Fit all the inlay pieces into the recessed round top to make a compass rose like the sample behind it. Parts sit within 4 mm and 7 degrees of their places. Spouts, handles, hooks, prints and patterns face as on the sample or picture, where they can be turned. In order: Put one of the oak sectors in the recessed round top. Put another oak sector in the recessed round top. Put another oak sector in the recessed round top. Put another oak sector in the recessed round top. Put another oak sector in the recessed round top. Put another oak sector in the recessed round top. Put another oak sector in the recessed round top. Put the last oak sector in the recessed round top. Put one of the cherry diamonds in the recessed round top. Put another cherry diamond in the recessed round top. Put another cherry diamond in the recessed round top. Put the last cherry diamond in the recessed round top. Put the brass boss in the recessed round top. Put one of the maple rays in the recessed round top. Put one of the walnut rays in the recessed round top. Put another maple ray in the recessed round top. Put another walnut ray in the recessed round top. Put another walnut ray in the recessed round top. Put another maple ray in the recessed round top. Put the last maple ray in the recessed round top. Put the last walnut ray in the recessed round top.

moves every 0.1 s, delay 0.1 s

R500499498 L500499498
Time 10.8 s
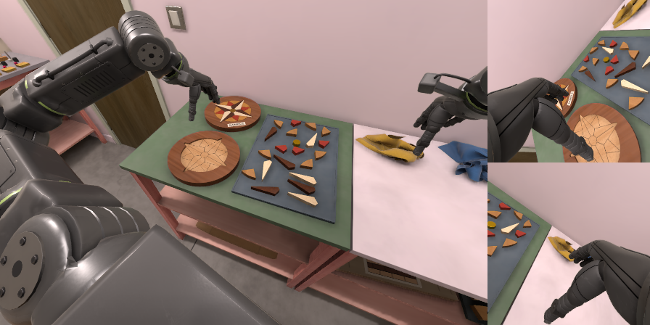C549 R596567322500600500556500583081t513490603i518589604m503590605r489590602l476588586e611518231 L479574359500600500443500417081t513510603i518411604m503410605r489410602l476412586e402556307 E534549

B501502505
B504506517
B508513535
B512519551
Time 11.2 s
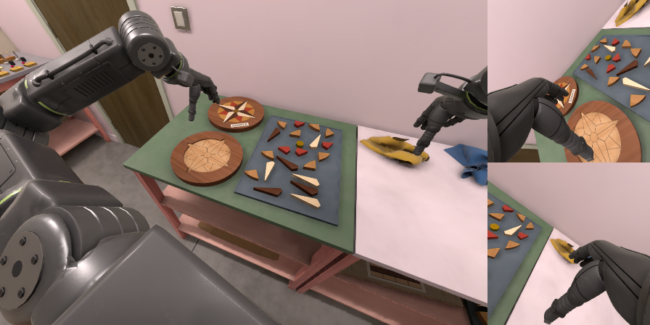C549 R596567322500600500556500583081t513490603i518589604m503590605r489590602l476588586e610518233 L479574359500600500444500417081t513510603i518411604m503410605r489410602l476412586e401556309 E534549

B514524563
B515527570
B515528571
B515526567
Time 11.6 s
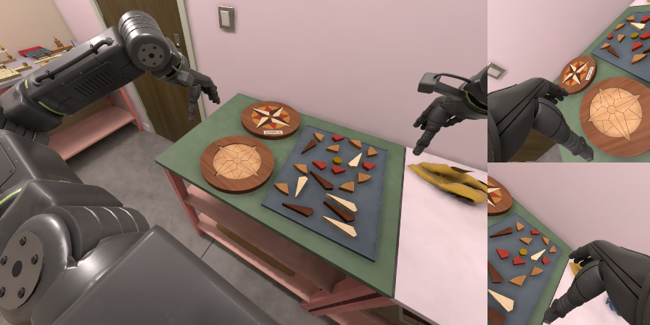C549 R596567322500600500556500583081t513490603i518589604m503590605r489590602l476588586e611518231 L479574358500600500444500417081t513510603i518411604m503410605r489410602l476412586e402556306 E534549

B513522558
L502498497 B510517545
R503500497 B506511528
B503505514
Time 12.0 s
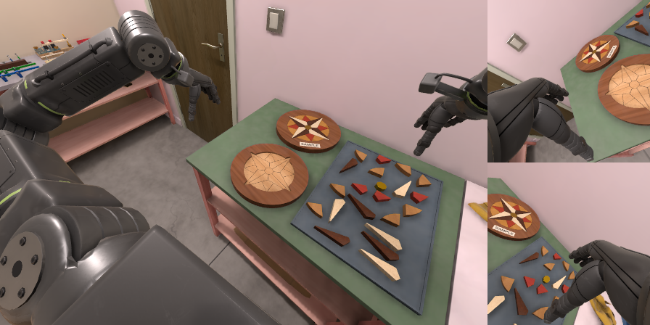C549 R596567321500600499556500583081t513490603i518589604m503590605r489590602l476588586e613518228 L479574358500600500444500417081t513510603i518411604m503410605r489410602l476412586e404556306 E534549

B504503514
B509507527
B515512545
B520517559
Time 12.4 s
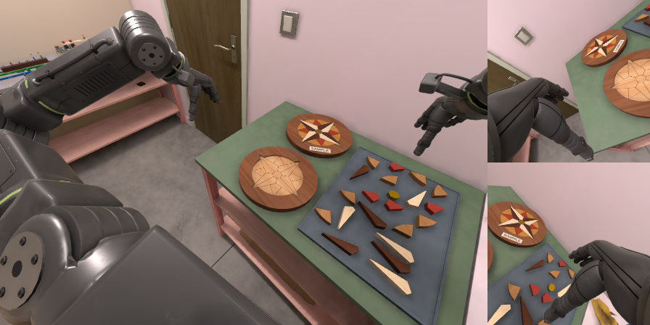C549 R596567323500600500556500583081t513490603i518589604m503590605r489590602l476588586e610518234 L479573359500600501444500417081t513510603i518411604m503410605r489410602l476412586e401556310 E534549

B523519568
B525521572
B523520570
B521517562
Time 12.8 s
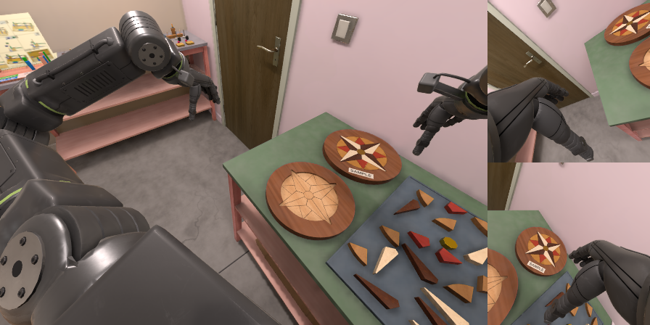C549 R596567322500600499556500583081t513490603i518589604m503590605r489590602l476588586e611518231 L479574358500600500444500417081t513510603i518411604m503410605r489410602l476412586e402556306 E534549

B516513550
B511509534
B505505516
hold
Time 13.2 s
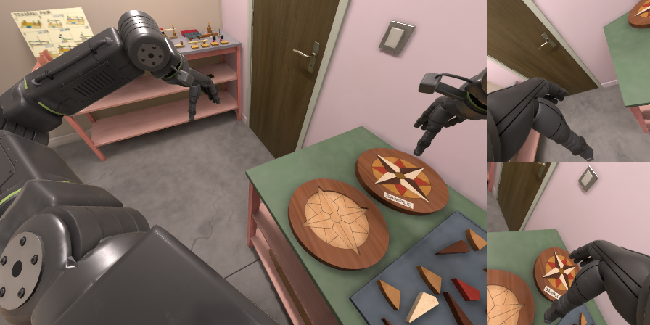C549 R596567321500600499556500583081t513490603i518589604m503590605r489590602l476588586e612518230 L479574358500600500444500417081t513510603i518411604m503410605r489410602l476412586e402556306 E534549

hold
hold
hold
hold
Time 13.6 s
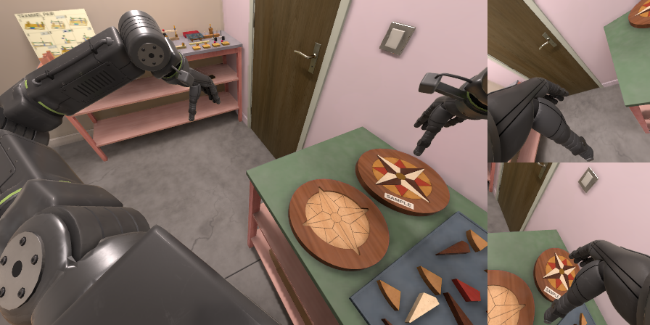C549 R596567322500600500556500583081t513490603i518589604m503590605r489590602l476588586e611518232 L479574359500600500444500417081t513510603i518411604m503410605r489410602l476412586e402556308 E534549

hold
hold
hold
E499500
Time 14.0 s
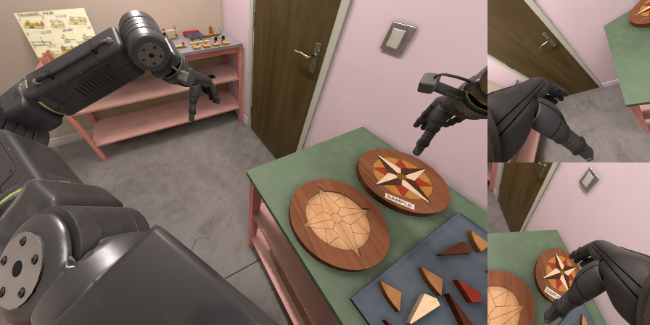C549 R596567322500600500556500583081t513490603i518589604m503590605r489590602l476588586e611518231 L479574359500600500444500417081t513510603i518411604m503410605r489410602l476412586e402556307 E534549

E486501
E461503
E428506
E394509
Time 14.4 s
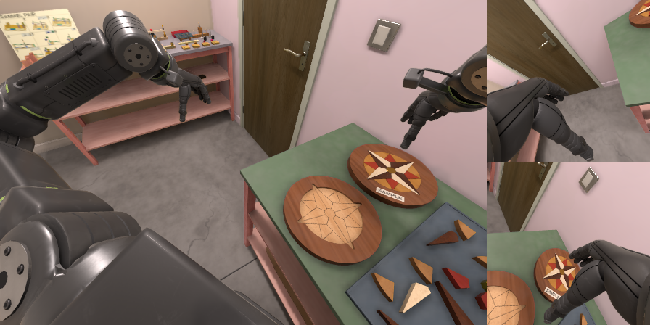C549 R588567329500600500550500587081t513490603i518589604m503590605r489590602l476588586e611518240 L469574356500600500450500413081t513510603i518411604m503410605r489410602l476412586e396555299 E530549

E367511
E349513
E343513
E350512
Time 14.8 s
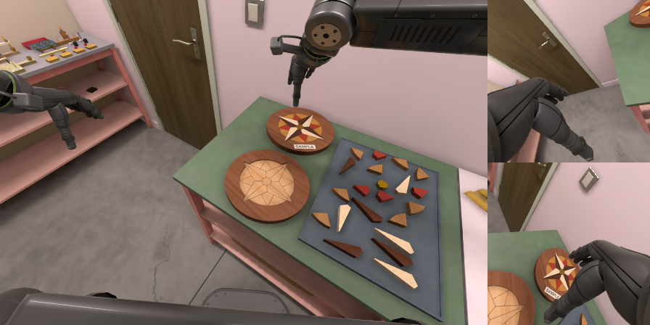C552 R515566359500600500490500600081t513490603i518589604m503590605r489590602l476588586e585517300 L402573312500600500510500400081t513510603i518411604m503410605r489410602l476412586e376554224 E494552

E369511
E398508
E435506
hold
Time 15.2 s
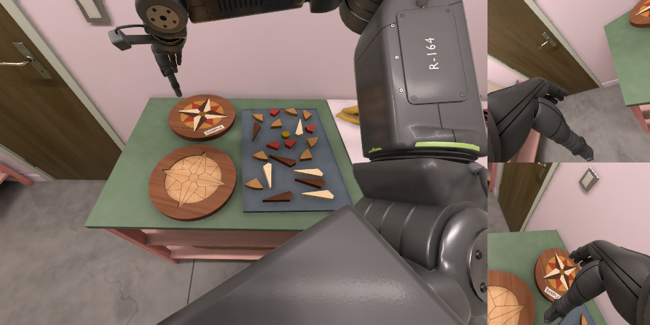C555 R454565349500600500445500584081t513490603i518589604m503590605r489590602l476588586e543516329 L375572256500600500554500416081t513510603i518411604m503410605r489410602l476412586e393554165 E467554

hold
hold
hold
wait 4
Ri501500500r500487501l500496502
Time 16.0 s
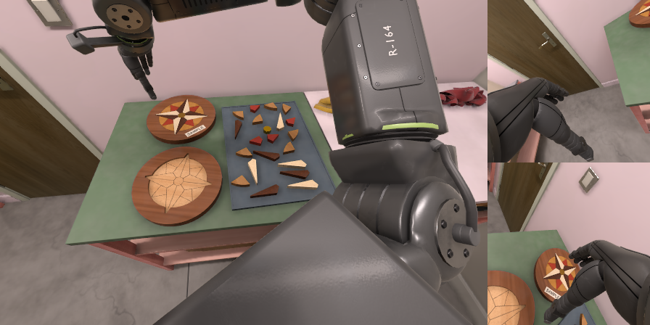C555 R448565347500600500442500581081t513490603i518589604m503590605r489590602l476588586e539516331 L374572250500600500558500419081t513510603i518411604m503410605r489410602l476412586e396553160 E464554

Ri502500500m501500500r500463494l502476506
Rm502500500r502447471l505451493
Rr502459456l506450469
Rr502483463l504472462
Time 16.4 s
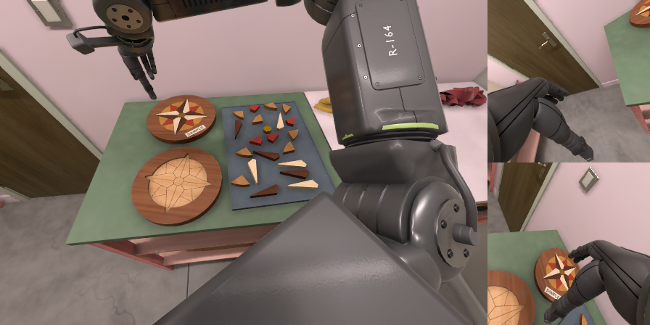C555 R448565347500600500442500581081t513490603i520589604m505590605r491536576l481539580e539516331 L374572250500600500558500419081t513510603i518411604m503410605r489410602l476412586e396553160 E464554

Rr501497483l501493474
Rl500501488
R502500500t500501500i500496501m500498500r500500496
R508504505500503500500t500507501i500490501m500493500
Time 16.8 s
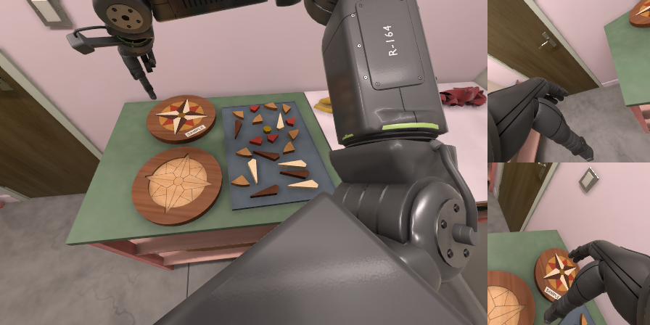C555 R448565347500600500442500581081t513490603i520588605m505589605r492533558l482533551e539516331 L374572250500600500558500419081t513510603i518411604m503410605r489410602l476412586e396553160 E464554

R516510512500507500500t500512501i500486501m500488500
R529520522500512500500t500515501i500488500m500488500
R540528531500515500500t500513500i500489500m500488500
R548534537500517500500t500506500i500496500m500489500e531516508
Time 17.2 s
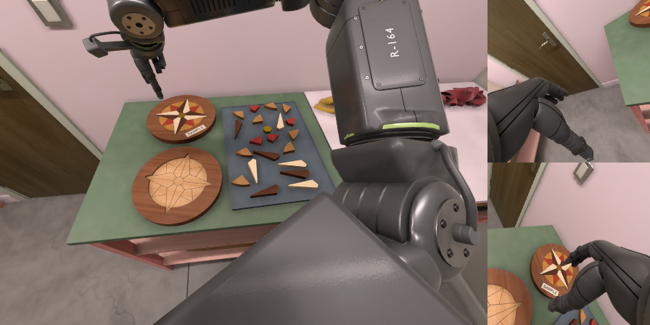C555 R455570352500600500450500587056t513505605i520572605m505575605r492534555l482533550e544518333 L374572250500600500558500419081t513510603i518411604m503410605r489410602l476412586e396553160 E464554

R551536540500517500500t500506500i500496500m500495500e532517507
R552537541500518500500t500502500i501500500e532518506
R552537541501518500500t500511499i500496499m500498499l500500499e530520506
R552537541501518500500t500501500i500499500m500499500e529521505
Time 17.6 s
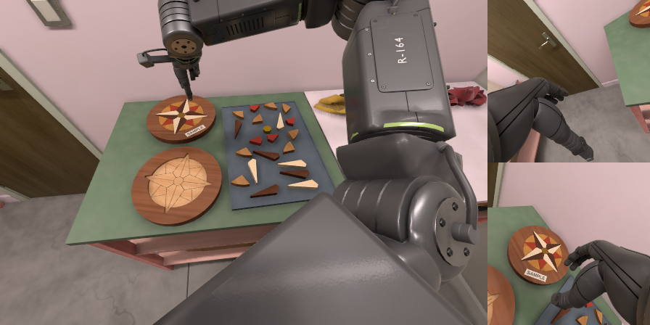C555 R471582365500600500468500595046t513511604i520569605m505570605r492534555l482533550e554524335 L374572250500600500558500419081t513510603i518411604m503410605r489410602l476412586e396553160 E464554

R552537541501517500500t500508500i500495500m500495500e527521504
R553537541500517500500t500497500i500500501m500499500e525522503
R552537540500517500500e523525503
R552537540501517500500i500502500m500501500e523530503
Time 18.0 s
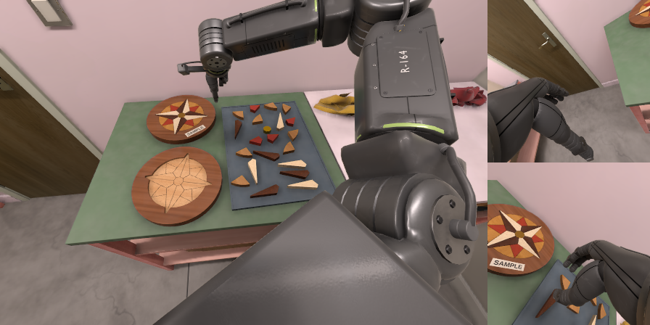C555 R487594379500600500486500599041t513513604i520567606m505567605r492534555l482533550e562531336 L374572250500600500558500419081t513510603i518411604m503410605r489410602l476412586e396553160 E464554

R552537541501518500500
R552537541501518499500
R552537541501518499500e513530502
R552537540501517499500e511528501
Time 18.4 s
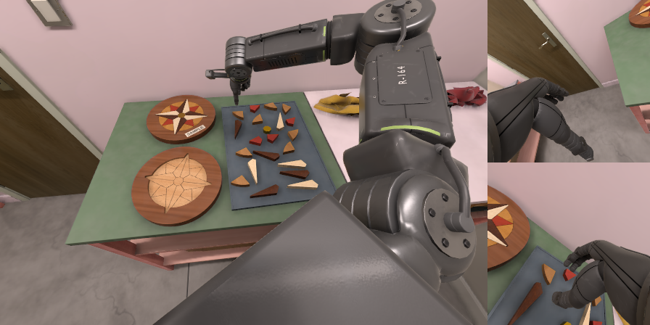C555 R503606392500600500506500600044t513511604i520568606m505567605r492534555l482533550e568540336 L374572250500600500558500419081t513510603i518411604m503410605r489410602l476412586e396553160 E464554

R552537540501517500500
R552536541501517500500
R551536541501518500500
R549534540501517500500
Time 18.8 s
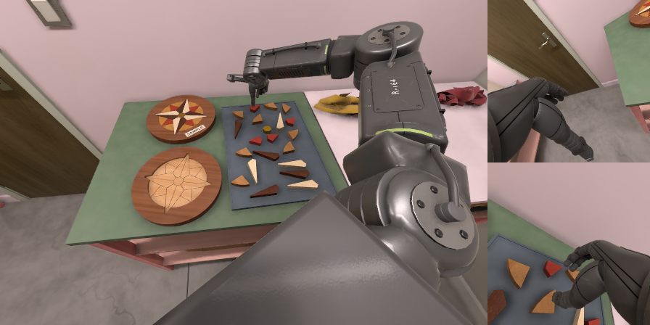C555 R520618405500600500525500597044t513511604i520568606m505567605r492534555l482533550e570548337 L374572250500600500558500419081t513510603i518411604m503410605r489410602l476412586e396553160 E464554

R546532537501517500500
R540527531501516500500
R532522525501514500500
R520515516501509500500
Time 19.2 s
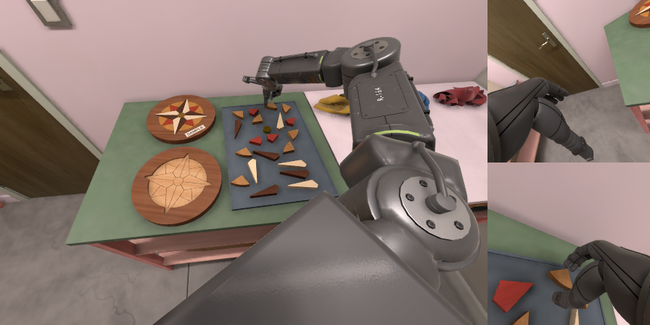C555 R533628416500600500542500591044t513511604i520568606m505567605r492534555l482533550e566554338 L374572250500600500558500419081t513510603i518411604m503410605r489410602l476412586e396553160 E464554

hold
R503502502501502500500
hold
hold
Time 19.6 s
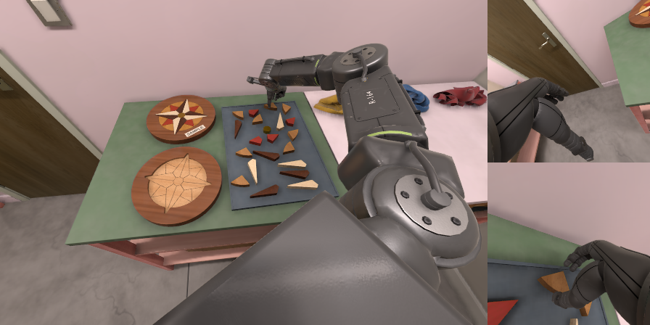C555 R536630418500600501546499589044t513511604i520568606m505567605r492534555l482533550e565556338 L374572250500600500558500419081t513510603i518411604m503410605r489410602l476412586e396553160 E464554

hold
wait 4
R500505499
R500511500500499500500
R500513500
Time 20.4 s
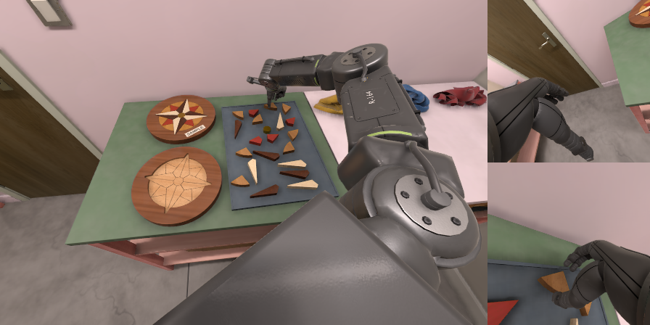C555 R536630418500600501546499589044t513511604i520568606m505567605r492534555l482533550e564557339 L374572250500600500558500419081t513510603i518411604m503410605r489410602l476412586e396553160 E464554

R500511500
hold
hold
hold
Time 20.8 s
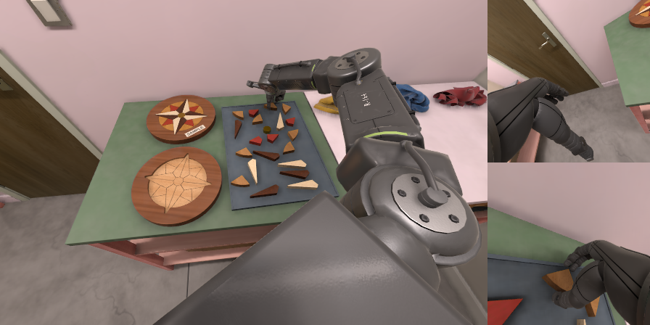C555 R536634418500600501545499589044t513511604i520568606m505567605r492534555l482533550e563558339 L374572250500600500558500419081t513510603i518411604m503410605r489410602l476412586e396553160 E464554

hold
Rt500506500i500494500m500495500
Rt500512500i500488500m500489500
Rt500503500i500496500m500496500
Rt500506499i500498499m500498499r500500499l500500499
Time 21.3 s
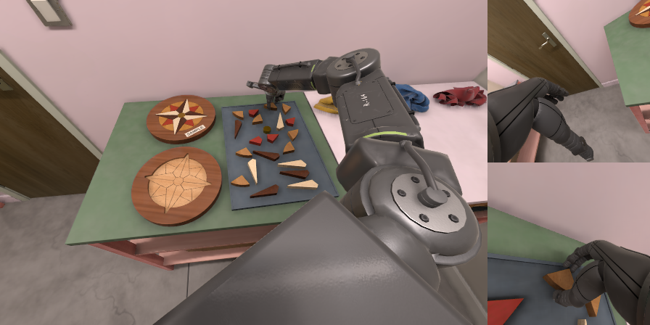C555 R536634418500600501545499589030t513518604i520560606m505561605r492534555l482533550e563558339 L374572250500600500558500419081t513510603i518411604m503410605r489410602l476412586e396553160 E464554

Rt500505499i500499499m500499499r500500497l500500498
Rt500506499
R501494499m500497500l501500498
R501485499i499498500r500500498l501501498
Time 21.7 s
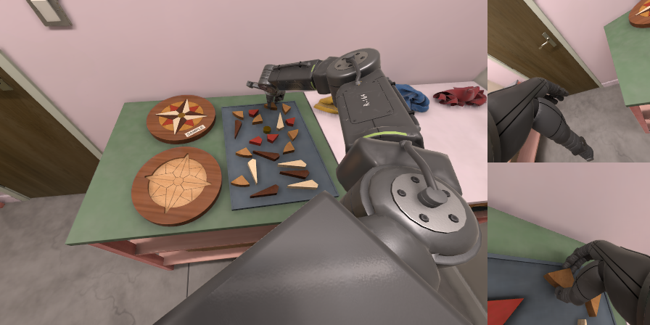C555 R536634418500600501545499589028t513520604i520560605m505561605r492534553l482533548e563558339 L374572250500600500558500419081t513510603i518411604m503410605r489410602l476412586e396553160 E464554

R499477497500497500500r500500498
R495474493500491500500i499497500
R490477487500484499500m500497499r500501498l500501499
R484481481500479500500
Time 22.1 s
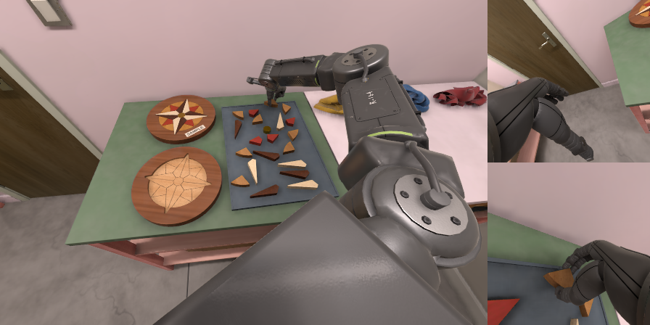C555 R535628417501600501541499591028t513520604i520560605m505561605r492534551l482534546e568555338 L374572250500600500558500419081t513510603i518411604m503410605r489410602l476412586e396553160 E464554

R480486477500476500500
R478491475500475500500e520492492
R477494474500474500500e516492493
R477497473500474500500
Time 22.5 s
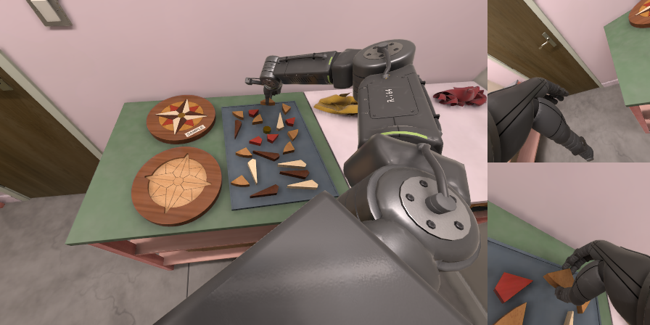C555 R528624411501600502516498599028t513519604i520560605m505560605r492535550l482534545e575552335 L374572250500600500558500419081t513510603i518411604m503410605r489410602l476412586e396553160 E464554

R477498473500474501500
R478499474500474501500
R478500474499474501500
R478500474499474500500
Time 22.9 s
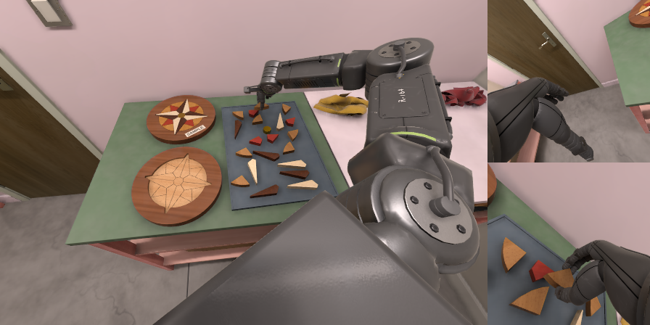C555 R521623403500600502487498599028t513519604i520559605m505560605r492535550l482534545e579552333 L374572250500600500558500419081t513510603i518411604m503410605r489410602l476412586e396553160 E464554

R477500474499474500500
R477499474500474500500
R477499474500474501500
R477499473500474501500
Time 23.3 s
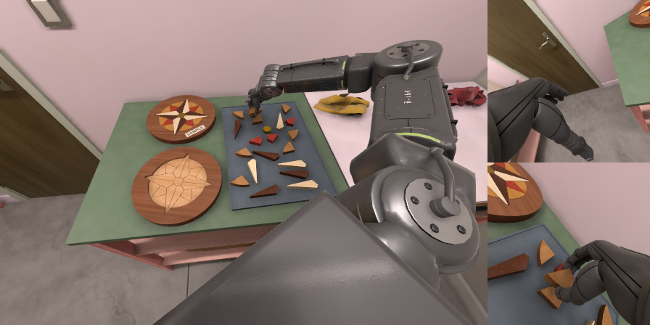C555 R514623395500600502459499591028t513519604i520559605m505560605r492535550l482534545e581552332 L374572250500600500558500419081t513510603i518411604m503410605r489410602l476412586e396553160 E464554

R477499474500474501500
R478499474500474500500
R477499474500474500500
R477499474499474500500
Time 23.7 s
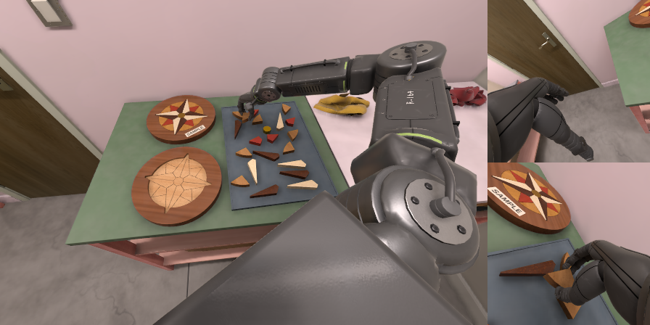C555 R506623387500600502435498576028t513519604i520559605m505560605r492535550l482534545e581552332 L374572250500600500558500419081t513510603i518411604m503410605r489410602l476412586e396553160 E464554

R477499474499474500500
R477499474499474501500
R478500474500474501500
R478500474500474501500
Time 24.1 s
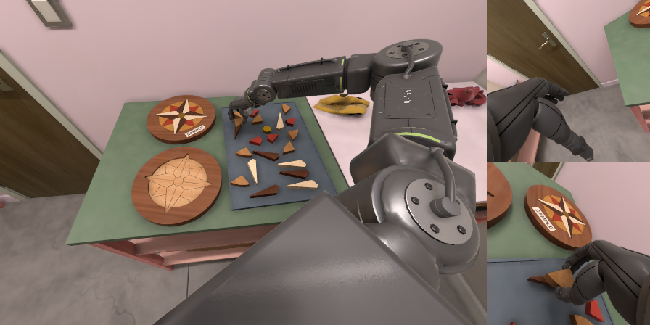C555 R499623378499600501416499554028t513519604i520559605m505560605r492535550l482534545e579551333 L374572250500600500558500419081t513510603i518411604m503410605r489410602l476412586e396553160 E464554

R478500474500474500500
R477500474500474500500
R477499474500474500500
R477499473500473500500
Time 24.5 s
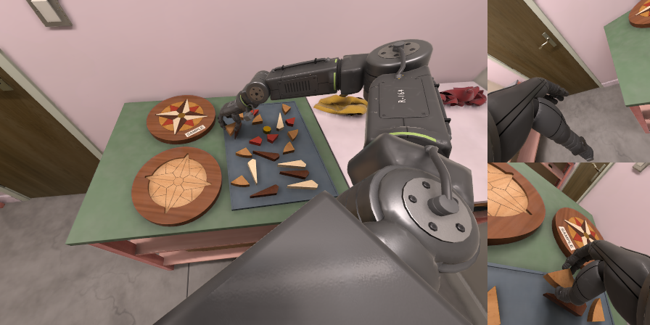C555 R491623371499600501404499528028t513519604i520559605m505560605r492535550l482534545e576553335 L374572250500600500558500419081t513510603i518411604m503410605r489410602l476412586e396553160 E464554

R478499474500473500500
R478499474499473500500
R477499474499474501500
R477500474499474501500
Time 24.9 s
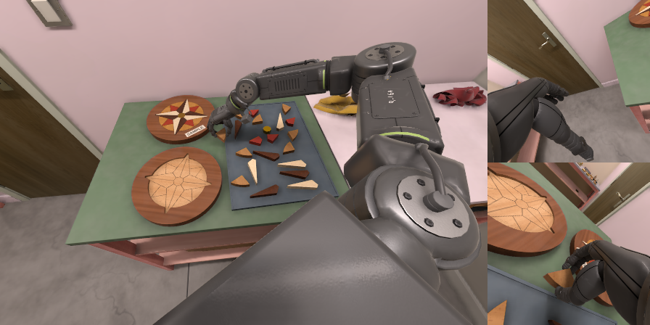C555 R484623362499600500400499499028t513519604i520560605m505560605r492535550l482534545e571555337 L374572250500600500558500419081t513510603i518411604m503410605r489410602l476412586e396553160 E464554

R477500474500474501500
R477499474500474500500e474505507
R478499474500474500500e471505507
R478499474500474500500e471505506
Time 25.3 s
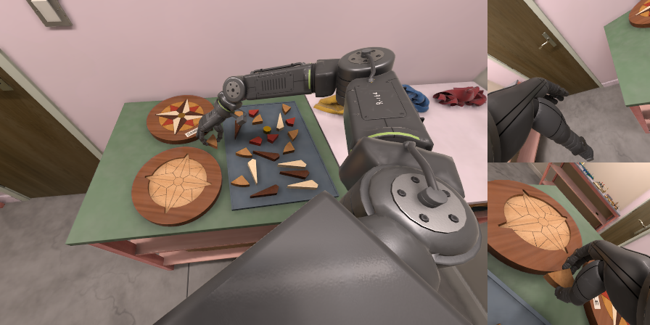C555 R477623355499600500403499474028t513519604i520559605m505560605r492535550l482534545e565557338 L374572250500600500558500419081t513510603i518411604m503410605r489410602l476412586e396553160 E464554

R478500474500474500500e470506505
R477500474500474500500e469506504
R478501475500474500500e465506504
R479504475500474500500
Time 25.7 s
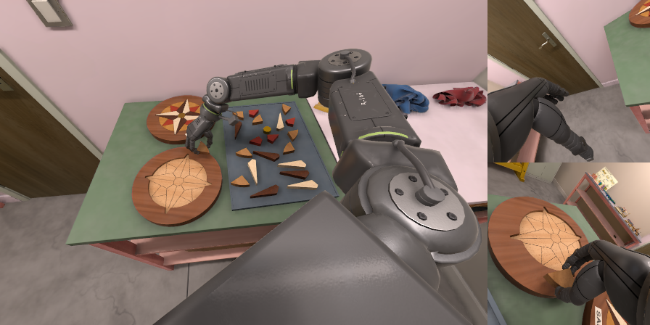C555 R470624347499600499415499448028t513519604i520559605m505560605r492535550l482534545e556559340 L374572250500600500558500419081t513510603i518411604m503410605r489410602l476412586e396554160 E464554

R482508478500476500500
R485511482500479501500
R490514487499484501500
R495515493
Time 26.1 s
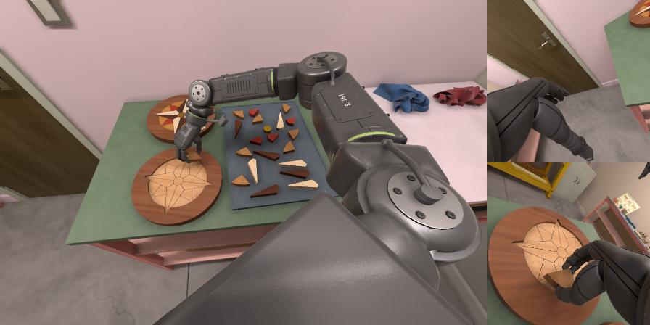C555 R463626340499600499434499425028t513519604i520559605m505560605r492535550l482534545e544562341 L374572250500600500558500419081t513510603i518411604m503410605r489410602l476412586e396553160 E464554

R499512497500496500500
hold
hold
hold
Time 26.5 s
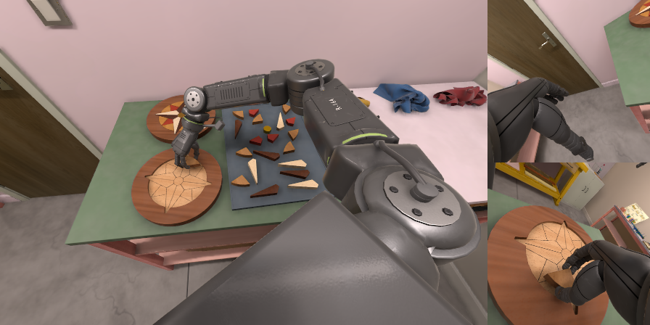C555 R462629338499600499438499421028t513519604i520559605m505560605r492535550l482534545e542564340 L374572250500600500558500419081t513510603i518411604m503410605r489410602l476412586e396553160 E464554

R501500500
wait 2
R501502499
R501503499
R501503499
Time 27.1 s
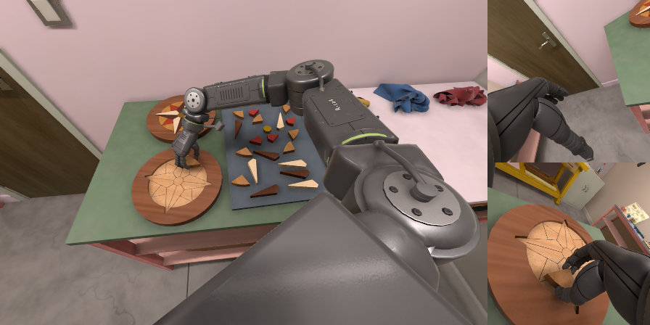C555 R462630338499600499438499421028t513519604i520559605m505560605r492535550l482534545e542564340 L374572250500600500558500419081t513510603i518411604m503410605r489410602l476412586e396553160 E464554

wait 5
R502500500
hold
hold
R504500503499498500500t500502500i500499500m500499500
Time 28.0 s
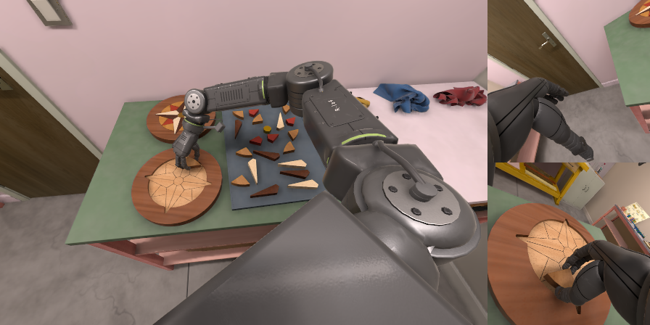C555 R462631338499600499438499421028t513519604i520559605m505560605r492535550l482534545e542564340 L374572250500600500558500419081t513510603i518411604m503410605r489410602l476412586e396553160 E464554

R505501505499497499500t500501500i500499500m500499500
R504501505t500499500i500501500m500501500
R503501503t500498500i500502500m500502500
Rt500498500i500503500m500503500
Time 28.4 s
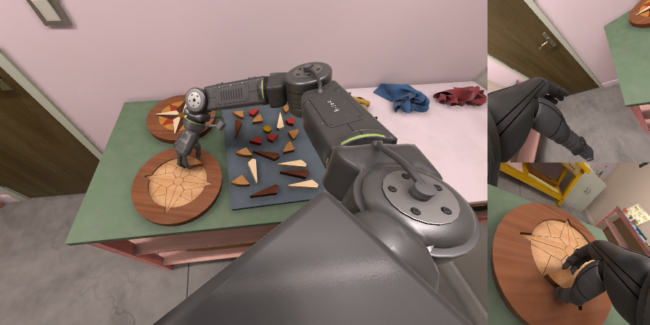C555 R463631340500600498440499420031t512518604i520561606m505562605r492535550l482534545e542565340 L374572250500600500558500419081t513510603i518411604m503410605r489410602l476412586e396553160 E464554

R502498500t500497500i500503500m500503500
R501492500t500491500i500509500m500508500r500500502l500500501
R502485499t500491500i500509500m500508500r500500503l500499503
R508482496500503501500e512487502
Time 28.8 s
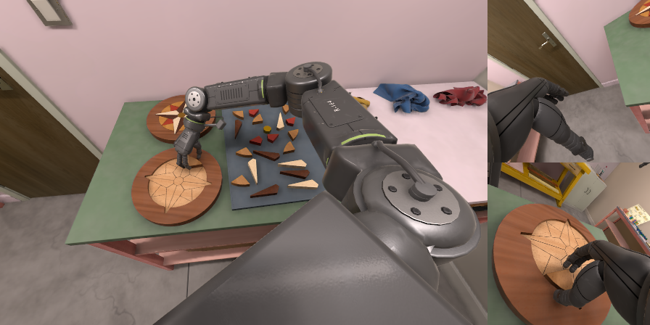C555 R463630340500600498440499420046t512511604i520569606m505569605r492535551l482534546e542564340 L374572250500600500558500419081t513510603i518411604m503410605r489410602l476412586e396553160 E464554

R518483492500507501500r500500502l500499502
R533487487500513501500r500500502l500499502
R547492482499517501500l500500501
R559497477499519501500l500500501
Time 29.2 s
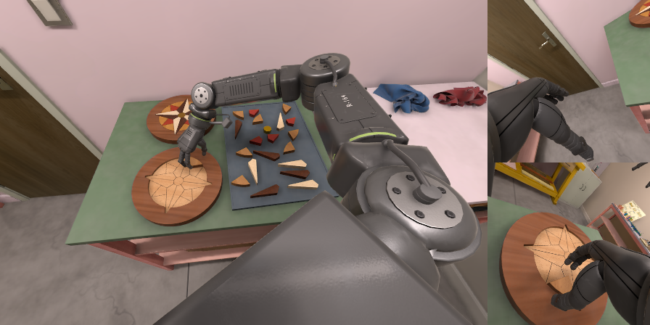C555 R471625337499600499432499427051t512508604i520571606m505571605r492535554l482533549e554560340 L374572250500600500558500419081t513510603i518411604m503410605r489410602l476412586e396553160 E464554

R565499474499520501500r500499501
R566503472499520501500e577493475
R563507473499520501500l501500501e572495470
R553512477499518501500r500500501e558497471
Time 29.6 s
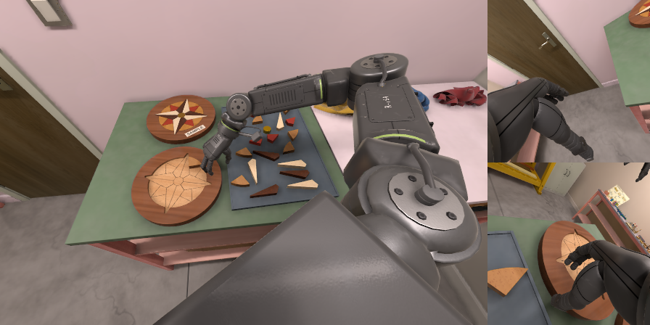C555 R488626330498600499419497441051t512508604i520571606m505571605r492534555l482533549e573558336 L374572250500600500558500419081t513510603i518411604m503410605r489410602l476412586e396553160 E464554

R541515482499515501500
R525512489499510500500
R513508494
hold
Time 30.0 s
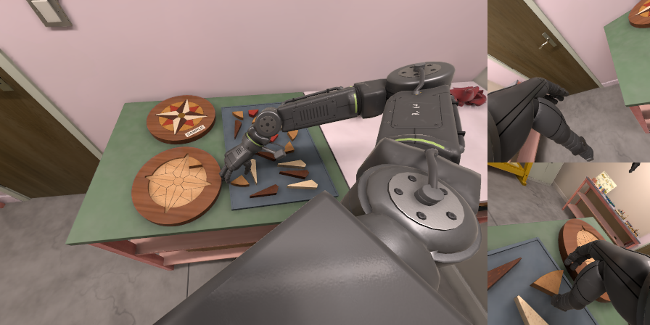C555 R501630325496600498410496456051t512508604i520571606m505571605r492534556l482533550e589558327 L374572250500600500558500419081t513510603i518411604m503410605r489410602l476412586e396553160 E464554

hold
hold
R501499499
R501504499t500506500i500495500m500495500
R500513499i500490500m500489500
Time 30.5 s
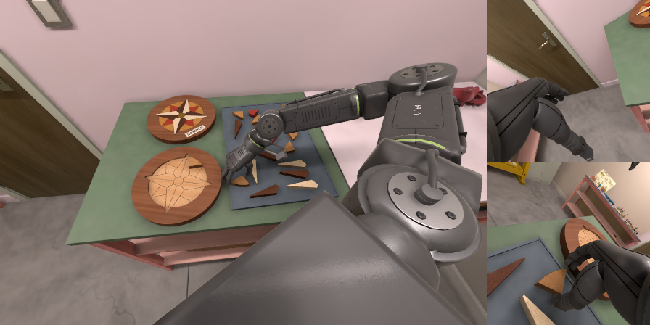C555 R501631324497600498410496456049t512509604i520571606m505570605r492534556l483533550e590558327 L374572250500600500558500419081t513510603i518411604m503410605r489410602l476412586e396553160 E464554

R500517500i500490500m500493500
R499512500t500504500i500495500m500495500
R500505500501500500500t500500501m500498500
Rt501504500i500498500r500500499l500500499
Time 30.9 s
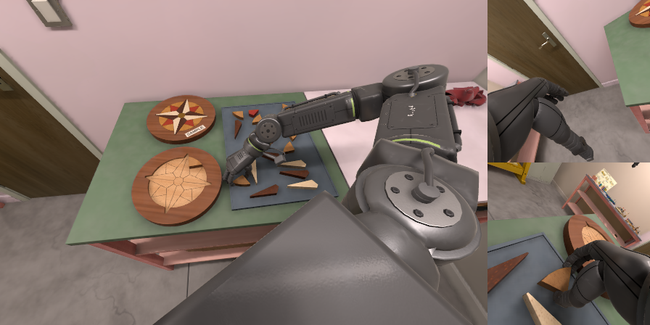C555 R501635324497600498410496456037t512513604i520563606m505562605r492534556l482533550e588560328 L374572250500600500558500419081t513510603i518411604m503410605r489410602l476412586e396553160 E464554

R501498499t501506499i499496499m500498499r500500497l500500498
Rt501508499i499495499m500497499
R501493499i499494499l500500498
R501485499r500500498l500500498
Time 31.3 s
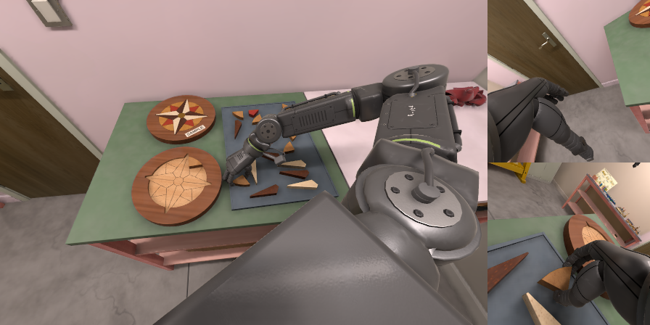C555 R501634324497600499410497456034t513514604i520562605m505560605r492534553l482533548e588560328 L374572250500600500558500419081t513510603i518411604m503410605r489410602l476412586e396553160 E464554

R495474498500503500500r500500498
R486465496500508500500r500500498l500500498
R471461492500513500500
R456459488500517500500
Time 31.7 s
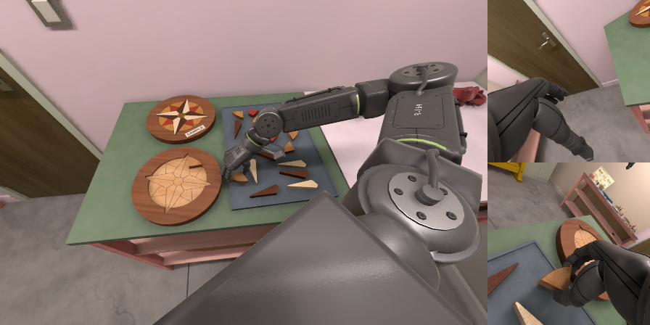C555 R497625324497600499408497462034t513514604i520562606m505560604r492534551l482533546e588557328 L374572250500600500558500419081t513510603i518411604m503410605r489410602l476412586e396553160 E464554

R444462486500518501500t500506499r499501499l500501499e461487524
R438469484500518501500e447486527
R437479484500517501500
R437489483500515501500
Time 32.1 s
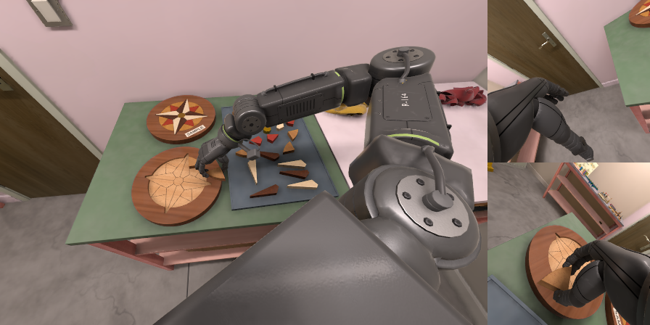C555 R479614319497600500402497480034t512514604i520562606m505560604r491535550l482534545e574553336 L374572250500600500558500419081t513510603i518411604m503410605r489410602l476412586e396553160 E464554

R437499483500513501500
R436507483500511501500
R438516484500510501500
R440524485500508501500
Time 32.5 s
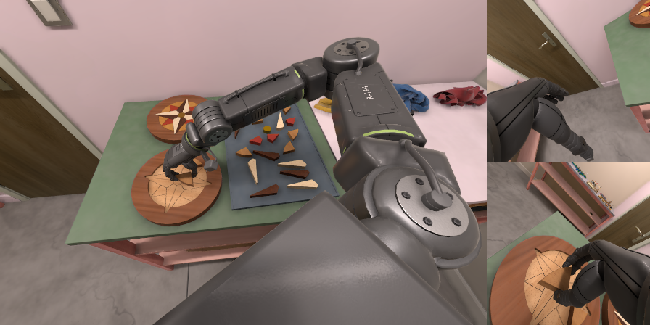C555 R459615314497600500400497493034t512514604i520562606m505560604r491535550l482534545e552555341 L374572250500600500558500419081t513510603i518411604m503410605r489410602l476412586e396553160 E464554

R447530487500506502500
R457534489500504501500e452526495
R471532492500503501500e466523494
R485527495e480518495
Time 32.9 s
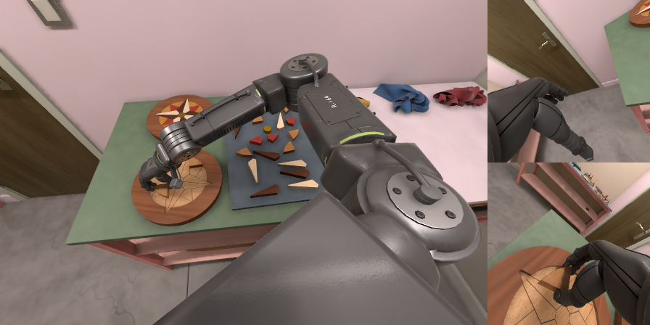C555 R443625311497600500400497498034t512514604i520562606m505560604r491535550l482534545e535563340 L374572250500600500558500419081t513510603i518411604m503410605r489410602l476412586e396553160 E464554

R495520498e491512497
R500514499
R502508500m501500500
R502505500
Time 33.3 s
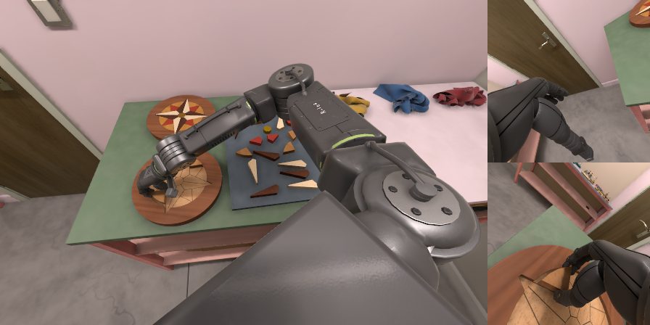C555 R442631310496600500400496499034t512514604i520562606m505560604r491535550l482534545e533566339 L374572250500600500558500419081t513510603i518411604m503410605r489410602l476412586e396553160 E464554

hold
hold
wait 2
R499500498500501501500t501503500i500497500
R498500496499501501500t500499500i500499500
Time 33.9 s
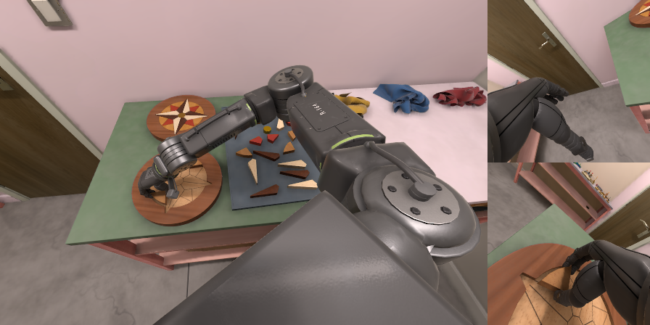C555 R442631310496600500400496499034t512514604i520562606m505560605r491535550l482534545e533567339 L374572250500600500558500419081t513510603i518411604m503410605r489410602l476412586e396553160 E464554

Ri500501500m500501500
R499500498t500498500i500502500m500502500
Rt500498500i500503500m500503500
R501499499t500497500i499503500m500504500
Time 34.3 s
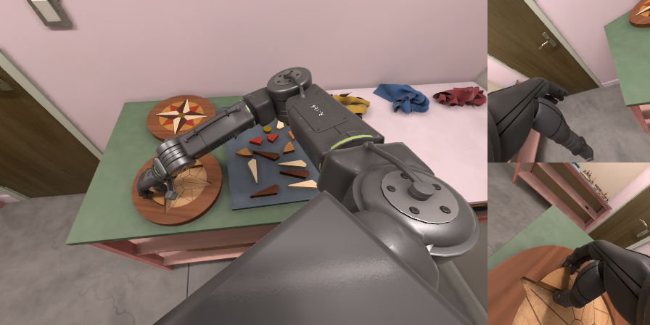C555 R441632309496600500400496500038t512512604i521564606m505561605r491535550l482534545e532567339 L374572250500600500558500419081t513510603i518411604m503410605r489410602l476412586e396553160 E464554

R501492499t500495500i499507499m500508500r500500502l500500501
R503484500t500497500r500499503l500499503
R508480504500501500500t501498500i500504500r500498503
R516482509500502500500r500499503l501499503
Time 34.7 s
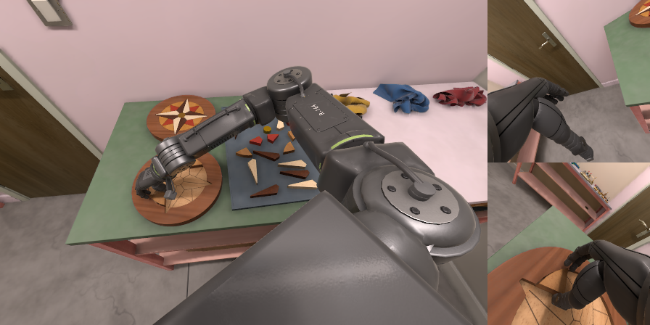C555 R441629309496600500400496500049t512508604i520570605m506569605r491534552l481534547e533565339 L374572250500600500558500419081t513510603i518411604m503410605r489410602l476412586e396553160 E464554

R529488517500504500500
R541492523500505500500m500501501
R552496529500505500500r500501501l500500501
R558498533500505500500e563488499
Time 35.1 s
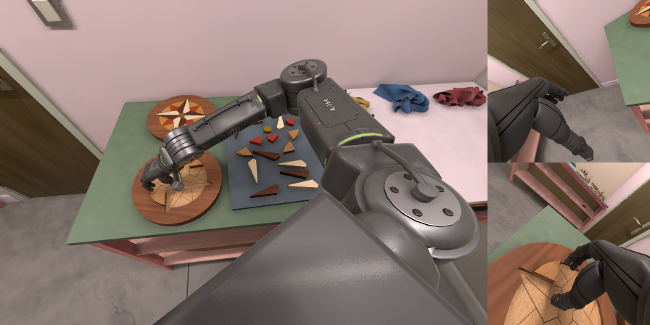C555 R450625315495600500400495504050t513508604i520571606m506570605r491533554l482533549e546563341 L374572250500600500558500419081t513510603i518411604m503410605r489410602l476412586e396553160 E464554

R561500535500505499500
R562500536500506499500
R562500536500506499500
R563500536500506499500
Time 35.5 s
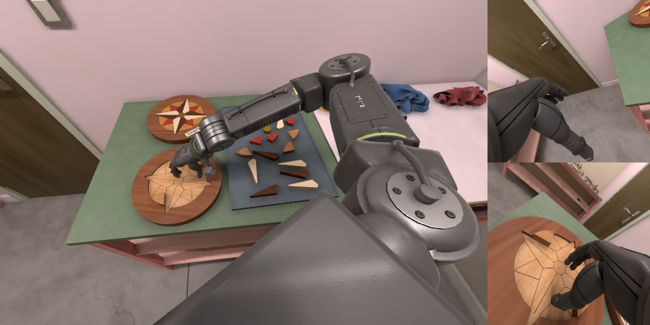C555 R468625326496600500401496510051t513508604i520571606m506571606r491534555l482533550e567559338 L374572250500600500558500419081t513510603i518411604m503410605r489410602l476412586e396553160 E464554

R563500536500505499500
R563500536500505499500
R562499536500506499500
R561499536500506499500
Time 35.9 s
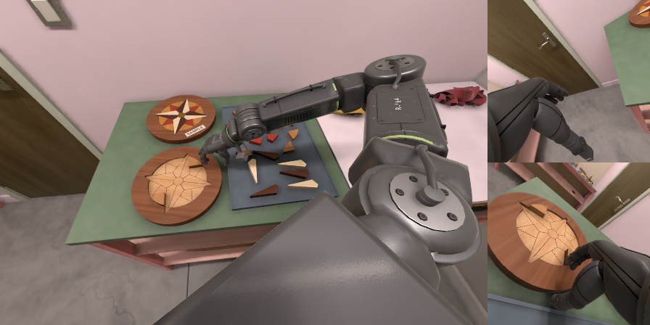C555 R488625338496600500401496516051t513508604i520571606m506571606r491534555l482533550e585557330 L374572250500600500558500419081t513510603i518411604m503410605r489410602l476412586e396553160 E464554

R562500536500506499500
R562500536500505499500
R562500536500505499500
R562499535500505499500
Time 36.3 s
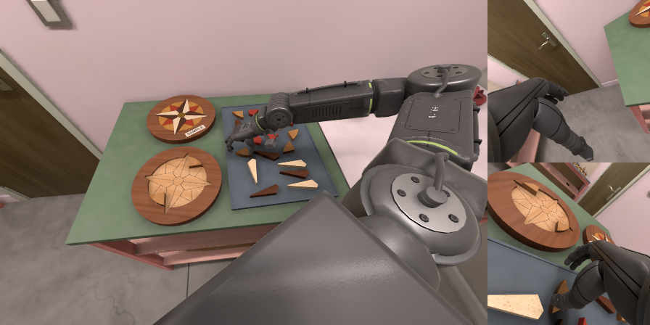C555 R508625349497600500403497522051t513508604i520571606m506571606r491534555l482533550e599557319 L374572250500600500558500419081t513510603i518411604m503410605r489410602l476412586e396553160 E464554

R562499535500506499500
R562500535500506499500
R562500536501506499500
R561501536501505499500
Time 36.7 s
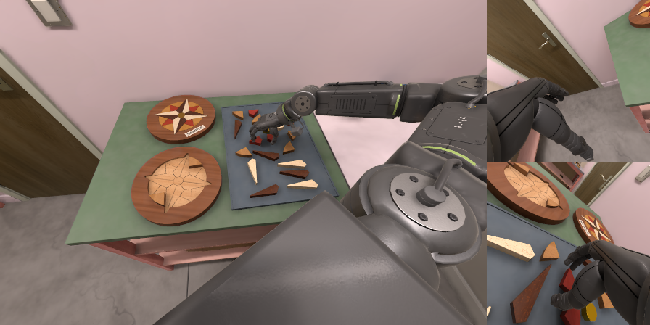C555 R527625361498600500404498529051t513508604i520571606m506571606r491534555l482533550e606556312 L374572250500600500558500419081t513510603i518411604m503410605r489410602l476412586e396553160 E464554

R559503534501505499500
R555507532500505499500
R547512527500505499500
R536515521500504499500
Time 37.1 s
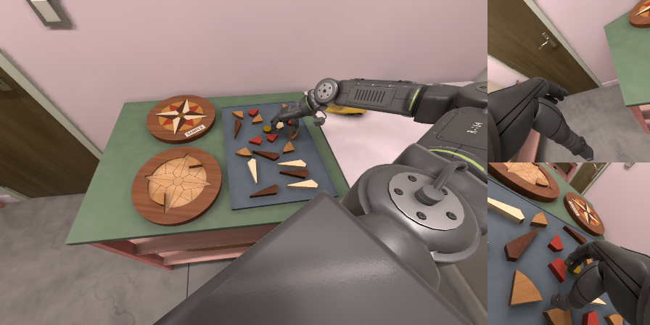C555 R546626372498600500406498534051t513508604i520571606m506571606r491534555l482533550e607556309 L374572250500600500558500419081t513510603i518411604m503410605r489410602l476412586e395553160 E464554

R523512512
hold
R504502501501501500500
hold
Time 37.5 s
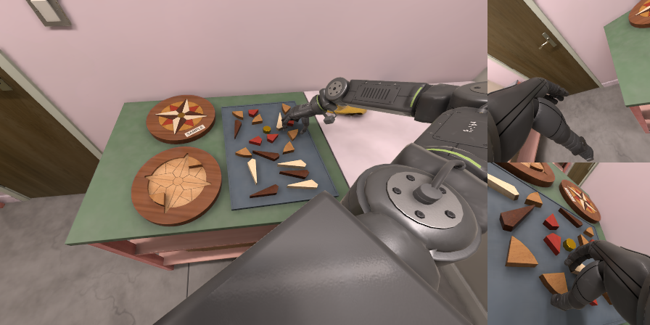C555 R553630376499600500407499537051t513508604i520571606m506571606r491534555l482533550e607556310 L374572250500600500558500419081t513510603i518411604m503410605r489410602l476412586e395553160 E464554

hold
hold
R500509499t500506500i500495500m500494500
R500517499500501500500t500512500i500490500m500489500
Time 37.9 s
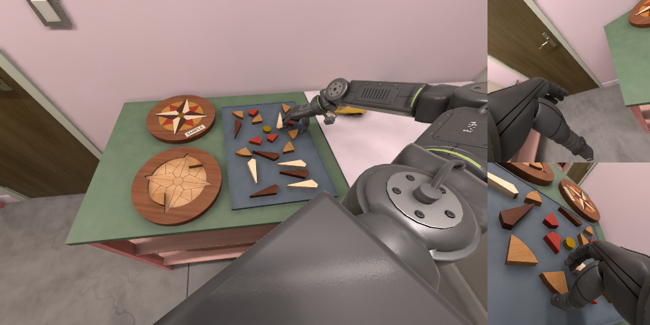C555 R553630376498600501407498537050t513508604i520571606m506570606r491534555l482533550e607556310 L374572250500600500558500419081t513510603i518411604m503410605r489410602l476412586e395553160 E464554

R500516499t500512500i500489500m500488500
R500508499t500511500i500489500m500494500
Rt500503500m500494500
Rt500501499i500498499m500498499
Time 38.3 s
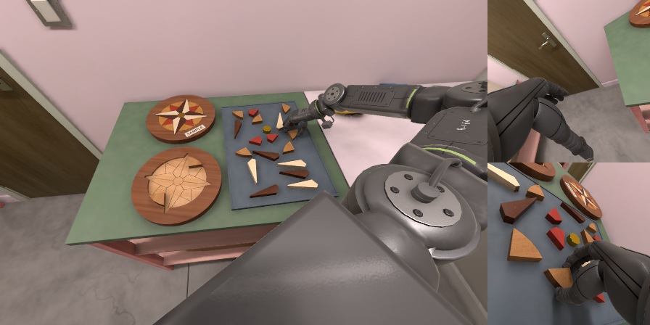C555 R553634376498600501407498538028t513519605i520560606m505560606r491534555l482533550e606557311 L374572250500600500558500419081t513510603i518411604m503410605r489410602l476412586e395553160 E464554

Rt501504499i499498499m500497499r500500498l501500498
R500497499t501506499
R500489499t501508499i499496499m500497499r500500498
R499480498t500507499r500500498l500500498
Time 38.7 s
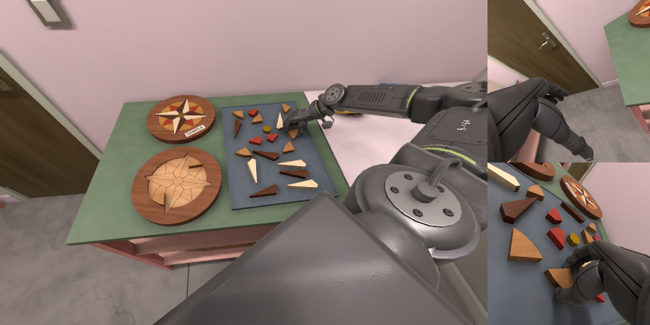C555 R553634376499600501407498538028t513518604i520559606m505558605r491534553l482533548e606557311 L374572250500600500558500419081t513510603i518411604m503410605r489410602l476412586e395553160 E464554

R491475494500497500500r500500498
R481475488500493500500t500506499r500500498l500500498
R465478479500489500500
R453483472500486500500
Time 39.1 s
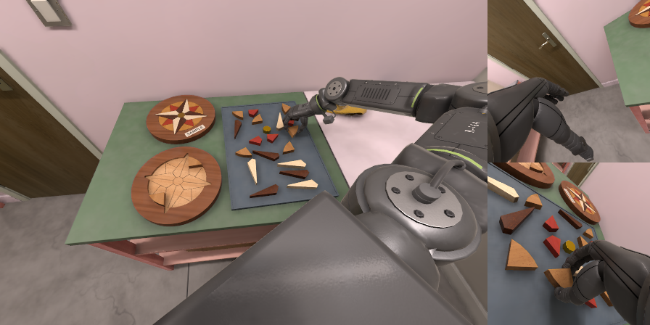C555 R550627374499600501406498534028t513518604i520559605m505558605r492534551l482533546e607556309 L374572250500600500558500419081t513510603i518411604m503410605r489410602l476412586e395553160 E464554

R444488468500485500500r500501499l500501499
R441493466500485500500
R441496465500485500500
R441498464499485500500
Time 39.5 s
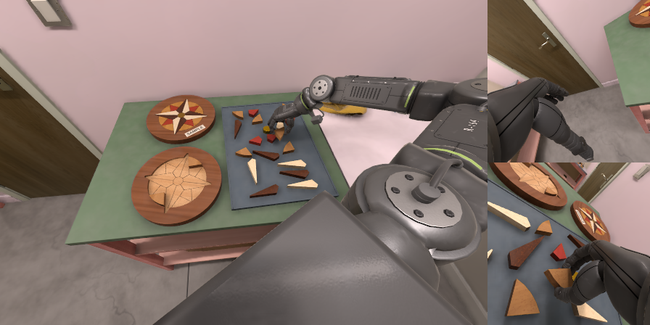C555 R532623365499600501402499519028t513518604i520559605m505558605r492534550l482534545e604556313 L374572250500600500558500419081t513510603i518411604m503410605r489410602l476412586e395553160 E464554

R441499464499484500500
R440499464500485501500
R440499465500485501500e470502529
R440499465500485501500e465500530
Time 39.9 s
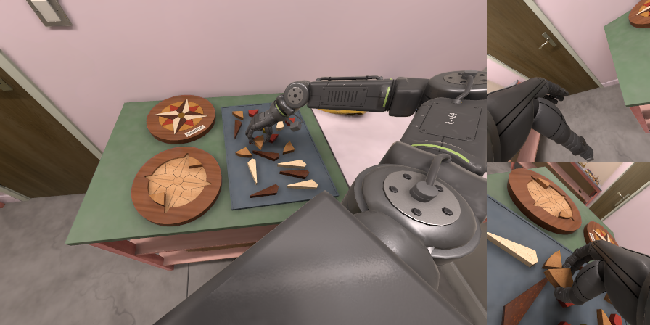C555 R513623354499600500400499502028t513518604i520559605m505558605r492535550l482534545e597557321 L374572250500600500558500419081t513510603i518411604m503410605r489410602l476412586e396553160 E464554

R441499465500485501500
R441499465500484500500
R441499465500485500500
R442500465500485500500
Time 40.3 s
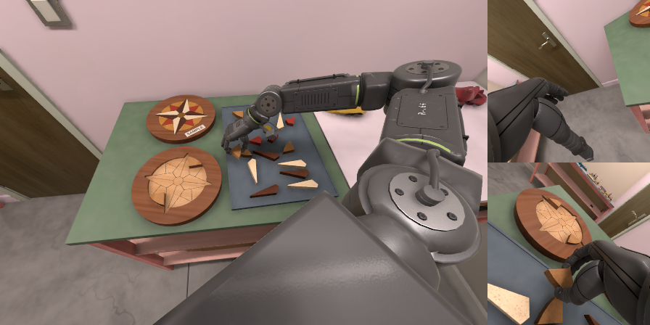C555 R494623343499600500401499485028t513518604i520559605m505558605r492535550l482534545e583557331 L374572250500600500558500419081t513510603i518411604m503410605r489410602l476412586e396553160 E464554

R444502466500485501500
R447505468500485501500
R456509473500487501500e453507515
R466513479500489501500e458506511
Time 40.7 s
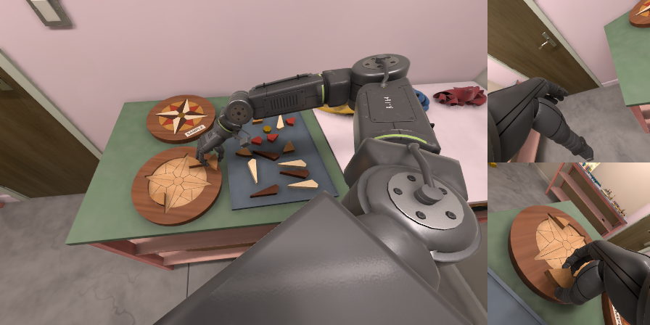C555 R476624333499600500405499469028t513518604i520559605m505558605r492535550l482534545e567560338 L374572250500600500558500419081t513510603i518411604m503410605r489410602l476412586e396553160 E464554

R480515487500493501500e473506506
R490515493
R497512497
R501509499
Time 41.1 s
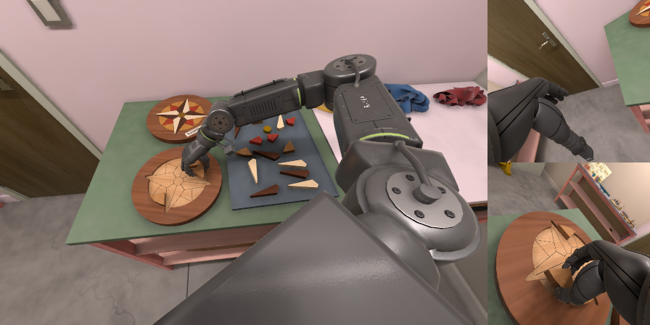C555 R469629328499600500408499461028t513518604i520559605m505558605r492535550l482534545e560561339 L374572250500600500558500419081t513510603i518411604m503410605r489410602l476412586e396553160 E464554

hold
R501502500
hold
hold
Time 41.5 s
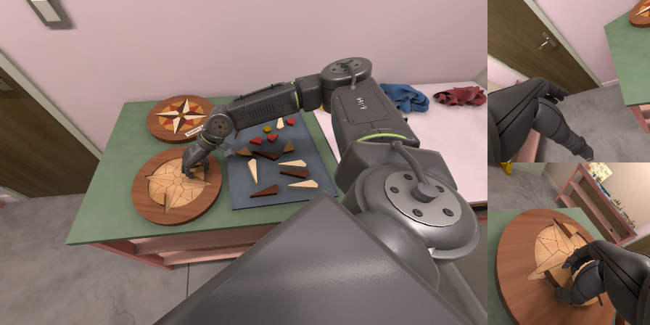C555 R469631328499600500408499461028t513518604i520559605m505558605r492535550l482534545e560562339 L374572250500600500558500419081t513510603i518411604m503410605r489410602l476412586e396553160 E464554

hold
R504501502500497499500t500505499i500498500m500498500
R506502505500496499500t500502500i500499500m500499500
R505501505500496499500t500499500i500501500m500501500
R504500503t500498500i500501500
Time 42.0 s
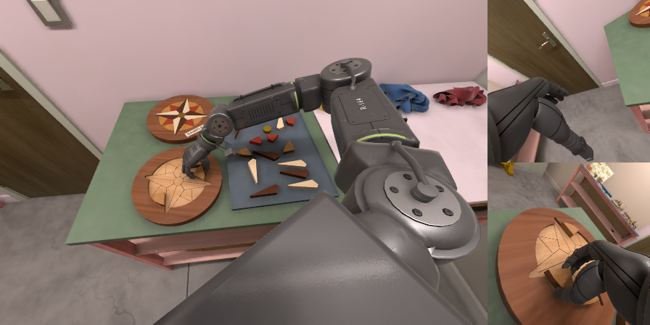C555 R470631329499600500409499459029t513518605i520559606m505558606r492535550l482534545e560563339 L374572250500600500558500419081t513510603i518411604m503410605r489410602l476412586e396553160 E464554

Rt500498500i500502500m500502500
R501498500t500498500i500503500m500503500
R501492499t500495500i500506500m500507500r500500501l500500501
R502485500t500491500i500510500m500511500r500499502
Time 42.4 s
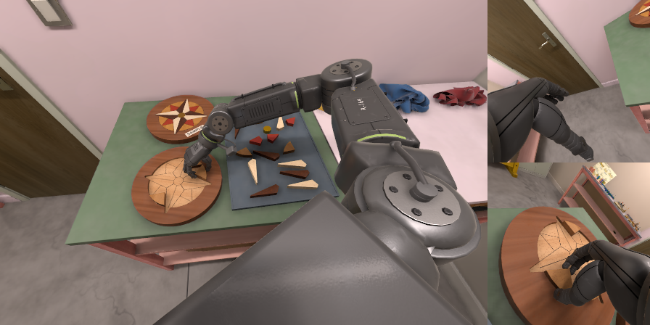C555 R470631330500600500409500458034t512515605i520562606m505561606r492535550l482534545e560563339 L374572250500600500558500419081t513510603i518411604m503410605r489410602l476412586e396553160 E464554

R508482504r500499503l500500502
R516483510500501500500l500500502
R529488520500502501500r500500502
R540492528500502501500r500500502l500500501
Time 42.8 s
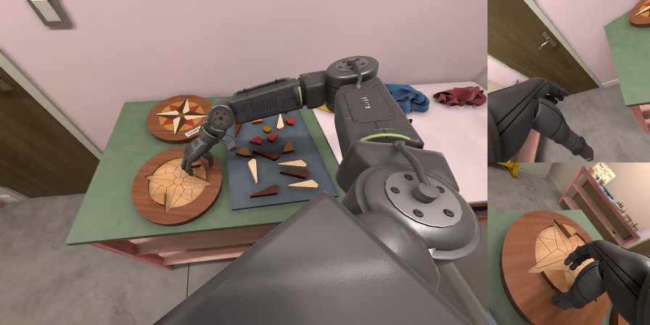C555 R473626332500600500409500458051t512507605i520571606m505571606r492534553l482534547e565561338 L374572250500600500558500419081t513510603i518411604m503410605r489410602l476412586e396553160 E464554

R551497536499503501500l500500501
R557500540499503501500r500500502e543498483
R559504540499503501500l501499502e538499483
R556507538499503502500e532500484
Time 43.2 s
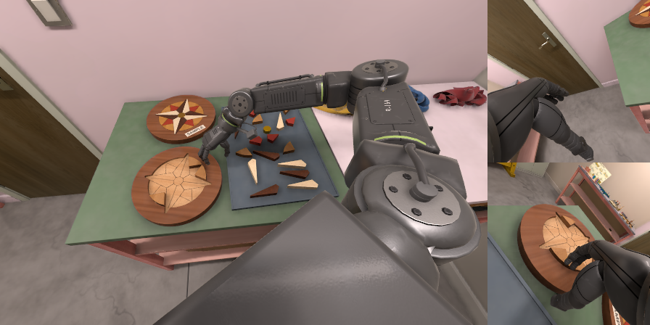C555 R488625343498600499408498461052t512507605i520571606m505571606r492534555l481534548e579560333 L374572250500600500558500419081t513510603i518411604m503410605r489410602l476412586e396553160 E464554

R547512532e524501487
R536515525500502501500
R523513515
hold
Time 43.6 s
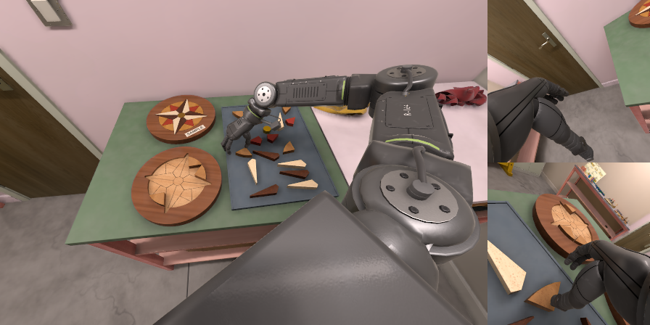C555 R502629353496600498407496463052t512507605i520571606m505571606r492534556l482533550e585561330 L374572250500600500558500419081t513510603i518411604m503410605r489410602l476412586e396553160 E464554

hold
hold
hold
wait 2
R500499500
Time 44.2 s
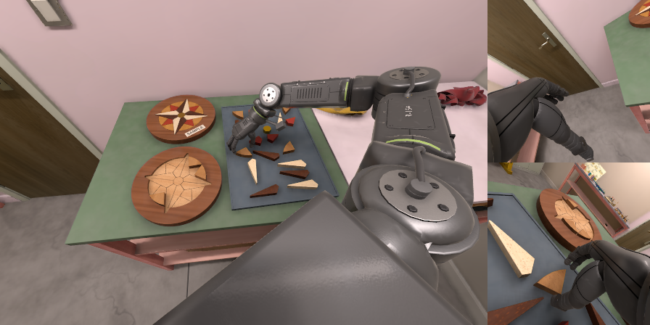C555 R504630354496600499407496464052t512507605i520571606m505571606r492534556l482533550e585561329 L374572250500600500558500419081t513510603i518411604m503410605r489410602l476412586e396553160 E464554

R499499500
hold
hold
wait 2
R501509499t500505500i500495500m500494500
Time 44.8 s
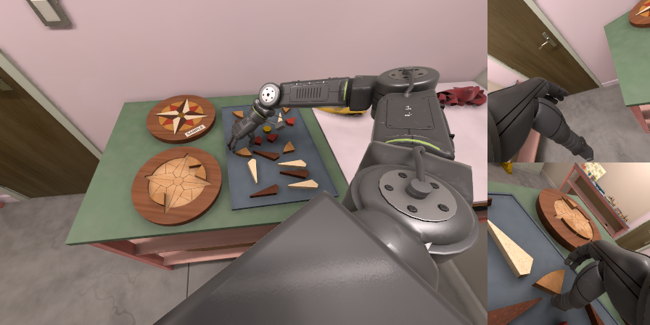C555 R504630354496600499407496464052t512507605i520571606m505571606r492534556l482533550e585561330 L374572250500600500558500419081t513510603i518411604m503410605r489410602l476412586e396553160 E464554

R501517499t500511500i500490500m500489500
Rt500504500i499499500m500498500r500500499
Rt500507499i499498499m500497499r500500498l500500498
R501501499t500499500i500495500m500497500r500501500l500500501
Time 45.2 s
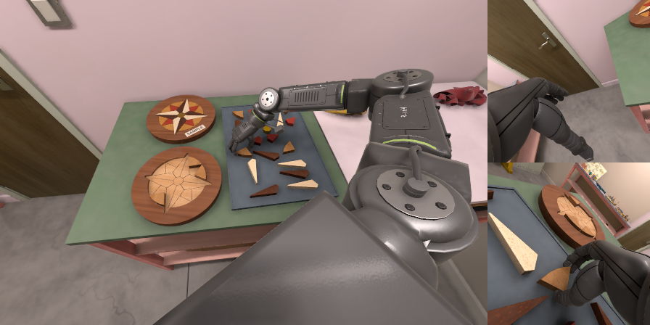C555 R504634354496600499407496464040t512514605i520567605m505565605r492534555l482533549e584563330 L374572250500600500558500419081t513510603i518411604m503410605r489410602l476412586e396553160 E464554

Rt500503499i500495499m500496499r500501500l500499500
Rt501504500i500496500m500496500r500501498l500500499
R501497499t501507499m500497499
R501489499l501500498
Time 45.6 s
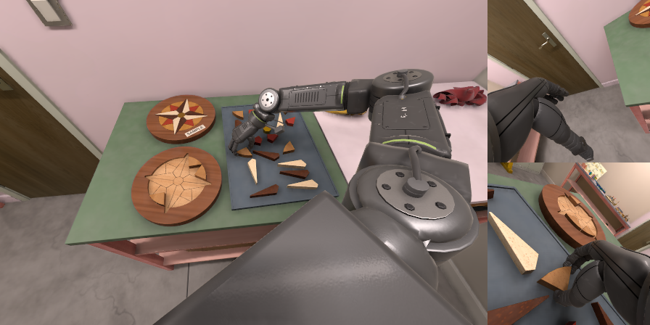C555 R504634354496600499407496464035t513515604i520564605m505561605r492535553l482533548e584563330 L374572250500600500558500419081t513510603i518411604m503410605r489410602l476412586e396553160 E464554

R500480499500501500500t500506500i499495500r500500498l501500498
R495475498500506500500m500499500r500500498
R490475496500513500500t500506499i499494499r500500498l500500498
R482479493500519500500r500500498l500501499
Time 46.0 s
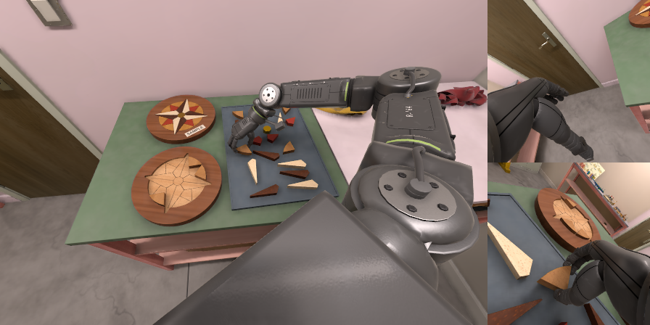C555 R503628354497600499405496469034t512516605i520564606m505560605r492534551l483533546e586561329 L374572250500600500558500419081t513510603i518411604m503410605r489410602l476412586e396553160 E464554

R475483492500523500500
R471488490500525500500
R469492489500526500500
R468495489500526501500e485495509
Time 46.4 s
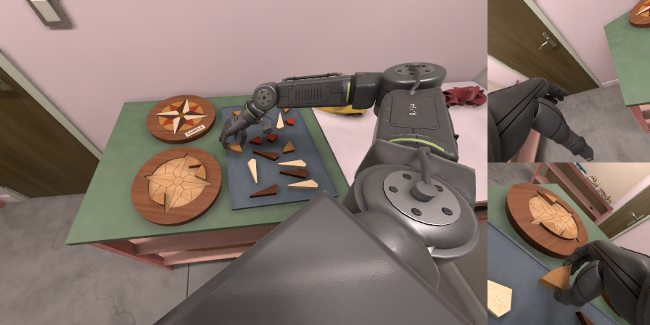C555 R496624352497600500400497491033t512516604i520564605m505560605r492534550l482534546e586559329 L374572250500600500558500419081t513510603i518411604m503410605r489410602l476412586e396553160 E464554

R468498489500526501500e483496510
R468498489500526501500e478497512
R468499489500526501500e475503512
R468499489500526501500
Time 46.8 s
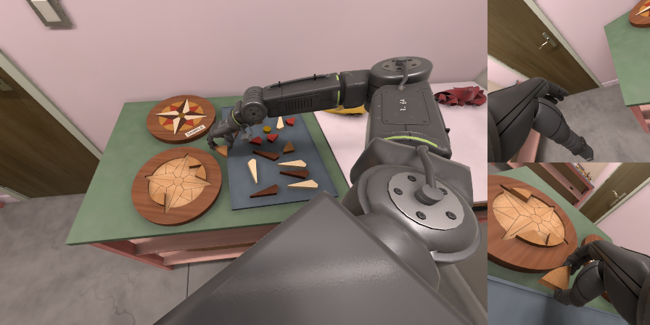C555 R484623348497600501403497522033t512516604i520564605m505560605r492534550l482534546e579558333 L374572250500600500558500419081t513510603i518411604m503410605r489410602l476412586e396553160 E464554

R468499490500527501500
R468499490500527501500
R468498490501527501500
R469498490501527501500
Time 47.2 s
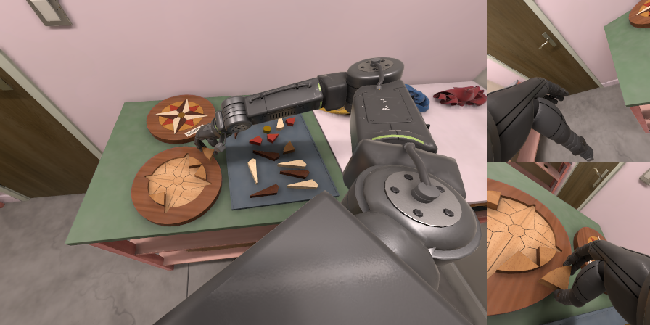C555 R474623345498600501413497549033t512516604i520564605m505560605r492534550l482534546e569561337 L374572250500600500558500419081t513510603i518411604m503410605r489410602l476412586e396553160 E464554

R469499490501527501500
R469499490500526501500t502506499r500501499l500500499
R468499489500526501500e450509506
R469499489500526500500e446504504
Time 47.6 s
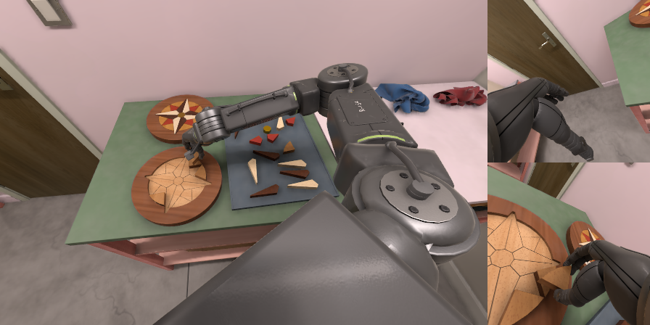C555 R465623342497600502428497570033t513516604i520564605m505560605r492535550l482534545e559565339 L374572250500600500558500419081t513510603i518411604m503410605r489410602l476412586e396553160 E464554

R469499489500526500500e442496502
R469500489501526500500e438489499
R469500489501526500500e435477496
R469500489501526500500e430464491
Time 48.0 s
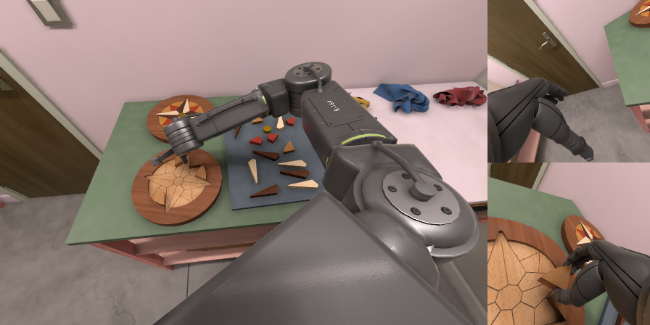C555 R454624339498600503454497589033t513516604i520564605m505559605r492535549l482534545e536563340 L374572250500600500558500419081t513510603i518411604m503410605r489410602l476412586e396553160 E464554

R469500490500526500500e430458485 Le500500501
R471501492501526500500e432461479
R473503493501526500500e437468474
R478508494501523500500t500506499i499494499e447480474
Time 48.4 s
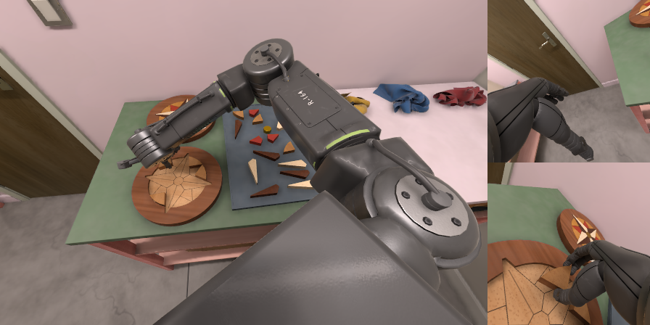C555 R445624336499600503478497597033t513516604i520564605m505559605r492535549l482534545e520554337 L374572250500600500558500419081t513510603i518411604m503410605r489410602l476412586e396554160 E464554

R483512494500519500500e456492476
R490514496500513500500e472498483
R495514498e481501488
R499512499e490501493
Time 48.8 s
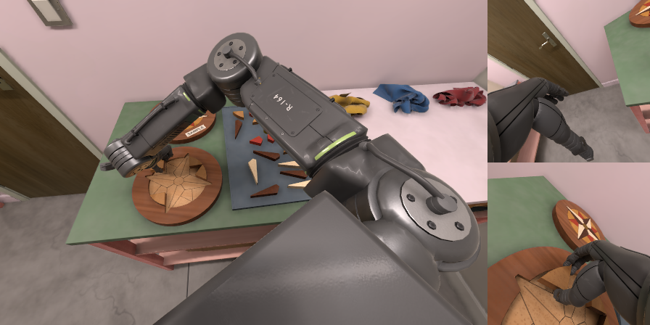C555 R439629335500600504499496600033t513516604i520564605m505559605r492535549l482534545e504549328 L374572250500600500558500419081t513510603i518411604m503410605r489410602l476412586e396553160 E464554

R501509499e493499495
Re496499497
hold
hold
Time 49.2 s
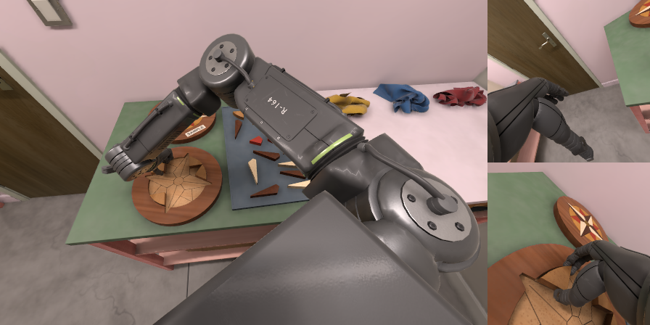C555 R439631334500600504499496600033t513516604i520564605m505559605r492535549l482534545e502548327 L374572250500600500558500419081t513510603i518411604m503410605r489410602l476412586e396553160 E464554

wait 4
R502500500
hold
hold
R501500502500497502500t500503500i500497500
R500501503499495503500t501500500i500499500
R499501503t500499500i500501500m500501500
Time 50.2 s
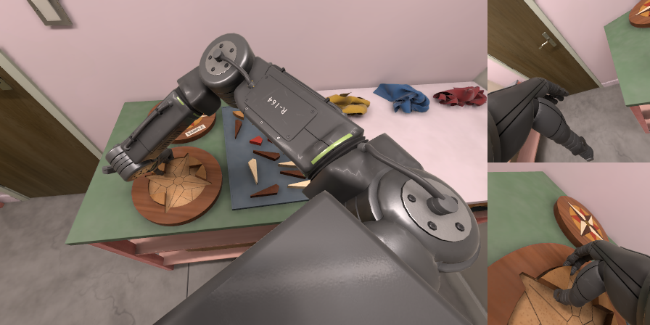C555 R439631335500600504498496600034t513515604i520564606m505559605r492535549l482534545e503548328 L374572250500600500558500419081t513510603i518411604m503410605r489410602l476412586e396553160 E464554

R500500502t500498500i500502500m500502500
Rt500498500i500503500m500503500
R501498500t500497500i500503500m500504500
R501491500t500495500i500505500m500509500r500500502l500500501
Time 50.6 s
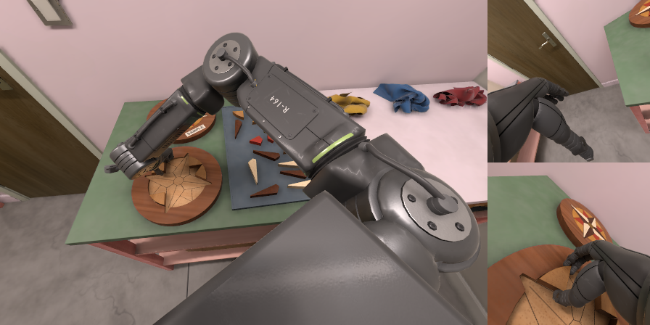C555 R438631335498600503495497600039t513513604i520567606m505562605r492535549l482534545e503548328 L374572250500600500558500419081t513510603i518411604m503410605r489410602l476412586e396553160 E464554

R503484501r500500503l500500503
R509481505500498500500
R517483510500496500500e518484509
R529488520501494500500r500500502l500500501e529483514
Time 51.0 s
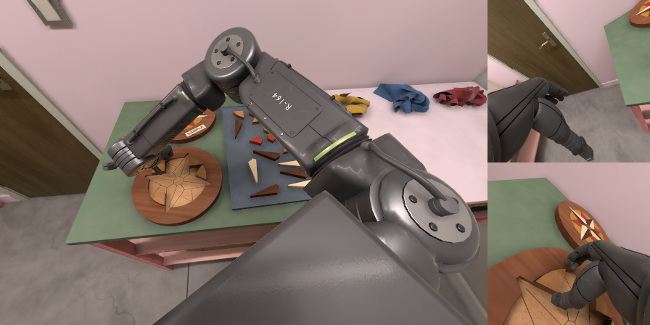C555 R440627336498600503494497600049t513509604i520571606m505570605r492535552l482534547e506545330 L374572250500600500558500419081t513510603i518411604m503410605r489410602l476412586e396553160 E464554

R542493529500492500500l500500501e542485519
R553496537500491500500l500500501e555488522
R560498541500491500500r500499501l500500501e565491522
R563499542500490500500e573501520
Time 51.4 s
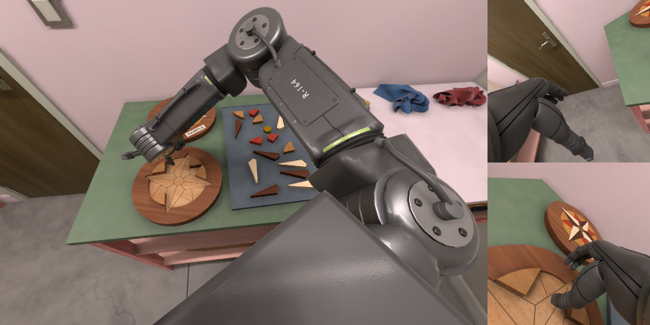C555 R452625345497600503486497599050t513508604i520571606m505570605r492535554l482534548e522540336 L374572250500600500558500419081t513510603i518411604m503410605r489410602l476412586e396553160 E464554

R563500542500490499500e581513517
R563500543500490499500r500499501l501499501e589526512
R564500544500491499500e588530504
R565500545501491500500
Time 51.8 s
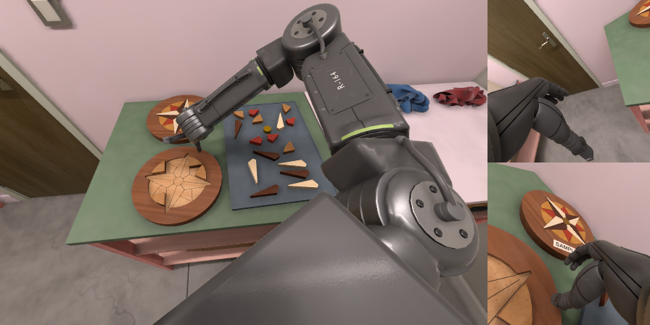C555 R471625359498600502475497597050t513508604i520571606m505570605r492534555l482533549e549546341 L374572250500600500558500419081t513510603i518411604m503410605r489410602l476412586e396553160 E464555

R565500545501491500500e574517489
R564500544501490500500e567514484
R564499544501490500500e560510481
R564500544501490500500
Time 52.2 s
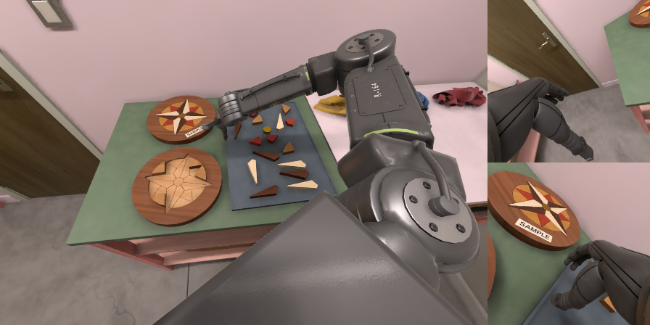C555 R491626373498600503465497593050t513508604i520571606m505570605r492534555l482533550e572552336 L374572250500600500558500419081t513510603i518411604m503410605r489410602l476412586e396554160 E464554

R563499544501491500500
R563500543501491500500
R563499543501490500500
R563499544501490500500
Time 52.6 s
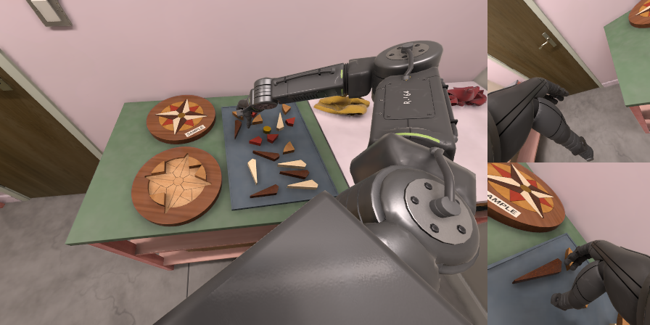C555 R511626387497600503455496589050t513508604i520571606m505570605r492534555l482533550e585552330 L374572250500600500558500419081t513510603i518411604m503410605r489410602l476412586e396553160 E464554

R563498544501490500500e518506490
R564499544501490500500e510508493
R563500543501490500500e503510497
R561503542501490500500
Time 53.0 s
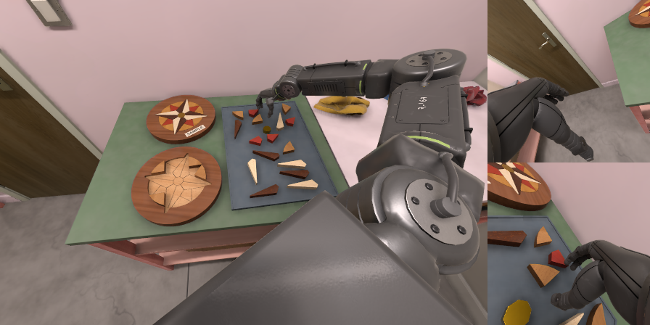C555 R531625401497600502445497584050t513508604i520571606m505570605r492534555l482533550e589554327 L374572250500600500558500419081t513510603i518411604m503410605r489410602l476412586e396553160 E464554

R556506539501490500500
R547512533502491500500
R536514525502493500500
R522512515502495500500
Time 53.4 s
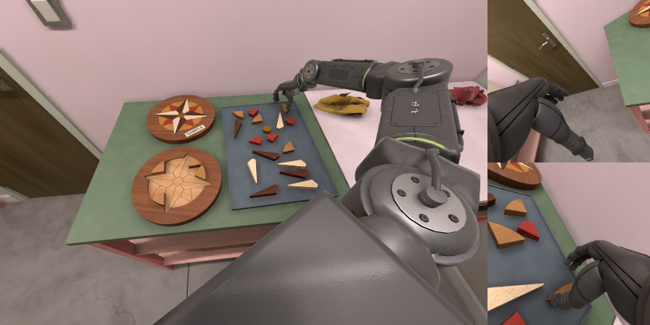C555 R549628414497600502437496578050t513508604i520571606m505570605r492534555l482533550e585560330 L374572250500600500558500419081t513510603i518411604m503410605r489410602l476412586e396553160 E464554

hold
hold
R501500499
hold
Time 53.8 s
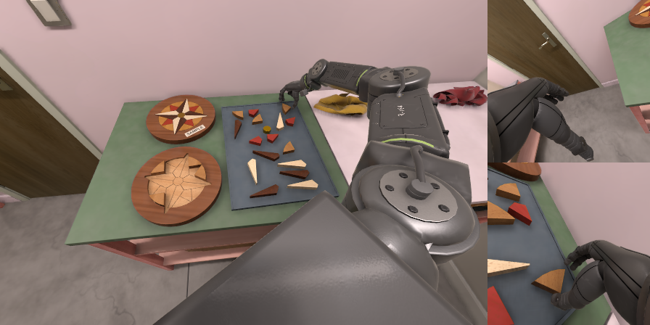C555 R553630416497600503434495575050t513508604i520571606m505570605r492534555l482533550e583562331 L374572250500600500558500419081t513510603i518411604m503410605r489410602l476412586e396553160 E464554

hold
R500508499500500499500t500506500i499495499m500495500
R500515499t500511500i499490499m500490500
R500514499t500503500i500499500m500499500
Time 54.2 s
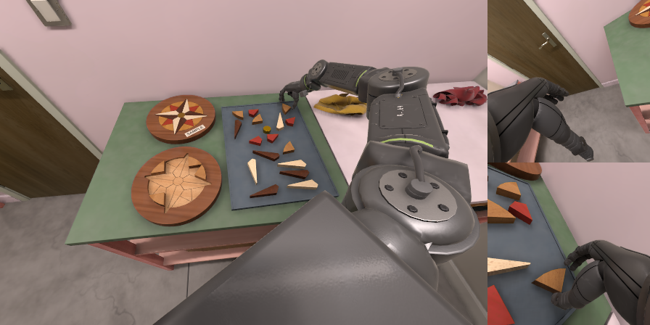C555 R553632417497600503434496575040t513513604i520566605m505565605r492534555l482533550e582563331 L374572250500600500558500419081t513510603i518411604m503410605r489410602l476412586e396553160 E464554

R500507499t500506499i500498500m500498500r500500499l500500499
Rt500498500i500501500m500497500r499500500l500500501
Rt500502500i500498500m500498500l500501500
Rt500504500i500497500m500498500r500501498l500501498
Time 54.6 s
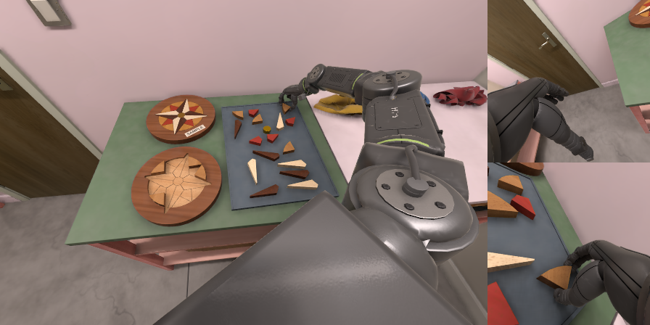C555 R553634416498600503434496575036t513515604i520566605m505562605r491534555l482533550e581564331 L374572250500600500558500419081t513510603i518411604m503410605r489410602l476412586e396553160 E464554

R500497499t500506500i500496500m500498500r500500497l500500498
R500489499i500496500l500500498
R499480497500499500500i499495500m500498500r500500498l500500498
R493474490500494500500t500505499i499494499m500498499r500500498
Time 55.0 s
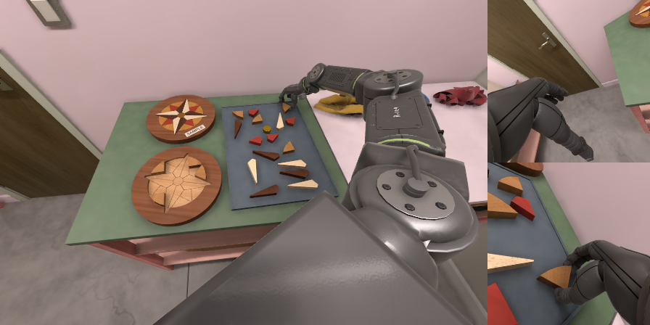C555 R552632416498600503434496575033t513517605i520564605m505561605r492534552l482533547e582563331 L374572250500600500558500419081t513510603i518411604m503410605r489410602l476412586e396553160 E464554

R485474481500489500500t501506499m500498500r500501498l500500498
R473478468500483500500l500501498
R463483457500479500500r500501499
R456488449499476500500
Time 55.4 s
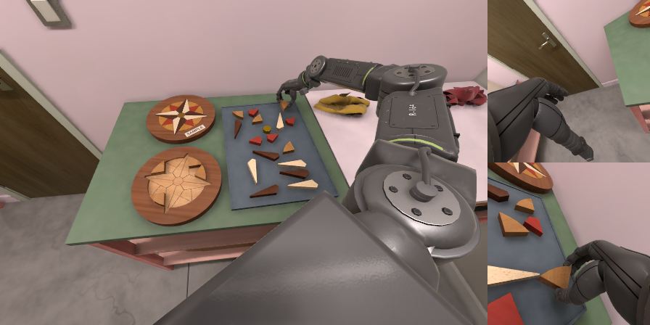C555 R546625409498600503424496565032t513517605i520564605m505560605r492535550l482534545e588559327 L374572250500600500558500419081t513510603i518411604m503410605r489410602l476412586e396553160 E464554

R453492446499475500500e514492491
R452495445499475501500e509495493
R452498445499476501500e505495497
R453499444499476501500
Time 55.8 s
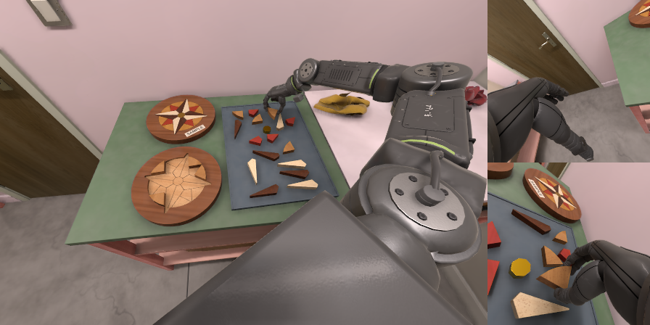C555 R531623392497600502409496542032t513517604i520564605m505559605r492535550l482534545e592557325 L374572250500600500558500419081t513510603i518411604m503410605r489410602l476412586e396553160 E464554

R453499444499476501500
R452499444499475501500
R452500445499475500500
R452500445500475500500
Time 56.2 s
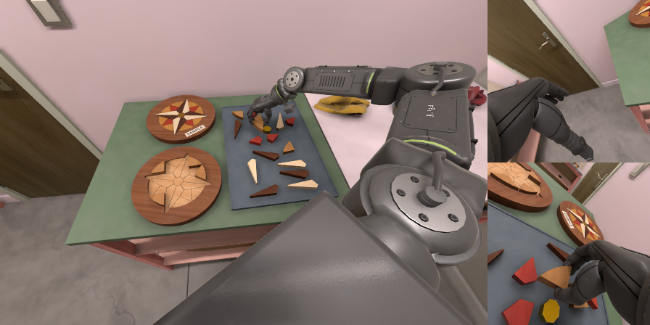C555 R515623375496600501402496517032t513517604i520564605m505559605r492535550l482534545e592557325 L374572250500600500558500419081t513510603i518411604m503410605r489410602l476412586e396553160 E464554

R452500445500475500500
R452499444499475501500e480499514
R452499445499476501500e475499516
R452499445499476501500e470498518
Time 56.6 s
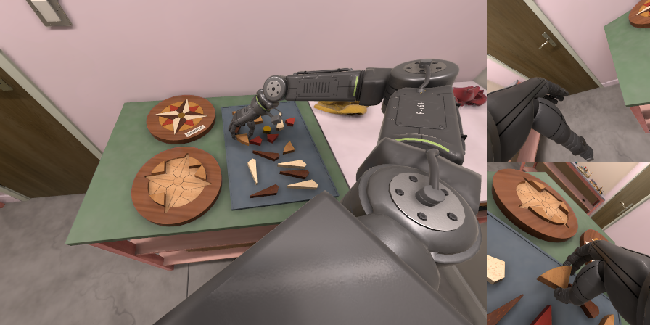C555 R500623358496600500401496490032t513517604i520564605m505559605r492535550l482534545e586557329 L374572250500600500558500419081t513510603i518411604m503410605r489410602l476412586e396553160 E464554

R453500445499476500500
R453500445500476500500
R453499445500476500500
R453499445500476501500
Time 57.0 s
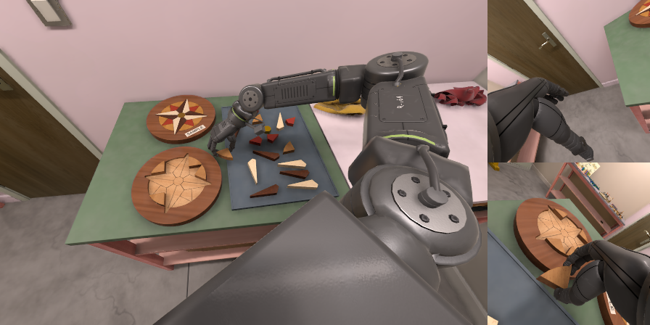C555 R485623341497600499407497464032t513517604i520564605m505559605r492535550l482534545e575557335 L374572250500600500558500419081t513510603i518411604m503410605r489410602l476412586e396553160 E464554

R453499445499475501500e450504516
R454500446499476501500e445504514
R454501446499476500500e441502512
R456503448500476500500e439506508
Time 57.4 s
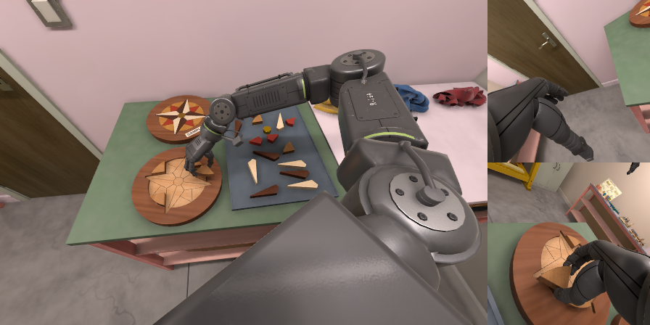C555 R470624324497600497420496441032t513517604i520564605m505559605r492535550l482534545e559558340 L374572250500600500558500419081t513510603i518411604m503410605r489410602l476412586e396553160 E464554

R458505451500476500500e440509504
R465509459500479501500e447512500
R473513468499482501500
R485515480
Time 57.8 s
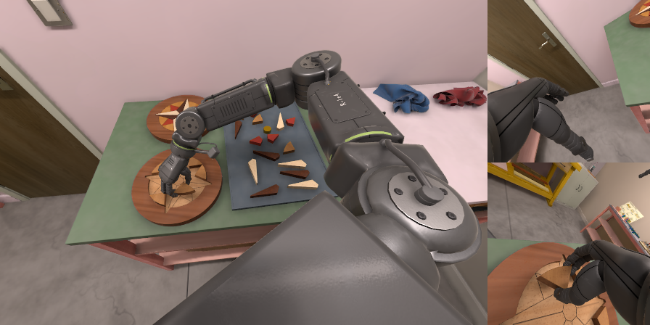C555 R459626311498600497435497424032t513517604i520564605m505559605r492535550l482534545e545560341 L374572250500600500558500419081t513510603i518411604m503410605r489410602l476412586e396553160 E464554

R493514490500494501500
R499512496
R501509499
R501506500
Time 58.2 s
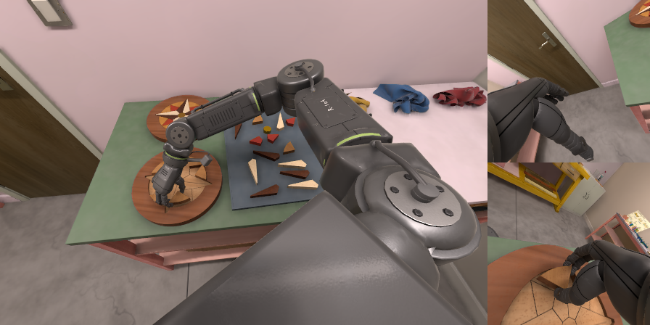C555 R455630307498600497441496420032t513517604i520564605m505559605r492535550l482534545e537564340 L374572250500600500558500419081t513510603i518411604m503410605r489410602l476412586e396553160 E464554

R501503500
hold
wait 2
R503500498500497499500t500503500i500497500
R503500496500494499500t499500500i500499500
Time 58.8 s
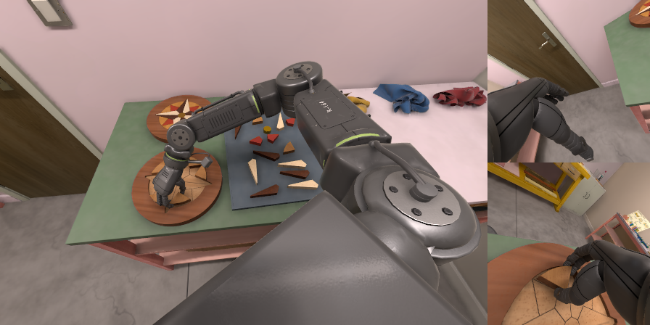C555 R455631307498600497441496420032t513517605i520564605m505559605r492535550l482534545e537565340 L374572250500600500558500419081t513510603i518411604m503410605r489410602l476412586e396553160 E464554

R503500495t500499500i500501500m500501500
R502500497500496499500t500498500i500502500m500502500
Rt501498500i500503500m500503500
R502498500t500497500i500503500m500504500
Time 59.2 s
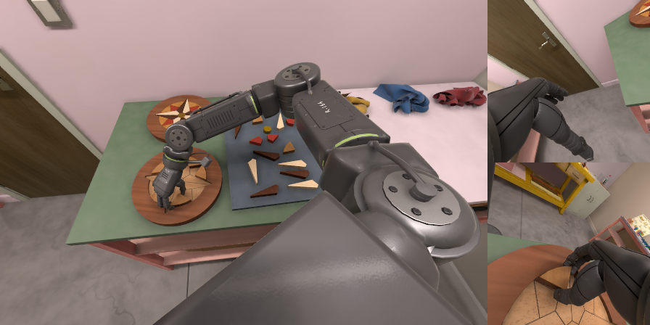C555 R456632306499600497445497417035t512515605i520565605m505560605r492535550l482534545e536565340 L374572250500600500558500419081t513510603i518411604m503410605r489410602l476412586e396553160 E464554

R502492500t500493500i500506500m500509500r500500502l500500501
R502485501500501500500i500504500r500499504
R506481507500505500500m500506500l501498503
R512482515500509500500l501498503e519487503
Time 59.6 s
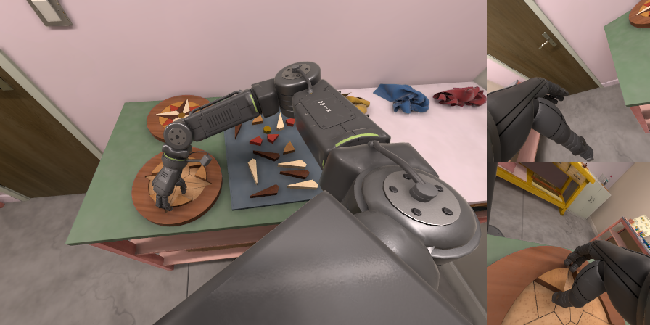C555 R456629306500600497445497417048t512509605i520571605m505569605r492534553l482534546e537563340 L374572250500600500558500419081t513510603i518411604m503410605r489410602l476412586e396553160 E464554

R523487528500516501500r500500502l500499503e534488503
R532493541500521501500e547488502
R539497551500525500500l500500501
R543499556500526500500l501500501
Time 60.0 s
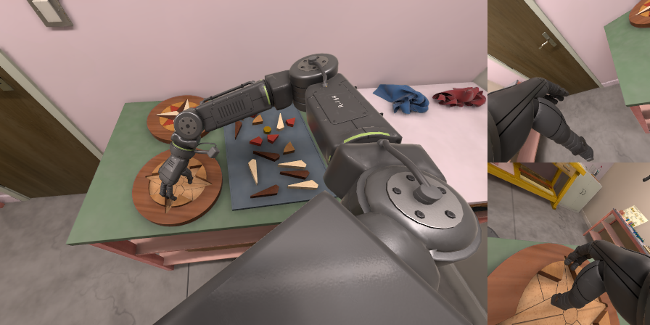C555 R463625316498600497431497427050t512508605i520571605m505571605r492534555l482533549e550559341 L374572250500600500558500419081t513510603i518411604m503410605r489410602l476412586e396554160 E464554

R543499557500526500500
R543499556500526500500e549495490
R542499554500527500500
R540500553500527500500
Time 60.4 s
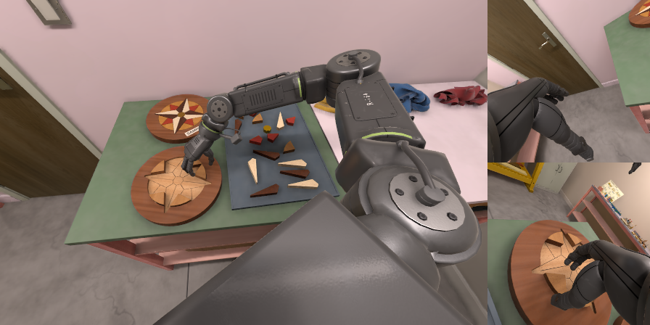C555 R476624333497600497413496450050t512508605i520571605m505571605r492534555l482533550e567558338 L374571250500600500558500419081t513510603i518411604m503410605r489410602l476412586e396553160 E464555

R539500551501527500500
R537500549501526500500
R536499547501526500500
R534499545500526500500
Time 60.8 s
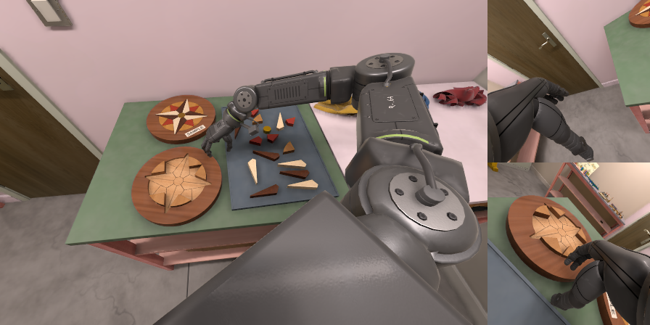C555 R488625350496600498403496478050t512508605i520571605m505571605r492534555l482533550e578558334 L374572250500600500558500419081t513510603i518411604m503410605r489410602l476412586e396553160 E464554

R533500543500527499500
R532500541500527500500e516495492
R530500539501527500500
R528499537501526500500
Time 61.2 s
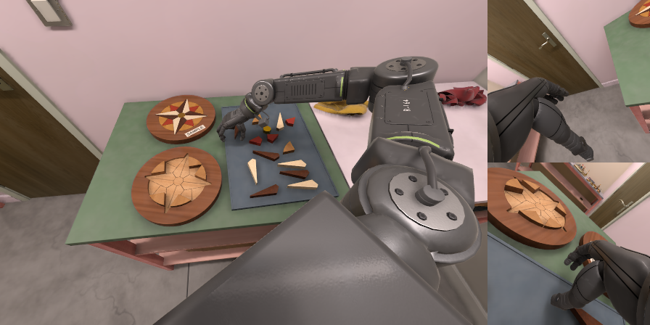C555 R498625364496600499400496507050t512508605i520571605m505571605r492534555l482533550e584557330 L374572250500600500558500419081t513510603i518411604m503410605r489410602l476412586e396553160 E464554

R527499535501526500500
R526499533501526500500
R525499532501527500500
R523499530500527500500
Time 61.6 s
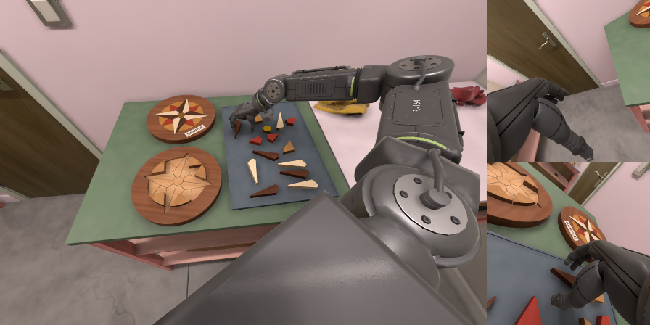C555 R507625376496600500407496535050t512508605i520571605m505571605r492534555l482533550e588556328 L374572250500600500558500419081t513510603i518411604m503410605r489410602l476412586e396553160 E464554

R521499528500527500500
R520499526500527500500
R518499524501527499500
R517500522501526499500
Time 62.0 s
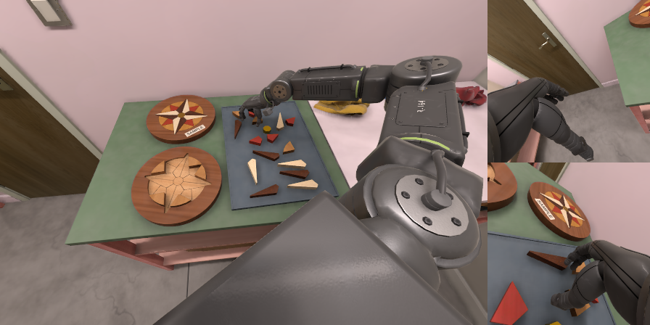C555 R513625385496600501421496561050t512508605i520571605m505571605r492534555l482533550e589556328 L374572250500600500558500419081t513510603i518411604m503410605r489410602l476412586e396553160 E464554

R515499520501526500500
R514499518501527500500
R513499516501527500500
R512499515501527500500e494497505
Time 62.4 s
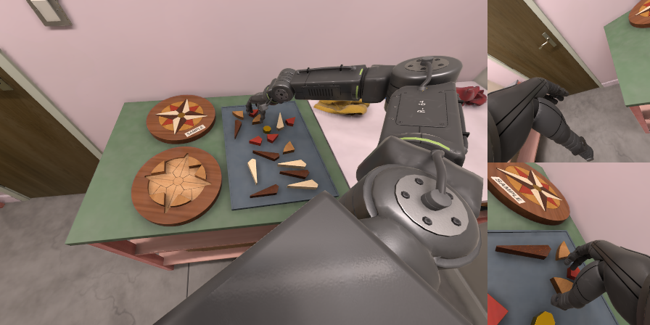C555 R518625391498600503442496581050t512508605i520571605m505571605r492534555l482533550e588556328 L374572250500600500558500419081t513510603i518411604m503410605r489410602l476412586e396553160 E464554

R510500513500527500500e491498505
R509500511500527500500
R507503508500527500500
R506507507501526500500
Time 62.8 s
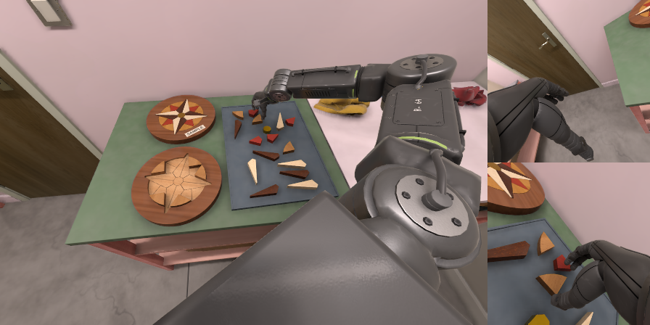C555 R521625396499600503468497595050t512508605i520571605m505571605r492534555l482533550e586556329 L374572250500600500558500419081t513510603i518411604m503410605r489410602l476412586e396553160 E464554

R504512505501524500500
R502515503501520500500
R501512501500513499500
R501507499
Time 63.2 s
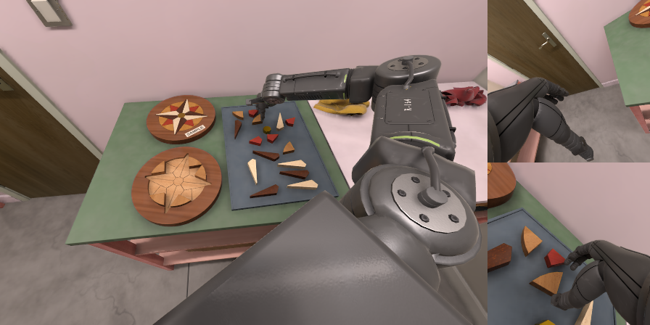C555 R522629398499600504493496600050t512508605i520571605m505571605r492534555l482533550e582558332 L374572250500600500558500419081t513510603i518411604m503410605r489410602l476412586e396553160 E464554

R501502499
hold
hold
hold
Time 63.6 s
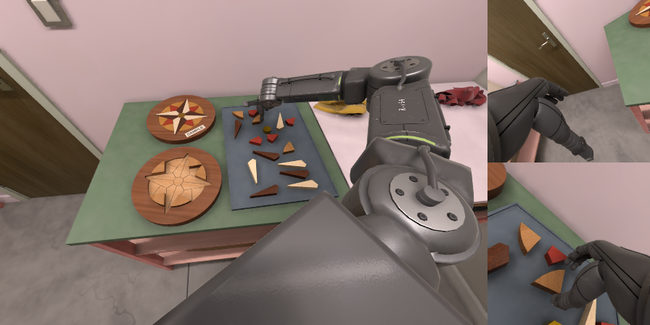C555 R523630397500600504497496600050t512508605i520571605m505571605r492534555l482533550e581558332 L374572250500600500558500419081t513510603i518411604m503410605r489410602l476412586e396553160 E464554

hold
hold
R500499499
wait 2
R499508499t500505500i499494500m500495500
R499516498t500511500i499489500m500489500
Rt500503500i500498500m500498500
Rt500506499i500498499m500497499r500500498l500500498
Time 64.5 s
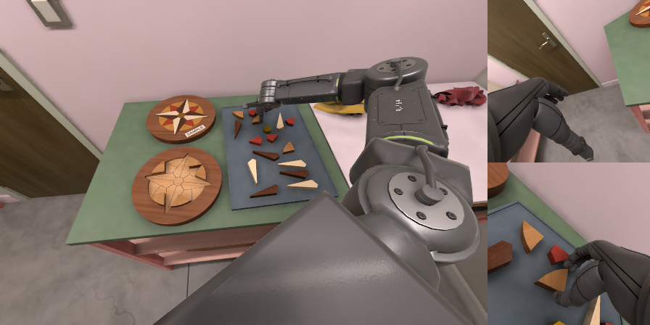C555 R522634397500600504497496600036t512515605i520564605m505563605r492534555l482533550e580559333 L374572250500600500558500419081t513510603i518411604m503410605r489410602l476412586e396553160 E464554

R501501499t500499500i500499500m500497500r500500501l500500501
Rt500503500i500497500m500497500r500500501l500500501
R501498499t501505499i500496500m500498500r500500499l500500499
R501497500i500497500
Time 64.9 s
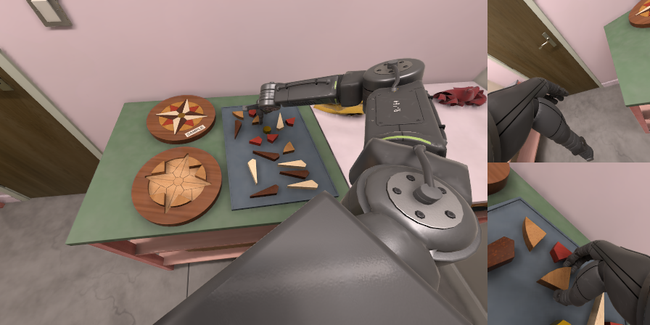C555 R522634397500600504497496600035t512515605i520563605m505562605r492534555l482533550e580559333 L374572250500600500558500419081t513510603i518411604m503410605r489410602l476412586e396553160 E464554

R501489500t501506499i500496500m500497500
R499480498500501501500r500500498l500500498
R492475492500504501500i499495499r500500498e500490501
R481475484500507500500t500505500i499494499r500500498l501501498
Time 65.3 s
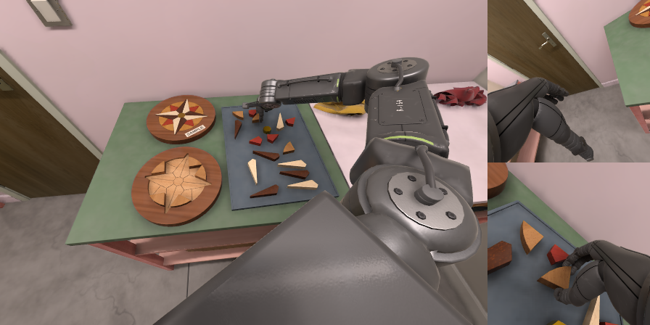C555 R522630397500600504498496600032t513517604i521563606m505560605r492534552l482533547e581558332 L374572250500600500558500419081t513510603i518411604m503410605r489410602l476412586e396553160 E464554

R466480473500511500500t500506499r500500498
R454484463500513500500
R446489457500514500500e461498516
R443492454500514500500e449491518 Le500500500
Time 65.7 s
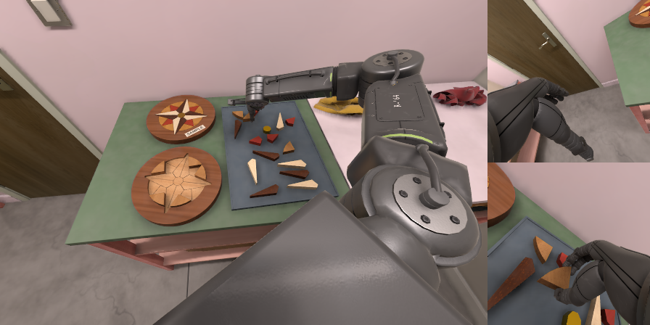C555 R511625389500600504509496600032t512517604i521563605m505559605r492534551l483534546e577556334 L374572250500600500558500419081t513510603i518411604m503410605r489410602l476412586e396553160 E464554

R442496454500514500500r500501499l500500499e438483518 Le500500501
R442498453500515500500e427474515
R443499454500515499500e418466509
R444498454500515499500e411460500
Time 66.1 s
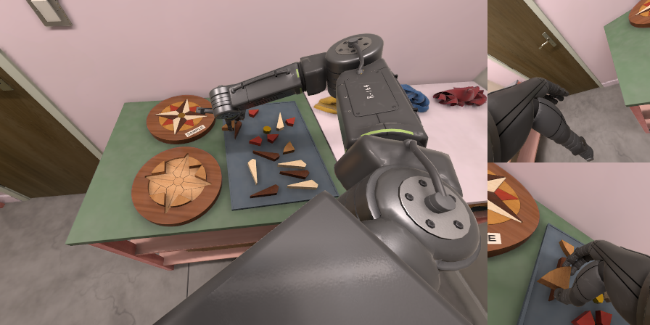C555 R490624372500600504526496596032t512517604i521563605m505559605r492535550l482534545e553550341 L374572250500600500558500419081t513510603i518411604m503410605r489410602l476412586e396554160 E464554

R444498455500515499500e409463491
R444497455500515500500e410469482
R444498455500515500500e414477475
R444500454500515500500e418486469
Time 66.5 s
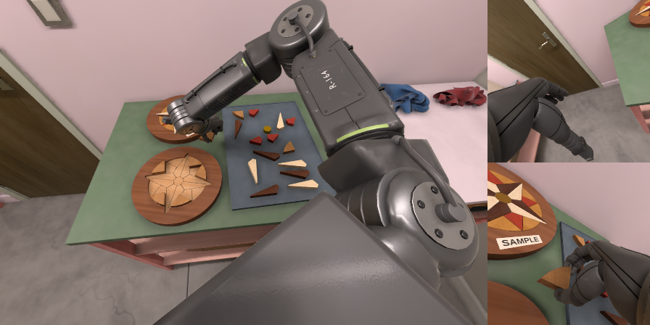C555 R472623358502600504542496591032t512517604i521563605m505559605r492535550l482534545e525539337 L374572250500600500558500419081t513510603i518411604m503410605r489410602l476412586e396553160 E464554

R445502456500514500500e423493464
R448505458500514500500e430501462
R457510465500513501500e442506464
R467513472500511501500e456511470
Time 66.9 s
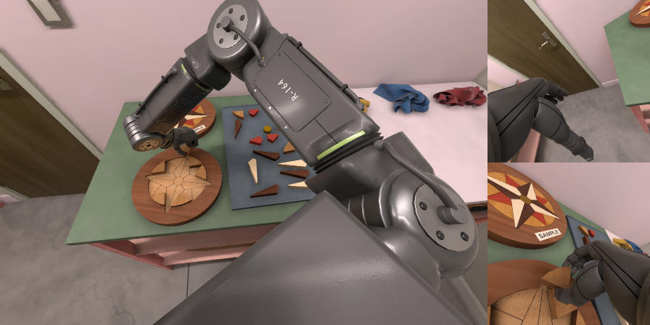C555 R457624347503600504554495584032t512517604i521563605m505559605r492535550l482534545e507537328 L374572250500600500558500419081t513510603i518411604m503410605r489410602l476412586e396553160 E464554

R480515483
R491514491
R498512497
R501509499
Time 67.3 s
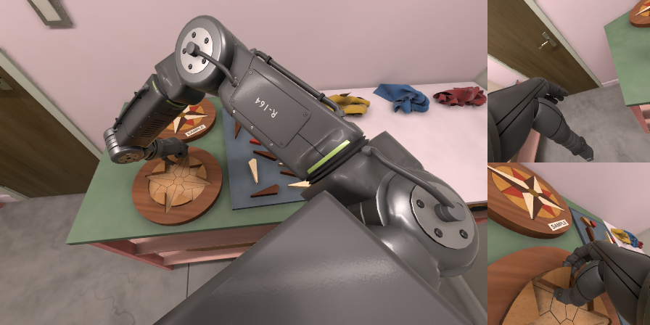C555 R450629341503600504561496579032t512517604i521563605m505559605r492535550l482534545e495540321 L374572250500600500558500419081t513510603i518411604m503410605r489410602l476412586e396553160 E464554

R501505500
hold
R502501500
Rt502506499
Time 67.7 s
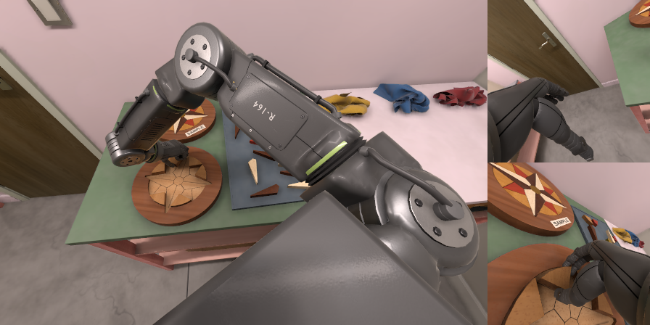C555 R450631341502600504561496579032t512517604i521563605m505559605r492535550l482534545e495542321 L374572250500600500558500419081t513510603i518411604m503410605r489410602l476412586e396553160 E464554

hold
hold
hold
hold
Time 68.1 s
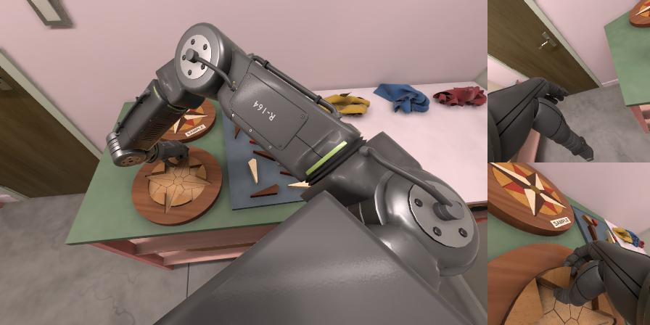C555 R450631341502600504561496579032t513517604i521563605m505559605r492535550l482534545e495542321 L374572250500600500558500419081t513510603i518411604m503410605r489410602l476412586e396553160 E464554

R502499500
hold
hold
Rt500506499
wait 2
R499501501500498500500t500503500i499497500
R497502503501496500500t501500500i500499500e500506501
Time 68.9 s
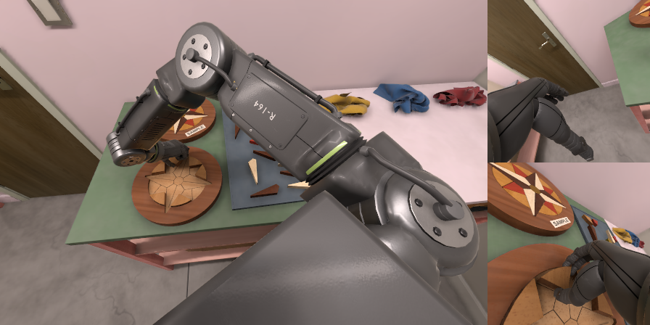C555 R450631341502600504560496580032t513517604i521563606m505559605r492535550l482534545e495542321 L374572250500600500558500419081t513510603i518411604m503410605r489410602l476412586e396553160 E464554

Rt500499500i500501500m500501500e500506501
Rt500498500i500502500m500502500
Rt500498500i500503500m500503500
R501498500t500497500i500503500m500504500
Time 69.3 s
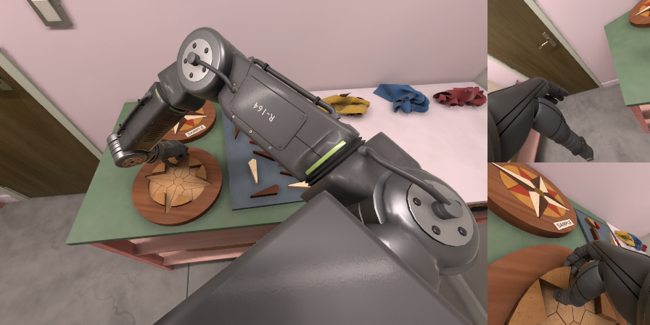C555 R449632342502600505558495581036t513515604i521565606m505561605r492535550l482534545e495544321 L374572250500600500558500419081t513510603i518411604m503410605r489410602l476412586e396553160 E464554

R501491500t500493500i500506500m500509500r500500502l500500501
R503484500t500494500l500499503
R509481501500498500500i499503500e508481502
R519482502500495500500r500500502l500499503
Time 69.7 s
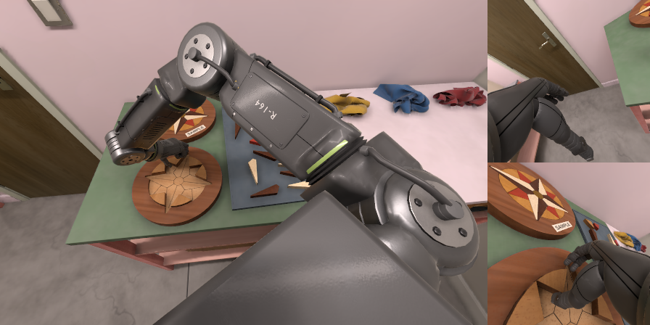C555 R450628342502600505557495582049t513509604i521571606m505570605r492535552l482533547e496541322 L374572250500600500558500419081t513510603i518411604m503410605r489410602l476412586e396553160 E464554

R535487506500492500500l500500502
R550492509500489500500
R563497511499488500500r500500502l500500501
R570499511499487500500l500500501
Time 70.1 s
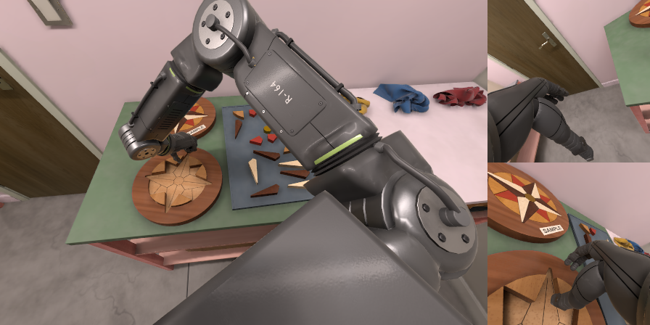C555 R462625345502600505549495587050t513508604i520571606m505570605r492534554l482533549e507532327 L374572250500600500558500419081t513510603i518411604m503410605r489410602l476412586e396553160 E464554

R574499511499487500500
R576500511499487499500r500499501e567488522
R576500511499487499500e581500524
R575500511499487499500e596515523
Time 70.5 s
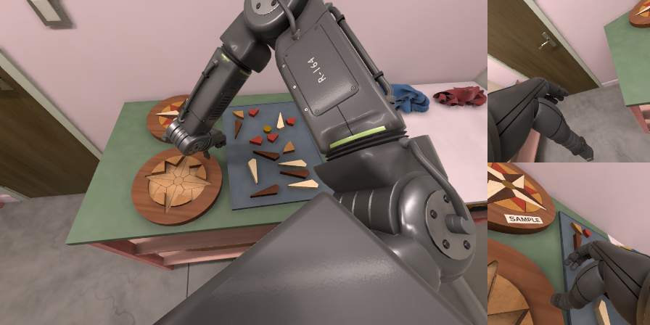C555 R486625348501600504535495594050t513508604i520571606m505570605r492534555l482533550e528527334 L374572250500600500558500419081t513510603i518411604m503410605r489410602l476412586e396553160 E464554

R575500512500486500500e608526515
R575500512500487500500e619535503
R575500512500487500500e625543486
R575500511500487500500e627549467
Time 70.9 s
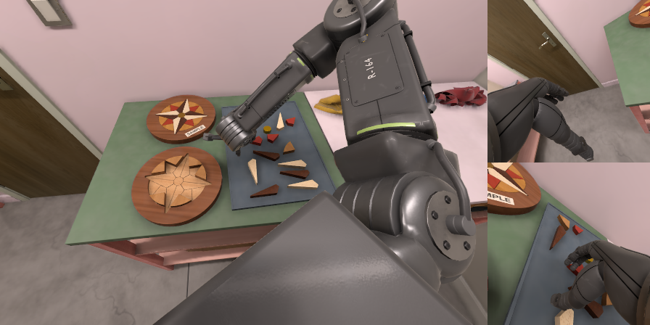C555 R509625352500600504520496598050t513508604i520571606m505570605r492533555l482533550e564536337 L374572250500600500558500419081t513510603i518411604m503410605r489410602l476412586e396553160 E464554

R575501512500487500500e623556447
R574502511500487500500e612561428
R573505511500487500500e593559419
R569508510501487500500e571546418
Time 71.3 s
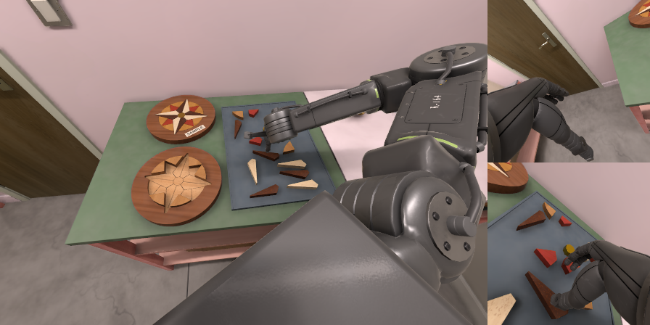C555 R531625356499600503505497600050t513508604i520571606m505570605r492533555l482533550e600555318 L374572250500600500558500419081t513510603i518411604m503410605r489410602l476412586e395553160 E464554

R560513509501489499500e547527434
R548515507502491499500e528510454
R530512504501494499500
R515507502
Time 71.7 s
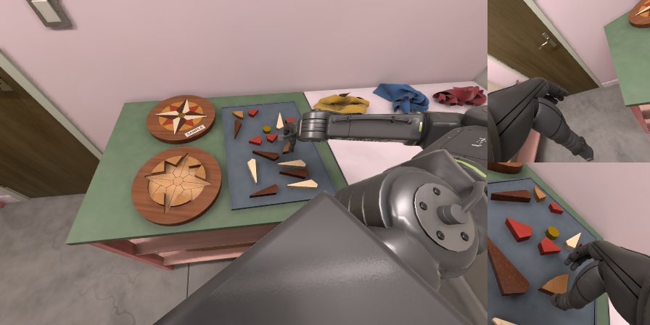C555 R547629359499600504495496600050t513508604i520571606m505570605r492533555l482533550e611561302 L374572250500600500558500419081t513510603i518411604m503410605r489410602l476412586e395553160 E464554

hold
hold
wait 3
R499500499
hold
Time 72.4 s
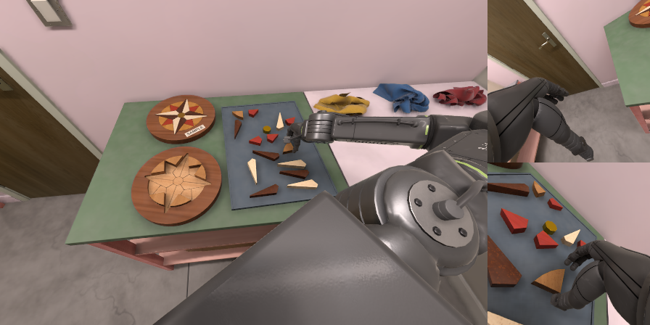C555 R549630359500600504493496600050t513508604i520571606m505570605r492533555l482533550e613561299 L374572250500600500558500419081t513510603i518411604m503410605r489410602l476412586e395553160 E464554

hold
hold
hold
R500508499t500506500i500496499m501495500
R500515499t500511500i500490499m501490500e495493511
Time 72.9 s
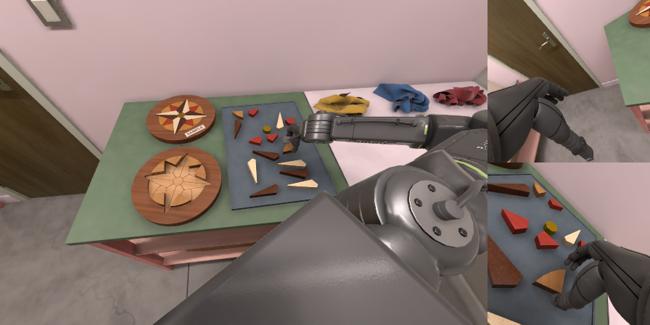C555 R549630359500600504493496600050t513508604i520571606m505570605r492533555l482533550e613561300 L374572250500600500558500419081t513510603i518411604m503410605r489410602l476412586e395553160 E464554

R500515499t500504500i500495500m500496500
R500508499t500505499m500498499r500500499l500500499
R500501499t500506499i500499500m500499499r500500498l501500498
Rr500500497
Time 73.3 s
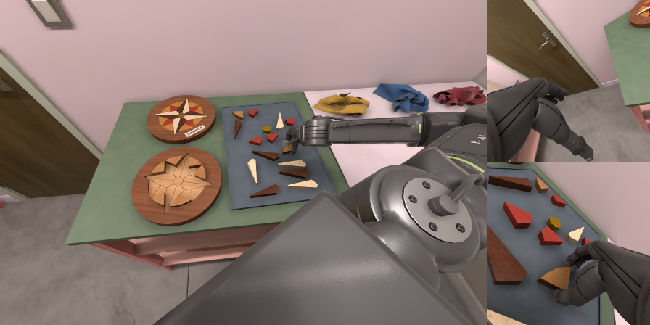C555 R549635359500600504493496600036t513515604i520565605m505564605r492533555l482533549e612560302 L374572250500600500558500419081t513510603i518411604m503410605r489410602l476412586e395553160 E464554

Ri500497500m500498500l501500498e500496502
R501497499i499496499m500498500r500500498l500500498
R500490499i499495499r500500498
R498481499500499500500t500504500m500498500l500501499
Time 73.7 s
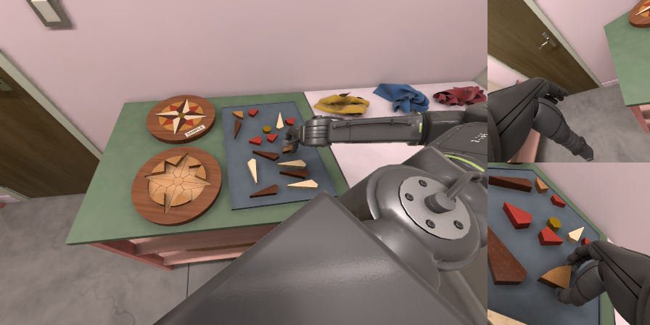C555 R549634359500600504493496600033t513517604i520565605m505562604r492533552l482533547e612558302 L374572250500600500558500419081t513510603i518411604m503410605r489410602l476412586e395553160 E464554

R489475495500496500500r499501498l500501499
R477475491501493500500t501505499
R459479485501489500500t501506499l500501499
R443484481500487500500
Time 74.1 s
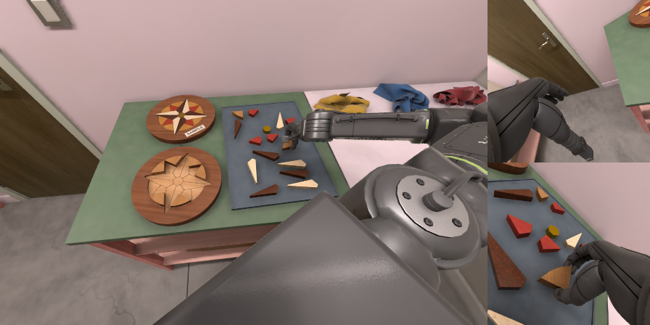C555 R544627358500600504489496599033t513517604i520564605m505561605r491534550l482534546e611558303 L374572250500600500558500419081t513510603i518411604m503410605r489410602l476412586e395553160 E464554

R433489478500486500500
R429493476500486500500
R428496475500485500500e450495554
R428498474500485500500e444493553
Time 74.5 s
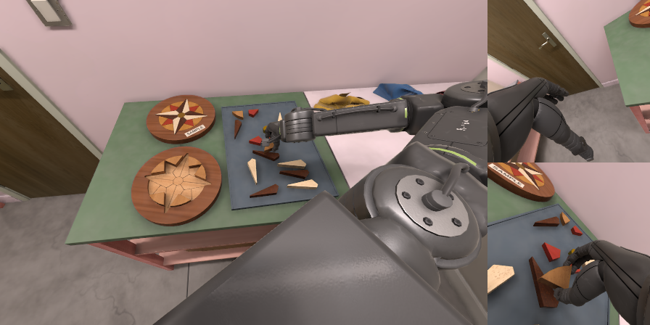C555 R524623351499600504474496596033t513517604i520564605m505561605r491534550l482534545e600557318 L374572250500600500558500419081t513510603i518411604m503410605r489410602l476412586e395553160 E464554

R428498474500485501500e437493549
R428499475500485501500e433494544
R428499475499485501500e429495538
R428499475500485500500e426494533
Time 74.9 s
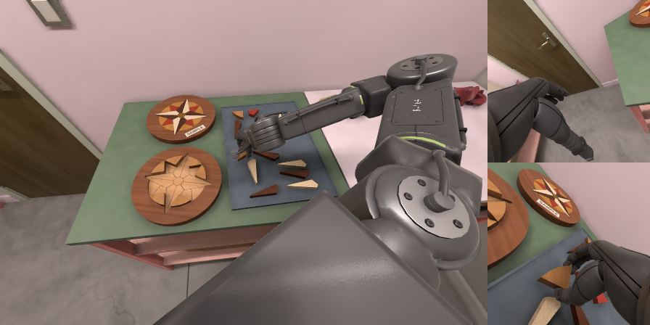C555 R500623343499600504458496591033t513517604i520564605m505561605r491534550l482534545e579555333 L374572250500600500558500419081t513510603i518411604m503410605r489410602l476412586e396553160 E464554

R429499474500485500500e426495526
R429499475500485501500e425496518
R429499475500485501500e427498512
R429499475500485501500e428499506
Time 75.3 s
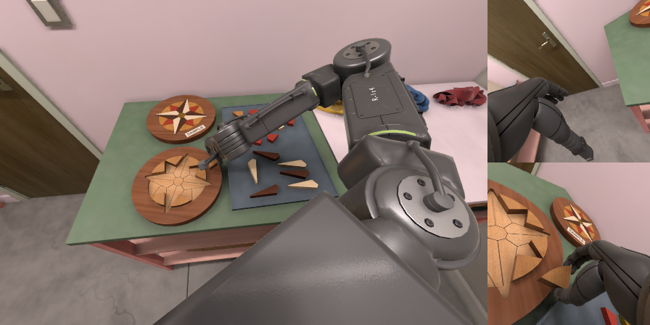C555 R478623336498600504444496583033t513517604i520564605m505561605r491534550l482534545e555553340 L374572250500600500558500419081t513510603i518411604m503410605r489410602l476412586e396553160 E464554

R429499475500486501500e430501501
R429500475500486501500e433503497
R431502476500485501500
R436505478500485501500
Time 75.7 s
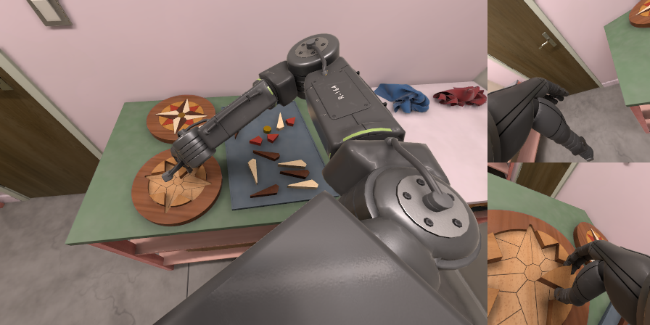C555 R455623328498600503432496573033t513517604i520564605m505561605r491534550l482534545e533553340 L374572250500600500558500419081t513510603i518411604m503410605r489410602l476412586e396553160 E464554

R447509482500487501500
R459513486500489501500
R475515492
R489515497500496501500
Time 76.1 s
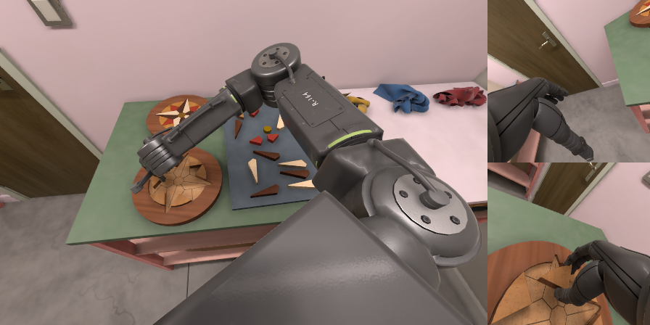C555 R437626322498600503422496563033t513517604i520564605m505561605r491534550l482534545e521557337 L374572250500600500558500419081t513510603i518411604m503410605r489410602l476412586e396553160 E464554

R498512500
R501509501
R502506500
hold
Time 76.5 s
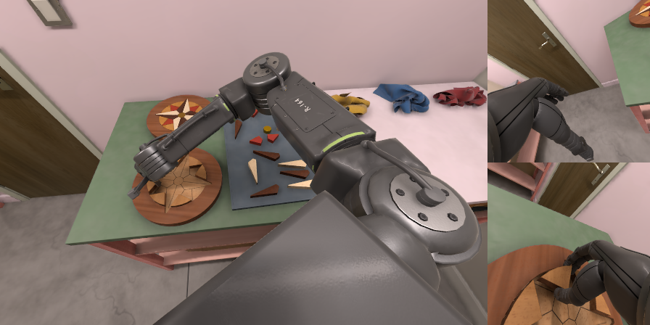C555 R435630321497600503421496561033t513517604i520564605m505561605r491534550l482534545e520560336 L374572250500600500558500419081t513510603i518411604m503410605r489410602l476412586e396553160 E464554

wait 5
R502499500
hold
hold
R501500498499499500500t501503500i500498500
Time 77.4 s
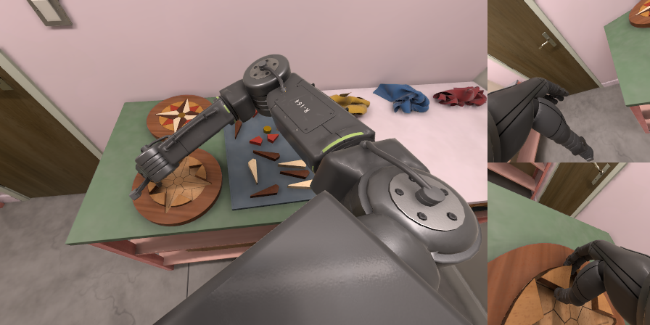C555 R436631321497600503421496561033t513517604i520564605m505561605r491534550l482534545e520560337 L374572250500600500558500419081t513510603i518411604m503410605r489410602l476412586e396553160 E464554

R499500496498497501500t500501500i500499500m500499500
Rt500499500i500501500m500501500
Rt500498500i500502500m500502500
R501500499t500498500i500503500m500503500
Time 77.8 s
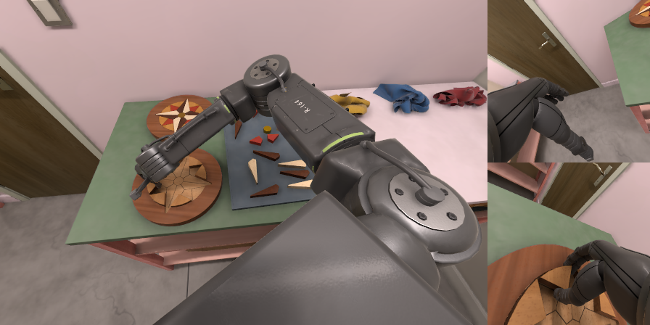C555 R435631320496600501419496559035t513516604i520566605m505561605r491534550l482534545e520560337 L374572250500600500558500419081t513510603i518411604m503410605r489410602l476412586e396553160 E464554

R501498499t500497500i500503500m500504500
R501492499t500494500i500505500m500506500r500500502l500500501
R502484500i500503500m500506500r500500504
R505481505500504500500i500501500
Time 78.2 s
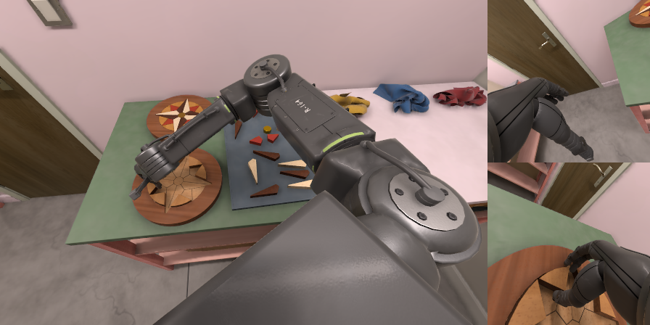C555 R435630320496600501419496559046t513511604i520570605m505568605r491534552l482534546e520560337 L374572250500600500558500419081t513510603i518411604m503410605r489410602l476412586e396553160 E464554

R510482511500509500500r500500503l501498503
R518488521500516500500
R525493530500521499500e516496505
R531497538500524499500r500500501l500500502e521497506
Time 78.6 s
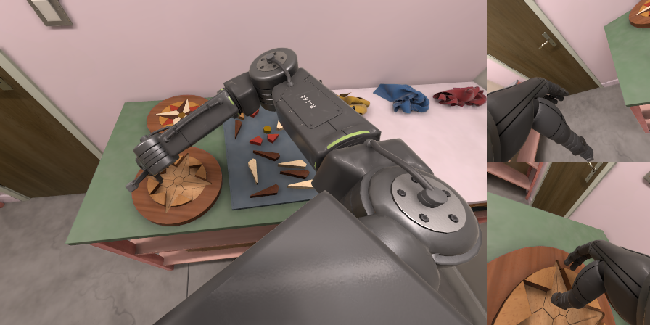C555 R439625326496600501428497569048t513509604i520570605m505569605r492534555l482533549e524558338 L374572250500600500558500419081t513510603i518411604m503410605r489410602l476412586e396553160 E464554

R535498543500525499500e523495506
R537499545500525500500
R538499545500525500500
R538500545500525500500e521492504
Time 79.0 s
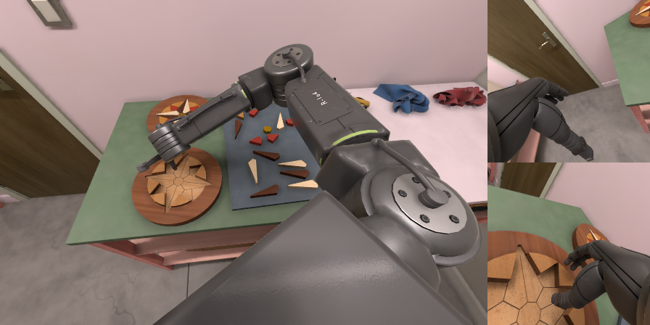C555 R450625340497600502450497586048t513509604i520570605m505569605r492534555l482533550e532557340 L374572250500600500558500419081t513510603i518411604m503410605r489410602l476412586e396554160 E464554

R537500546500526499500e519488504
R537499546500526499500e516486502
R537499546500526499500e513485501
R537499545500526499500e514488501
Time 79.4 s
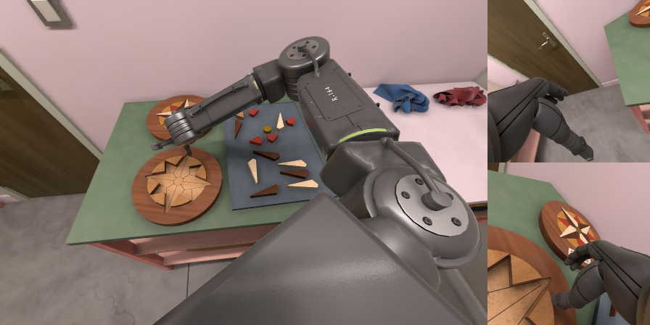C555 R461625354498600502476498597048t513509604i520570605m505569605r492534555l482533550e538553341 L374572250500600500558500419081t513510603i518411604m503410605r489410602l476412586e396554160 E464554

R537499546500525499500e514494501
R537499546500525499500e511494500
R538500546500525500500e508492500 Le499499501
R538500546501526500500e505494500
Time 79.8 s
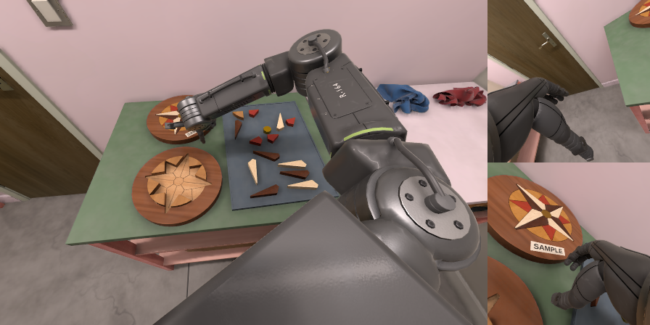C555 R473624369499600501503499600048t513509604i520570605m505570605r492534555l482533550e542550341 L374571250500600500558500419081t513510603i518411604m503410605r489410602l476412586e396553160 E464554

R537498546500526500500e505496500
R538499546500526499500e504501500
R538499545500526499500
R537500545500525499500
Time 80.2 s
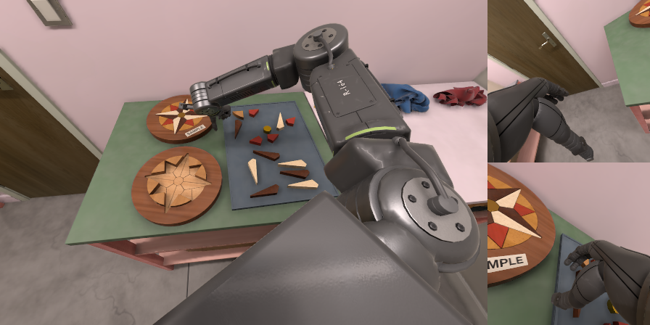C555 R485625384500600501532499595048t513509604i520570605m505570605r492534555l482533550e544550341 L374572250500600500558500419081t513510603i518411604m503410605r489410602l476412586e396553160 E464554

R537501545500525500500
R535504544500525500500
R533507541501525500500
R528512534501523500500
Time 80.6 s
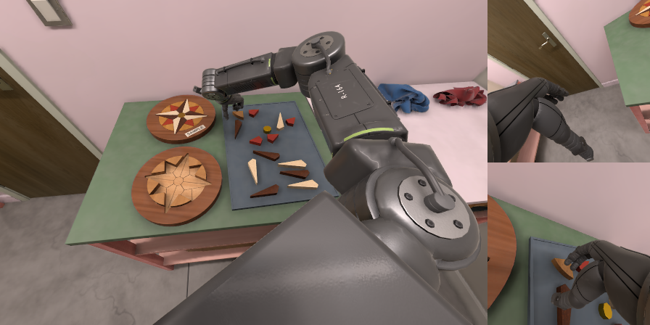C555 R496626398500600500557499582048t513509604i520570605m505570605r492534555l482533550e543553341 L374572250500600500558500419081t513510603i518411604m503410605r489410602l476412586e396553160 E464554

R522515526501519500500
R514512515500512500500
hold
hold
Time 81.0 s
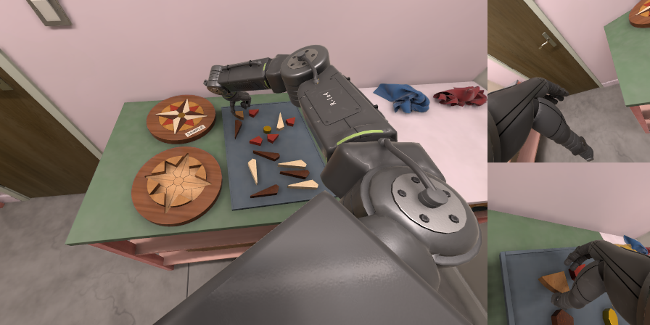C555 R501630405501600500570499572048t513509604i520570605m505570605r492534555l482533550e539558340 L374572250500600500558500419081t513510603i518411604m503410605r489410602l476412586e396553160 E464554

hold
R501500499501500500500
hold
hold
hold
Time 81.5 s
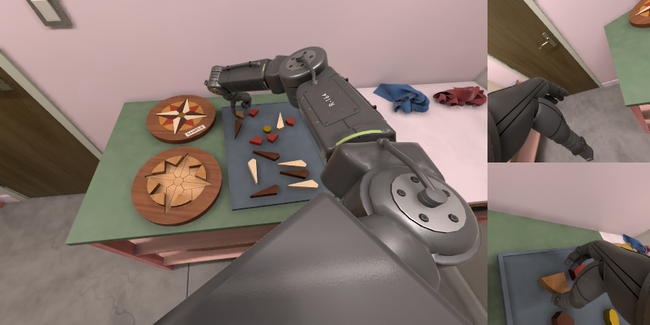C555 R501630405501600501570499571048t513509604i520570605m505570605r492534555l482533550e539558341 L374572250500600500558500419081t513510603i518411604m503410605r489410602l476412586e396553160 E464554

R500508499t500506500i500494500m500495500e491503500
R500515499t500511500i500488500m500489500
R499514499t500512500i500488500m500489500
Rt500501500i500498500m500498500
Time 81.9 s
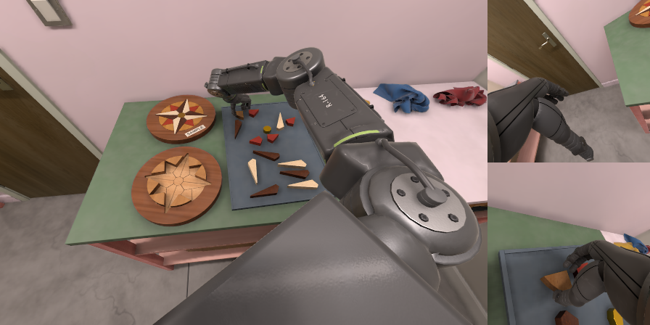C555 R501633405501600501570499571033t513516604i520562605m505562605r492534555l482533550e537559340 L374572250500600500558500419081t513510603i518411604m503410605r489410602l476412586e396553160 E464554

R500501499t500504499i499499500m500499500r500500499l500500499
Rr500500497l500500498
Rt500506499i499497499l501500498
R501497500i500497499m500497499l501500498
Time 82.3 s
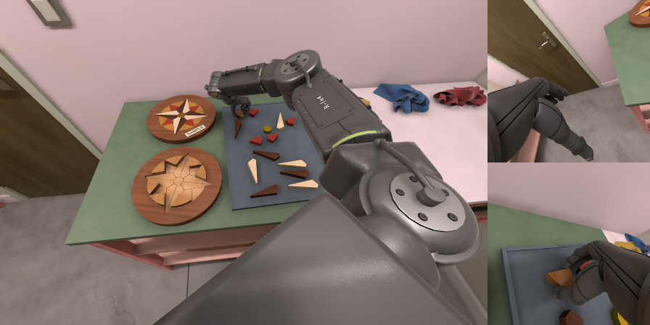C555 R501634405501600501570499571029t513519604i520560605m505561605r492534553l482533548e536560340 L374572250500600500558500419081t513510603i518411604m503410605r489410602l476412586e396553160 E464554

R501489500r500500498l501500498
R501481498500499500500r500500498
R498476491500494500500r500500498l500501498
R495476482500487500500r500501498
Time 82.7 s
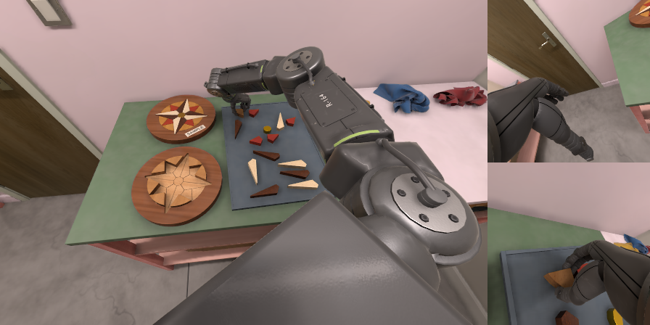C555 R501630404501600501569499573028t513519604i520560605m505560605r492534551l482533546e538557341 L374572250500600500558500419081t513510603i518411604m503410605r489410602l476412586e396553160 E464554

R490479469500481500500
R486483458500477500500
R484488450500474500500e527481499
R482493447499473500500
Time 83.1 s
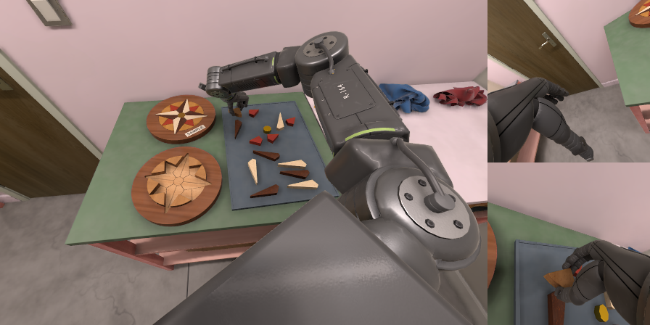C555 R497624393501600502551498586028t513519604i520560605m505560605r492535550l482534545e548551341 L374572250500600500558500419081t513510603i518411604m503410605r489410602l476412586e396553160 E464554

R482497447499473500500
R481498447499473500500
R482499447499473500500
R481500447499473500500e507494499
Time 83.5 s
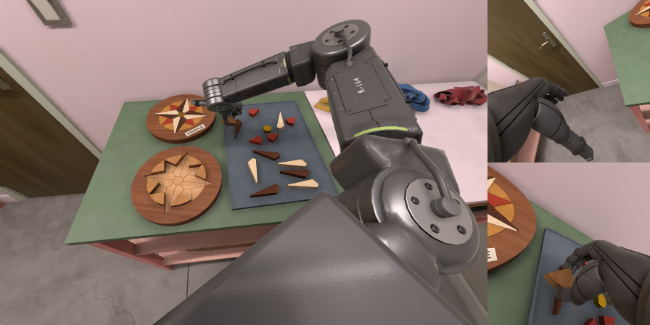C555 R490622377501600502523498597028t513519604i520560605m505560605r492535550l482534545e553547340 L374571250500600500558500419081t513510603i518411604m503410605r489410602l476412586e396553160 E464554

R482500447499473500500
R481500446499473500500
R481500446499473500500
R481500447499473500500
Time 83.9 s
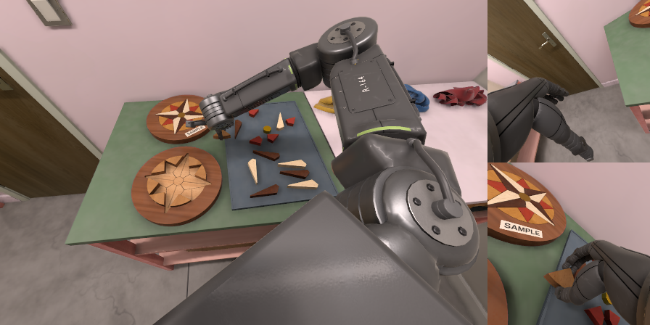C555 R484623360500600502494498600028t513519604i520560605m505560605r492535550l482534545e554546340 L374572250500600500558500419081t513510603i518411604m503410605r489410602l476412586e396553160 E464554

R482500447499473500500e493498500
R482500447499473500500e492496501
R482500447500473501500e489497501
R482499448500473501500e487498501
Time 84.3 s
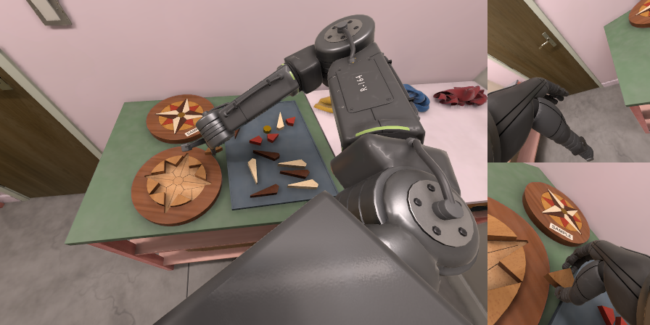C555 R478623343500600502465498593028t513519604i520560605m505560605r492535550l482534545e552546340 L374572250500600500558500419081t513510603i518411604m503410605r489410602l476412586e396553160 E464554

R482500448500473500500e483499501
R482501448499473500500e482501501
R483503450499473500500e479501500
R484506453499473500500
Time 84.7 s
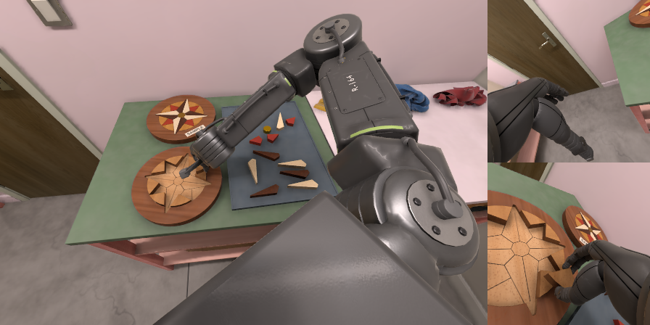C555 R472623327500600502439498579028t513519604i520560605m505560605r492535550l482534545e546546341 L374572250500600500558500419081t513510603i518411604m503410605r489410602l476412586e396553160 E464554

R487509460499476500500
R490513469499480500500
R495514481499487501500
R498515490
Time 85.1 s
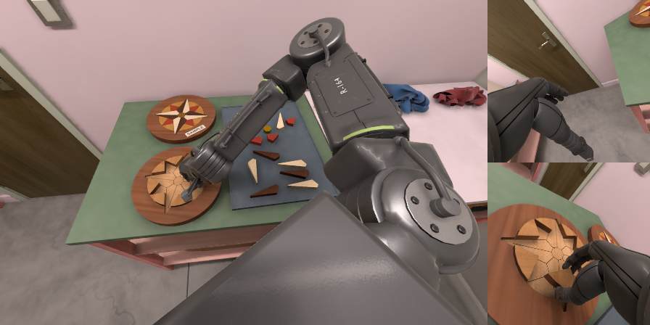C555 R468627316500600501422499562028t513519604i520560605m505560605r492535550l482534545e541548341 L374572250500600500558500419081t513510603i518411604m503410605r489410602l476412586e396553160 E464554

R500512496
R501509499
R501506500500500500500
hold
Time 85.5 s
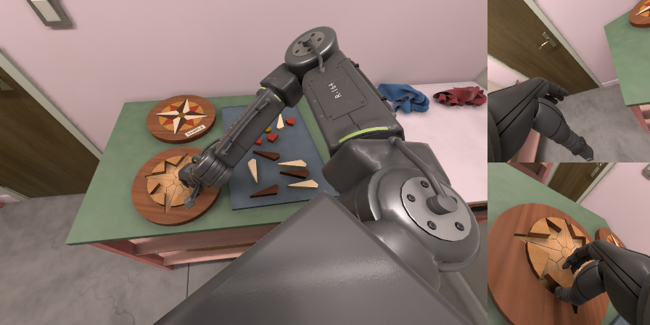C555 R467630315499600500420499560028t513519604i520560605m505560605r492535550l482534545e541550341 L374572250500600500558500419081t513510603i518411604m503410605r489410602l476412586e396553160 E464554

hold
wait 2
R503500496501500500500t501502500i500499500m500499500
R505501494501501499500t501500500i500499500m500499500
R505501493t500499500i500501500m500501500
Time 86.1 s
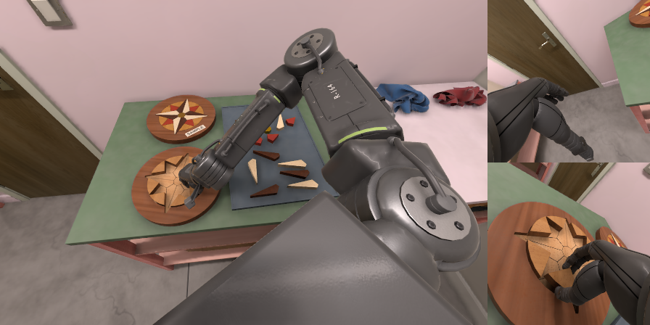C555 R468631315499600501420499561029t513519604i520560605m505561605r492535550l482534545e540551341 L374572250500600500558500419081t513510603i518411604m503410605r489410602l476412586e396553160 E464554

Rt499498500i500502500m500502500
Rt499498500i500503500m500503500
R501498499t500497500i500503500m500503500
R501492500t500495500i500504500m500504500r500500502l500500501e500491500
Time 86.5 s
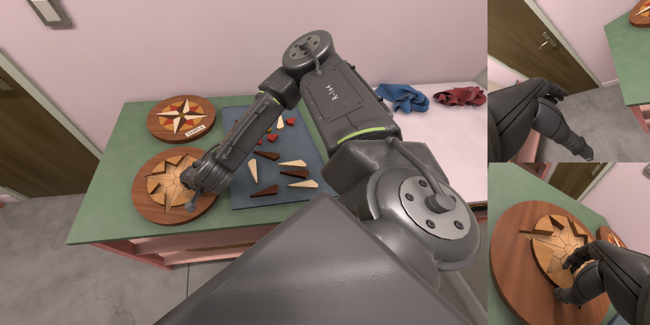C555 R469631314500600501421499561033t512517604i520562605m505563605r492535550l482534545e540552341 L374572250500600500558500419081t513510603i518411604m503410605r489410602l476412586e396553160 E464554

R502485501i500504500r500499503l500499503e503485500
R505482507r500498503l500499503
R510483516500499501500m500501500r500499503l500499503
R517487531t500499500e543497499
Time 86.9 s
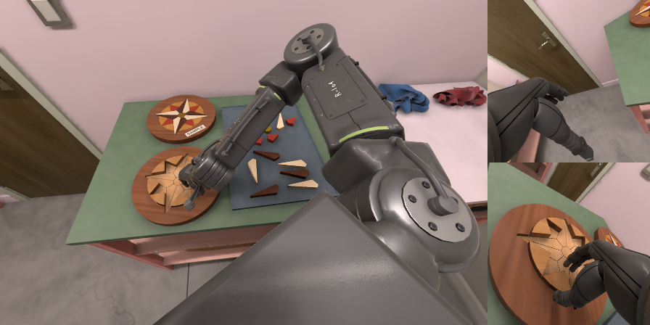C555 R469627315500600501421499561041t512513604i520566605m505566605r492533553l482533548e542547341 L374572250500600500558500419081t513510603i518411604m503410605r489410602l476412586e396553160 E464554

R524492545500498501500e561507497
R530496557r500500501l501500501e567509493
R534499564500498500500e568509489
R535499568501498500500e559506486
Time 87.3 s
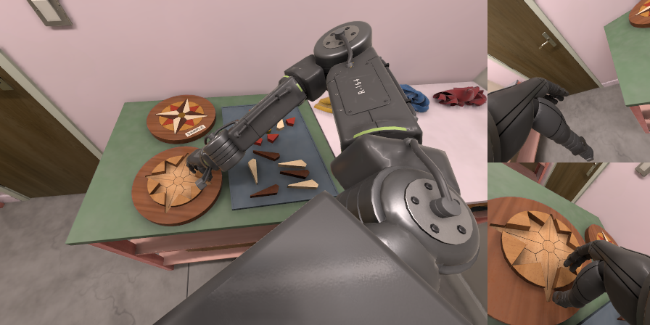C555 R476625329499600501420499560042t512512604i520566605m505567605r492533555l482532550e562549339 L374572250500600500558500419081t513510603i518411604m503410605r489410602l476412586e396553160 E464554

R535499569e553509484
R536500569501498501500
R536499569
R535498569501498501500e525503489
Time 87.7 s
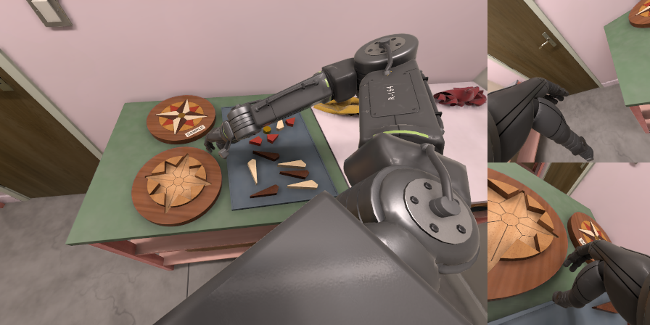C555 R487625350499600501418499558042t512512604i520566605m505567605r492533555l483533550e577551334 L374571250500600500558500419081t513510603i518411604m503410605r489410602l476412586e396553160 E464554

R535498569e516501492
R535499569501498500500e508502496
R535499570e503505499
R535499570501498501500
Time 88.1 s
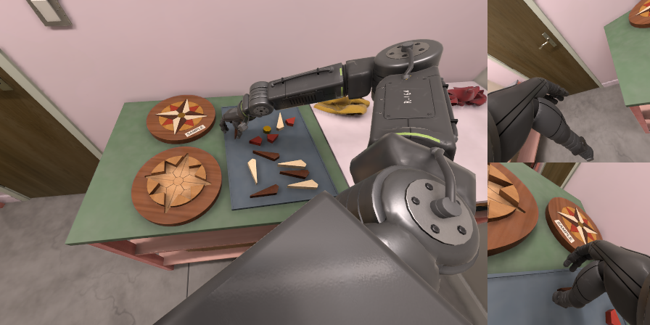C555 R496625370499600501417498556042t512512604i520566605m505567605r492533555l483533550e581551332 L374572250500600500558500419081t513510603i518411604m503410605r489410602l476412586e396553160 E464554

R535500568501498501500
R534503566501498501500
R532507561501498500500
R526512551501498500500
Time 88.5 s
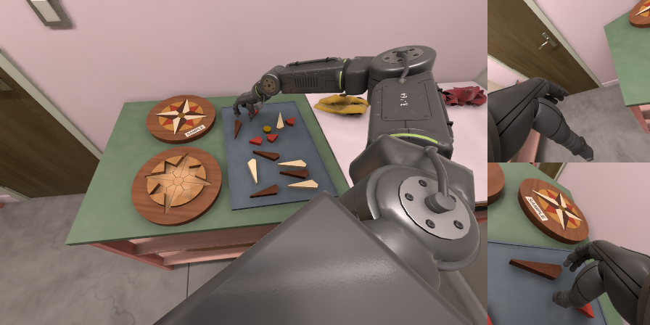C555 R509625395498600501416498555042t512512604i520566605m505567605r492533555l483533550e578556334 L374572250500600500558500419081t513510603i518411604m503410605r489410602l476412586e396553160 E464554

R520516539
R512513523
hold
hold
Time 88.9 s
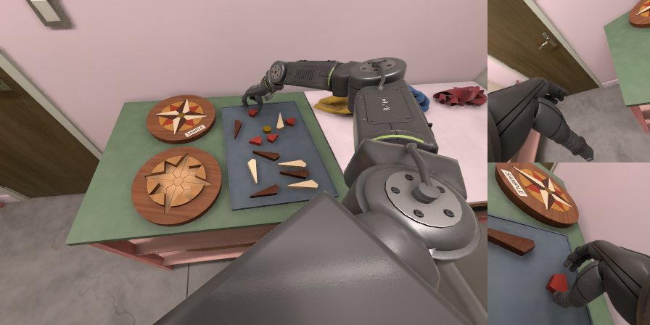C555 R515629407498600501415497553042t512512604i520566605m505567605r492533555l483533550e573561335 L374572250500600500558500419081t513510603i518411604m503410605r489410602l476412586e396553160 E464554

hold
hold
R500500499
hold
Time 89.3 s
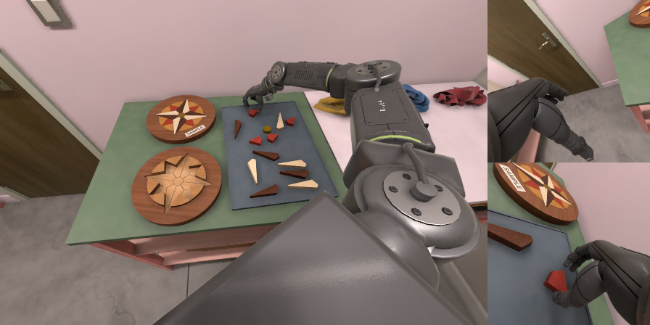C555 R515630407498600502415497553042t512512604i520566605m505567605r492533555l483533550e572562336 L374572250500600500558500419081t513510603i518411604m503410605r489410602l476412586e396553160 E464554

R500505499t500506500i500495500m500495500
R500513499500499500500t500511500i500489500m500489500
R499516499t500503500i499499500m500499500r500501500
R500511499t501507499i499497500m500498500r500501498l500500498
R500504499t500499500r500500501l500501500
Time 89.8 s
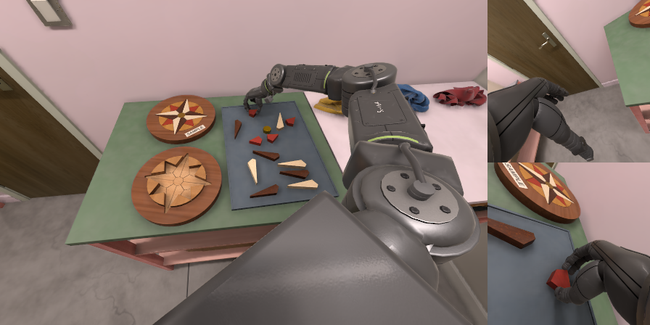C555 R515634408498600502415497553031t512518604i520561605m505561605r492534555l483533550e570564336 L374572250500600500558500419081t513510603i518411604m503410605r489410602l476412586e396553160 E464554

Rt500504500i500496500m500495500r499500500
R500498499t500506499i500495499m500495499r500500498l500501498
Ri500497499m500497499l500500498
R500493499t501508498i500496499m500497499l500500498
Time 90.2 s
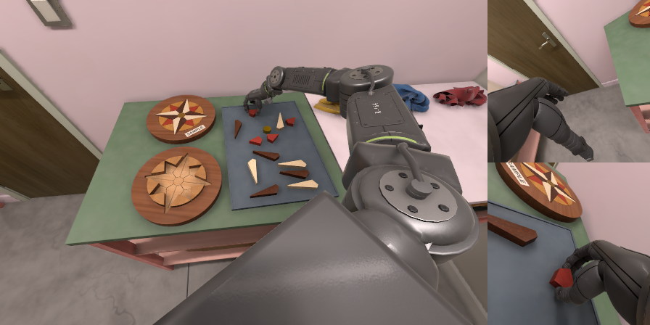C555 R515634407498600502415497553027t512519604i520559605m505559605r492534554l482534548e570564336 L374572250500600500558500419081t513510603i518411604m503410605r489410602l476412586e396553160 E464554

R501484499r500500498l500500498
R498477494r500500498
R492475486i499495500r500500498l500500498e511480497
R482477473500499500500
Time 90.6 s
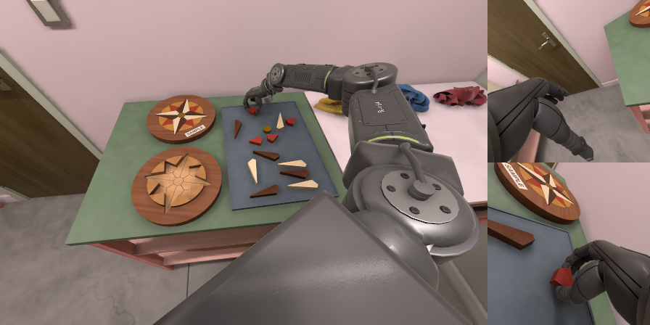C555 R515630407498600502415497553026t513520604i521560605m505558605r492534551l482534546e573561335 L374572250500600500558500419081t513510603i518411604m503410605r489410602l476412586e396553160 E464554

R472481460r500501498l500501498
R465486450499498501500
R462490445499498501500
R461494443499497501500e502485499 Le499500501
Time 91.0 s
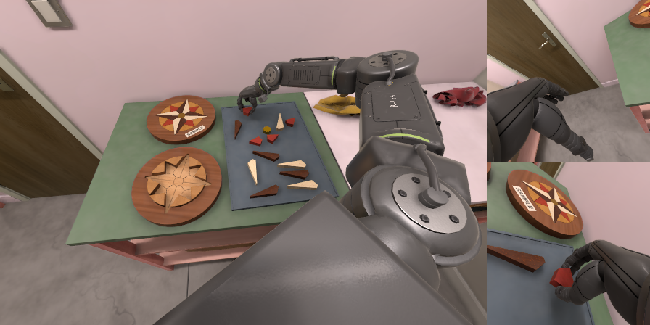C555 R507625397498600502415497552026t513520604i520559606m505558605r492534549l482534544e576556335 L374572250500600500558500419081t513510603i518411604m503410605r489410602l476412586e396554160 E464554

R460497442r499501499
R460498442500498500500
R460499442500498500500
R460499443500498500500
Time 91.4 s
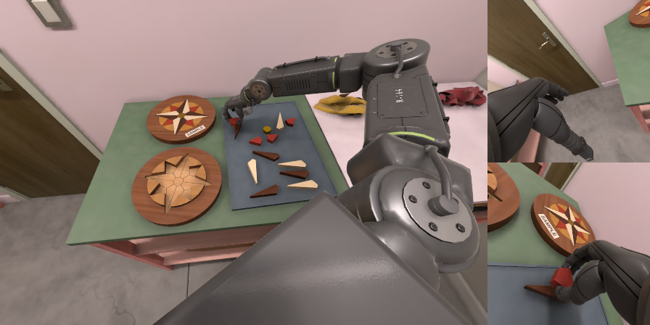C555 R493624377498600502413497550026t513520604i520559606m505558605r491535548l482535544e575551335 L374572250500600500558500419081t513510603i518411604m503410605r489410602l476412586e396554160 E464554

R460499443
R460499443499498501500
R460499443499498501500e473503509
R461500443e468504510
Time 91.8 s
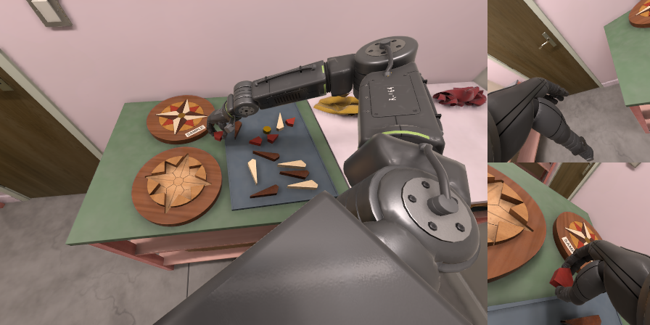C555 R482623362498600502412497548026t513520604i520559606m505558605r491535548l482535544e571552336 L374572250500600500558500419081t513510603i518411604m503410605r489410602l476412586e396554160 E464554

R461500443500498500500e464505510
R462502444500498500500e460507509
R463505447500498501500
R467509453499498501500
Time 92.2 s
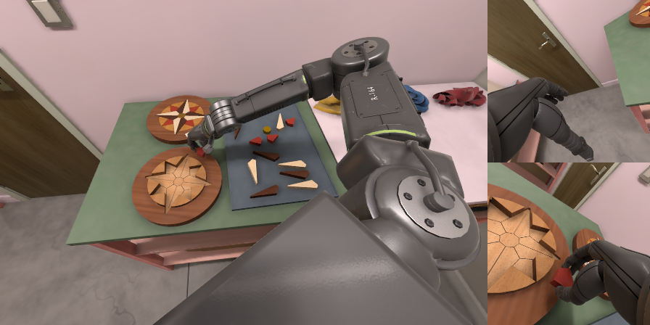C555 R467624342498600502411497546026t513520604i520559606m505558605r491535548l482535544e558554340 L374572250500600500558500419081t513510603i518411604m503410605r489410602l476412586e396554160 E464554

R473514461499498501500
R482516473
R491517485
R497514493
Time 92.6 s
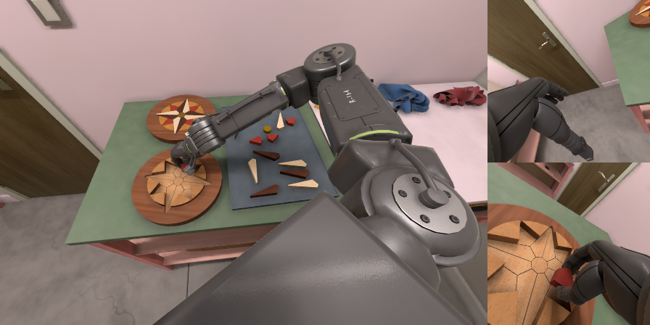C555 R459627330498600501410497544026t513520604i520559606m505558605r491535548l482535544e550557341 L374572250500600500558500419081t513510603i518411604m503410605r489410602l476412586e396553160 E464554

R500512498
R501507499
R502504500
Rt502506499i498494498m500498500
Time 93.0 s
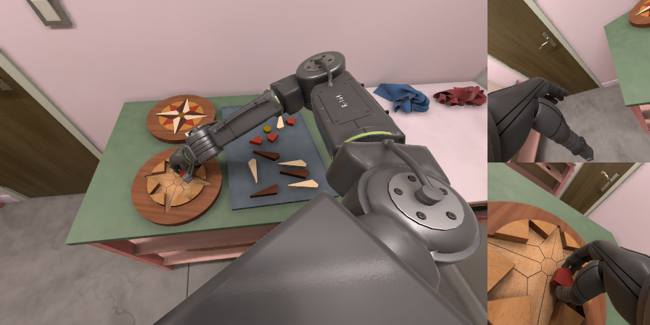C555 R458631329497600501410497544026t513520604i520559606m505558605r491535548l482535544e548561341 L374572250500600500558500419081t513510603i518411604m503410605r489410602l476412586e396553160 E464554

hold
hold
R501501500500501501500t501505499i500496499
R502502500499501502500t500502500i500499500m501500500
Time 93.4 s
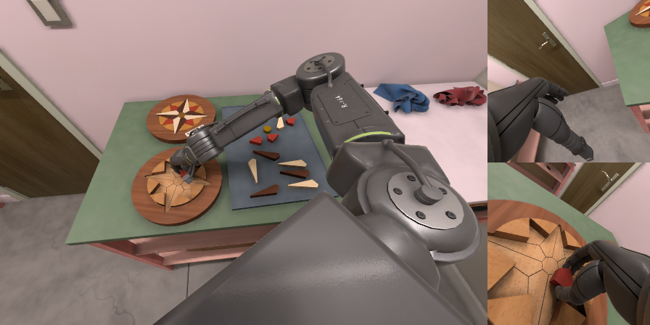C555 R458632329497600501410497544026t514520604i519559605m505558605r491535548l482535544e548561341 L374572250500600500558500419081t513510603i518411604m503410605r489410602l476412586e396553160 E464554

Rt499500500i500501500m500501500
Rt500499500i500501500m500502500
Rt500498500i500502500m500503500
R501499499t500498500i500502500m500503500
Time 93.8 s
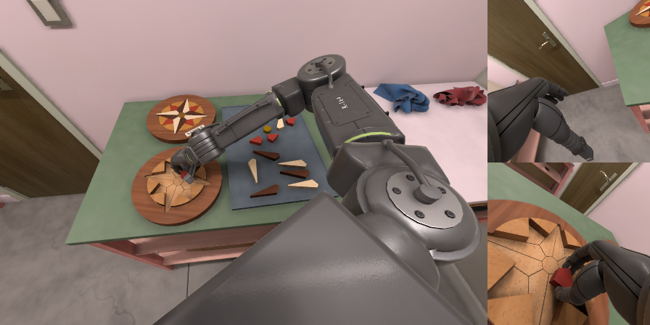C555 R458632329496600500411496545029t513518604i520561605m505560605r491535548l482535544e549562341 L374572250500600500558500419081t513510603i518411604m503410605r489410602l476412586e396553160 E464554

R501493499t500495500i500505500m500506500r500500501l500500501
R499487499l500499503e498490501
R490485498502500502500r501497503e492493501
R479487496504500504500r500499505l500500503e481499500
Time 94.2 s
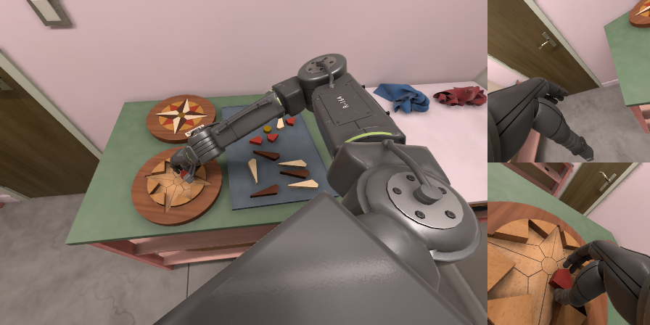C555 R458630329495600500411496545039t513514604i520565605m505565605r491535549l481534545e548560341 L374572250500600500558500419081t513510603i518411604m503410605r489410602l476412586e396553160 E464554

R471493494505500506500t499499500l501499503e475507499
R469498493506501507500e473511498
R477503495505501508500r500500502l501499502
R489507497505500509500
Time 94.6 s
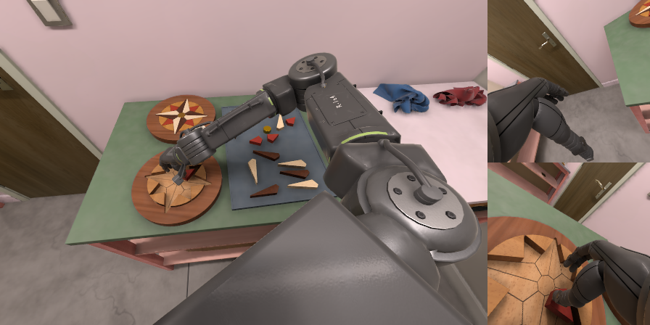C555 R449628327490599505411488545040t513513604i520566605m505566605r491534554l482533549e541563341 L374572250500600500558500419081t513510603i518411604m503410605r489410602l476412586e396553160 E464554

R501507501
R509505505502500505500r500500501
R512502508
R513501508
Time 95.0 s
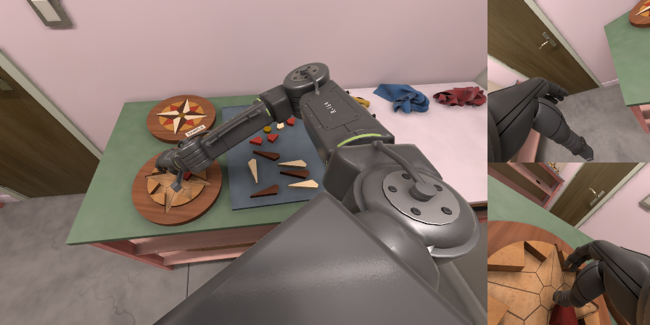C555 R448630328483598509412481544041t512513604i520566605m505566605r491534555l482533550e543566340 L374572250500600500558500419081t513510603i518411604m503410605r489410602l476412586e396553160 E464554

R513500508
R512500508
R511499508
R509499506
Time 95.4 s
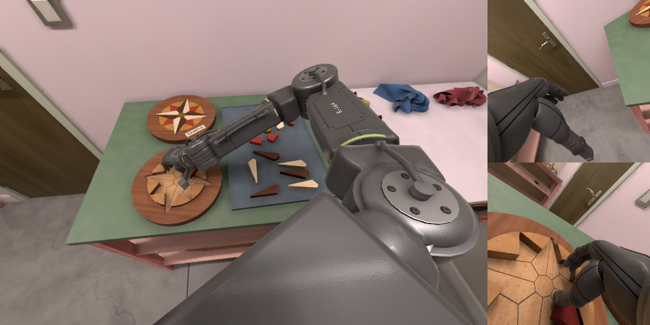C555 R452631331482598509413480544041t512513604i520566605m505566605r491534555l482533550e548566340 L374572250500600500558500419081t513510603i518411604m503410605r489410602l476412586e396553160 E464554

R507499504
R505500503
hold
hold
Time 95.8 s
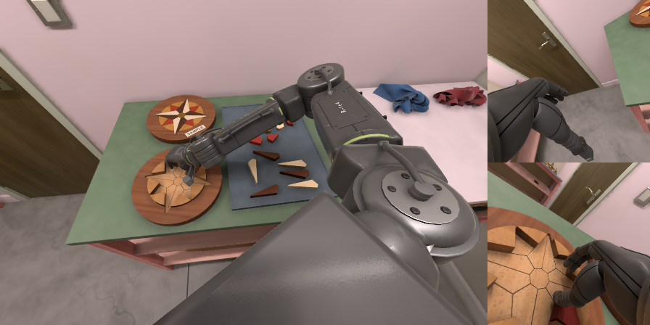C555 R454631332482598509413480544041t512513604i520566605m505566605r491534555l482533550e550566340 L374572250500600500558500419081t513510603i518411604m503410605r489410602l476412586e396553160 E464554

hold
R501493500
R502486500t500505500i500497500m500497500r500500499e501487502
R508483504500499499500t500508499i500496499m500496499r500500497l500500498e508483502
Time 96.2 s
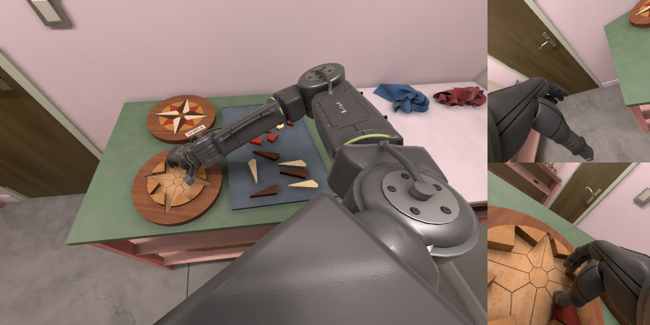C555 R454630332482598509413480545041t513513604i520566605m505566605r491534555l482533550e550565340 L374572250500600500558500419081t513510603i518411604m503410605r489410602l476412586e396553160 E464554

R517485509499498498500t501508499m500496499
R531490518499497497500t500498500i500501500m500501500r500500501l500500501
R543493526498496496500r500500502
R554496533498496496500
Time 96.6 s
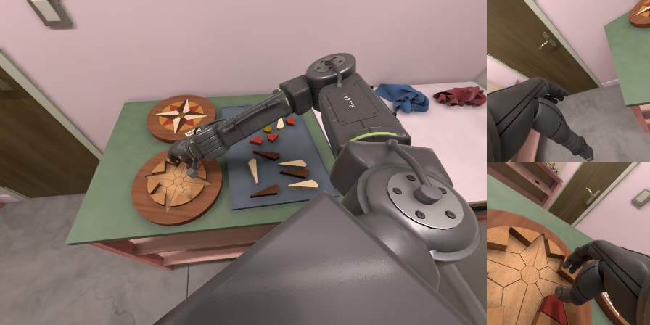C555 R458626335484598508412482543030t513520604i520562605m505562605r492534553l482533548e554560340 L374572250500600500558500419081t513510603i518411604m503410605r489410602l476412586e396553160 E464554

R561498538498496496500r500500501e554478487 Le499499502
R565499540498497496500e553479483 Le499499502
R566499541498497496500t500499500e553485479
R566499540498497496500e550495476
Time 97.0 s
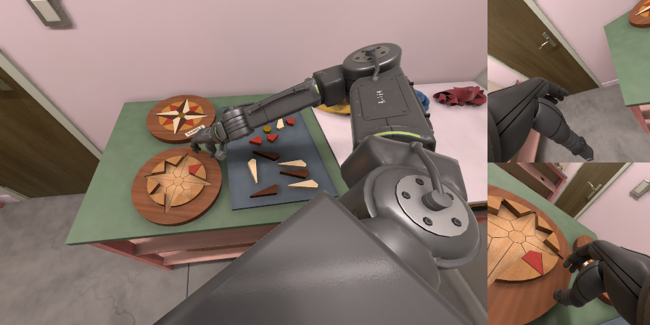C555 R478625348489599505409487539037t512515604i520564605m505565605r492534556l482533550e575553335 L374572250500600500558500419081t513510603i518411604m503410605r489410602l476412586e396553160 E464554

R566499540498497496500e548503475
R566499540499497497500
R566499540499497497500
R565499540499497497500
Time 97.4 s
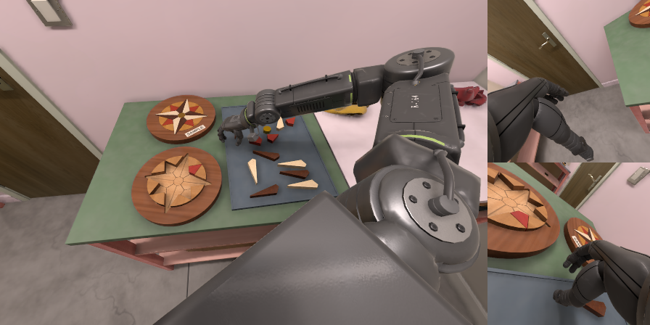C555 R499625361492600503407492537038t512514604i520564605m505565605r492534556l482533550e590554327 L374572250500600500558500419081t513510603i518411604m503410605r489410602l476412586e396554160 E464554

R565499540499497497500
R566499540
R566500539500498498500
R566500539500498498500
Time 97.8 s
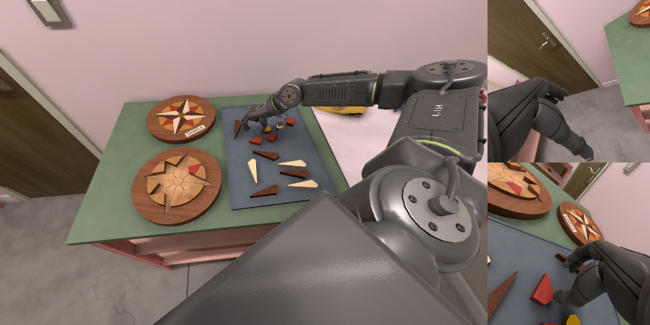C555 R520625374495600501406495534038t512514604i520564605m505565605r492534556l482533550e597555321 L374572250500600500558500419081t513510603i518411604m503410605r489410602l476412586e396553160 E464554

R565500539500498498500
R563503538
R559507536
R549512530500499499500
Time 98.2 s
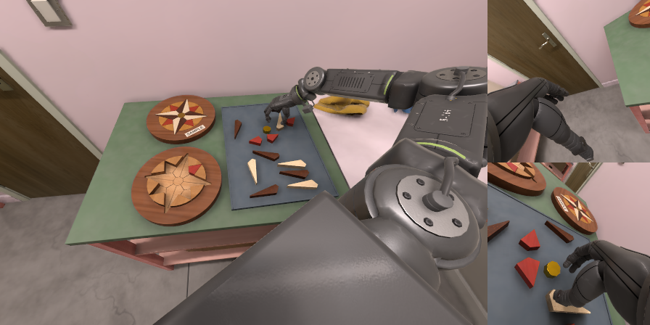C555 R541626386496600501406496533038t512514604i520564605m505565605r492534556l482533550e598556320 L374572250500600500558500419081t513510603i518411604m503410605r489410602l476412586e395553160 E464554

R538515523
R524512514
R512507507501500499500
hold
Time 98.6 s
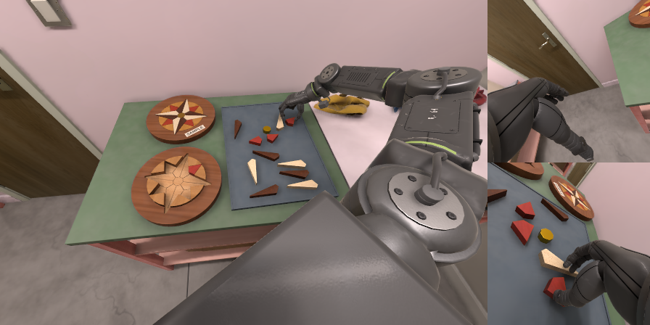C555 R553630393497600500405497532038t512514604i520564605m505565605r492534556l482533550e594558323 L374572250500600500558500419081t513510603i518411604m503410605r489410602l476412586e395553160 E464554

hold
hold
hold
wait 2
R499499498
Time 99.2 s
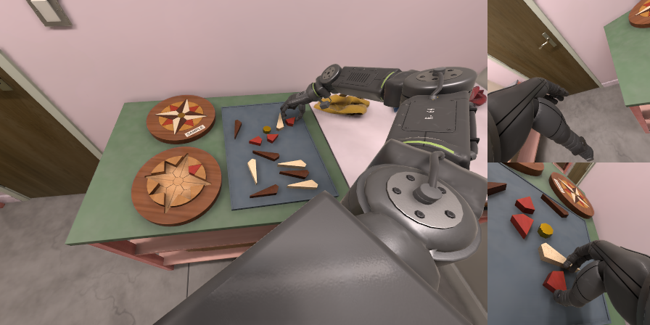C555 R553630394497600501405497532038t512514604i520564605m505565605r492534556l482533550e594558323 L374572250500600500558500419081t513510603i518411604m503410605r489410602l476412586e396553160 E464554

hold
hold
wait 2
R500509498t500505500i500495500m500495500
R501516498
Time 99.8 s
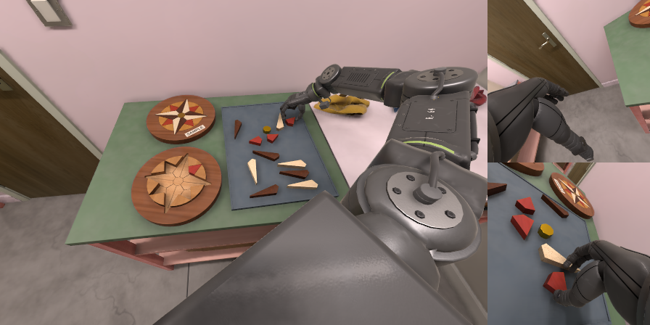C555 R553630394497600501405497532038t512514604i520564605m505564605r492534556l482533550e594558323 L374572250500600500558500419081t513510603i518411604m503410605r489410602l476412586e396553160 E464554

R501515498i500495500m500495500
Rt500504500i500496500m500495500
R500501499t500499500i500498500m500495500
R500498499t500504500m500499500r500500499l500500499
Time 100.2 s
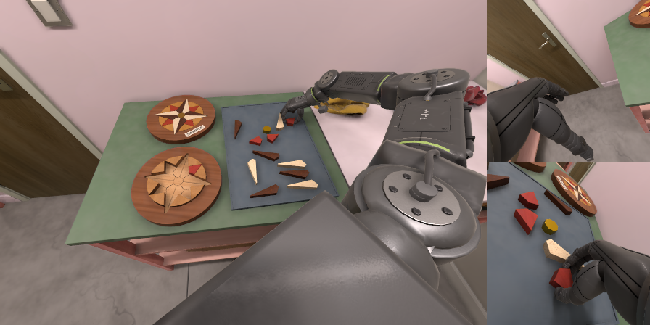C555 R553635394497600501405497532028t512518604i520559605m505558605r492534556l482533550e593559324 L374572250500600500558500419081t513510603i518411604m503410605r489410602l476412586e396553160 E464554

Rt501508498i499498499m500499499r500500497l501500498
R500497499t501507498m500501499
R500489499t501506499i499497499m500498499l501500498
R499480498500499500500i500495500m500496500r500500498l500500498
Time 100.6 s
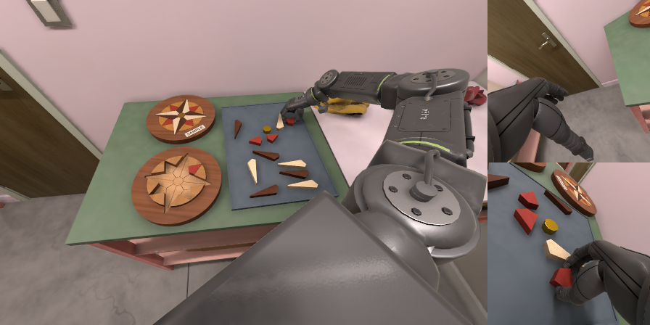C555 R553634393498600501405497532027t513520604i520560605m505559605r492534553l482533548e594559323 L374572250500600500558500419081t513510603i518411604m503410605r489410602l476412586e396553160 E464554

R491475493500494500500t500505500r500500498
R480475486500489500500m500497499l500501498
R464479477500483500500t500506499r500501498
R452483470500480500500t500507499
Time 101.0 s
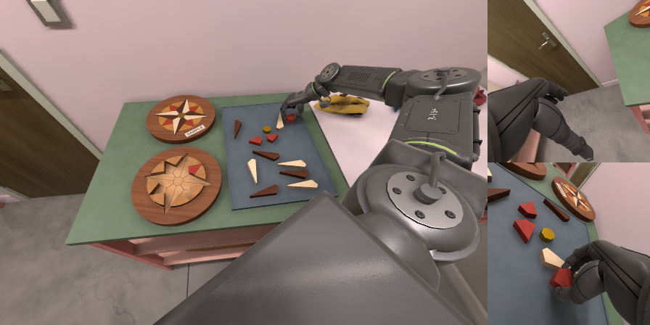C555 R549627391497600501403497526026t512519605i521558606m505557605r492534551l482533546e595557322 L374572250500600500558500419081t513510603i518411604m503410605r489410602l476412586e395553160 E464554

R444489465499478500500l500501499
R440493463499477500500t501508499i499496499r500501499e488496511
R439495462500477501500t501508498l500500499e483495515
R439497461500477501500r500501499l500500499
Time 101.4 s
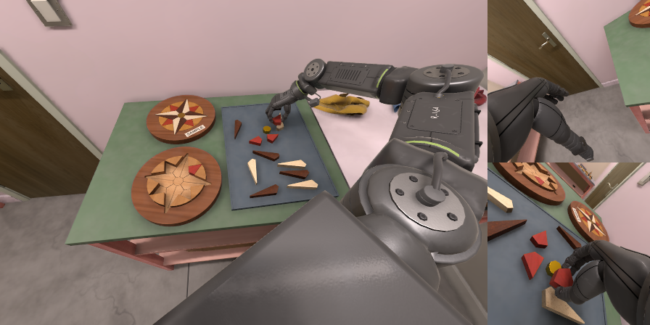C555 R532624381498600500400498502026t512520605i521559606m505558605r492535550l482534545e593556325 L374572250500600500558500419081t513510603i518411604m503410605r489410602l476412586e395553160 E464554

R439498461500477501500r500501499
R439500461500477500500
R439500462500477500500
R439500462499477500500e461499522
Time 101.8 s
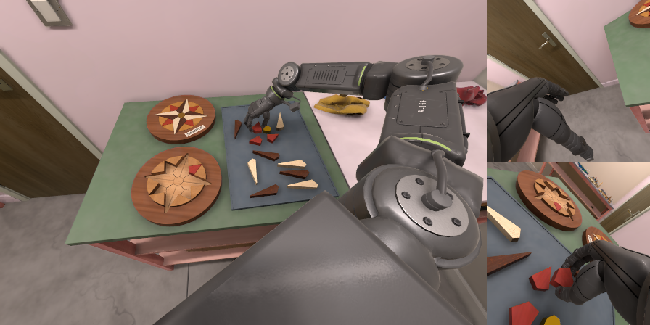C555 R512623369498600500403498477026t512520604i521559606m505558605r492536549l482534544e585555330 L374572250500600500558500419081t513510603i518411604m503410605r489410602l476412586e396553160 E464554

R439499462499478500500e458497521
R439499461500478501500
R439499461500478501500
R440499461500477501500
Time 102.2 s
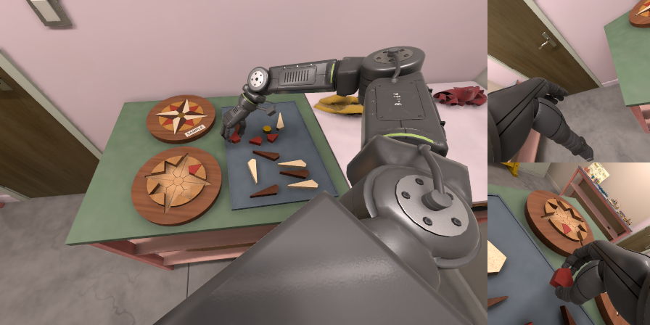C555 R493623357498600499411498454026t512520604i521559606m505558605r492536549l482534544e571555337 L374572250500600500558500419081t513510603i518411604m503410605r489410602l476412586e396553160 E464554

R440499462500477500500e443503514
R439499462500477500500e439503511
R439500462500477500500e436503507
R439501462500478501500e434506503
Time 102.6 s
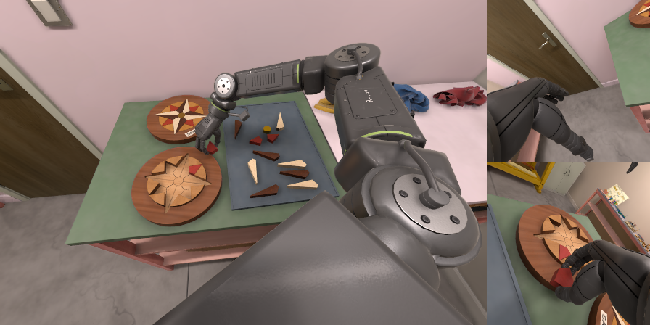C555 R473623345499600498426498433026t512520604i521559606m505558605r492536549l482534544e552556341 L374572250500600500558500419081t513510603i518411604m503410605r489410602l476412586e396554160 E464554

R442503463500478501500e433508498
R446507466500478501500t502507499i499494499e435510493
R455511471500480501500
R465516477500483501500
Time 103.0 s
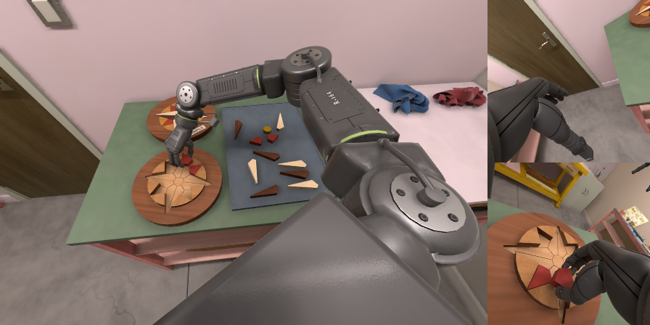C555 R455626334499600498445498416026t513520604i520559606m505558605r492536549l482534544e531560340 L374573250500600500558500419081t513510603i518411604m503410605r489410602l476412586e396554160 E464554

R479517486500489501500
R491516493
R498512498
R501509499
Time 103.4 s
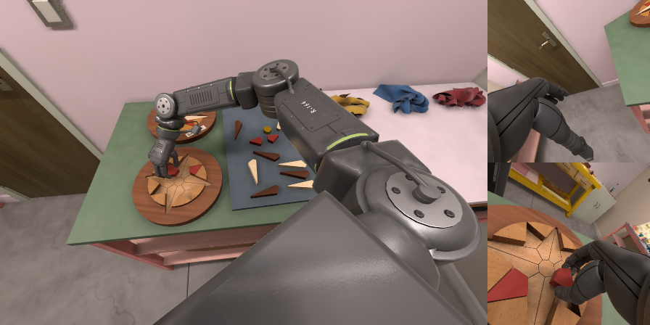C555 R447631329499600497456497410026t513520604i520559606m505558605r492536549l482534544e524564337 L374573250500600500558500419081t513510603i518411604m503410605r489410602l476412586e397554160 E464554

hold
hold
hold
hold
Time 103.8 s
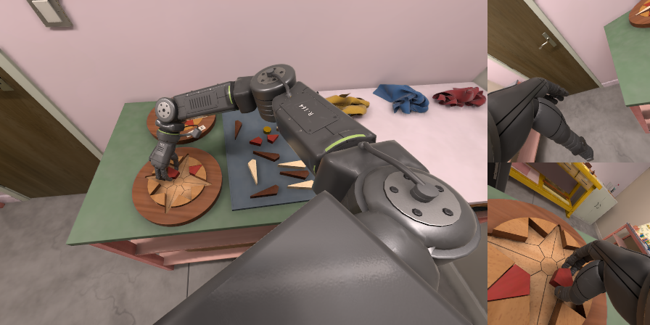C555 R447633329498600498456497410026t513520604i520559606m505558605r492536549l482534544e523565337 L374573250500600500558500419081t513510603i518411604m503410605r489410602l476412586e396554160 E464554

hold
hold
R502499500t500507499
R503499501
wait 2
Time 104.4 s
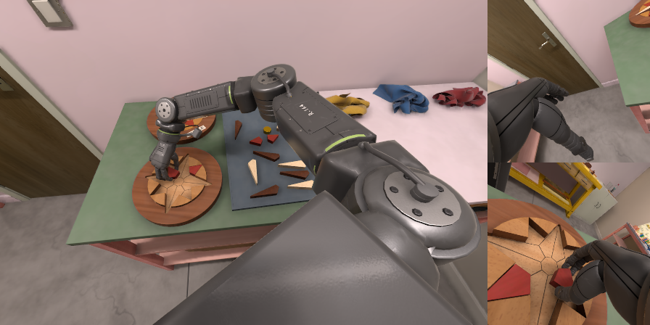C555 R447633330498600498456497410026t513520605i520558606m505558605r492536549l482534544e524565337 L374573250500600500558500419081t513510603i518411604m503410605r489410602l476412586e396554160 E464554

hold
hold
R502500500500501498500t500504499i499497499m500499500
R502501500500502497500t501500500i500499500m500499500
Rt500499500i500501500m500501500
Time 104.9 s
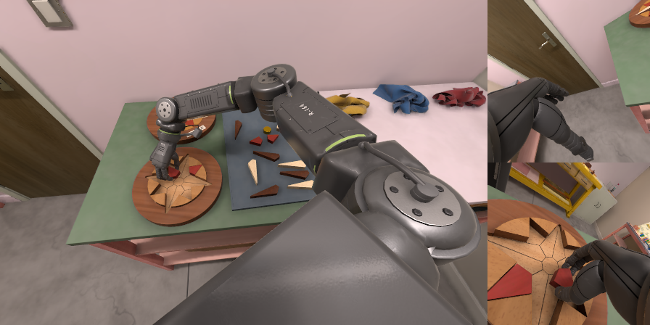C555 R448633330500600497455498411027t512519605i520559606m505558605r492536549l482534544e523565337 L374573250500600500558500419081t513510603i518411604m503410605r489410602l476412586e396554160 E464554

R501501499500502499500t500498500i500502500m500502500
R501500499t500498500i500503500m500503500
R501499499t500497500i500503500m500503500
R501493500t500495500i500506500m500506500r500499502l500499502
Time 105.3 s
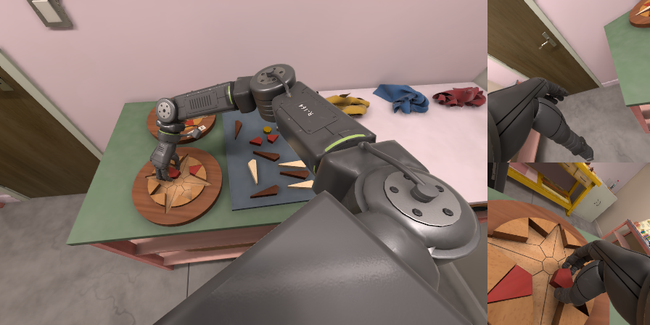C555 R448633330501600497454498411031t513517605i521561606m505560605r492536549l482534544e523565337 L374573250500600500558500419081t513510603i518411604m503410605r489410602l476412586e396554160 E464554

R502487498499500500500r500498503l500499503
R504485489497500502500r500499502
R506487478494500504500t500499500r500500502l500500503e514496504
R507492470493500506500i499500500m500501500r500500502e515500505
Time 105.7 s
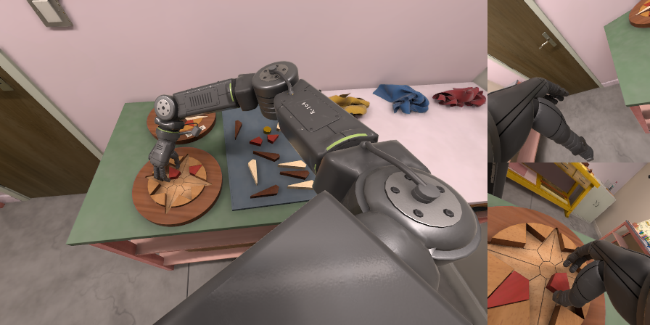C555 R448630328500600496453496412041t512513605i521566606m505565605r492534551l482533547e524564337 L374573250500600500558500419081t513510603i518411604m503410605r489410602l476412586e396554160 E464554

R508497468492500506500
R507503477491500506500r500500502l501500501
R504507488491500505500
R500508499493500504500r500500502
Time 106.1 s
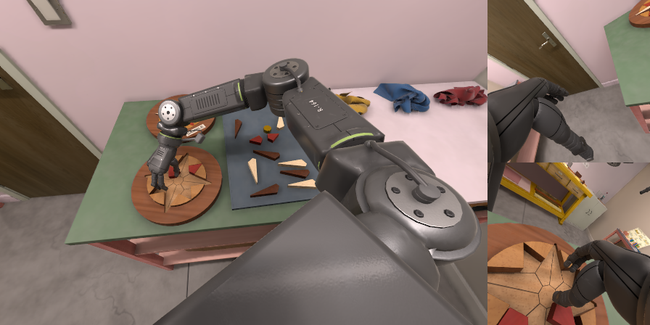C555 R449628319493599486454484413041t512512605i520566606m505566605r492534554l482533549e530564339 L374571250500600500558500419081t513510603i518411604m503410605r489410602l476412586e396553160 E464554

R496506506l500500501
R493503510
R492501511l500499501
R492500511
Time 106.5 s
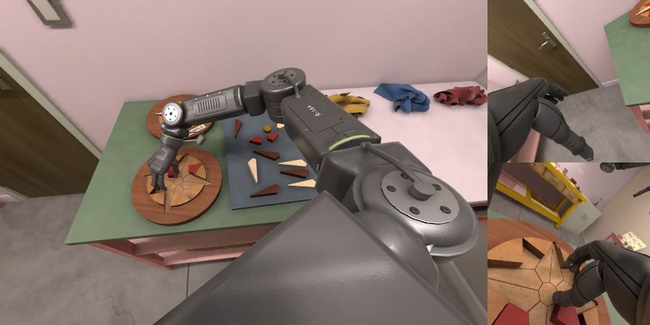C555 R447630321491598483454480413041t512512605i520566606m505566605r492534555l482533550e528568338 L374571250500600500558500419081t513510603i518411604m503410605r489410602l476412586e396553160 E464554

R493499511
R494499509
R496499507
R497500505
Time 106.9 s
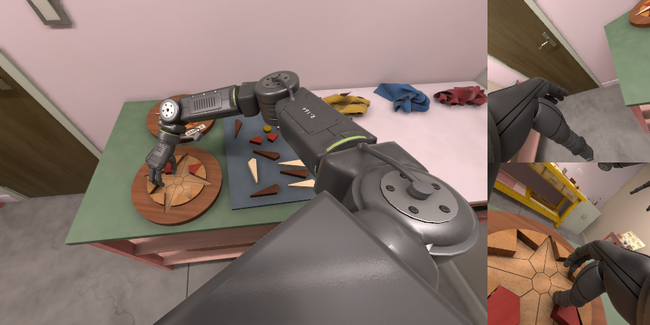C555 R445630324491598483454480413041t512512605i520566606m505566605r492534555l482532550e525568337 L374571250500600500558500419081t513510603i518411604m503410605r489410602l476412586e396553160 E464554

hold
R500500502
hold
hold
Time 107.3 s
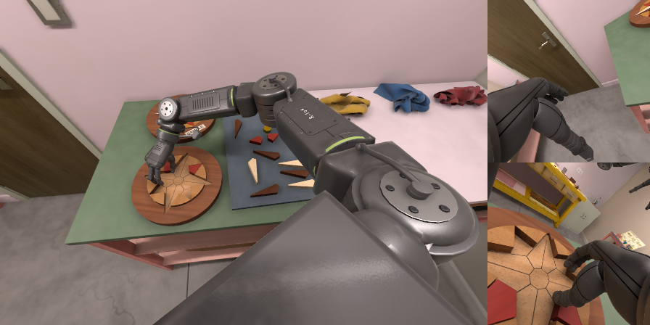C555 R444630325491598483454481413041t513512605i520566606m505566605r492534555l482532550e524569337 L374571250500600500558500419081t513510603i518411604m503410605r489410602l476412586e396553160 E464554

hold
R501493500t500501500e499495500
R502486500t500506499i500497499m500498499l500500499e500490502
R506483502500504500500t500508499i500496499m500496499r500500497l501500498
R513485505500509500500t500508499i500496499
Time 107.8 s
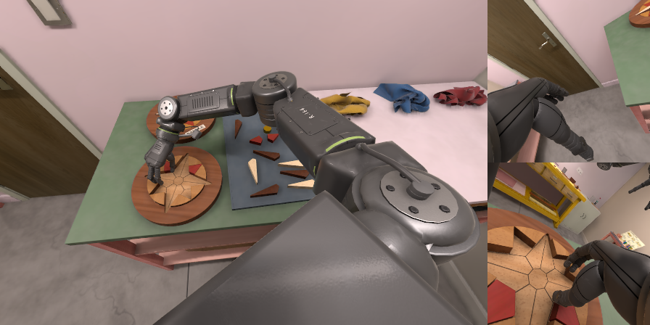C555 R444628325491598483454481413037t513515604i520565605m505565605r492534555l482532550e525567337 L374572250500600500558500419081t513510603i518411604m503410605r489410602l476412586e396554160 E464554

R524489510501516499500t500497501i500501501m500500501r500499501l500500501
R534493516502520499500t500495501i500502501r500500502l500500501
R542496520502523499500e557485508
R546498522502525499500r500500501
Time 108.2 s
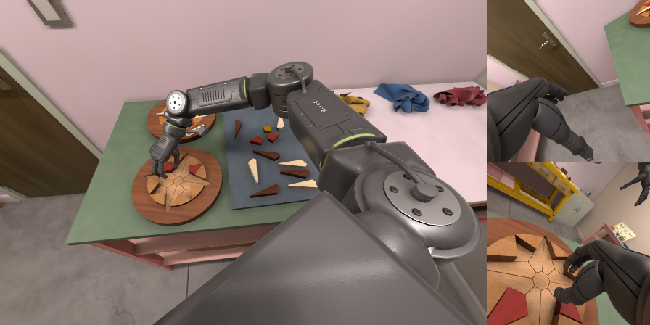C555 R451625329489598486440483422036t513515605i520565606m505564605r492534555l482532550e539563340 L374572250500600500558500419081t513510603i518411604m503410605r489410602l476412586e396553160 E464554

R548499523501525498500
R549499523501525498500
R549499524501525498500
R549499524501525498500e555488490
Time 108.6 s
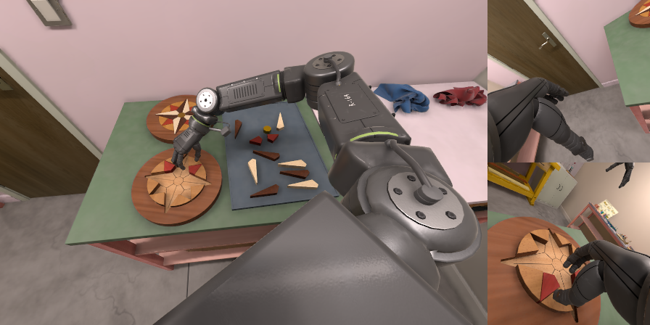C555 R466625336488599491421485441037t513514605i520565606m505564605r492534555l482532550e558559340 L374572250500600500558500419081t513510603i518411604m503410605r489410602l476412586e396554160 E464554

R549500524501526498500e550488488
R549499524501525498500e547488486
R549500524501525497500
R548499524501525497500
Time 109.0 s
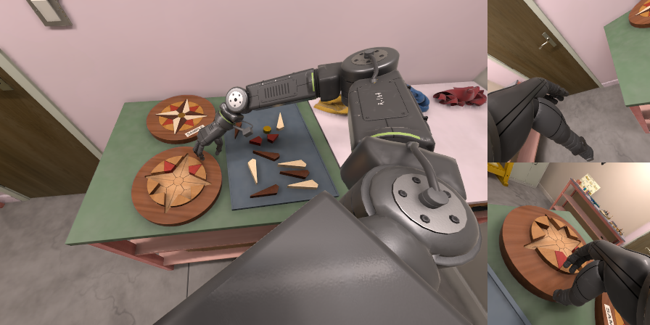C555 R481625345488599496407487465037t513514605i520565606m505564605r492534555l482532550e574555335 L374572250500600500558500419081t513510603i518411604m503410605r489410602l476412586e396554160 E464554

R548499524500525497500
R548499524500525498500
R548500524500525498500
R548500523500526497500
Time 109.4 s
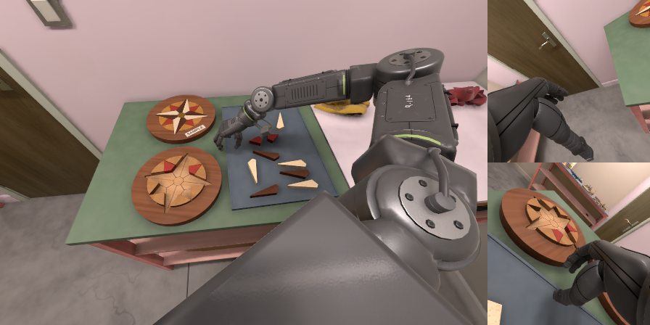C555 R497625353490600499401490492037t513514605i520565606m505564605r492534555l482532550e588554328 L374572250500600500558500419081t513510603i518411604m503410605r489410602l476412586e396553160 E464554

R548499524500526497500
R548499524500526497500
R548500525500525497500
R548501524500525497500
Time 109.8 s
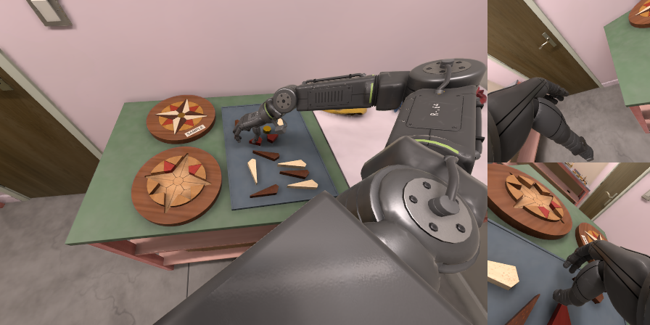C555 R512625361493600501402493521037t513514605i520565606m505564605r492534555l482532550e598555320 L374572250500600500558500419081t513510603i518411604m503410605r489410602l476412586e396553160 E464554

R546503523500525497500
R544507522499525497500
R537512518499523498500
R529515514499519498500
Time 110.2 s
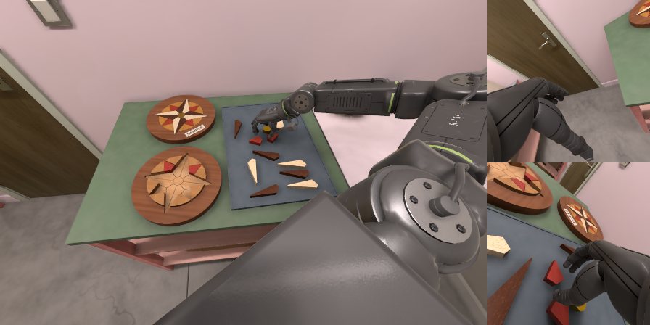C555 R525626367496600502410496544037t513514605i520565606m505564605r492534555l482532550e603556315 L374572250500600500558500419081t513510603i518411604m503410605r489410602l476412586e395553160 E464554

R517512508500512499500
R509507504
hold
hold
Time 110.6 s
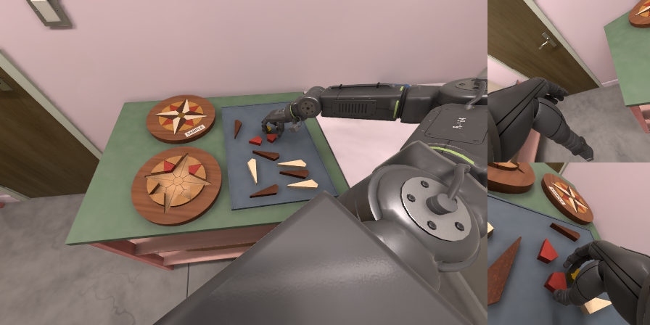C555 R532630371498600502419497558037t513514605i520565606m505564605r492534555l482532550e604557313 L374572250500600500558500419081t513510603i518411604m503410605r489410602l476412586e395553160 E464554

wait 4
R499500499
hold
hold
hold
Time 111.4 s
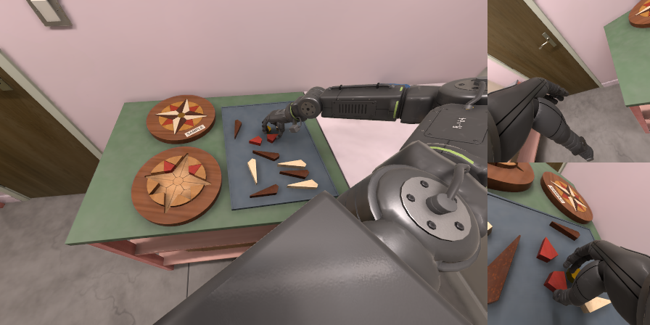C555 R532630371498600502419497558037t513514605i520565606m505564605r492534555l482532550e604557314 L374572250500600500558500419081t513510603i518411604m503410605r489410602l476412586e395553160 E464554

hold
R500508499t500506500i500494500m500495500
R500516499500501500500
R500515499t500506500i500494500m500495500
R500508499t500505500i500495500m500495500
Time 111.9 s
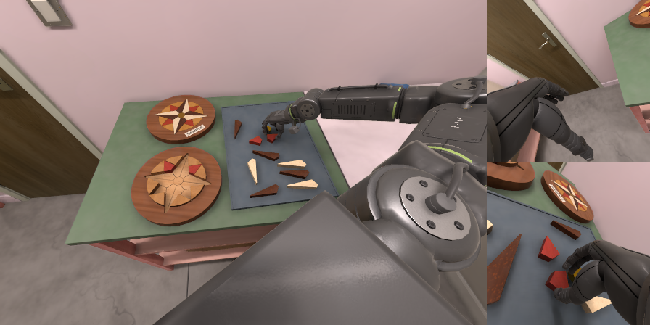C555 R532633371498600502419497559029t513519605i520560606m505560605r492534555l482532550e603557315 L374572250500600500558500419081t513510603i518411604m503410605r489410602l476412586e395553160 E464554

Rt500504499i500497499m500498499
R501499499t501509498i500495499m500497499r500500498l500501498
Rm500498499l500500498
R501497499t501510498i499494499m500496499r500500497
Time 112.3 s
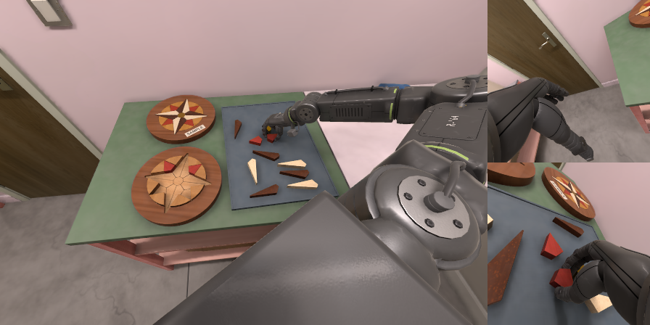C555 R532634371498600502419497559027t513519605i520559606m505558605r492534555l482533549e603557315 L374572250500600500558500419081t513510603i518411604m503410605r489410602l476412586e396553160 E464554

R500489499t501509498l500500498
R499480498500501500500
R492475493500506500500r500500498l501501498
R483476486500512500500
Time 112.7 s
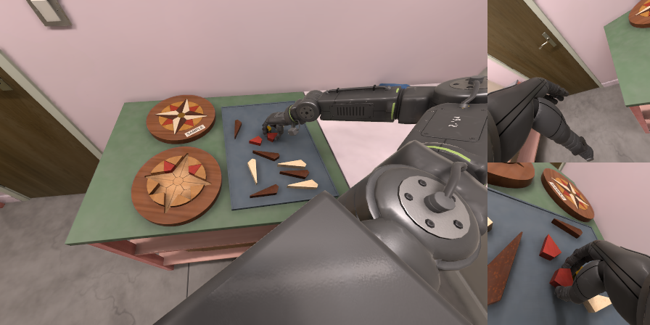C555 R531631371498600502420497560026t513520605i520559606m505558605r492534552l482533547e604557313 L374572250500600500558500419081t513510603i518411604m503410605r489410602l476412586e395553160 E464554

R469480477500519500500
R458484470500524500500r500500498l500500498
R450488465500526500500
R447491463501527501500
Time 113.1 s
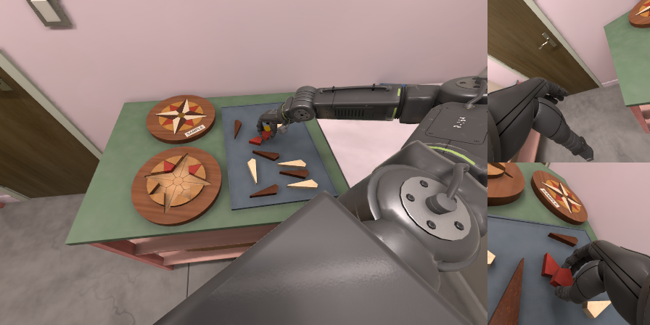C555 R522625364499600501433498574026t513520605i520559606m505558605r492534550l483534545e601556317 L374572250500600500558500419081t513510603i518411604m503410605r489410602l476412586e395553160 E464554

R447495462501527501500
R447497462501527501500r499501499l500501500e439498545
R447498462500528501500e428496546
R446499461500527501500e413491545
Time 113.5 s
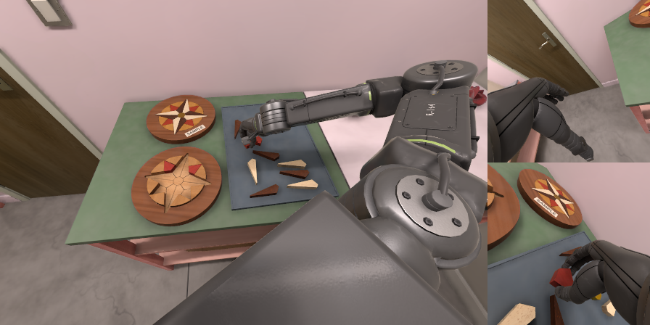C555 R505623352500600502458498591026t513520605i520559606m505558605r492534549l482534544e585555330 L374572250500600500558500419081t513510603i518411604m503410605r489410602l476412586e396553160 E464554

R445499460500527501500e390466538
R446499460500527500500e373443525
R449498463501528499500e365434506
R451497464501528499500e371443486
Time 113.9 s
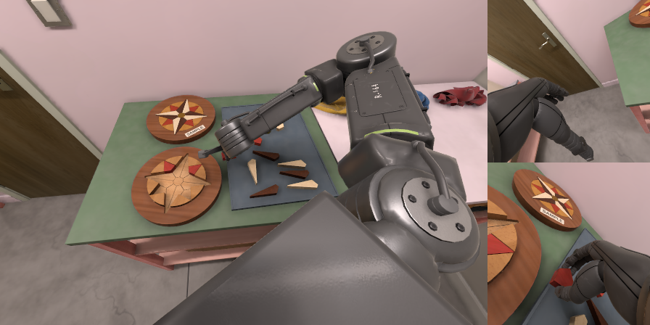C555 R489624341499600501482498598026t513520605i520559606m505558605r491534549l482534544e559548340 L374572250500600500558500419081t513510603i518411604m503410605r489410602l476412586e396553160 E464554

R450498464501528499500e383459472
R449500462501528500500e396474463
R450503463501527500500e410487459
R453507465500526500500e423498458
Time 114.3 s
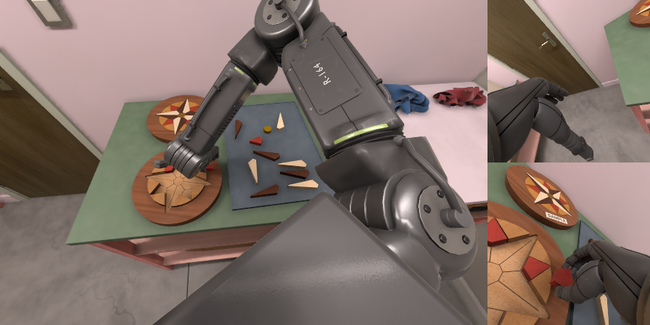C555 R471624328501600503517497599025t513520605i520559606m505558605r491534549l482534544e514532331 L374572250500600500558500419081t513510603i518411604m503410605r489410602l476412586e396554160 E464554

R461511470500523500500e439506463
R470515476499520501500e454512470
R482517484500513501500e471515482
R492516492
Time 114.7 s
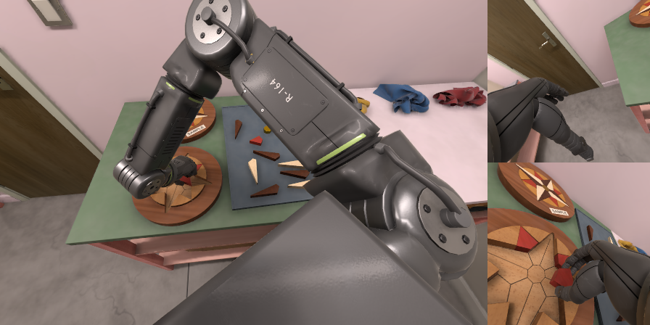C555 R459627319502600503541497591026t513520605i520559606m505558605r491534549l482534544e497534321 L374572250500600500558500419081t513510603i518411604m503410605r489410602l476412586e396553160 E464554

R498513498
R501510500
hold
hold
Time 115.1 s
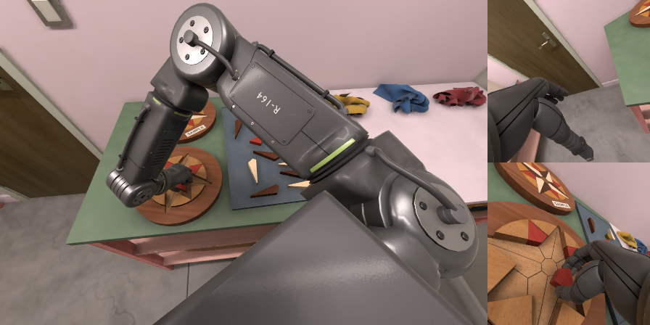C555 R457632318502600503544497589026t513520605i520559606m505558605r491534549l482534544e495537320 L374572250500600500558500419081t513510603i518411604m503410605r489410602l476412586e396553160 E464554

hold
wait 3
R502499500
R503500500
hold
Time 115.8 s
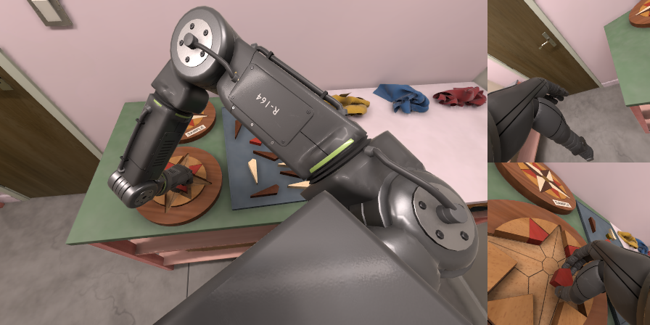C555 R457632318501600503544497590026t513520605i520559606m505558605r491534549l482534544e495538320 L374572250500600500558500419081t513510603i518411604m503410605r489410602l476412586e396553160 E464554

R502500500
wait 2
Rt501504499i499497499m500499499
R501501499500500501500t500501500i500499500m500499500
Rt500499500i500501500m500501500
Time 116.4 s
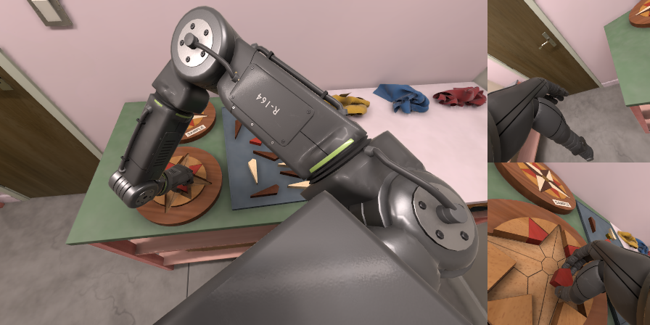C555 R458632318501600503544497590026t513520605i520559606m505558605r491534549l482534544e495538320 L374572250500600500558500419081t513510603i518411604m503410605r489410602l476412586e396553160 E464554

Rt500499500i500502500m500502500
Rt500498500i500503500m500503500
R501498500t500497500i500503500m500503500
R501493500t500494500i500506500m500506500r500500502l500499502
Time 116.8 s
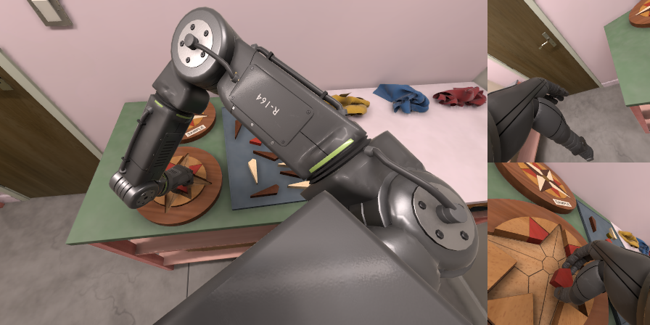C555 R458633318501600503544497590032t513517605i520562606m505561605r491534549l482534544e495538320 L374572250500600500558500419081t513510603i518411604m503410605r489410602l476412586e396553160 E464554

R501487502501500500500r500500503l501498502
R499486511503500499500t500497500i500503500l500499504e500488496
R498488521505500497500m501501500e497491494
R496493530507500496500r500500502l500500503e494496493
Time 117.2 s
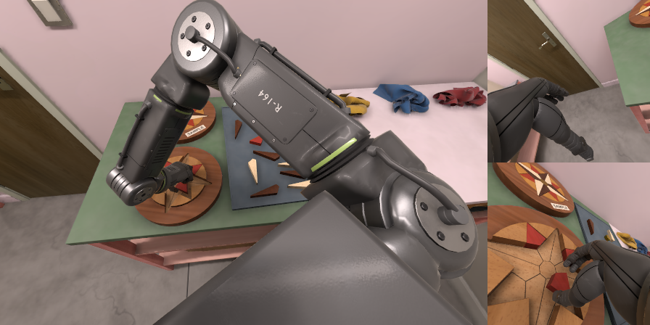C555 R457629321502600505544494590041t513513605i520567606m505566605r491534552l482533548e495535319 L374572250500600500558500419081t513510603i518411604m503410605r489410602l476412586e396553160 E464554

R496497531508500495500e492501493
R497503523509500495500r500500502e486505488
R499507512509500495500r500500502l500500501e482507484
R502507500e484505485
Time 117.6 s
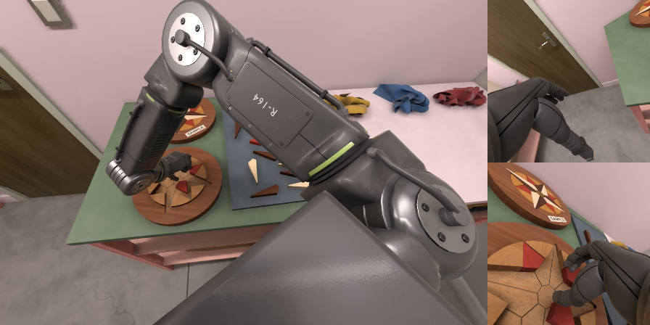C555 R456629329508599514544484589041t513513605i520567606m506566605r492534554l482533549e492535316 L374572250500600500558500419081t513510603i518411604m503410605r489410602l476412586e396553160 E464554

R506505493
R509502489502500500500r500500501
R511501488
R511500488
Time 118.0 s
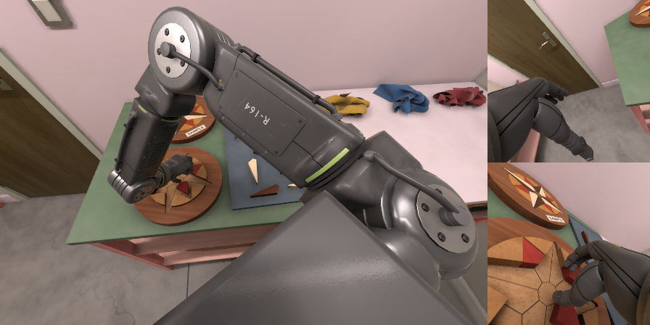C555 R458631327509598518543480588041t513513605i520567606m506566605r492534555l482533550e490535314 L374572250500600500558500419081t513510603i518411604m503410605r489410602l476412586e396553160 E464554

R510499488
R508499490
R507499492
hold
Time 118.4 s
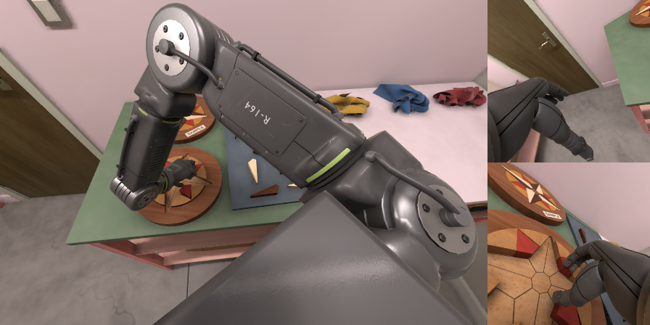C555 R460630324509598518543480588041t513513605i520567606m506566605r492534555l482533550e490534314 L374572250500600500558500419081t513510603i518411604m503410605r489410602l476412586e396553160 E464554

R504500496e498498497
hold
hold
R502499499
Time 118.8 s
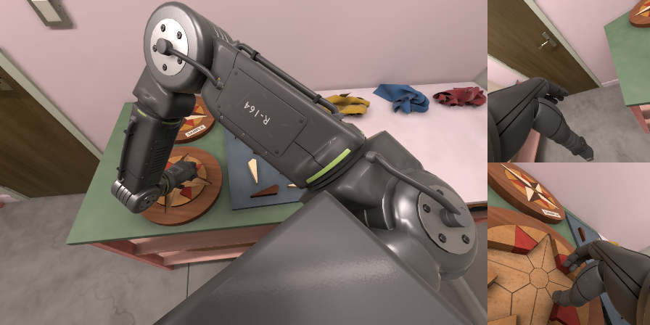C555 R461631323509598518543480588041t513513605i520567606m506566605r492534555l482533550e489534313 L374572250500600500558500419081t513510603i518411604m503410605r489410602l476412586e396553160 E464554

hold
hold
hold
R502493500t499499499m500501500
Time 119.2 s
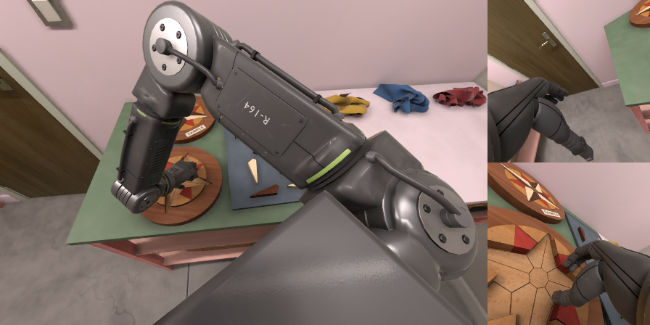C555 R461631323509598518543480588041t513513605i520567606m506566605r492534555l482533550e489534313 L374572250500600500558500419081t513510603i518411604m503410605r489410602l476412586e396553160 E464554

R502487501
R508484505499499501500t500499500
R515485510497498501500e520487515
R527489520496496502500e533488526
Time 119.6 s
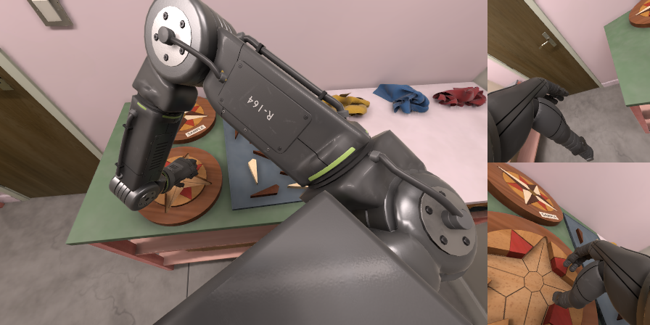C555 R463627324508598517543481588043t513511604i520567606m506567605r492534555l482533550e492530315 L374572250500600500558500419081t513510603i518411604m503410605r489410602l476412586e396553160 E464554

R538494529494495502500e542487531
R547497537494494503500e553489536
R553499540494495502500
R556499542495495502500e567494535
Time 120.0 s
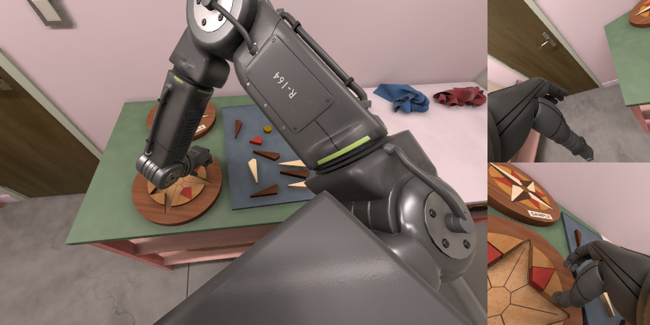C555 R473625332505599512539487591043t513511605i520567606m506567605r492534555l482533550e503527322 L374572250500600500558500419081t513510603i518411604m503410605r489410602l476412586e396553160 E464554

R558500542495496502500e577503535
R558500543496496502500e588513534
R558500543496497502500e593520527
R557500543497497501500e595524518
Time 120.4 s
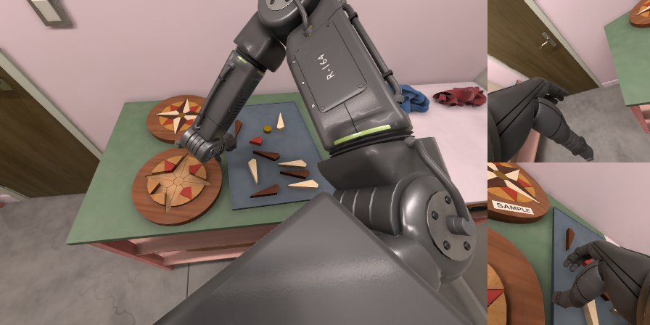C555 R493625348502600506534494594043t513511605i520567606m506567605r492534555l482533550e534528336 L374572250500600500558500419081t513510603i518411604m503410605r489410602l476412586e396554160 E464554

R557501542498498501500e591525508
R555504541499498501500e583526500
R552508538499499501500e572527495
R544513532499499500500e556526493
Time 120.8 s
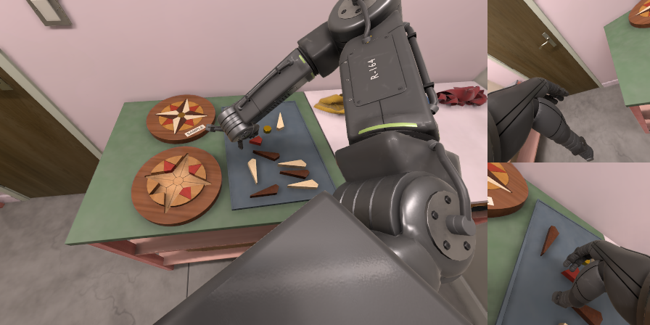C555 R510626361501600503531497595043t513511605i520567606m506567605r492534555l482533550e561536337 L374571250500600500558500419081t513510603i518411604m503410605r489410602l476412586e396553160 E464554

R534516524e539524494
R521513515
R511507507
hold
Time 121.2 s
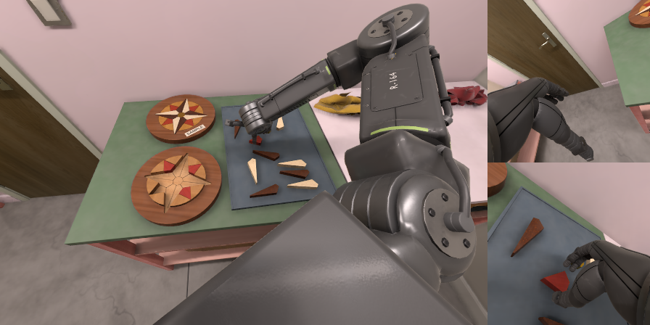C555 R518630367501600502531498595043t513511605i520567606m506567605r492534555l482533550e571542335 L374571250500600500558500419081t513510603i518411604m503410605r489410602l476412586e396553160 E464554

hold
hold
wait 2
R500500499
R499500499
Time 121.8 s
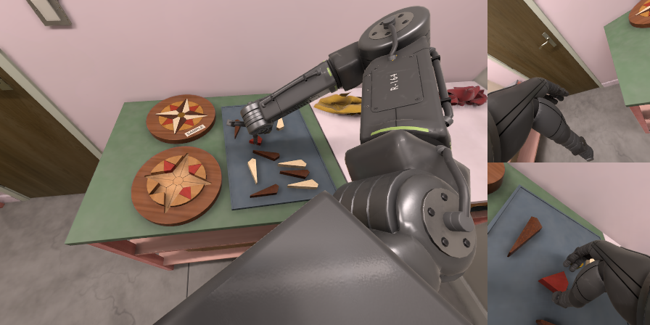C555 R518630367501600502531497595043t513511605i520567606m506567605r492534555l482533550e571542336 L374571250500600500558500419081t513510603i518411604m503410605r489410602l476412586e396553160 E464554

hold
hold
hold
hold
R500508500t500506500i500493499m500495500e499508502
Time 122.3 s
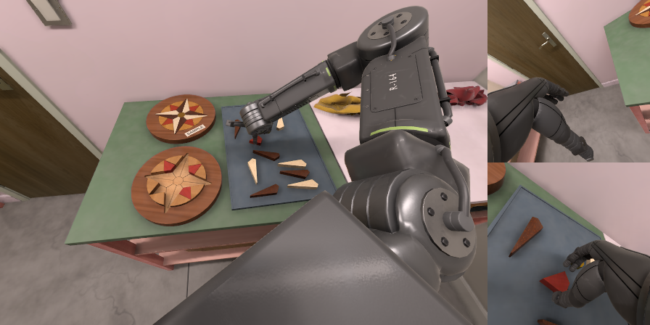C555 R518630367501600502531497595043t513511605i520567606m506567605r492534555l482533550e571542336 L374571250500600500558500419081t513510603i518411604m503410605r489410602l476412586e396553160 E464554

R500515500t500511500i500488499m500489500e499515503
Rt500504500i499497500m500498500e501517502
Rt500508498i499497499m500497499r500500498l501500498
R501501499t500502500i499499500m500498500r500499500l501500500e505509499
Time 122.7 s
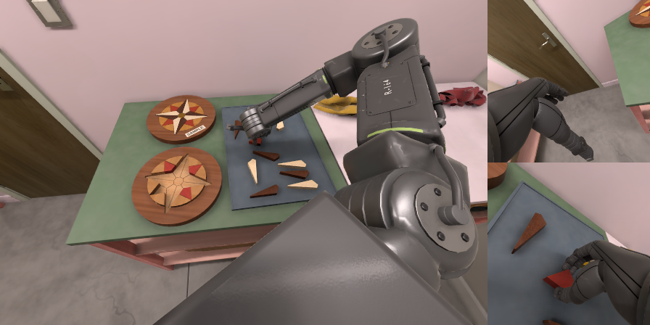C555 R518634368501600502531497595030t513518604i520560605m506561605r492534555l482533550e571547336 L374572250500600500558500419081t513510603i518411604m503410605r489410602l476412586e396554160 E464554

R501498499t500506499i500496499m500495499r500500499l501500499e508507498
Rt500506499i500495499m500495499r500500498l500500498e504506499
R501497499t500507499
R501490499i500497500r500500498
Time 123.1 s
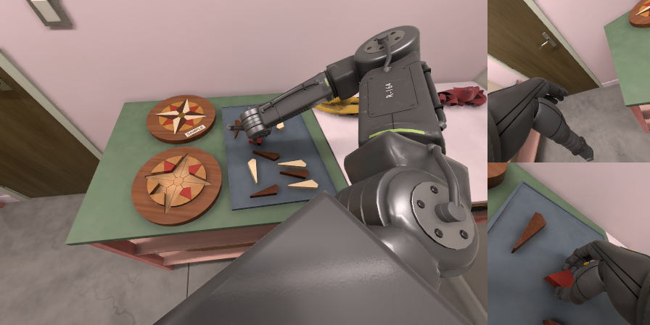C555 R518634367501600502531497595027t513519604i520557605m506560605r492534553l482533547e573549336 L374572250500600500558500419081t513510603i518411604m503410605r489410602l476412586e396554160 E464554

R500482499500499500500t501507499r500500498l501501498
R492476494500497500500m500496499r500500498
R482476487500494500500r500500498l500501498
R467479477500492501500e479487506
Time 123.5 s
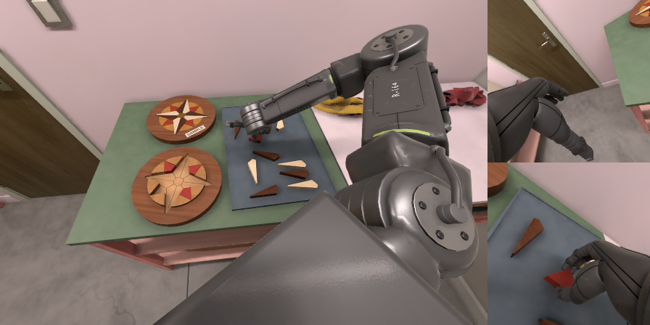C555 R517629367501600502530497596026t513520604i520557605m506560605r492534551l483534546e574548335 L374572250500600500558500419081t513510603i518411604m503410605r489410602l476412586e396554160 E464554

R455483469500490500500r500501498l500500499e463483510
R447488463500489500500e450484512
R444493461500489500500e444489511
R443496461500489500500e441492509
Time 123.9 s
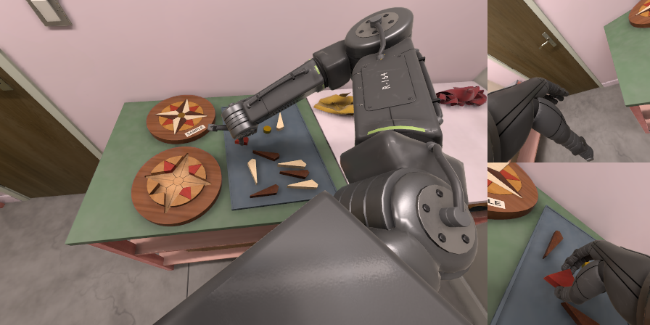C555 R501623356501600503518497598026t513520604i520557605m506560605r492535549l482534544e561542339 L374572250500600500558500419081t513510603i518411604m503410605r489410602l476412586e396553160 E464554

R443498460500489501500e434489504
R443499460500488501500e428480498
R443499460500488501500e423474490
R443499461500489500500e426480486
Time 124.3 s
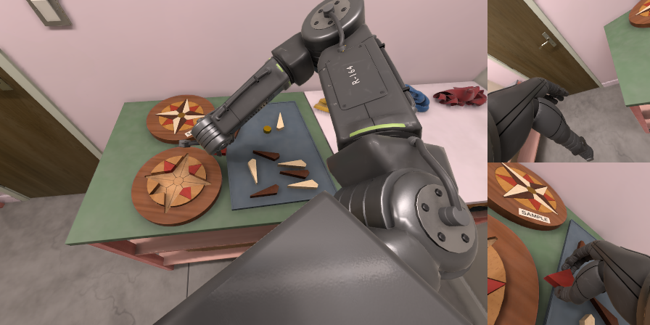C555 R482623343500600503505497600026t513520605i520557605m506560605r492535549l482534544e539536339 L374572250500600500558500419081t513510603i518411604m503410605r489410602l476412586e396553160 E464554

R443499461500489500500e430484481
R444500461499489500500e435489478
R444500461499489501500e441495477
R446503462499488501500e448503478
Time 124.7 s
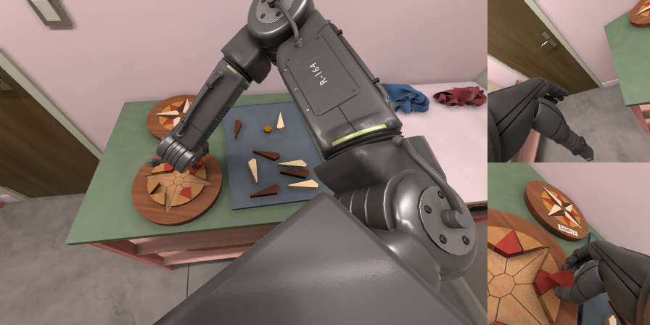C555 R464623331500600503493497600026t513520604i520557605m506560605r492535549l482534544e517532333 L374572250500600500558500419081t513510603i518411604m503410605r489410602l476412586e396553160 E464554

R450507464500489501500e455509480
R458512470500490501500
R468515477500491501500
R480517486
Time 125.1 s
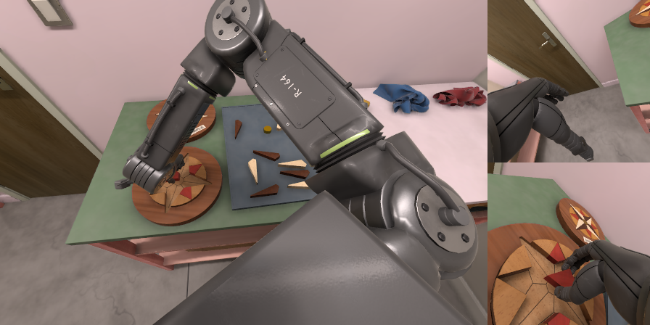C555 R449626321500600503482497598026t513520605i520557605m506560605r492535549l482534544e504536327 L374572250500600500558500419081t513510603i518411604m503410605r489410602l476412586e396553160 E464554

R491516493e492518499
R498513497e497517502
R501509500e499512502
hold
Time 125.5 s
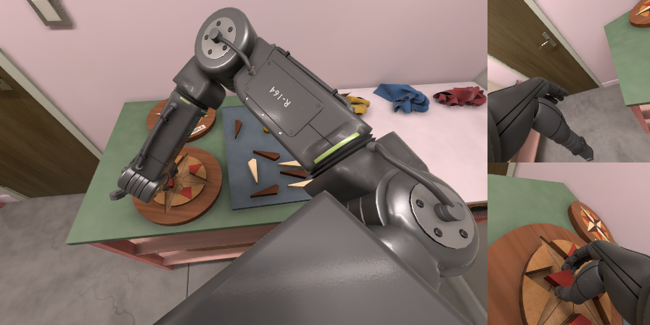C555 R446631319499600503479497598026t513520605i520557605m506560605r492535549l482534544e502541326 L374572250500600500558500419081t513510603i518411604m503410605r489410602l476412586e396553160 E464554

hold
hold
hold
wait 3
R502499500
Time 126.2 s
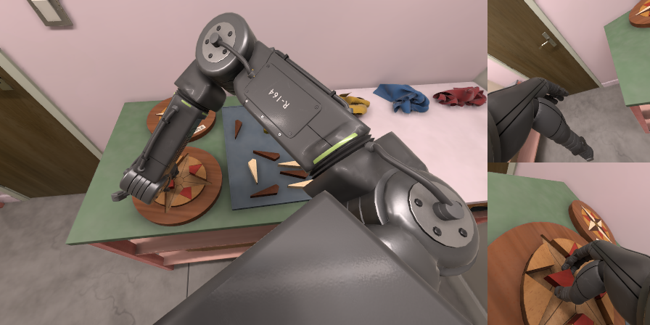C555 R446632320499600503479497598026t513520605i520557605m506560605r492535549l482534544e502541326 L374572250500600500558500419081t513510603i518411604m503410605r489410602l476412586e396553160 E464554

hold
hold
R502500500
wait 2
R502501499500499501500t500503500i499499500m500498500
R502502499500498501500t500501500i500499500m500499500
Rt500499500i500501500m500501500
R502501500499498501500t500498500i500502500m500502500
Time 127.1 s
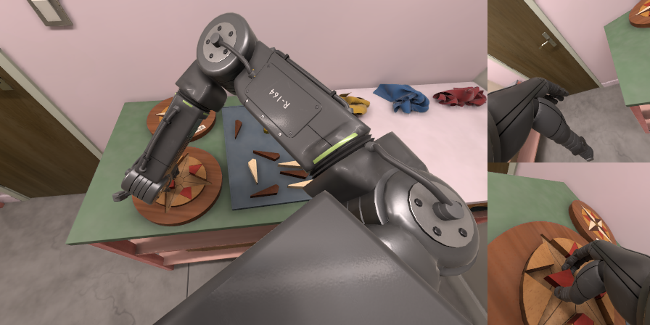C555 R446632320499600503478497598027t513519605i520557605m506560606r492535549l482534544e502542327 L374572250500600500558500419081t513510603i518411604m503410605r489410602l476412586e396553160 E464554

Rt500498500i500503500m500503500
R501498500t500497500i500503500m500503500
R501492500t500495500i500507500m500504500r500500502l500500501
R502487501501500500500r500498503l500498502
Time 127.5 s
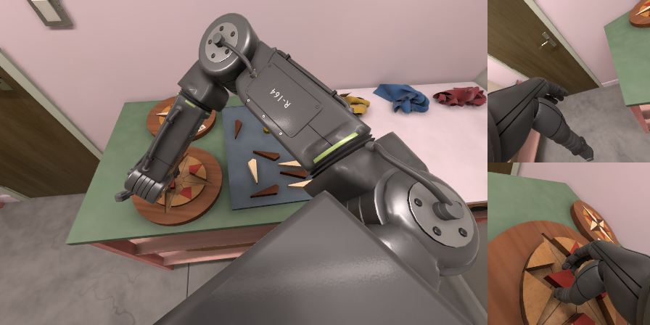C555 R446632319498600502477498597034t513516605i520561605m506564606r492535549l482534544e503541327 L374572250500600500558500419081t513510603i518411604m503410605r489410602l476412586e396553160 E464554

R506485510504500500500r500498503l500499504
R511488519507500501500r500499503
R514493528509500501500
R515498529509500501500l500500501e508497504
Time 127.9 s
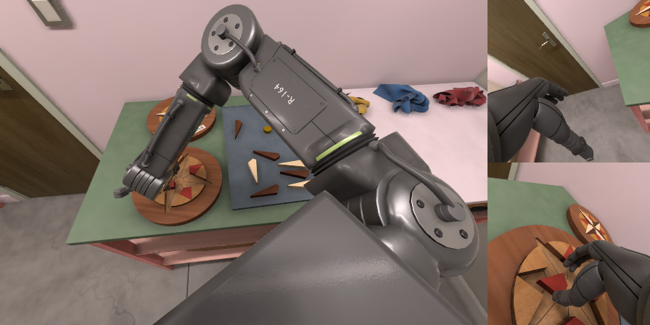C555 R448628323497600506476493597041t513513605i520566605m506566606r492533553l482533548e506539329 L374572250500600500558500419081t513510603i518411604m503410605r489410602l476412586e396554160 E464554

R512503522510501501500r500500502l500500502
R507507511510501502500
R500507500
R494505493r500501501
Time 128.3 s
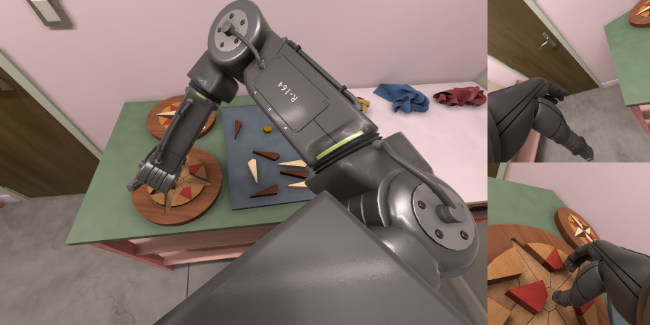C555 R451629330496599515477484596041t513512605i520566605m506566606r492533555l482533550e506539329 L374572250500600500558500419081t513510603i518411604m503410605r489410602l476412586e396553160 E464554

R491502491502500501500
R489501490
R489500491
R490500491
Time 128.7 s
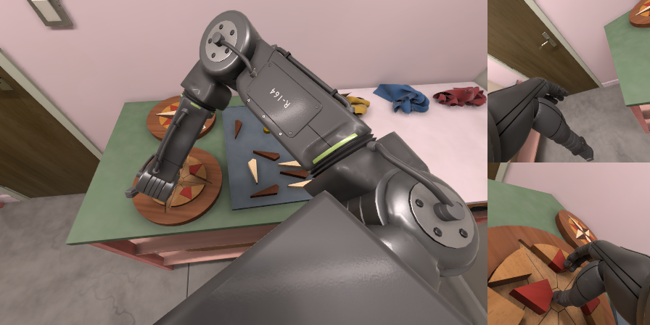C555 R448630328495598519478480595041t513512605i520566605m506566606r492534556l482533550e502541327 L374572250500600500558500419081t513510603i518411604m503410605r489410602l476412586e396553160 E464554

R492499492
R494499494e492500494
R496499495
hold
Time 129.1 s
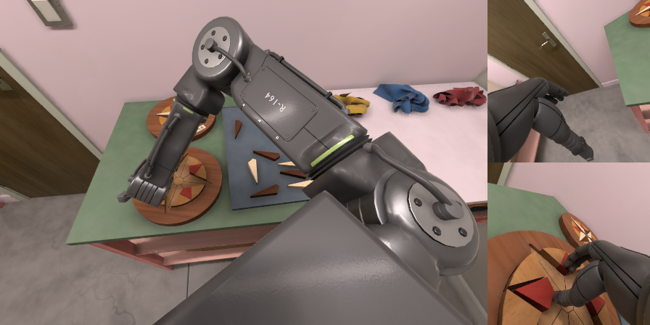C555 R445630325495598519478480595041t513512605i520566605m506566606r492534556l482533550e500542325 L374572250500600500558500419081t513510603i518411604m503410605r489410602l476412586e396553160 E464554

hold
R500500499
hold
hold
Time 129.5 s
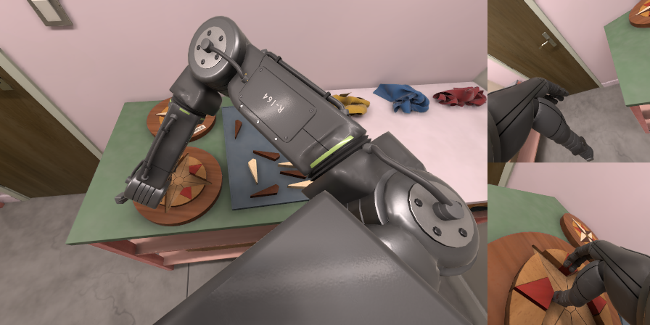C555 R444630325495598519478480595041t513512605i520566605m506566606r492534556l482533550e499542324 L374572250500600500558500419081t513510603i518411604m503410605r489410602l476412586e396553160 E464554

hold
R502492500
R503486501
R508483505499500500500
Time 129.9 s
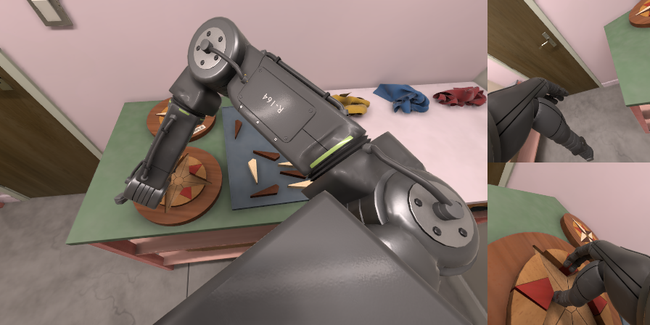C555 R444630325495598519478480595041t513512605i520566605m506566606r492534556l482533550e500541325 L374572250500600500558500419081t513510603i518411604m503410605r489410602l476412586e396553160 E464554

R516486510
R530490519498502499500e526486514
R542494528497502499500e537486519
R553496535497503499500e547486522
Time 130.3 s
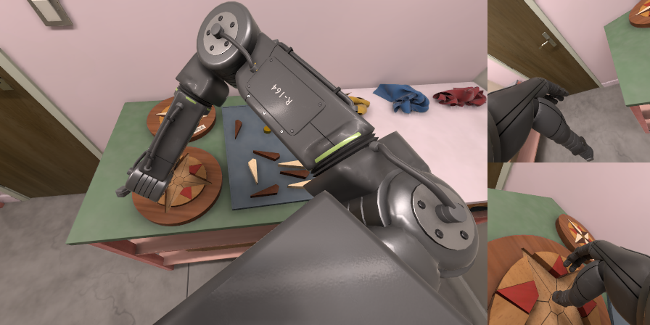C555 R450625328496598518478482596041t513512605i520566605m506566606r492534556l482533550e507536329 L374572250500600500558500419081t513510603i518411604m503410605r489410602l476412586e396553160 E464554

R559498539497503499500e556487523
R563499541497503499500e560489520
R564500542497503499500
R563500542496503499500e576502517
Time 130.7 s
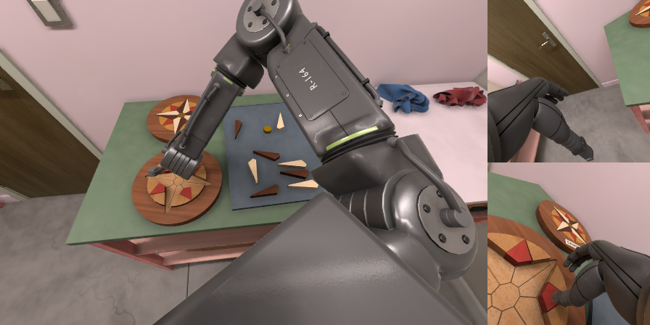C555 R468625341497599515481485597041t513512605i520566605m506566606r492534556l482533550e526532335 L374572250500600500558500419081t513510603i518411604m503410605r489410602l476412586e396554160 E464554

R563500542496503499500e587515515
R564500542497503499500e594526509
R564500542497503500500e597532500
R564500542497503500500e595536490
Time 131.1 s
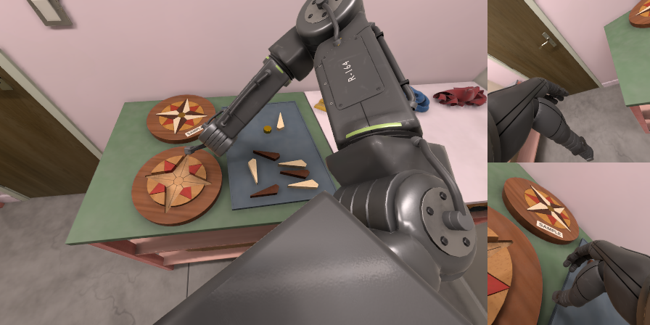C555 R487625354498599510484489598041t513512605i520566605m506566606r492534556l482533550e554538339 L374572250500600500558500419081t513510603i518411604m503410605r489410602l476412586e396554160 E464554

R564500542497503500500e589535481
R564500543498503499500e579535475
R564501542498503499500e567531472
R562504541497503499500e554525473
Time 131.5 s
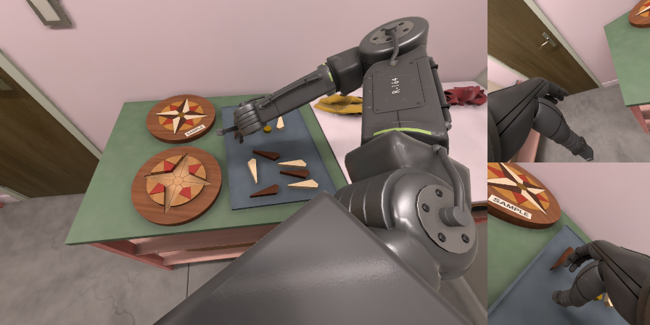C555 R507624367499600507486493599041t513512605i520566605m506566606r492534556l482533550e581549332 L374571250500600500558500419081t513510603i518411604m503410605r489410602l476412586e396553160 E464554

R559507538e541517476
R549512532498502500500e526512482
R538515524498502500500e515510488
R523512515e507508494
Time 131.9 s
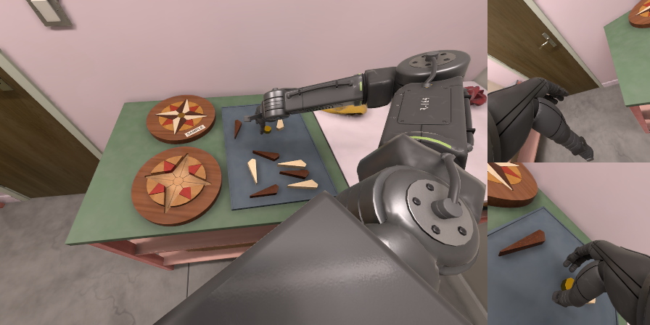C555 R524628379499600503489496599041t513512605i520566605m506566606r492534556l482533550e592554326 L374572250500600500558500419081t513510603i518411604m503410605r489410602l476412586e395554160 E464554

hold
R504502502
hold
hold
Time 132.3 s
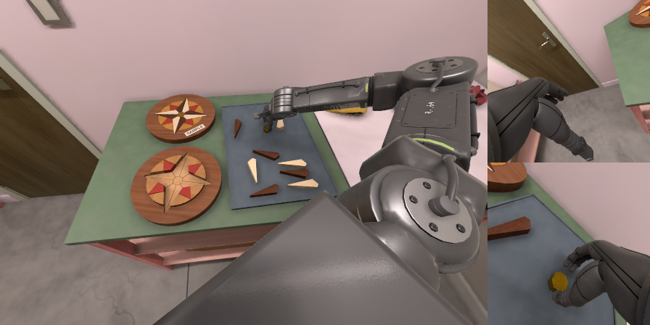C555 R529629382500600502490497599041t513512605i520566605m506566606r492534556l482533550e593555325 L374571250500600500558500419081t513510603i518411604m503410605r489410602l476412586e395553160 E464554

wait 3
R499500498
hold
hold
R500499499
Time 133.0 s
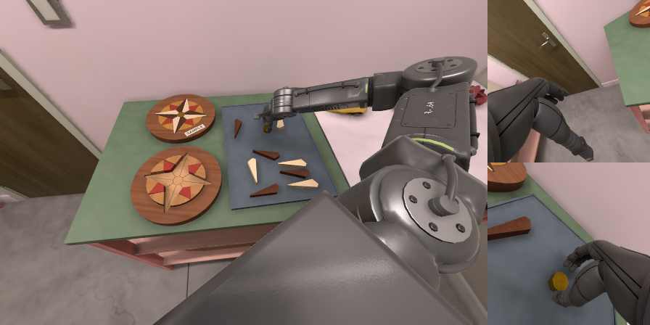C555 R528630382500600503490497599041t513512605i520566605m506566606r492534556l482533550e592555325 L374571250500600500558500419081t513510603i518411604m503410605r489410602l476412586e395553160 E464554

hold
hold
R501508500500499500500t500506500i500494500m500494500
R502515500500498500500t500511500i500488500m500489500
R502514500t500504499i499498499m500498499
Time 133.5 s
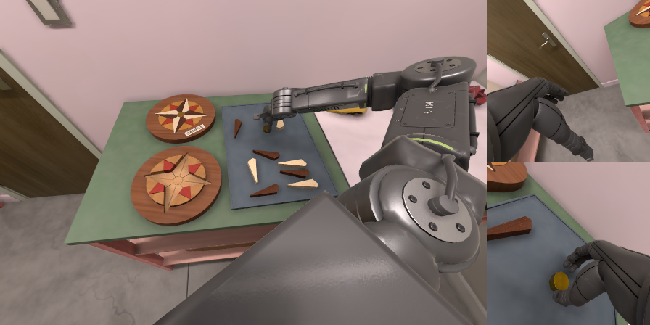C555 R528631382500600502489497599031t513517605i520561606m506561606r492534556l482533550e592555325 L374571250500600500558500419081t513510603i518411604m503410605r489410602l476412586e395553160 E464554

R502507500501498500500t500511498i499495499m500495498r500500498l501500498
R501501500t501516496i499494498m499493497
Rt501518495i499491498m499491497r500500497
Rm500491497l501500498
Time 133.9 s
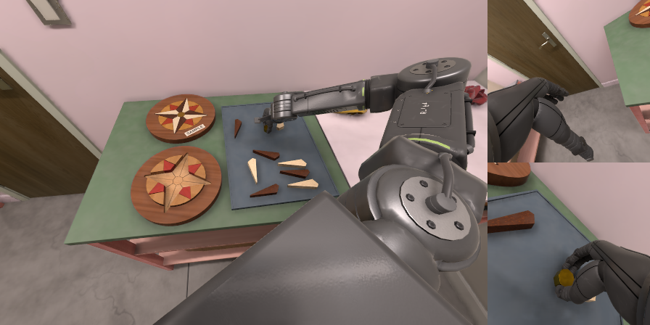C555 R529633382500600503488497599024t513522604i520558605m505559605r492534554l482533549e592556325 L374571250500600500558500419081t513510603i518411604m503410605r489410602l476412586e395553160 E464554

R500497499i499492498m500490497r500500498
R500489499t501515496r500500498l500500498
R499480498r500500498l500500498
R492475493500499500500
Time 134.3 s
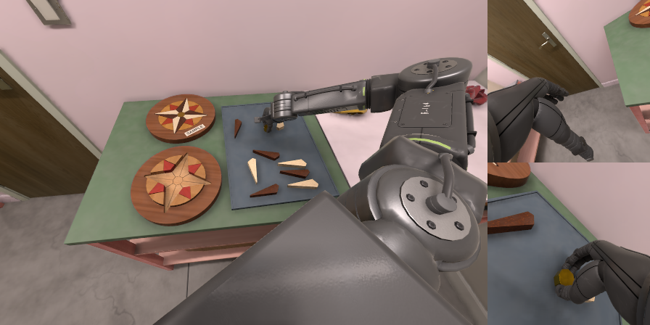C555 R529631382500600503488497599024t513522604i520557605m505559605r492534551l483533546e592555325 L374571250500600500558500419081t513510603i518411604m503410605r489410602l476412586e396553160 E464554

R483474485r500500498l500500498
R469479475500498500500
R457483466500498500500
R449488461500497500500r499501498l500501499
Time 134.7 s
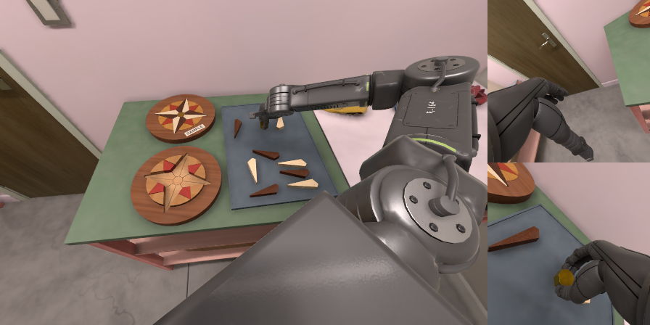C555 R521624376500600503486497599024t513522604i520557605m505559605r492534549l482533544e591554326 L374571250500600500558500419081t513510603i518411604m503410605r489410602l476412586e395553160 E464554

R446492458499497500500
R446495458499497500500e459495524
R446498457500497500500e453497525
R446499457500497500500e448497523
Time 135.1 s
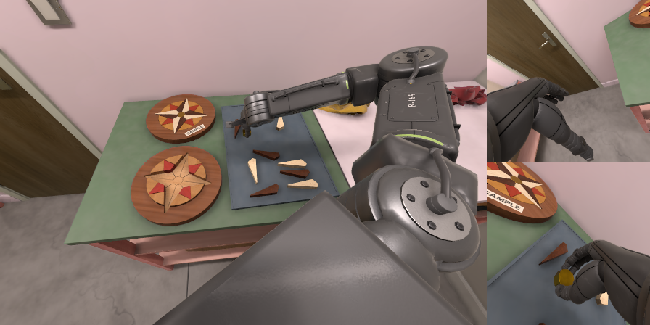C555 R506623365500600503483497599024t513522604i520557605m505559605r491535548l482534544e583554331 L374571250500600500558500419081t513510603i518411604m503410605r489410602l476412586e396553160 E464555

R446500457500497500500e443499521
R446499457499497500500e437491519 Le500500501
R446499458500497501500e431482515
R446499458500497501500e421473509
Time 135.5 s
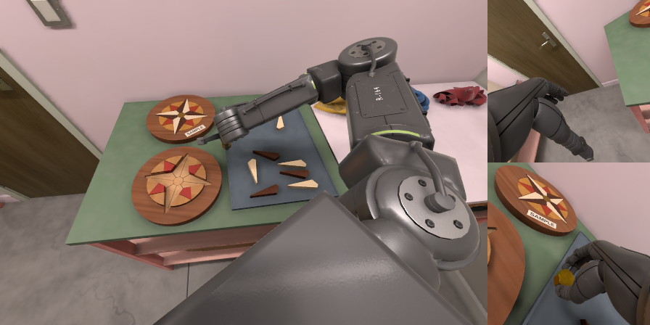C555 R486623350500600503480497598024t513522604i520557605m505559605r491535548l482534544e560551340 L374572250500600500558500419081t513510603i518411604m503410605r489410602l476412586e396553160 E464554

R447499458500497500500e417467502
R447499458500497500500e413465493
R448500458500497500500t500516495r500501499l500501499e415467485
R450502460e420473479
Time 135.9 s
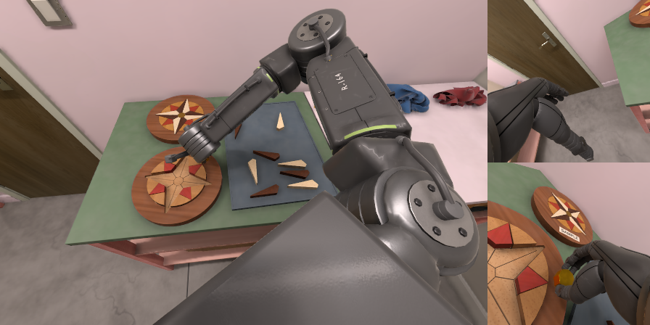C555 R469624336500600503477497597024t513522604i520557605m505559605r491535548l482534543e534541339 L374572250500600500558500419081t513510603i518411604m503410605r489410602l476412586e396554160 E464554

R453506462500497500500e430484477
R460511468e443497479
R470515475e458508484
R482516485e475513491
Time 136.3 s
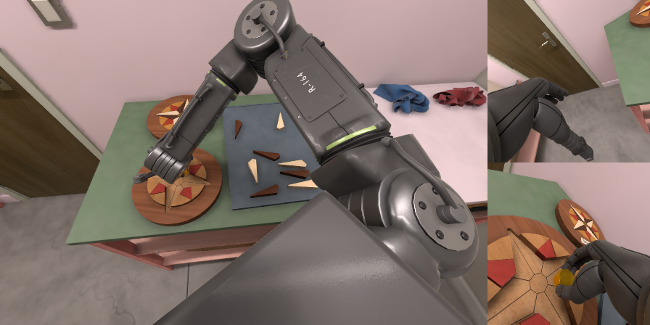C555 R456626327500600503475497597024t513522604i520557605m505559605r491535547l482535543e517538334 L374572250500600500558500419081t513510603i518411604m503410605r489410602l476412586e396554160 E464554

R492515492500499501500e487513496
R498512497e497513501
R501509499e500511502
Re501508502
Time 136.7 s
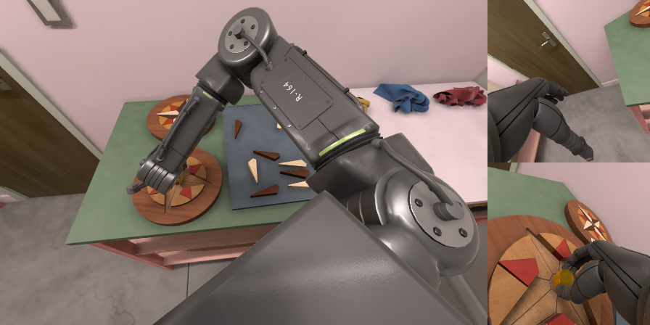C555 R452631324499600503474497596024t513522604i520557605m505559605r491535547l482535543e510542332 L374572250500600500558500419081t513510603i518411604m503410605r489410602l476412586e396553160 E464554

R501502500
R501500500
hold
hold
hold
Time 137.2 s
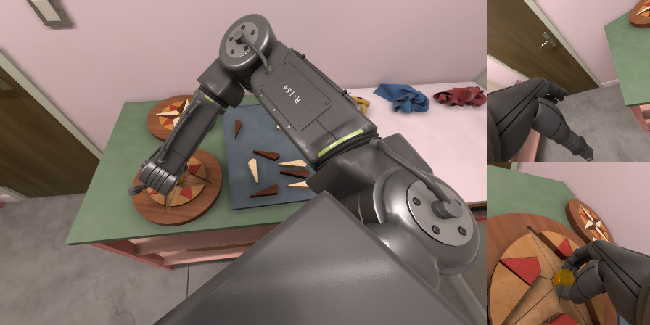C555 R452632324499600503474497596024t513522604i520557605m505559605r491535547l482535543e510543332 L374572250500600500558500419081t513510603i518411604m503410605r489410602l476412586e396554160 E464554

hold
R503499500
hold
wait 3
R501500499500494500500t499508498i499496499m500495499
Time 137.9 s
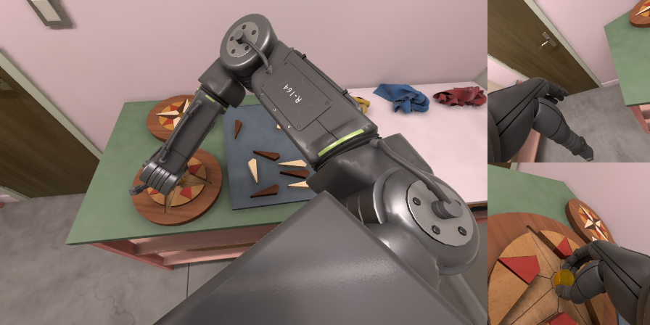C555 R453632324499600503474497596024t513522604i520557605m505559605r491535547l482535543e511543332 L374572250500600500558500419081t513510603i518411604m503410605r489410602l476412586e396554160 E464554

R500501498500489501500t499500500i500499500m500499500
R500501498500489501500t500499500i500501500m500501500
Rt501499500i500502500m500502500
Rt501499500i500503500m500502500
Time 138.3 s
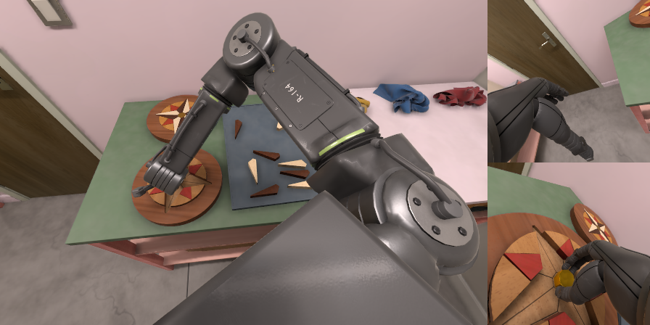C555 R452632324498600503464497593027t513520604i520559605m505560605r491535547l482535543e512543333 L374572250500600500558500419081t513510603i518411604m503410605r489410602l476412586e396554160 E464554

Rt500498500i500503500m500503500
Rt500494500i500505500m500505500r500500502l500499503
R502498500m500504500r500499503
R502490500i500503500r500499506l500499505
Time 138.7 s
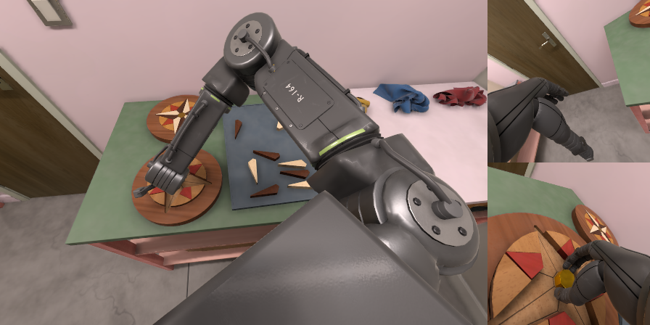C555 R452632324498600503464497593037t513515604i520564605m505565605r491535549l482534545e512543333 L374572250500600500558500419081t513510603i518411604m503410605r489410602l476412586e396554160 E464554

R503482501
R507479504500497500500
R515481509500493500500r500500502l500500501
R528486519500489500500r500500502l501500501
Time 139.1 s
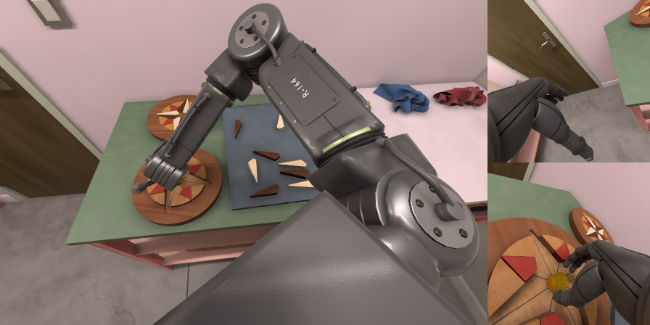C555 R454627325498600503461496592039t513514604i520565605m505566605r491534553l481534548e516539334 L374572250500600500558500419081t513510603i518411604m503410605r489410602l476412586e396554160 E464554

R540492527500485500500e564496519
R551496535500482500500e584510520
R557498538499481500500l500500501e602521516
R560499540500481500500e608528506
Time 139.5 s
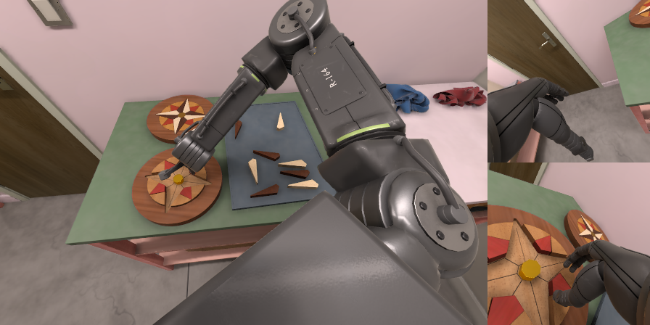C555 R467625335498600502445497584039t513513604i520565605m505566605r492534555l482534549e540540340 L374572250500600500558500419081t513510603i518411604m503410605r489410602l476412586e396554160 E464554

R561500541500481500500l500499501e606531493
R561500541501481500500e601529482
R561500542501481500500e593527473
R561499542501481500500e579522468
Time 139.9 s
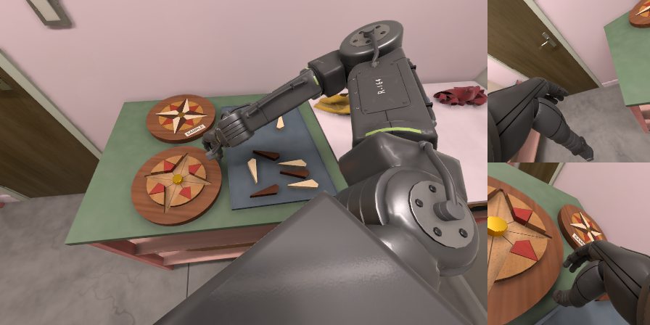C555 R483625346498600502431497572039t513513604i520565605m505566605r492534555l482533550e565547338 L374571250500600500558500419081t513510603i518411604m503410605r489410602l476412586e396554160 E464555

R562500542500481500500e567516466
R562500542500481500500e553511468
R561499543500481500500
R560499543501481500500
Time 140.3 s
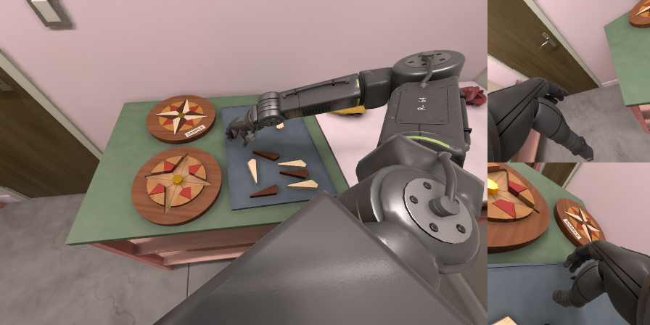C555 R505626361498600500416498554039t513513604i520565605m505566605r492534555l482533550e592554326 L374572250500600500558500419081t513510603i518411604m503410605r489410602l476412586e396554160 E464554

R560499543501480500500
R560499542501480501500
R559500541501480501500
R556502539501480501500
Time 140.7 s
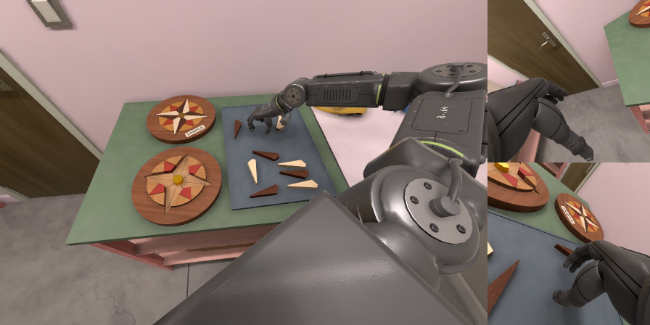C555 R524626375498600500407498535039t513513604i520565605m505566605r492534555l482533550e597555321 L374572250500600500558500419081t513510603i518411604m503410605r489410602l476412586e396554160 E464554

R552505536501481501500
R544510530501482501500
R534513523501485500500
R521511514501490500500
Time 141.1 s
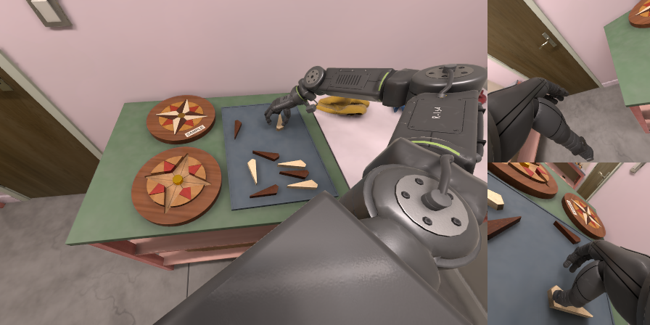C555 R540629385497600500401497516039t513513604i520565605m505566605r492534555l482533550e594557323 L374572250500600500558500419081t513510603i518411604m503410605r489410602l476412586e396554160 E464554

R510506507
hold
hold
hold
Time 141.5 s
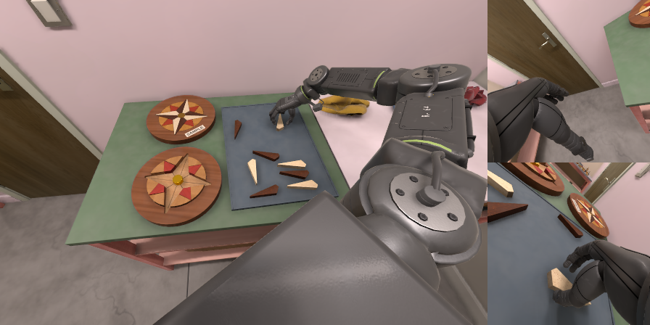C555 R542630387497600500401497512039t513513604i520565605m505566605r492534555l482533550e593558325 L374572250500600500558500419081t513510603i518411604m503410605r489410602l476412586e396554160 E464554

hold
hold
hold
R499499498
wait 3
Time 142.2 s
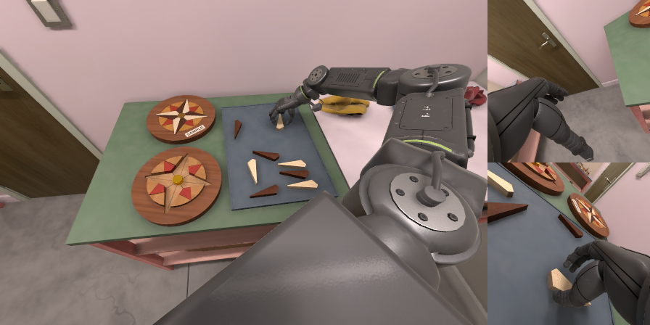C555 R542630387497600500401497512039t513513604i520565605m505566605r492534555l482533550e593557324 L374572250500600500558500419081t513510603i518411604m503410605r489410602l476412586e396554160 E464554

hold
R500508499t500505500i500495500m500494500
R500516499t500511500i500490500m500489500
R500515499t500509500m500491500
R500508499t500505499i500499500m500499499l500500499
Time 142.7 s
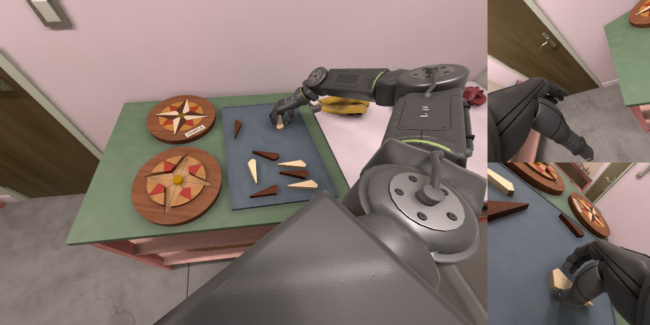C555 R542633387497600500401497512026t513520604i520558605m505558605r492534555l482533550e591559325 L374572250500600500558500419081t513510603i518411604m503410605r489410602l476412586e396554160 E464554

Rt501508498i499498499m500499498r500500498l501500498
R500498499t501509498i499497499m500498499
R501498499i499495499m500496499r500500498l501501498
R501496499i499494499r500500498l501500498
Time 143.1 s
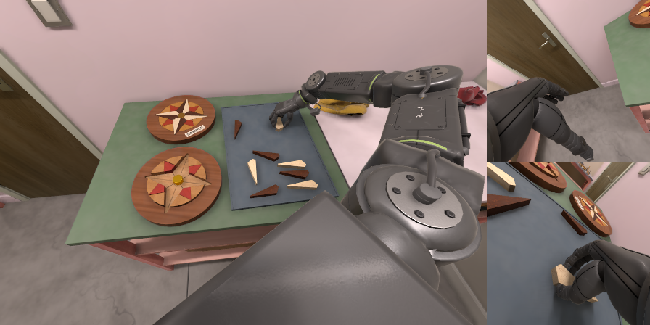C555 R542634387497600500401497512022t513523604i520559605m505557604r492534553l482533548e591559325 L374572250500600500558500419081t513510603i518411604m503410605r489410602l476412586e396554160 E464554

R501488499t500507498m500496499r500500498
R499479498500501500500t500508498r500500498l500500498
R492473493500506500500i500494499m500496499r500500498l500500498
R483473485499512500500
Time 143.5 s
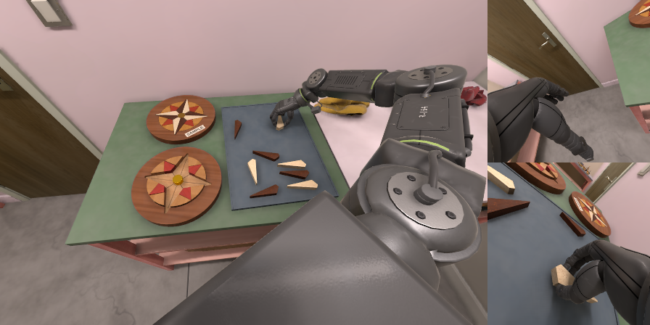C555 R542631387497600500401497512022t513523604i519558605m505557604r492534551l483533546e593557324 L374572250500600500558500419081t513510603i518411604m503410605r489410602l476412586e396554160 E464554

R470477474498518501500r500500498l500500498
R460481465497522501500
R452487459497524502500
R449491457497525502500t501509498r500501498l500501499
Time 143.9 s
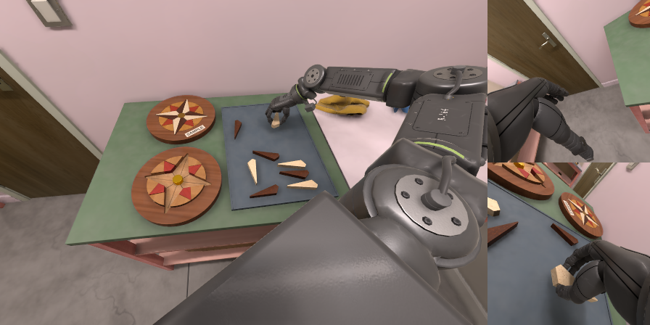C555 R532624379498600499405498531022t512523604i520557605m505556605r492534549l482533544e599556319 L374572250500600500558500419081t513510603i518411604m503410605r489410602l476412586e395554160 E464554

R448495456498525503500
R448496456498525503500
R448498456498525504500
R448498456498525504500e479498520
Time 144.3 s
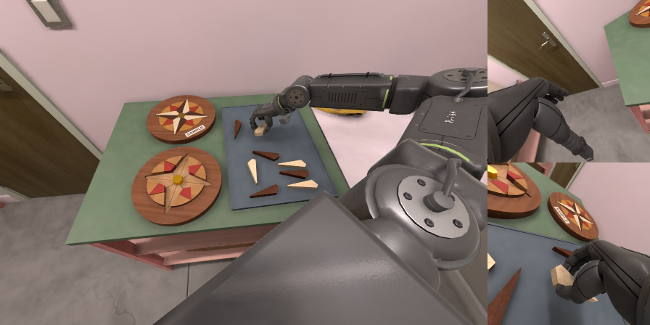C555 R516622365495600497417498556022t512523604i520557605m505556605r492535547l482534543e599556320 L374572250500600500558500419081t513510603i518411604m503410605r489410602l476412586e396554160 E464554

R448498457498525504500e470497526
R448498457499526504500
R449498457499526504500
R449498457499526504500
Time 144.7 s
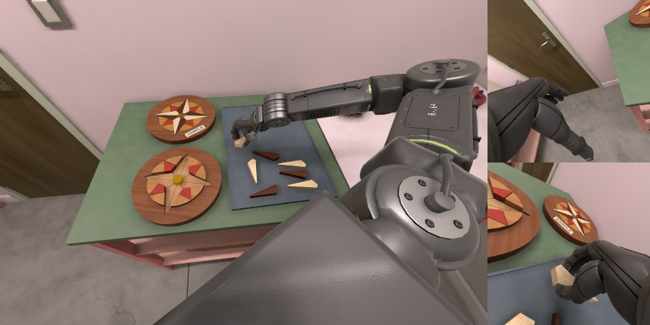C555 R499622352492600497435497576022t512523604i520557605m505556605r492535547l482534543e588555328 L374572250500600500558500419081t513510603i518411604m503410605r489410602l476412586e396554160 E464554

R449499457499525505500e431508533
R449499456499525504500e419507531
R448499455499525504500e407498527
R448500454499525504500e385467518 Le499501500
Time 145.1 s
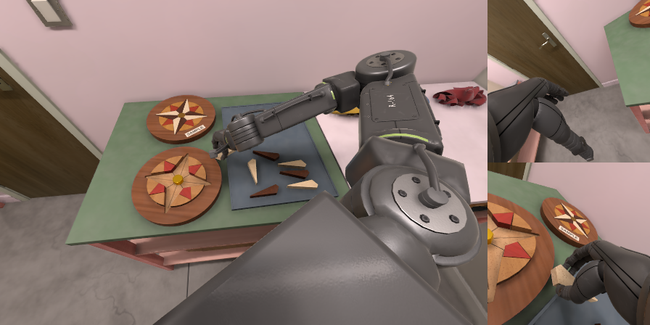C555 R483622338487599499459496591022t512523604i520557605m505556605r492535547l482534543e564557339 L374572250500600500558500419081t513510603i518411604m503410605r489410602l476412586e396554160 E464554

R451501457500525503500e371442502
R456502462501525503500e372433484
R465502470501523502500e393448472
R473503476501520502500e419467470
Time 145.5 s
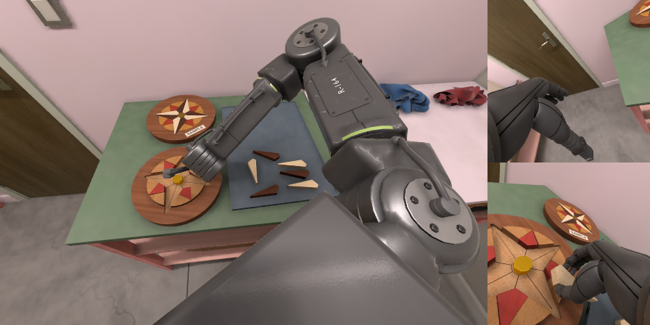C555 R467623324483599502485495599022t512523604i520557605m505556605r492535547l482534543e526540337 L374572250500600500558500419081t513510603i518411604m503410605r489410602l476412586e396554160 E464554

R484503484e449483477
R493502492500507501500e474493487
Re491498495
Rt502509498r500501499l500501500
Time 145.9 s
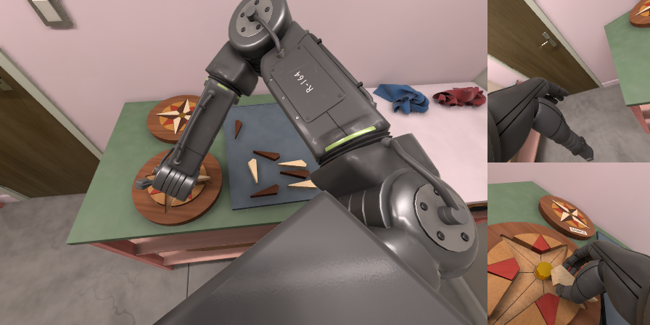C555 R461624320482598505499494600022t512522604i520557605m505556605r492535547l482534543e514536332 L374572250500600500558500419081t513510603i518411604m503410605r489410602l476412586e396554160 E464554

hold
hold
R502500499499502501500
R503502499499503501500e497498498
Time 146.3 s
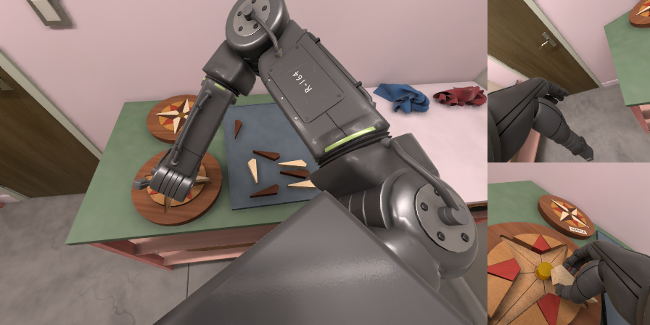C555 R461624320482598505500495600022t513522604i520557605m505556605r492536547l482535543e514535332 L374572250500600500558500419081t513510603i518411604m503410605r489410602l476412586e396554160 E464554

R503506499499503501500e495501498
R502509499e492503497
R502512499
R502512500
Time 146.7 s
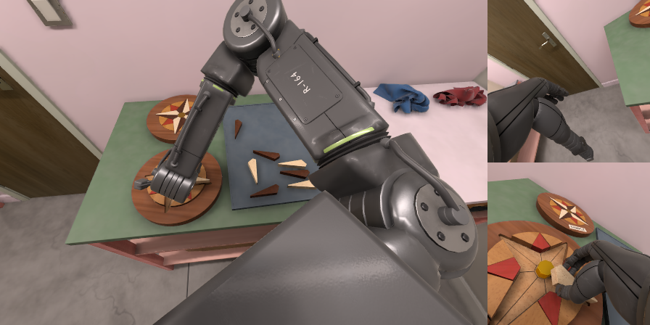C555 R461626320482598505503496600022t513522604i520557605m505556605r492536547l482535543e512536331 L374572250500600500558500419081t513510603i518411604m503410605r489410602l476412586e396553160 E464554

R502509499
R503505498500501500500
hold
hold
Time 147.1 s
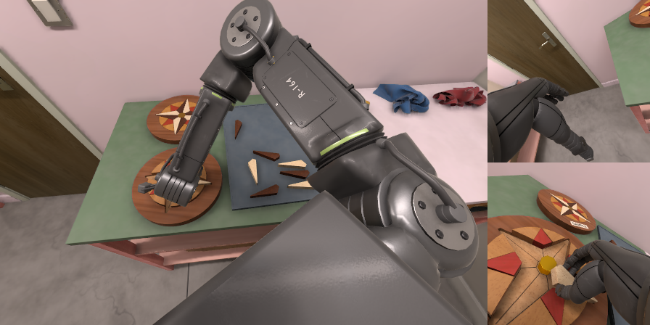C555 R462629319482598505503496600022t513522604i520557605m505556605r492536547l482535543e511538331 L374572250500600500558500419081t513510603i518411604m503410605r489410602l476412586e396554160 E464554

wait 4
R502500500
R503500501
hold
hold
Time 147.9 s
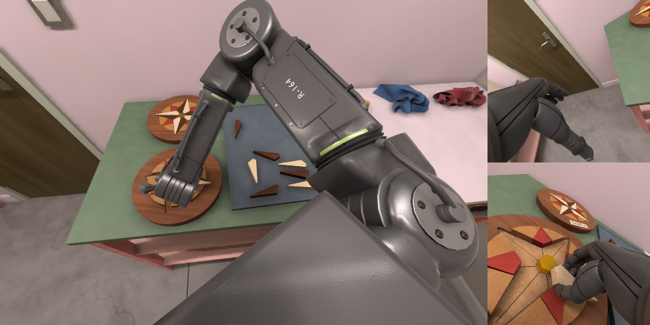C555 R462629319482598505503496600022t513522604i520557605m505556605r492536547l482535543e511539331 L374572250500600500558500419081t513510603i518411604m503410605r489410602l476412586e396554160 E464554

hold
R501499499
hold
Rt500504499i500497499m500498499
R501500500t501500500i500500501m500499500
Rt500499500i500501500m500501500
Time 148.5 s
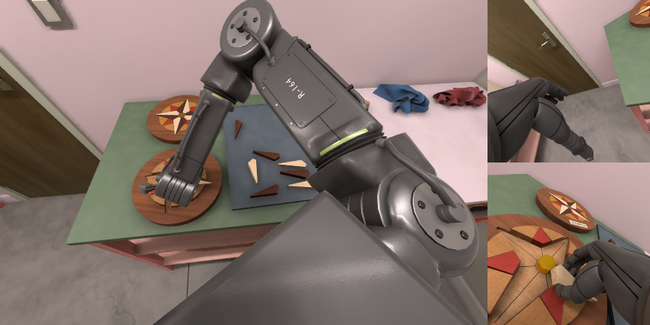C555 R462629319482598505503496600023t513522604i520558605m505556605r492536547l482535543e511539332 L374572250500600500558500419081t513510603i518411604m503410605r489410602l476412586e396554160 E464554

Rt500499500i500502500m500502500
Rt500498500i500502500m500503500
Rt500497500i500503500m500503500
Rt500494500i500505500m500506500r500500502l500500501
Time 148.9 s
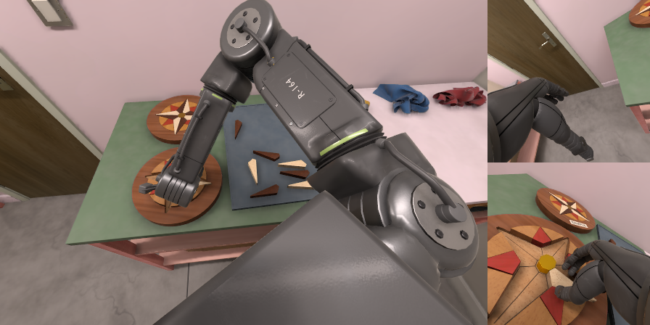C555 R462629319482598505503496600028t513519604i520560606m505559605r492536547l482535543e511539332 L374572250500600500558500419081t513510603i518411604m503410605r489410602l476412586e396554160 E464554

Rr500499503l500498504
R502497500t500496500i500503500m500504500r500498506l500499503
R502493500r500500504
R503489502500498500500r500500502l501499503
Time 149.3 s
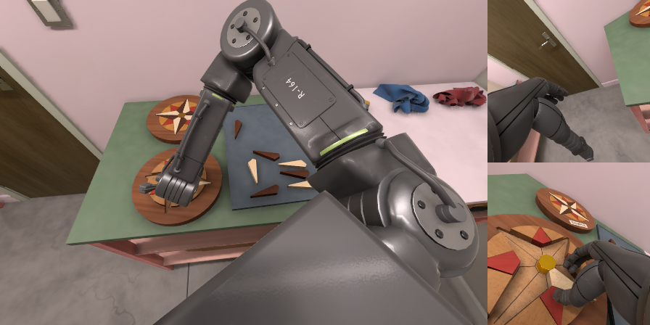C555 R462629319482598505503496600038t513514604i520564605m505565605r492534552l481534546e512538332 L374572250500600500558500419081t513510603i518411604m503410605r489410602l476412586e396554160 E464554

R505488507500493500500r500500502
R510490516500487499500
R515494526500481498500l500500502
R520497535500477497500r500500502e554493516
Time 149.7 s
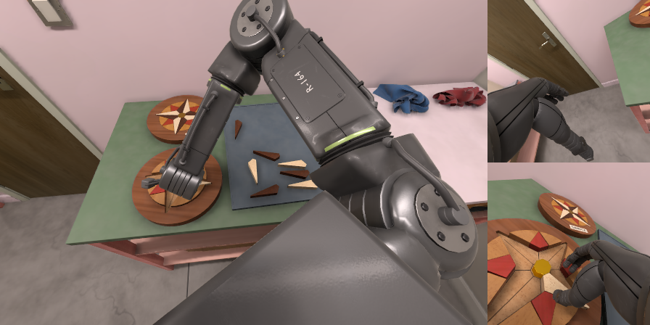C555 R464626324482598503492496600038t513514604i520564605m505565605r492534554l482532549e519534334 L374572250500600500558500419081t513510603i518411604m503410605r489410602l476412586e396554160 E464554

R523498541500475497500e567502518
R525499544500474497500e577511517
R526499546501474497500e578514512
R527499546502474497500e576517506
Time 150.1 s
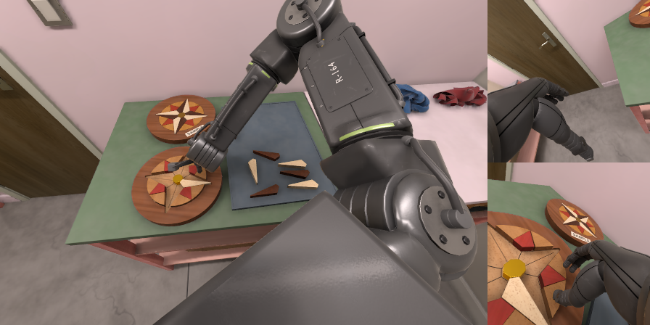C555 R471625337486599498465497594038t513514604i520564605m505565605r492534555l482533550e541536339 L374572250500600500558500419081t513510603i518411604m503410605r489410602l476412586e396554160 E464554

R526499546502474497500e569517500
R526499546502474498500e562516496
R526500547502474498500e553512493
R526500547502473498500e542507492
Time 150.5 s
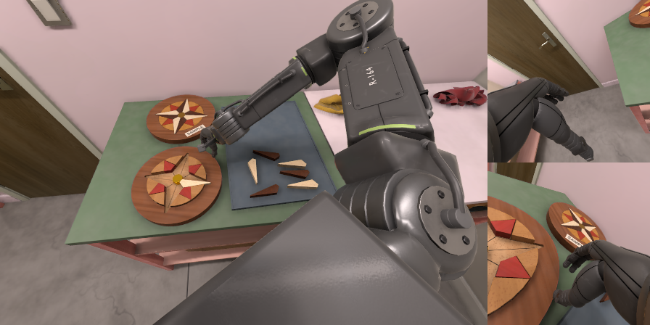C555 R478625349490599496443497582038t513514604i520564605m505565605r492534555l482533550e557539339 L374572250500600500558500419081t513510603i518411604m503410605r489410602l476412586e396554160 E464554

R526500546503473497500e528502493
R525499544503474498500e515495495
R523498540503476499500e506492497
R521498539503478499500e502497499
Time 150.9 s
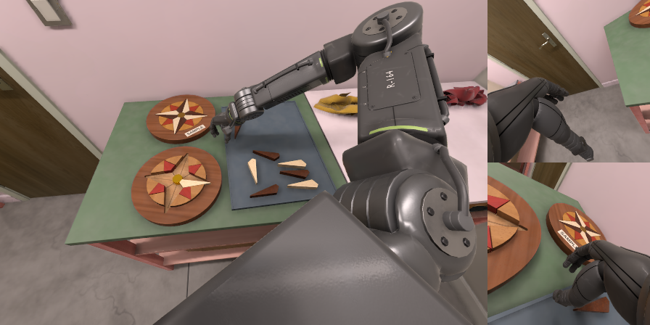C555 R487626365494600495419498559038t513514604i520564605m505565605r492534555l482533550e568540336 L374572250500600500558500419081t513510603i518411604m503410605r489410602l476412586e396554160 E464554

R519498538504479499500e507513500
R518498539504479499500e515532499
R520500538503478500500
R522504538503476500500
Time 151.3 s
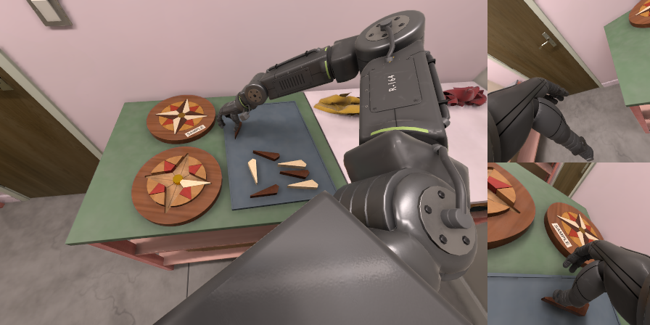C555 R493625378497600498408498539038t513514604i520564605m505565605r492534555l482533550e572547336 L374572250500600500558500419081t513510603i518411604m503410605r489410602l476412586e396554160 E464554

R522508535503476500500
R518513529503477500500
R512513520503483500500
R506510510
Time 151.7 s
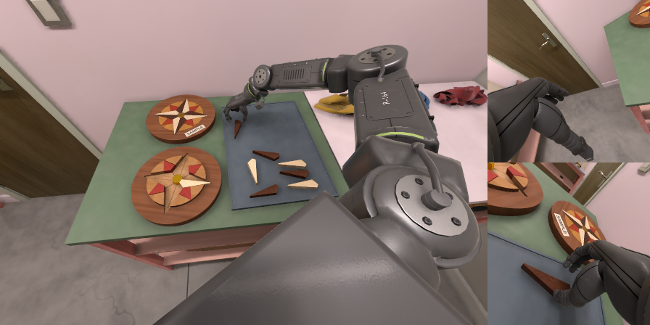C555 R499629388497600499401497516038t513514604i520564605m505565605r492534555l482533550e570557337 L374571250500600500558500419081t513510603i518411604m503410605r489410602l476412586e396554160 E464554

hold
R501501500501498500500
hold
hold
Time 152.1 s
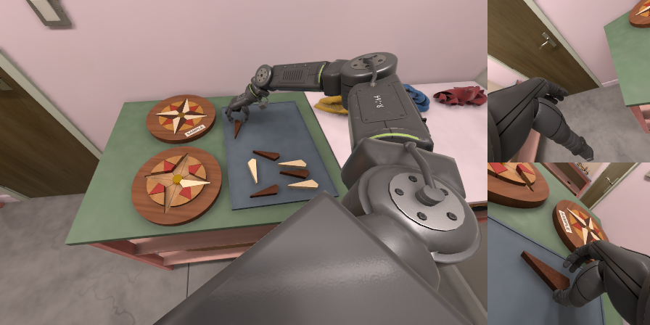C555 R500630389497600500401497512038t513514604i520564605m505565605r492534555l482533550e569559337 L374571250500600500558500419081t513510603i518411604m503410605r489410602l476412586e396554160 E464554

hold
R501508499t500502500i500497500m500498500
R501515499t500508501i500491500m500492501
R501515499t500511501i500489500m500489501
R501507500500501501500t500505500i499498500m500498500
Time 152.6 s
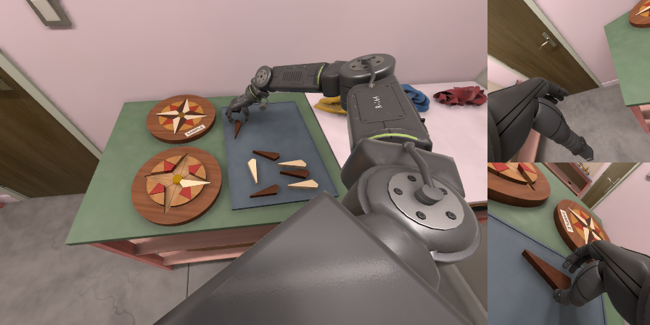C555 R500632389497600500401497511033t513516604i520561606m505562605r492534555l482533550e569560337 L374571250500600500558500419081t513510603i518411604m503410605r489410602l476412586e396554160 E464554

Ri499498500m500499500
Rt500505498i499497499m500497498
R500498499500500500500t500509498i500493499m500493499r500500498l500500498
R500497499t500512497i500493498m500493498l501500498
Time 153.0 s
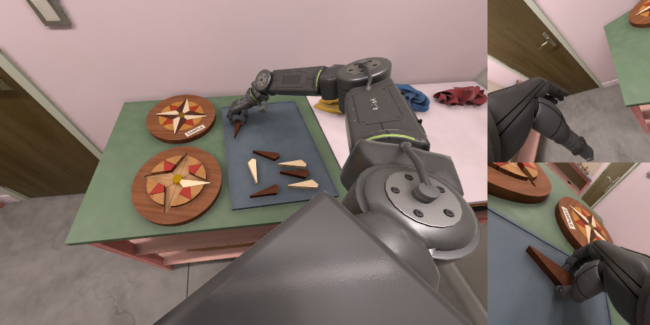C555 R500634390497600500401497512024t513521605i520556606m505558606r492534555l482533550e568561337 L374571250500600500558500419081t513510603i518411604m503410605r489410602l476412586e396554160 E464554

R500488499t501512497r500500497
R500478498500499500500l501501498
R497472493501494500500i499496499r499500498e504486500
R493472485502488500500r499500498l500500498e503486500
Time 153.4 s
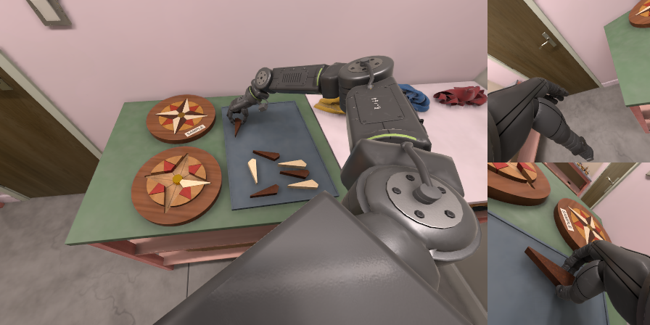C555 R500630389497600500401497512022t513522604i520555605m506557605r492534552l483533547e570559337 L374571250500600500558500419081t513510603i518411604m503410605r489410602l476412586e396554160 E464554

R486476475503481500500e501488500
R480481467503478501500i499495499r500500498l500500498e500491500
R477487462503476501500
R475492459503475501500
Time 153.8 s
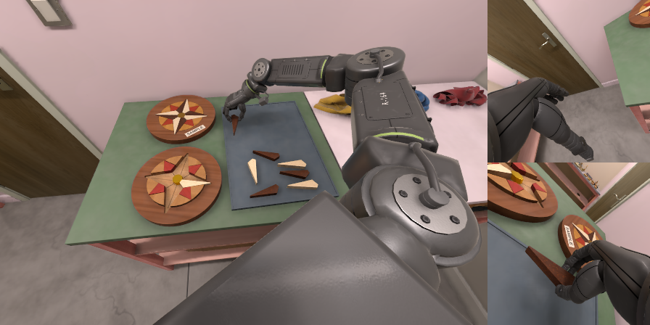C555 R495623382496600503400496492022t513522604i520555605m506557605r491534550l482533545e570555337 L374572250500600500558500419081t513510603i518411604m503410605r489410602l476412586e396554160 E464554

R475495458503475501500r500501498l500501498
R475497458503475502500
R475499458502475502500
R475499459502475502500e485501504
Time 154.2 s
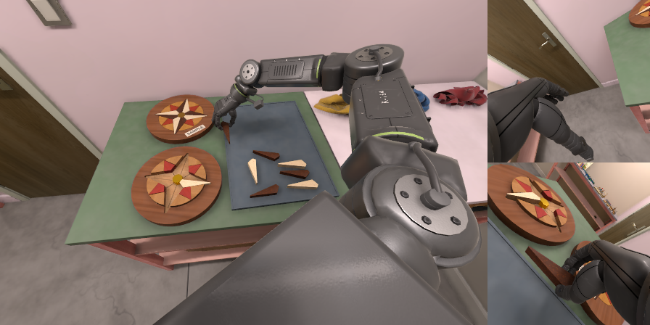C555 R488621371494600505405496468022t513522604i520555606m506557605r492535548l482534544e569555337 L374571250500600500558500419081t513510603i518411604m503410605r489410602l476412586e396554160 E464554

R476499459502475502500r500501499l500501499e482500505
R476499459502475502500e480499505
R476500459502475503500
R475500459502475503500
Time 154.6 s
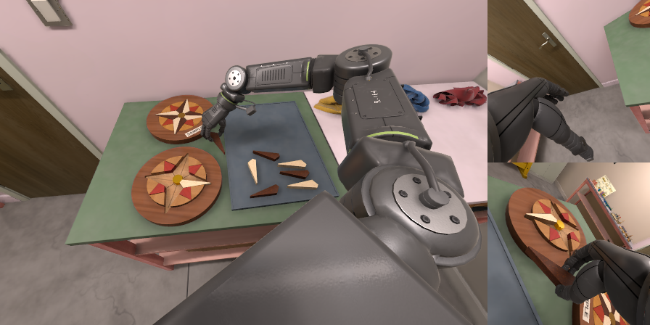C555 R479621356490599506420496441022t513522604i520555606m506557605r492536547l482535543e562556339 L374572250500600500558500419081t513510603i518411604m503410605r489410602l476412586e396554160 E464554

R475500458502475503500
R475499459502475503500
R476499459502475503500e471502504
R476500459501475503500
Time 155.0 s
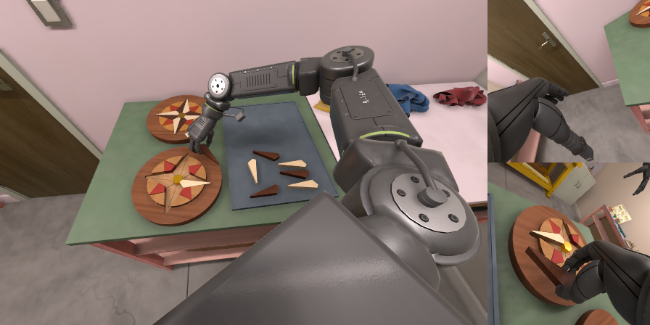C555 R470622343486599505439495421022t513522604i520555606m506557605r492536547l482535542e555557340 L374572250500600500558500419081t513510603i518411604m503410605r489410602l476412586e396554160 E464554

R477501461501475504500
R479502464501475504500
R482504470501478503500
R486505476500481503500
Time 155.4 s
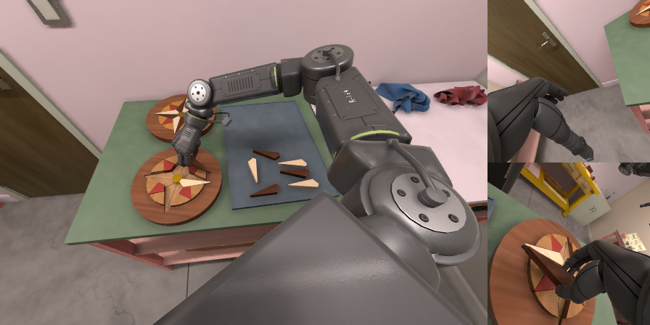C555 R463621331481598502463495407022t513522604i520555606m506557605r492536547l482535542e545558341 L374571250500600500558500419081t513510603i518411604m503410605r489410602l476412586e396553160 E464554

R492504485500488502500
hold
hold
hold
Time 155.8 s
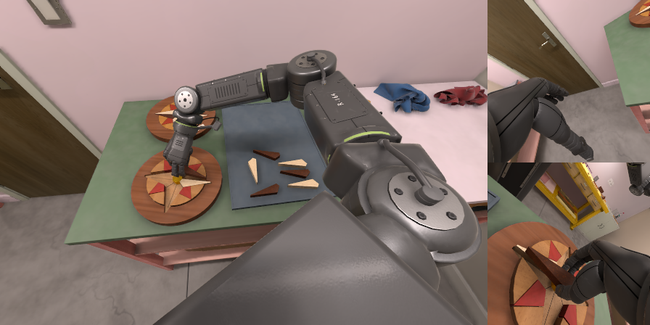C555 R460622326479598499476494403022t513522604i520555606m506557605r492536547l482535542e542559341 L374571250500600500558500419081t513510603i518411604m503410605r489410602l476412586e396553160 E464554

hold
hold
R502501500499499499500
R503503499499498499500
R503506499t502511498
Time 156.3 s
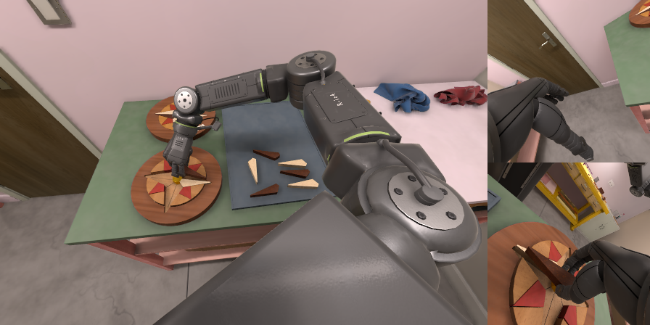C555 R460623326480598498477494403022t513522604i520555606m506557605r492536547l482535542e541560341 L374571250500600500558500419081t513510603i518411604m503410605r489410602l476412586e396553160 E464554

R503510499e497504499
R502512500500499500500e495504499
R502513500
R503509499
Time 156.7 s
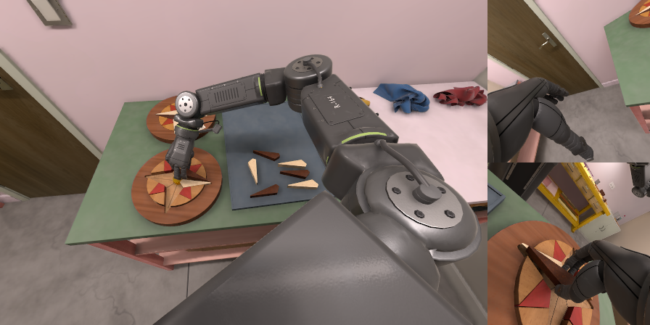C555 R460627326480598498478493403022t514522605i520555606m506557605r492536547l482535542e540562340 L374572250500600500558500419081t513510603i518411604m503410605r489410602l476412586e396554160 E464554

R505505499
R507501499500501499500
R508501499
R507500499500501498500
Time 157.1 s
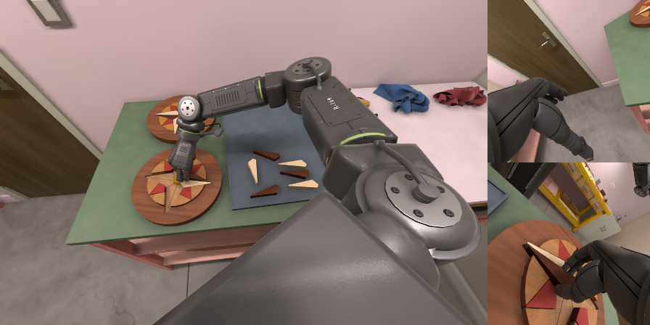C555 R461629326481598498478494403022t514522605i520555606m506557605r492536547l482535542e541563340 L374572250500600500558500419081t513510603i518411604m503410605r489410602l476412586e396554160 E464554

R506500498
hold
hold
hold
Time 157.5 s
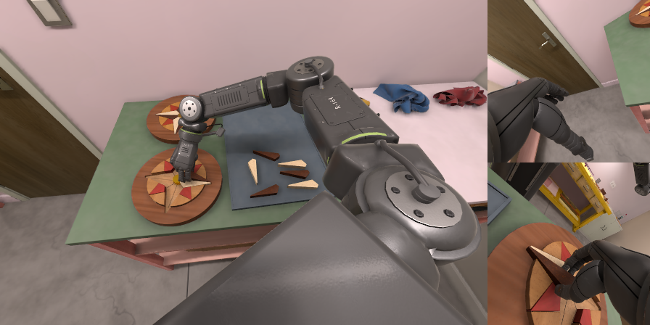C555 R463629326482598498477494403022t514522605i520555606m506557605r492536547l482535542e542562341 L374572250500600500558500419081t513510603i518411604m503410605r489410602l476412586e396554160 E464554

hold
R501500500t500506499i500497499m500497499
Rt501500500i500500501m500499500
Rt500499500i500501500m500501500
Rt500498500i500502500m500502500
Rt500498500i500502500m500502500
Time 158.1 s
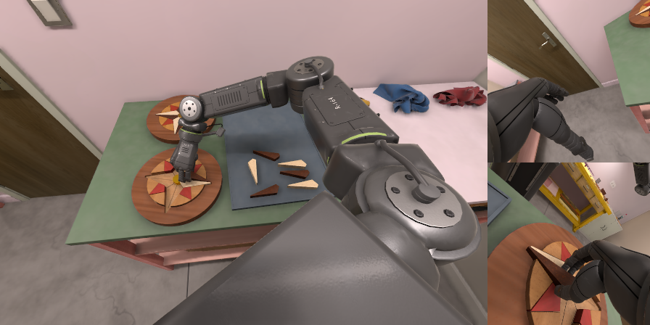C555 R463629326482598498477494403024t514521605i520556606m506557606r492536547l482535542e542562341 L374572250500600500558500419081t513510603i518411604m503410605r489410602l476412586e396554160 E464554

Rt500497500i500503500m500503500
Rt500492500i500507500m500506500r500500501l500499503
R502498500i500506499r500498505l500499502
R502486500t499492499r500499504l501498505
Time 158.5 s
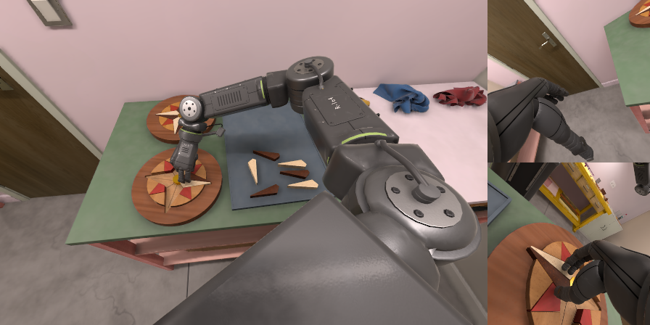C555 R463629326482598498477494403030t513518605i520560606m506561606r492536547l482535543e542562341 L374572250500600500558500419081t513510603i518411604m503410605r489410602l476412586e396554160 E464554

R501473500500500499500l500499502
R500466500500500496500t499500500r500500502l501498503e497481501
R500469499501500491500t500503500l501499502e487477501
R499478499502499487500r500500502e480479500
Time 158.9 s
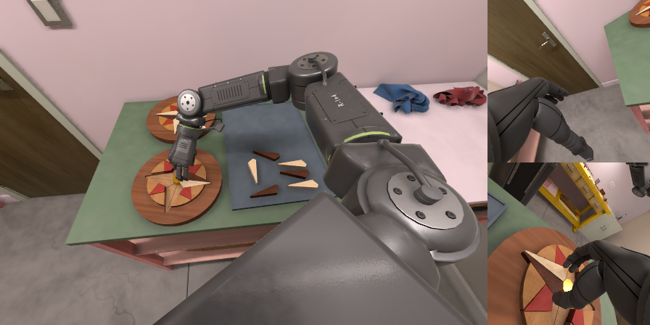C555 R463622326484599498477495403040t512512604i520564605m506565606r492534552l482532547e542558341 L374572250500600500558500419081t513510603i518411604m503410605r489410602l476412586e396554160 E464555

R499487499502499485500t500502500r500500502l500500501
R499493500501500488500l500500501
hold
R502499499500500497500r500500501
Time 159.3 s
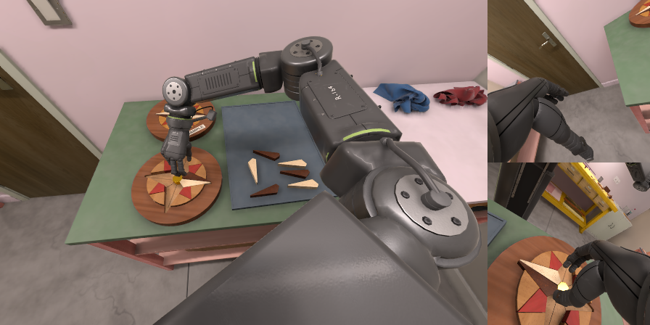C555 R463617326499600500477499403038t513514604i520564605m506565606r492534554l482532549e536553341 L374571250500600500558500419081t513510603i518411604m503410605r489410602l476412586e396553160 E464554

R502499499l500501501
hold
hold
B499498495
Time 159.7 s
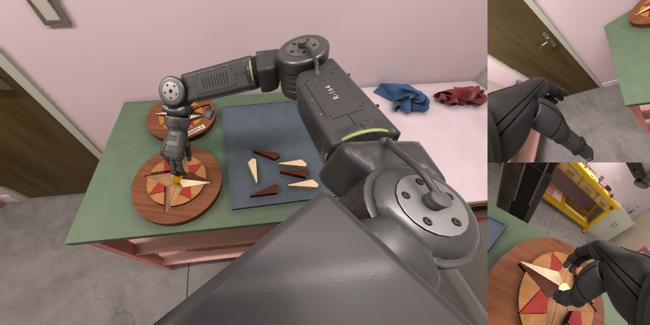C555 R463616326500600500477500403038t513514604i520564605m506565606r492534555l482533550e535553340 L374571250500600500558500419081t513510603i518411604m503410605r489410602l476412586e396553160 E464554

B498494482
B496487464
B495482447
B493478438
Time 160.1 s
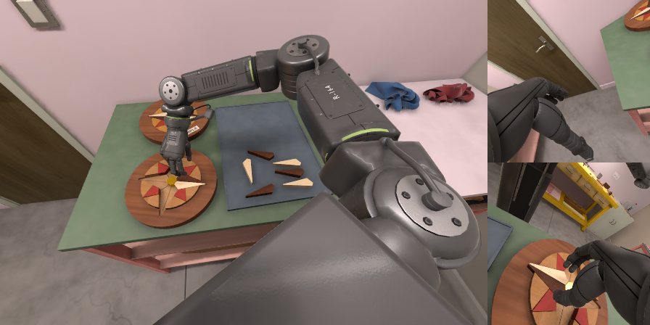C555 R463616326501600500477500403038t513514604i520564605m506565606r492534555l482533550e541553341 L375572250500600500558500419081t513510603i518411604m503410605r489410602l476412586e397553164 E464555

B493478437
B494480444
B496485457
B497491476
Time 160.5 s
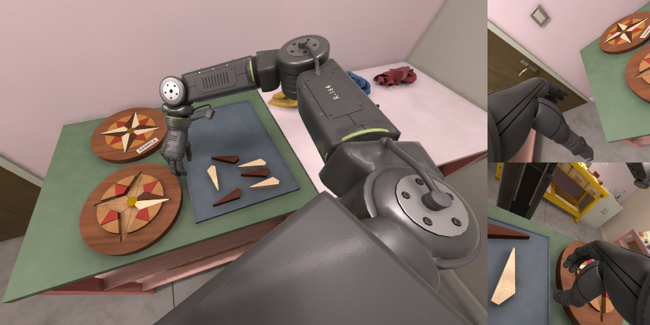C555 R462617325500600499477499403038t513514604i520564605m506565606r492534555l482533550e535553340 L374571249500600500558500419081t513510603i518411604m503410605r489410602l476412586e395553159 E464554

hold
hold
hold
hold
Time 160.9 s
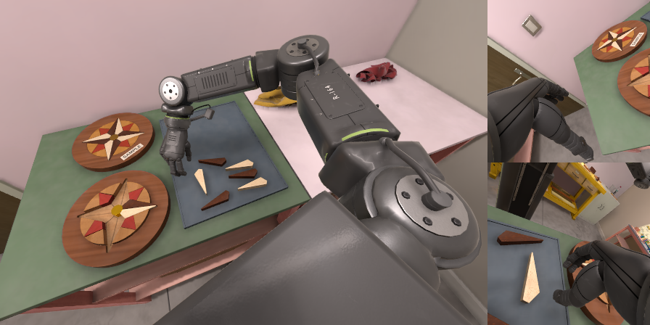C555 R463616326500600500477500403038t513514604i520564605m506565606r492534555l482533550e535553341 L374571250500600500558500419081t513510603i518411604m503410605r489410602l476412586e396553160 E464554

hold
R505500500500499500500m499498499
R513502499500496500500t500502500i500499500
R525505498500491500500t500507499i500497500m500496499r500500499l500500499
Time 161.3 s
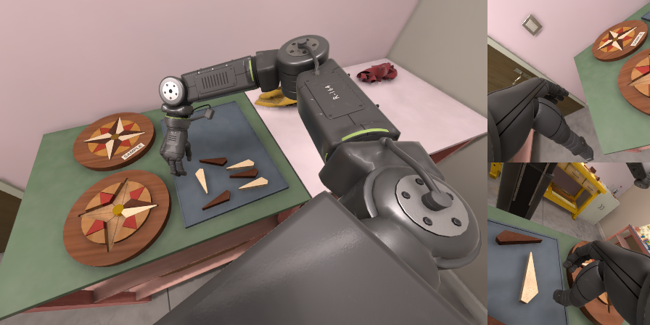C555 R463617326500600500478500402037t513514604i520564605m505564605r492534555l482533550e536553340 L374571250500600500558500419081t513510603i518411604m503410605r489410602l476412586e396553160 E464554

R544510497499487500500t500501500i500499500m500499500r500499500l501500500
R560513496499484500500t500505500i500497500m500497500l500500499e539498502 Le499499502
R571516496499482500500t500498500i500501500m500501500l500500501e544495500
R575516496499481500500t500498500e546493498
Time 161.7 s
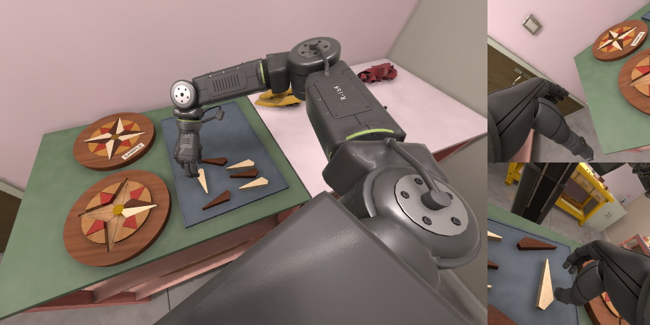C555 R476620325500600499491499400030t513519604i520561605m505561605r492534555l482533549e547553341 L374571250500600500558500419081t513510603i518411604m503410605r489410602l476412586e396553160 E464554

R576514495499481500500i500501500e546490495
R576512495498481500500e547492493
R573510495498481500500e547494490
R569510495498482499500e544499489
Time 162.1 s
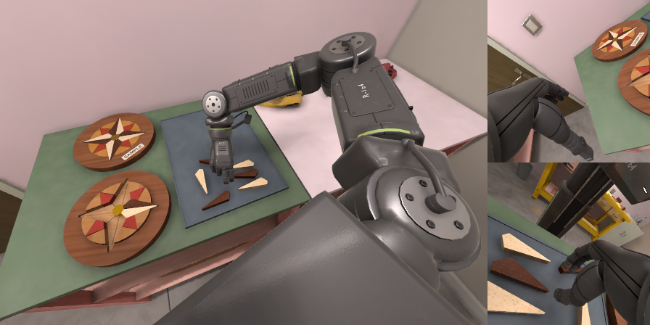C555 R500625324499600498512498401034t512516604i520563605m505563605r492533555l482533550e563551339 L374572250500600500558500419081t513510603i518411604m503410605r489410602l476412586e396554160 E464554

R558513496499483499500
R545514497499486499500
R529512498
R515507498500495499500
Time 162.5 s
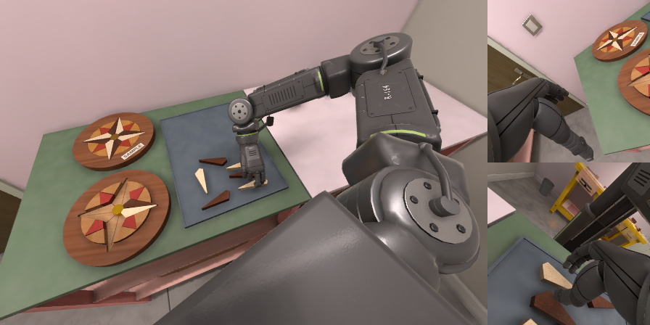C555 R517628323500600497530497404034t512516604i520563605m505563605r492533555l482533550e572552336 L374571250500600500558500419081t513510603i518411604m503410605r489410602l476412586e395553160 E464554

hold
hold
hold
hold
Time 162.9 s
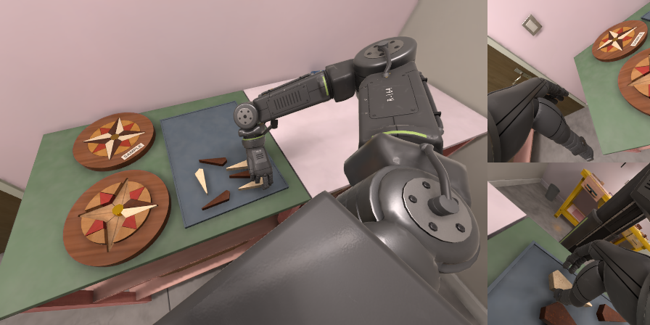C555 R520630322501600497532497405034t512516604i520563605m505563605r492533555l482533550e573552336 L374571250500600500558500419081t513510603i518411604m503410605r489410602l476412586e396553160 E464554

hold
R500500500
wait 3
R500508499t500502500i500498500m500498500
R499515499t500508500i500492500m500492500
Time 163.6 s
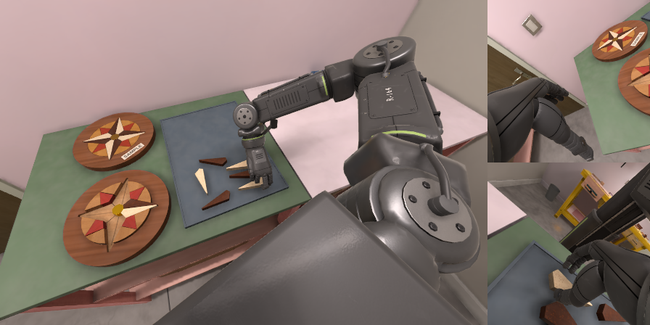C555 R519630322501600497532497405033t512516604i520562605m505562605r492533555l482533550e573552336 L374571250500600500558500419081t513510603i518411604m503410605r489410602l476412586e396553160 E464554

R499515499t500502500i500499500m500499500l500500499
R500508499t501507499i499498499m500498499r500501499l500500498
Rt500498500i499500500m500497500r500500501l501500500
R501499499i500501501r500500501
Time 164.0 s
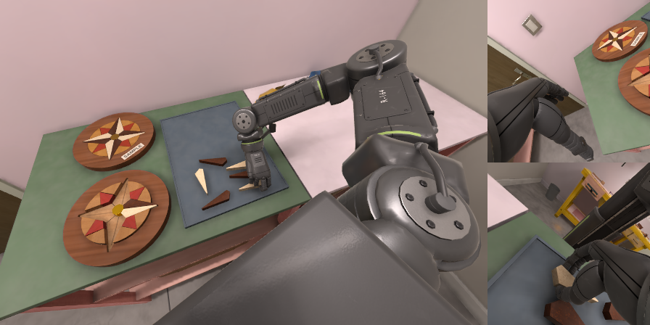C555 R519634322501600497532497405025t513521604i519559605m505558604r492534555l482533549e571554337 L374571250500600500558500419081t513510603i518411604m503410605r489410602l476412586e396553160 E464554

Ri500502501l500500501
R501497500t500501500i501500500m500501500
R501488500t501507499i500496499m500499499r500500499l500500499
R499479499500501500500t501512498i500494499m500497499r500500497l500500498e504489498
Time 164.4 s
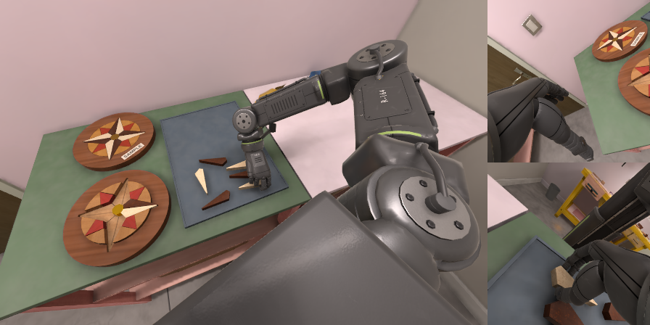C555 R519633322501600497532497405025t513520604i520559605m505556605r492534556l482533550e571553337 L374571250500600500558500419081t513510603i518411604m503410605r489410602l476412586e396553160 E464554

R492473498500506499500t500501500i500498500m500499500r499500500l501500500
R481474496500513498500t499495501i500496500m500498501r500500501l500500501
R466477495500519498500t500499501i500499500m500500501r500500501l500500501
R454482493500523498500t500500501i500499500
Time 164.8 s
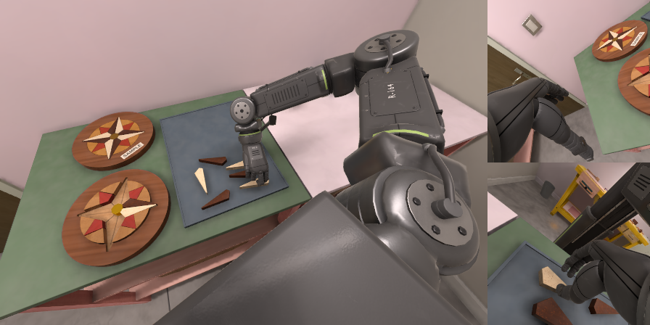C555 R514624322502600497522497402020t512522604i520554605m505554605r492534555l482533550e571549337 L374570250500600500558500419081t513510603i518411604m503410605r489410602l476412586e395553161 E464554

R454488493500521498500t500502500i500499500m500499500
R468494495t500505499i500497500m500496499r500500499l500500499
Rt500501500i500501500m500499500r500500501l501500500
Rt500504499i500499499m500499499r500501500
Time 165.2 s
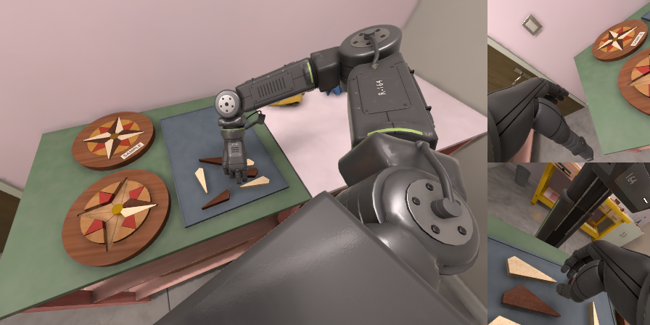C555 R503621320504600497504497400014t513526604i520553605m505551605r492533555l482533549e564548339 L374570250500600500558500419081t513510603i518411604m503410605r489410602l476412586e396553160 E464554

R500500499500501501500t500499500i500501500m500502500r500500501l500500501
Ri500499501
Rt500499501i500500501m500501501
Rt500497501i500502500m500503501e498496501 Le501495499
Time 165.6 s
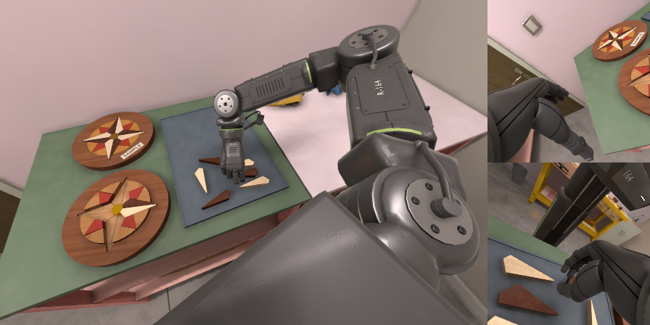C555 R502621320503600497503496400015t513525604i520553606m505553605r492533556l482533550e564549339 L374570250500600500558500419081t513510603i518411604m503410605r489410602l476412586e396553160 E464554

R514505502500494501500t500492501i500508500m500508501
R533513504500486502500t500489500i500511500m500512500
R549520506500480502500i500509500m500509500
R555522507500478502500
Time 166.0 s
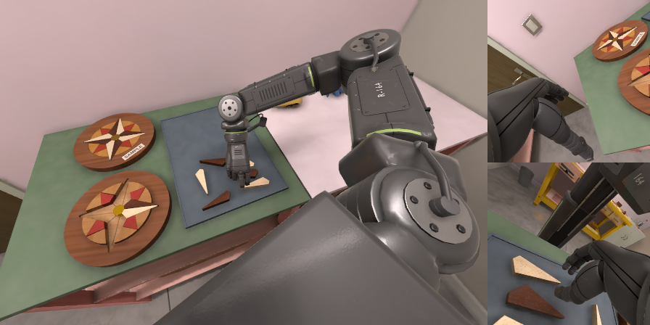C555 R509626321502600497514497401035t513516605i520563606m505564605r492533556l482533550e568551338 L374572250500600500558500419081t513510603i518411604m503410605r489410602l476412586e396554160 E464554

R544517506500483502500
R527510503t500499500
R512504501
hold
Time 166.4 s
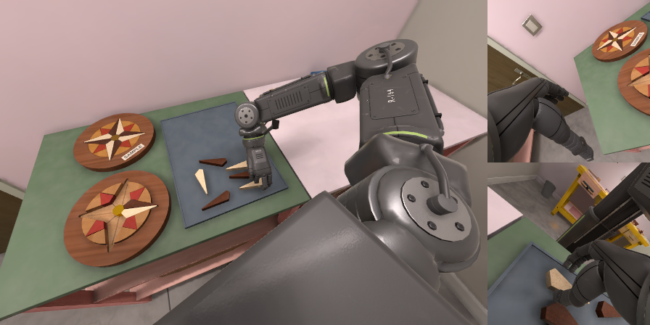C555 R520630323500600497528497404038t512514604i520565605m505565605r492533556l482533550e574553335 L374572250500600500558500419081t513510603i518411604m503410605r489410602l476412586e396554160 E464554

hold
hold
R501509499t500504500i500496500m500496500e493500502
R501517499500499499500t500510500i500490500m500490500
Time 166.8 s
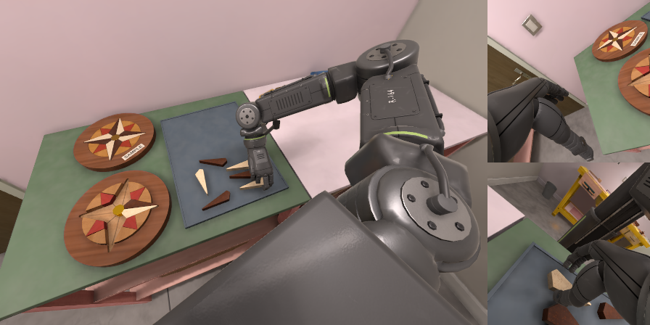C555 R520631323501600497529497404037t512514605i520564605m505564606r492533556l482533550e574553336 L374572250500600500558500419081t513510603i518411604m503410605r489410602l476412586e396554160 E464554

Rt500503500i500499500m500498500
R501508500t501507499i500497499m500497499r500500498l500500499
R501501500t500503500i500495500m500496500r500500499
Rt500504500i500495500
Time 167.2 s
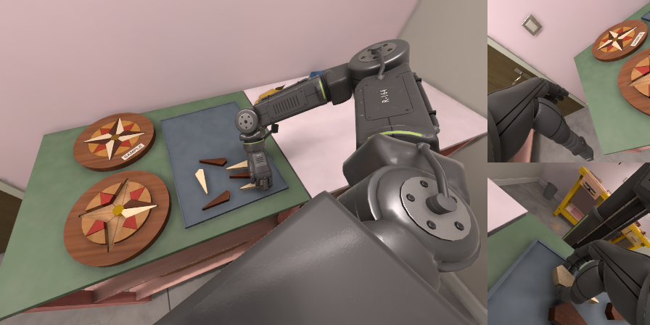C555 R520634323502600497529496404025t513521604i520559605m505558605r492533555l482533550e572553336 L374572250500600500558500419081t513510603i518411604m503410605r489410602l476412586e396554160 E464554

Rt500498500i500501500m500495500r500500501
R501497499t501504499i499499499m500500499
R501488499t501510497i499497499m500499498r500501498l501500499
R499478499501501500500t501512497i499495499m500498498r500500497l501500498
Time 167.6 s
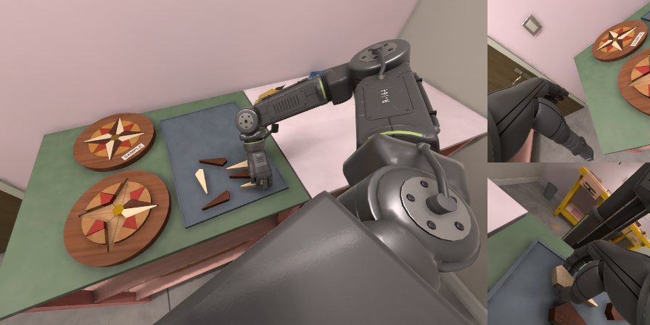C555 R520634323502600497529496404024t513521604i520558605m505556605r492533555l482533549e572553336 L374572250500600500558500419081t513510603i518411604m503410605r489410602l476412586e396554160 E464554

R491473498501506500500
R481473496500512499500i500494499m500496499r500500498l501500498
R466478494500519498500r500500498l500500498
R453482493500522498500r500500498e472492509
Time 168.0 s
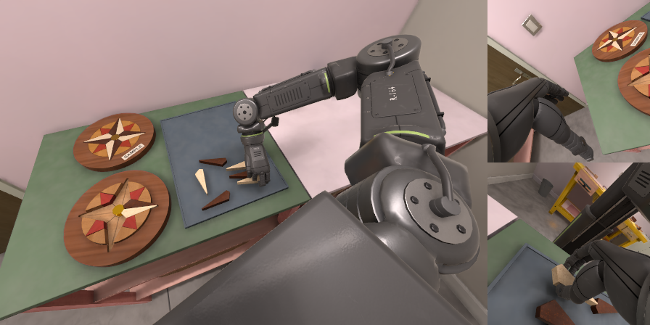C555 R515625322502600497519497402022t513523604i520558605m506556605r492534552l483533547e572551336 L374572250500600500558500419081t513510603i518411604m503410605r489410602l476412586e396554160 E464554

R444488492500524498500e464494511
R441492491499525498500r500500498l500500498e462494510
R440496490499526498500
R440499490499526498500
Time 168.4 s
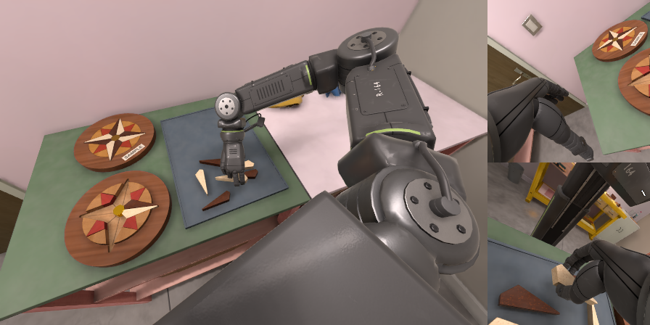C555 R498622319505600496493496400022t513523604i520558605m506556605r492533550l482533545e561549339 L374572250500600500558500419081t513510603i518411604m503410605r489410602l476412586e396554160 E464554

R440499490499526498500r500501498l500501499
R440500490499526498500
R440500490499526499500e460500502
R440500491499526499500 Le500498500
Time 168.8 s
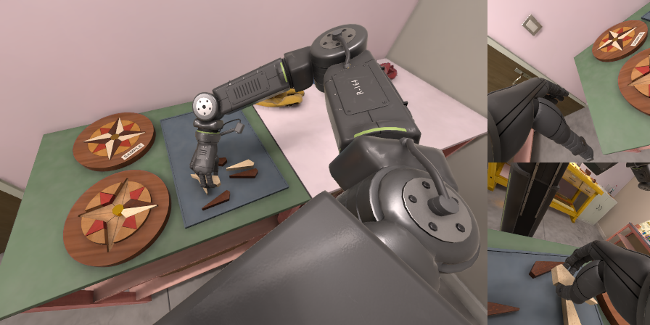C555 R478621316507600494465496406022t513523604i520558605m506556605r492534548l482534544e548549341 L374571250500600500558500419081t513510603i518411604m503410605r489410602l476412586e396554160 E464554

R440500491499525499500r499501499l500501499
R440500491499525499500
R441500491498526499500
R441500491498526499500
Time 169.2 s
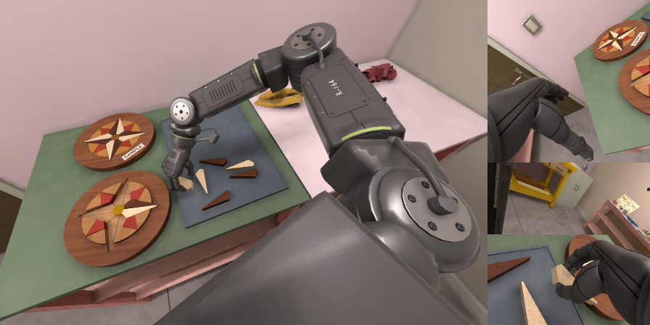C555 R459622314507599490441496419022t513523604i520558605m506556605r491535547l482535543e535549340 L374572250500600500558500419081t513510603i518411604m503410605r489410602l476412586e396554160 E464554

R441500491498526499500
R441500491498526500500
R440500491498526500500
R441500491498526500500
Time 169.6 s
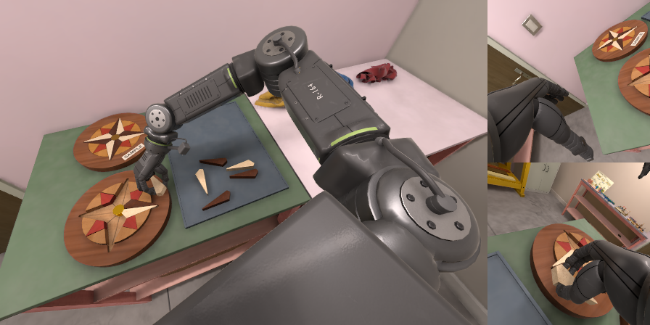C555 R440622311505599486421496439022t513523604i520558605m506556605r491535547l482535543e522549337 L374572250500600500558500419081t513510603i518411604m503410605r489410602l476412586e396554160 E464554

R443501491498526500500
R447502492499525500500
R456504494499523500500e466502483
R466505495499519501500e476505487
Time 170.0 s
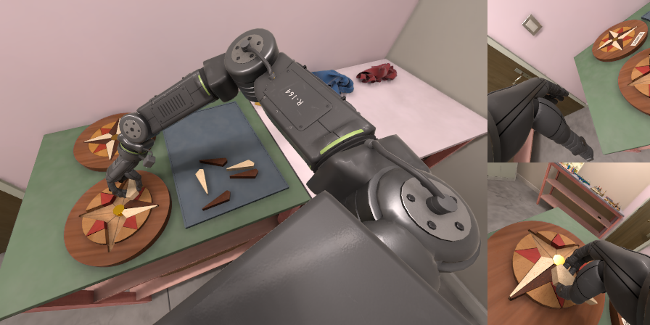C555 R423623308503598483407496463022t513523604i520558605m506556605r491535547l482535543e509548332 L374572250500600500558500419081t513510603i518411604m503410605r489410602l476412586e396554160 E464554

R479505497499513501500
hold
hold
hold
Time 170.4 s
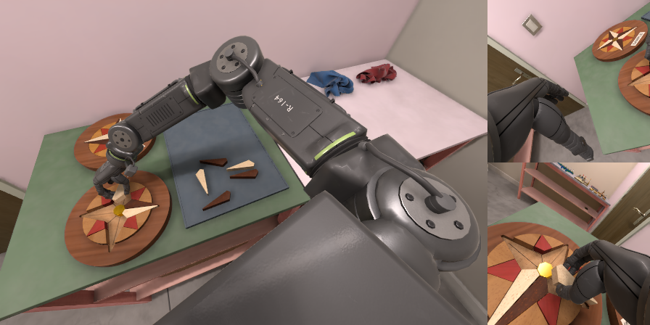C555 R417625307500598481404495474022t513523604i520558605m506556605r491535547l482535543e505550330 L374572250500600500558500419081t513510603i518411604m503410605r489410602l476412586e396554160 E464554

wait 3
R502499500
R503499500
hold
hold
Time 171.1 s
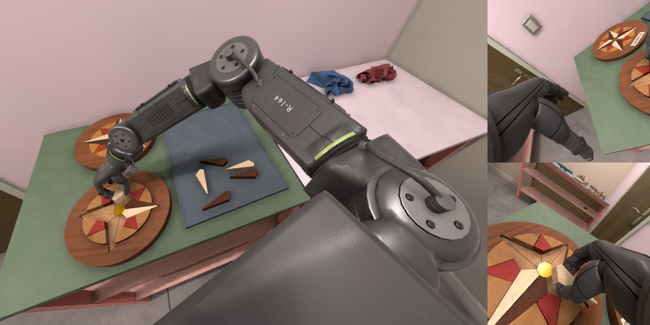C555 R417625307500598482404495474022t513523604i520558605m506556605r491535547l482535543e506550330 L374572250500600500558500419081t513510603i518411604m503410605r489410602l476412586e396554160 E464554

hold
hold
R501500501499499501500
R502500502499498502500t502508498r500501500
R502504503
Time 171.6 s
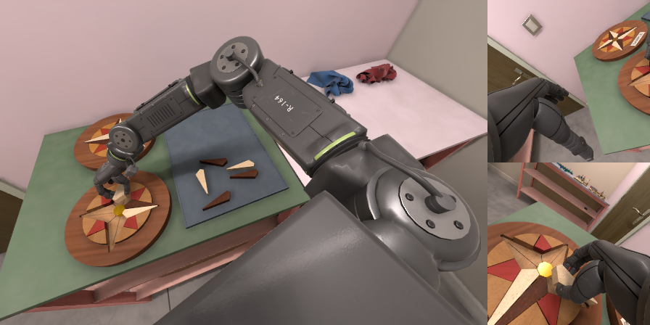C555 R417625308499598481404494473022t513523604i520558605m506556605r491535547l482535543e506551330 L374572250500600500558500419081t513510603i518411604m503410605r489410602l476412586e396554160 E464554

R502508502499499502500
R502512501
R501512500
R501508501
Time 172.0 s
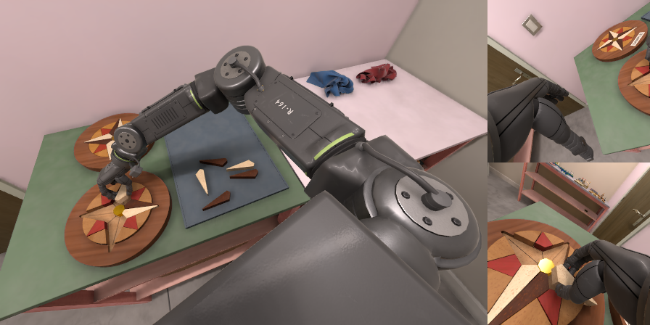C555 R417628308498598480404493472022t514523604i520558605m506556605r491536547l482535543e507555331 L374572250500600500558500419081t513510603i518411604m503410605r489410602l476412586e396554160 E464554

R502504501
hold
R502500501
hold
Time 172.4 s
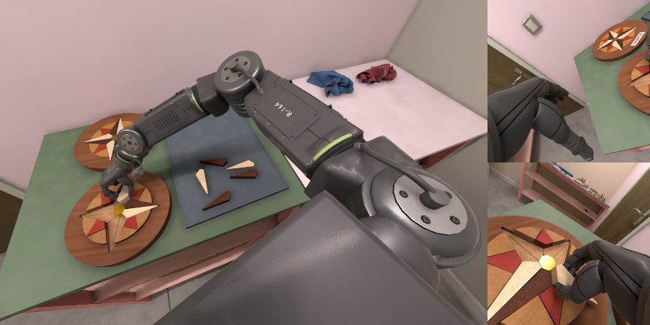C555 R417629309498598480404492472022t514523604i520558605m506556605r491536547l482535543e507556331 L374572250500600500558500419081t513510603i518411604m503410605r489410602l476412586e396554160 E464554

hold
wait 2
Rt500504499i499497499m500498499
R502500499t499500500i500499500m500499500
Rt500499500i500501500m500501500
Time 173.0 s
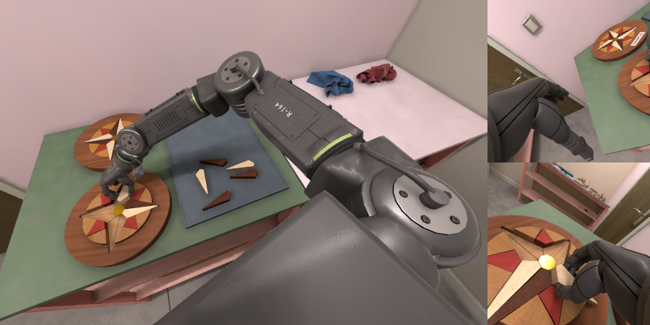C555 R417629309498598480404493472022t513522604i520558605m506556605r491536547l482535543e507556331 L374572250500600500558500419081t513510603i518411604m503410605r489410602l476412586e396554160 E464554

Rt500499500i500502500m500502500
Rt501498500i500503500m500503500
Rt501497500i500503500m500503500
Rt500493500i500504500m500506500r500500501l500499503
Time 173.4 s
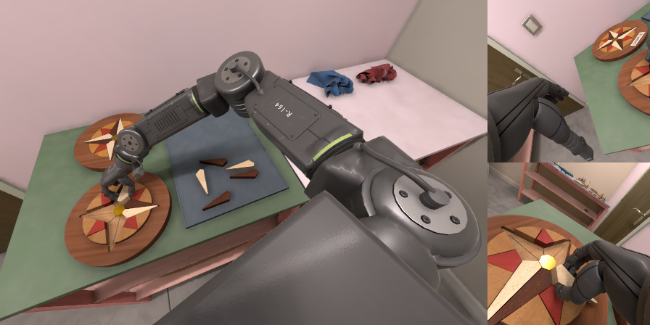C555 R417630309498598480404493472026t513521604i520560605m506558605r491536547l482535543e507556331 L374572250500600500558500419081t513510603i518411604m503410605r489410602l476412586e396554160 E464554

R501499500t500492500r500498505
R501495500t499492501r500499504l501498505
R502491500500499500500t499494501
R507488501501496500500t499498500r500500502l500500502
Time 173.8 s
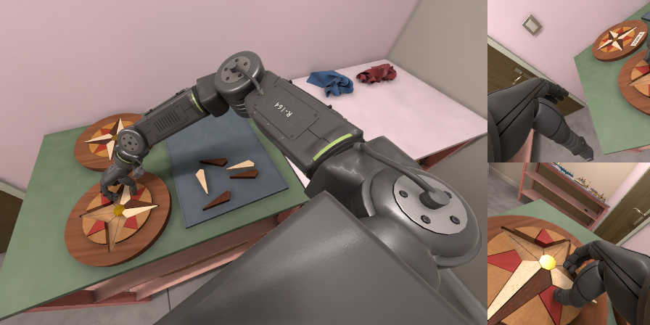C555 R417629309498598480404493472037t513514604i520564605m506564605r491534551l482534546e507556331 L374572250500600500558500419081t513510603i518411604m503410605r489410602l476412586e396554160 E464554

R514489503501491501500t500502500l500500501
R525492505502485501500t500503500r500500502l500500502
R535495507502480501500e524508512
R544497509502477500500r500500502
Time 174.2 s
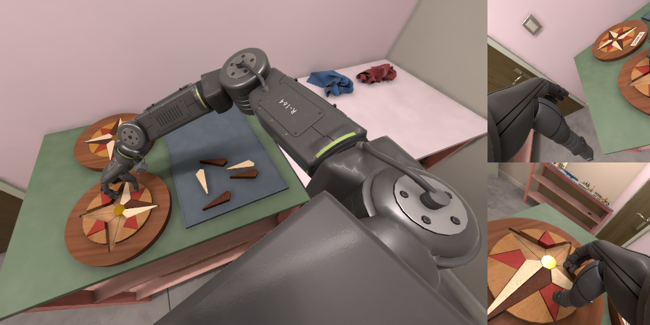C555 R422626310499598482408492463038t513513605i520564605m506564605r491535553l482533549e513556334 L374572250500600500558500419081t513510603i518411604m503410605r489410602l476412586e396554160 E464554

R550498510502475500500
R552499511502475501500
R554499511502474501500r500499501
R554500511502474501500e532504509
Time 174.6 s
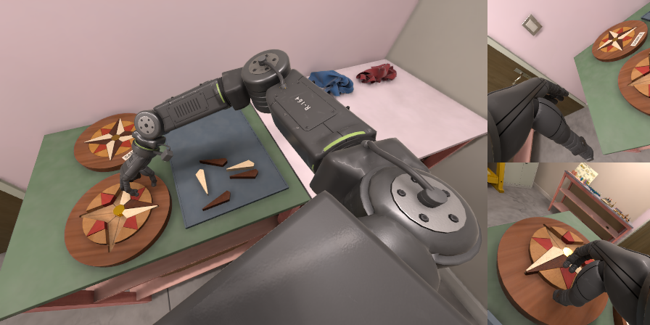C555 R435626313503599484419493442037t513514605i520564605m506564605r491534555l482533550e521558337 L374572250500600500558500419081t513510603i518411604m503410605r489410602l476412586e396554160 E464554

R554499512502474501500
R554500512502474501500
R554499512502474501500
R554500511502475501500e530500504
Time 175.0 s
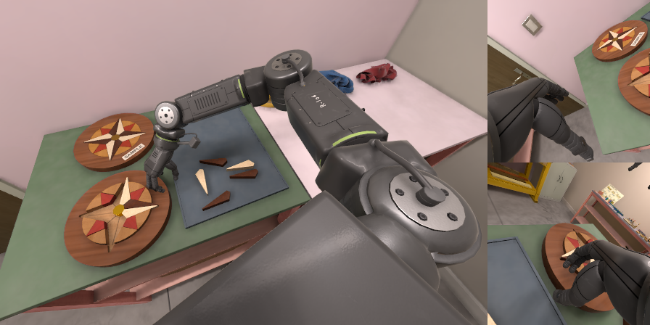C555 R453625317505599489441494420037t513514605i520564605m506564605r492534556l482533550e534559340 L374572250500600500558500419081t513510603i518411604m503410605r489410602l476412586e396554160 E464554

R554499511502475501500e529499503
R554500511502475501500e528498502
R554500511501474502500e528498501
R554500511501474502500e526495501
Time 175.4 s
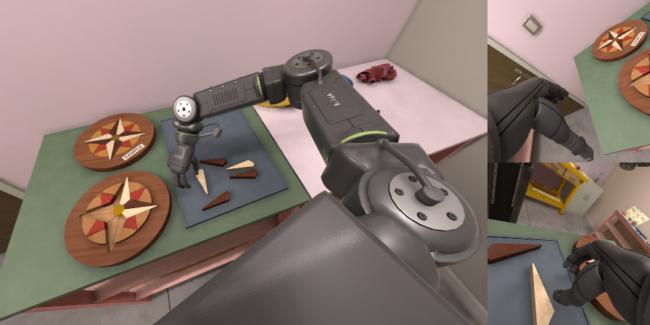C555 R470626321505600493465495406037t513514605i520564605m506564605r492534556l482533550e544559341 L374572250500600500558500419081t513510603i518411604m503410605r489410602l476412586e396554160 E464554

R554500512501474502500e526492500
R554500512501474502500e523485500
R554499512501474501500e521479499 Le499498501
R554500511501475501500e518475498
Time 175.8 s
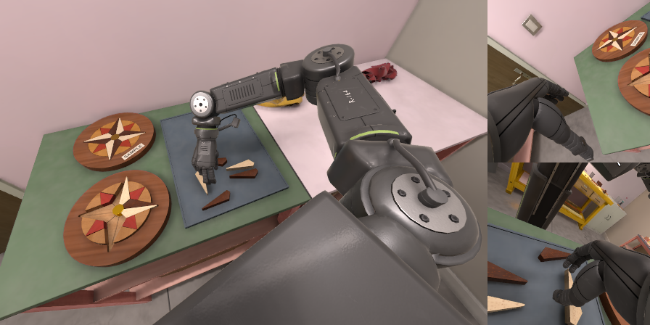C555 R487625325504600495493496400037t513514605i520564605m506564605r492534556l482533550e552555341 L374572250500600500558500419081t513510603i518411604m503410605r489410602l476412586e396554160 E464554

R554500511500475502500e521480497
R552503511500475502500e518484497
R549507510500475502500e515488497
R541512509500477502500e509491498
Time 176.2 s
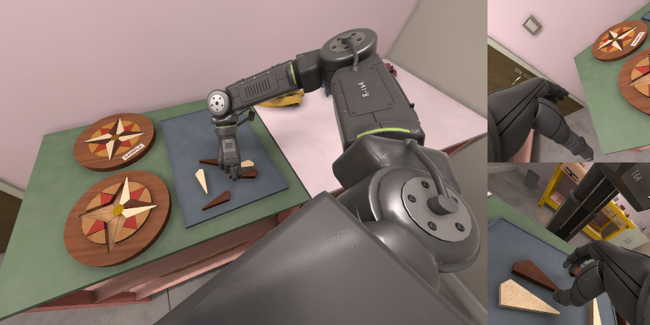C555 R503626328502600497520497402037t513514605i520564605m506564605r492534556l482533550e559549340 L374572250500600500558500419081t513510603i518411604m503410605r489410602l476412586e396554160 E464555

R532515506500481501500e504496499
R521512504500487500500e500499500
R512507502500493500500
R505502500
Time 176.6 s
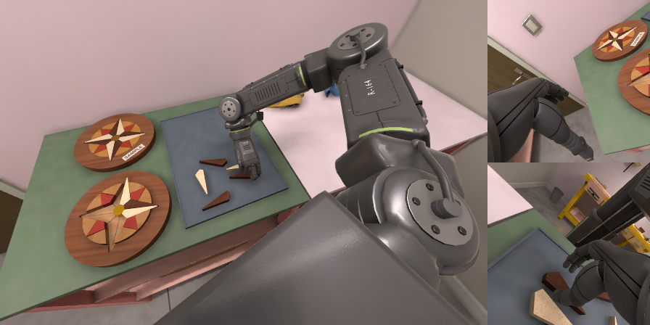C555 R512630331501600497539497408037t513514605i520564605m506564605r492534556l482533550e561548339 L374573250500600500558500419081t513510603i518411604m503410605r489410602l476412586e396554160 E464554

hold
hold
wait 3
R500500500
hold
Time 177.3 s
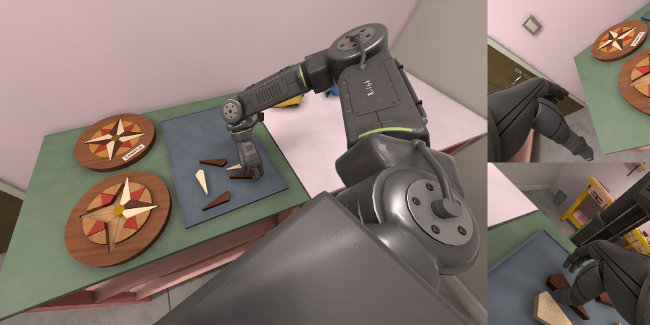C555 R513631331501600497541497409037t513514605i520564605m506564605r492534556l482533550e561549339 L374573250500600500558500419081t513510603i518411604m503410605r489410602l476412586e396554160 E464554

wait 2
R501508499t500503500i500497500m499498500
R501516499t500509500i500491500m499492500
Rt500512500i500489500m500488500
R500508500t500504500i499498500m500498500
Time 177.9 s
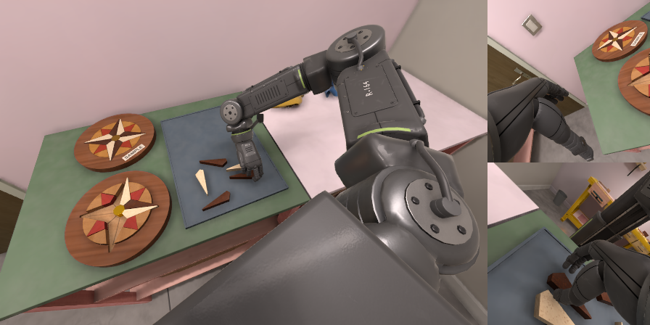C555 R513634331501600497540497409027t513519605i520559606m505559605r492534556l482533550e559551340 L374573250500600500558500419081t513510603i518411604m503410605r489410602l476412586e396554160 E464554

R500501499i500498500m500501500
Rt500504499i499497499m500498499
Rt500509498i499494499m500495499r500500498l501500498
R501497500t500508498
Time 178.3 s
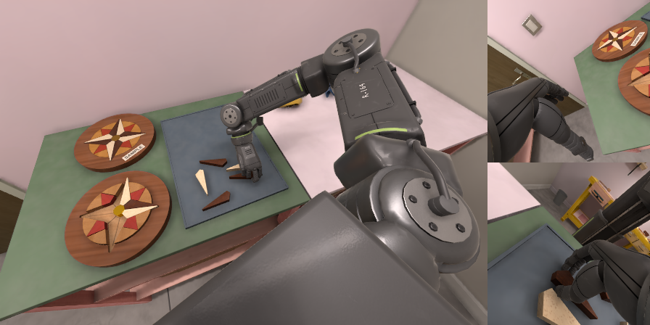C555 R513635331501600497541497409022t513521605i520555605m505557605r492534555l482533550e559551340 L374573250500600500558500419081t513510603i518411604m503410605r489410602l476412586e396554160 E464554

R501488500t501508498i500496499r500500497
R500478499500501500500l500500498e503485498
R492472497500506499500m500496499r500500498e501482498
R483472495500513498500r500500498l500500498e496483499
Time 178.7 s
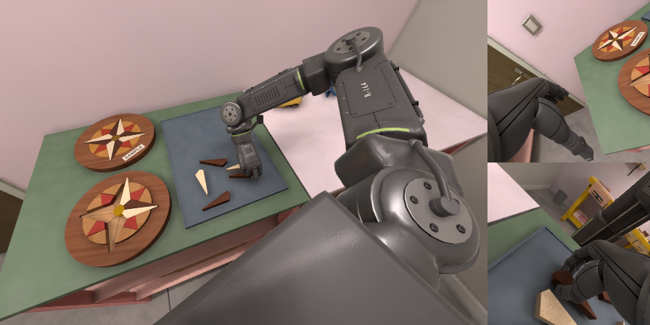C555 R513631331501600497540497408021t513522604i520555605m505557605r492533552l482533547e560547339 L374572250500600500558500419081t513510603i518411604m503410605r489410602l476412586e396554160 E464554

R469476491500519498500
R458481488500522497500r500500498l501501498
R450487486500524497500
R447492485500525497500t501509498i499496499m500495498r500501498e468498503
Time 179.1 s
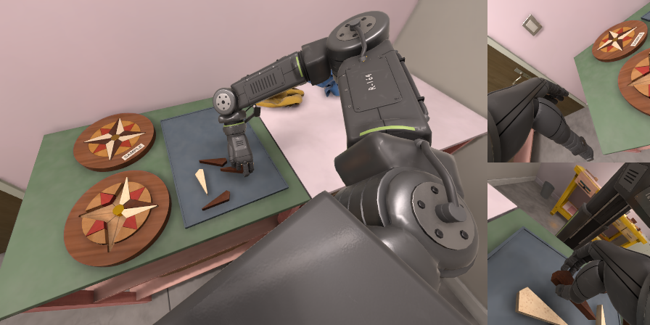C555 R503623328503600497521497402021t513522604i520555605m505557605r492533550l482534545e555544340 L374572250500600500558500419081t513510603i518411604m503410605r489410602l476412586e396554160 E464554

R446496485500526498500t501510498i499495499l500501499e468499502
R446498485500526498500m500494498r500501498e469506502
R446499485500526498500l500501499e472514502
R446500485499526498500r500501499e475518501
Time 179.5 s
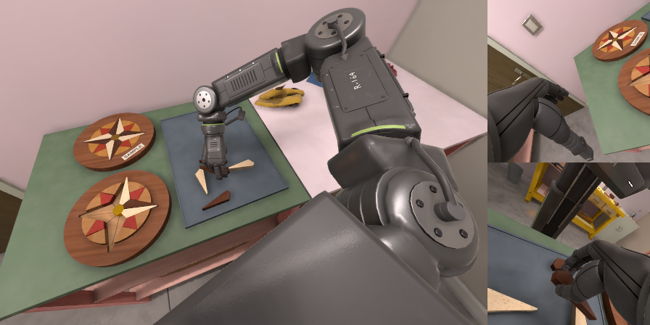C555 R486621323506600496494497400020t513522605i520554605m505556605r492534548l482535544e545545341 L374572250500600500558500419081t513510603i518411604m503410605r489410602l476412586e396554160 E464554

R446500485499526499500t501511497l500500499e474517500 Le500499501
R446500486499526499500
R446499485499526499500e472512498
R447500485499526499500r499501499e471513497
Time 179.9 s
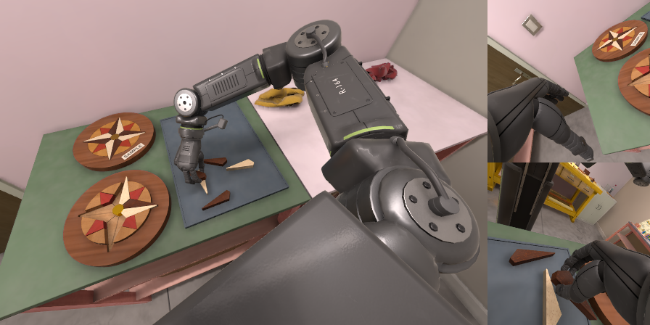C555 R468621319508599493466496406020t513523604i520554605m505556605r492535548l482535543e536549340 L374572250500600500558500419081t513510603i518411604m503410605r489410602l476412586e396554160 E464554

R447500485498526499500e469508495
R447500485498526499500e467506494
R446500486498526499500e465501491
R446500486498526499500
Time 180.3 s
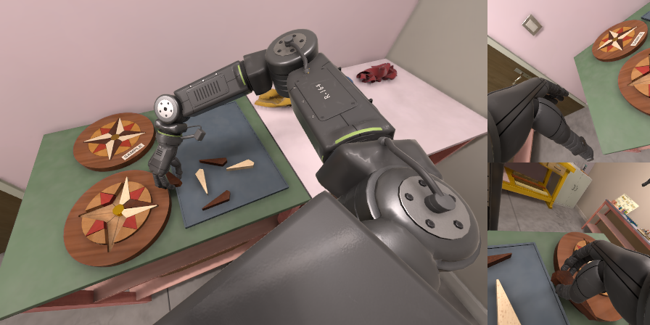C555 R451622314508599489441496419020t513523604i520554605m505556605r491536547l482535543e526551339 L374572250500600500558500419081t513510603i518411604m503410605r489410602l476412586e396553160 E464555

R447500486498526499500
R447499486498526499500e467504488
R447499486498526500500e466502486
R447500485498526500500e465504484
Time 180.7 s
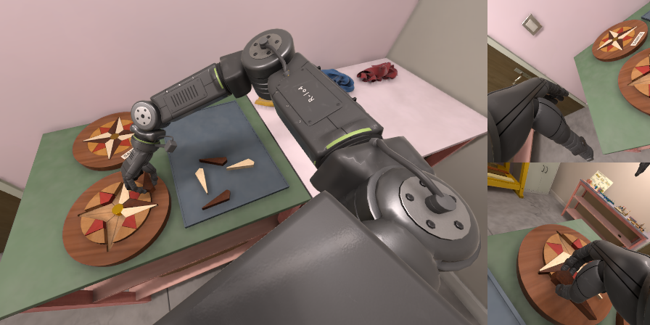C555 R434621310507599485421496439020t513523604i520554605m505556605r491536547l482535543e515551335 L374571250500600500558500419081t513510603i518411604m503410605r489410602l476412586e396553160 E464555

R449502486498526500500e465503482
R453503487498526500500
R461505489498523500500
R470505491499519501500e476501485
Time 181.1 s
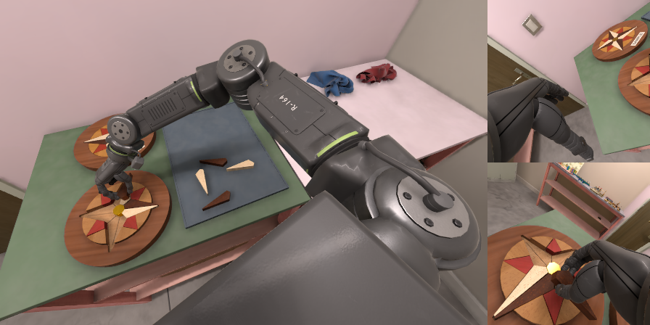C555 R417622305503598481407496464020t513523604i520554605m505556605r491536547l482535543e504552329 L374572250500600500558500419081t513510603i518411604m503410605r489410602l476412586e396554160 E464554

R481504494499513501500
hold
hold
R501500500
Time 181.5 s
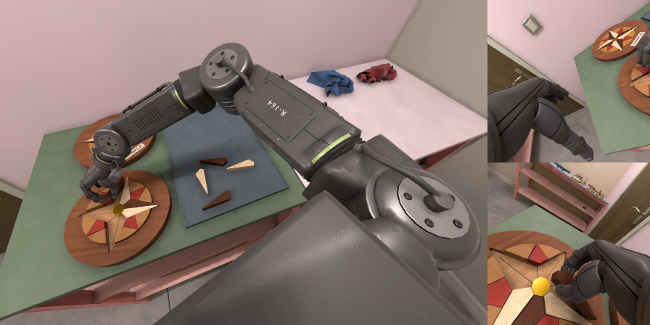C555 R411623304500598479403495477020t513523604i520554605m505556605r491536547l482535543e501552327 L374572250500600500558500419081t513510603i518411604m503410605r489410602l476412586e396554160 E464554

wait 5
R502499500
hold
hold
R503500499501498500500
R503501499502497500500
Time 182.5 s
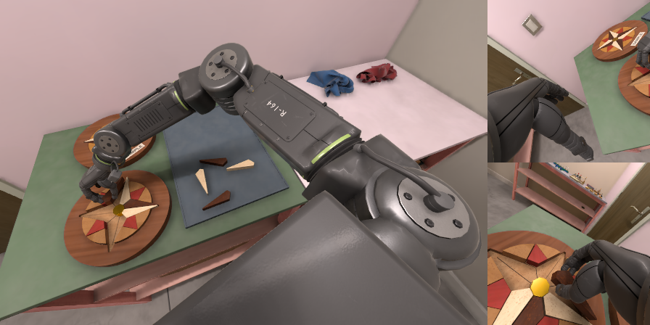C555 R411623304500598480403495477020t513523604i520554605m505556605r491536547l482535543e501552327 L374572250500600500558500419081t513510603i518411604m503410605r489410602l476412586e396554160 E464554

R503505499
R502509499
R502512499
R502512499
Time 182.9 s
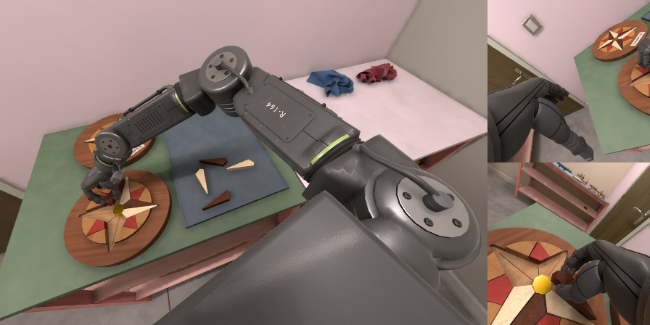C555 R411626304500598481403495475020t513523604i520554605m505556605r491536547l482535543e501553327 L374572250500600500558500419081t513510603i518411604m503410605r489410602l476412586e396554160 E464554

R502508501
R502505504501499501500
R501502506
R501500507502499501500
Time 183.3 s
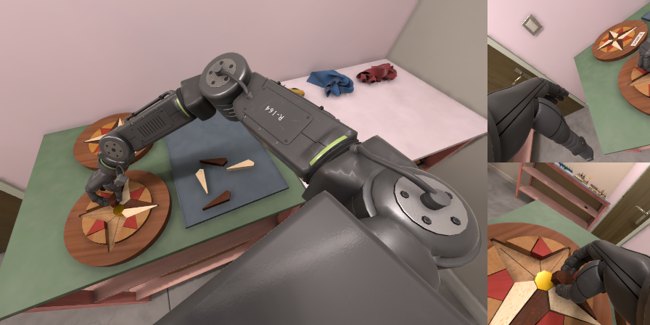C555 R411628304500598482403495474020t513523604i520554605m505556605r491536547l482535543e501556327 L374572250500600500558500419081t513510603i518411604m503410605r489410602l476412586e396554160 E464554

R502500506502500500500
R502500504503500500500
R502501502
R501500500502500501500
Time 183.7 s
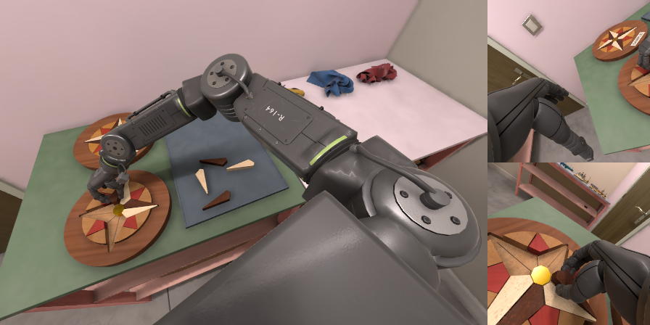C555 R411629306500599484404496474020t513523604i520554605m505556605r491536547l482535543e501556327 L374572250500600500558500419081t513510603i518411604m503410605r489410602l476412586e396554160 E464554

hold
hold
hold
R502500500t500507498i499496499m500495498
Rt500502500i500499500m500498500
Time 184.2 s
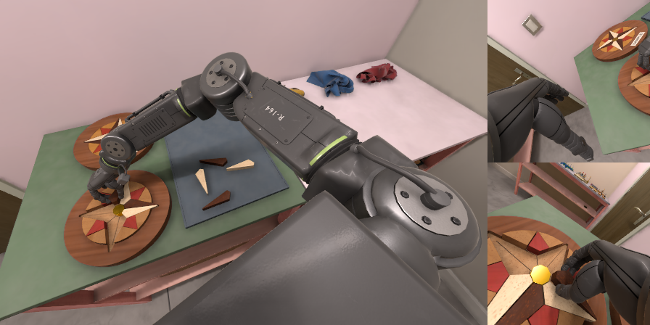C555 R411629306499599485404495474020t513523604i520554605m505556605r491536547l482535543e501555327 L374572250500600500558500419081t513510603i518411604m503410605r489410602l476412586e396554160 E464554

Rt500499500i500501500m500501500
Rt500499500i500502500m500502500
Rt500499500i500502500m500502500
Rt500498500i500503500m500502500
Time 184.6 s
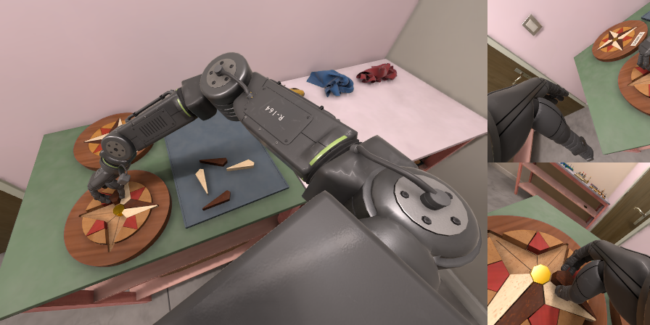C555 R411629306499599485404495474024t513521605i520556606m505558605r491536547l482535543e501555327 L374572250500600500558500419081t513510603i518411604m503410605r489410602l476412586e396554160 E464554

Rt500494500i500507500m500505500r500499501l500500501
R501497499t500492500i500507500m500506500r500498503l501498502
R501485499t500492500m500504500r500499505l500498504
R503472500501500500500t500496500l500499503e502478501
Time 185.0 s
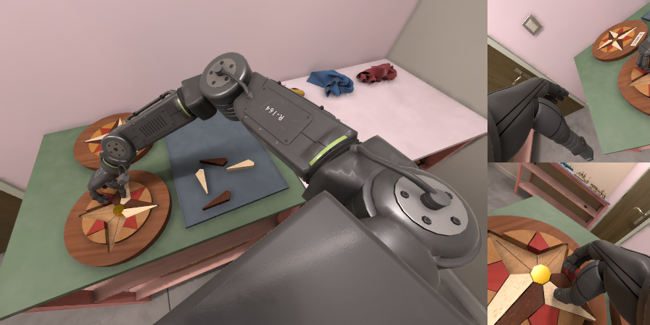C555 R411629306499599485404495474036t513515605i520563606m505564605r491534549l482534544e501555327 L374572250500600500558500419081t513510603i518411604m503410605r489410602l476412586e396554160 E464554

R511466506504501500500t500500499r500500503e507467504
R520469511508501499500t500502500l501500501e515464507
R528478517511501499500r500500502l501500501e522469510
R532487519512501499500l500500501e522476510
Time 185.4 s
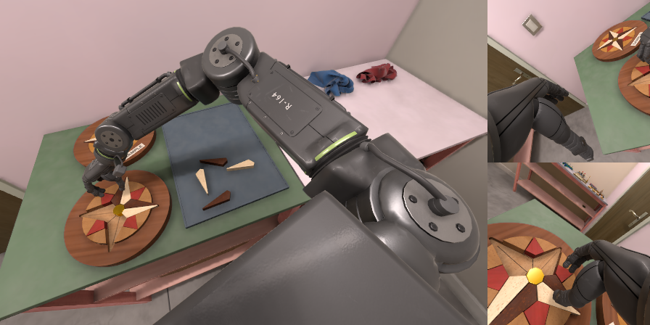C555 R416619309499600492403497475037t513514604i520564606m506564606r491534553l482533547e505544329 L374572250500600500558500419081t513510603i518411604m503410605r489410602l476412586e396554160 E464554

R525493515509501499500r500500502l500500501e516485507
Rl500500501e509493504
R506499503l501500501
R502499501501500500500r500500501l501500501
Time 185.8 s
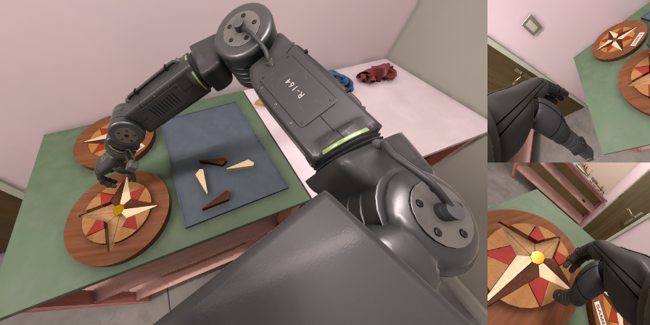C555 R421617313500600500403500475037t513515605i520564606m506564606r491534555l482533549e509540331 L374572250500600500558500419081t513510603i518411604m503410605r489410602l476412586e396554160 E464554

Rl500500501
Rl500500501
hold
B500503500
B499511500
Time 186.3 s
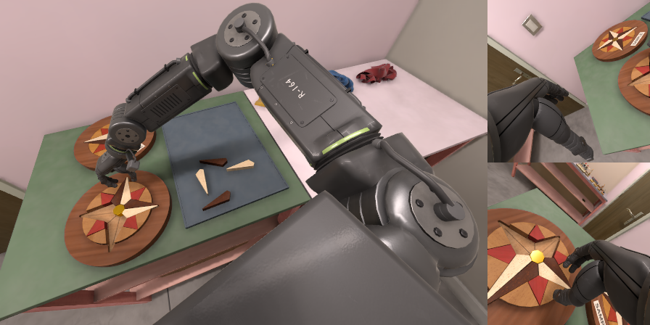C555 R422617314500600500403500475037t513515605i520564606m506564606r491534556l482533550e509540331 L374572250500600500558500419081t513510603i518411604m503410605r489410602l476412586e396554160 E464554

B498522500
B497534499
B497545499
B496553499
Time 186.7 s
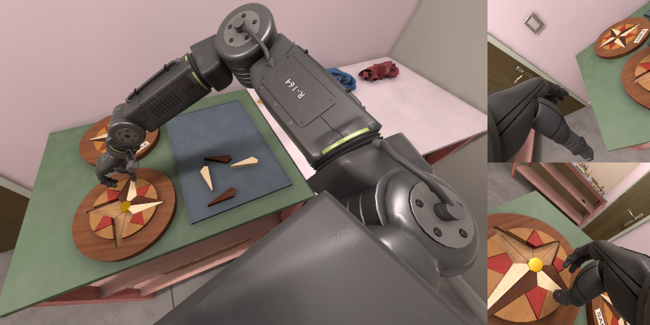C555 R421617313500600500403500475037t513515605i520564606m506564606r491534556l482533550e506540328 L374572249500600500558500419081t513510603i518411604m503410605r489410602l476412586e393554157 E464554

B496557500
B496558500
B496557500
B496553499
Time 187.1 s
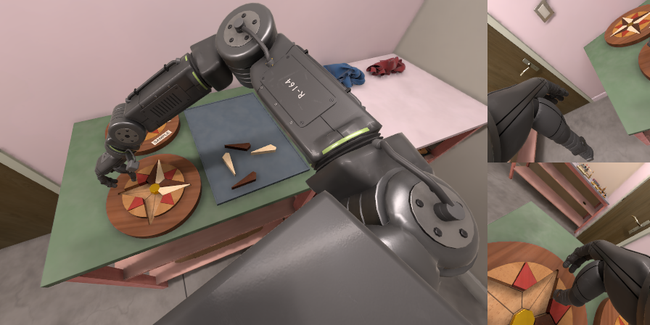C555 R422617314500600500403500475037t513515605i520564606m506564606r491534556l482533550e507540329 L374572250500600500558500419081t513510603i518411604m503410605r489410602l476412586e394554158 E464554

B496546499
B497537500
B498526500
B499514500
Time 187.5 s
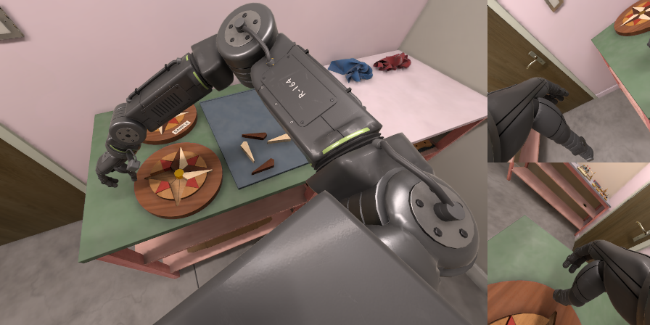C555 R422618314500600500403500475037t513515605i520564606m506564606r491534556l482533550e510540331 L375572250500600500558500419081t513510603i518411604m503410605r489410602l476412586e396554161 E464555

hold
hold
hold
hold
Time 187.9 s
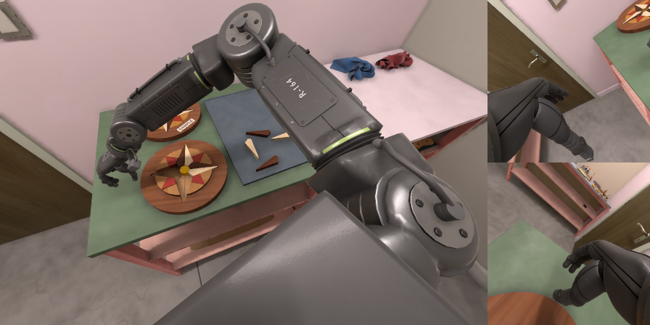C555 R422617314500600500403500475037t513515605i520564606m506564606r491534556l482533550e510540331 L375572250500600500558500419081t513510603i518411604m503410605r489410602l476412586e396554160 E464554

hold
hold
hold
hold
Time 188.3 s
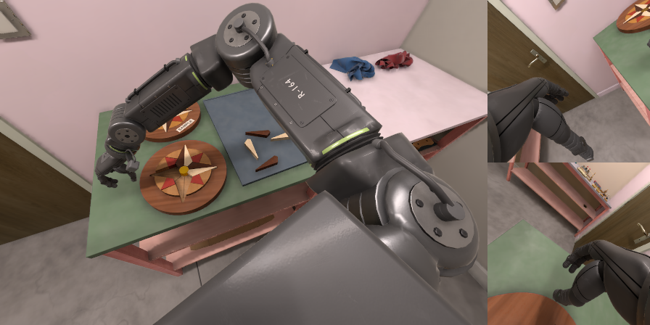C555 R422618314500600500403500475037t513515605i520564606m506564606r491534556l482533550e510540331 L374572250500600500558500419081t513510603i518411604m503410605r489410602l476412586e397554160 E464554

R509500505500505500500t500499500i500501500m500501500e505497502
R517502511500510500500e512495505
R529504519500515500500e524493510
R540506525500517501500e535498515
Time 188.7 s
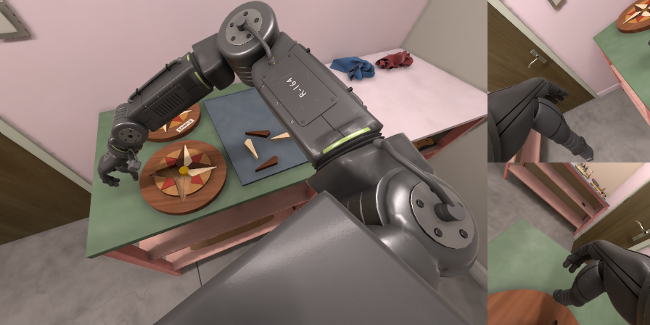C555 R424618316500600500402500481038t513514605i520565606m506565606r491534556l482533550e513538332 L374572250500600500558500419081t513510603i518411604m503410605r489410602l476412586e396554160 E464554

R548506528500519501500e546504519
R552507529500519501500e552508519 L502499500
R554507527500520501500e552510516
R555507526500519500500e554512513
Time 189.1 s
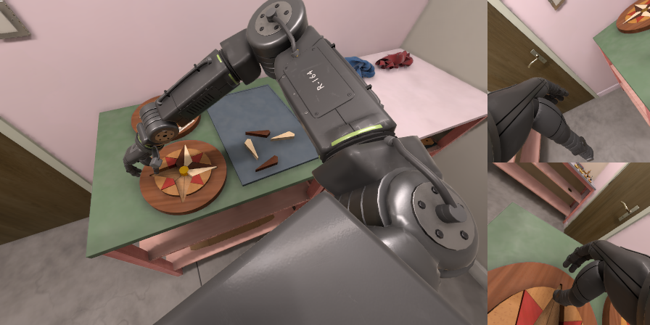C555 R438620324499600500400499502039t513514605i520565606m506565606r491534556l482533550e528540338 L374572250500600500558500419081t513510603i518411604m503410605r489410602l476412586e396554160 E464554

R557507523500520500500e557513510
R559507522500520500500
R561507521500520501500
R562507520500519501500
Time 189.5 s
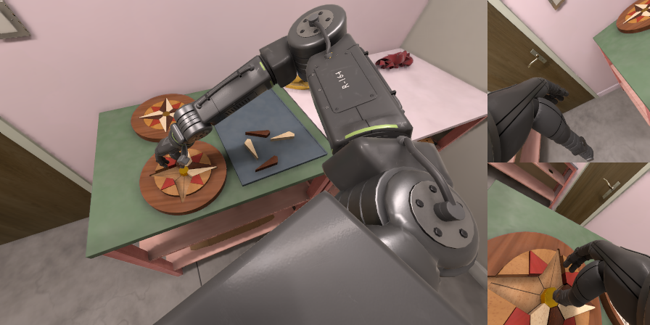C555 R454622331499600500402499521039t513514605i520565606m506565606r491534556l482533550e542543340 L374572250500600500558500419081t513510603i518411604m503410605r489410602l476412586e396554160 E464554

R564508518500519500500
R566507516500519500500
R568506514500520500500
R569504513500520500500
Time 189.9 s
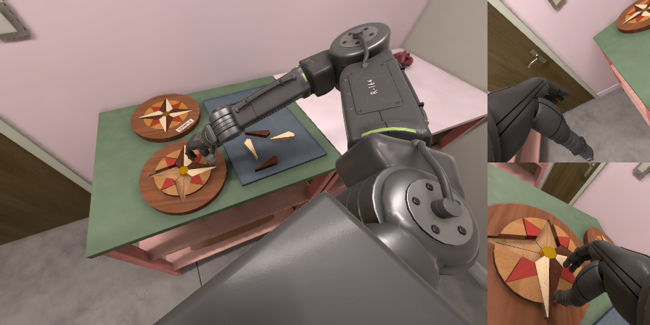C555 R476625338498600501410498543039t513514605i520565606m506565606r491534556l482533550e569550337 L374572250500600500558500419081t513510603i518411604m503410605r489410602l476412586e396554160 E464554

R571502511500520500500
R573501509500519500500e569516460
R575501507500519500500
R576501506500520499500
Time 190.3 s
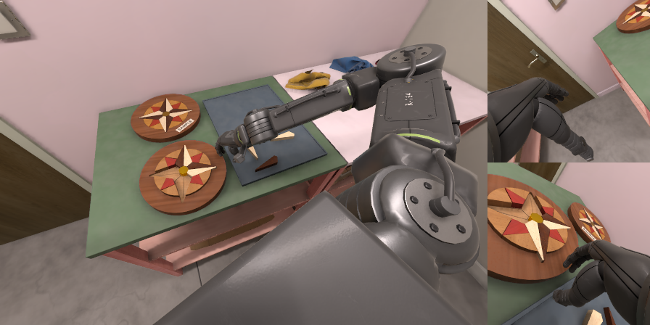C555 R498625342497600501422497562039t513514605i520565606m506565606r491534556l482533550e591555326 L374572250500600500558500419081t513510603i518411604m503410605r489410602l476412586e396554160 E464554

R575503504500520499500
R571507503500519499500e549508443
R561512501500517500500e536503452
R548515500500514500500
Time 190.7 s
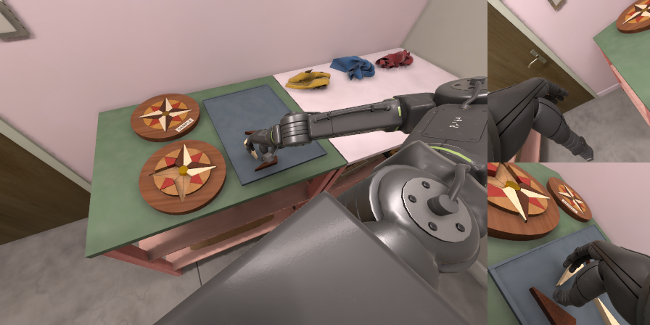C555 R522627344497600502437497577039t513514605i520565606m506565606r491534556l482533550e608558308 L374572250500600500558500419081t513510603i518411604m503410605r489410602l476412586e395553160 E464554

R530513500500510500500
hold
R506503500500502499500
hold
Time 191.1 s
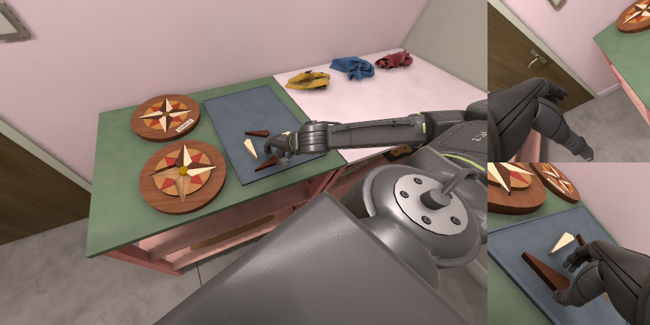C555 R531631344497600502445497584039t513514605i520565606m506565606r491534556l482533550e612558303 L374572250500600500558500419081t513510603i518411604m503410605r489410602l476412586e395554160 E464554

hold
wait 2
R500499499
R499499499
hold
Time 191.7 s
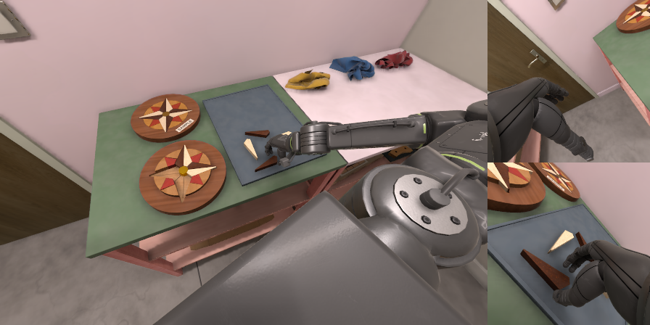C555 R532631344498600502445497584039t513514605i520565606m506565606r491534556l482533550e612558303 L374572250500600500558500419081t513510603i518411604m503410605r489410602l476412586e396554160 E464554

hold
hold
hold
R500508499t500506500i499493500m500494500
R500515500t500511500i499488500m500488500
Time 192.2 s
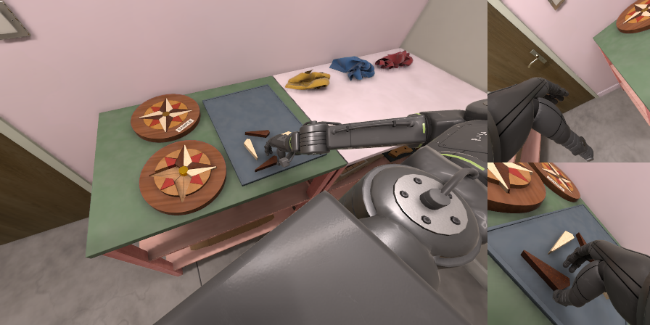C555 R531631344498600502445497584038t513514605i520565606m506565606r491534556l482533550e611558303 L374572250500600500558500419081t513510603i518411604m503410605r489410602l476412586e396554160 E464554

R500515500t500505499i499497499m500497499
R500508500t500501500i500497500m500498500
Rt500501500i500498500m500498500
Rt500506499i500494499m500495499r500500499
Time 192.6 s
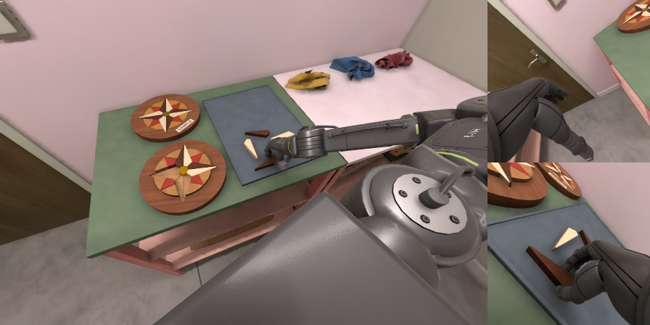C555 R531635344498600502445497584026t513520604i519558605m506559605r491534556l482533550e610558305 L374572250500600500558500419081t513510603i518411604m503410605r489410602l476412586e396554160 E464554

R501498499t501510498i500493498m499493498r500500497l501500498
R501497499t501511497
R501488499
R499479499501499500500r500500498l501500498
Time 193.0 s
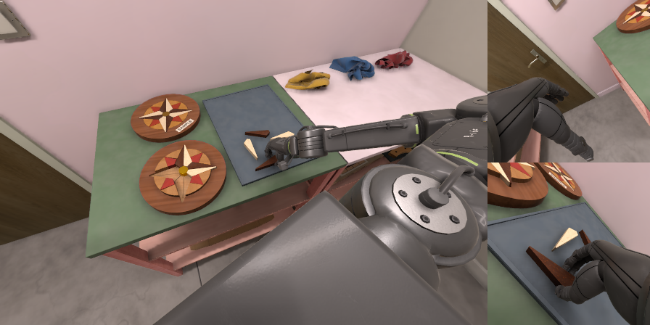C555 R531634344498600502445497584022t513521604i520554605m505556605r491534553l482533548e610558305 L374572250500600500558500419081t513510603i518411604m503410605r489410602l476412586e396554160 E464554

R488473501501495500500i499495499r500500498
R475473502502490499500r500500498l500500498
R456477504502484498500
R442482504503481498500r500500498l500500498
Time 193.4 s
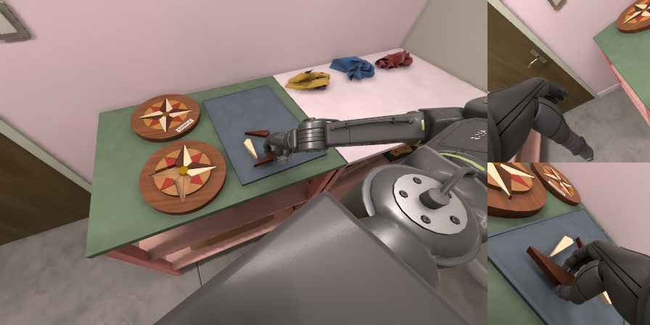C555 R526627345499600503440496580022t513521604i520555605m505556605r492534551l482533546e609557308 L374572250500600500558500419081t513510603i518411604m503410605r489410602l476412586e395554160 E464554

R434487502503479498500
R432491499503479498500
R434495495503479498500t500510498r500501498l500501499
R436497491503479499500
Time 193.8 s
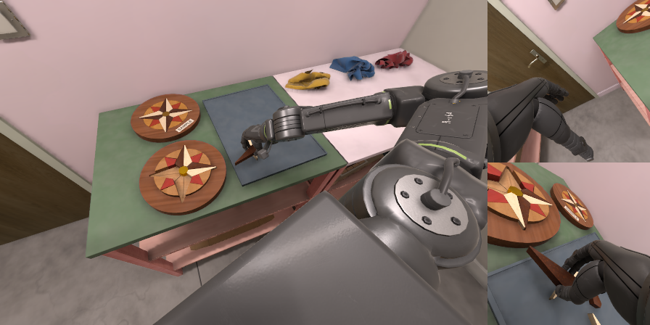C555 R506623346501600506424496565022t513521604i520555605m505556605r492534549l482533544e594556324 L374572250500600500558500419081t513510603i518411604m503410605r489410602l476412586e396554160 E464554

R439498487504478499500
R442499484504478499500
R445499480504479499500
R447499477504479500500
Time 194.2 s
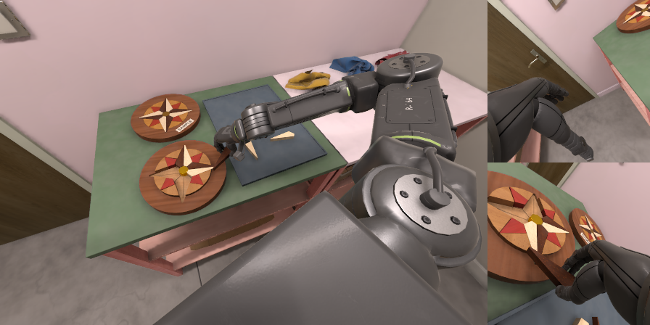C555 R487622342501599510411496545022t512521604i520554605m505556605r492535548l482534544e577556334 L374572250500600500558500419081t513510603i518411604m503410605r489410602l476412586e396554160 E464554

R450499472504479500500e451497518
R454500469504478500500
R458501467504478500500
R463502467503479500500
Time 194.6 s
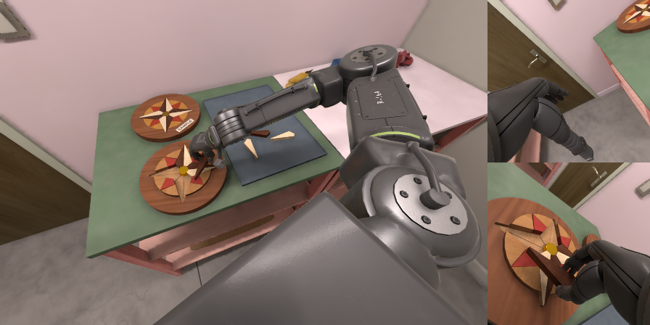C555 R471622334499599515403495522022t512521604i520554605m505556605r492535548l482534544e562555339 L374572250500600500558500419081t513510603i518411604m503410605r489410602l476412586e396554160 E464554

R470504470503481501500
R479505475502485501500
R488504484502490501500
hold
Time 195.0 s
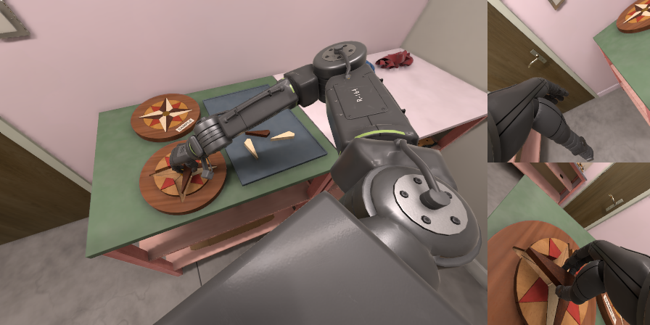C555 R461623325495598517400495502022t512521604i520554605m505556605r492535548l482534544e553556341 L374572250500600500558500419081t513510603i518411604m503410605r489410602l476412586e396554160 E464554

hold
R501500499
hold
hold
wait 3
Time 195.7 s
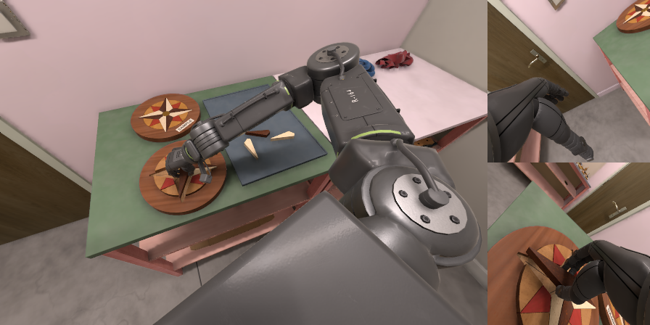C555 R460624324495598518400495499022t512521604i520554605m505556605r492535548l482534544e552556341 L374572250500600500558500419081t513510603i518411604m503410605r489410602l476412586e396554160 E464554

R502500500
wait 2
R501501499499498499500
R501502498497496498500
R500506498
R501509499
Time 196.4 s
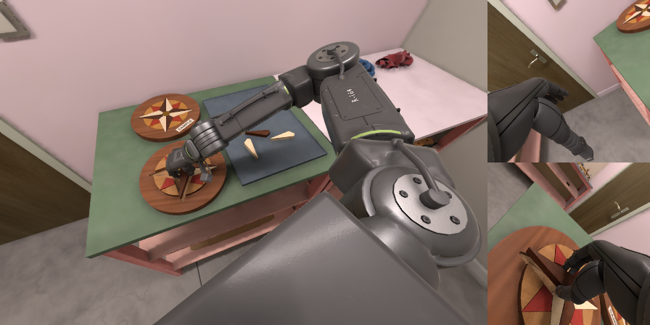C555 R460625323496599515400496497022t512521604i520554605m505556605r492535548l482534544e551556341 L374572250500600500558500419081t513510603i518411604m503410605r489410602l476412586e396554160 E464554

R501512500
R501512499
R502509499
R502505498
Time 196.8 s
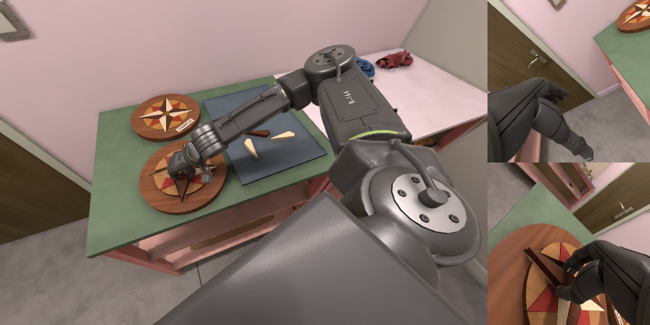C555 R460628323496599515400496496022t512521604i520554605m505556605r492535548l482534544e551558341 L374572250500600500558500419081t513510603i518411604m503410605r489410602l476412586e396554160 E464554

R503502499500499500500
R502500499e498497500
Re497496500
hold
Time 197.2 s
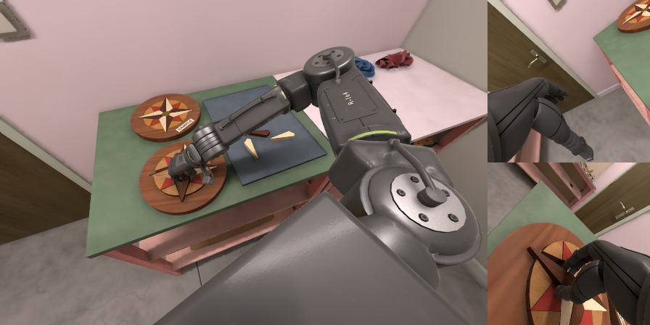C555 R460629323496599515400497495022t513521604i520555605m505556605r492535548l482534544e551558341 L374572250500600500558500419081t513510603i518411604m503410605r489410602l476412586e396554160 E464554

hold
hold
R501500499t500505499i499497499m500498499
Rt501500500i500500501m500499500
Rt500499500i500501500m500501500
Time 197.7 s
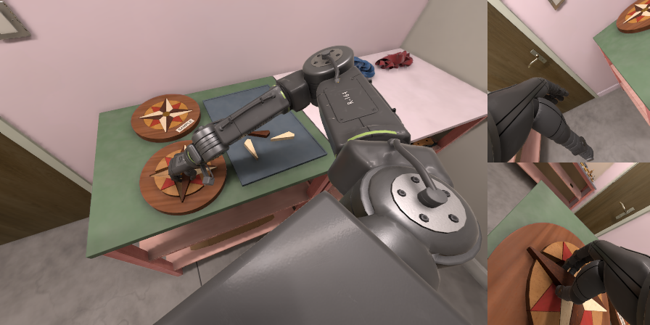C555 R460630323496599515400497495023t512521604i519555606m505556605r492535548l482534544e551558341 L374572250500600500558500419081t513510603i518411604m503410605r489410602l476412586e396554160 E464554

Rt500498500i500502500m500502500
R502500500t500498500i500502499m500503500
Rt500497500i500503500m500503500
Rt500493500i500507500m500506500r500500502l500500501
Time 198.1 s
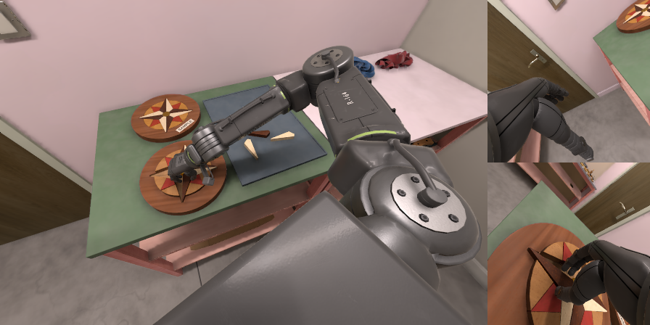C555 R460630323496599515400497495027t512519604i520558605m505559605r492535548l482534544e551558341 L374572250500600500558500419081t513510603i518411604m503410605r489410602l476412586e396554160 E464554

R501499500t500492500
R501495500t500493500r500499505l500499504
R502490500t500495500
R507483504t500501500r500500502
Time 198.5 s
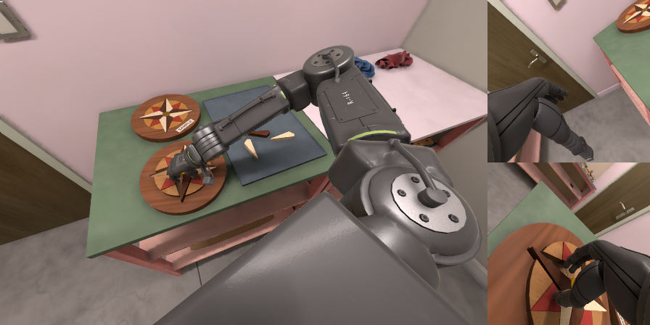C555 R460629323496599515400497495040t512512604i520564605m505564605r492534552l482533546e551558341 L374572250500600500558500419081t513510603i518411604m503410605r489410602l476412586e396554160 E464554

R515479511499499500500t500503500r500500502l500500501
R527475521497498500500l501500501
R538473531496497500500r500500502
R548475539496496500500l500500501
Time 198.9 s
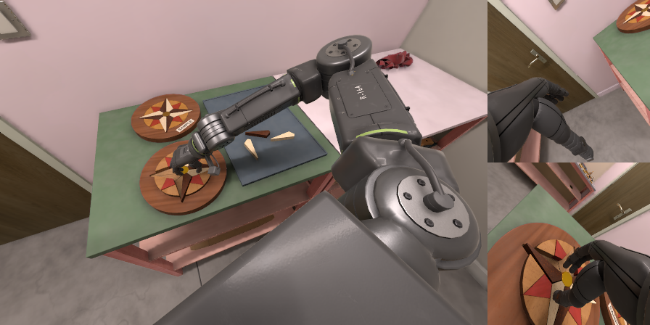C555 R467622328496599513400497493038t512514604i520564605m505564605r492534554l482533548e560551340 L374573250500600500558500419081t513510603i518411604m503410605r489410602l476412586e396554160 E464554

R553479544496496500500r500500501l500500502e559487482
R556485546495496500500e555498480
R557492547495496500500
R557501547495496499500
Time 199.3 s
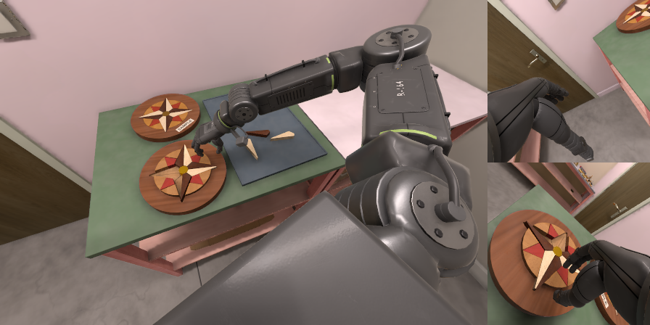C555 R483616342495600508401496489038t512514604i520564605m505564605r492534555l482533550e578548334 L374572250500600500558500419081t513510603i518411604m503410605r489410602l476412586e396554160 E464554

R557511547495496499500
R555521545496496499500
R552528542496496499500
R544534535497496499500
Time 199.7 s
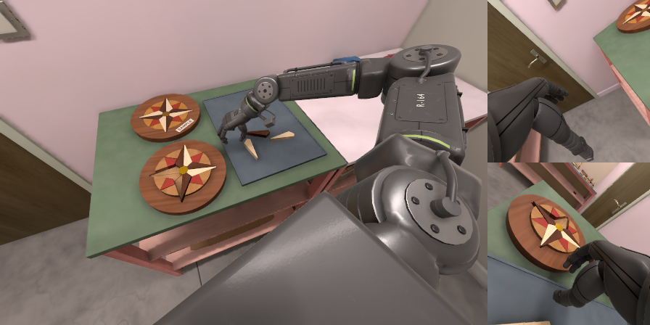C555 R501621357496600502401496485038t512514604i520564605m505564605r492534555l482533550e587553329 L374572250500600500558500419081t513510603i518411604m503410605r489410602l476412586e396554160 E464554

R534535528497497500500
R521526517
hold
R504505502
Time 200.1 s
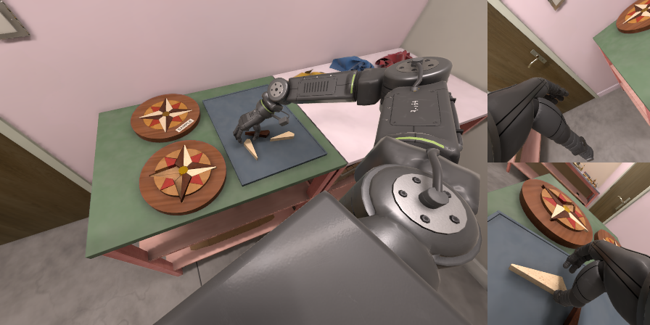C555 R509630364496600499402496483038t512514604i520564605m505564605r492534555l482533550e586557329 L374572250500600500558500419081t513510603i518411604m503410605r489410602l476412586e396554160 E464554

hold
hold
hold
R501508499500500499500t500505500i500494500m501494500e494499504
R500515498t500511500i500488500m501489500
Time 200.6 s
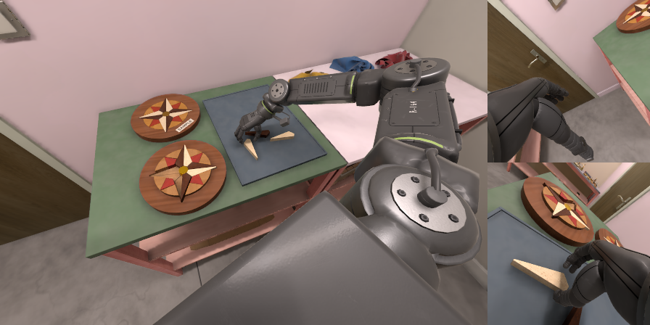C555 R510631364496600499402496483037t512514604i520564605m505564605r492534555l482533550e586557329 L374572250500600500558500419081t513510603i518411604m503410605r489410602l476412586e396554160 E464554

R500514498t500511500m500489500
Rt500506501m500494500
R501501499t501501499i500498499m500499499
Rt501507498i499496498m500499498r500500499l500500499
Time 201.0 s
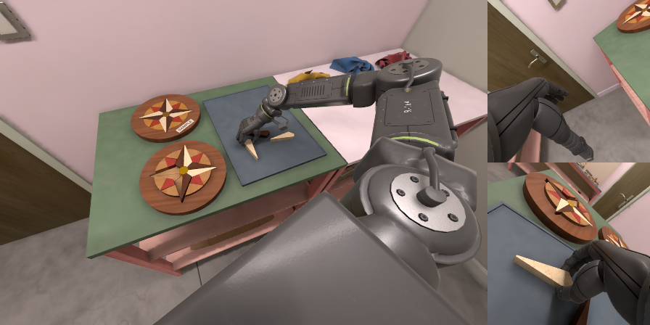C555 R510635364497600499402497483022t512520605i520555606m505555606r492534555l482533550e585558330 L374573250500600500558500419081t513510603i518411604m503410605r489410602l476412586e396554160 E464554

Rt502511497i499495498m500497498r500500497l501500498
R500497499
R500488499t501511497i499493498m500496499l501500498
R499477498501500500500r500500498l500500498
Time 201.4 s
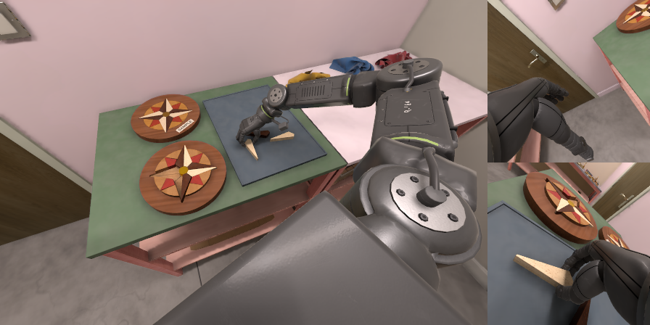C555 R510635364497600499402497483021t512521604i520555605m505555605r492534553l483533548e585558330 L374573250500600500558500419081t513510603i518411604m503410605r489410602l476412586e396554160 E464554

R491471493502501500500r500500498l500500498
R480470486503502501500t501510498r500500498l500500498
R465475476504503501500
R452480468505503501500r500500498l500500498e485487509 Le500501501
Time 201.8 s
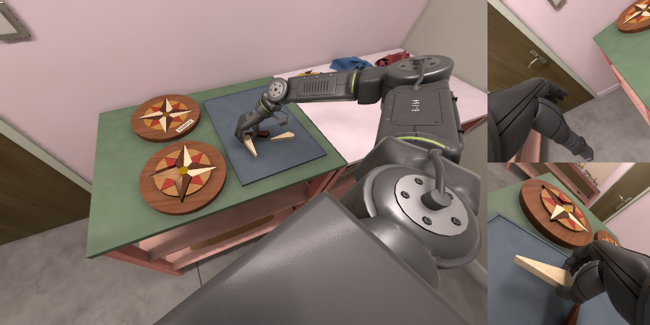C555 R507627362497600501401497484021t512521604i520555605m505555605r492534551l482533546e587556329 L374573250500600500558500419081t513510603i518411604m503410605r489410602l476412586e396554160 E464554

R443486462506504502500e475485514
R439491460506504502500e465486518
R439495459506504502500r500501498l500501499e459490519
R439497459506504502500e454495519
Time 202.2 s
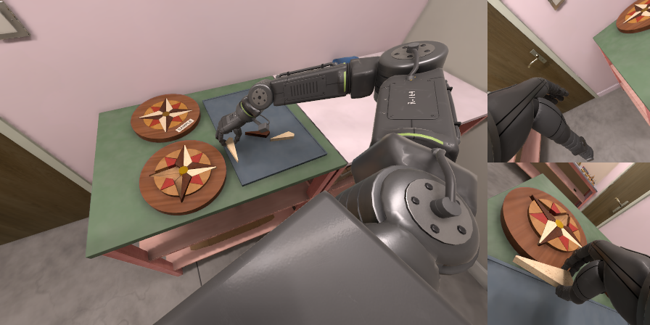C555 R488622351496600508401497488021t512521604i520555605m505555605r492533549l482533544e577550334 L374572250500600500558500419081t513510603i518411604m503410605r489410602l476412586e396554160 E464554

R439499459506504502500e449501518
R439499459506504503500e444507516
R440501460506505503500r499501499l500501499e444512514
R444501463506505503500
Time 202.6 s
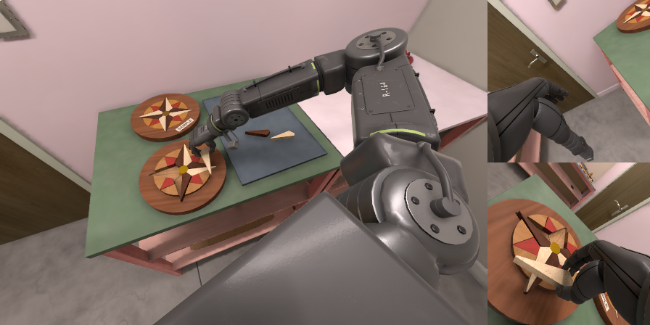C555 R469621338495599515400497491021t512521604i520555605m505555605r492534548l482534544e561550340 L374571250500600500558500419081t513510603i518411604m503410605r489410602l476412586e396553160 E464555

R453504469505505502500
R464505476504504502500
R478505485
hold
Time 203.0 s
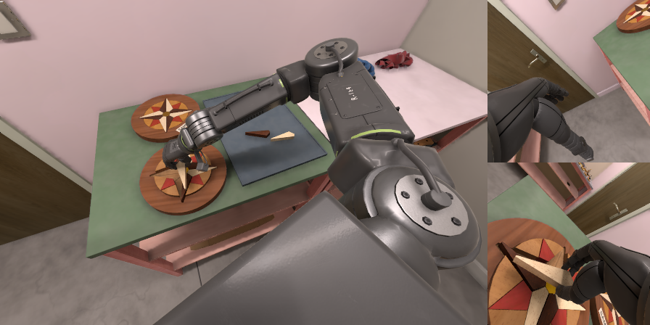C555 R455623329495598520400495496021t512521604i520555605m505555605r491535547l482535543e549555341 L374572250500600500558500419081t513510603i518411604m503410605r489410602l476412586e396554160 E464554

hold
hold
hold
hold
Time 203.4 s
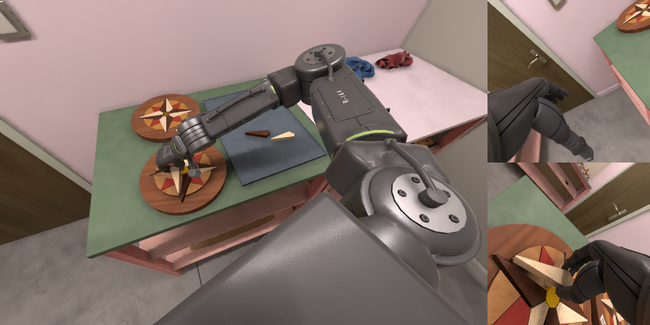C555 R452624328494598521400495497021t512521604i520555605m505555605r491535547l482535543e546557341 L374572250500600500558500419081t513510603i518411604m503410605r489410602l476412586e396554160 E464554

R501500502
R501501503
R501504503500501500500
R502508501
R501512500
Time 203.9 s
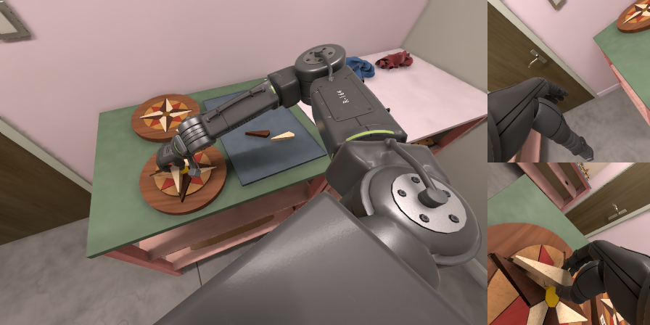C555 R452624328494598521400495497021t512521604i520555605m505555605r491535547l482535543e546558341 L374572250500600500558500419081t513510603i518411604m503410605r489410602l476412586e396554160 E464554

R502513499
R502510497
R503505493499499500500
R504502490t502511497r500501500
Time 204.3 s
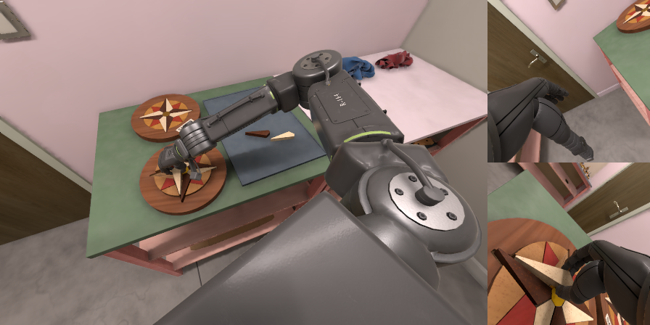C555 R452628328494598521400495498021t512521604i520555605m505555605r491535547l482535543e545560341 L374572250500600500558500419081t513510603i518411604m503410605r489410602l476412586e396554160 E464554

R505501488498499500500
R505501489498499500500
R504501491497499500500
R503501493497499500500
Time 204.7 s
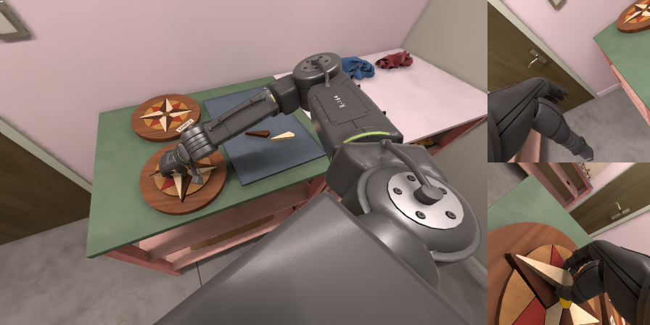C555 R453629325494598519400495496021t513521604i520555605m505555605r491536547l482535543e546561341 L374572250500600500558500419081t513510603i518411604m503410605r489410602l476412586e396554160 E464554

R502501496497499500500
R502501497
R502500499498500500500
R501500499
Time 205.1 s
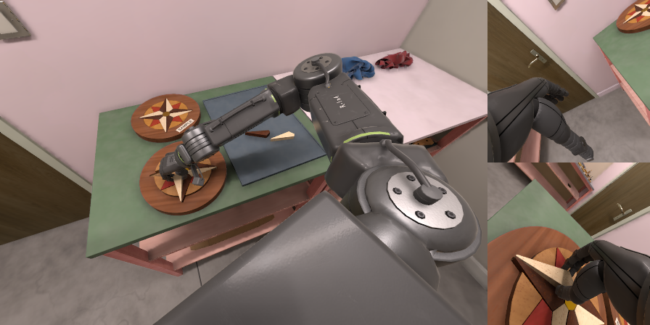C555 R454629323494599516400495496021t513521604i520555605m505555605r491536547l482535543e546561341 L374572250500600500558500419081t513510603i518411604m503410605r489410602l476412586e396554160 E464554

hold
hold
hold
Rt501508498i499495499m500498500
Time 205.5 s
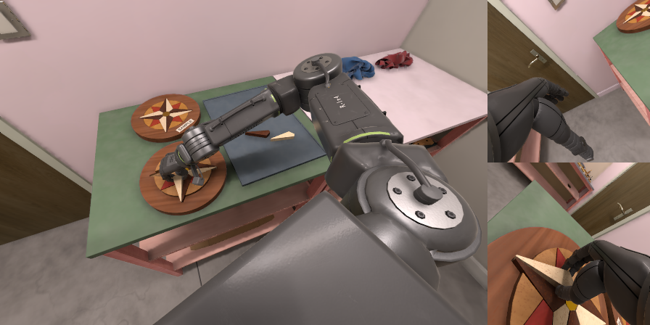C555 R454629323494599515400495496021t512521604i520555605m505555605r491536547l482535543e546561341 L374572250500600500558500419081t513510603i518411604m503410605r489410602l476412586e396554160 E464554

R502500500t500503500i500498500m500499500
Rt500499500i500501500m500501500
Rt500499500i500501500
R501500499t500498500i500502500m500502500
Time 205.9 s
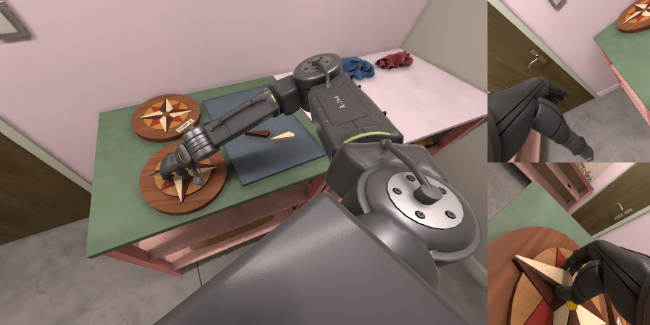C555 R454629323494599515400495496024t512520604i520556606m505556605r491536547l482535543e546561341 L374572250500600500558500419081t513510603i518411604m503410605r489410602l476412586e396554160 E464554

Rt500498500i500502500m500503500
Rt500494500i500506500m500507500r500499501l500500501
R501499500t501492500i500506500
R501495500t501492500i500505500m500505500r500499505l500498504
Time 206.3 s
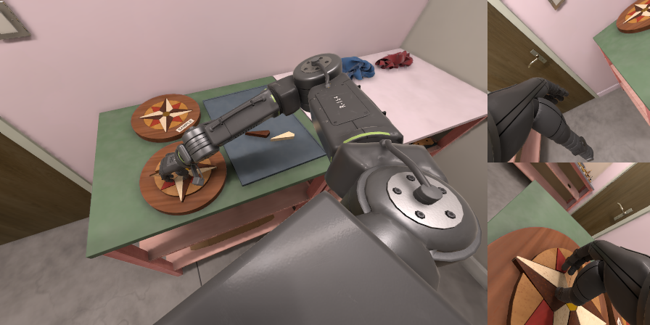C555 R454630323494599515400495496033t512516604i520561606m506562605r491535548l481535543e546561341 L374572250500600500558500419081t513510603i518411604m503410605r489410602l476412586e396554160 E464554

R503491500t501494500r500499504l500499503e501490501
R508488503499504500500t500499500l501499505e507490501
R515489507499509500500t500503500r500498503
R527492514498515500500r500499503l501499502
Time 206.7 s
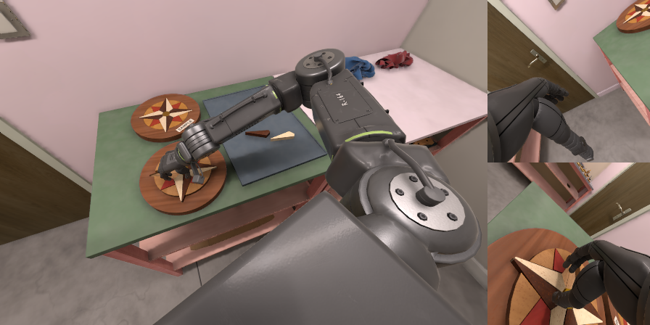C555 R455627323495599515400495498040t513511604i520564606m506564605r492534552l482533548e547559341 L374572250500600500558500419081t513510603i518411604m503410605r489410602l476412586e396554160 E464554

R538495520498520500500r500500502l500500501
R548498525498523500500r500500501l500500501
R554499529498525500500r500501501l500500501
R557499530498525500500e553499487
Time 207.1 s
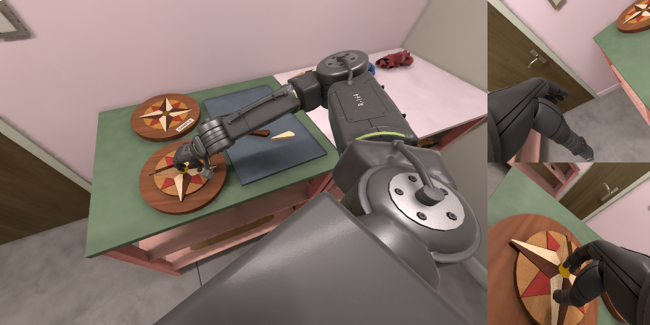C555 R468625331498599513403495522037t513514604i520564606m506564605r492533554l482533550e562560339 L374572250500600500558500419081t513510603i518411604m503410605r489410602l476412586e396554160 E464554

R558499531498525500500e551496484
R558499531498525500500r500500501
R557499531498525501500
R558500530498526501500
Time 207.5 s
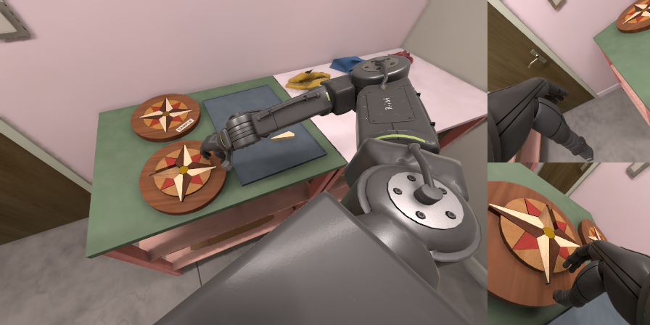C555 R486625341501599511413495548037t513514604i520564606m506564605r492534555l482533550e578559333 L374572250500600500558500419081t513510603i518411604m503410605r489410602l476412586e396554160 E464554

R558500531498526501500
R558500530498525501500
R558499530498525501500
R558499530498525501500
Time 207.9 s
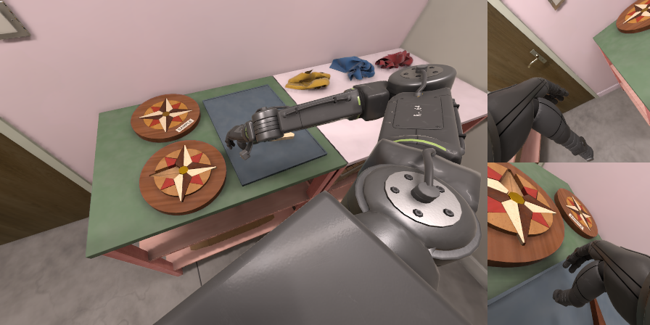C555 R505625351502600508429495571037t513514604i520564606m506564605r492534556l482533550e592559325 L374572250500600500558500419081t513510603i518411604m503410605r489410602l476412586e396554160 E464554

R558499531498525501500
R558500531499525501500
R558500531499525502500
R558500530499526502500
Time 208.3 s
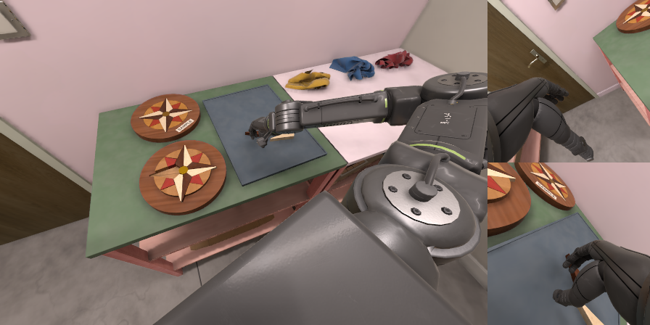C555 R523625361502600505452496587037t513514604i520564606m506564605r492534556l482533550e602557316 L374572250500600500558500419081t513510603i518411604m503410605r489410602l476412586e396554160 E464554

R558501530499526502500
R556503529499525502500
R552506527500525502500
R544511523500522501500
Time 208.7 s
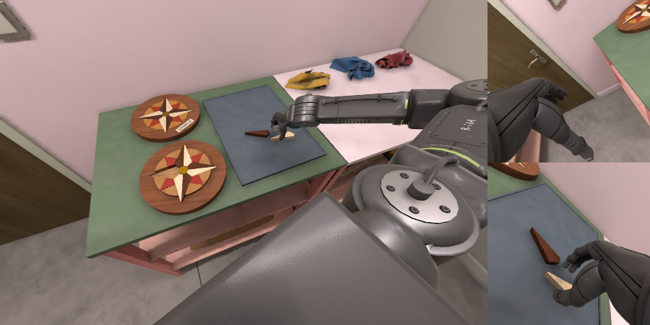C555 R541626370500600504478497597037t513514604i520564606m506564605r492534556l482533550e607556310 L374572250500600500558500419081t513510603i518411604m503410605r489410602l476412586e396554160 E464554

R534514517500519501500
R522511511
R511506505
hold
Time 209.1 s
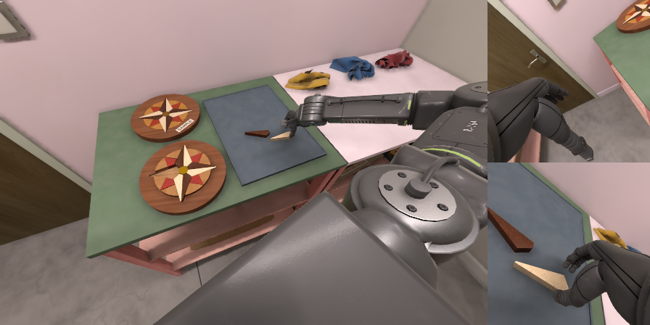C555 R549630375500600503494497600037t513514604i520564606m506564605r492534556l482533550e607556309 L374572250500600500558500419081t513510603i518411604m503410605r489410602l476412586e395554160 E464554

R501500499500501500500
hold
hold
R500509499t500505500i500493500m500494500
R500517499t500511500i500488500m500489500
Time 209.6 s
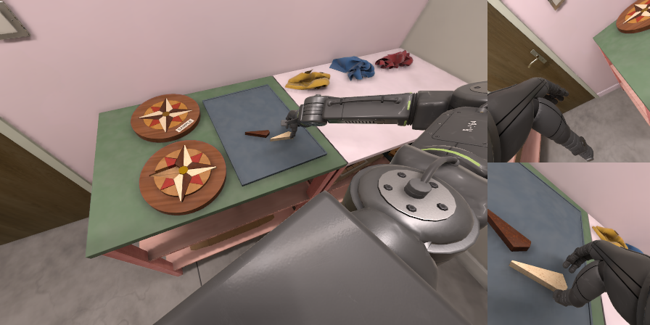C555 R550630375500600503495497600037t513514604i520564606m506564605r492534556l482533550e607556310 L374572250500600500558500419081t513510603i518411604m503410605r489410602l476412586e396554160 E464554

R500516499t500511500i500493500m500489500
R500508499t500504500i499494499m500495500
Rm500500499
R500499499t501506498i499494498m500499498r500500498l500500499
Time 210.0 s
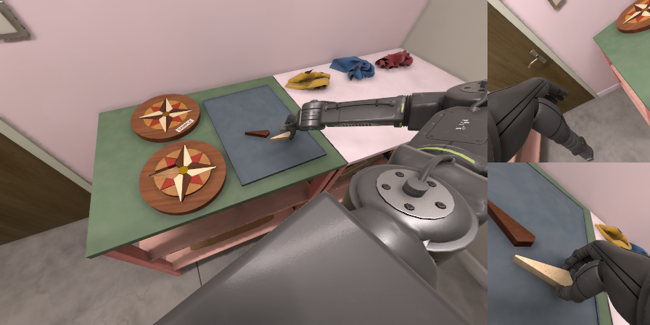C555 R549634375500600503495497600022t513520605i520555606m506555605r492534556l482533550e606556311 L374572250500600500558500419081t513510603i518411604m503410605r489410602l476412586e396554160 E464554

Rt501511497i499493498m500497498l501500498
R500497499r500500497
R500488499i499493498m500496499l501500498
R499478498r500500498l501500498
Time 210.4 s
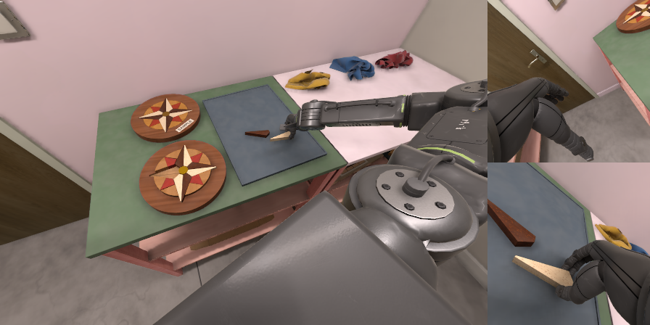C555 R549634375500600503495497600021t512521604i520555605m506555604r492534553l483533548e606556311 L374572250500600500558500419081t513510603i518411604m503410605r489410602l476412586e396554160 E464554

R490472495501500499500r500500498
R478473490501500498500r500500498l500500498
R462477484
R448482479500500497500r500500498l500500498
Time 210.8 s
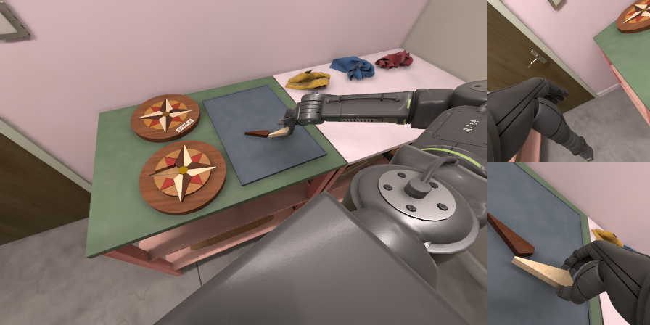C555 R544625373501600504495496600021t512521604i520555605m506554605r492533551l482533546e606556311 L374572250500600500558500419081t513510603i518411604m503410605r489410602l476412586e395554160 E464554

R439488475500500497500e468505536
R435492474500500497500e458504542
R435495473500500497500t502510498r500501498l500501499
R434498473500500497500e443499544
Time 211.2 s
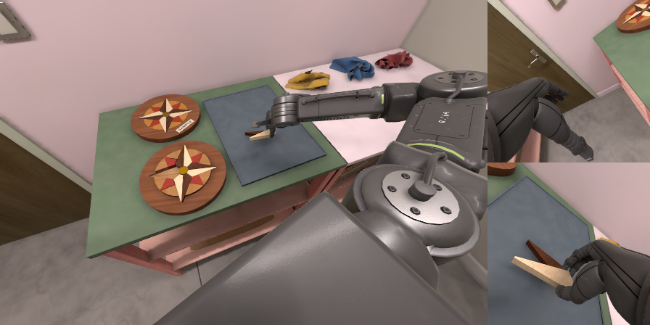C555 R524623365504600504495496600021t512521604i520555605m506554605r492534549l482533544e595558323 L374573250500600500558500419081t513510603i518411604m503410605r489410602l476412586e396554160 E464554

R434499472500500497500e430481545 Le500501500
R435500473500500497500e417464542
R437498474501500497500e408453534
R439498475501501496500m499498500r499501499l500501499e406455524
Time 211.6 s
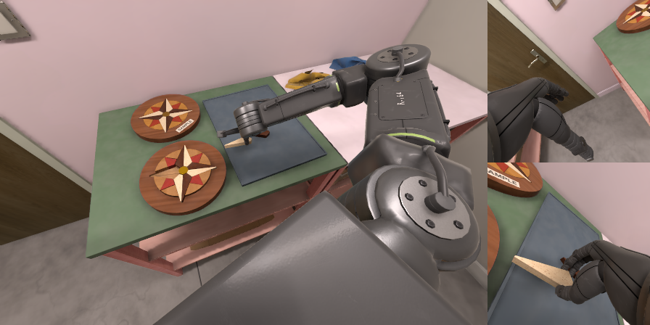C555 R503623356507600504495496600021t513521604i520555605m506554604r492534548l482534544e571550337 L374572250500600500558500419081t513510603i518411604m503410605r489410602l476412586e396554160 E464554

R438498475501501496500e404461513
R436498474e400465501
R435499473501500497500e402467491
R434499472501500497500e403469480
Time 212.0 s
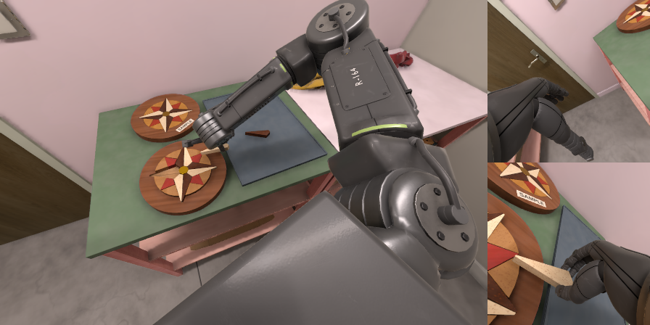C555 R483622349511599505496495600020t513521604i520555605m505554605r491535547l482535543e540537339 L374572250500600500558500419081t513510603i518411604m503410605r489410602l476412586e396554160 E464554

R434499472500500497500e406474470
R435499473500500497500e418485468
R437500474500500498500e432499470
R441502475501500498500e443511473
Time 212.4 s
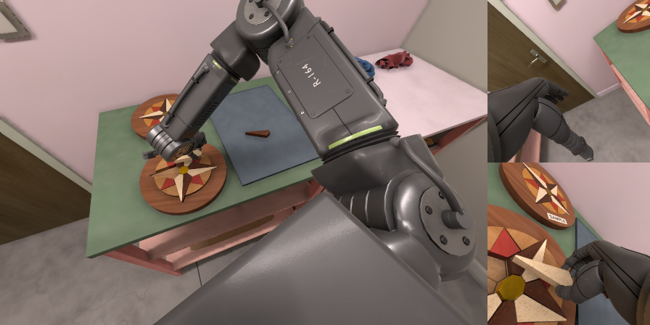C555 R462622340516599505496495600020t513521604i520555605m505554605r491535547l482535543e513531330 L374572250500600500558500419081t513510603i518411604m503410605r489410602l476412586e396554160 E464554

R450504479e454517477
R461506483500500499500
R476504489500500499500
hold
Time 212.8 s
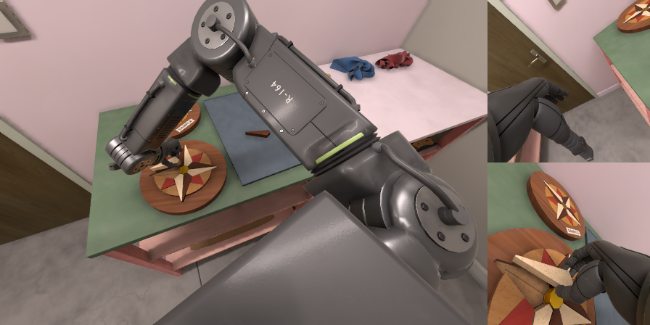C555 R449624335517598506496495600020t513521604i520555605m505554605r491535547l482535543e502535325 L374572250500600500558500419081t513510603i518411604m503410605r489410602l476412586e396554160 E464554

hold
R501500499
hold
hold
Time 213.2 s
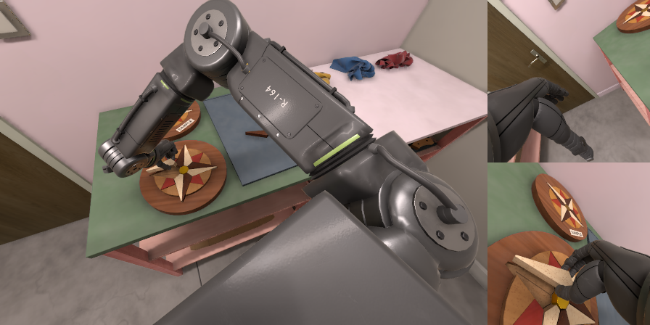C555 R447624334518598506496495600020t513521604i520555605m505554605r491535547l482535543e499537323 L374572250500600500558500419081t513510603i518411604m503410605r489410602l476412586e396554160 E464554

R502500500499499502500
R503502500
R504505500499499503500
R503509500
R502512500500500501500
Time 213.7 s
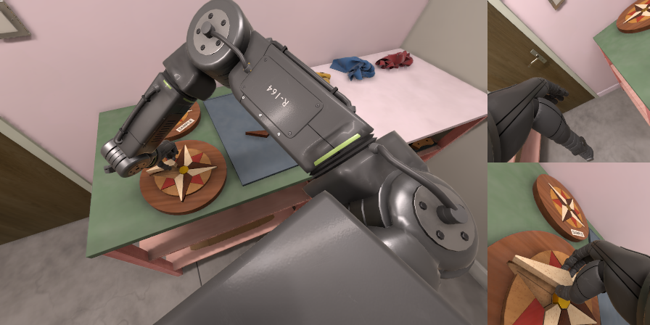C555 R447625334516599505495496600020t513521604i520555605m505554605r491535547l482535543e500537324 L374572250500600500558500419081t513510603i518411604m503410605r489410602l476412586e396554160 E464554

R501512500
R500509501
R500505501500500501500
hold
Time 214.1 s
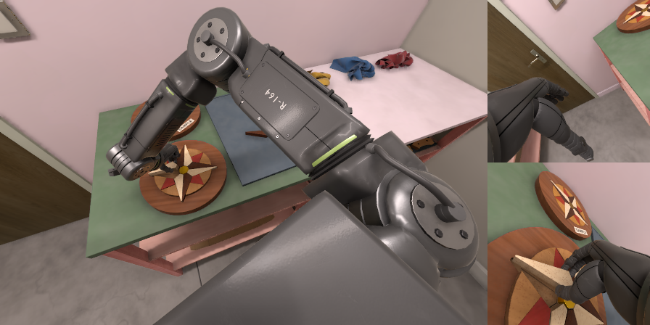C555 R447629334516599505496496600020t513521604i520555605m505554605r491535547l482535543e499540324 L374572250500600500558500419081t513510603i518411604m503410605r489410602l476412586e396554160 E464554

Rt501511497m501498499r500501500
hold
hold
R501500499t500505499i499496499m500499500
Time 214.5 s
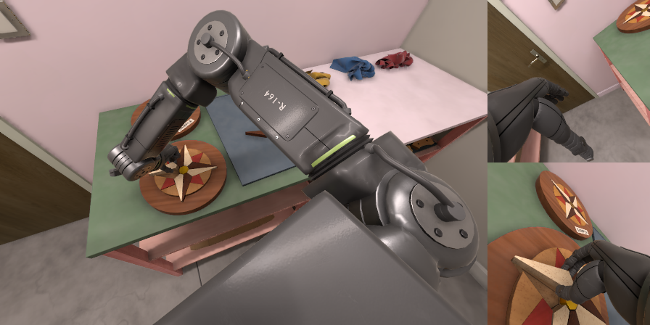C555 R447629334515599505495496600020t512522604i521555605m505554605r491536547l482535543e499540324 L374572250500600500558500419081t513510603i518411604m503410605r489410602l476412586e396554160 E464554

Rt500499500i500499500m499500500r500499500
Ri500501500m499501500
Rt501498500i500502500m500502500
Rt501498500i500503500m500503500
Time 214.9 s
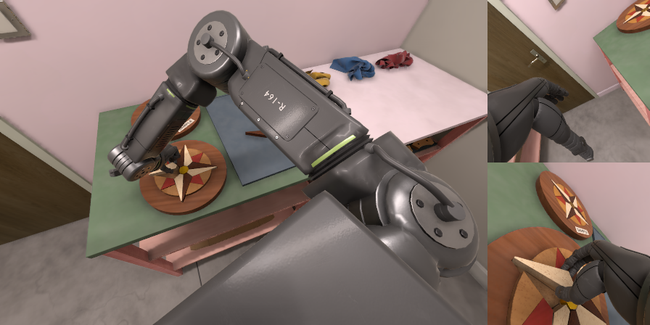C555 R447629334515599505495496600023t512520604i521556606m505555605r491535547l482535543e499540324 L374572250500600500558500419081t513510603i518411604m503410605r489410602l476412586e396554160 E464554

Rt500497500i500503500m500503500
Rt500493500i500510500m500508500r500500503l500499503
Rt500495500i499511500r500499503
R502495500i499510499m500506500r500499506l500499505
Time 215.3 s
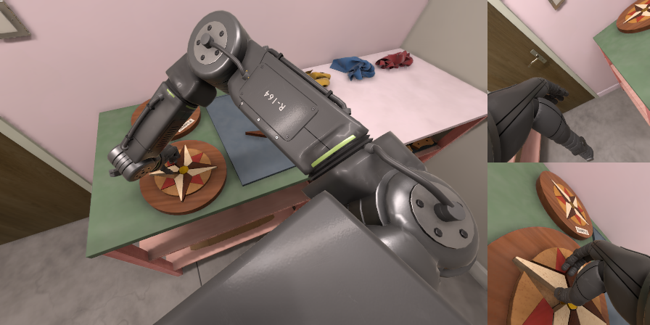C555 R447629334515599505495496600034t513515604i521562605m505561605r491535549l482534544e499540324 L374572250500600500558500419081t513510603i518411604m503410605r489410602l476412586e396554160 E464554

R503491501i499502500l501499503
R509488504500500501500i500498500l500500502
R517489509r500500502l500500501e514487507
R532492516500501502500r500500502l500500501e525485513
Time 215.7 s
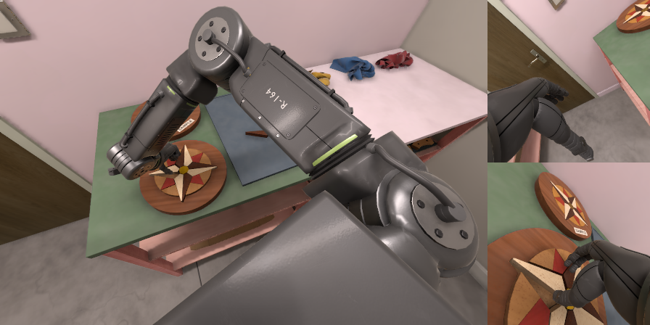C555 R448627335514599505495496600040t513513604i520566605m505565605r492534554l482533548e502538325 L374572250500600500558500419081t513510603i518411604m503410605r489410602l476412586e396554160 E464554

R545495523499501503500l501499502e536484518
R557497529499502503500l501500501
R563498533499502503500l500500501
R567499535500502503500e560490521
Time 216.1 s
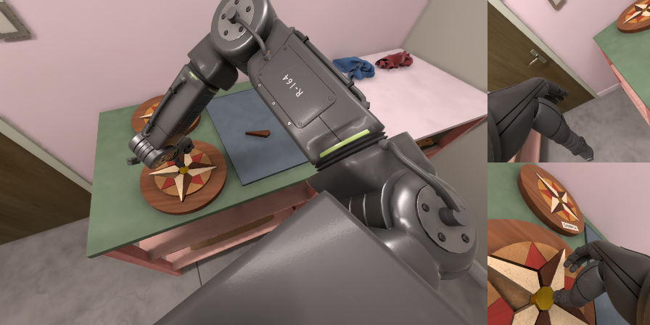C555 R461626342511599504497496600040t513513604i520566605m505565605r492534555l482533550e516533332 L374572250500600500558500419081t513510603i518411604m503410605r489410602l476412586e396554160 E464554

R568500535500501503500e568497520
R568500535500501503500e576504518
R568500534499501503500e586516515
R568500535500502503500e593525509
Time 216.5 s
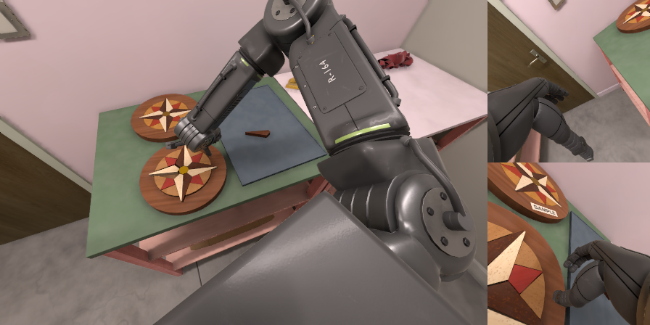C555 R482625354508600504498496600040t513513604i520566605m505565605r492534555l482533550e539533338 L374572250500600500558500419081t513510603i518411604m503410605r489410602l476412586e396554160 E464554

R568500535500502503500e597532500
R568500535500502503500e594538491
R568501535500502503500e591539481
R566504534500502503500e580538475
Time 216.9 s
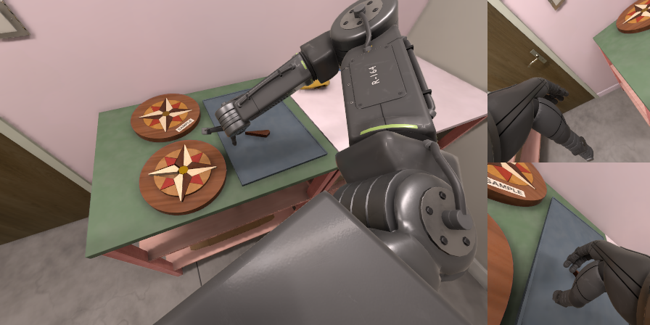C555 R503625364504600503500497600040t513513604i520566605m505565605r492534555l482533550e569543337 L374572250500600500558500419081t513510603i518411604m503410605r489410602l476412586e396554160 E464555

R563508532501502503500e567535472
R553512527e550528475
R542514521501501502500e533521480 Le499500501
R526511513
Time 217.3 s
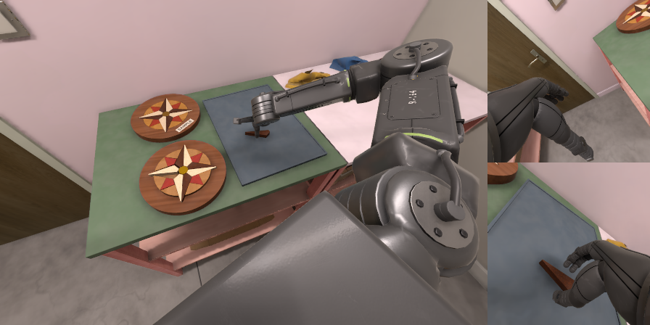C555 R521628375501600503502497600040t513513604i520566605m505565605r492534555l482533550e587553328 L374572250500600500558500419081t513510603i518411604m503410605r489410602l476412586e395554160 E464554

R513506506
hold
hold
hold
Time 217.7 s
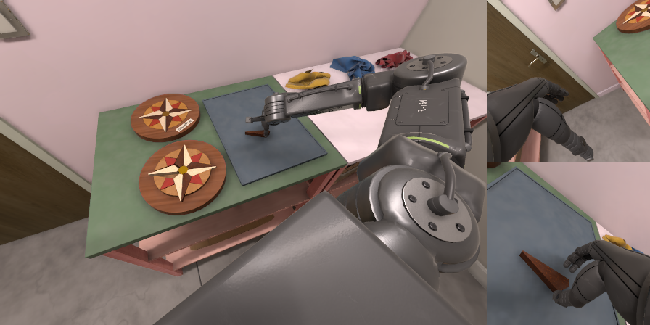C555 R526630377500600503502497600040t513513604i520566605m505565605r492534555l482533550e590555327 L374572250500600500558500419081t513510603i518411604m503410605r489410602l476412586e396554160 E464554

hold
hold
R499500499
hold
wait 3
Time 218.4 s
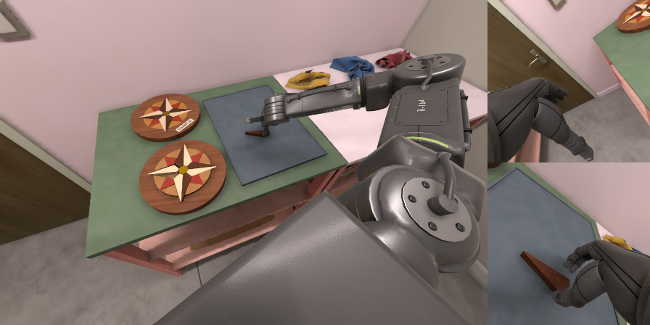C555 R526630377500600503502497600040t513513604i520566605m505565605r492534555l482533550e589555327 L374572250500600500558500419081t513510603i518411604m503410605r489410602l476412586e396554160 E464554

R501508499t500505500i500495500m500495500
R500515499t500511500i500489500m500489500
Rt500509500i500491500m500491500
R500507499t500505499i500498499m500498499r500500499l501500499
R501501499t500508498i500498499m500497498r500500498l501500498
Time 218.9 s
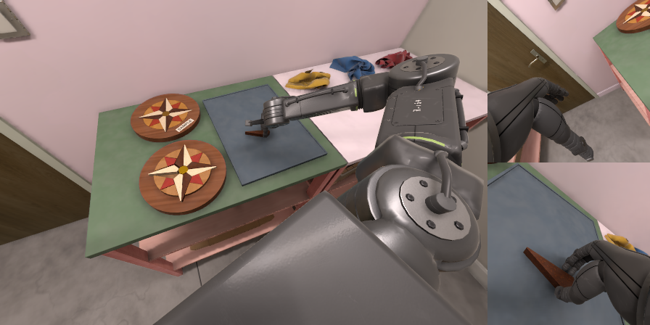C555 R525634377500600503502497600024t513521605i520557605m505557606r492534555l482533550e588555328 L374572250500600500558500419081t513510603i518411604m503410605r489410602l476412586e396554160 E464554

R501498499t501509498i499497499r500500497
R501498499m500495499l501500498
R501496499r500500498l500500498
R501488499t500508498i500496499m500494499r500500498
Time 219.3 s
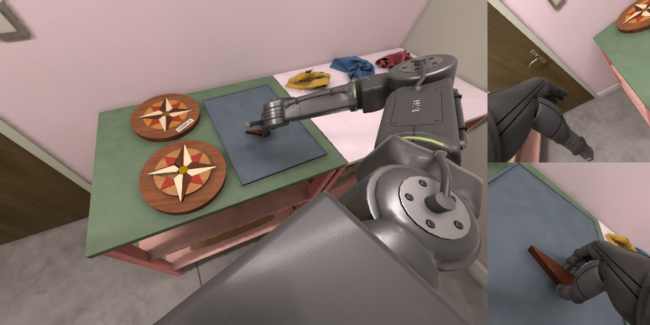C555 R525634377500600503502497600022t513523604i519557605m505558605r492534553l483533548e588555328 L374572250500600500558500419081t513510603i518411604m503410605r489410602l476412586e396554160 E464554

R499477498i500495499r500500498l500500498
R491471493500500499500r500500498
R480470486500500498500
R465475476500500496500t500509498r500500498l500501498
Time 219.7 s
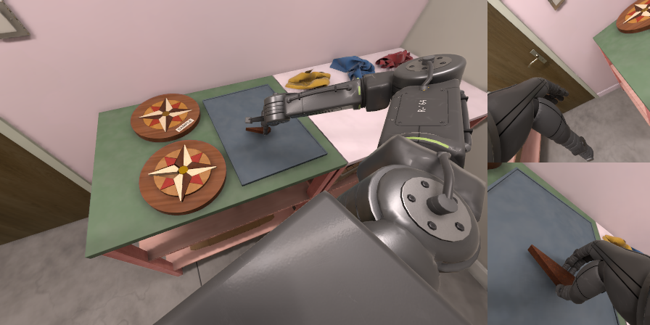C555 R525629376500600503502497600022t513522604i520556605m505557605r492533551l482533546e590555327 L374572250500600500558500419081t513510603i518411604m503410605r489410602l476412586e396554160 E464554

R453480468501500496500e462490522
R445486462501500495500e449489527
R441491459501500495500i500497499r500501499l500501499e434479528
R440495458500499495500e419466526 Le500499501
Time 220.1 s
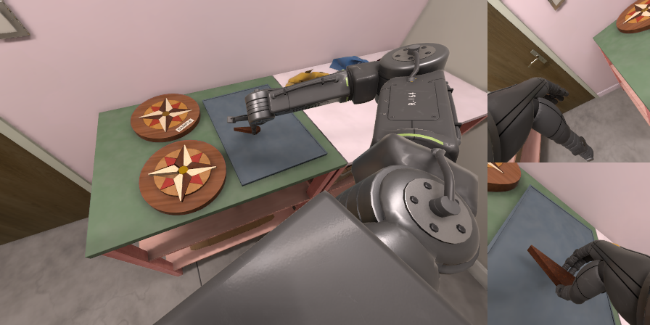C555 R510621366505600504502496600022t513522604i520556605m505557605r492533549l482534544e575551335 L374572250500600500558500419081t513510603i518411604m503410605r489410602l476412586e396554160 E464554

R441497459500500495500e409458519
R442497460501500494500e403456509
R443499460501500494500r500501499e403463499
R442499460501500494500e404471489
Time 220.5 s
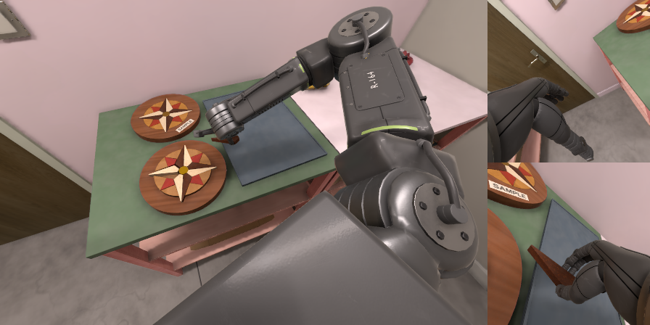C555 R491621353511599505501495600022t513522604i520556605m505557605r492534548l482535543e546538339 L374572250500600500558500419081t513510603i518411604m503410605r489410602l476412586e396554160 E464554

R441499460500500495500e409477481
R441499459500500495500e411478471
R442500459500499495500e415482463
R444501460500499495500r499501499e424490461
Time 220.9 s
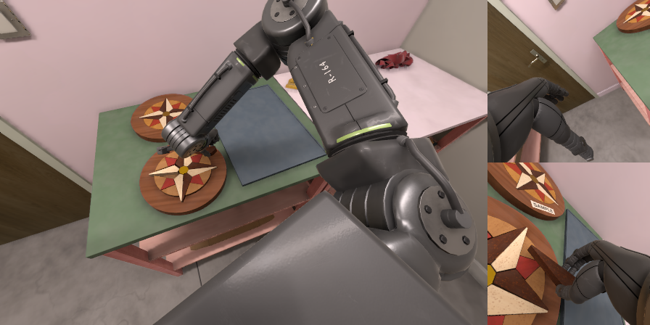C555 R472621341518598505501495600022t513522604i520556605m505557605r492535547l482535543e517531332 L374572250500600500558500419081t513510603i518411604m503410605r489410602l476412586e396554160 E464554

R447502463500499496500e435499462
R456504469500500496500e450507469
R466505476500500497500
R480505484
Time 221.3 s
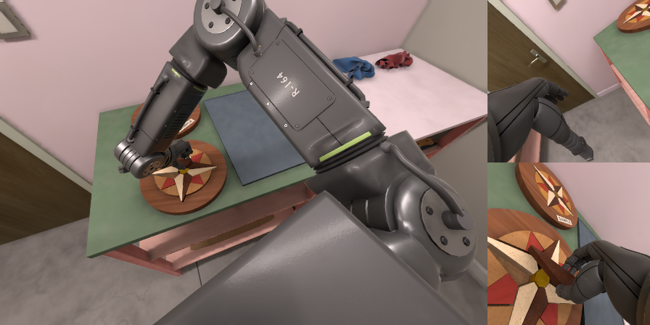C555 R456622330523597506501494600022t513522604i520556605m505557605r491536547l482535543e499531321 L374572250500600500558500419081t513510603i518411604m503410605r489410602l476412586e396554160 E464554

R490502492
hold
hold
hold
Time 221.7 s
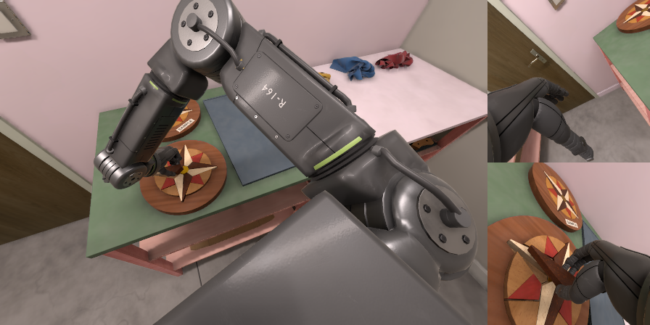C555 R452623327524597506501494600022t513522604i520556605m505557605r491536547l482535543e497533320 L374572250500600500558500419081t513510603i518411604m503410605r489410602l476412586e396554160 E464554

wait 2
R502500500
R503500501
hold
R503499501
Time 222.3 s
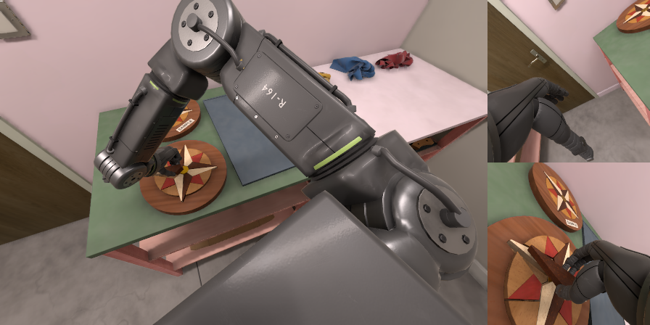C555 R452623327524597506500494600022t513522604i520556605m505557605r491536547l482535543e497533320 L374572250500600500558500419081t513510603i518411604m503410605r489410602l476412586e396554160 E464554

hold
hold
hold
R500501499499496499500
R499503499498493499500
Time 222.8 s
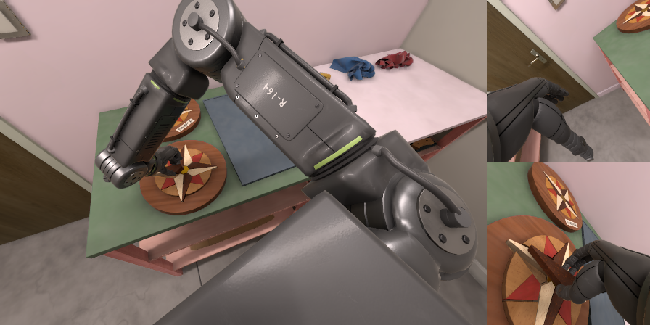C555 R452623327524597506500494600022t513522604i520556605m505557605r491536547l482535543e497532320 L374572250500600500558500419081t513510603i518411604m503410605r489410602l476412586e396554160 E464554

R500506499
R501510499499496500500
R501512499
R501512499
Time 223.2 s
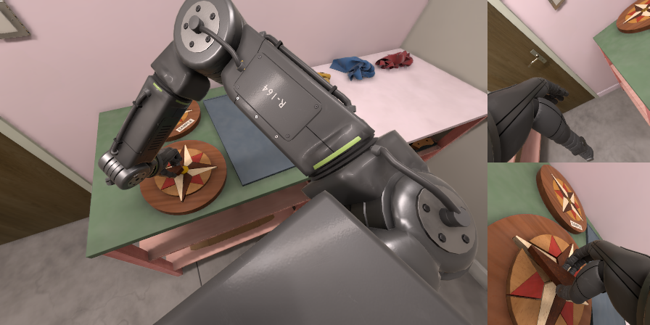C555 R452626327525597506494496600022t513522604i520556605m505557605r491536547l482535543e497534321 L374572250500600500558500419081t513510603i518411604m503410605r489410602l476412586e396554160 E464554

R498509500
R495505500500499501500e498509501
R492502501500499502500e498509501
R490501501500498503500
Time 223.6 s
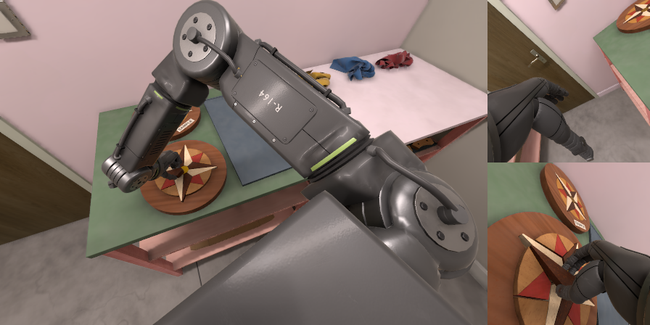C555 R450628327524597506493496600022t513522604i520556605m505557605r491536547l482535543e496537321 L374572250500600500558500419081t513510603i518411604m503410605r489410602l476412586e396554160 E464554

R491501501
R492501501500499503500
R494501500500499503500
R496501500499499503500
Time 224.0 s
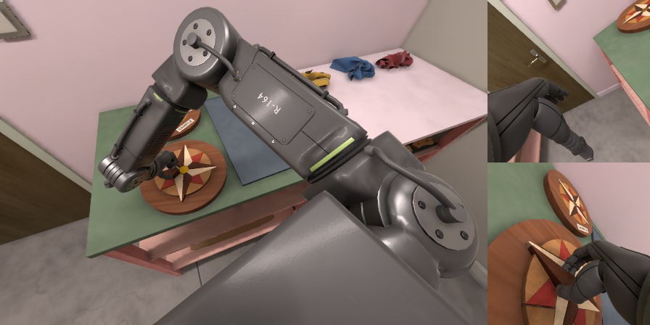C555 R447629328522597506492496600022t513522604i520556605m505557605r491536547l482535543e496538321 L374572250500600500558500419081t513510603i518411604m503410605r489410602l476412586e396554160 E464554

R499501500499500503500
hold
R501500500500500502500
hold
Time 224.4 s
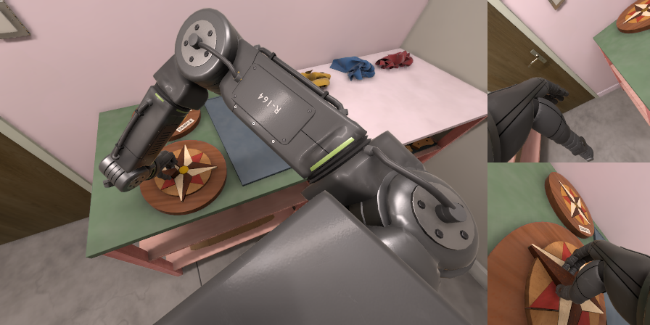C555 R446629328519598505492496600022t513522604i520556605m505557605r491536547l482535543e496539321 L374572250500600500558500419081t513510603i518411604m503410605r489410602l476412586e396554160 E464554

hold
hold
Rt501507499m500496499
R502500500t500502500i500499500m500499500
Rt500499500i500501500m500501500
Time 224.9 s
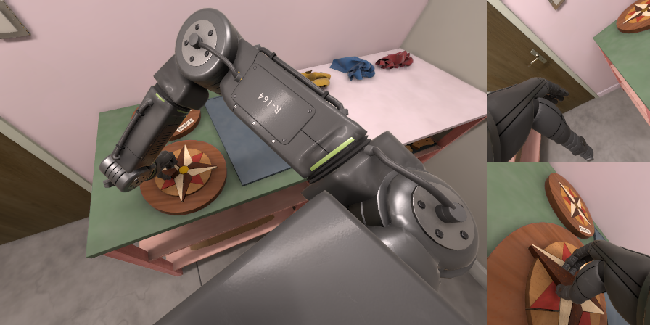C555 R446629328518598505492496600022t513522604i520556605m505557605r491536547l482535543e496538321 L374572250500600500558500419081t513510603i518411604m503410605r489410602l476412586e396554160 E464554

Rt500499500i500502500m500501500
Rt500498500i500502500m500502500
Rt500498500i500503500m500503500
Rt500494500i500506500m500506500r500499501l500500501
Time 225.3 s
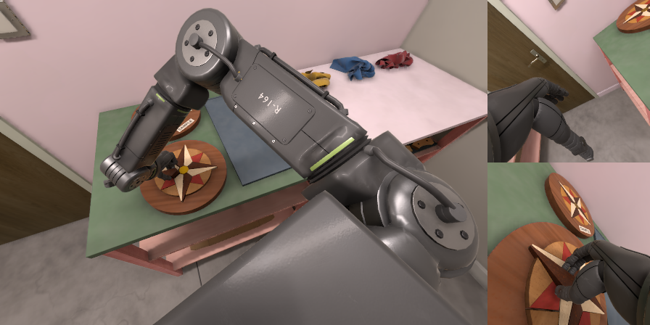C555 R446629328518598505492496600025t513521604i520558605m505559606r491536547l482535543e496539321 L374572250500600500558500419081t513510603i518411604m503410605r489410602l476412586e396554160 E464554

R501497499t500486500i500512501m500511500l500500502
R501484499t500479499i500516501m500515500r500500504l501498504
R501470498t500478499i500517501m500516500r500499503l500499502
R502463493499500503500t500489500i500510500r500499506l501498504e507470496
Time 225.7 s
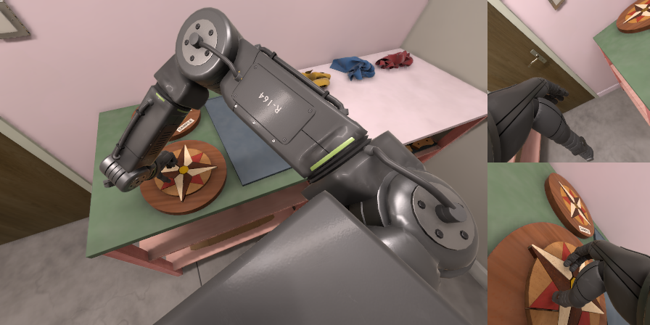C555 R446627328518598505492496600056t513504604i520573606m505573606r491535549l482534546e497536321 L374572250500600500558500419081t513510603i518411604m503410605r489410602l476412586e396554160 E464554

R504465484498500505500t500497500i500505499e506464491
R505468470497500509500l501499503e506464489
R507470458497500511500r500500502
R507468457496500512500e509469490
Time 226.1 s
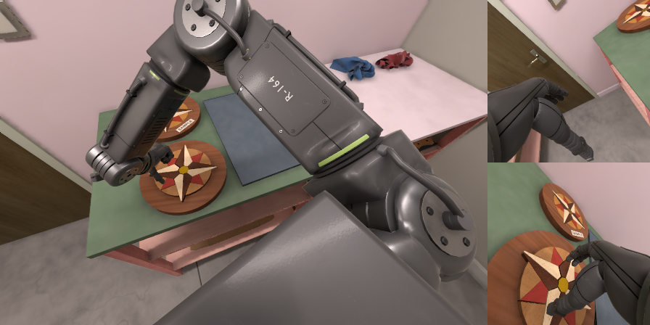C555 R447616322512599504492497600070t513498604i520580605m505581606r491534554l482532549e499525319 L374572250500600500558500419081t513510603i518411604m503410605r489410602l476412586e396554160 E464554

R506467463497500511500e508465486
R505475476e506472487
R503485487499500504500e503483491
Re501494496
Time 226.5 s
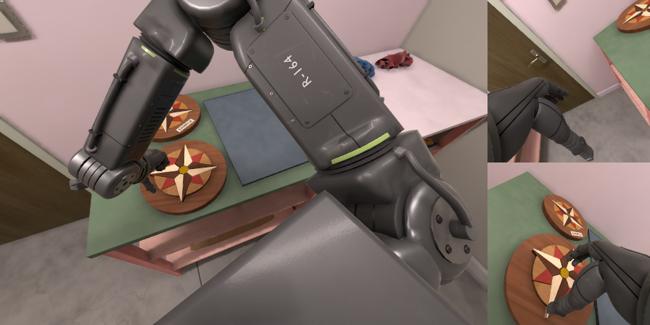C555 R448607311501600501492499600070t513498604i520581605m505581606r491534555l482532550e502516315 L374572250500600500558500419081t513510603i518411604m503410605r489410602l476412586e396554160 E464554

hold
hold
hold
hold
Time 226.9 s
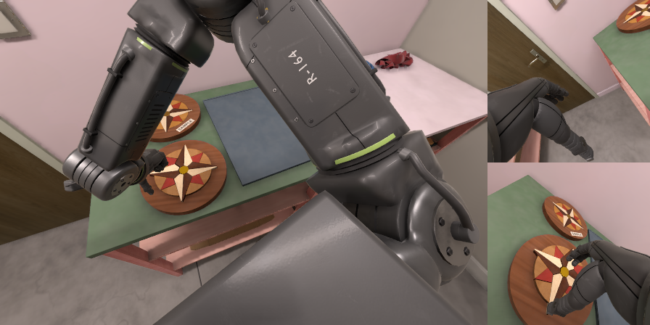C555 R448606310500600501492499600070t513498604i520581605m505581606r491534555l482532550e502515314 L374572250500600500558500419081t513510603i518411604m503410605r489410602l476412586e396554160 E464554

hold
hold
hold
hold
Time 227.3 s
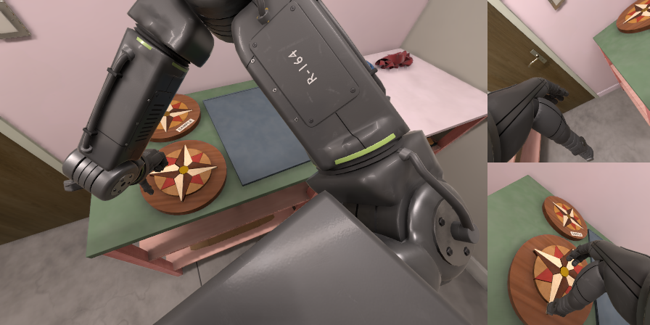C555 R448606310500600501492499600070t513498604i520581605m505581606r491534555l482532550e502515315 L374572250500600500558500419081t513510603i518411604m503410605r489410602l476412586e396554160 E464554

hold
hold
hold
hold
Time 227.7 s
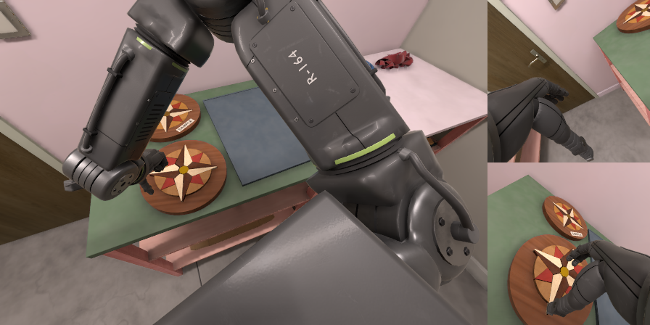C555 R448606310500600501492499600070t513498604i520581605m505581606r491534555l482532550e502515315 L374572250500600500558500419081t513510603i518411604m503410605r489410602l476412586e396554160 E464554

done
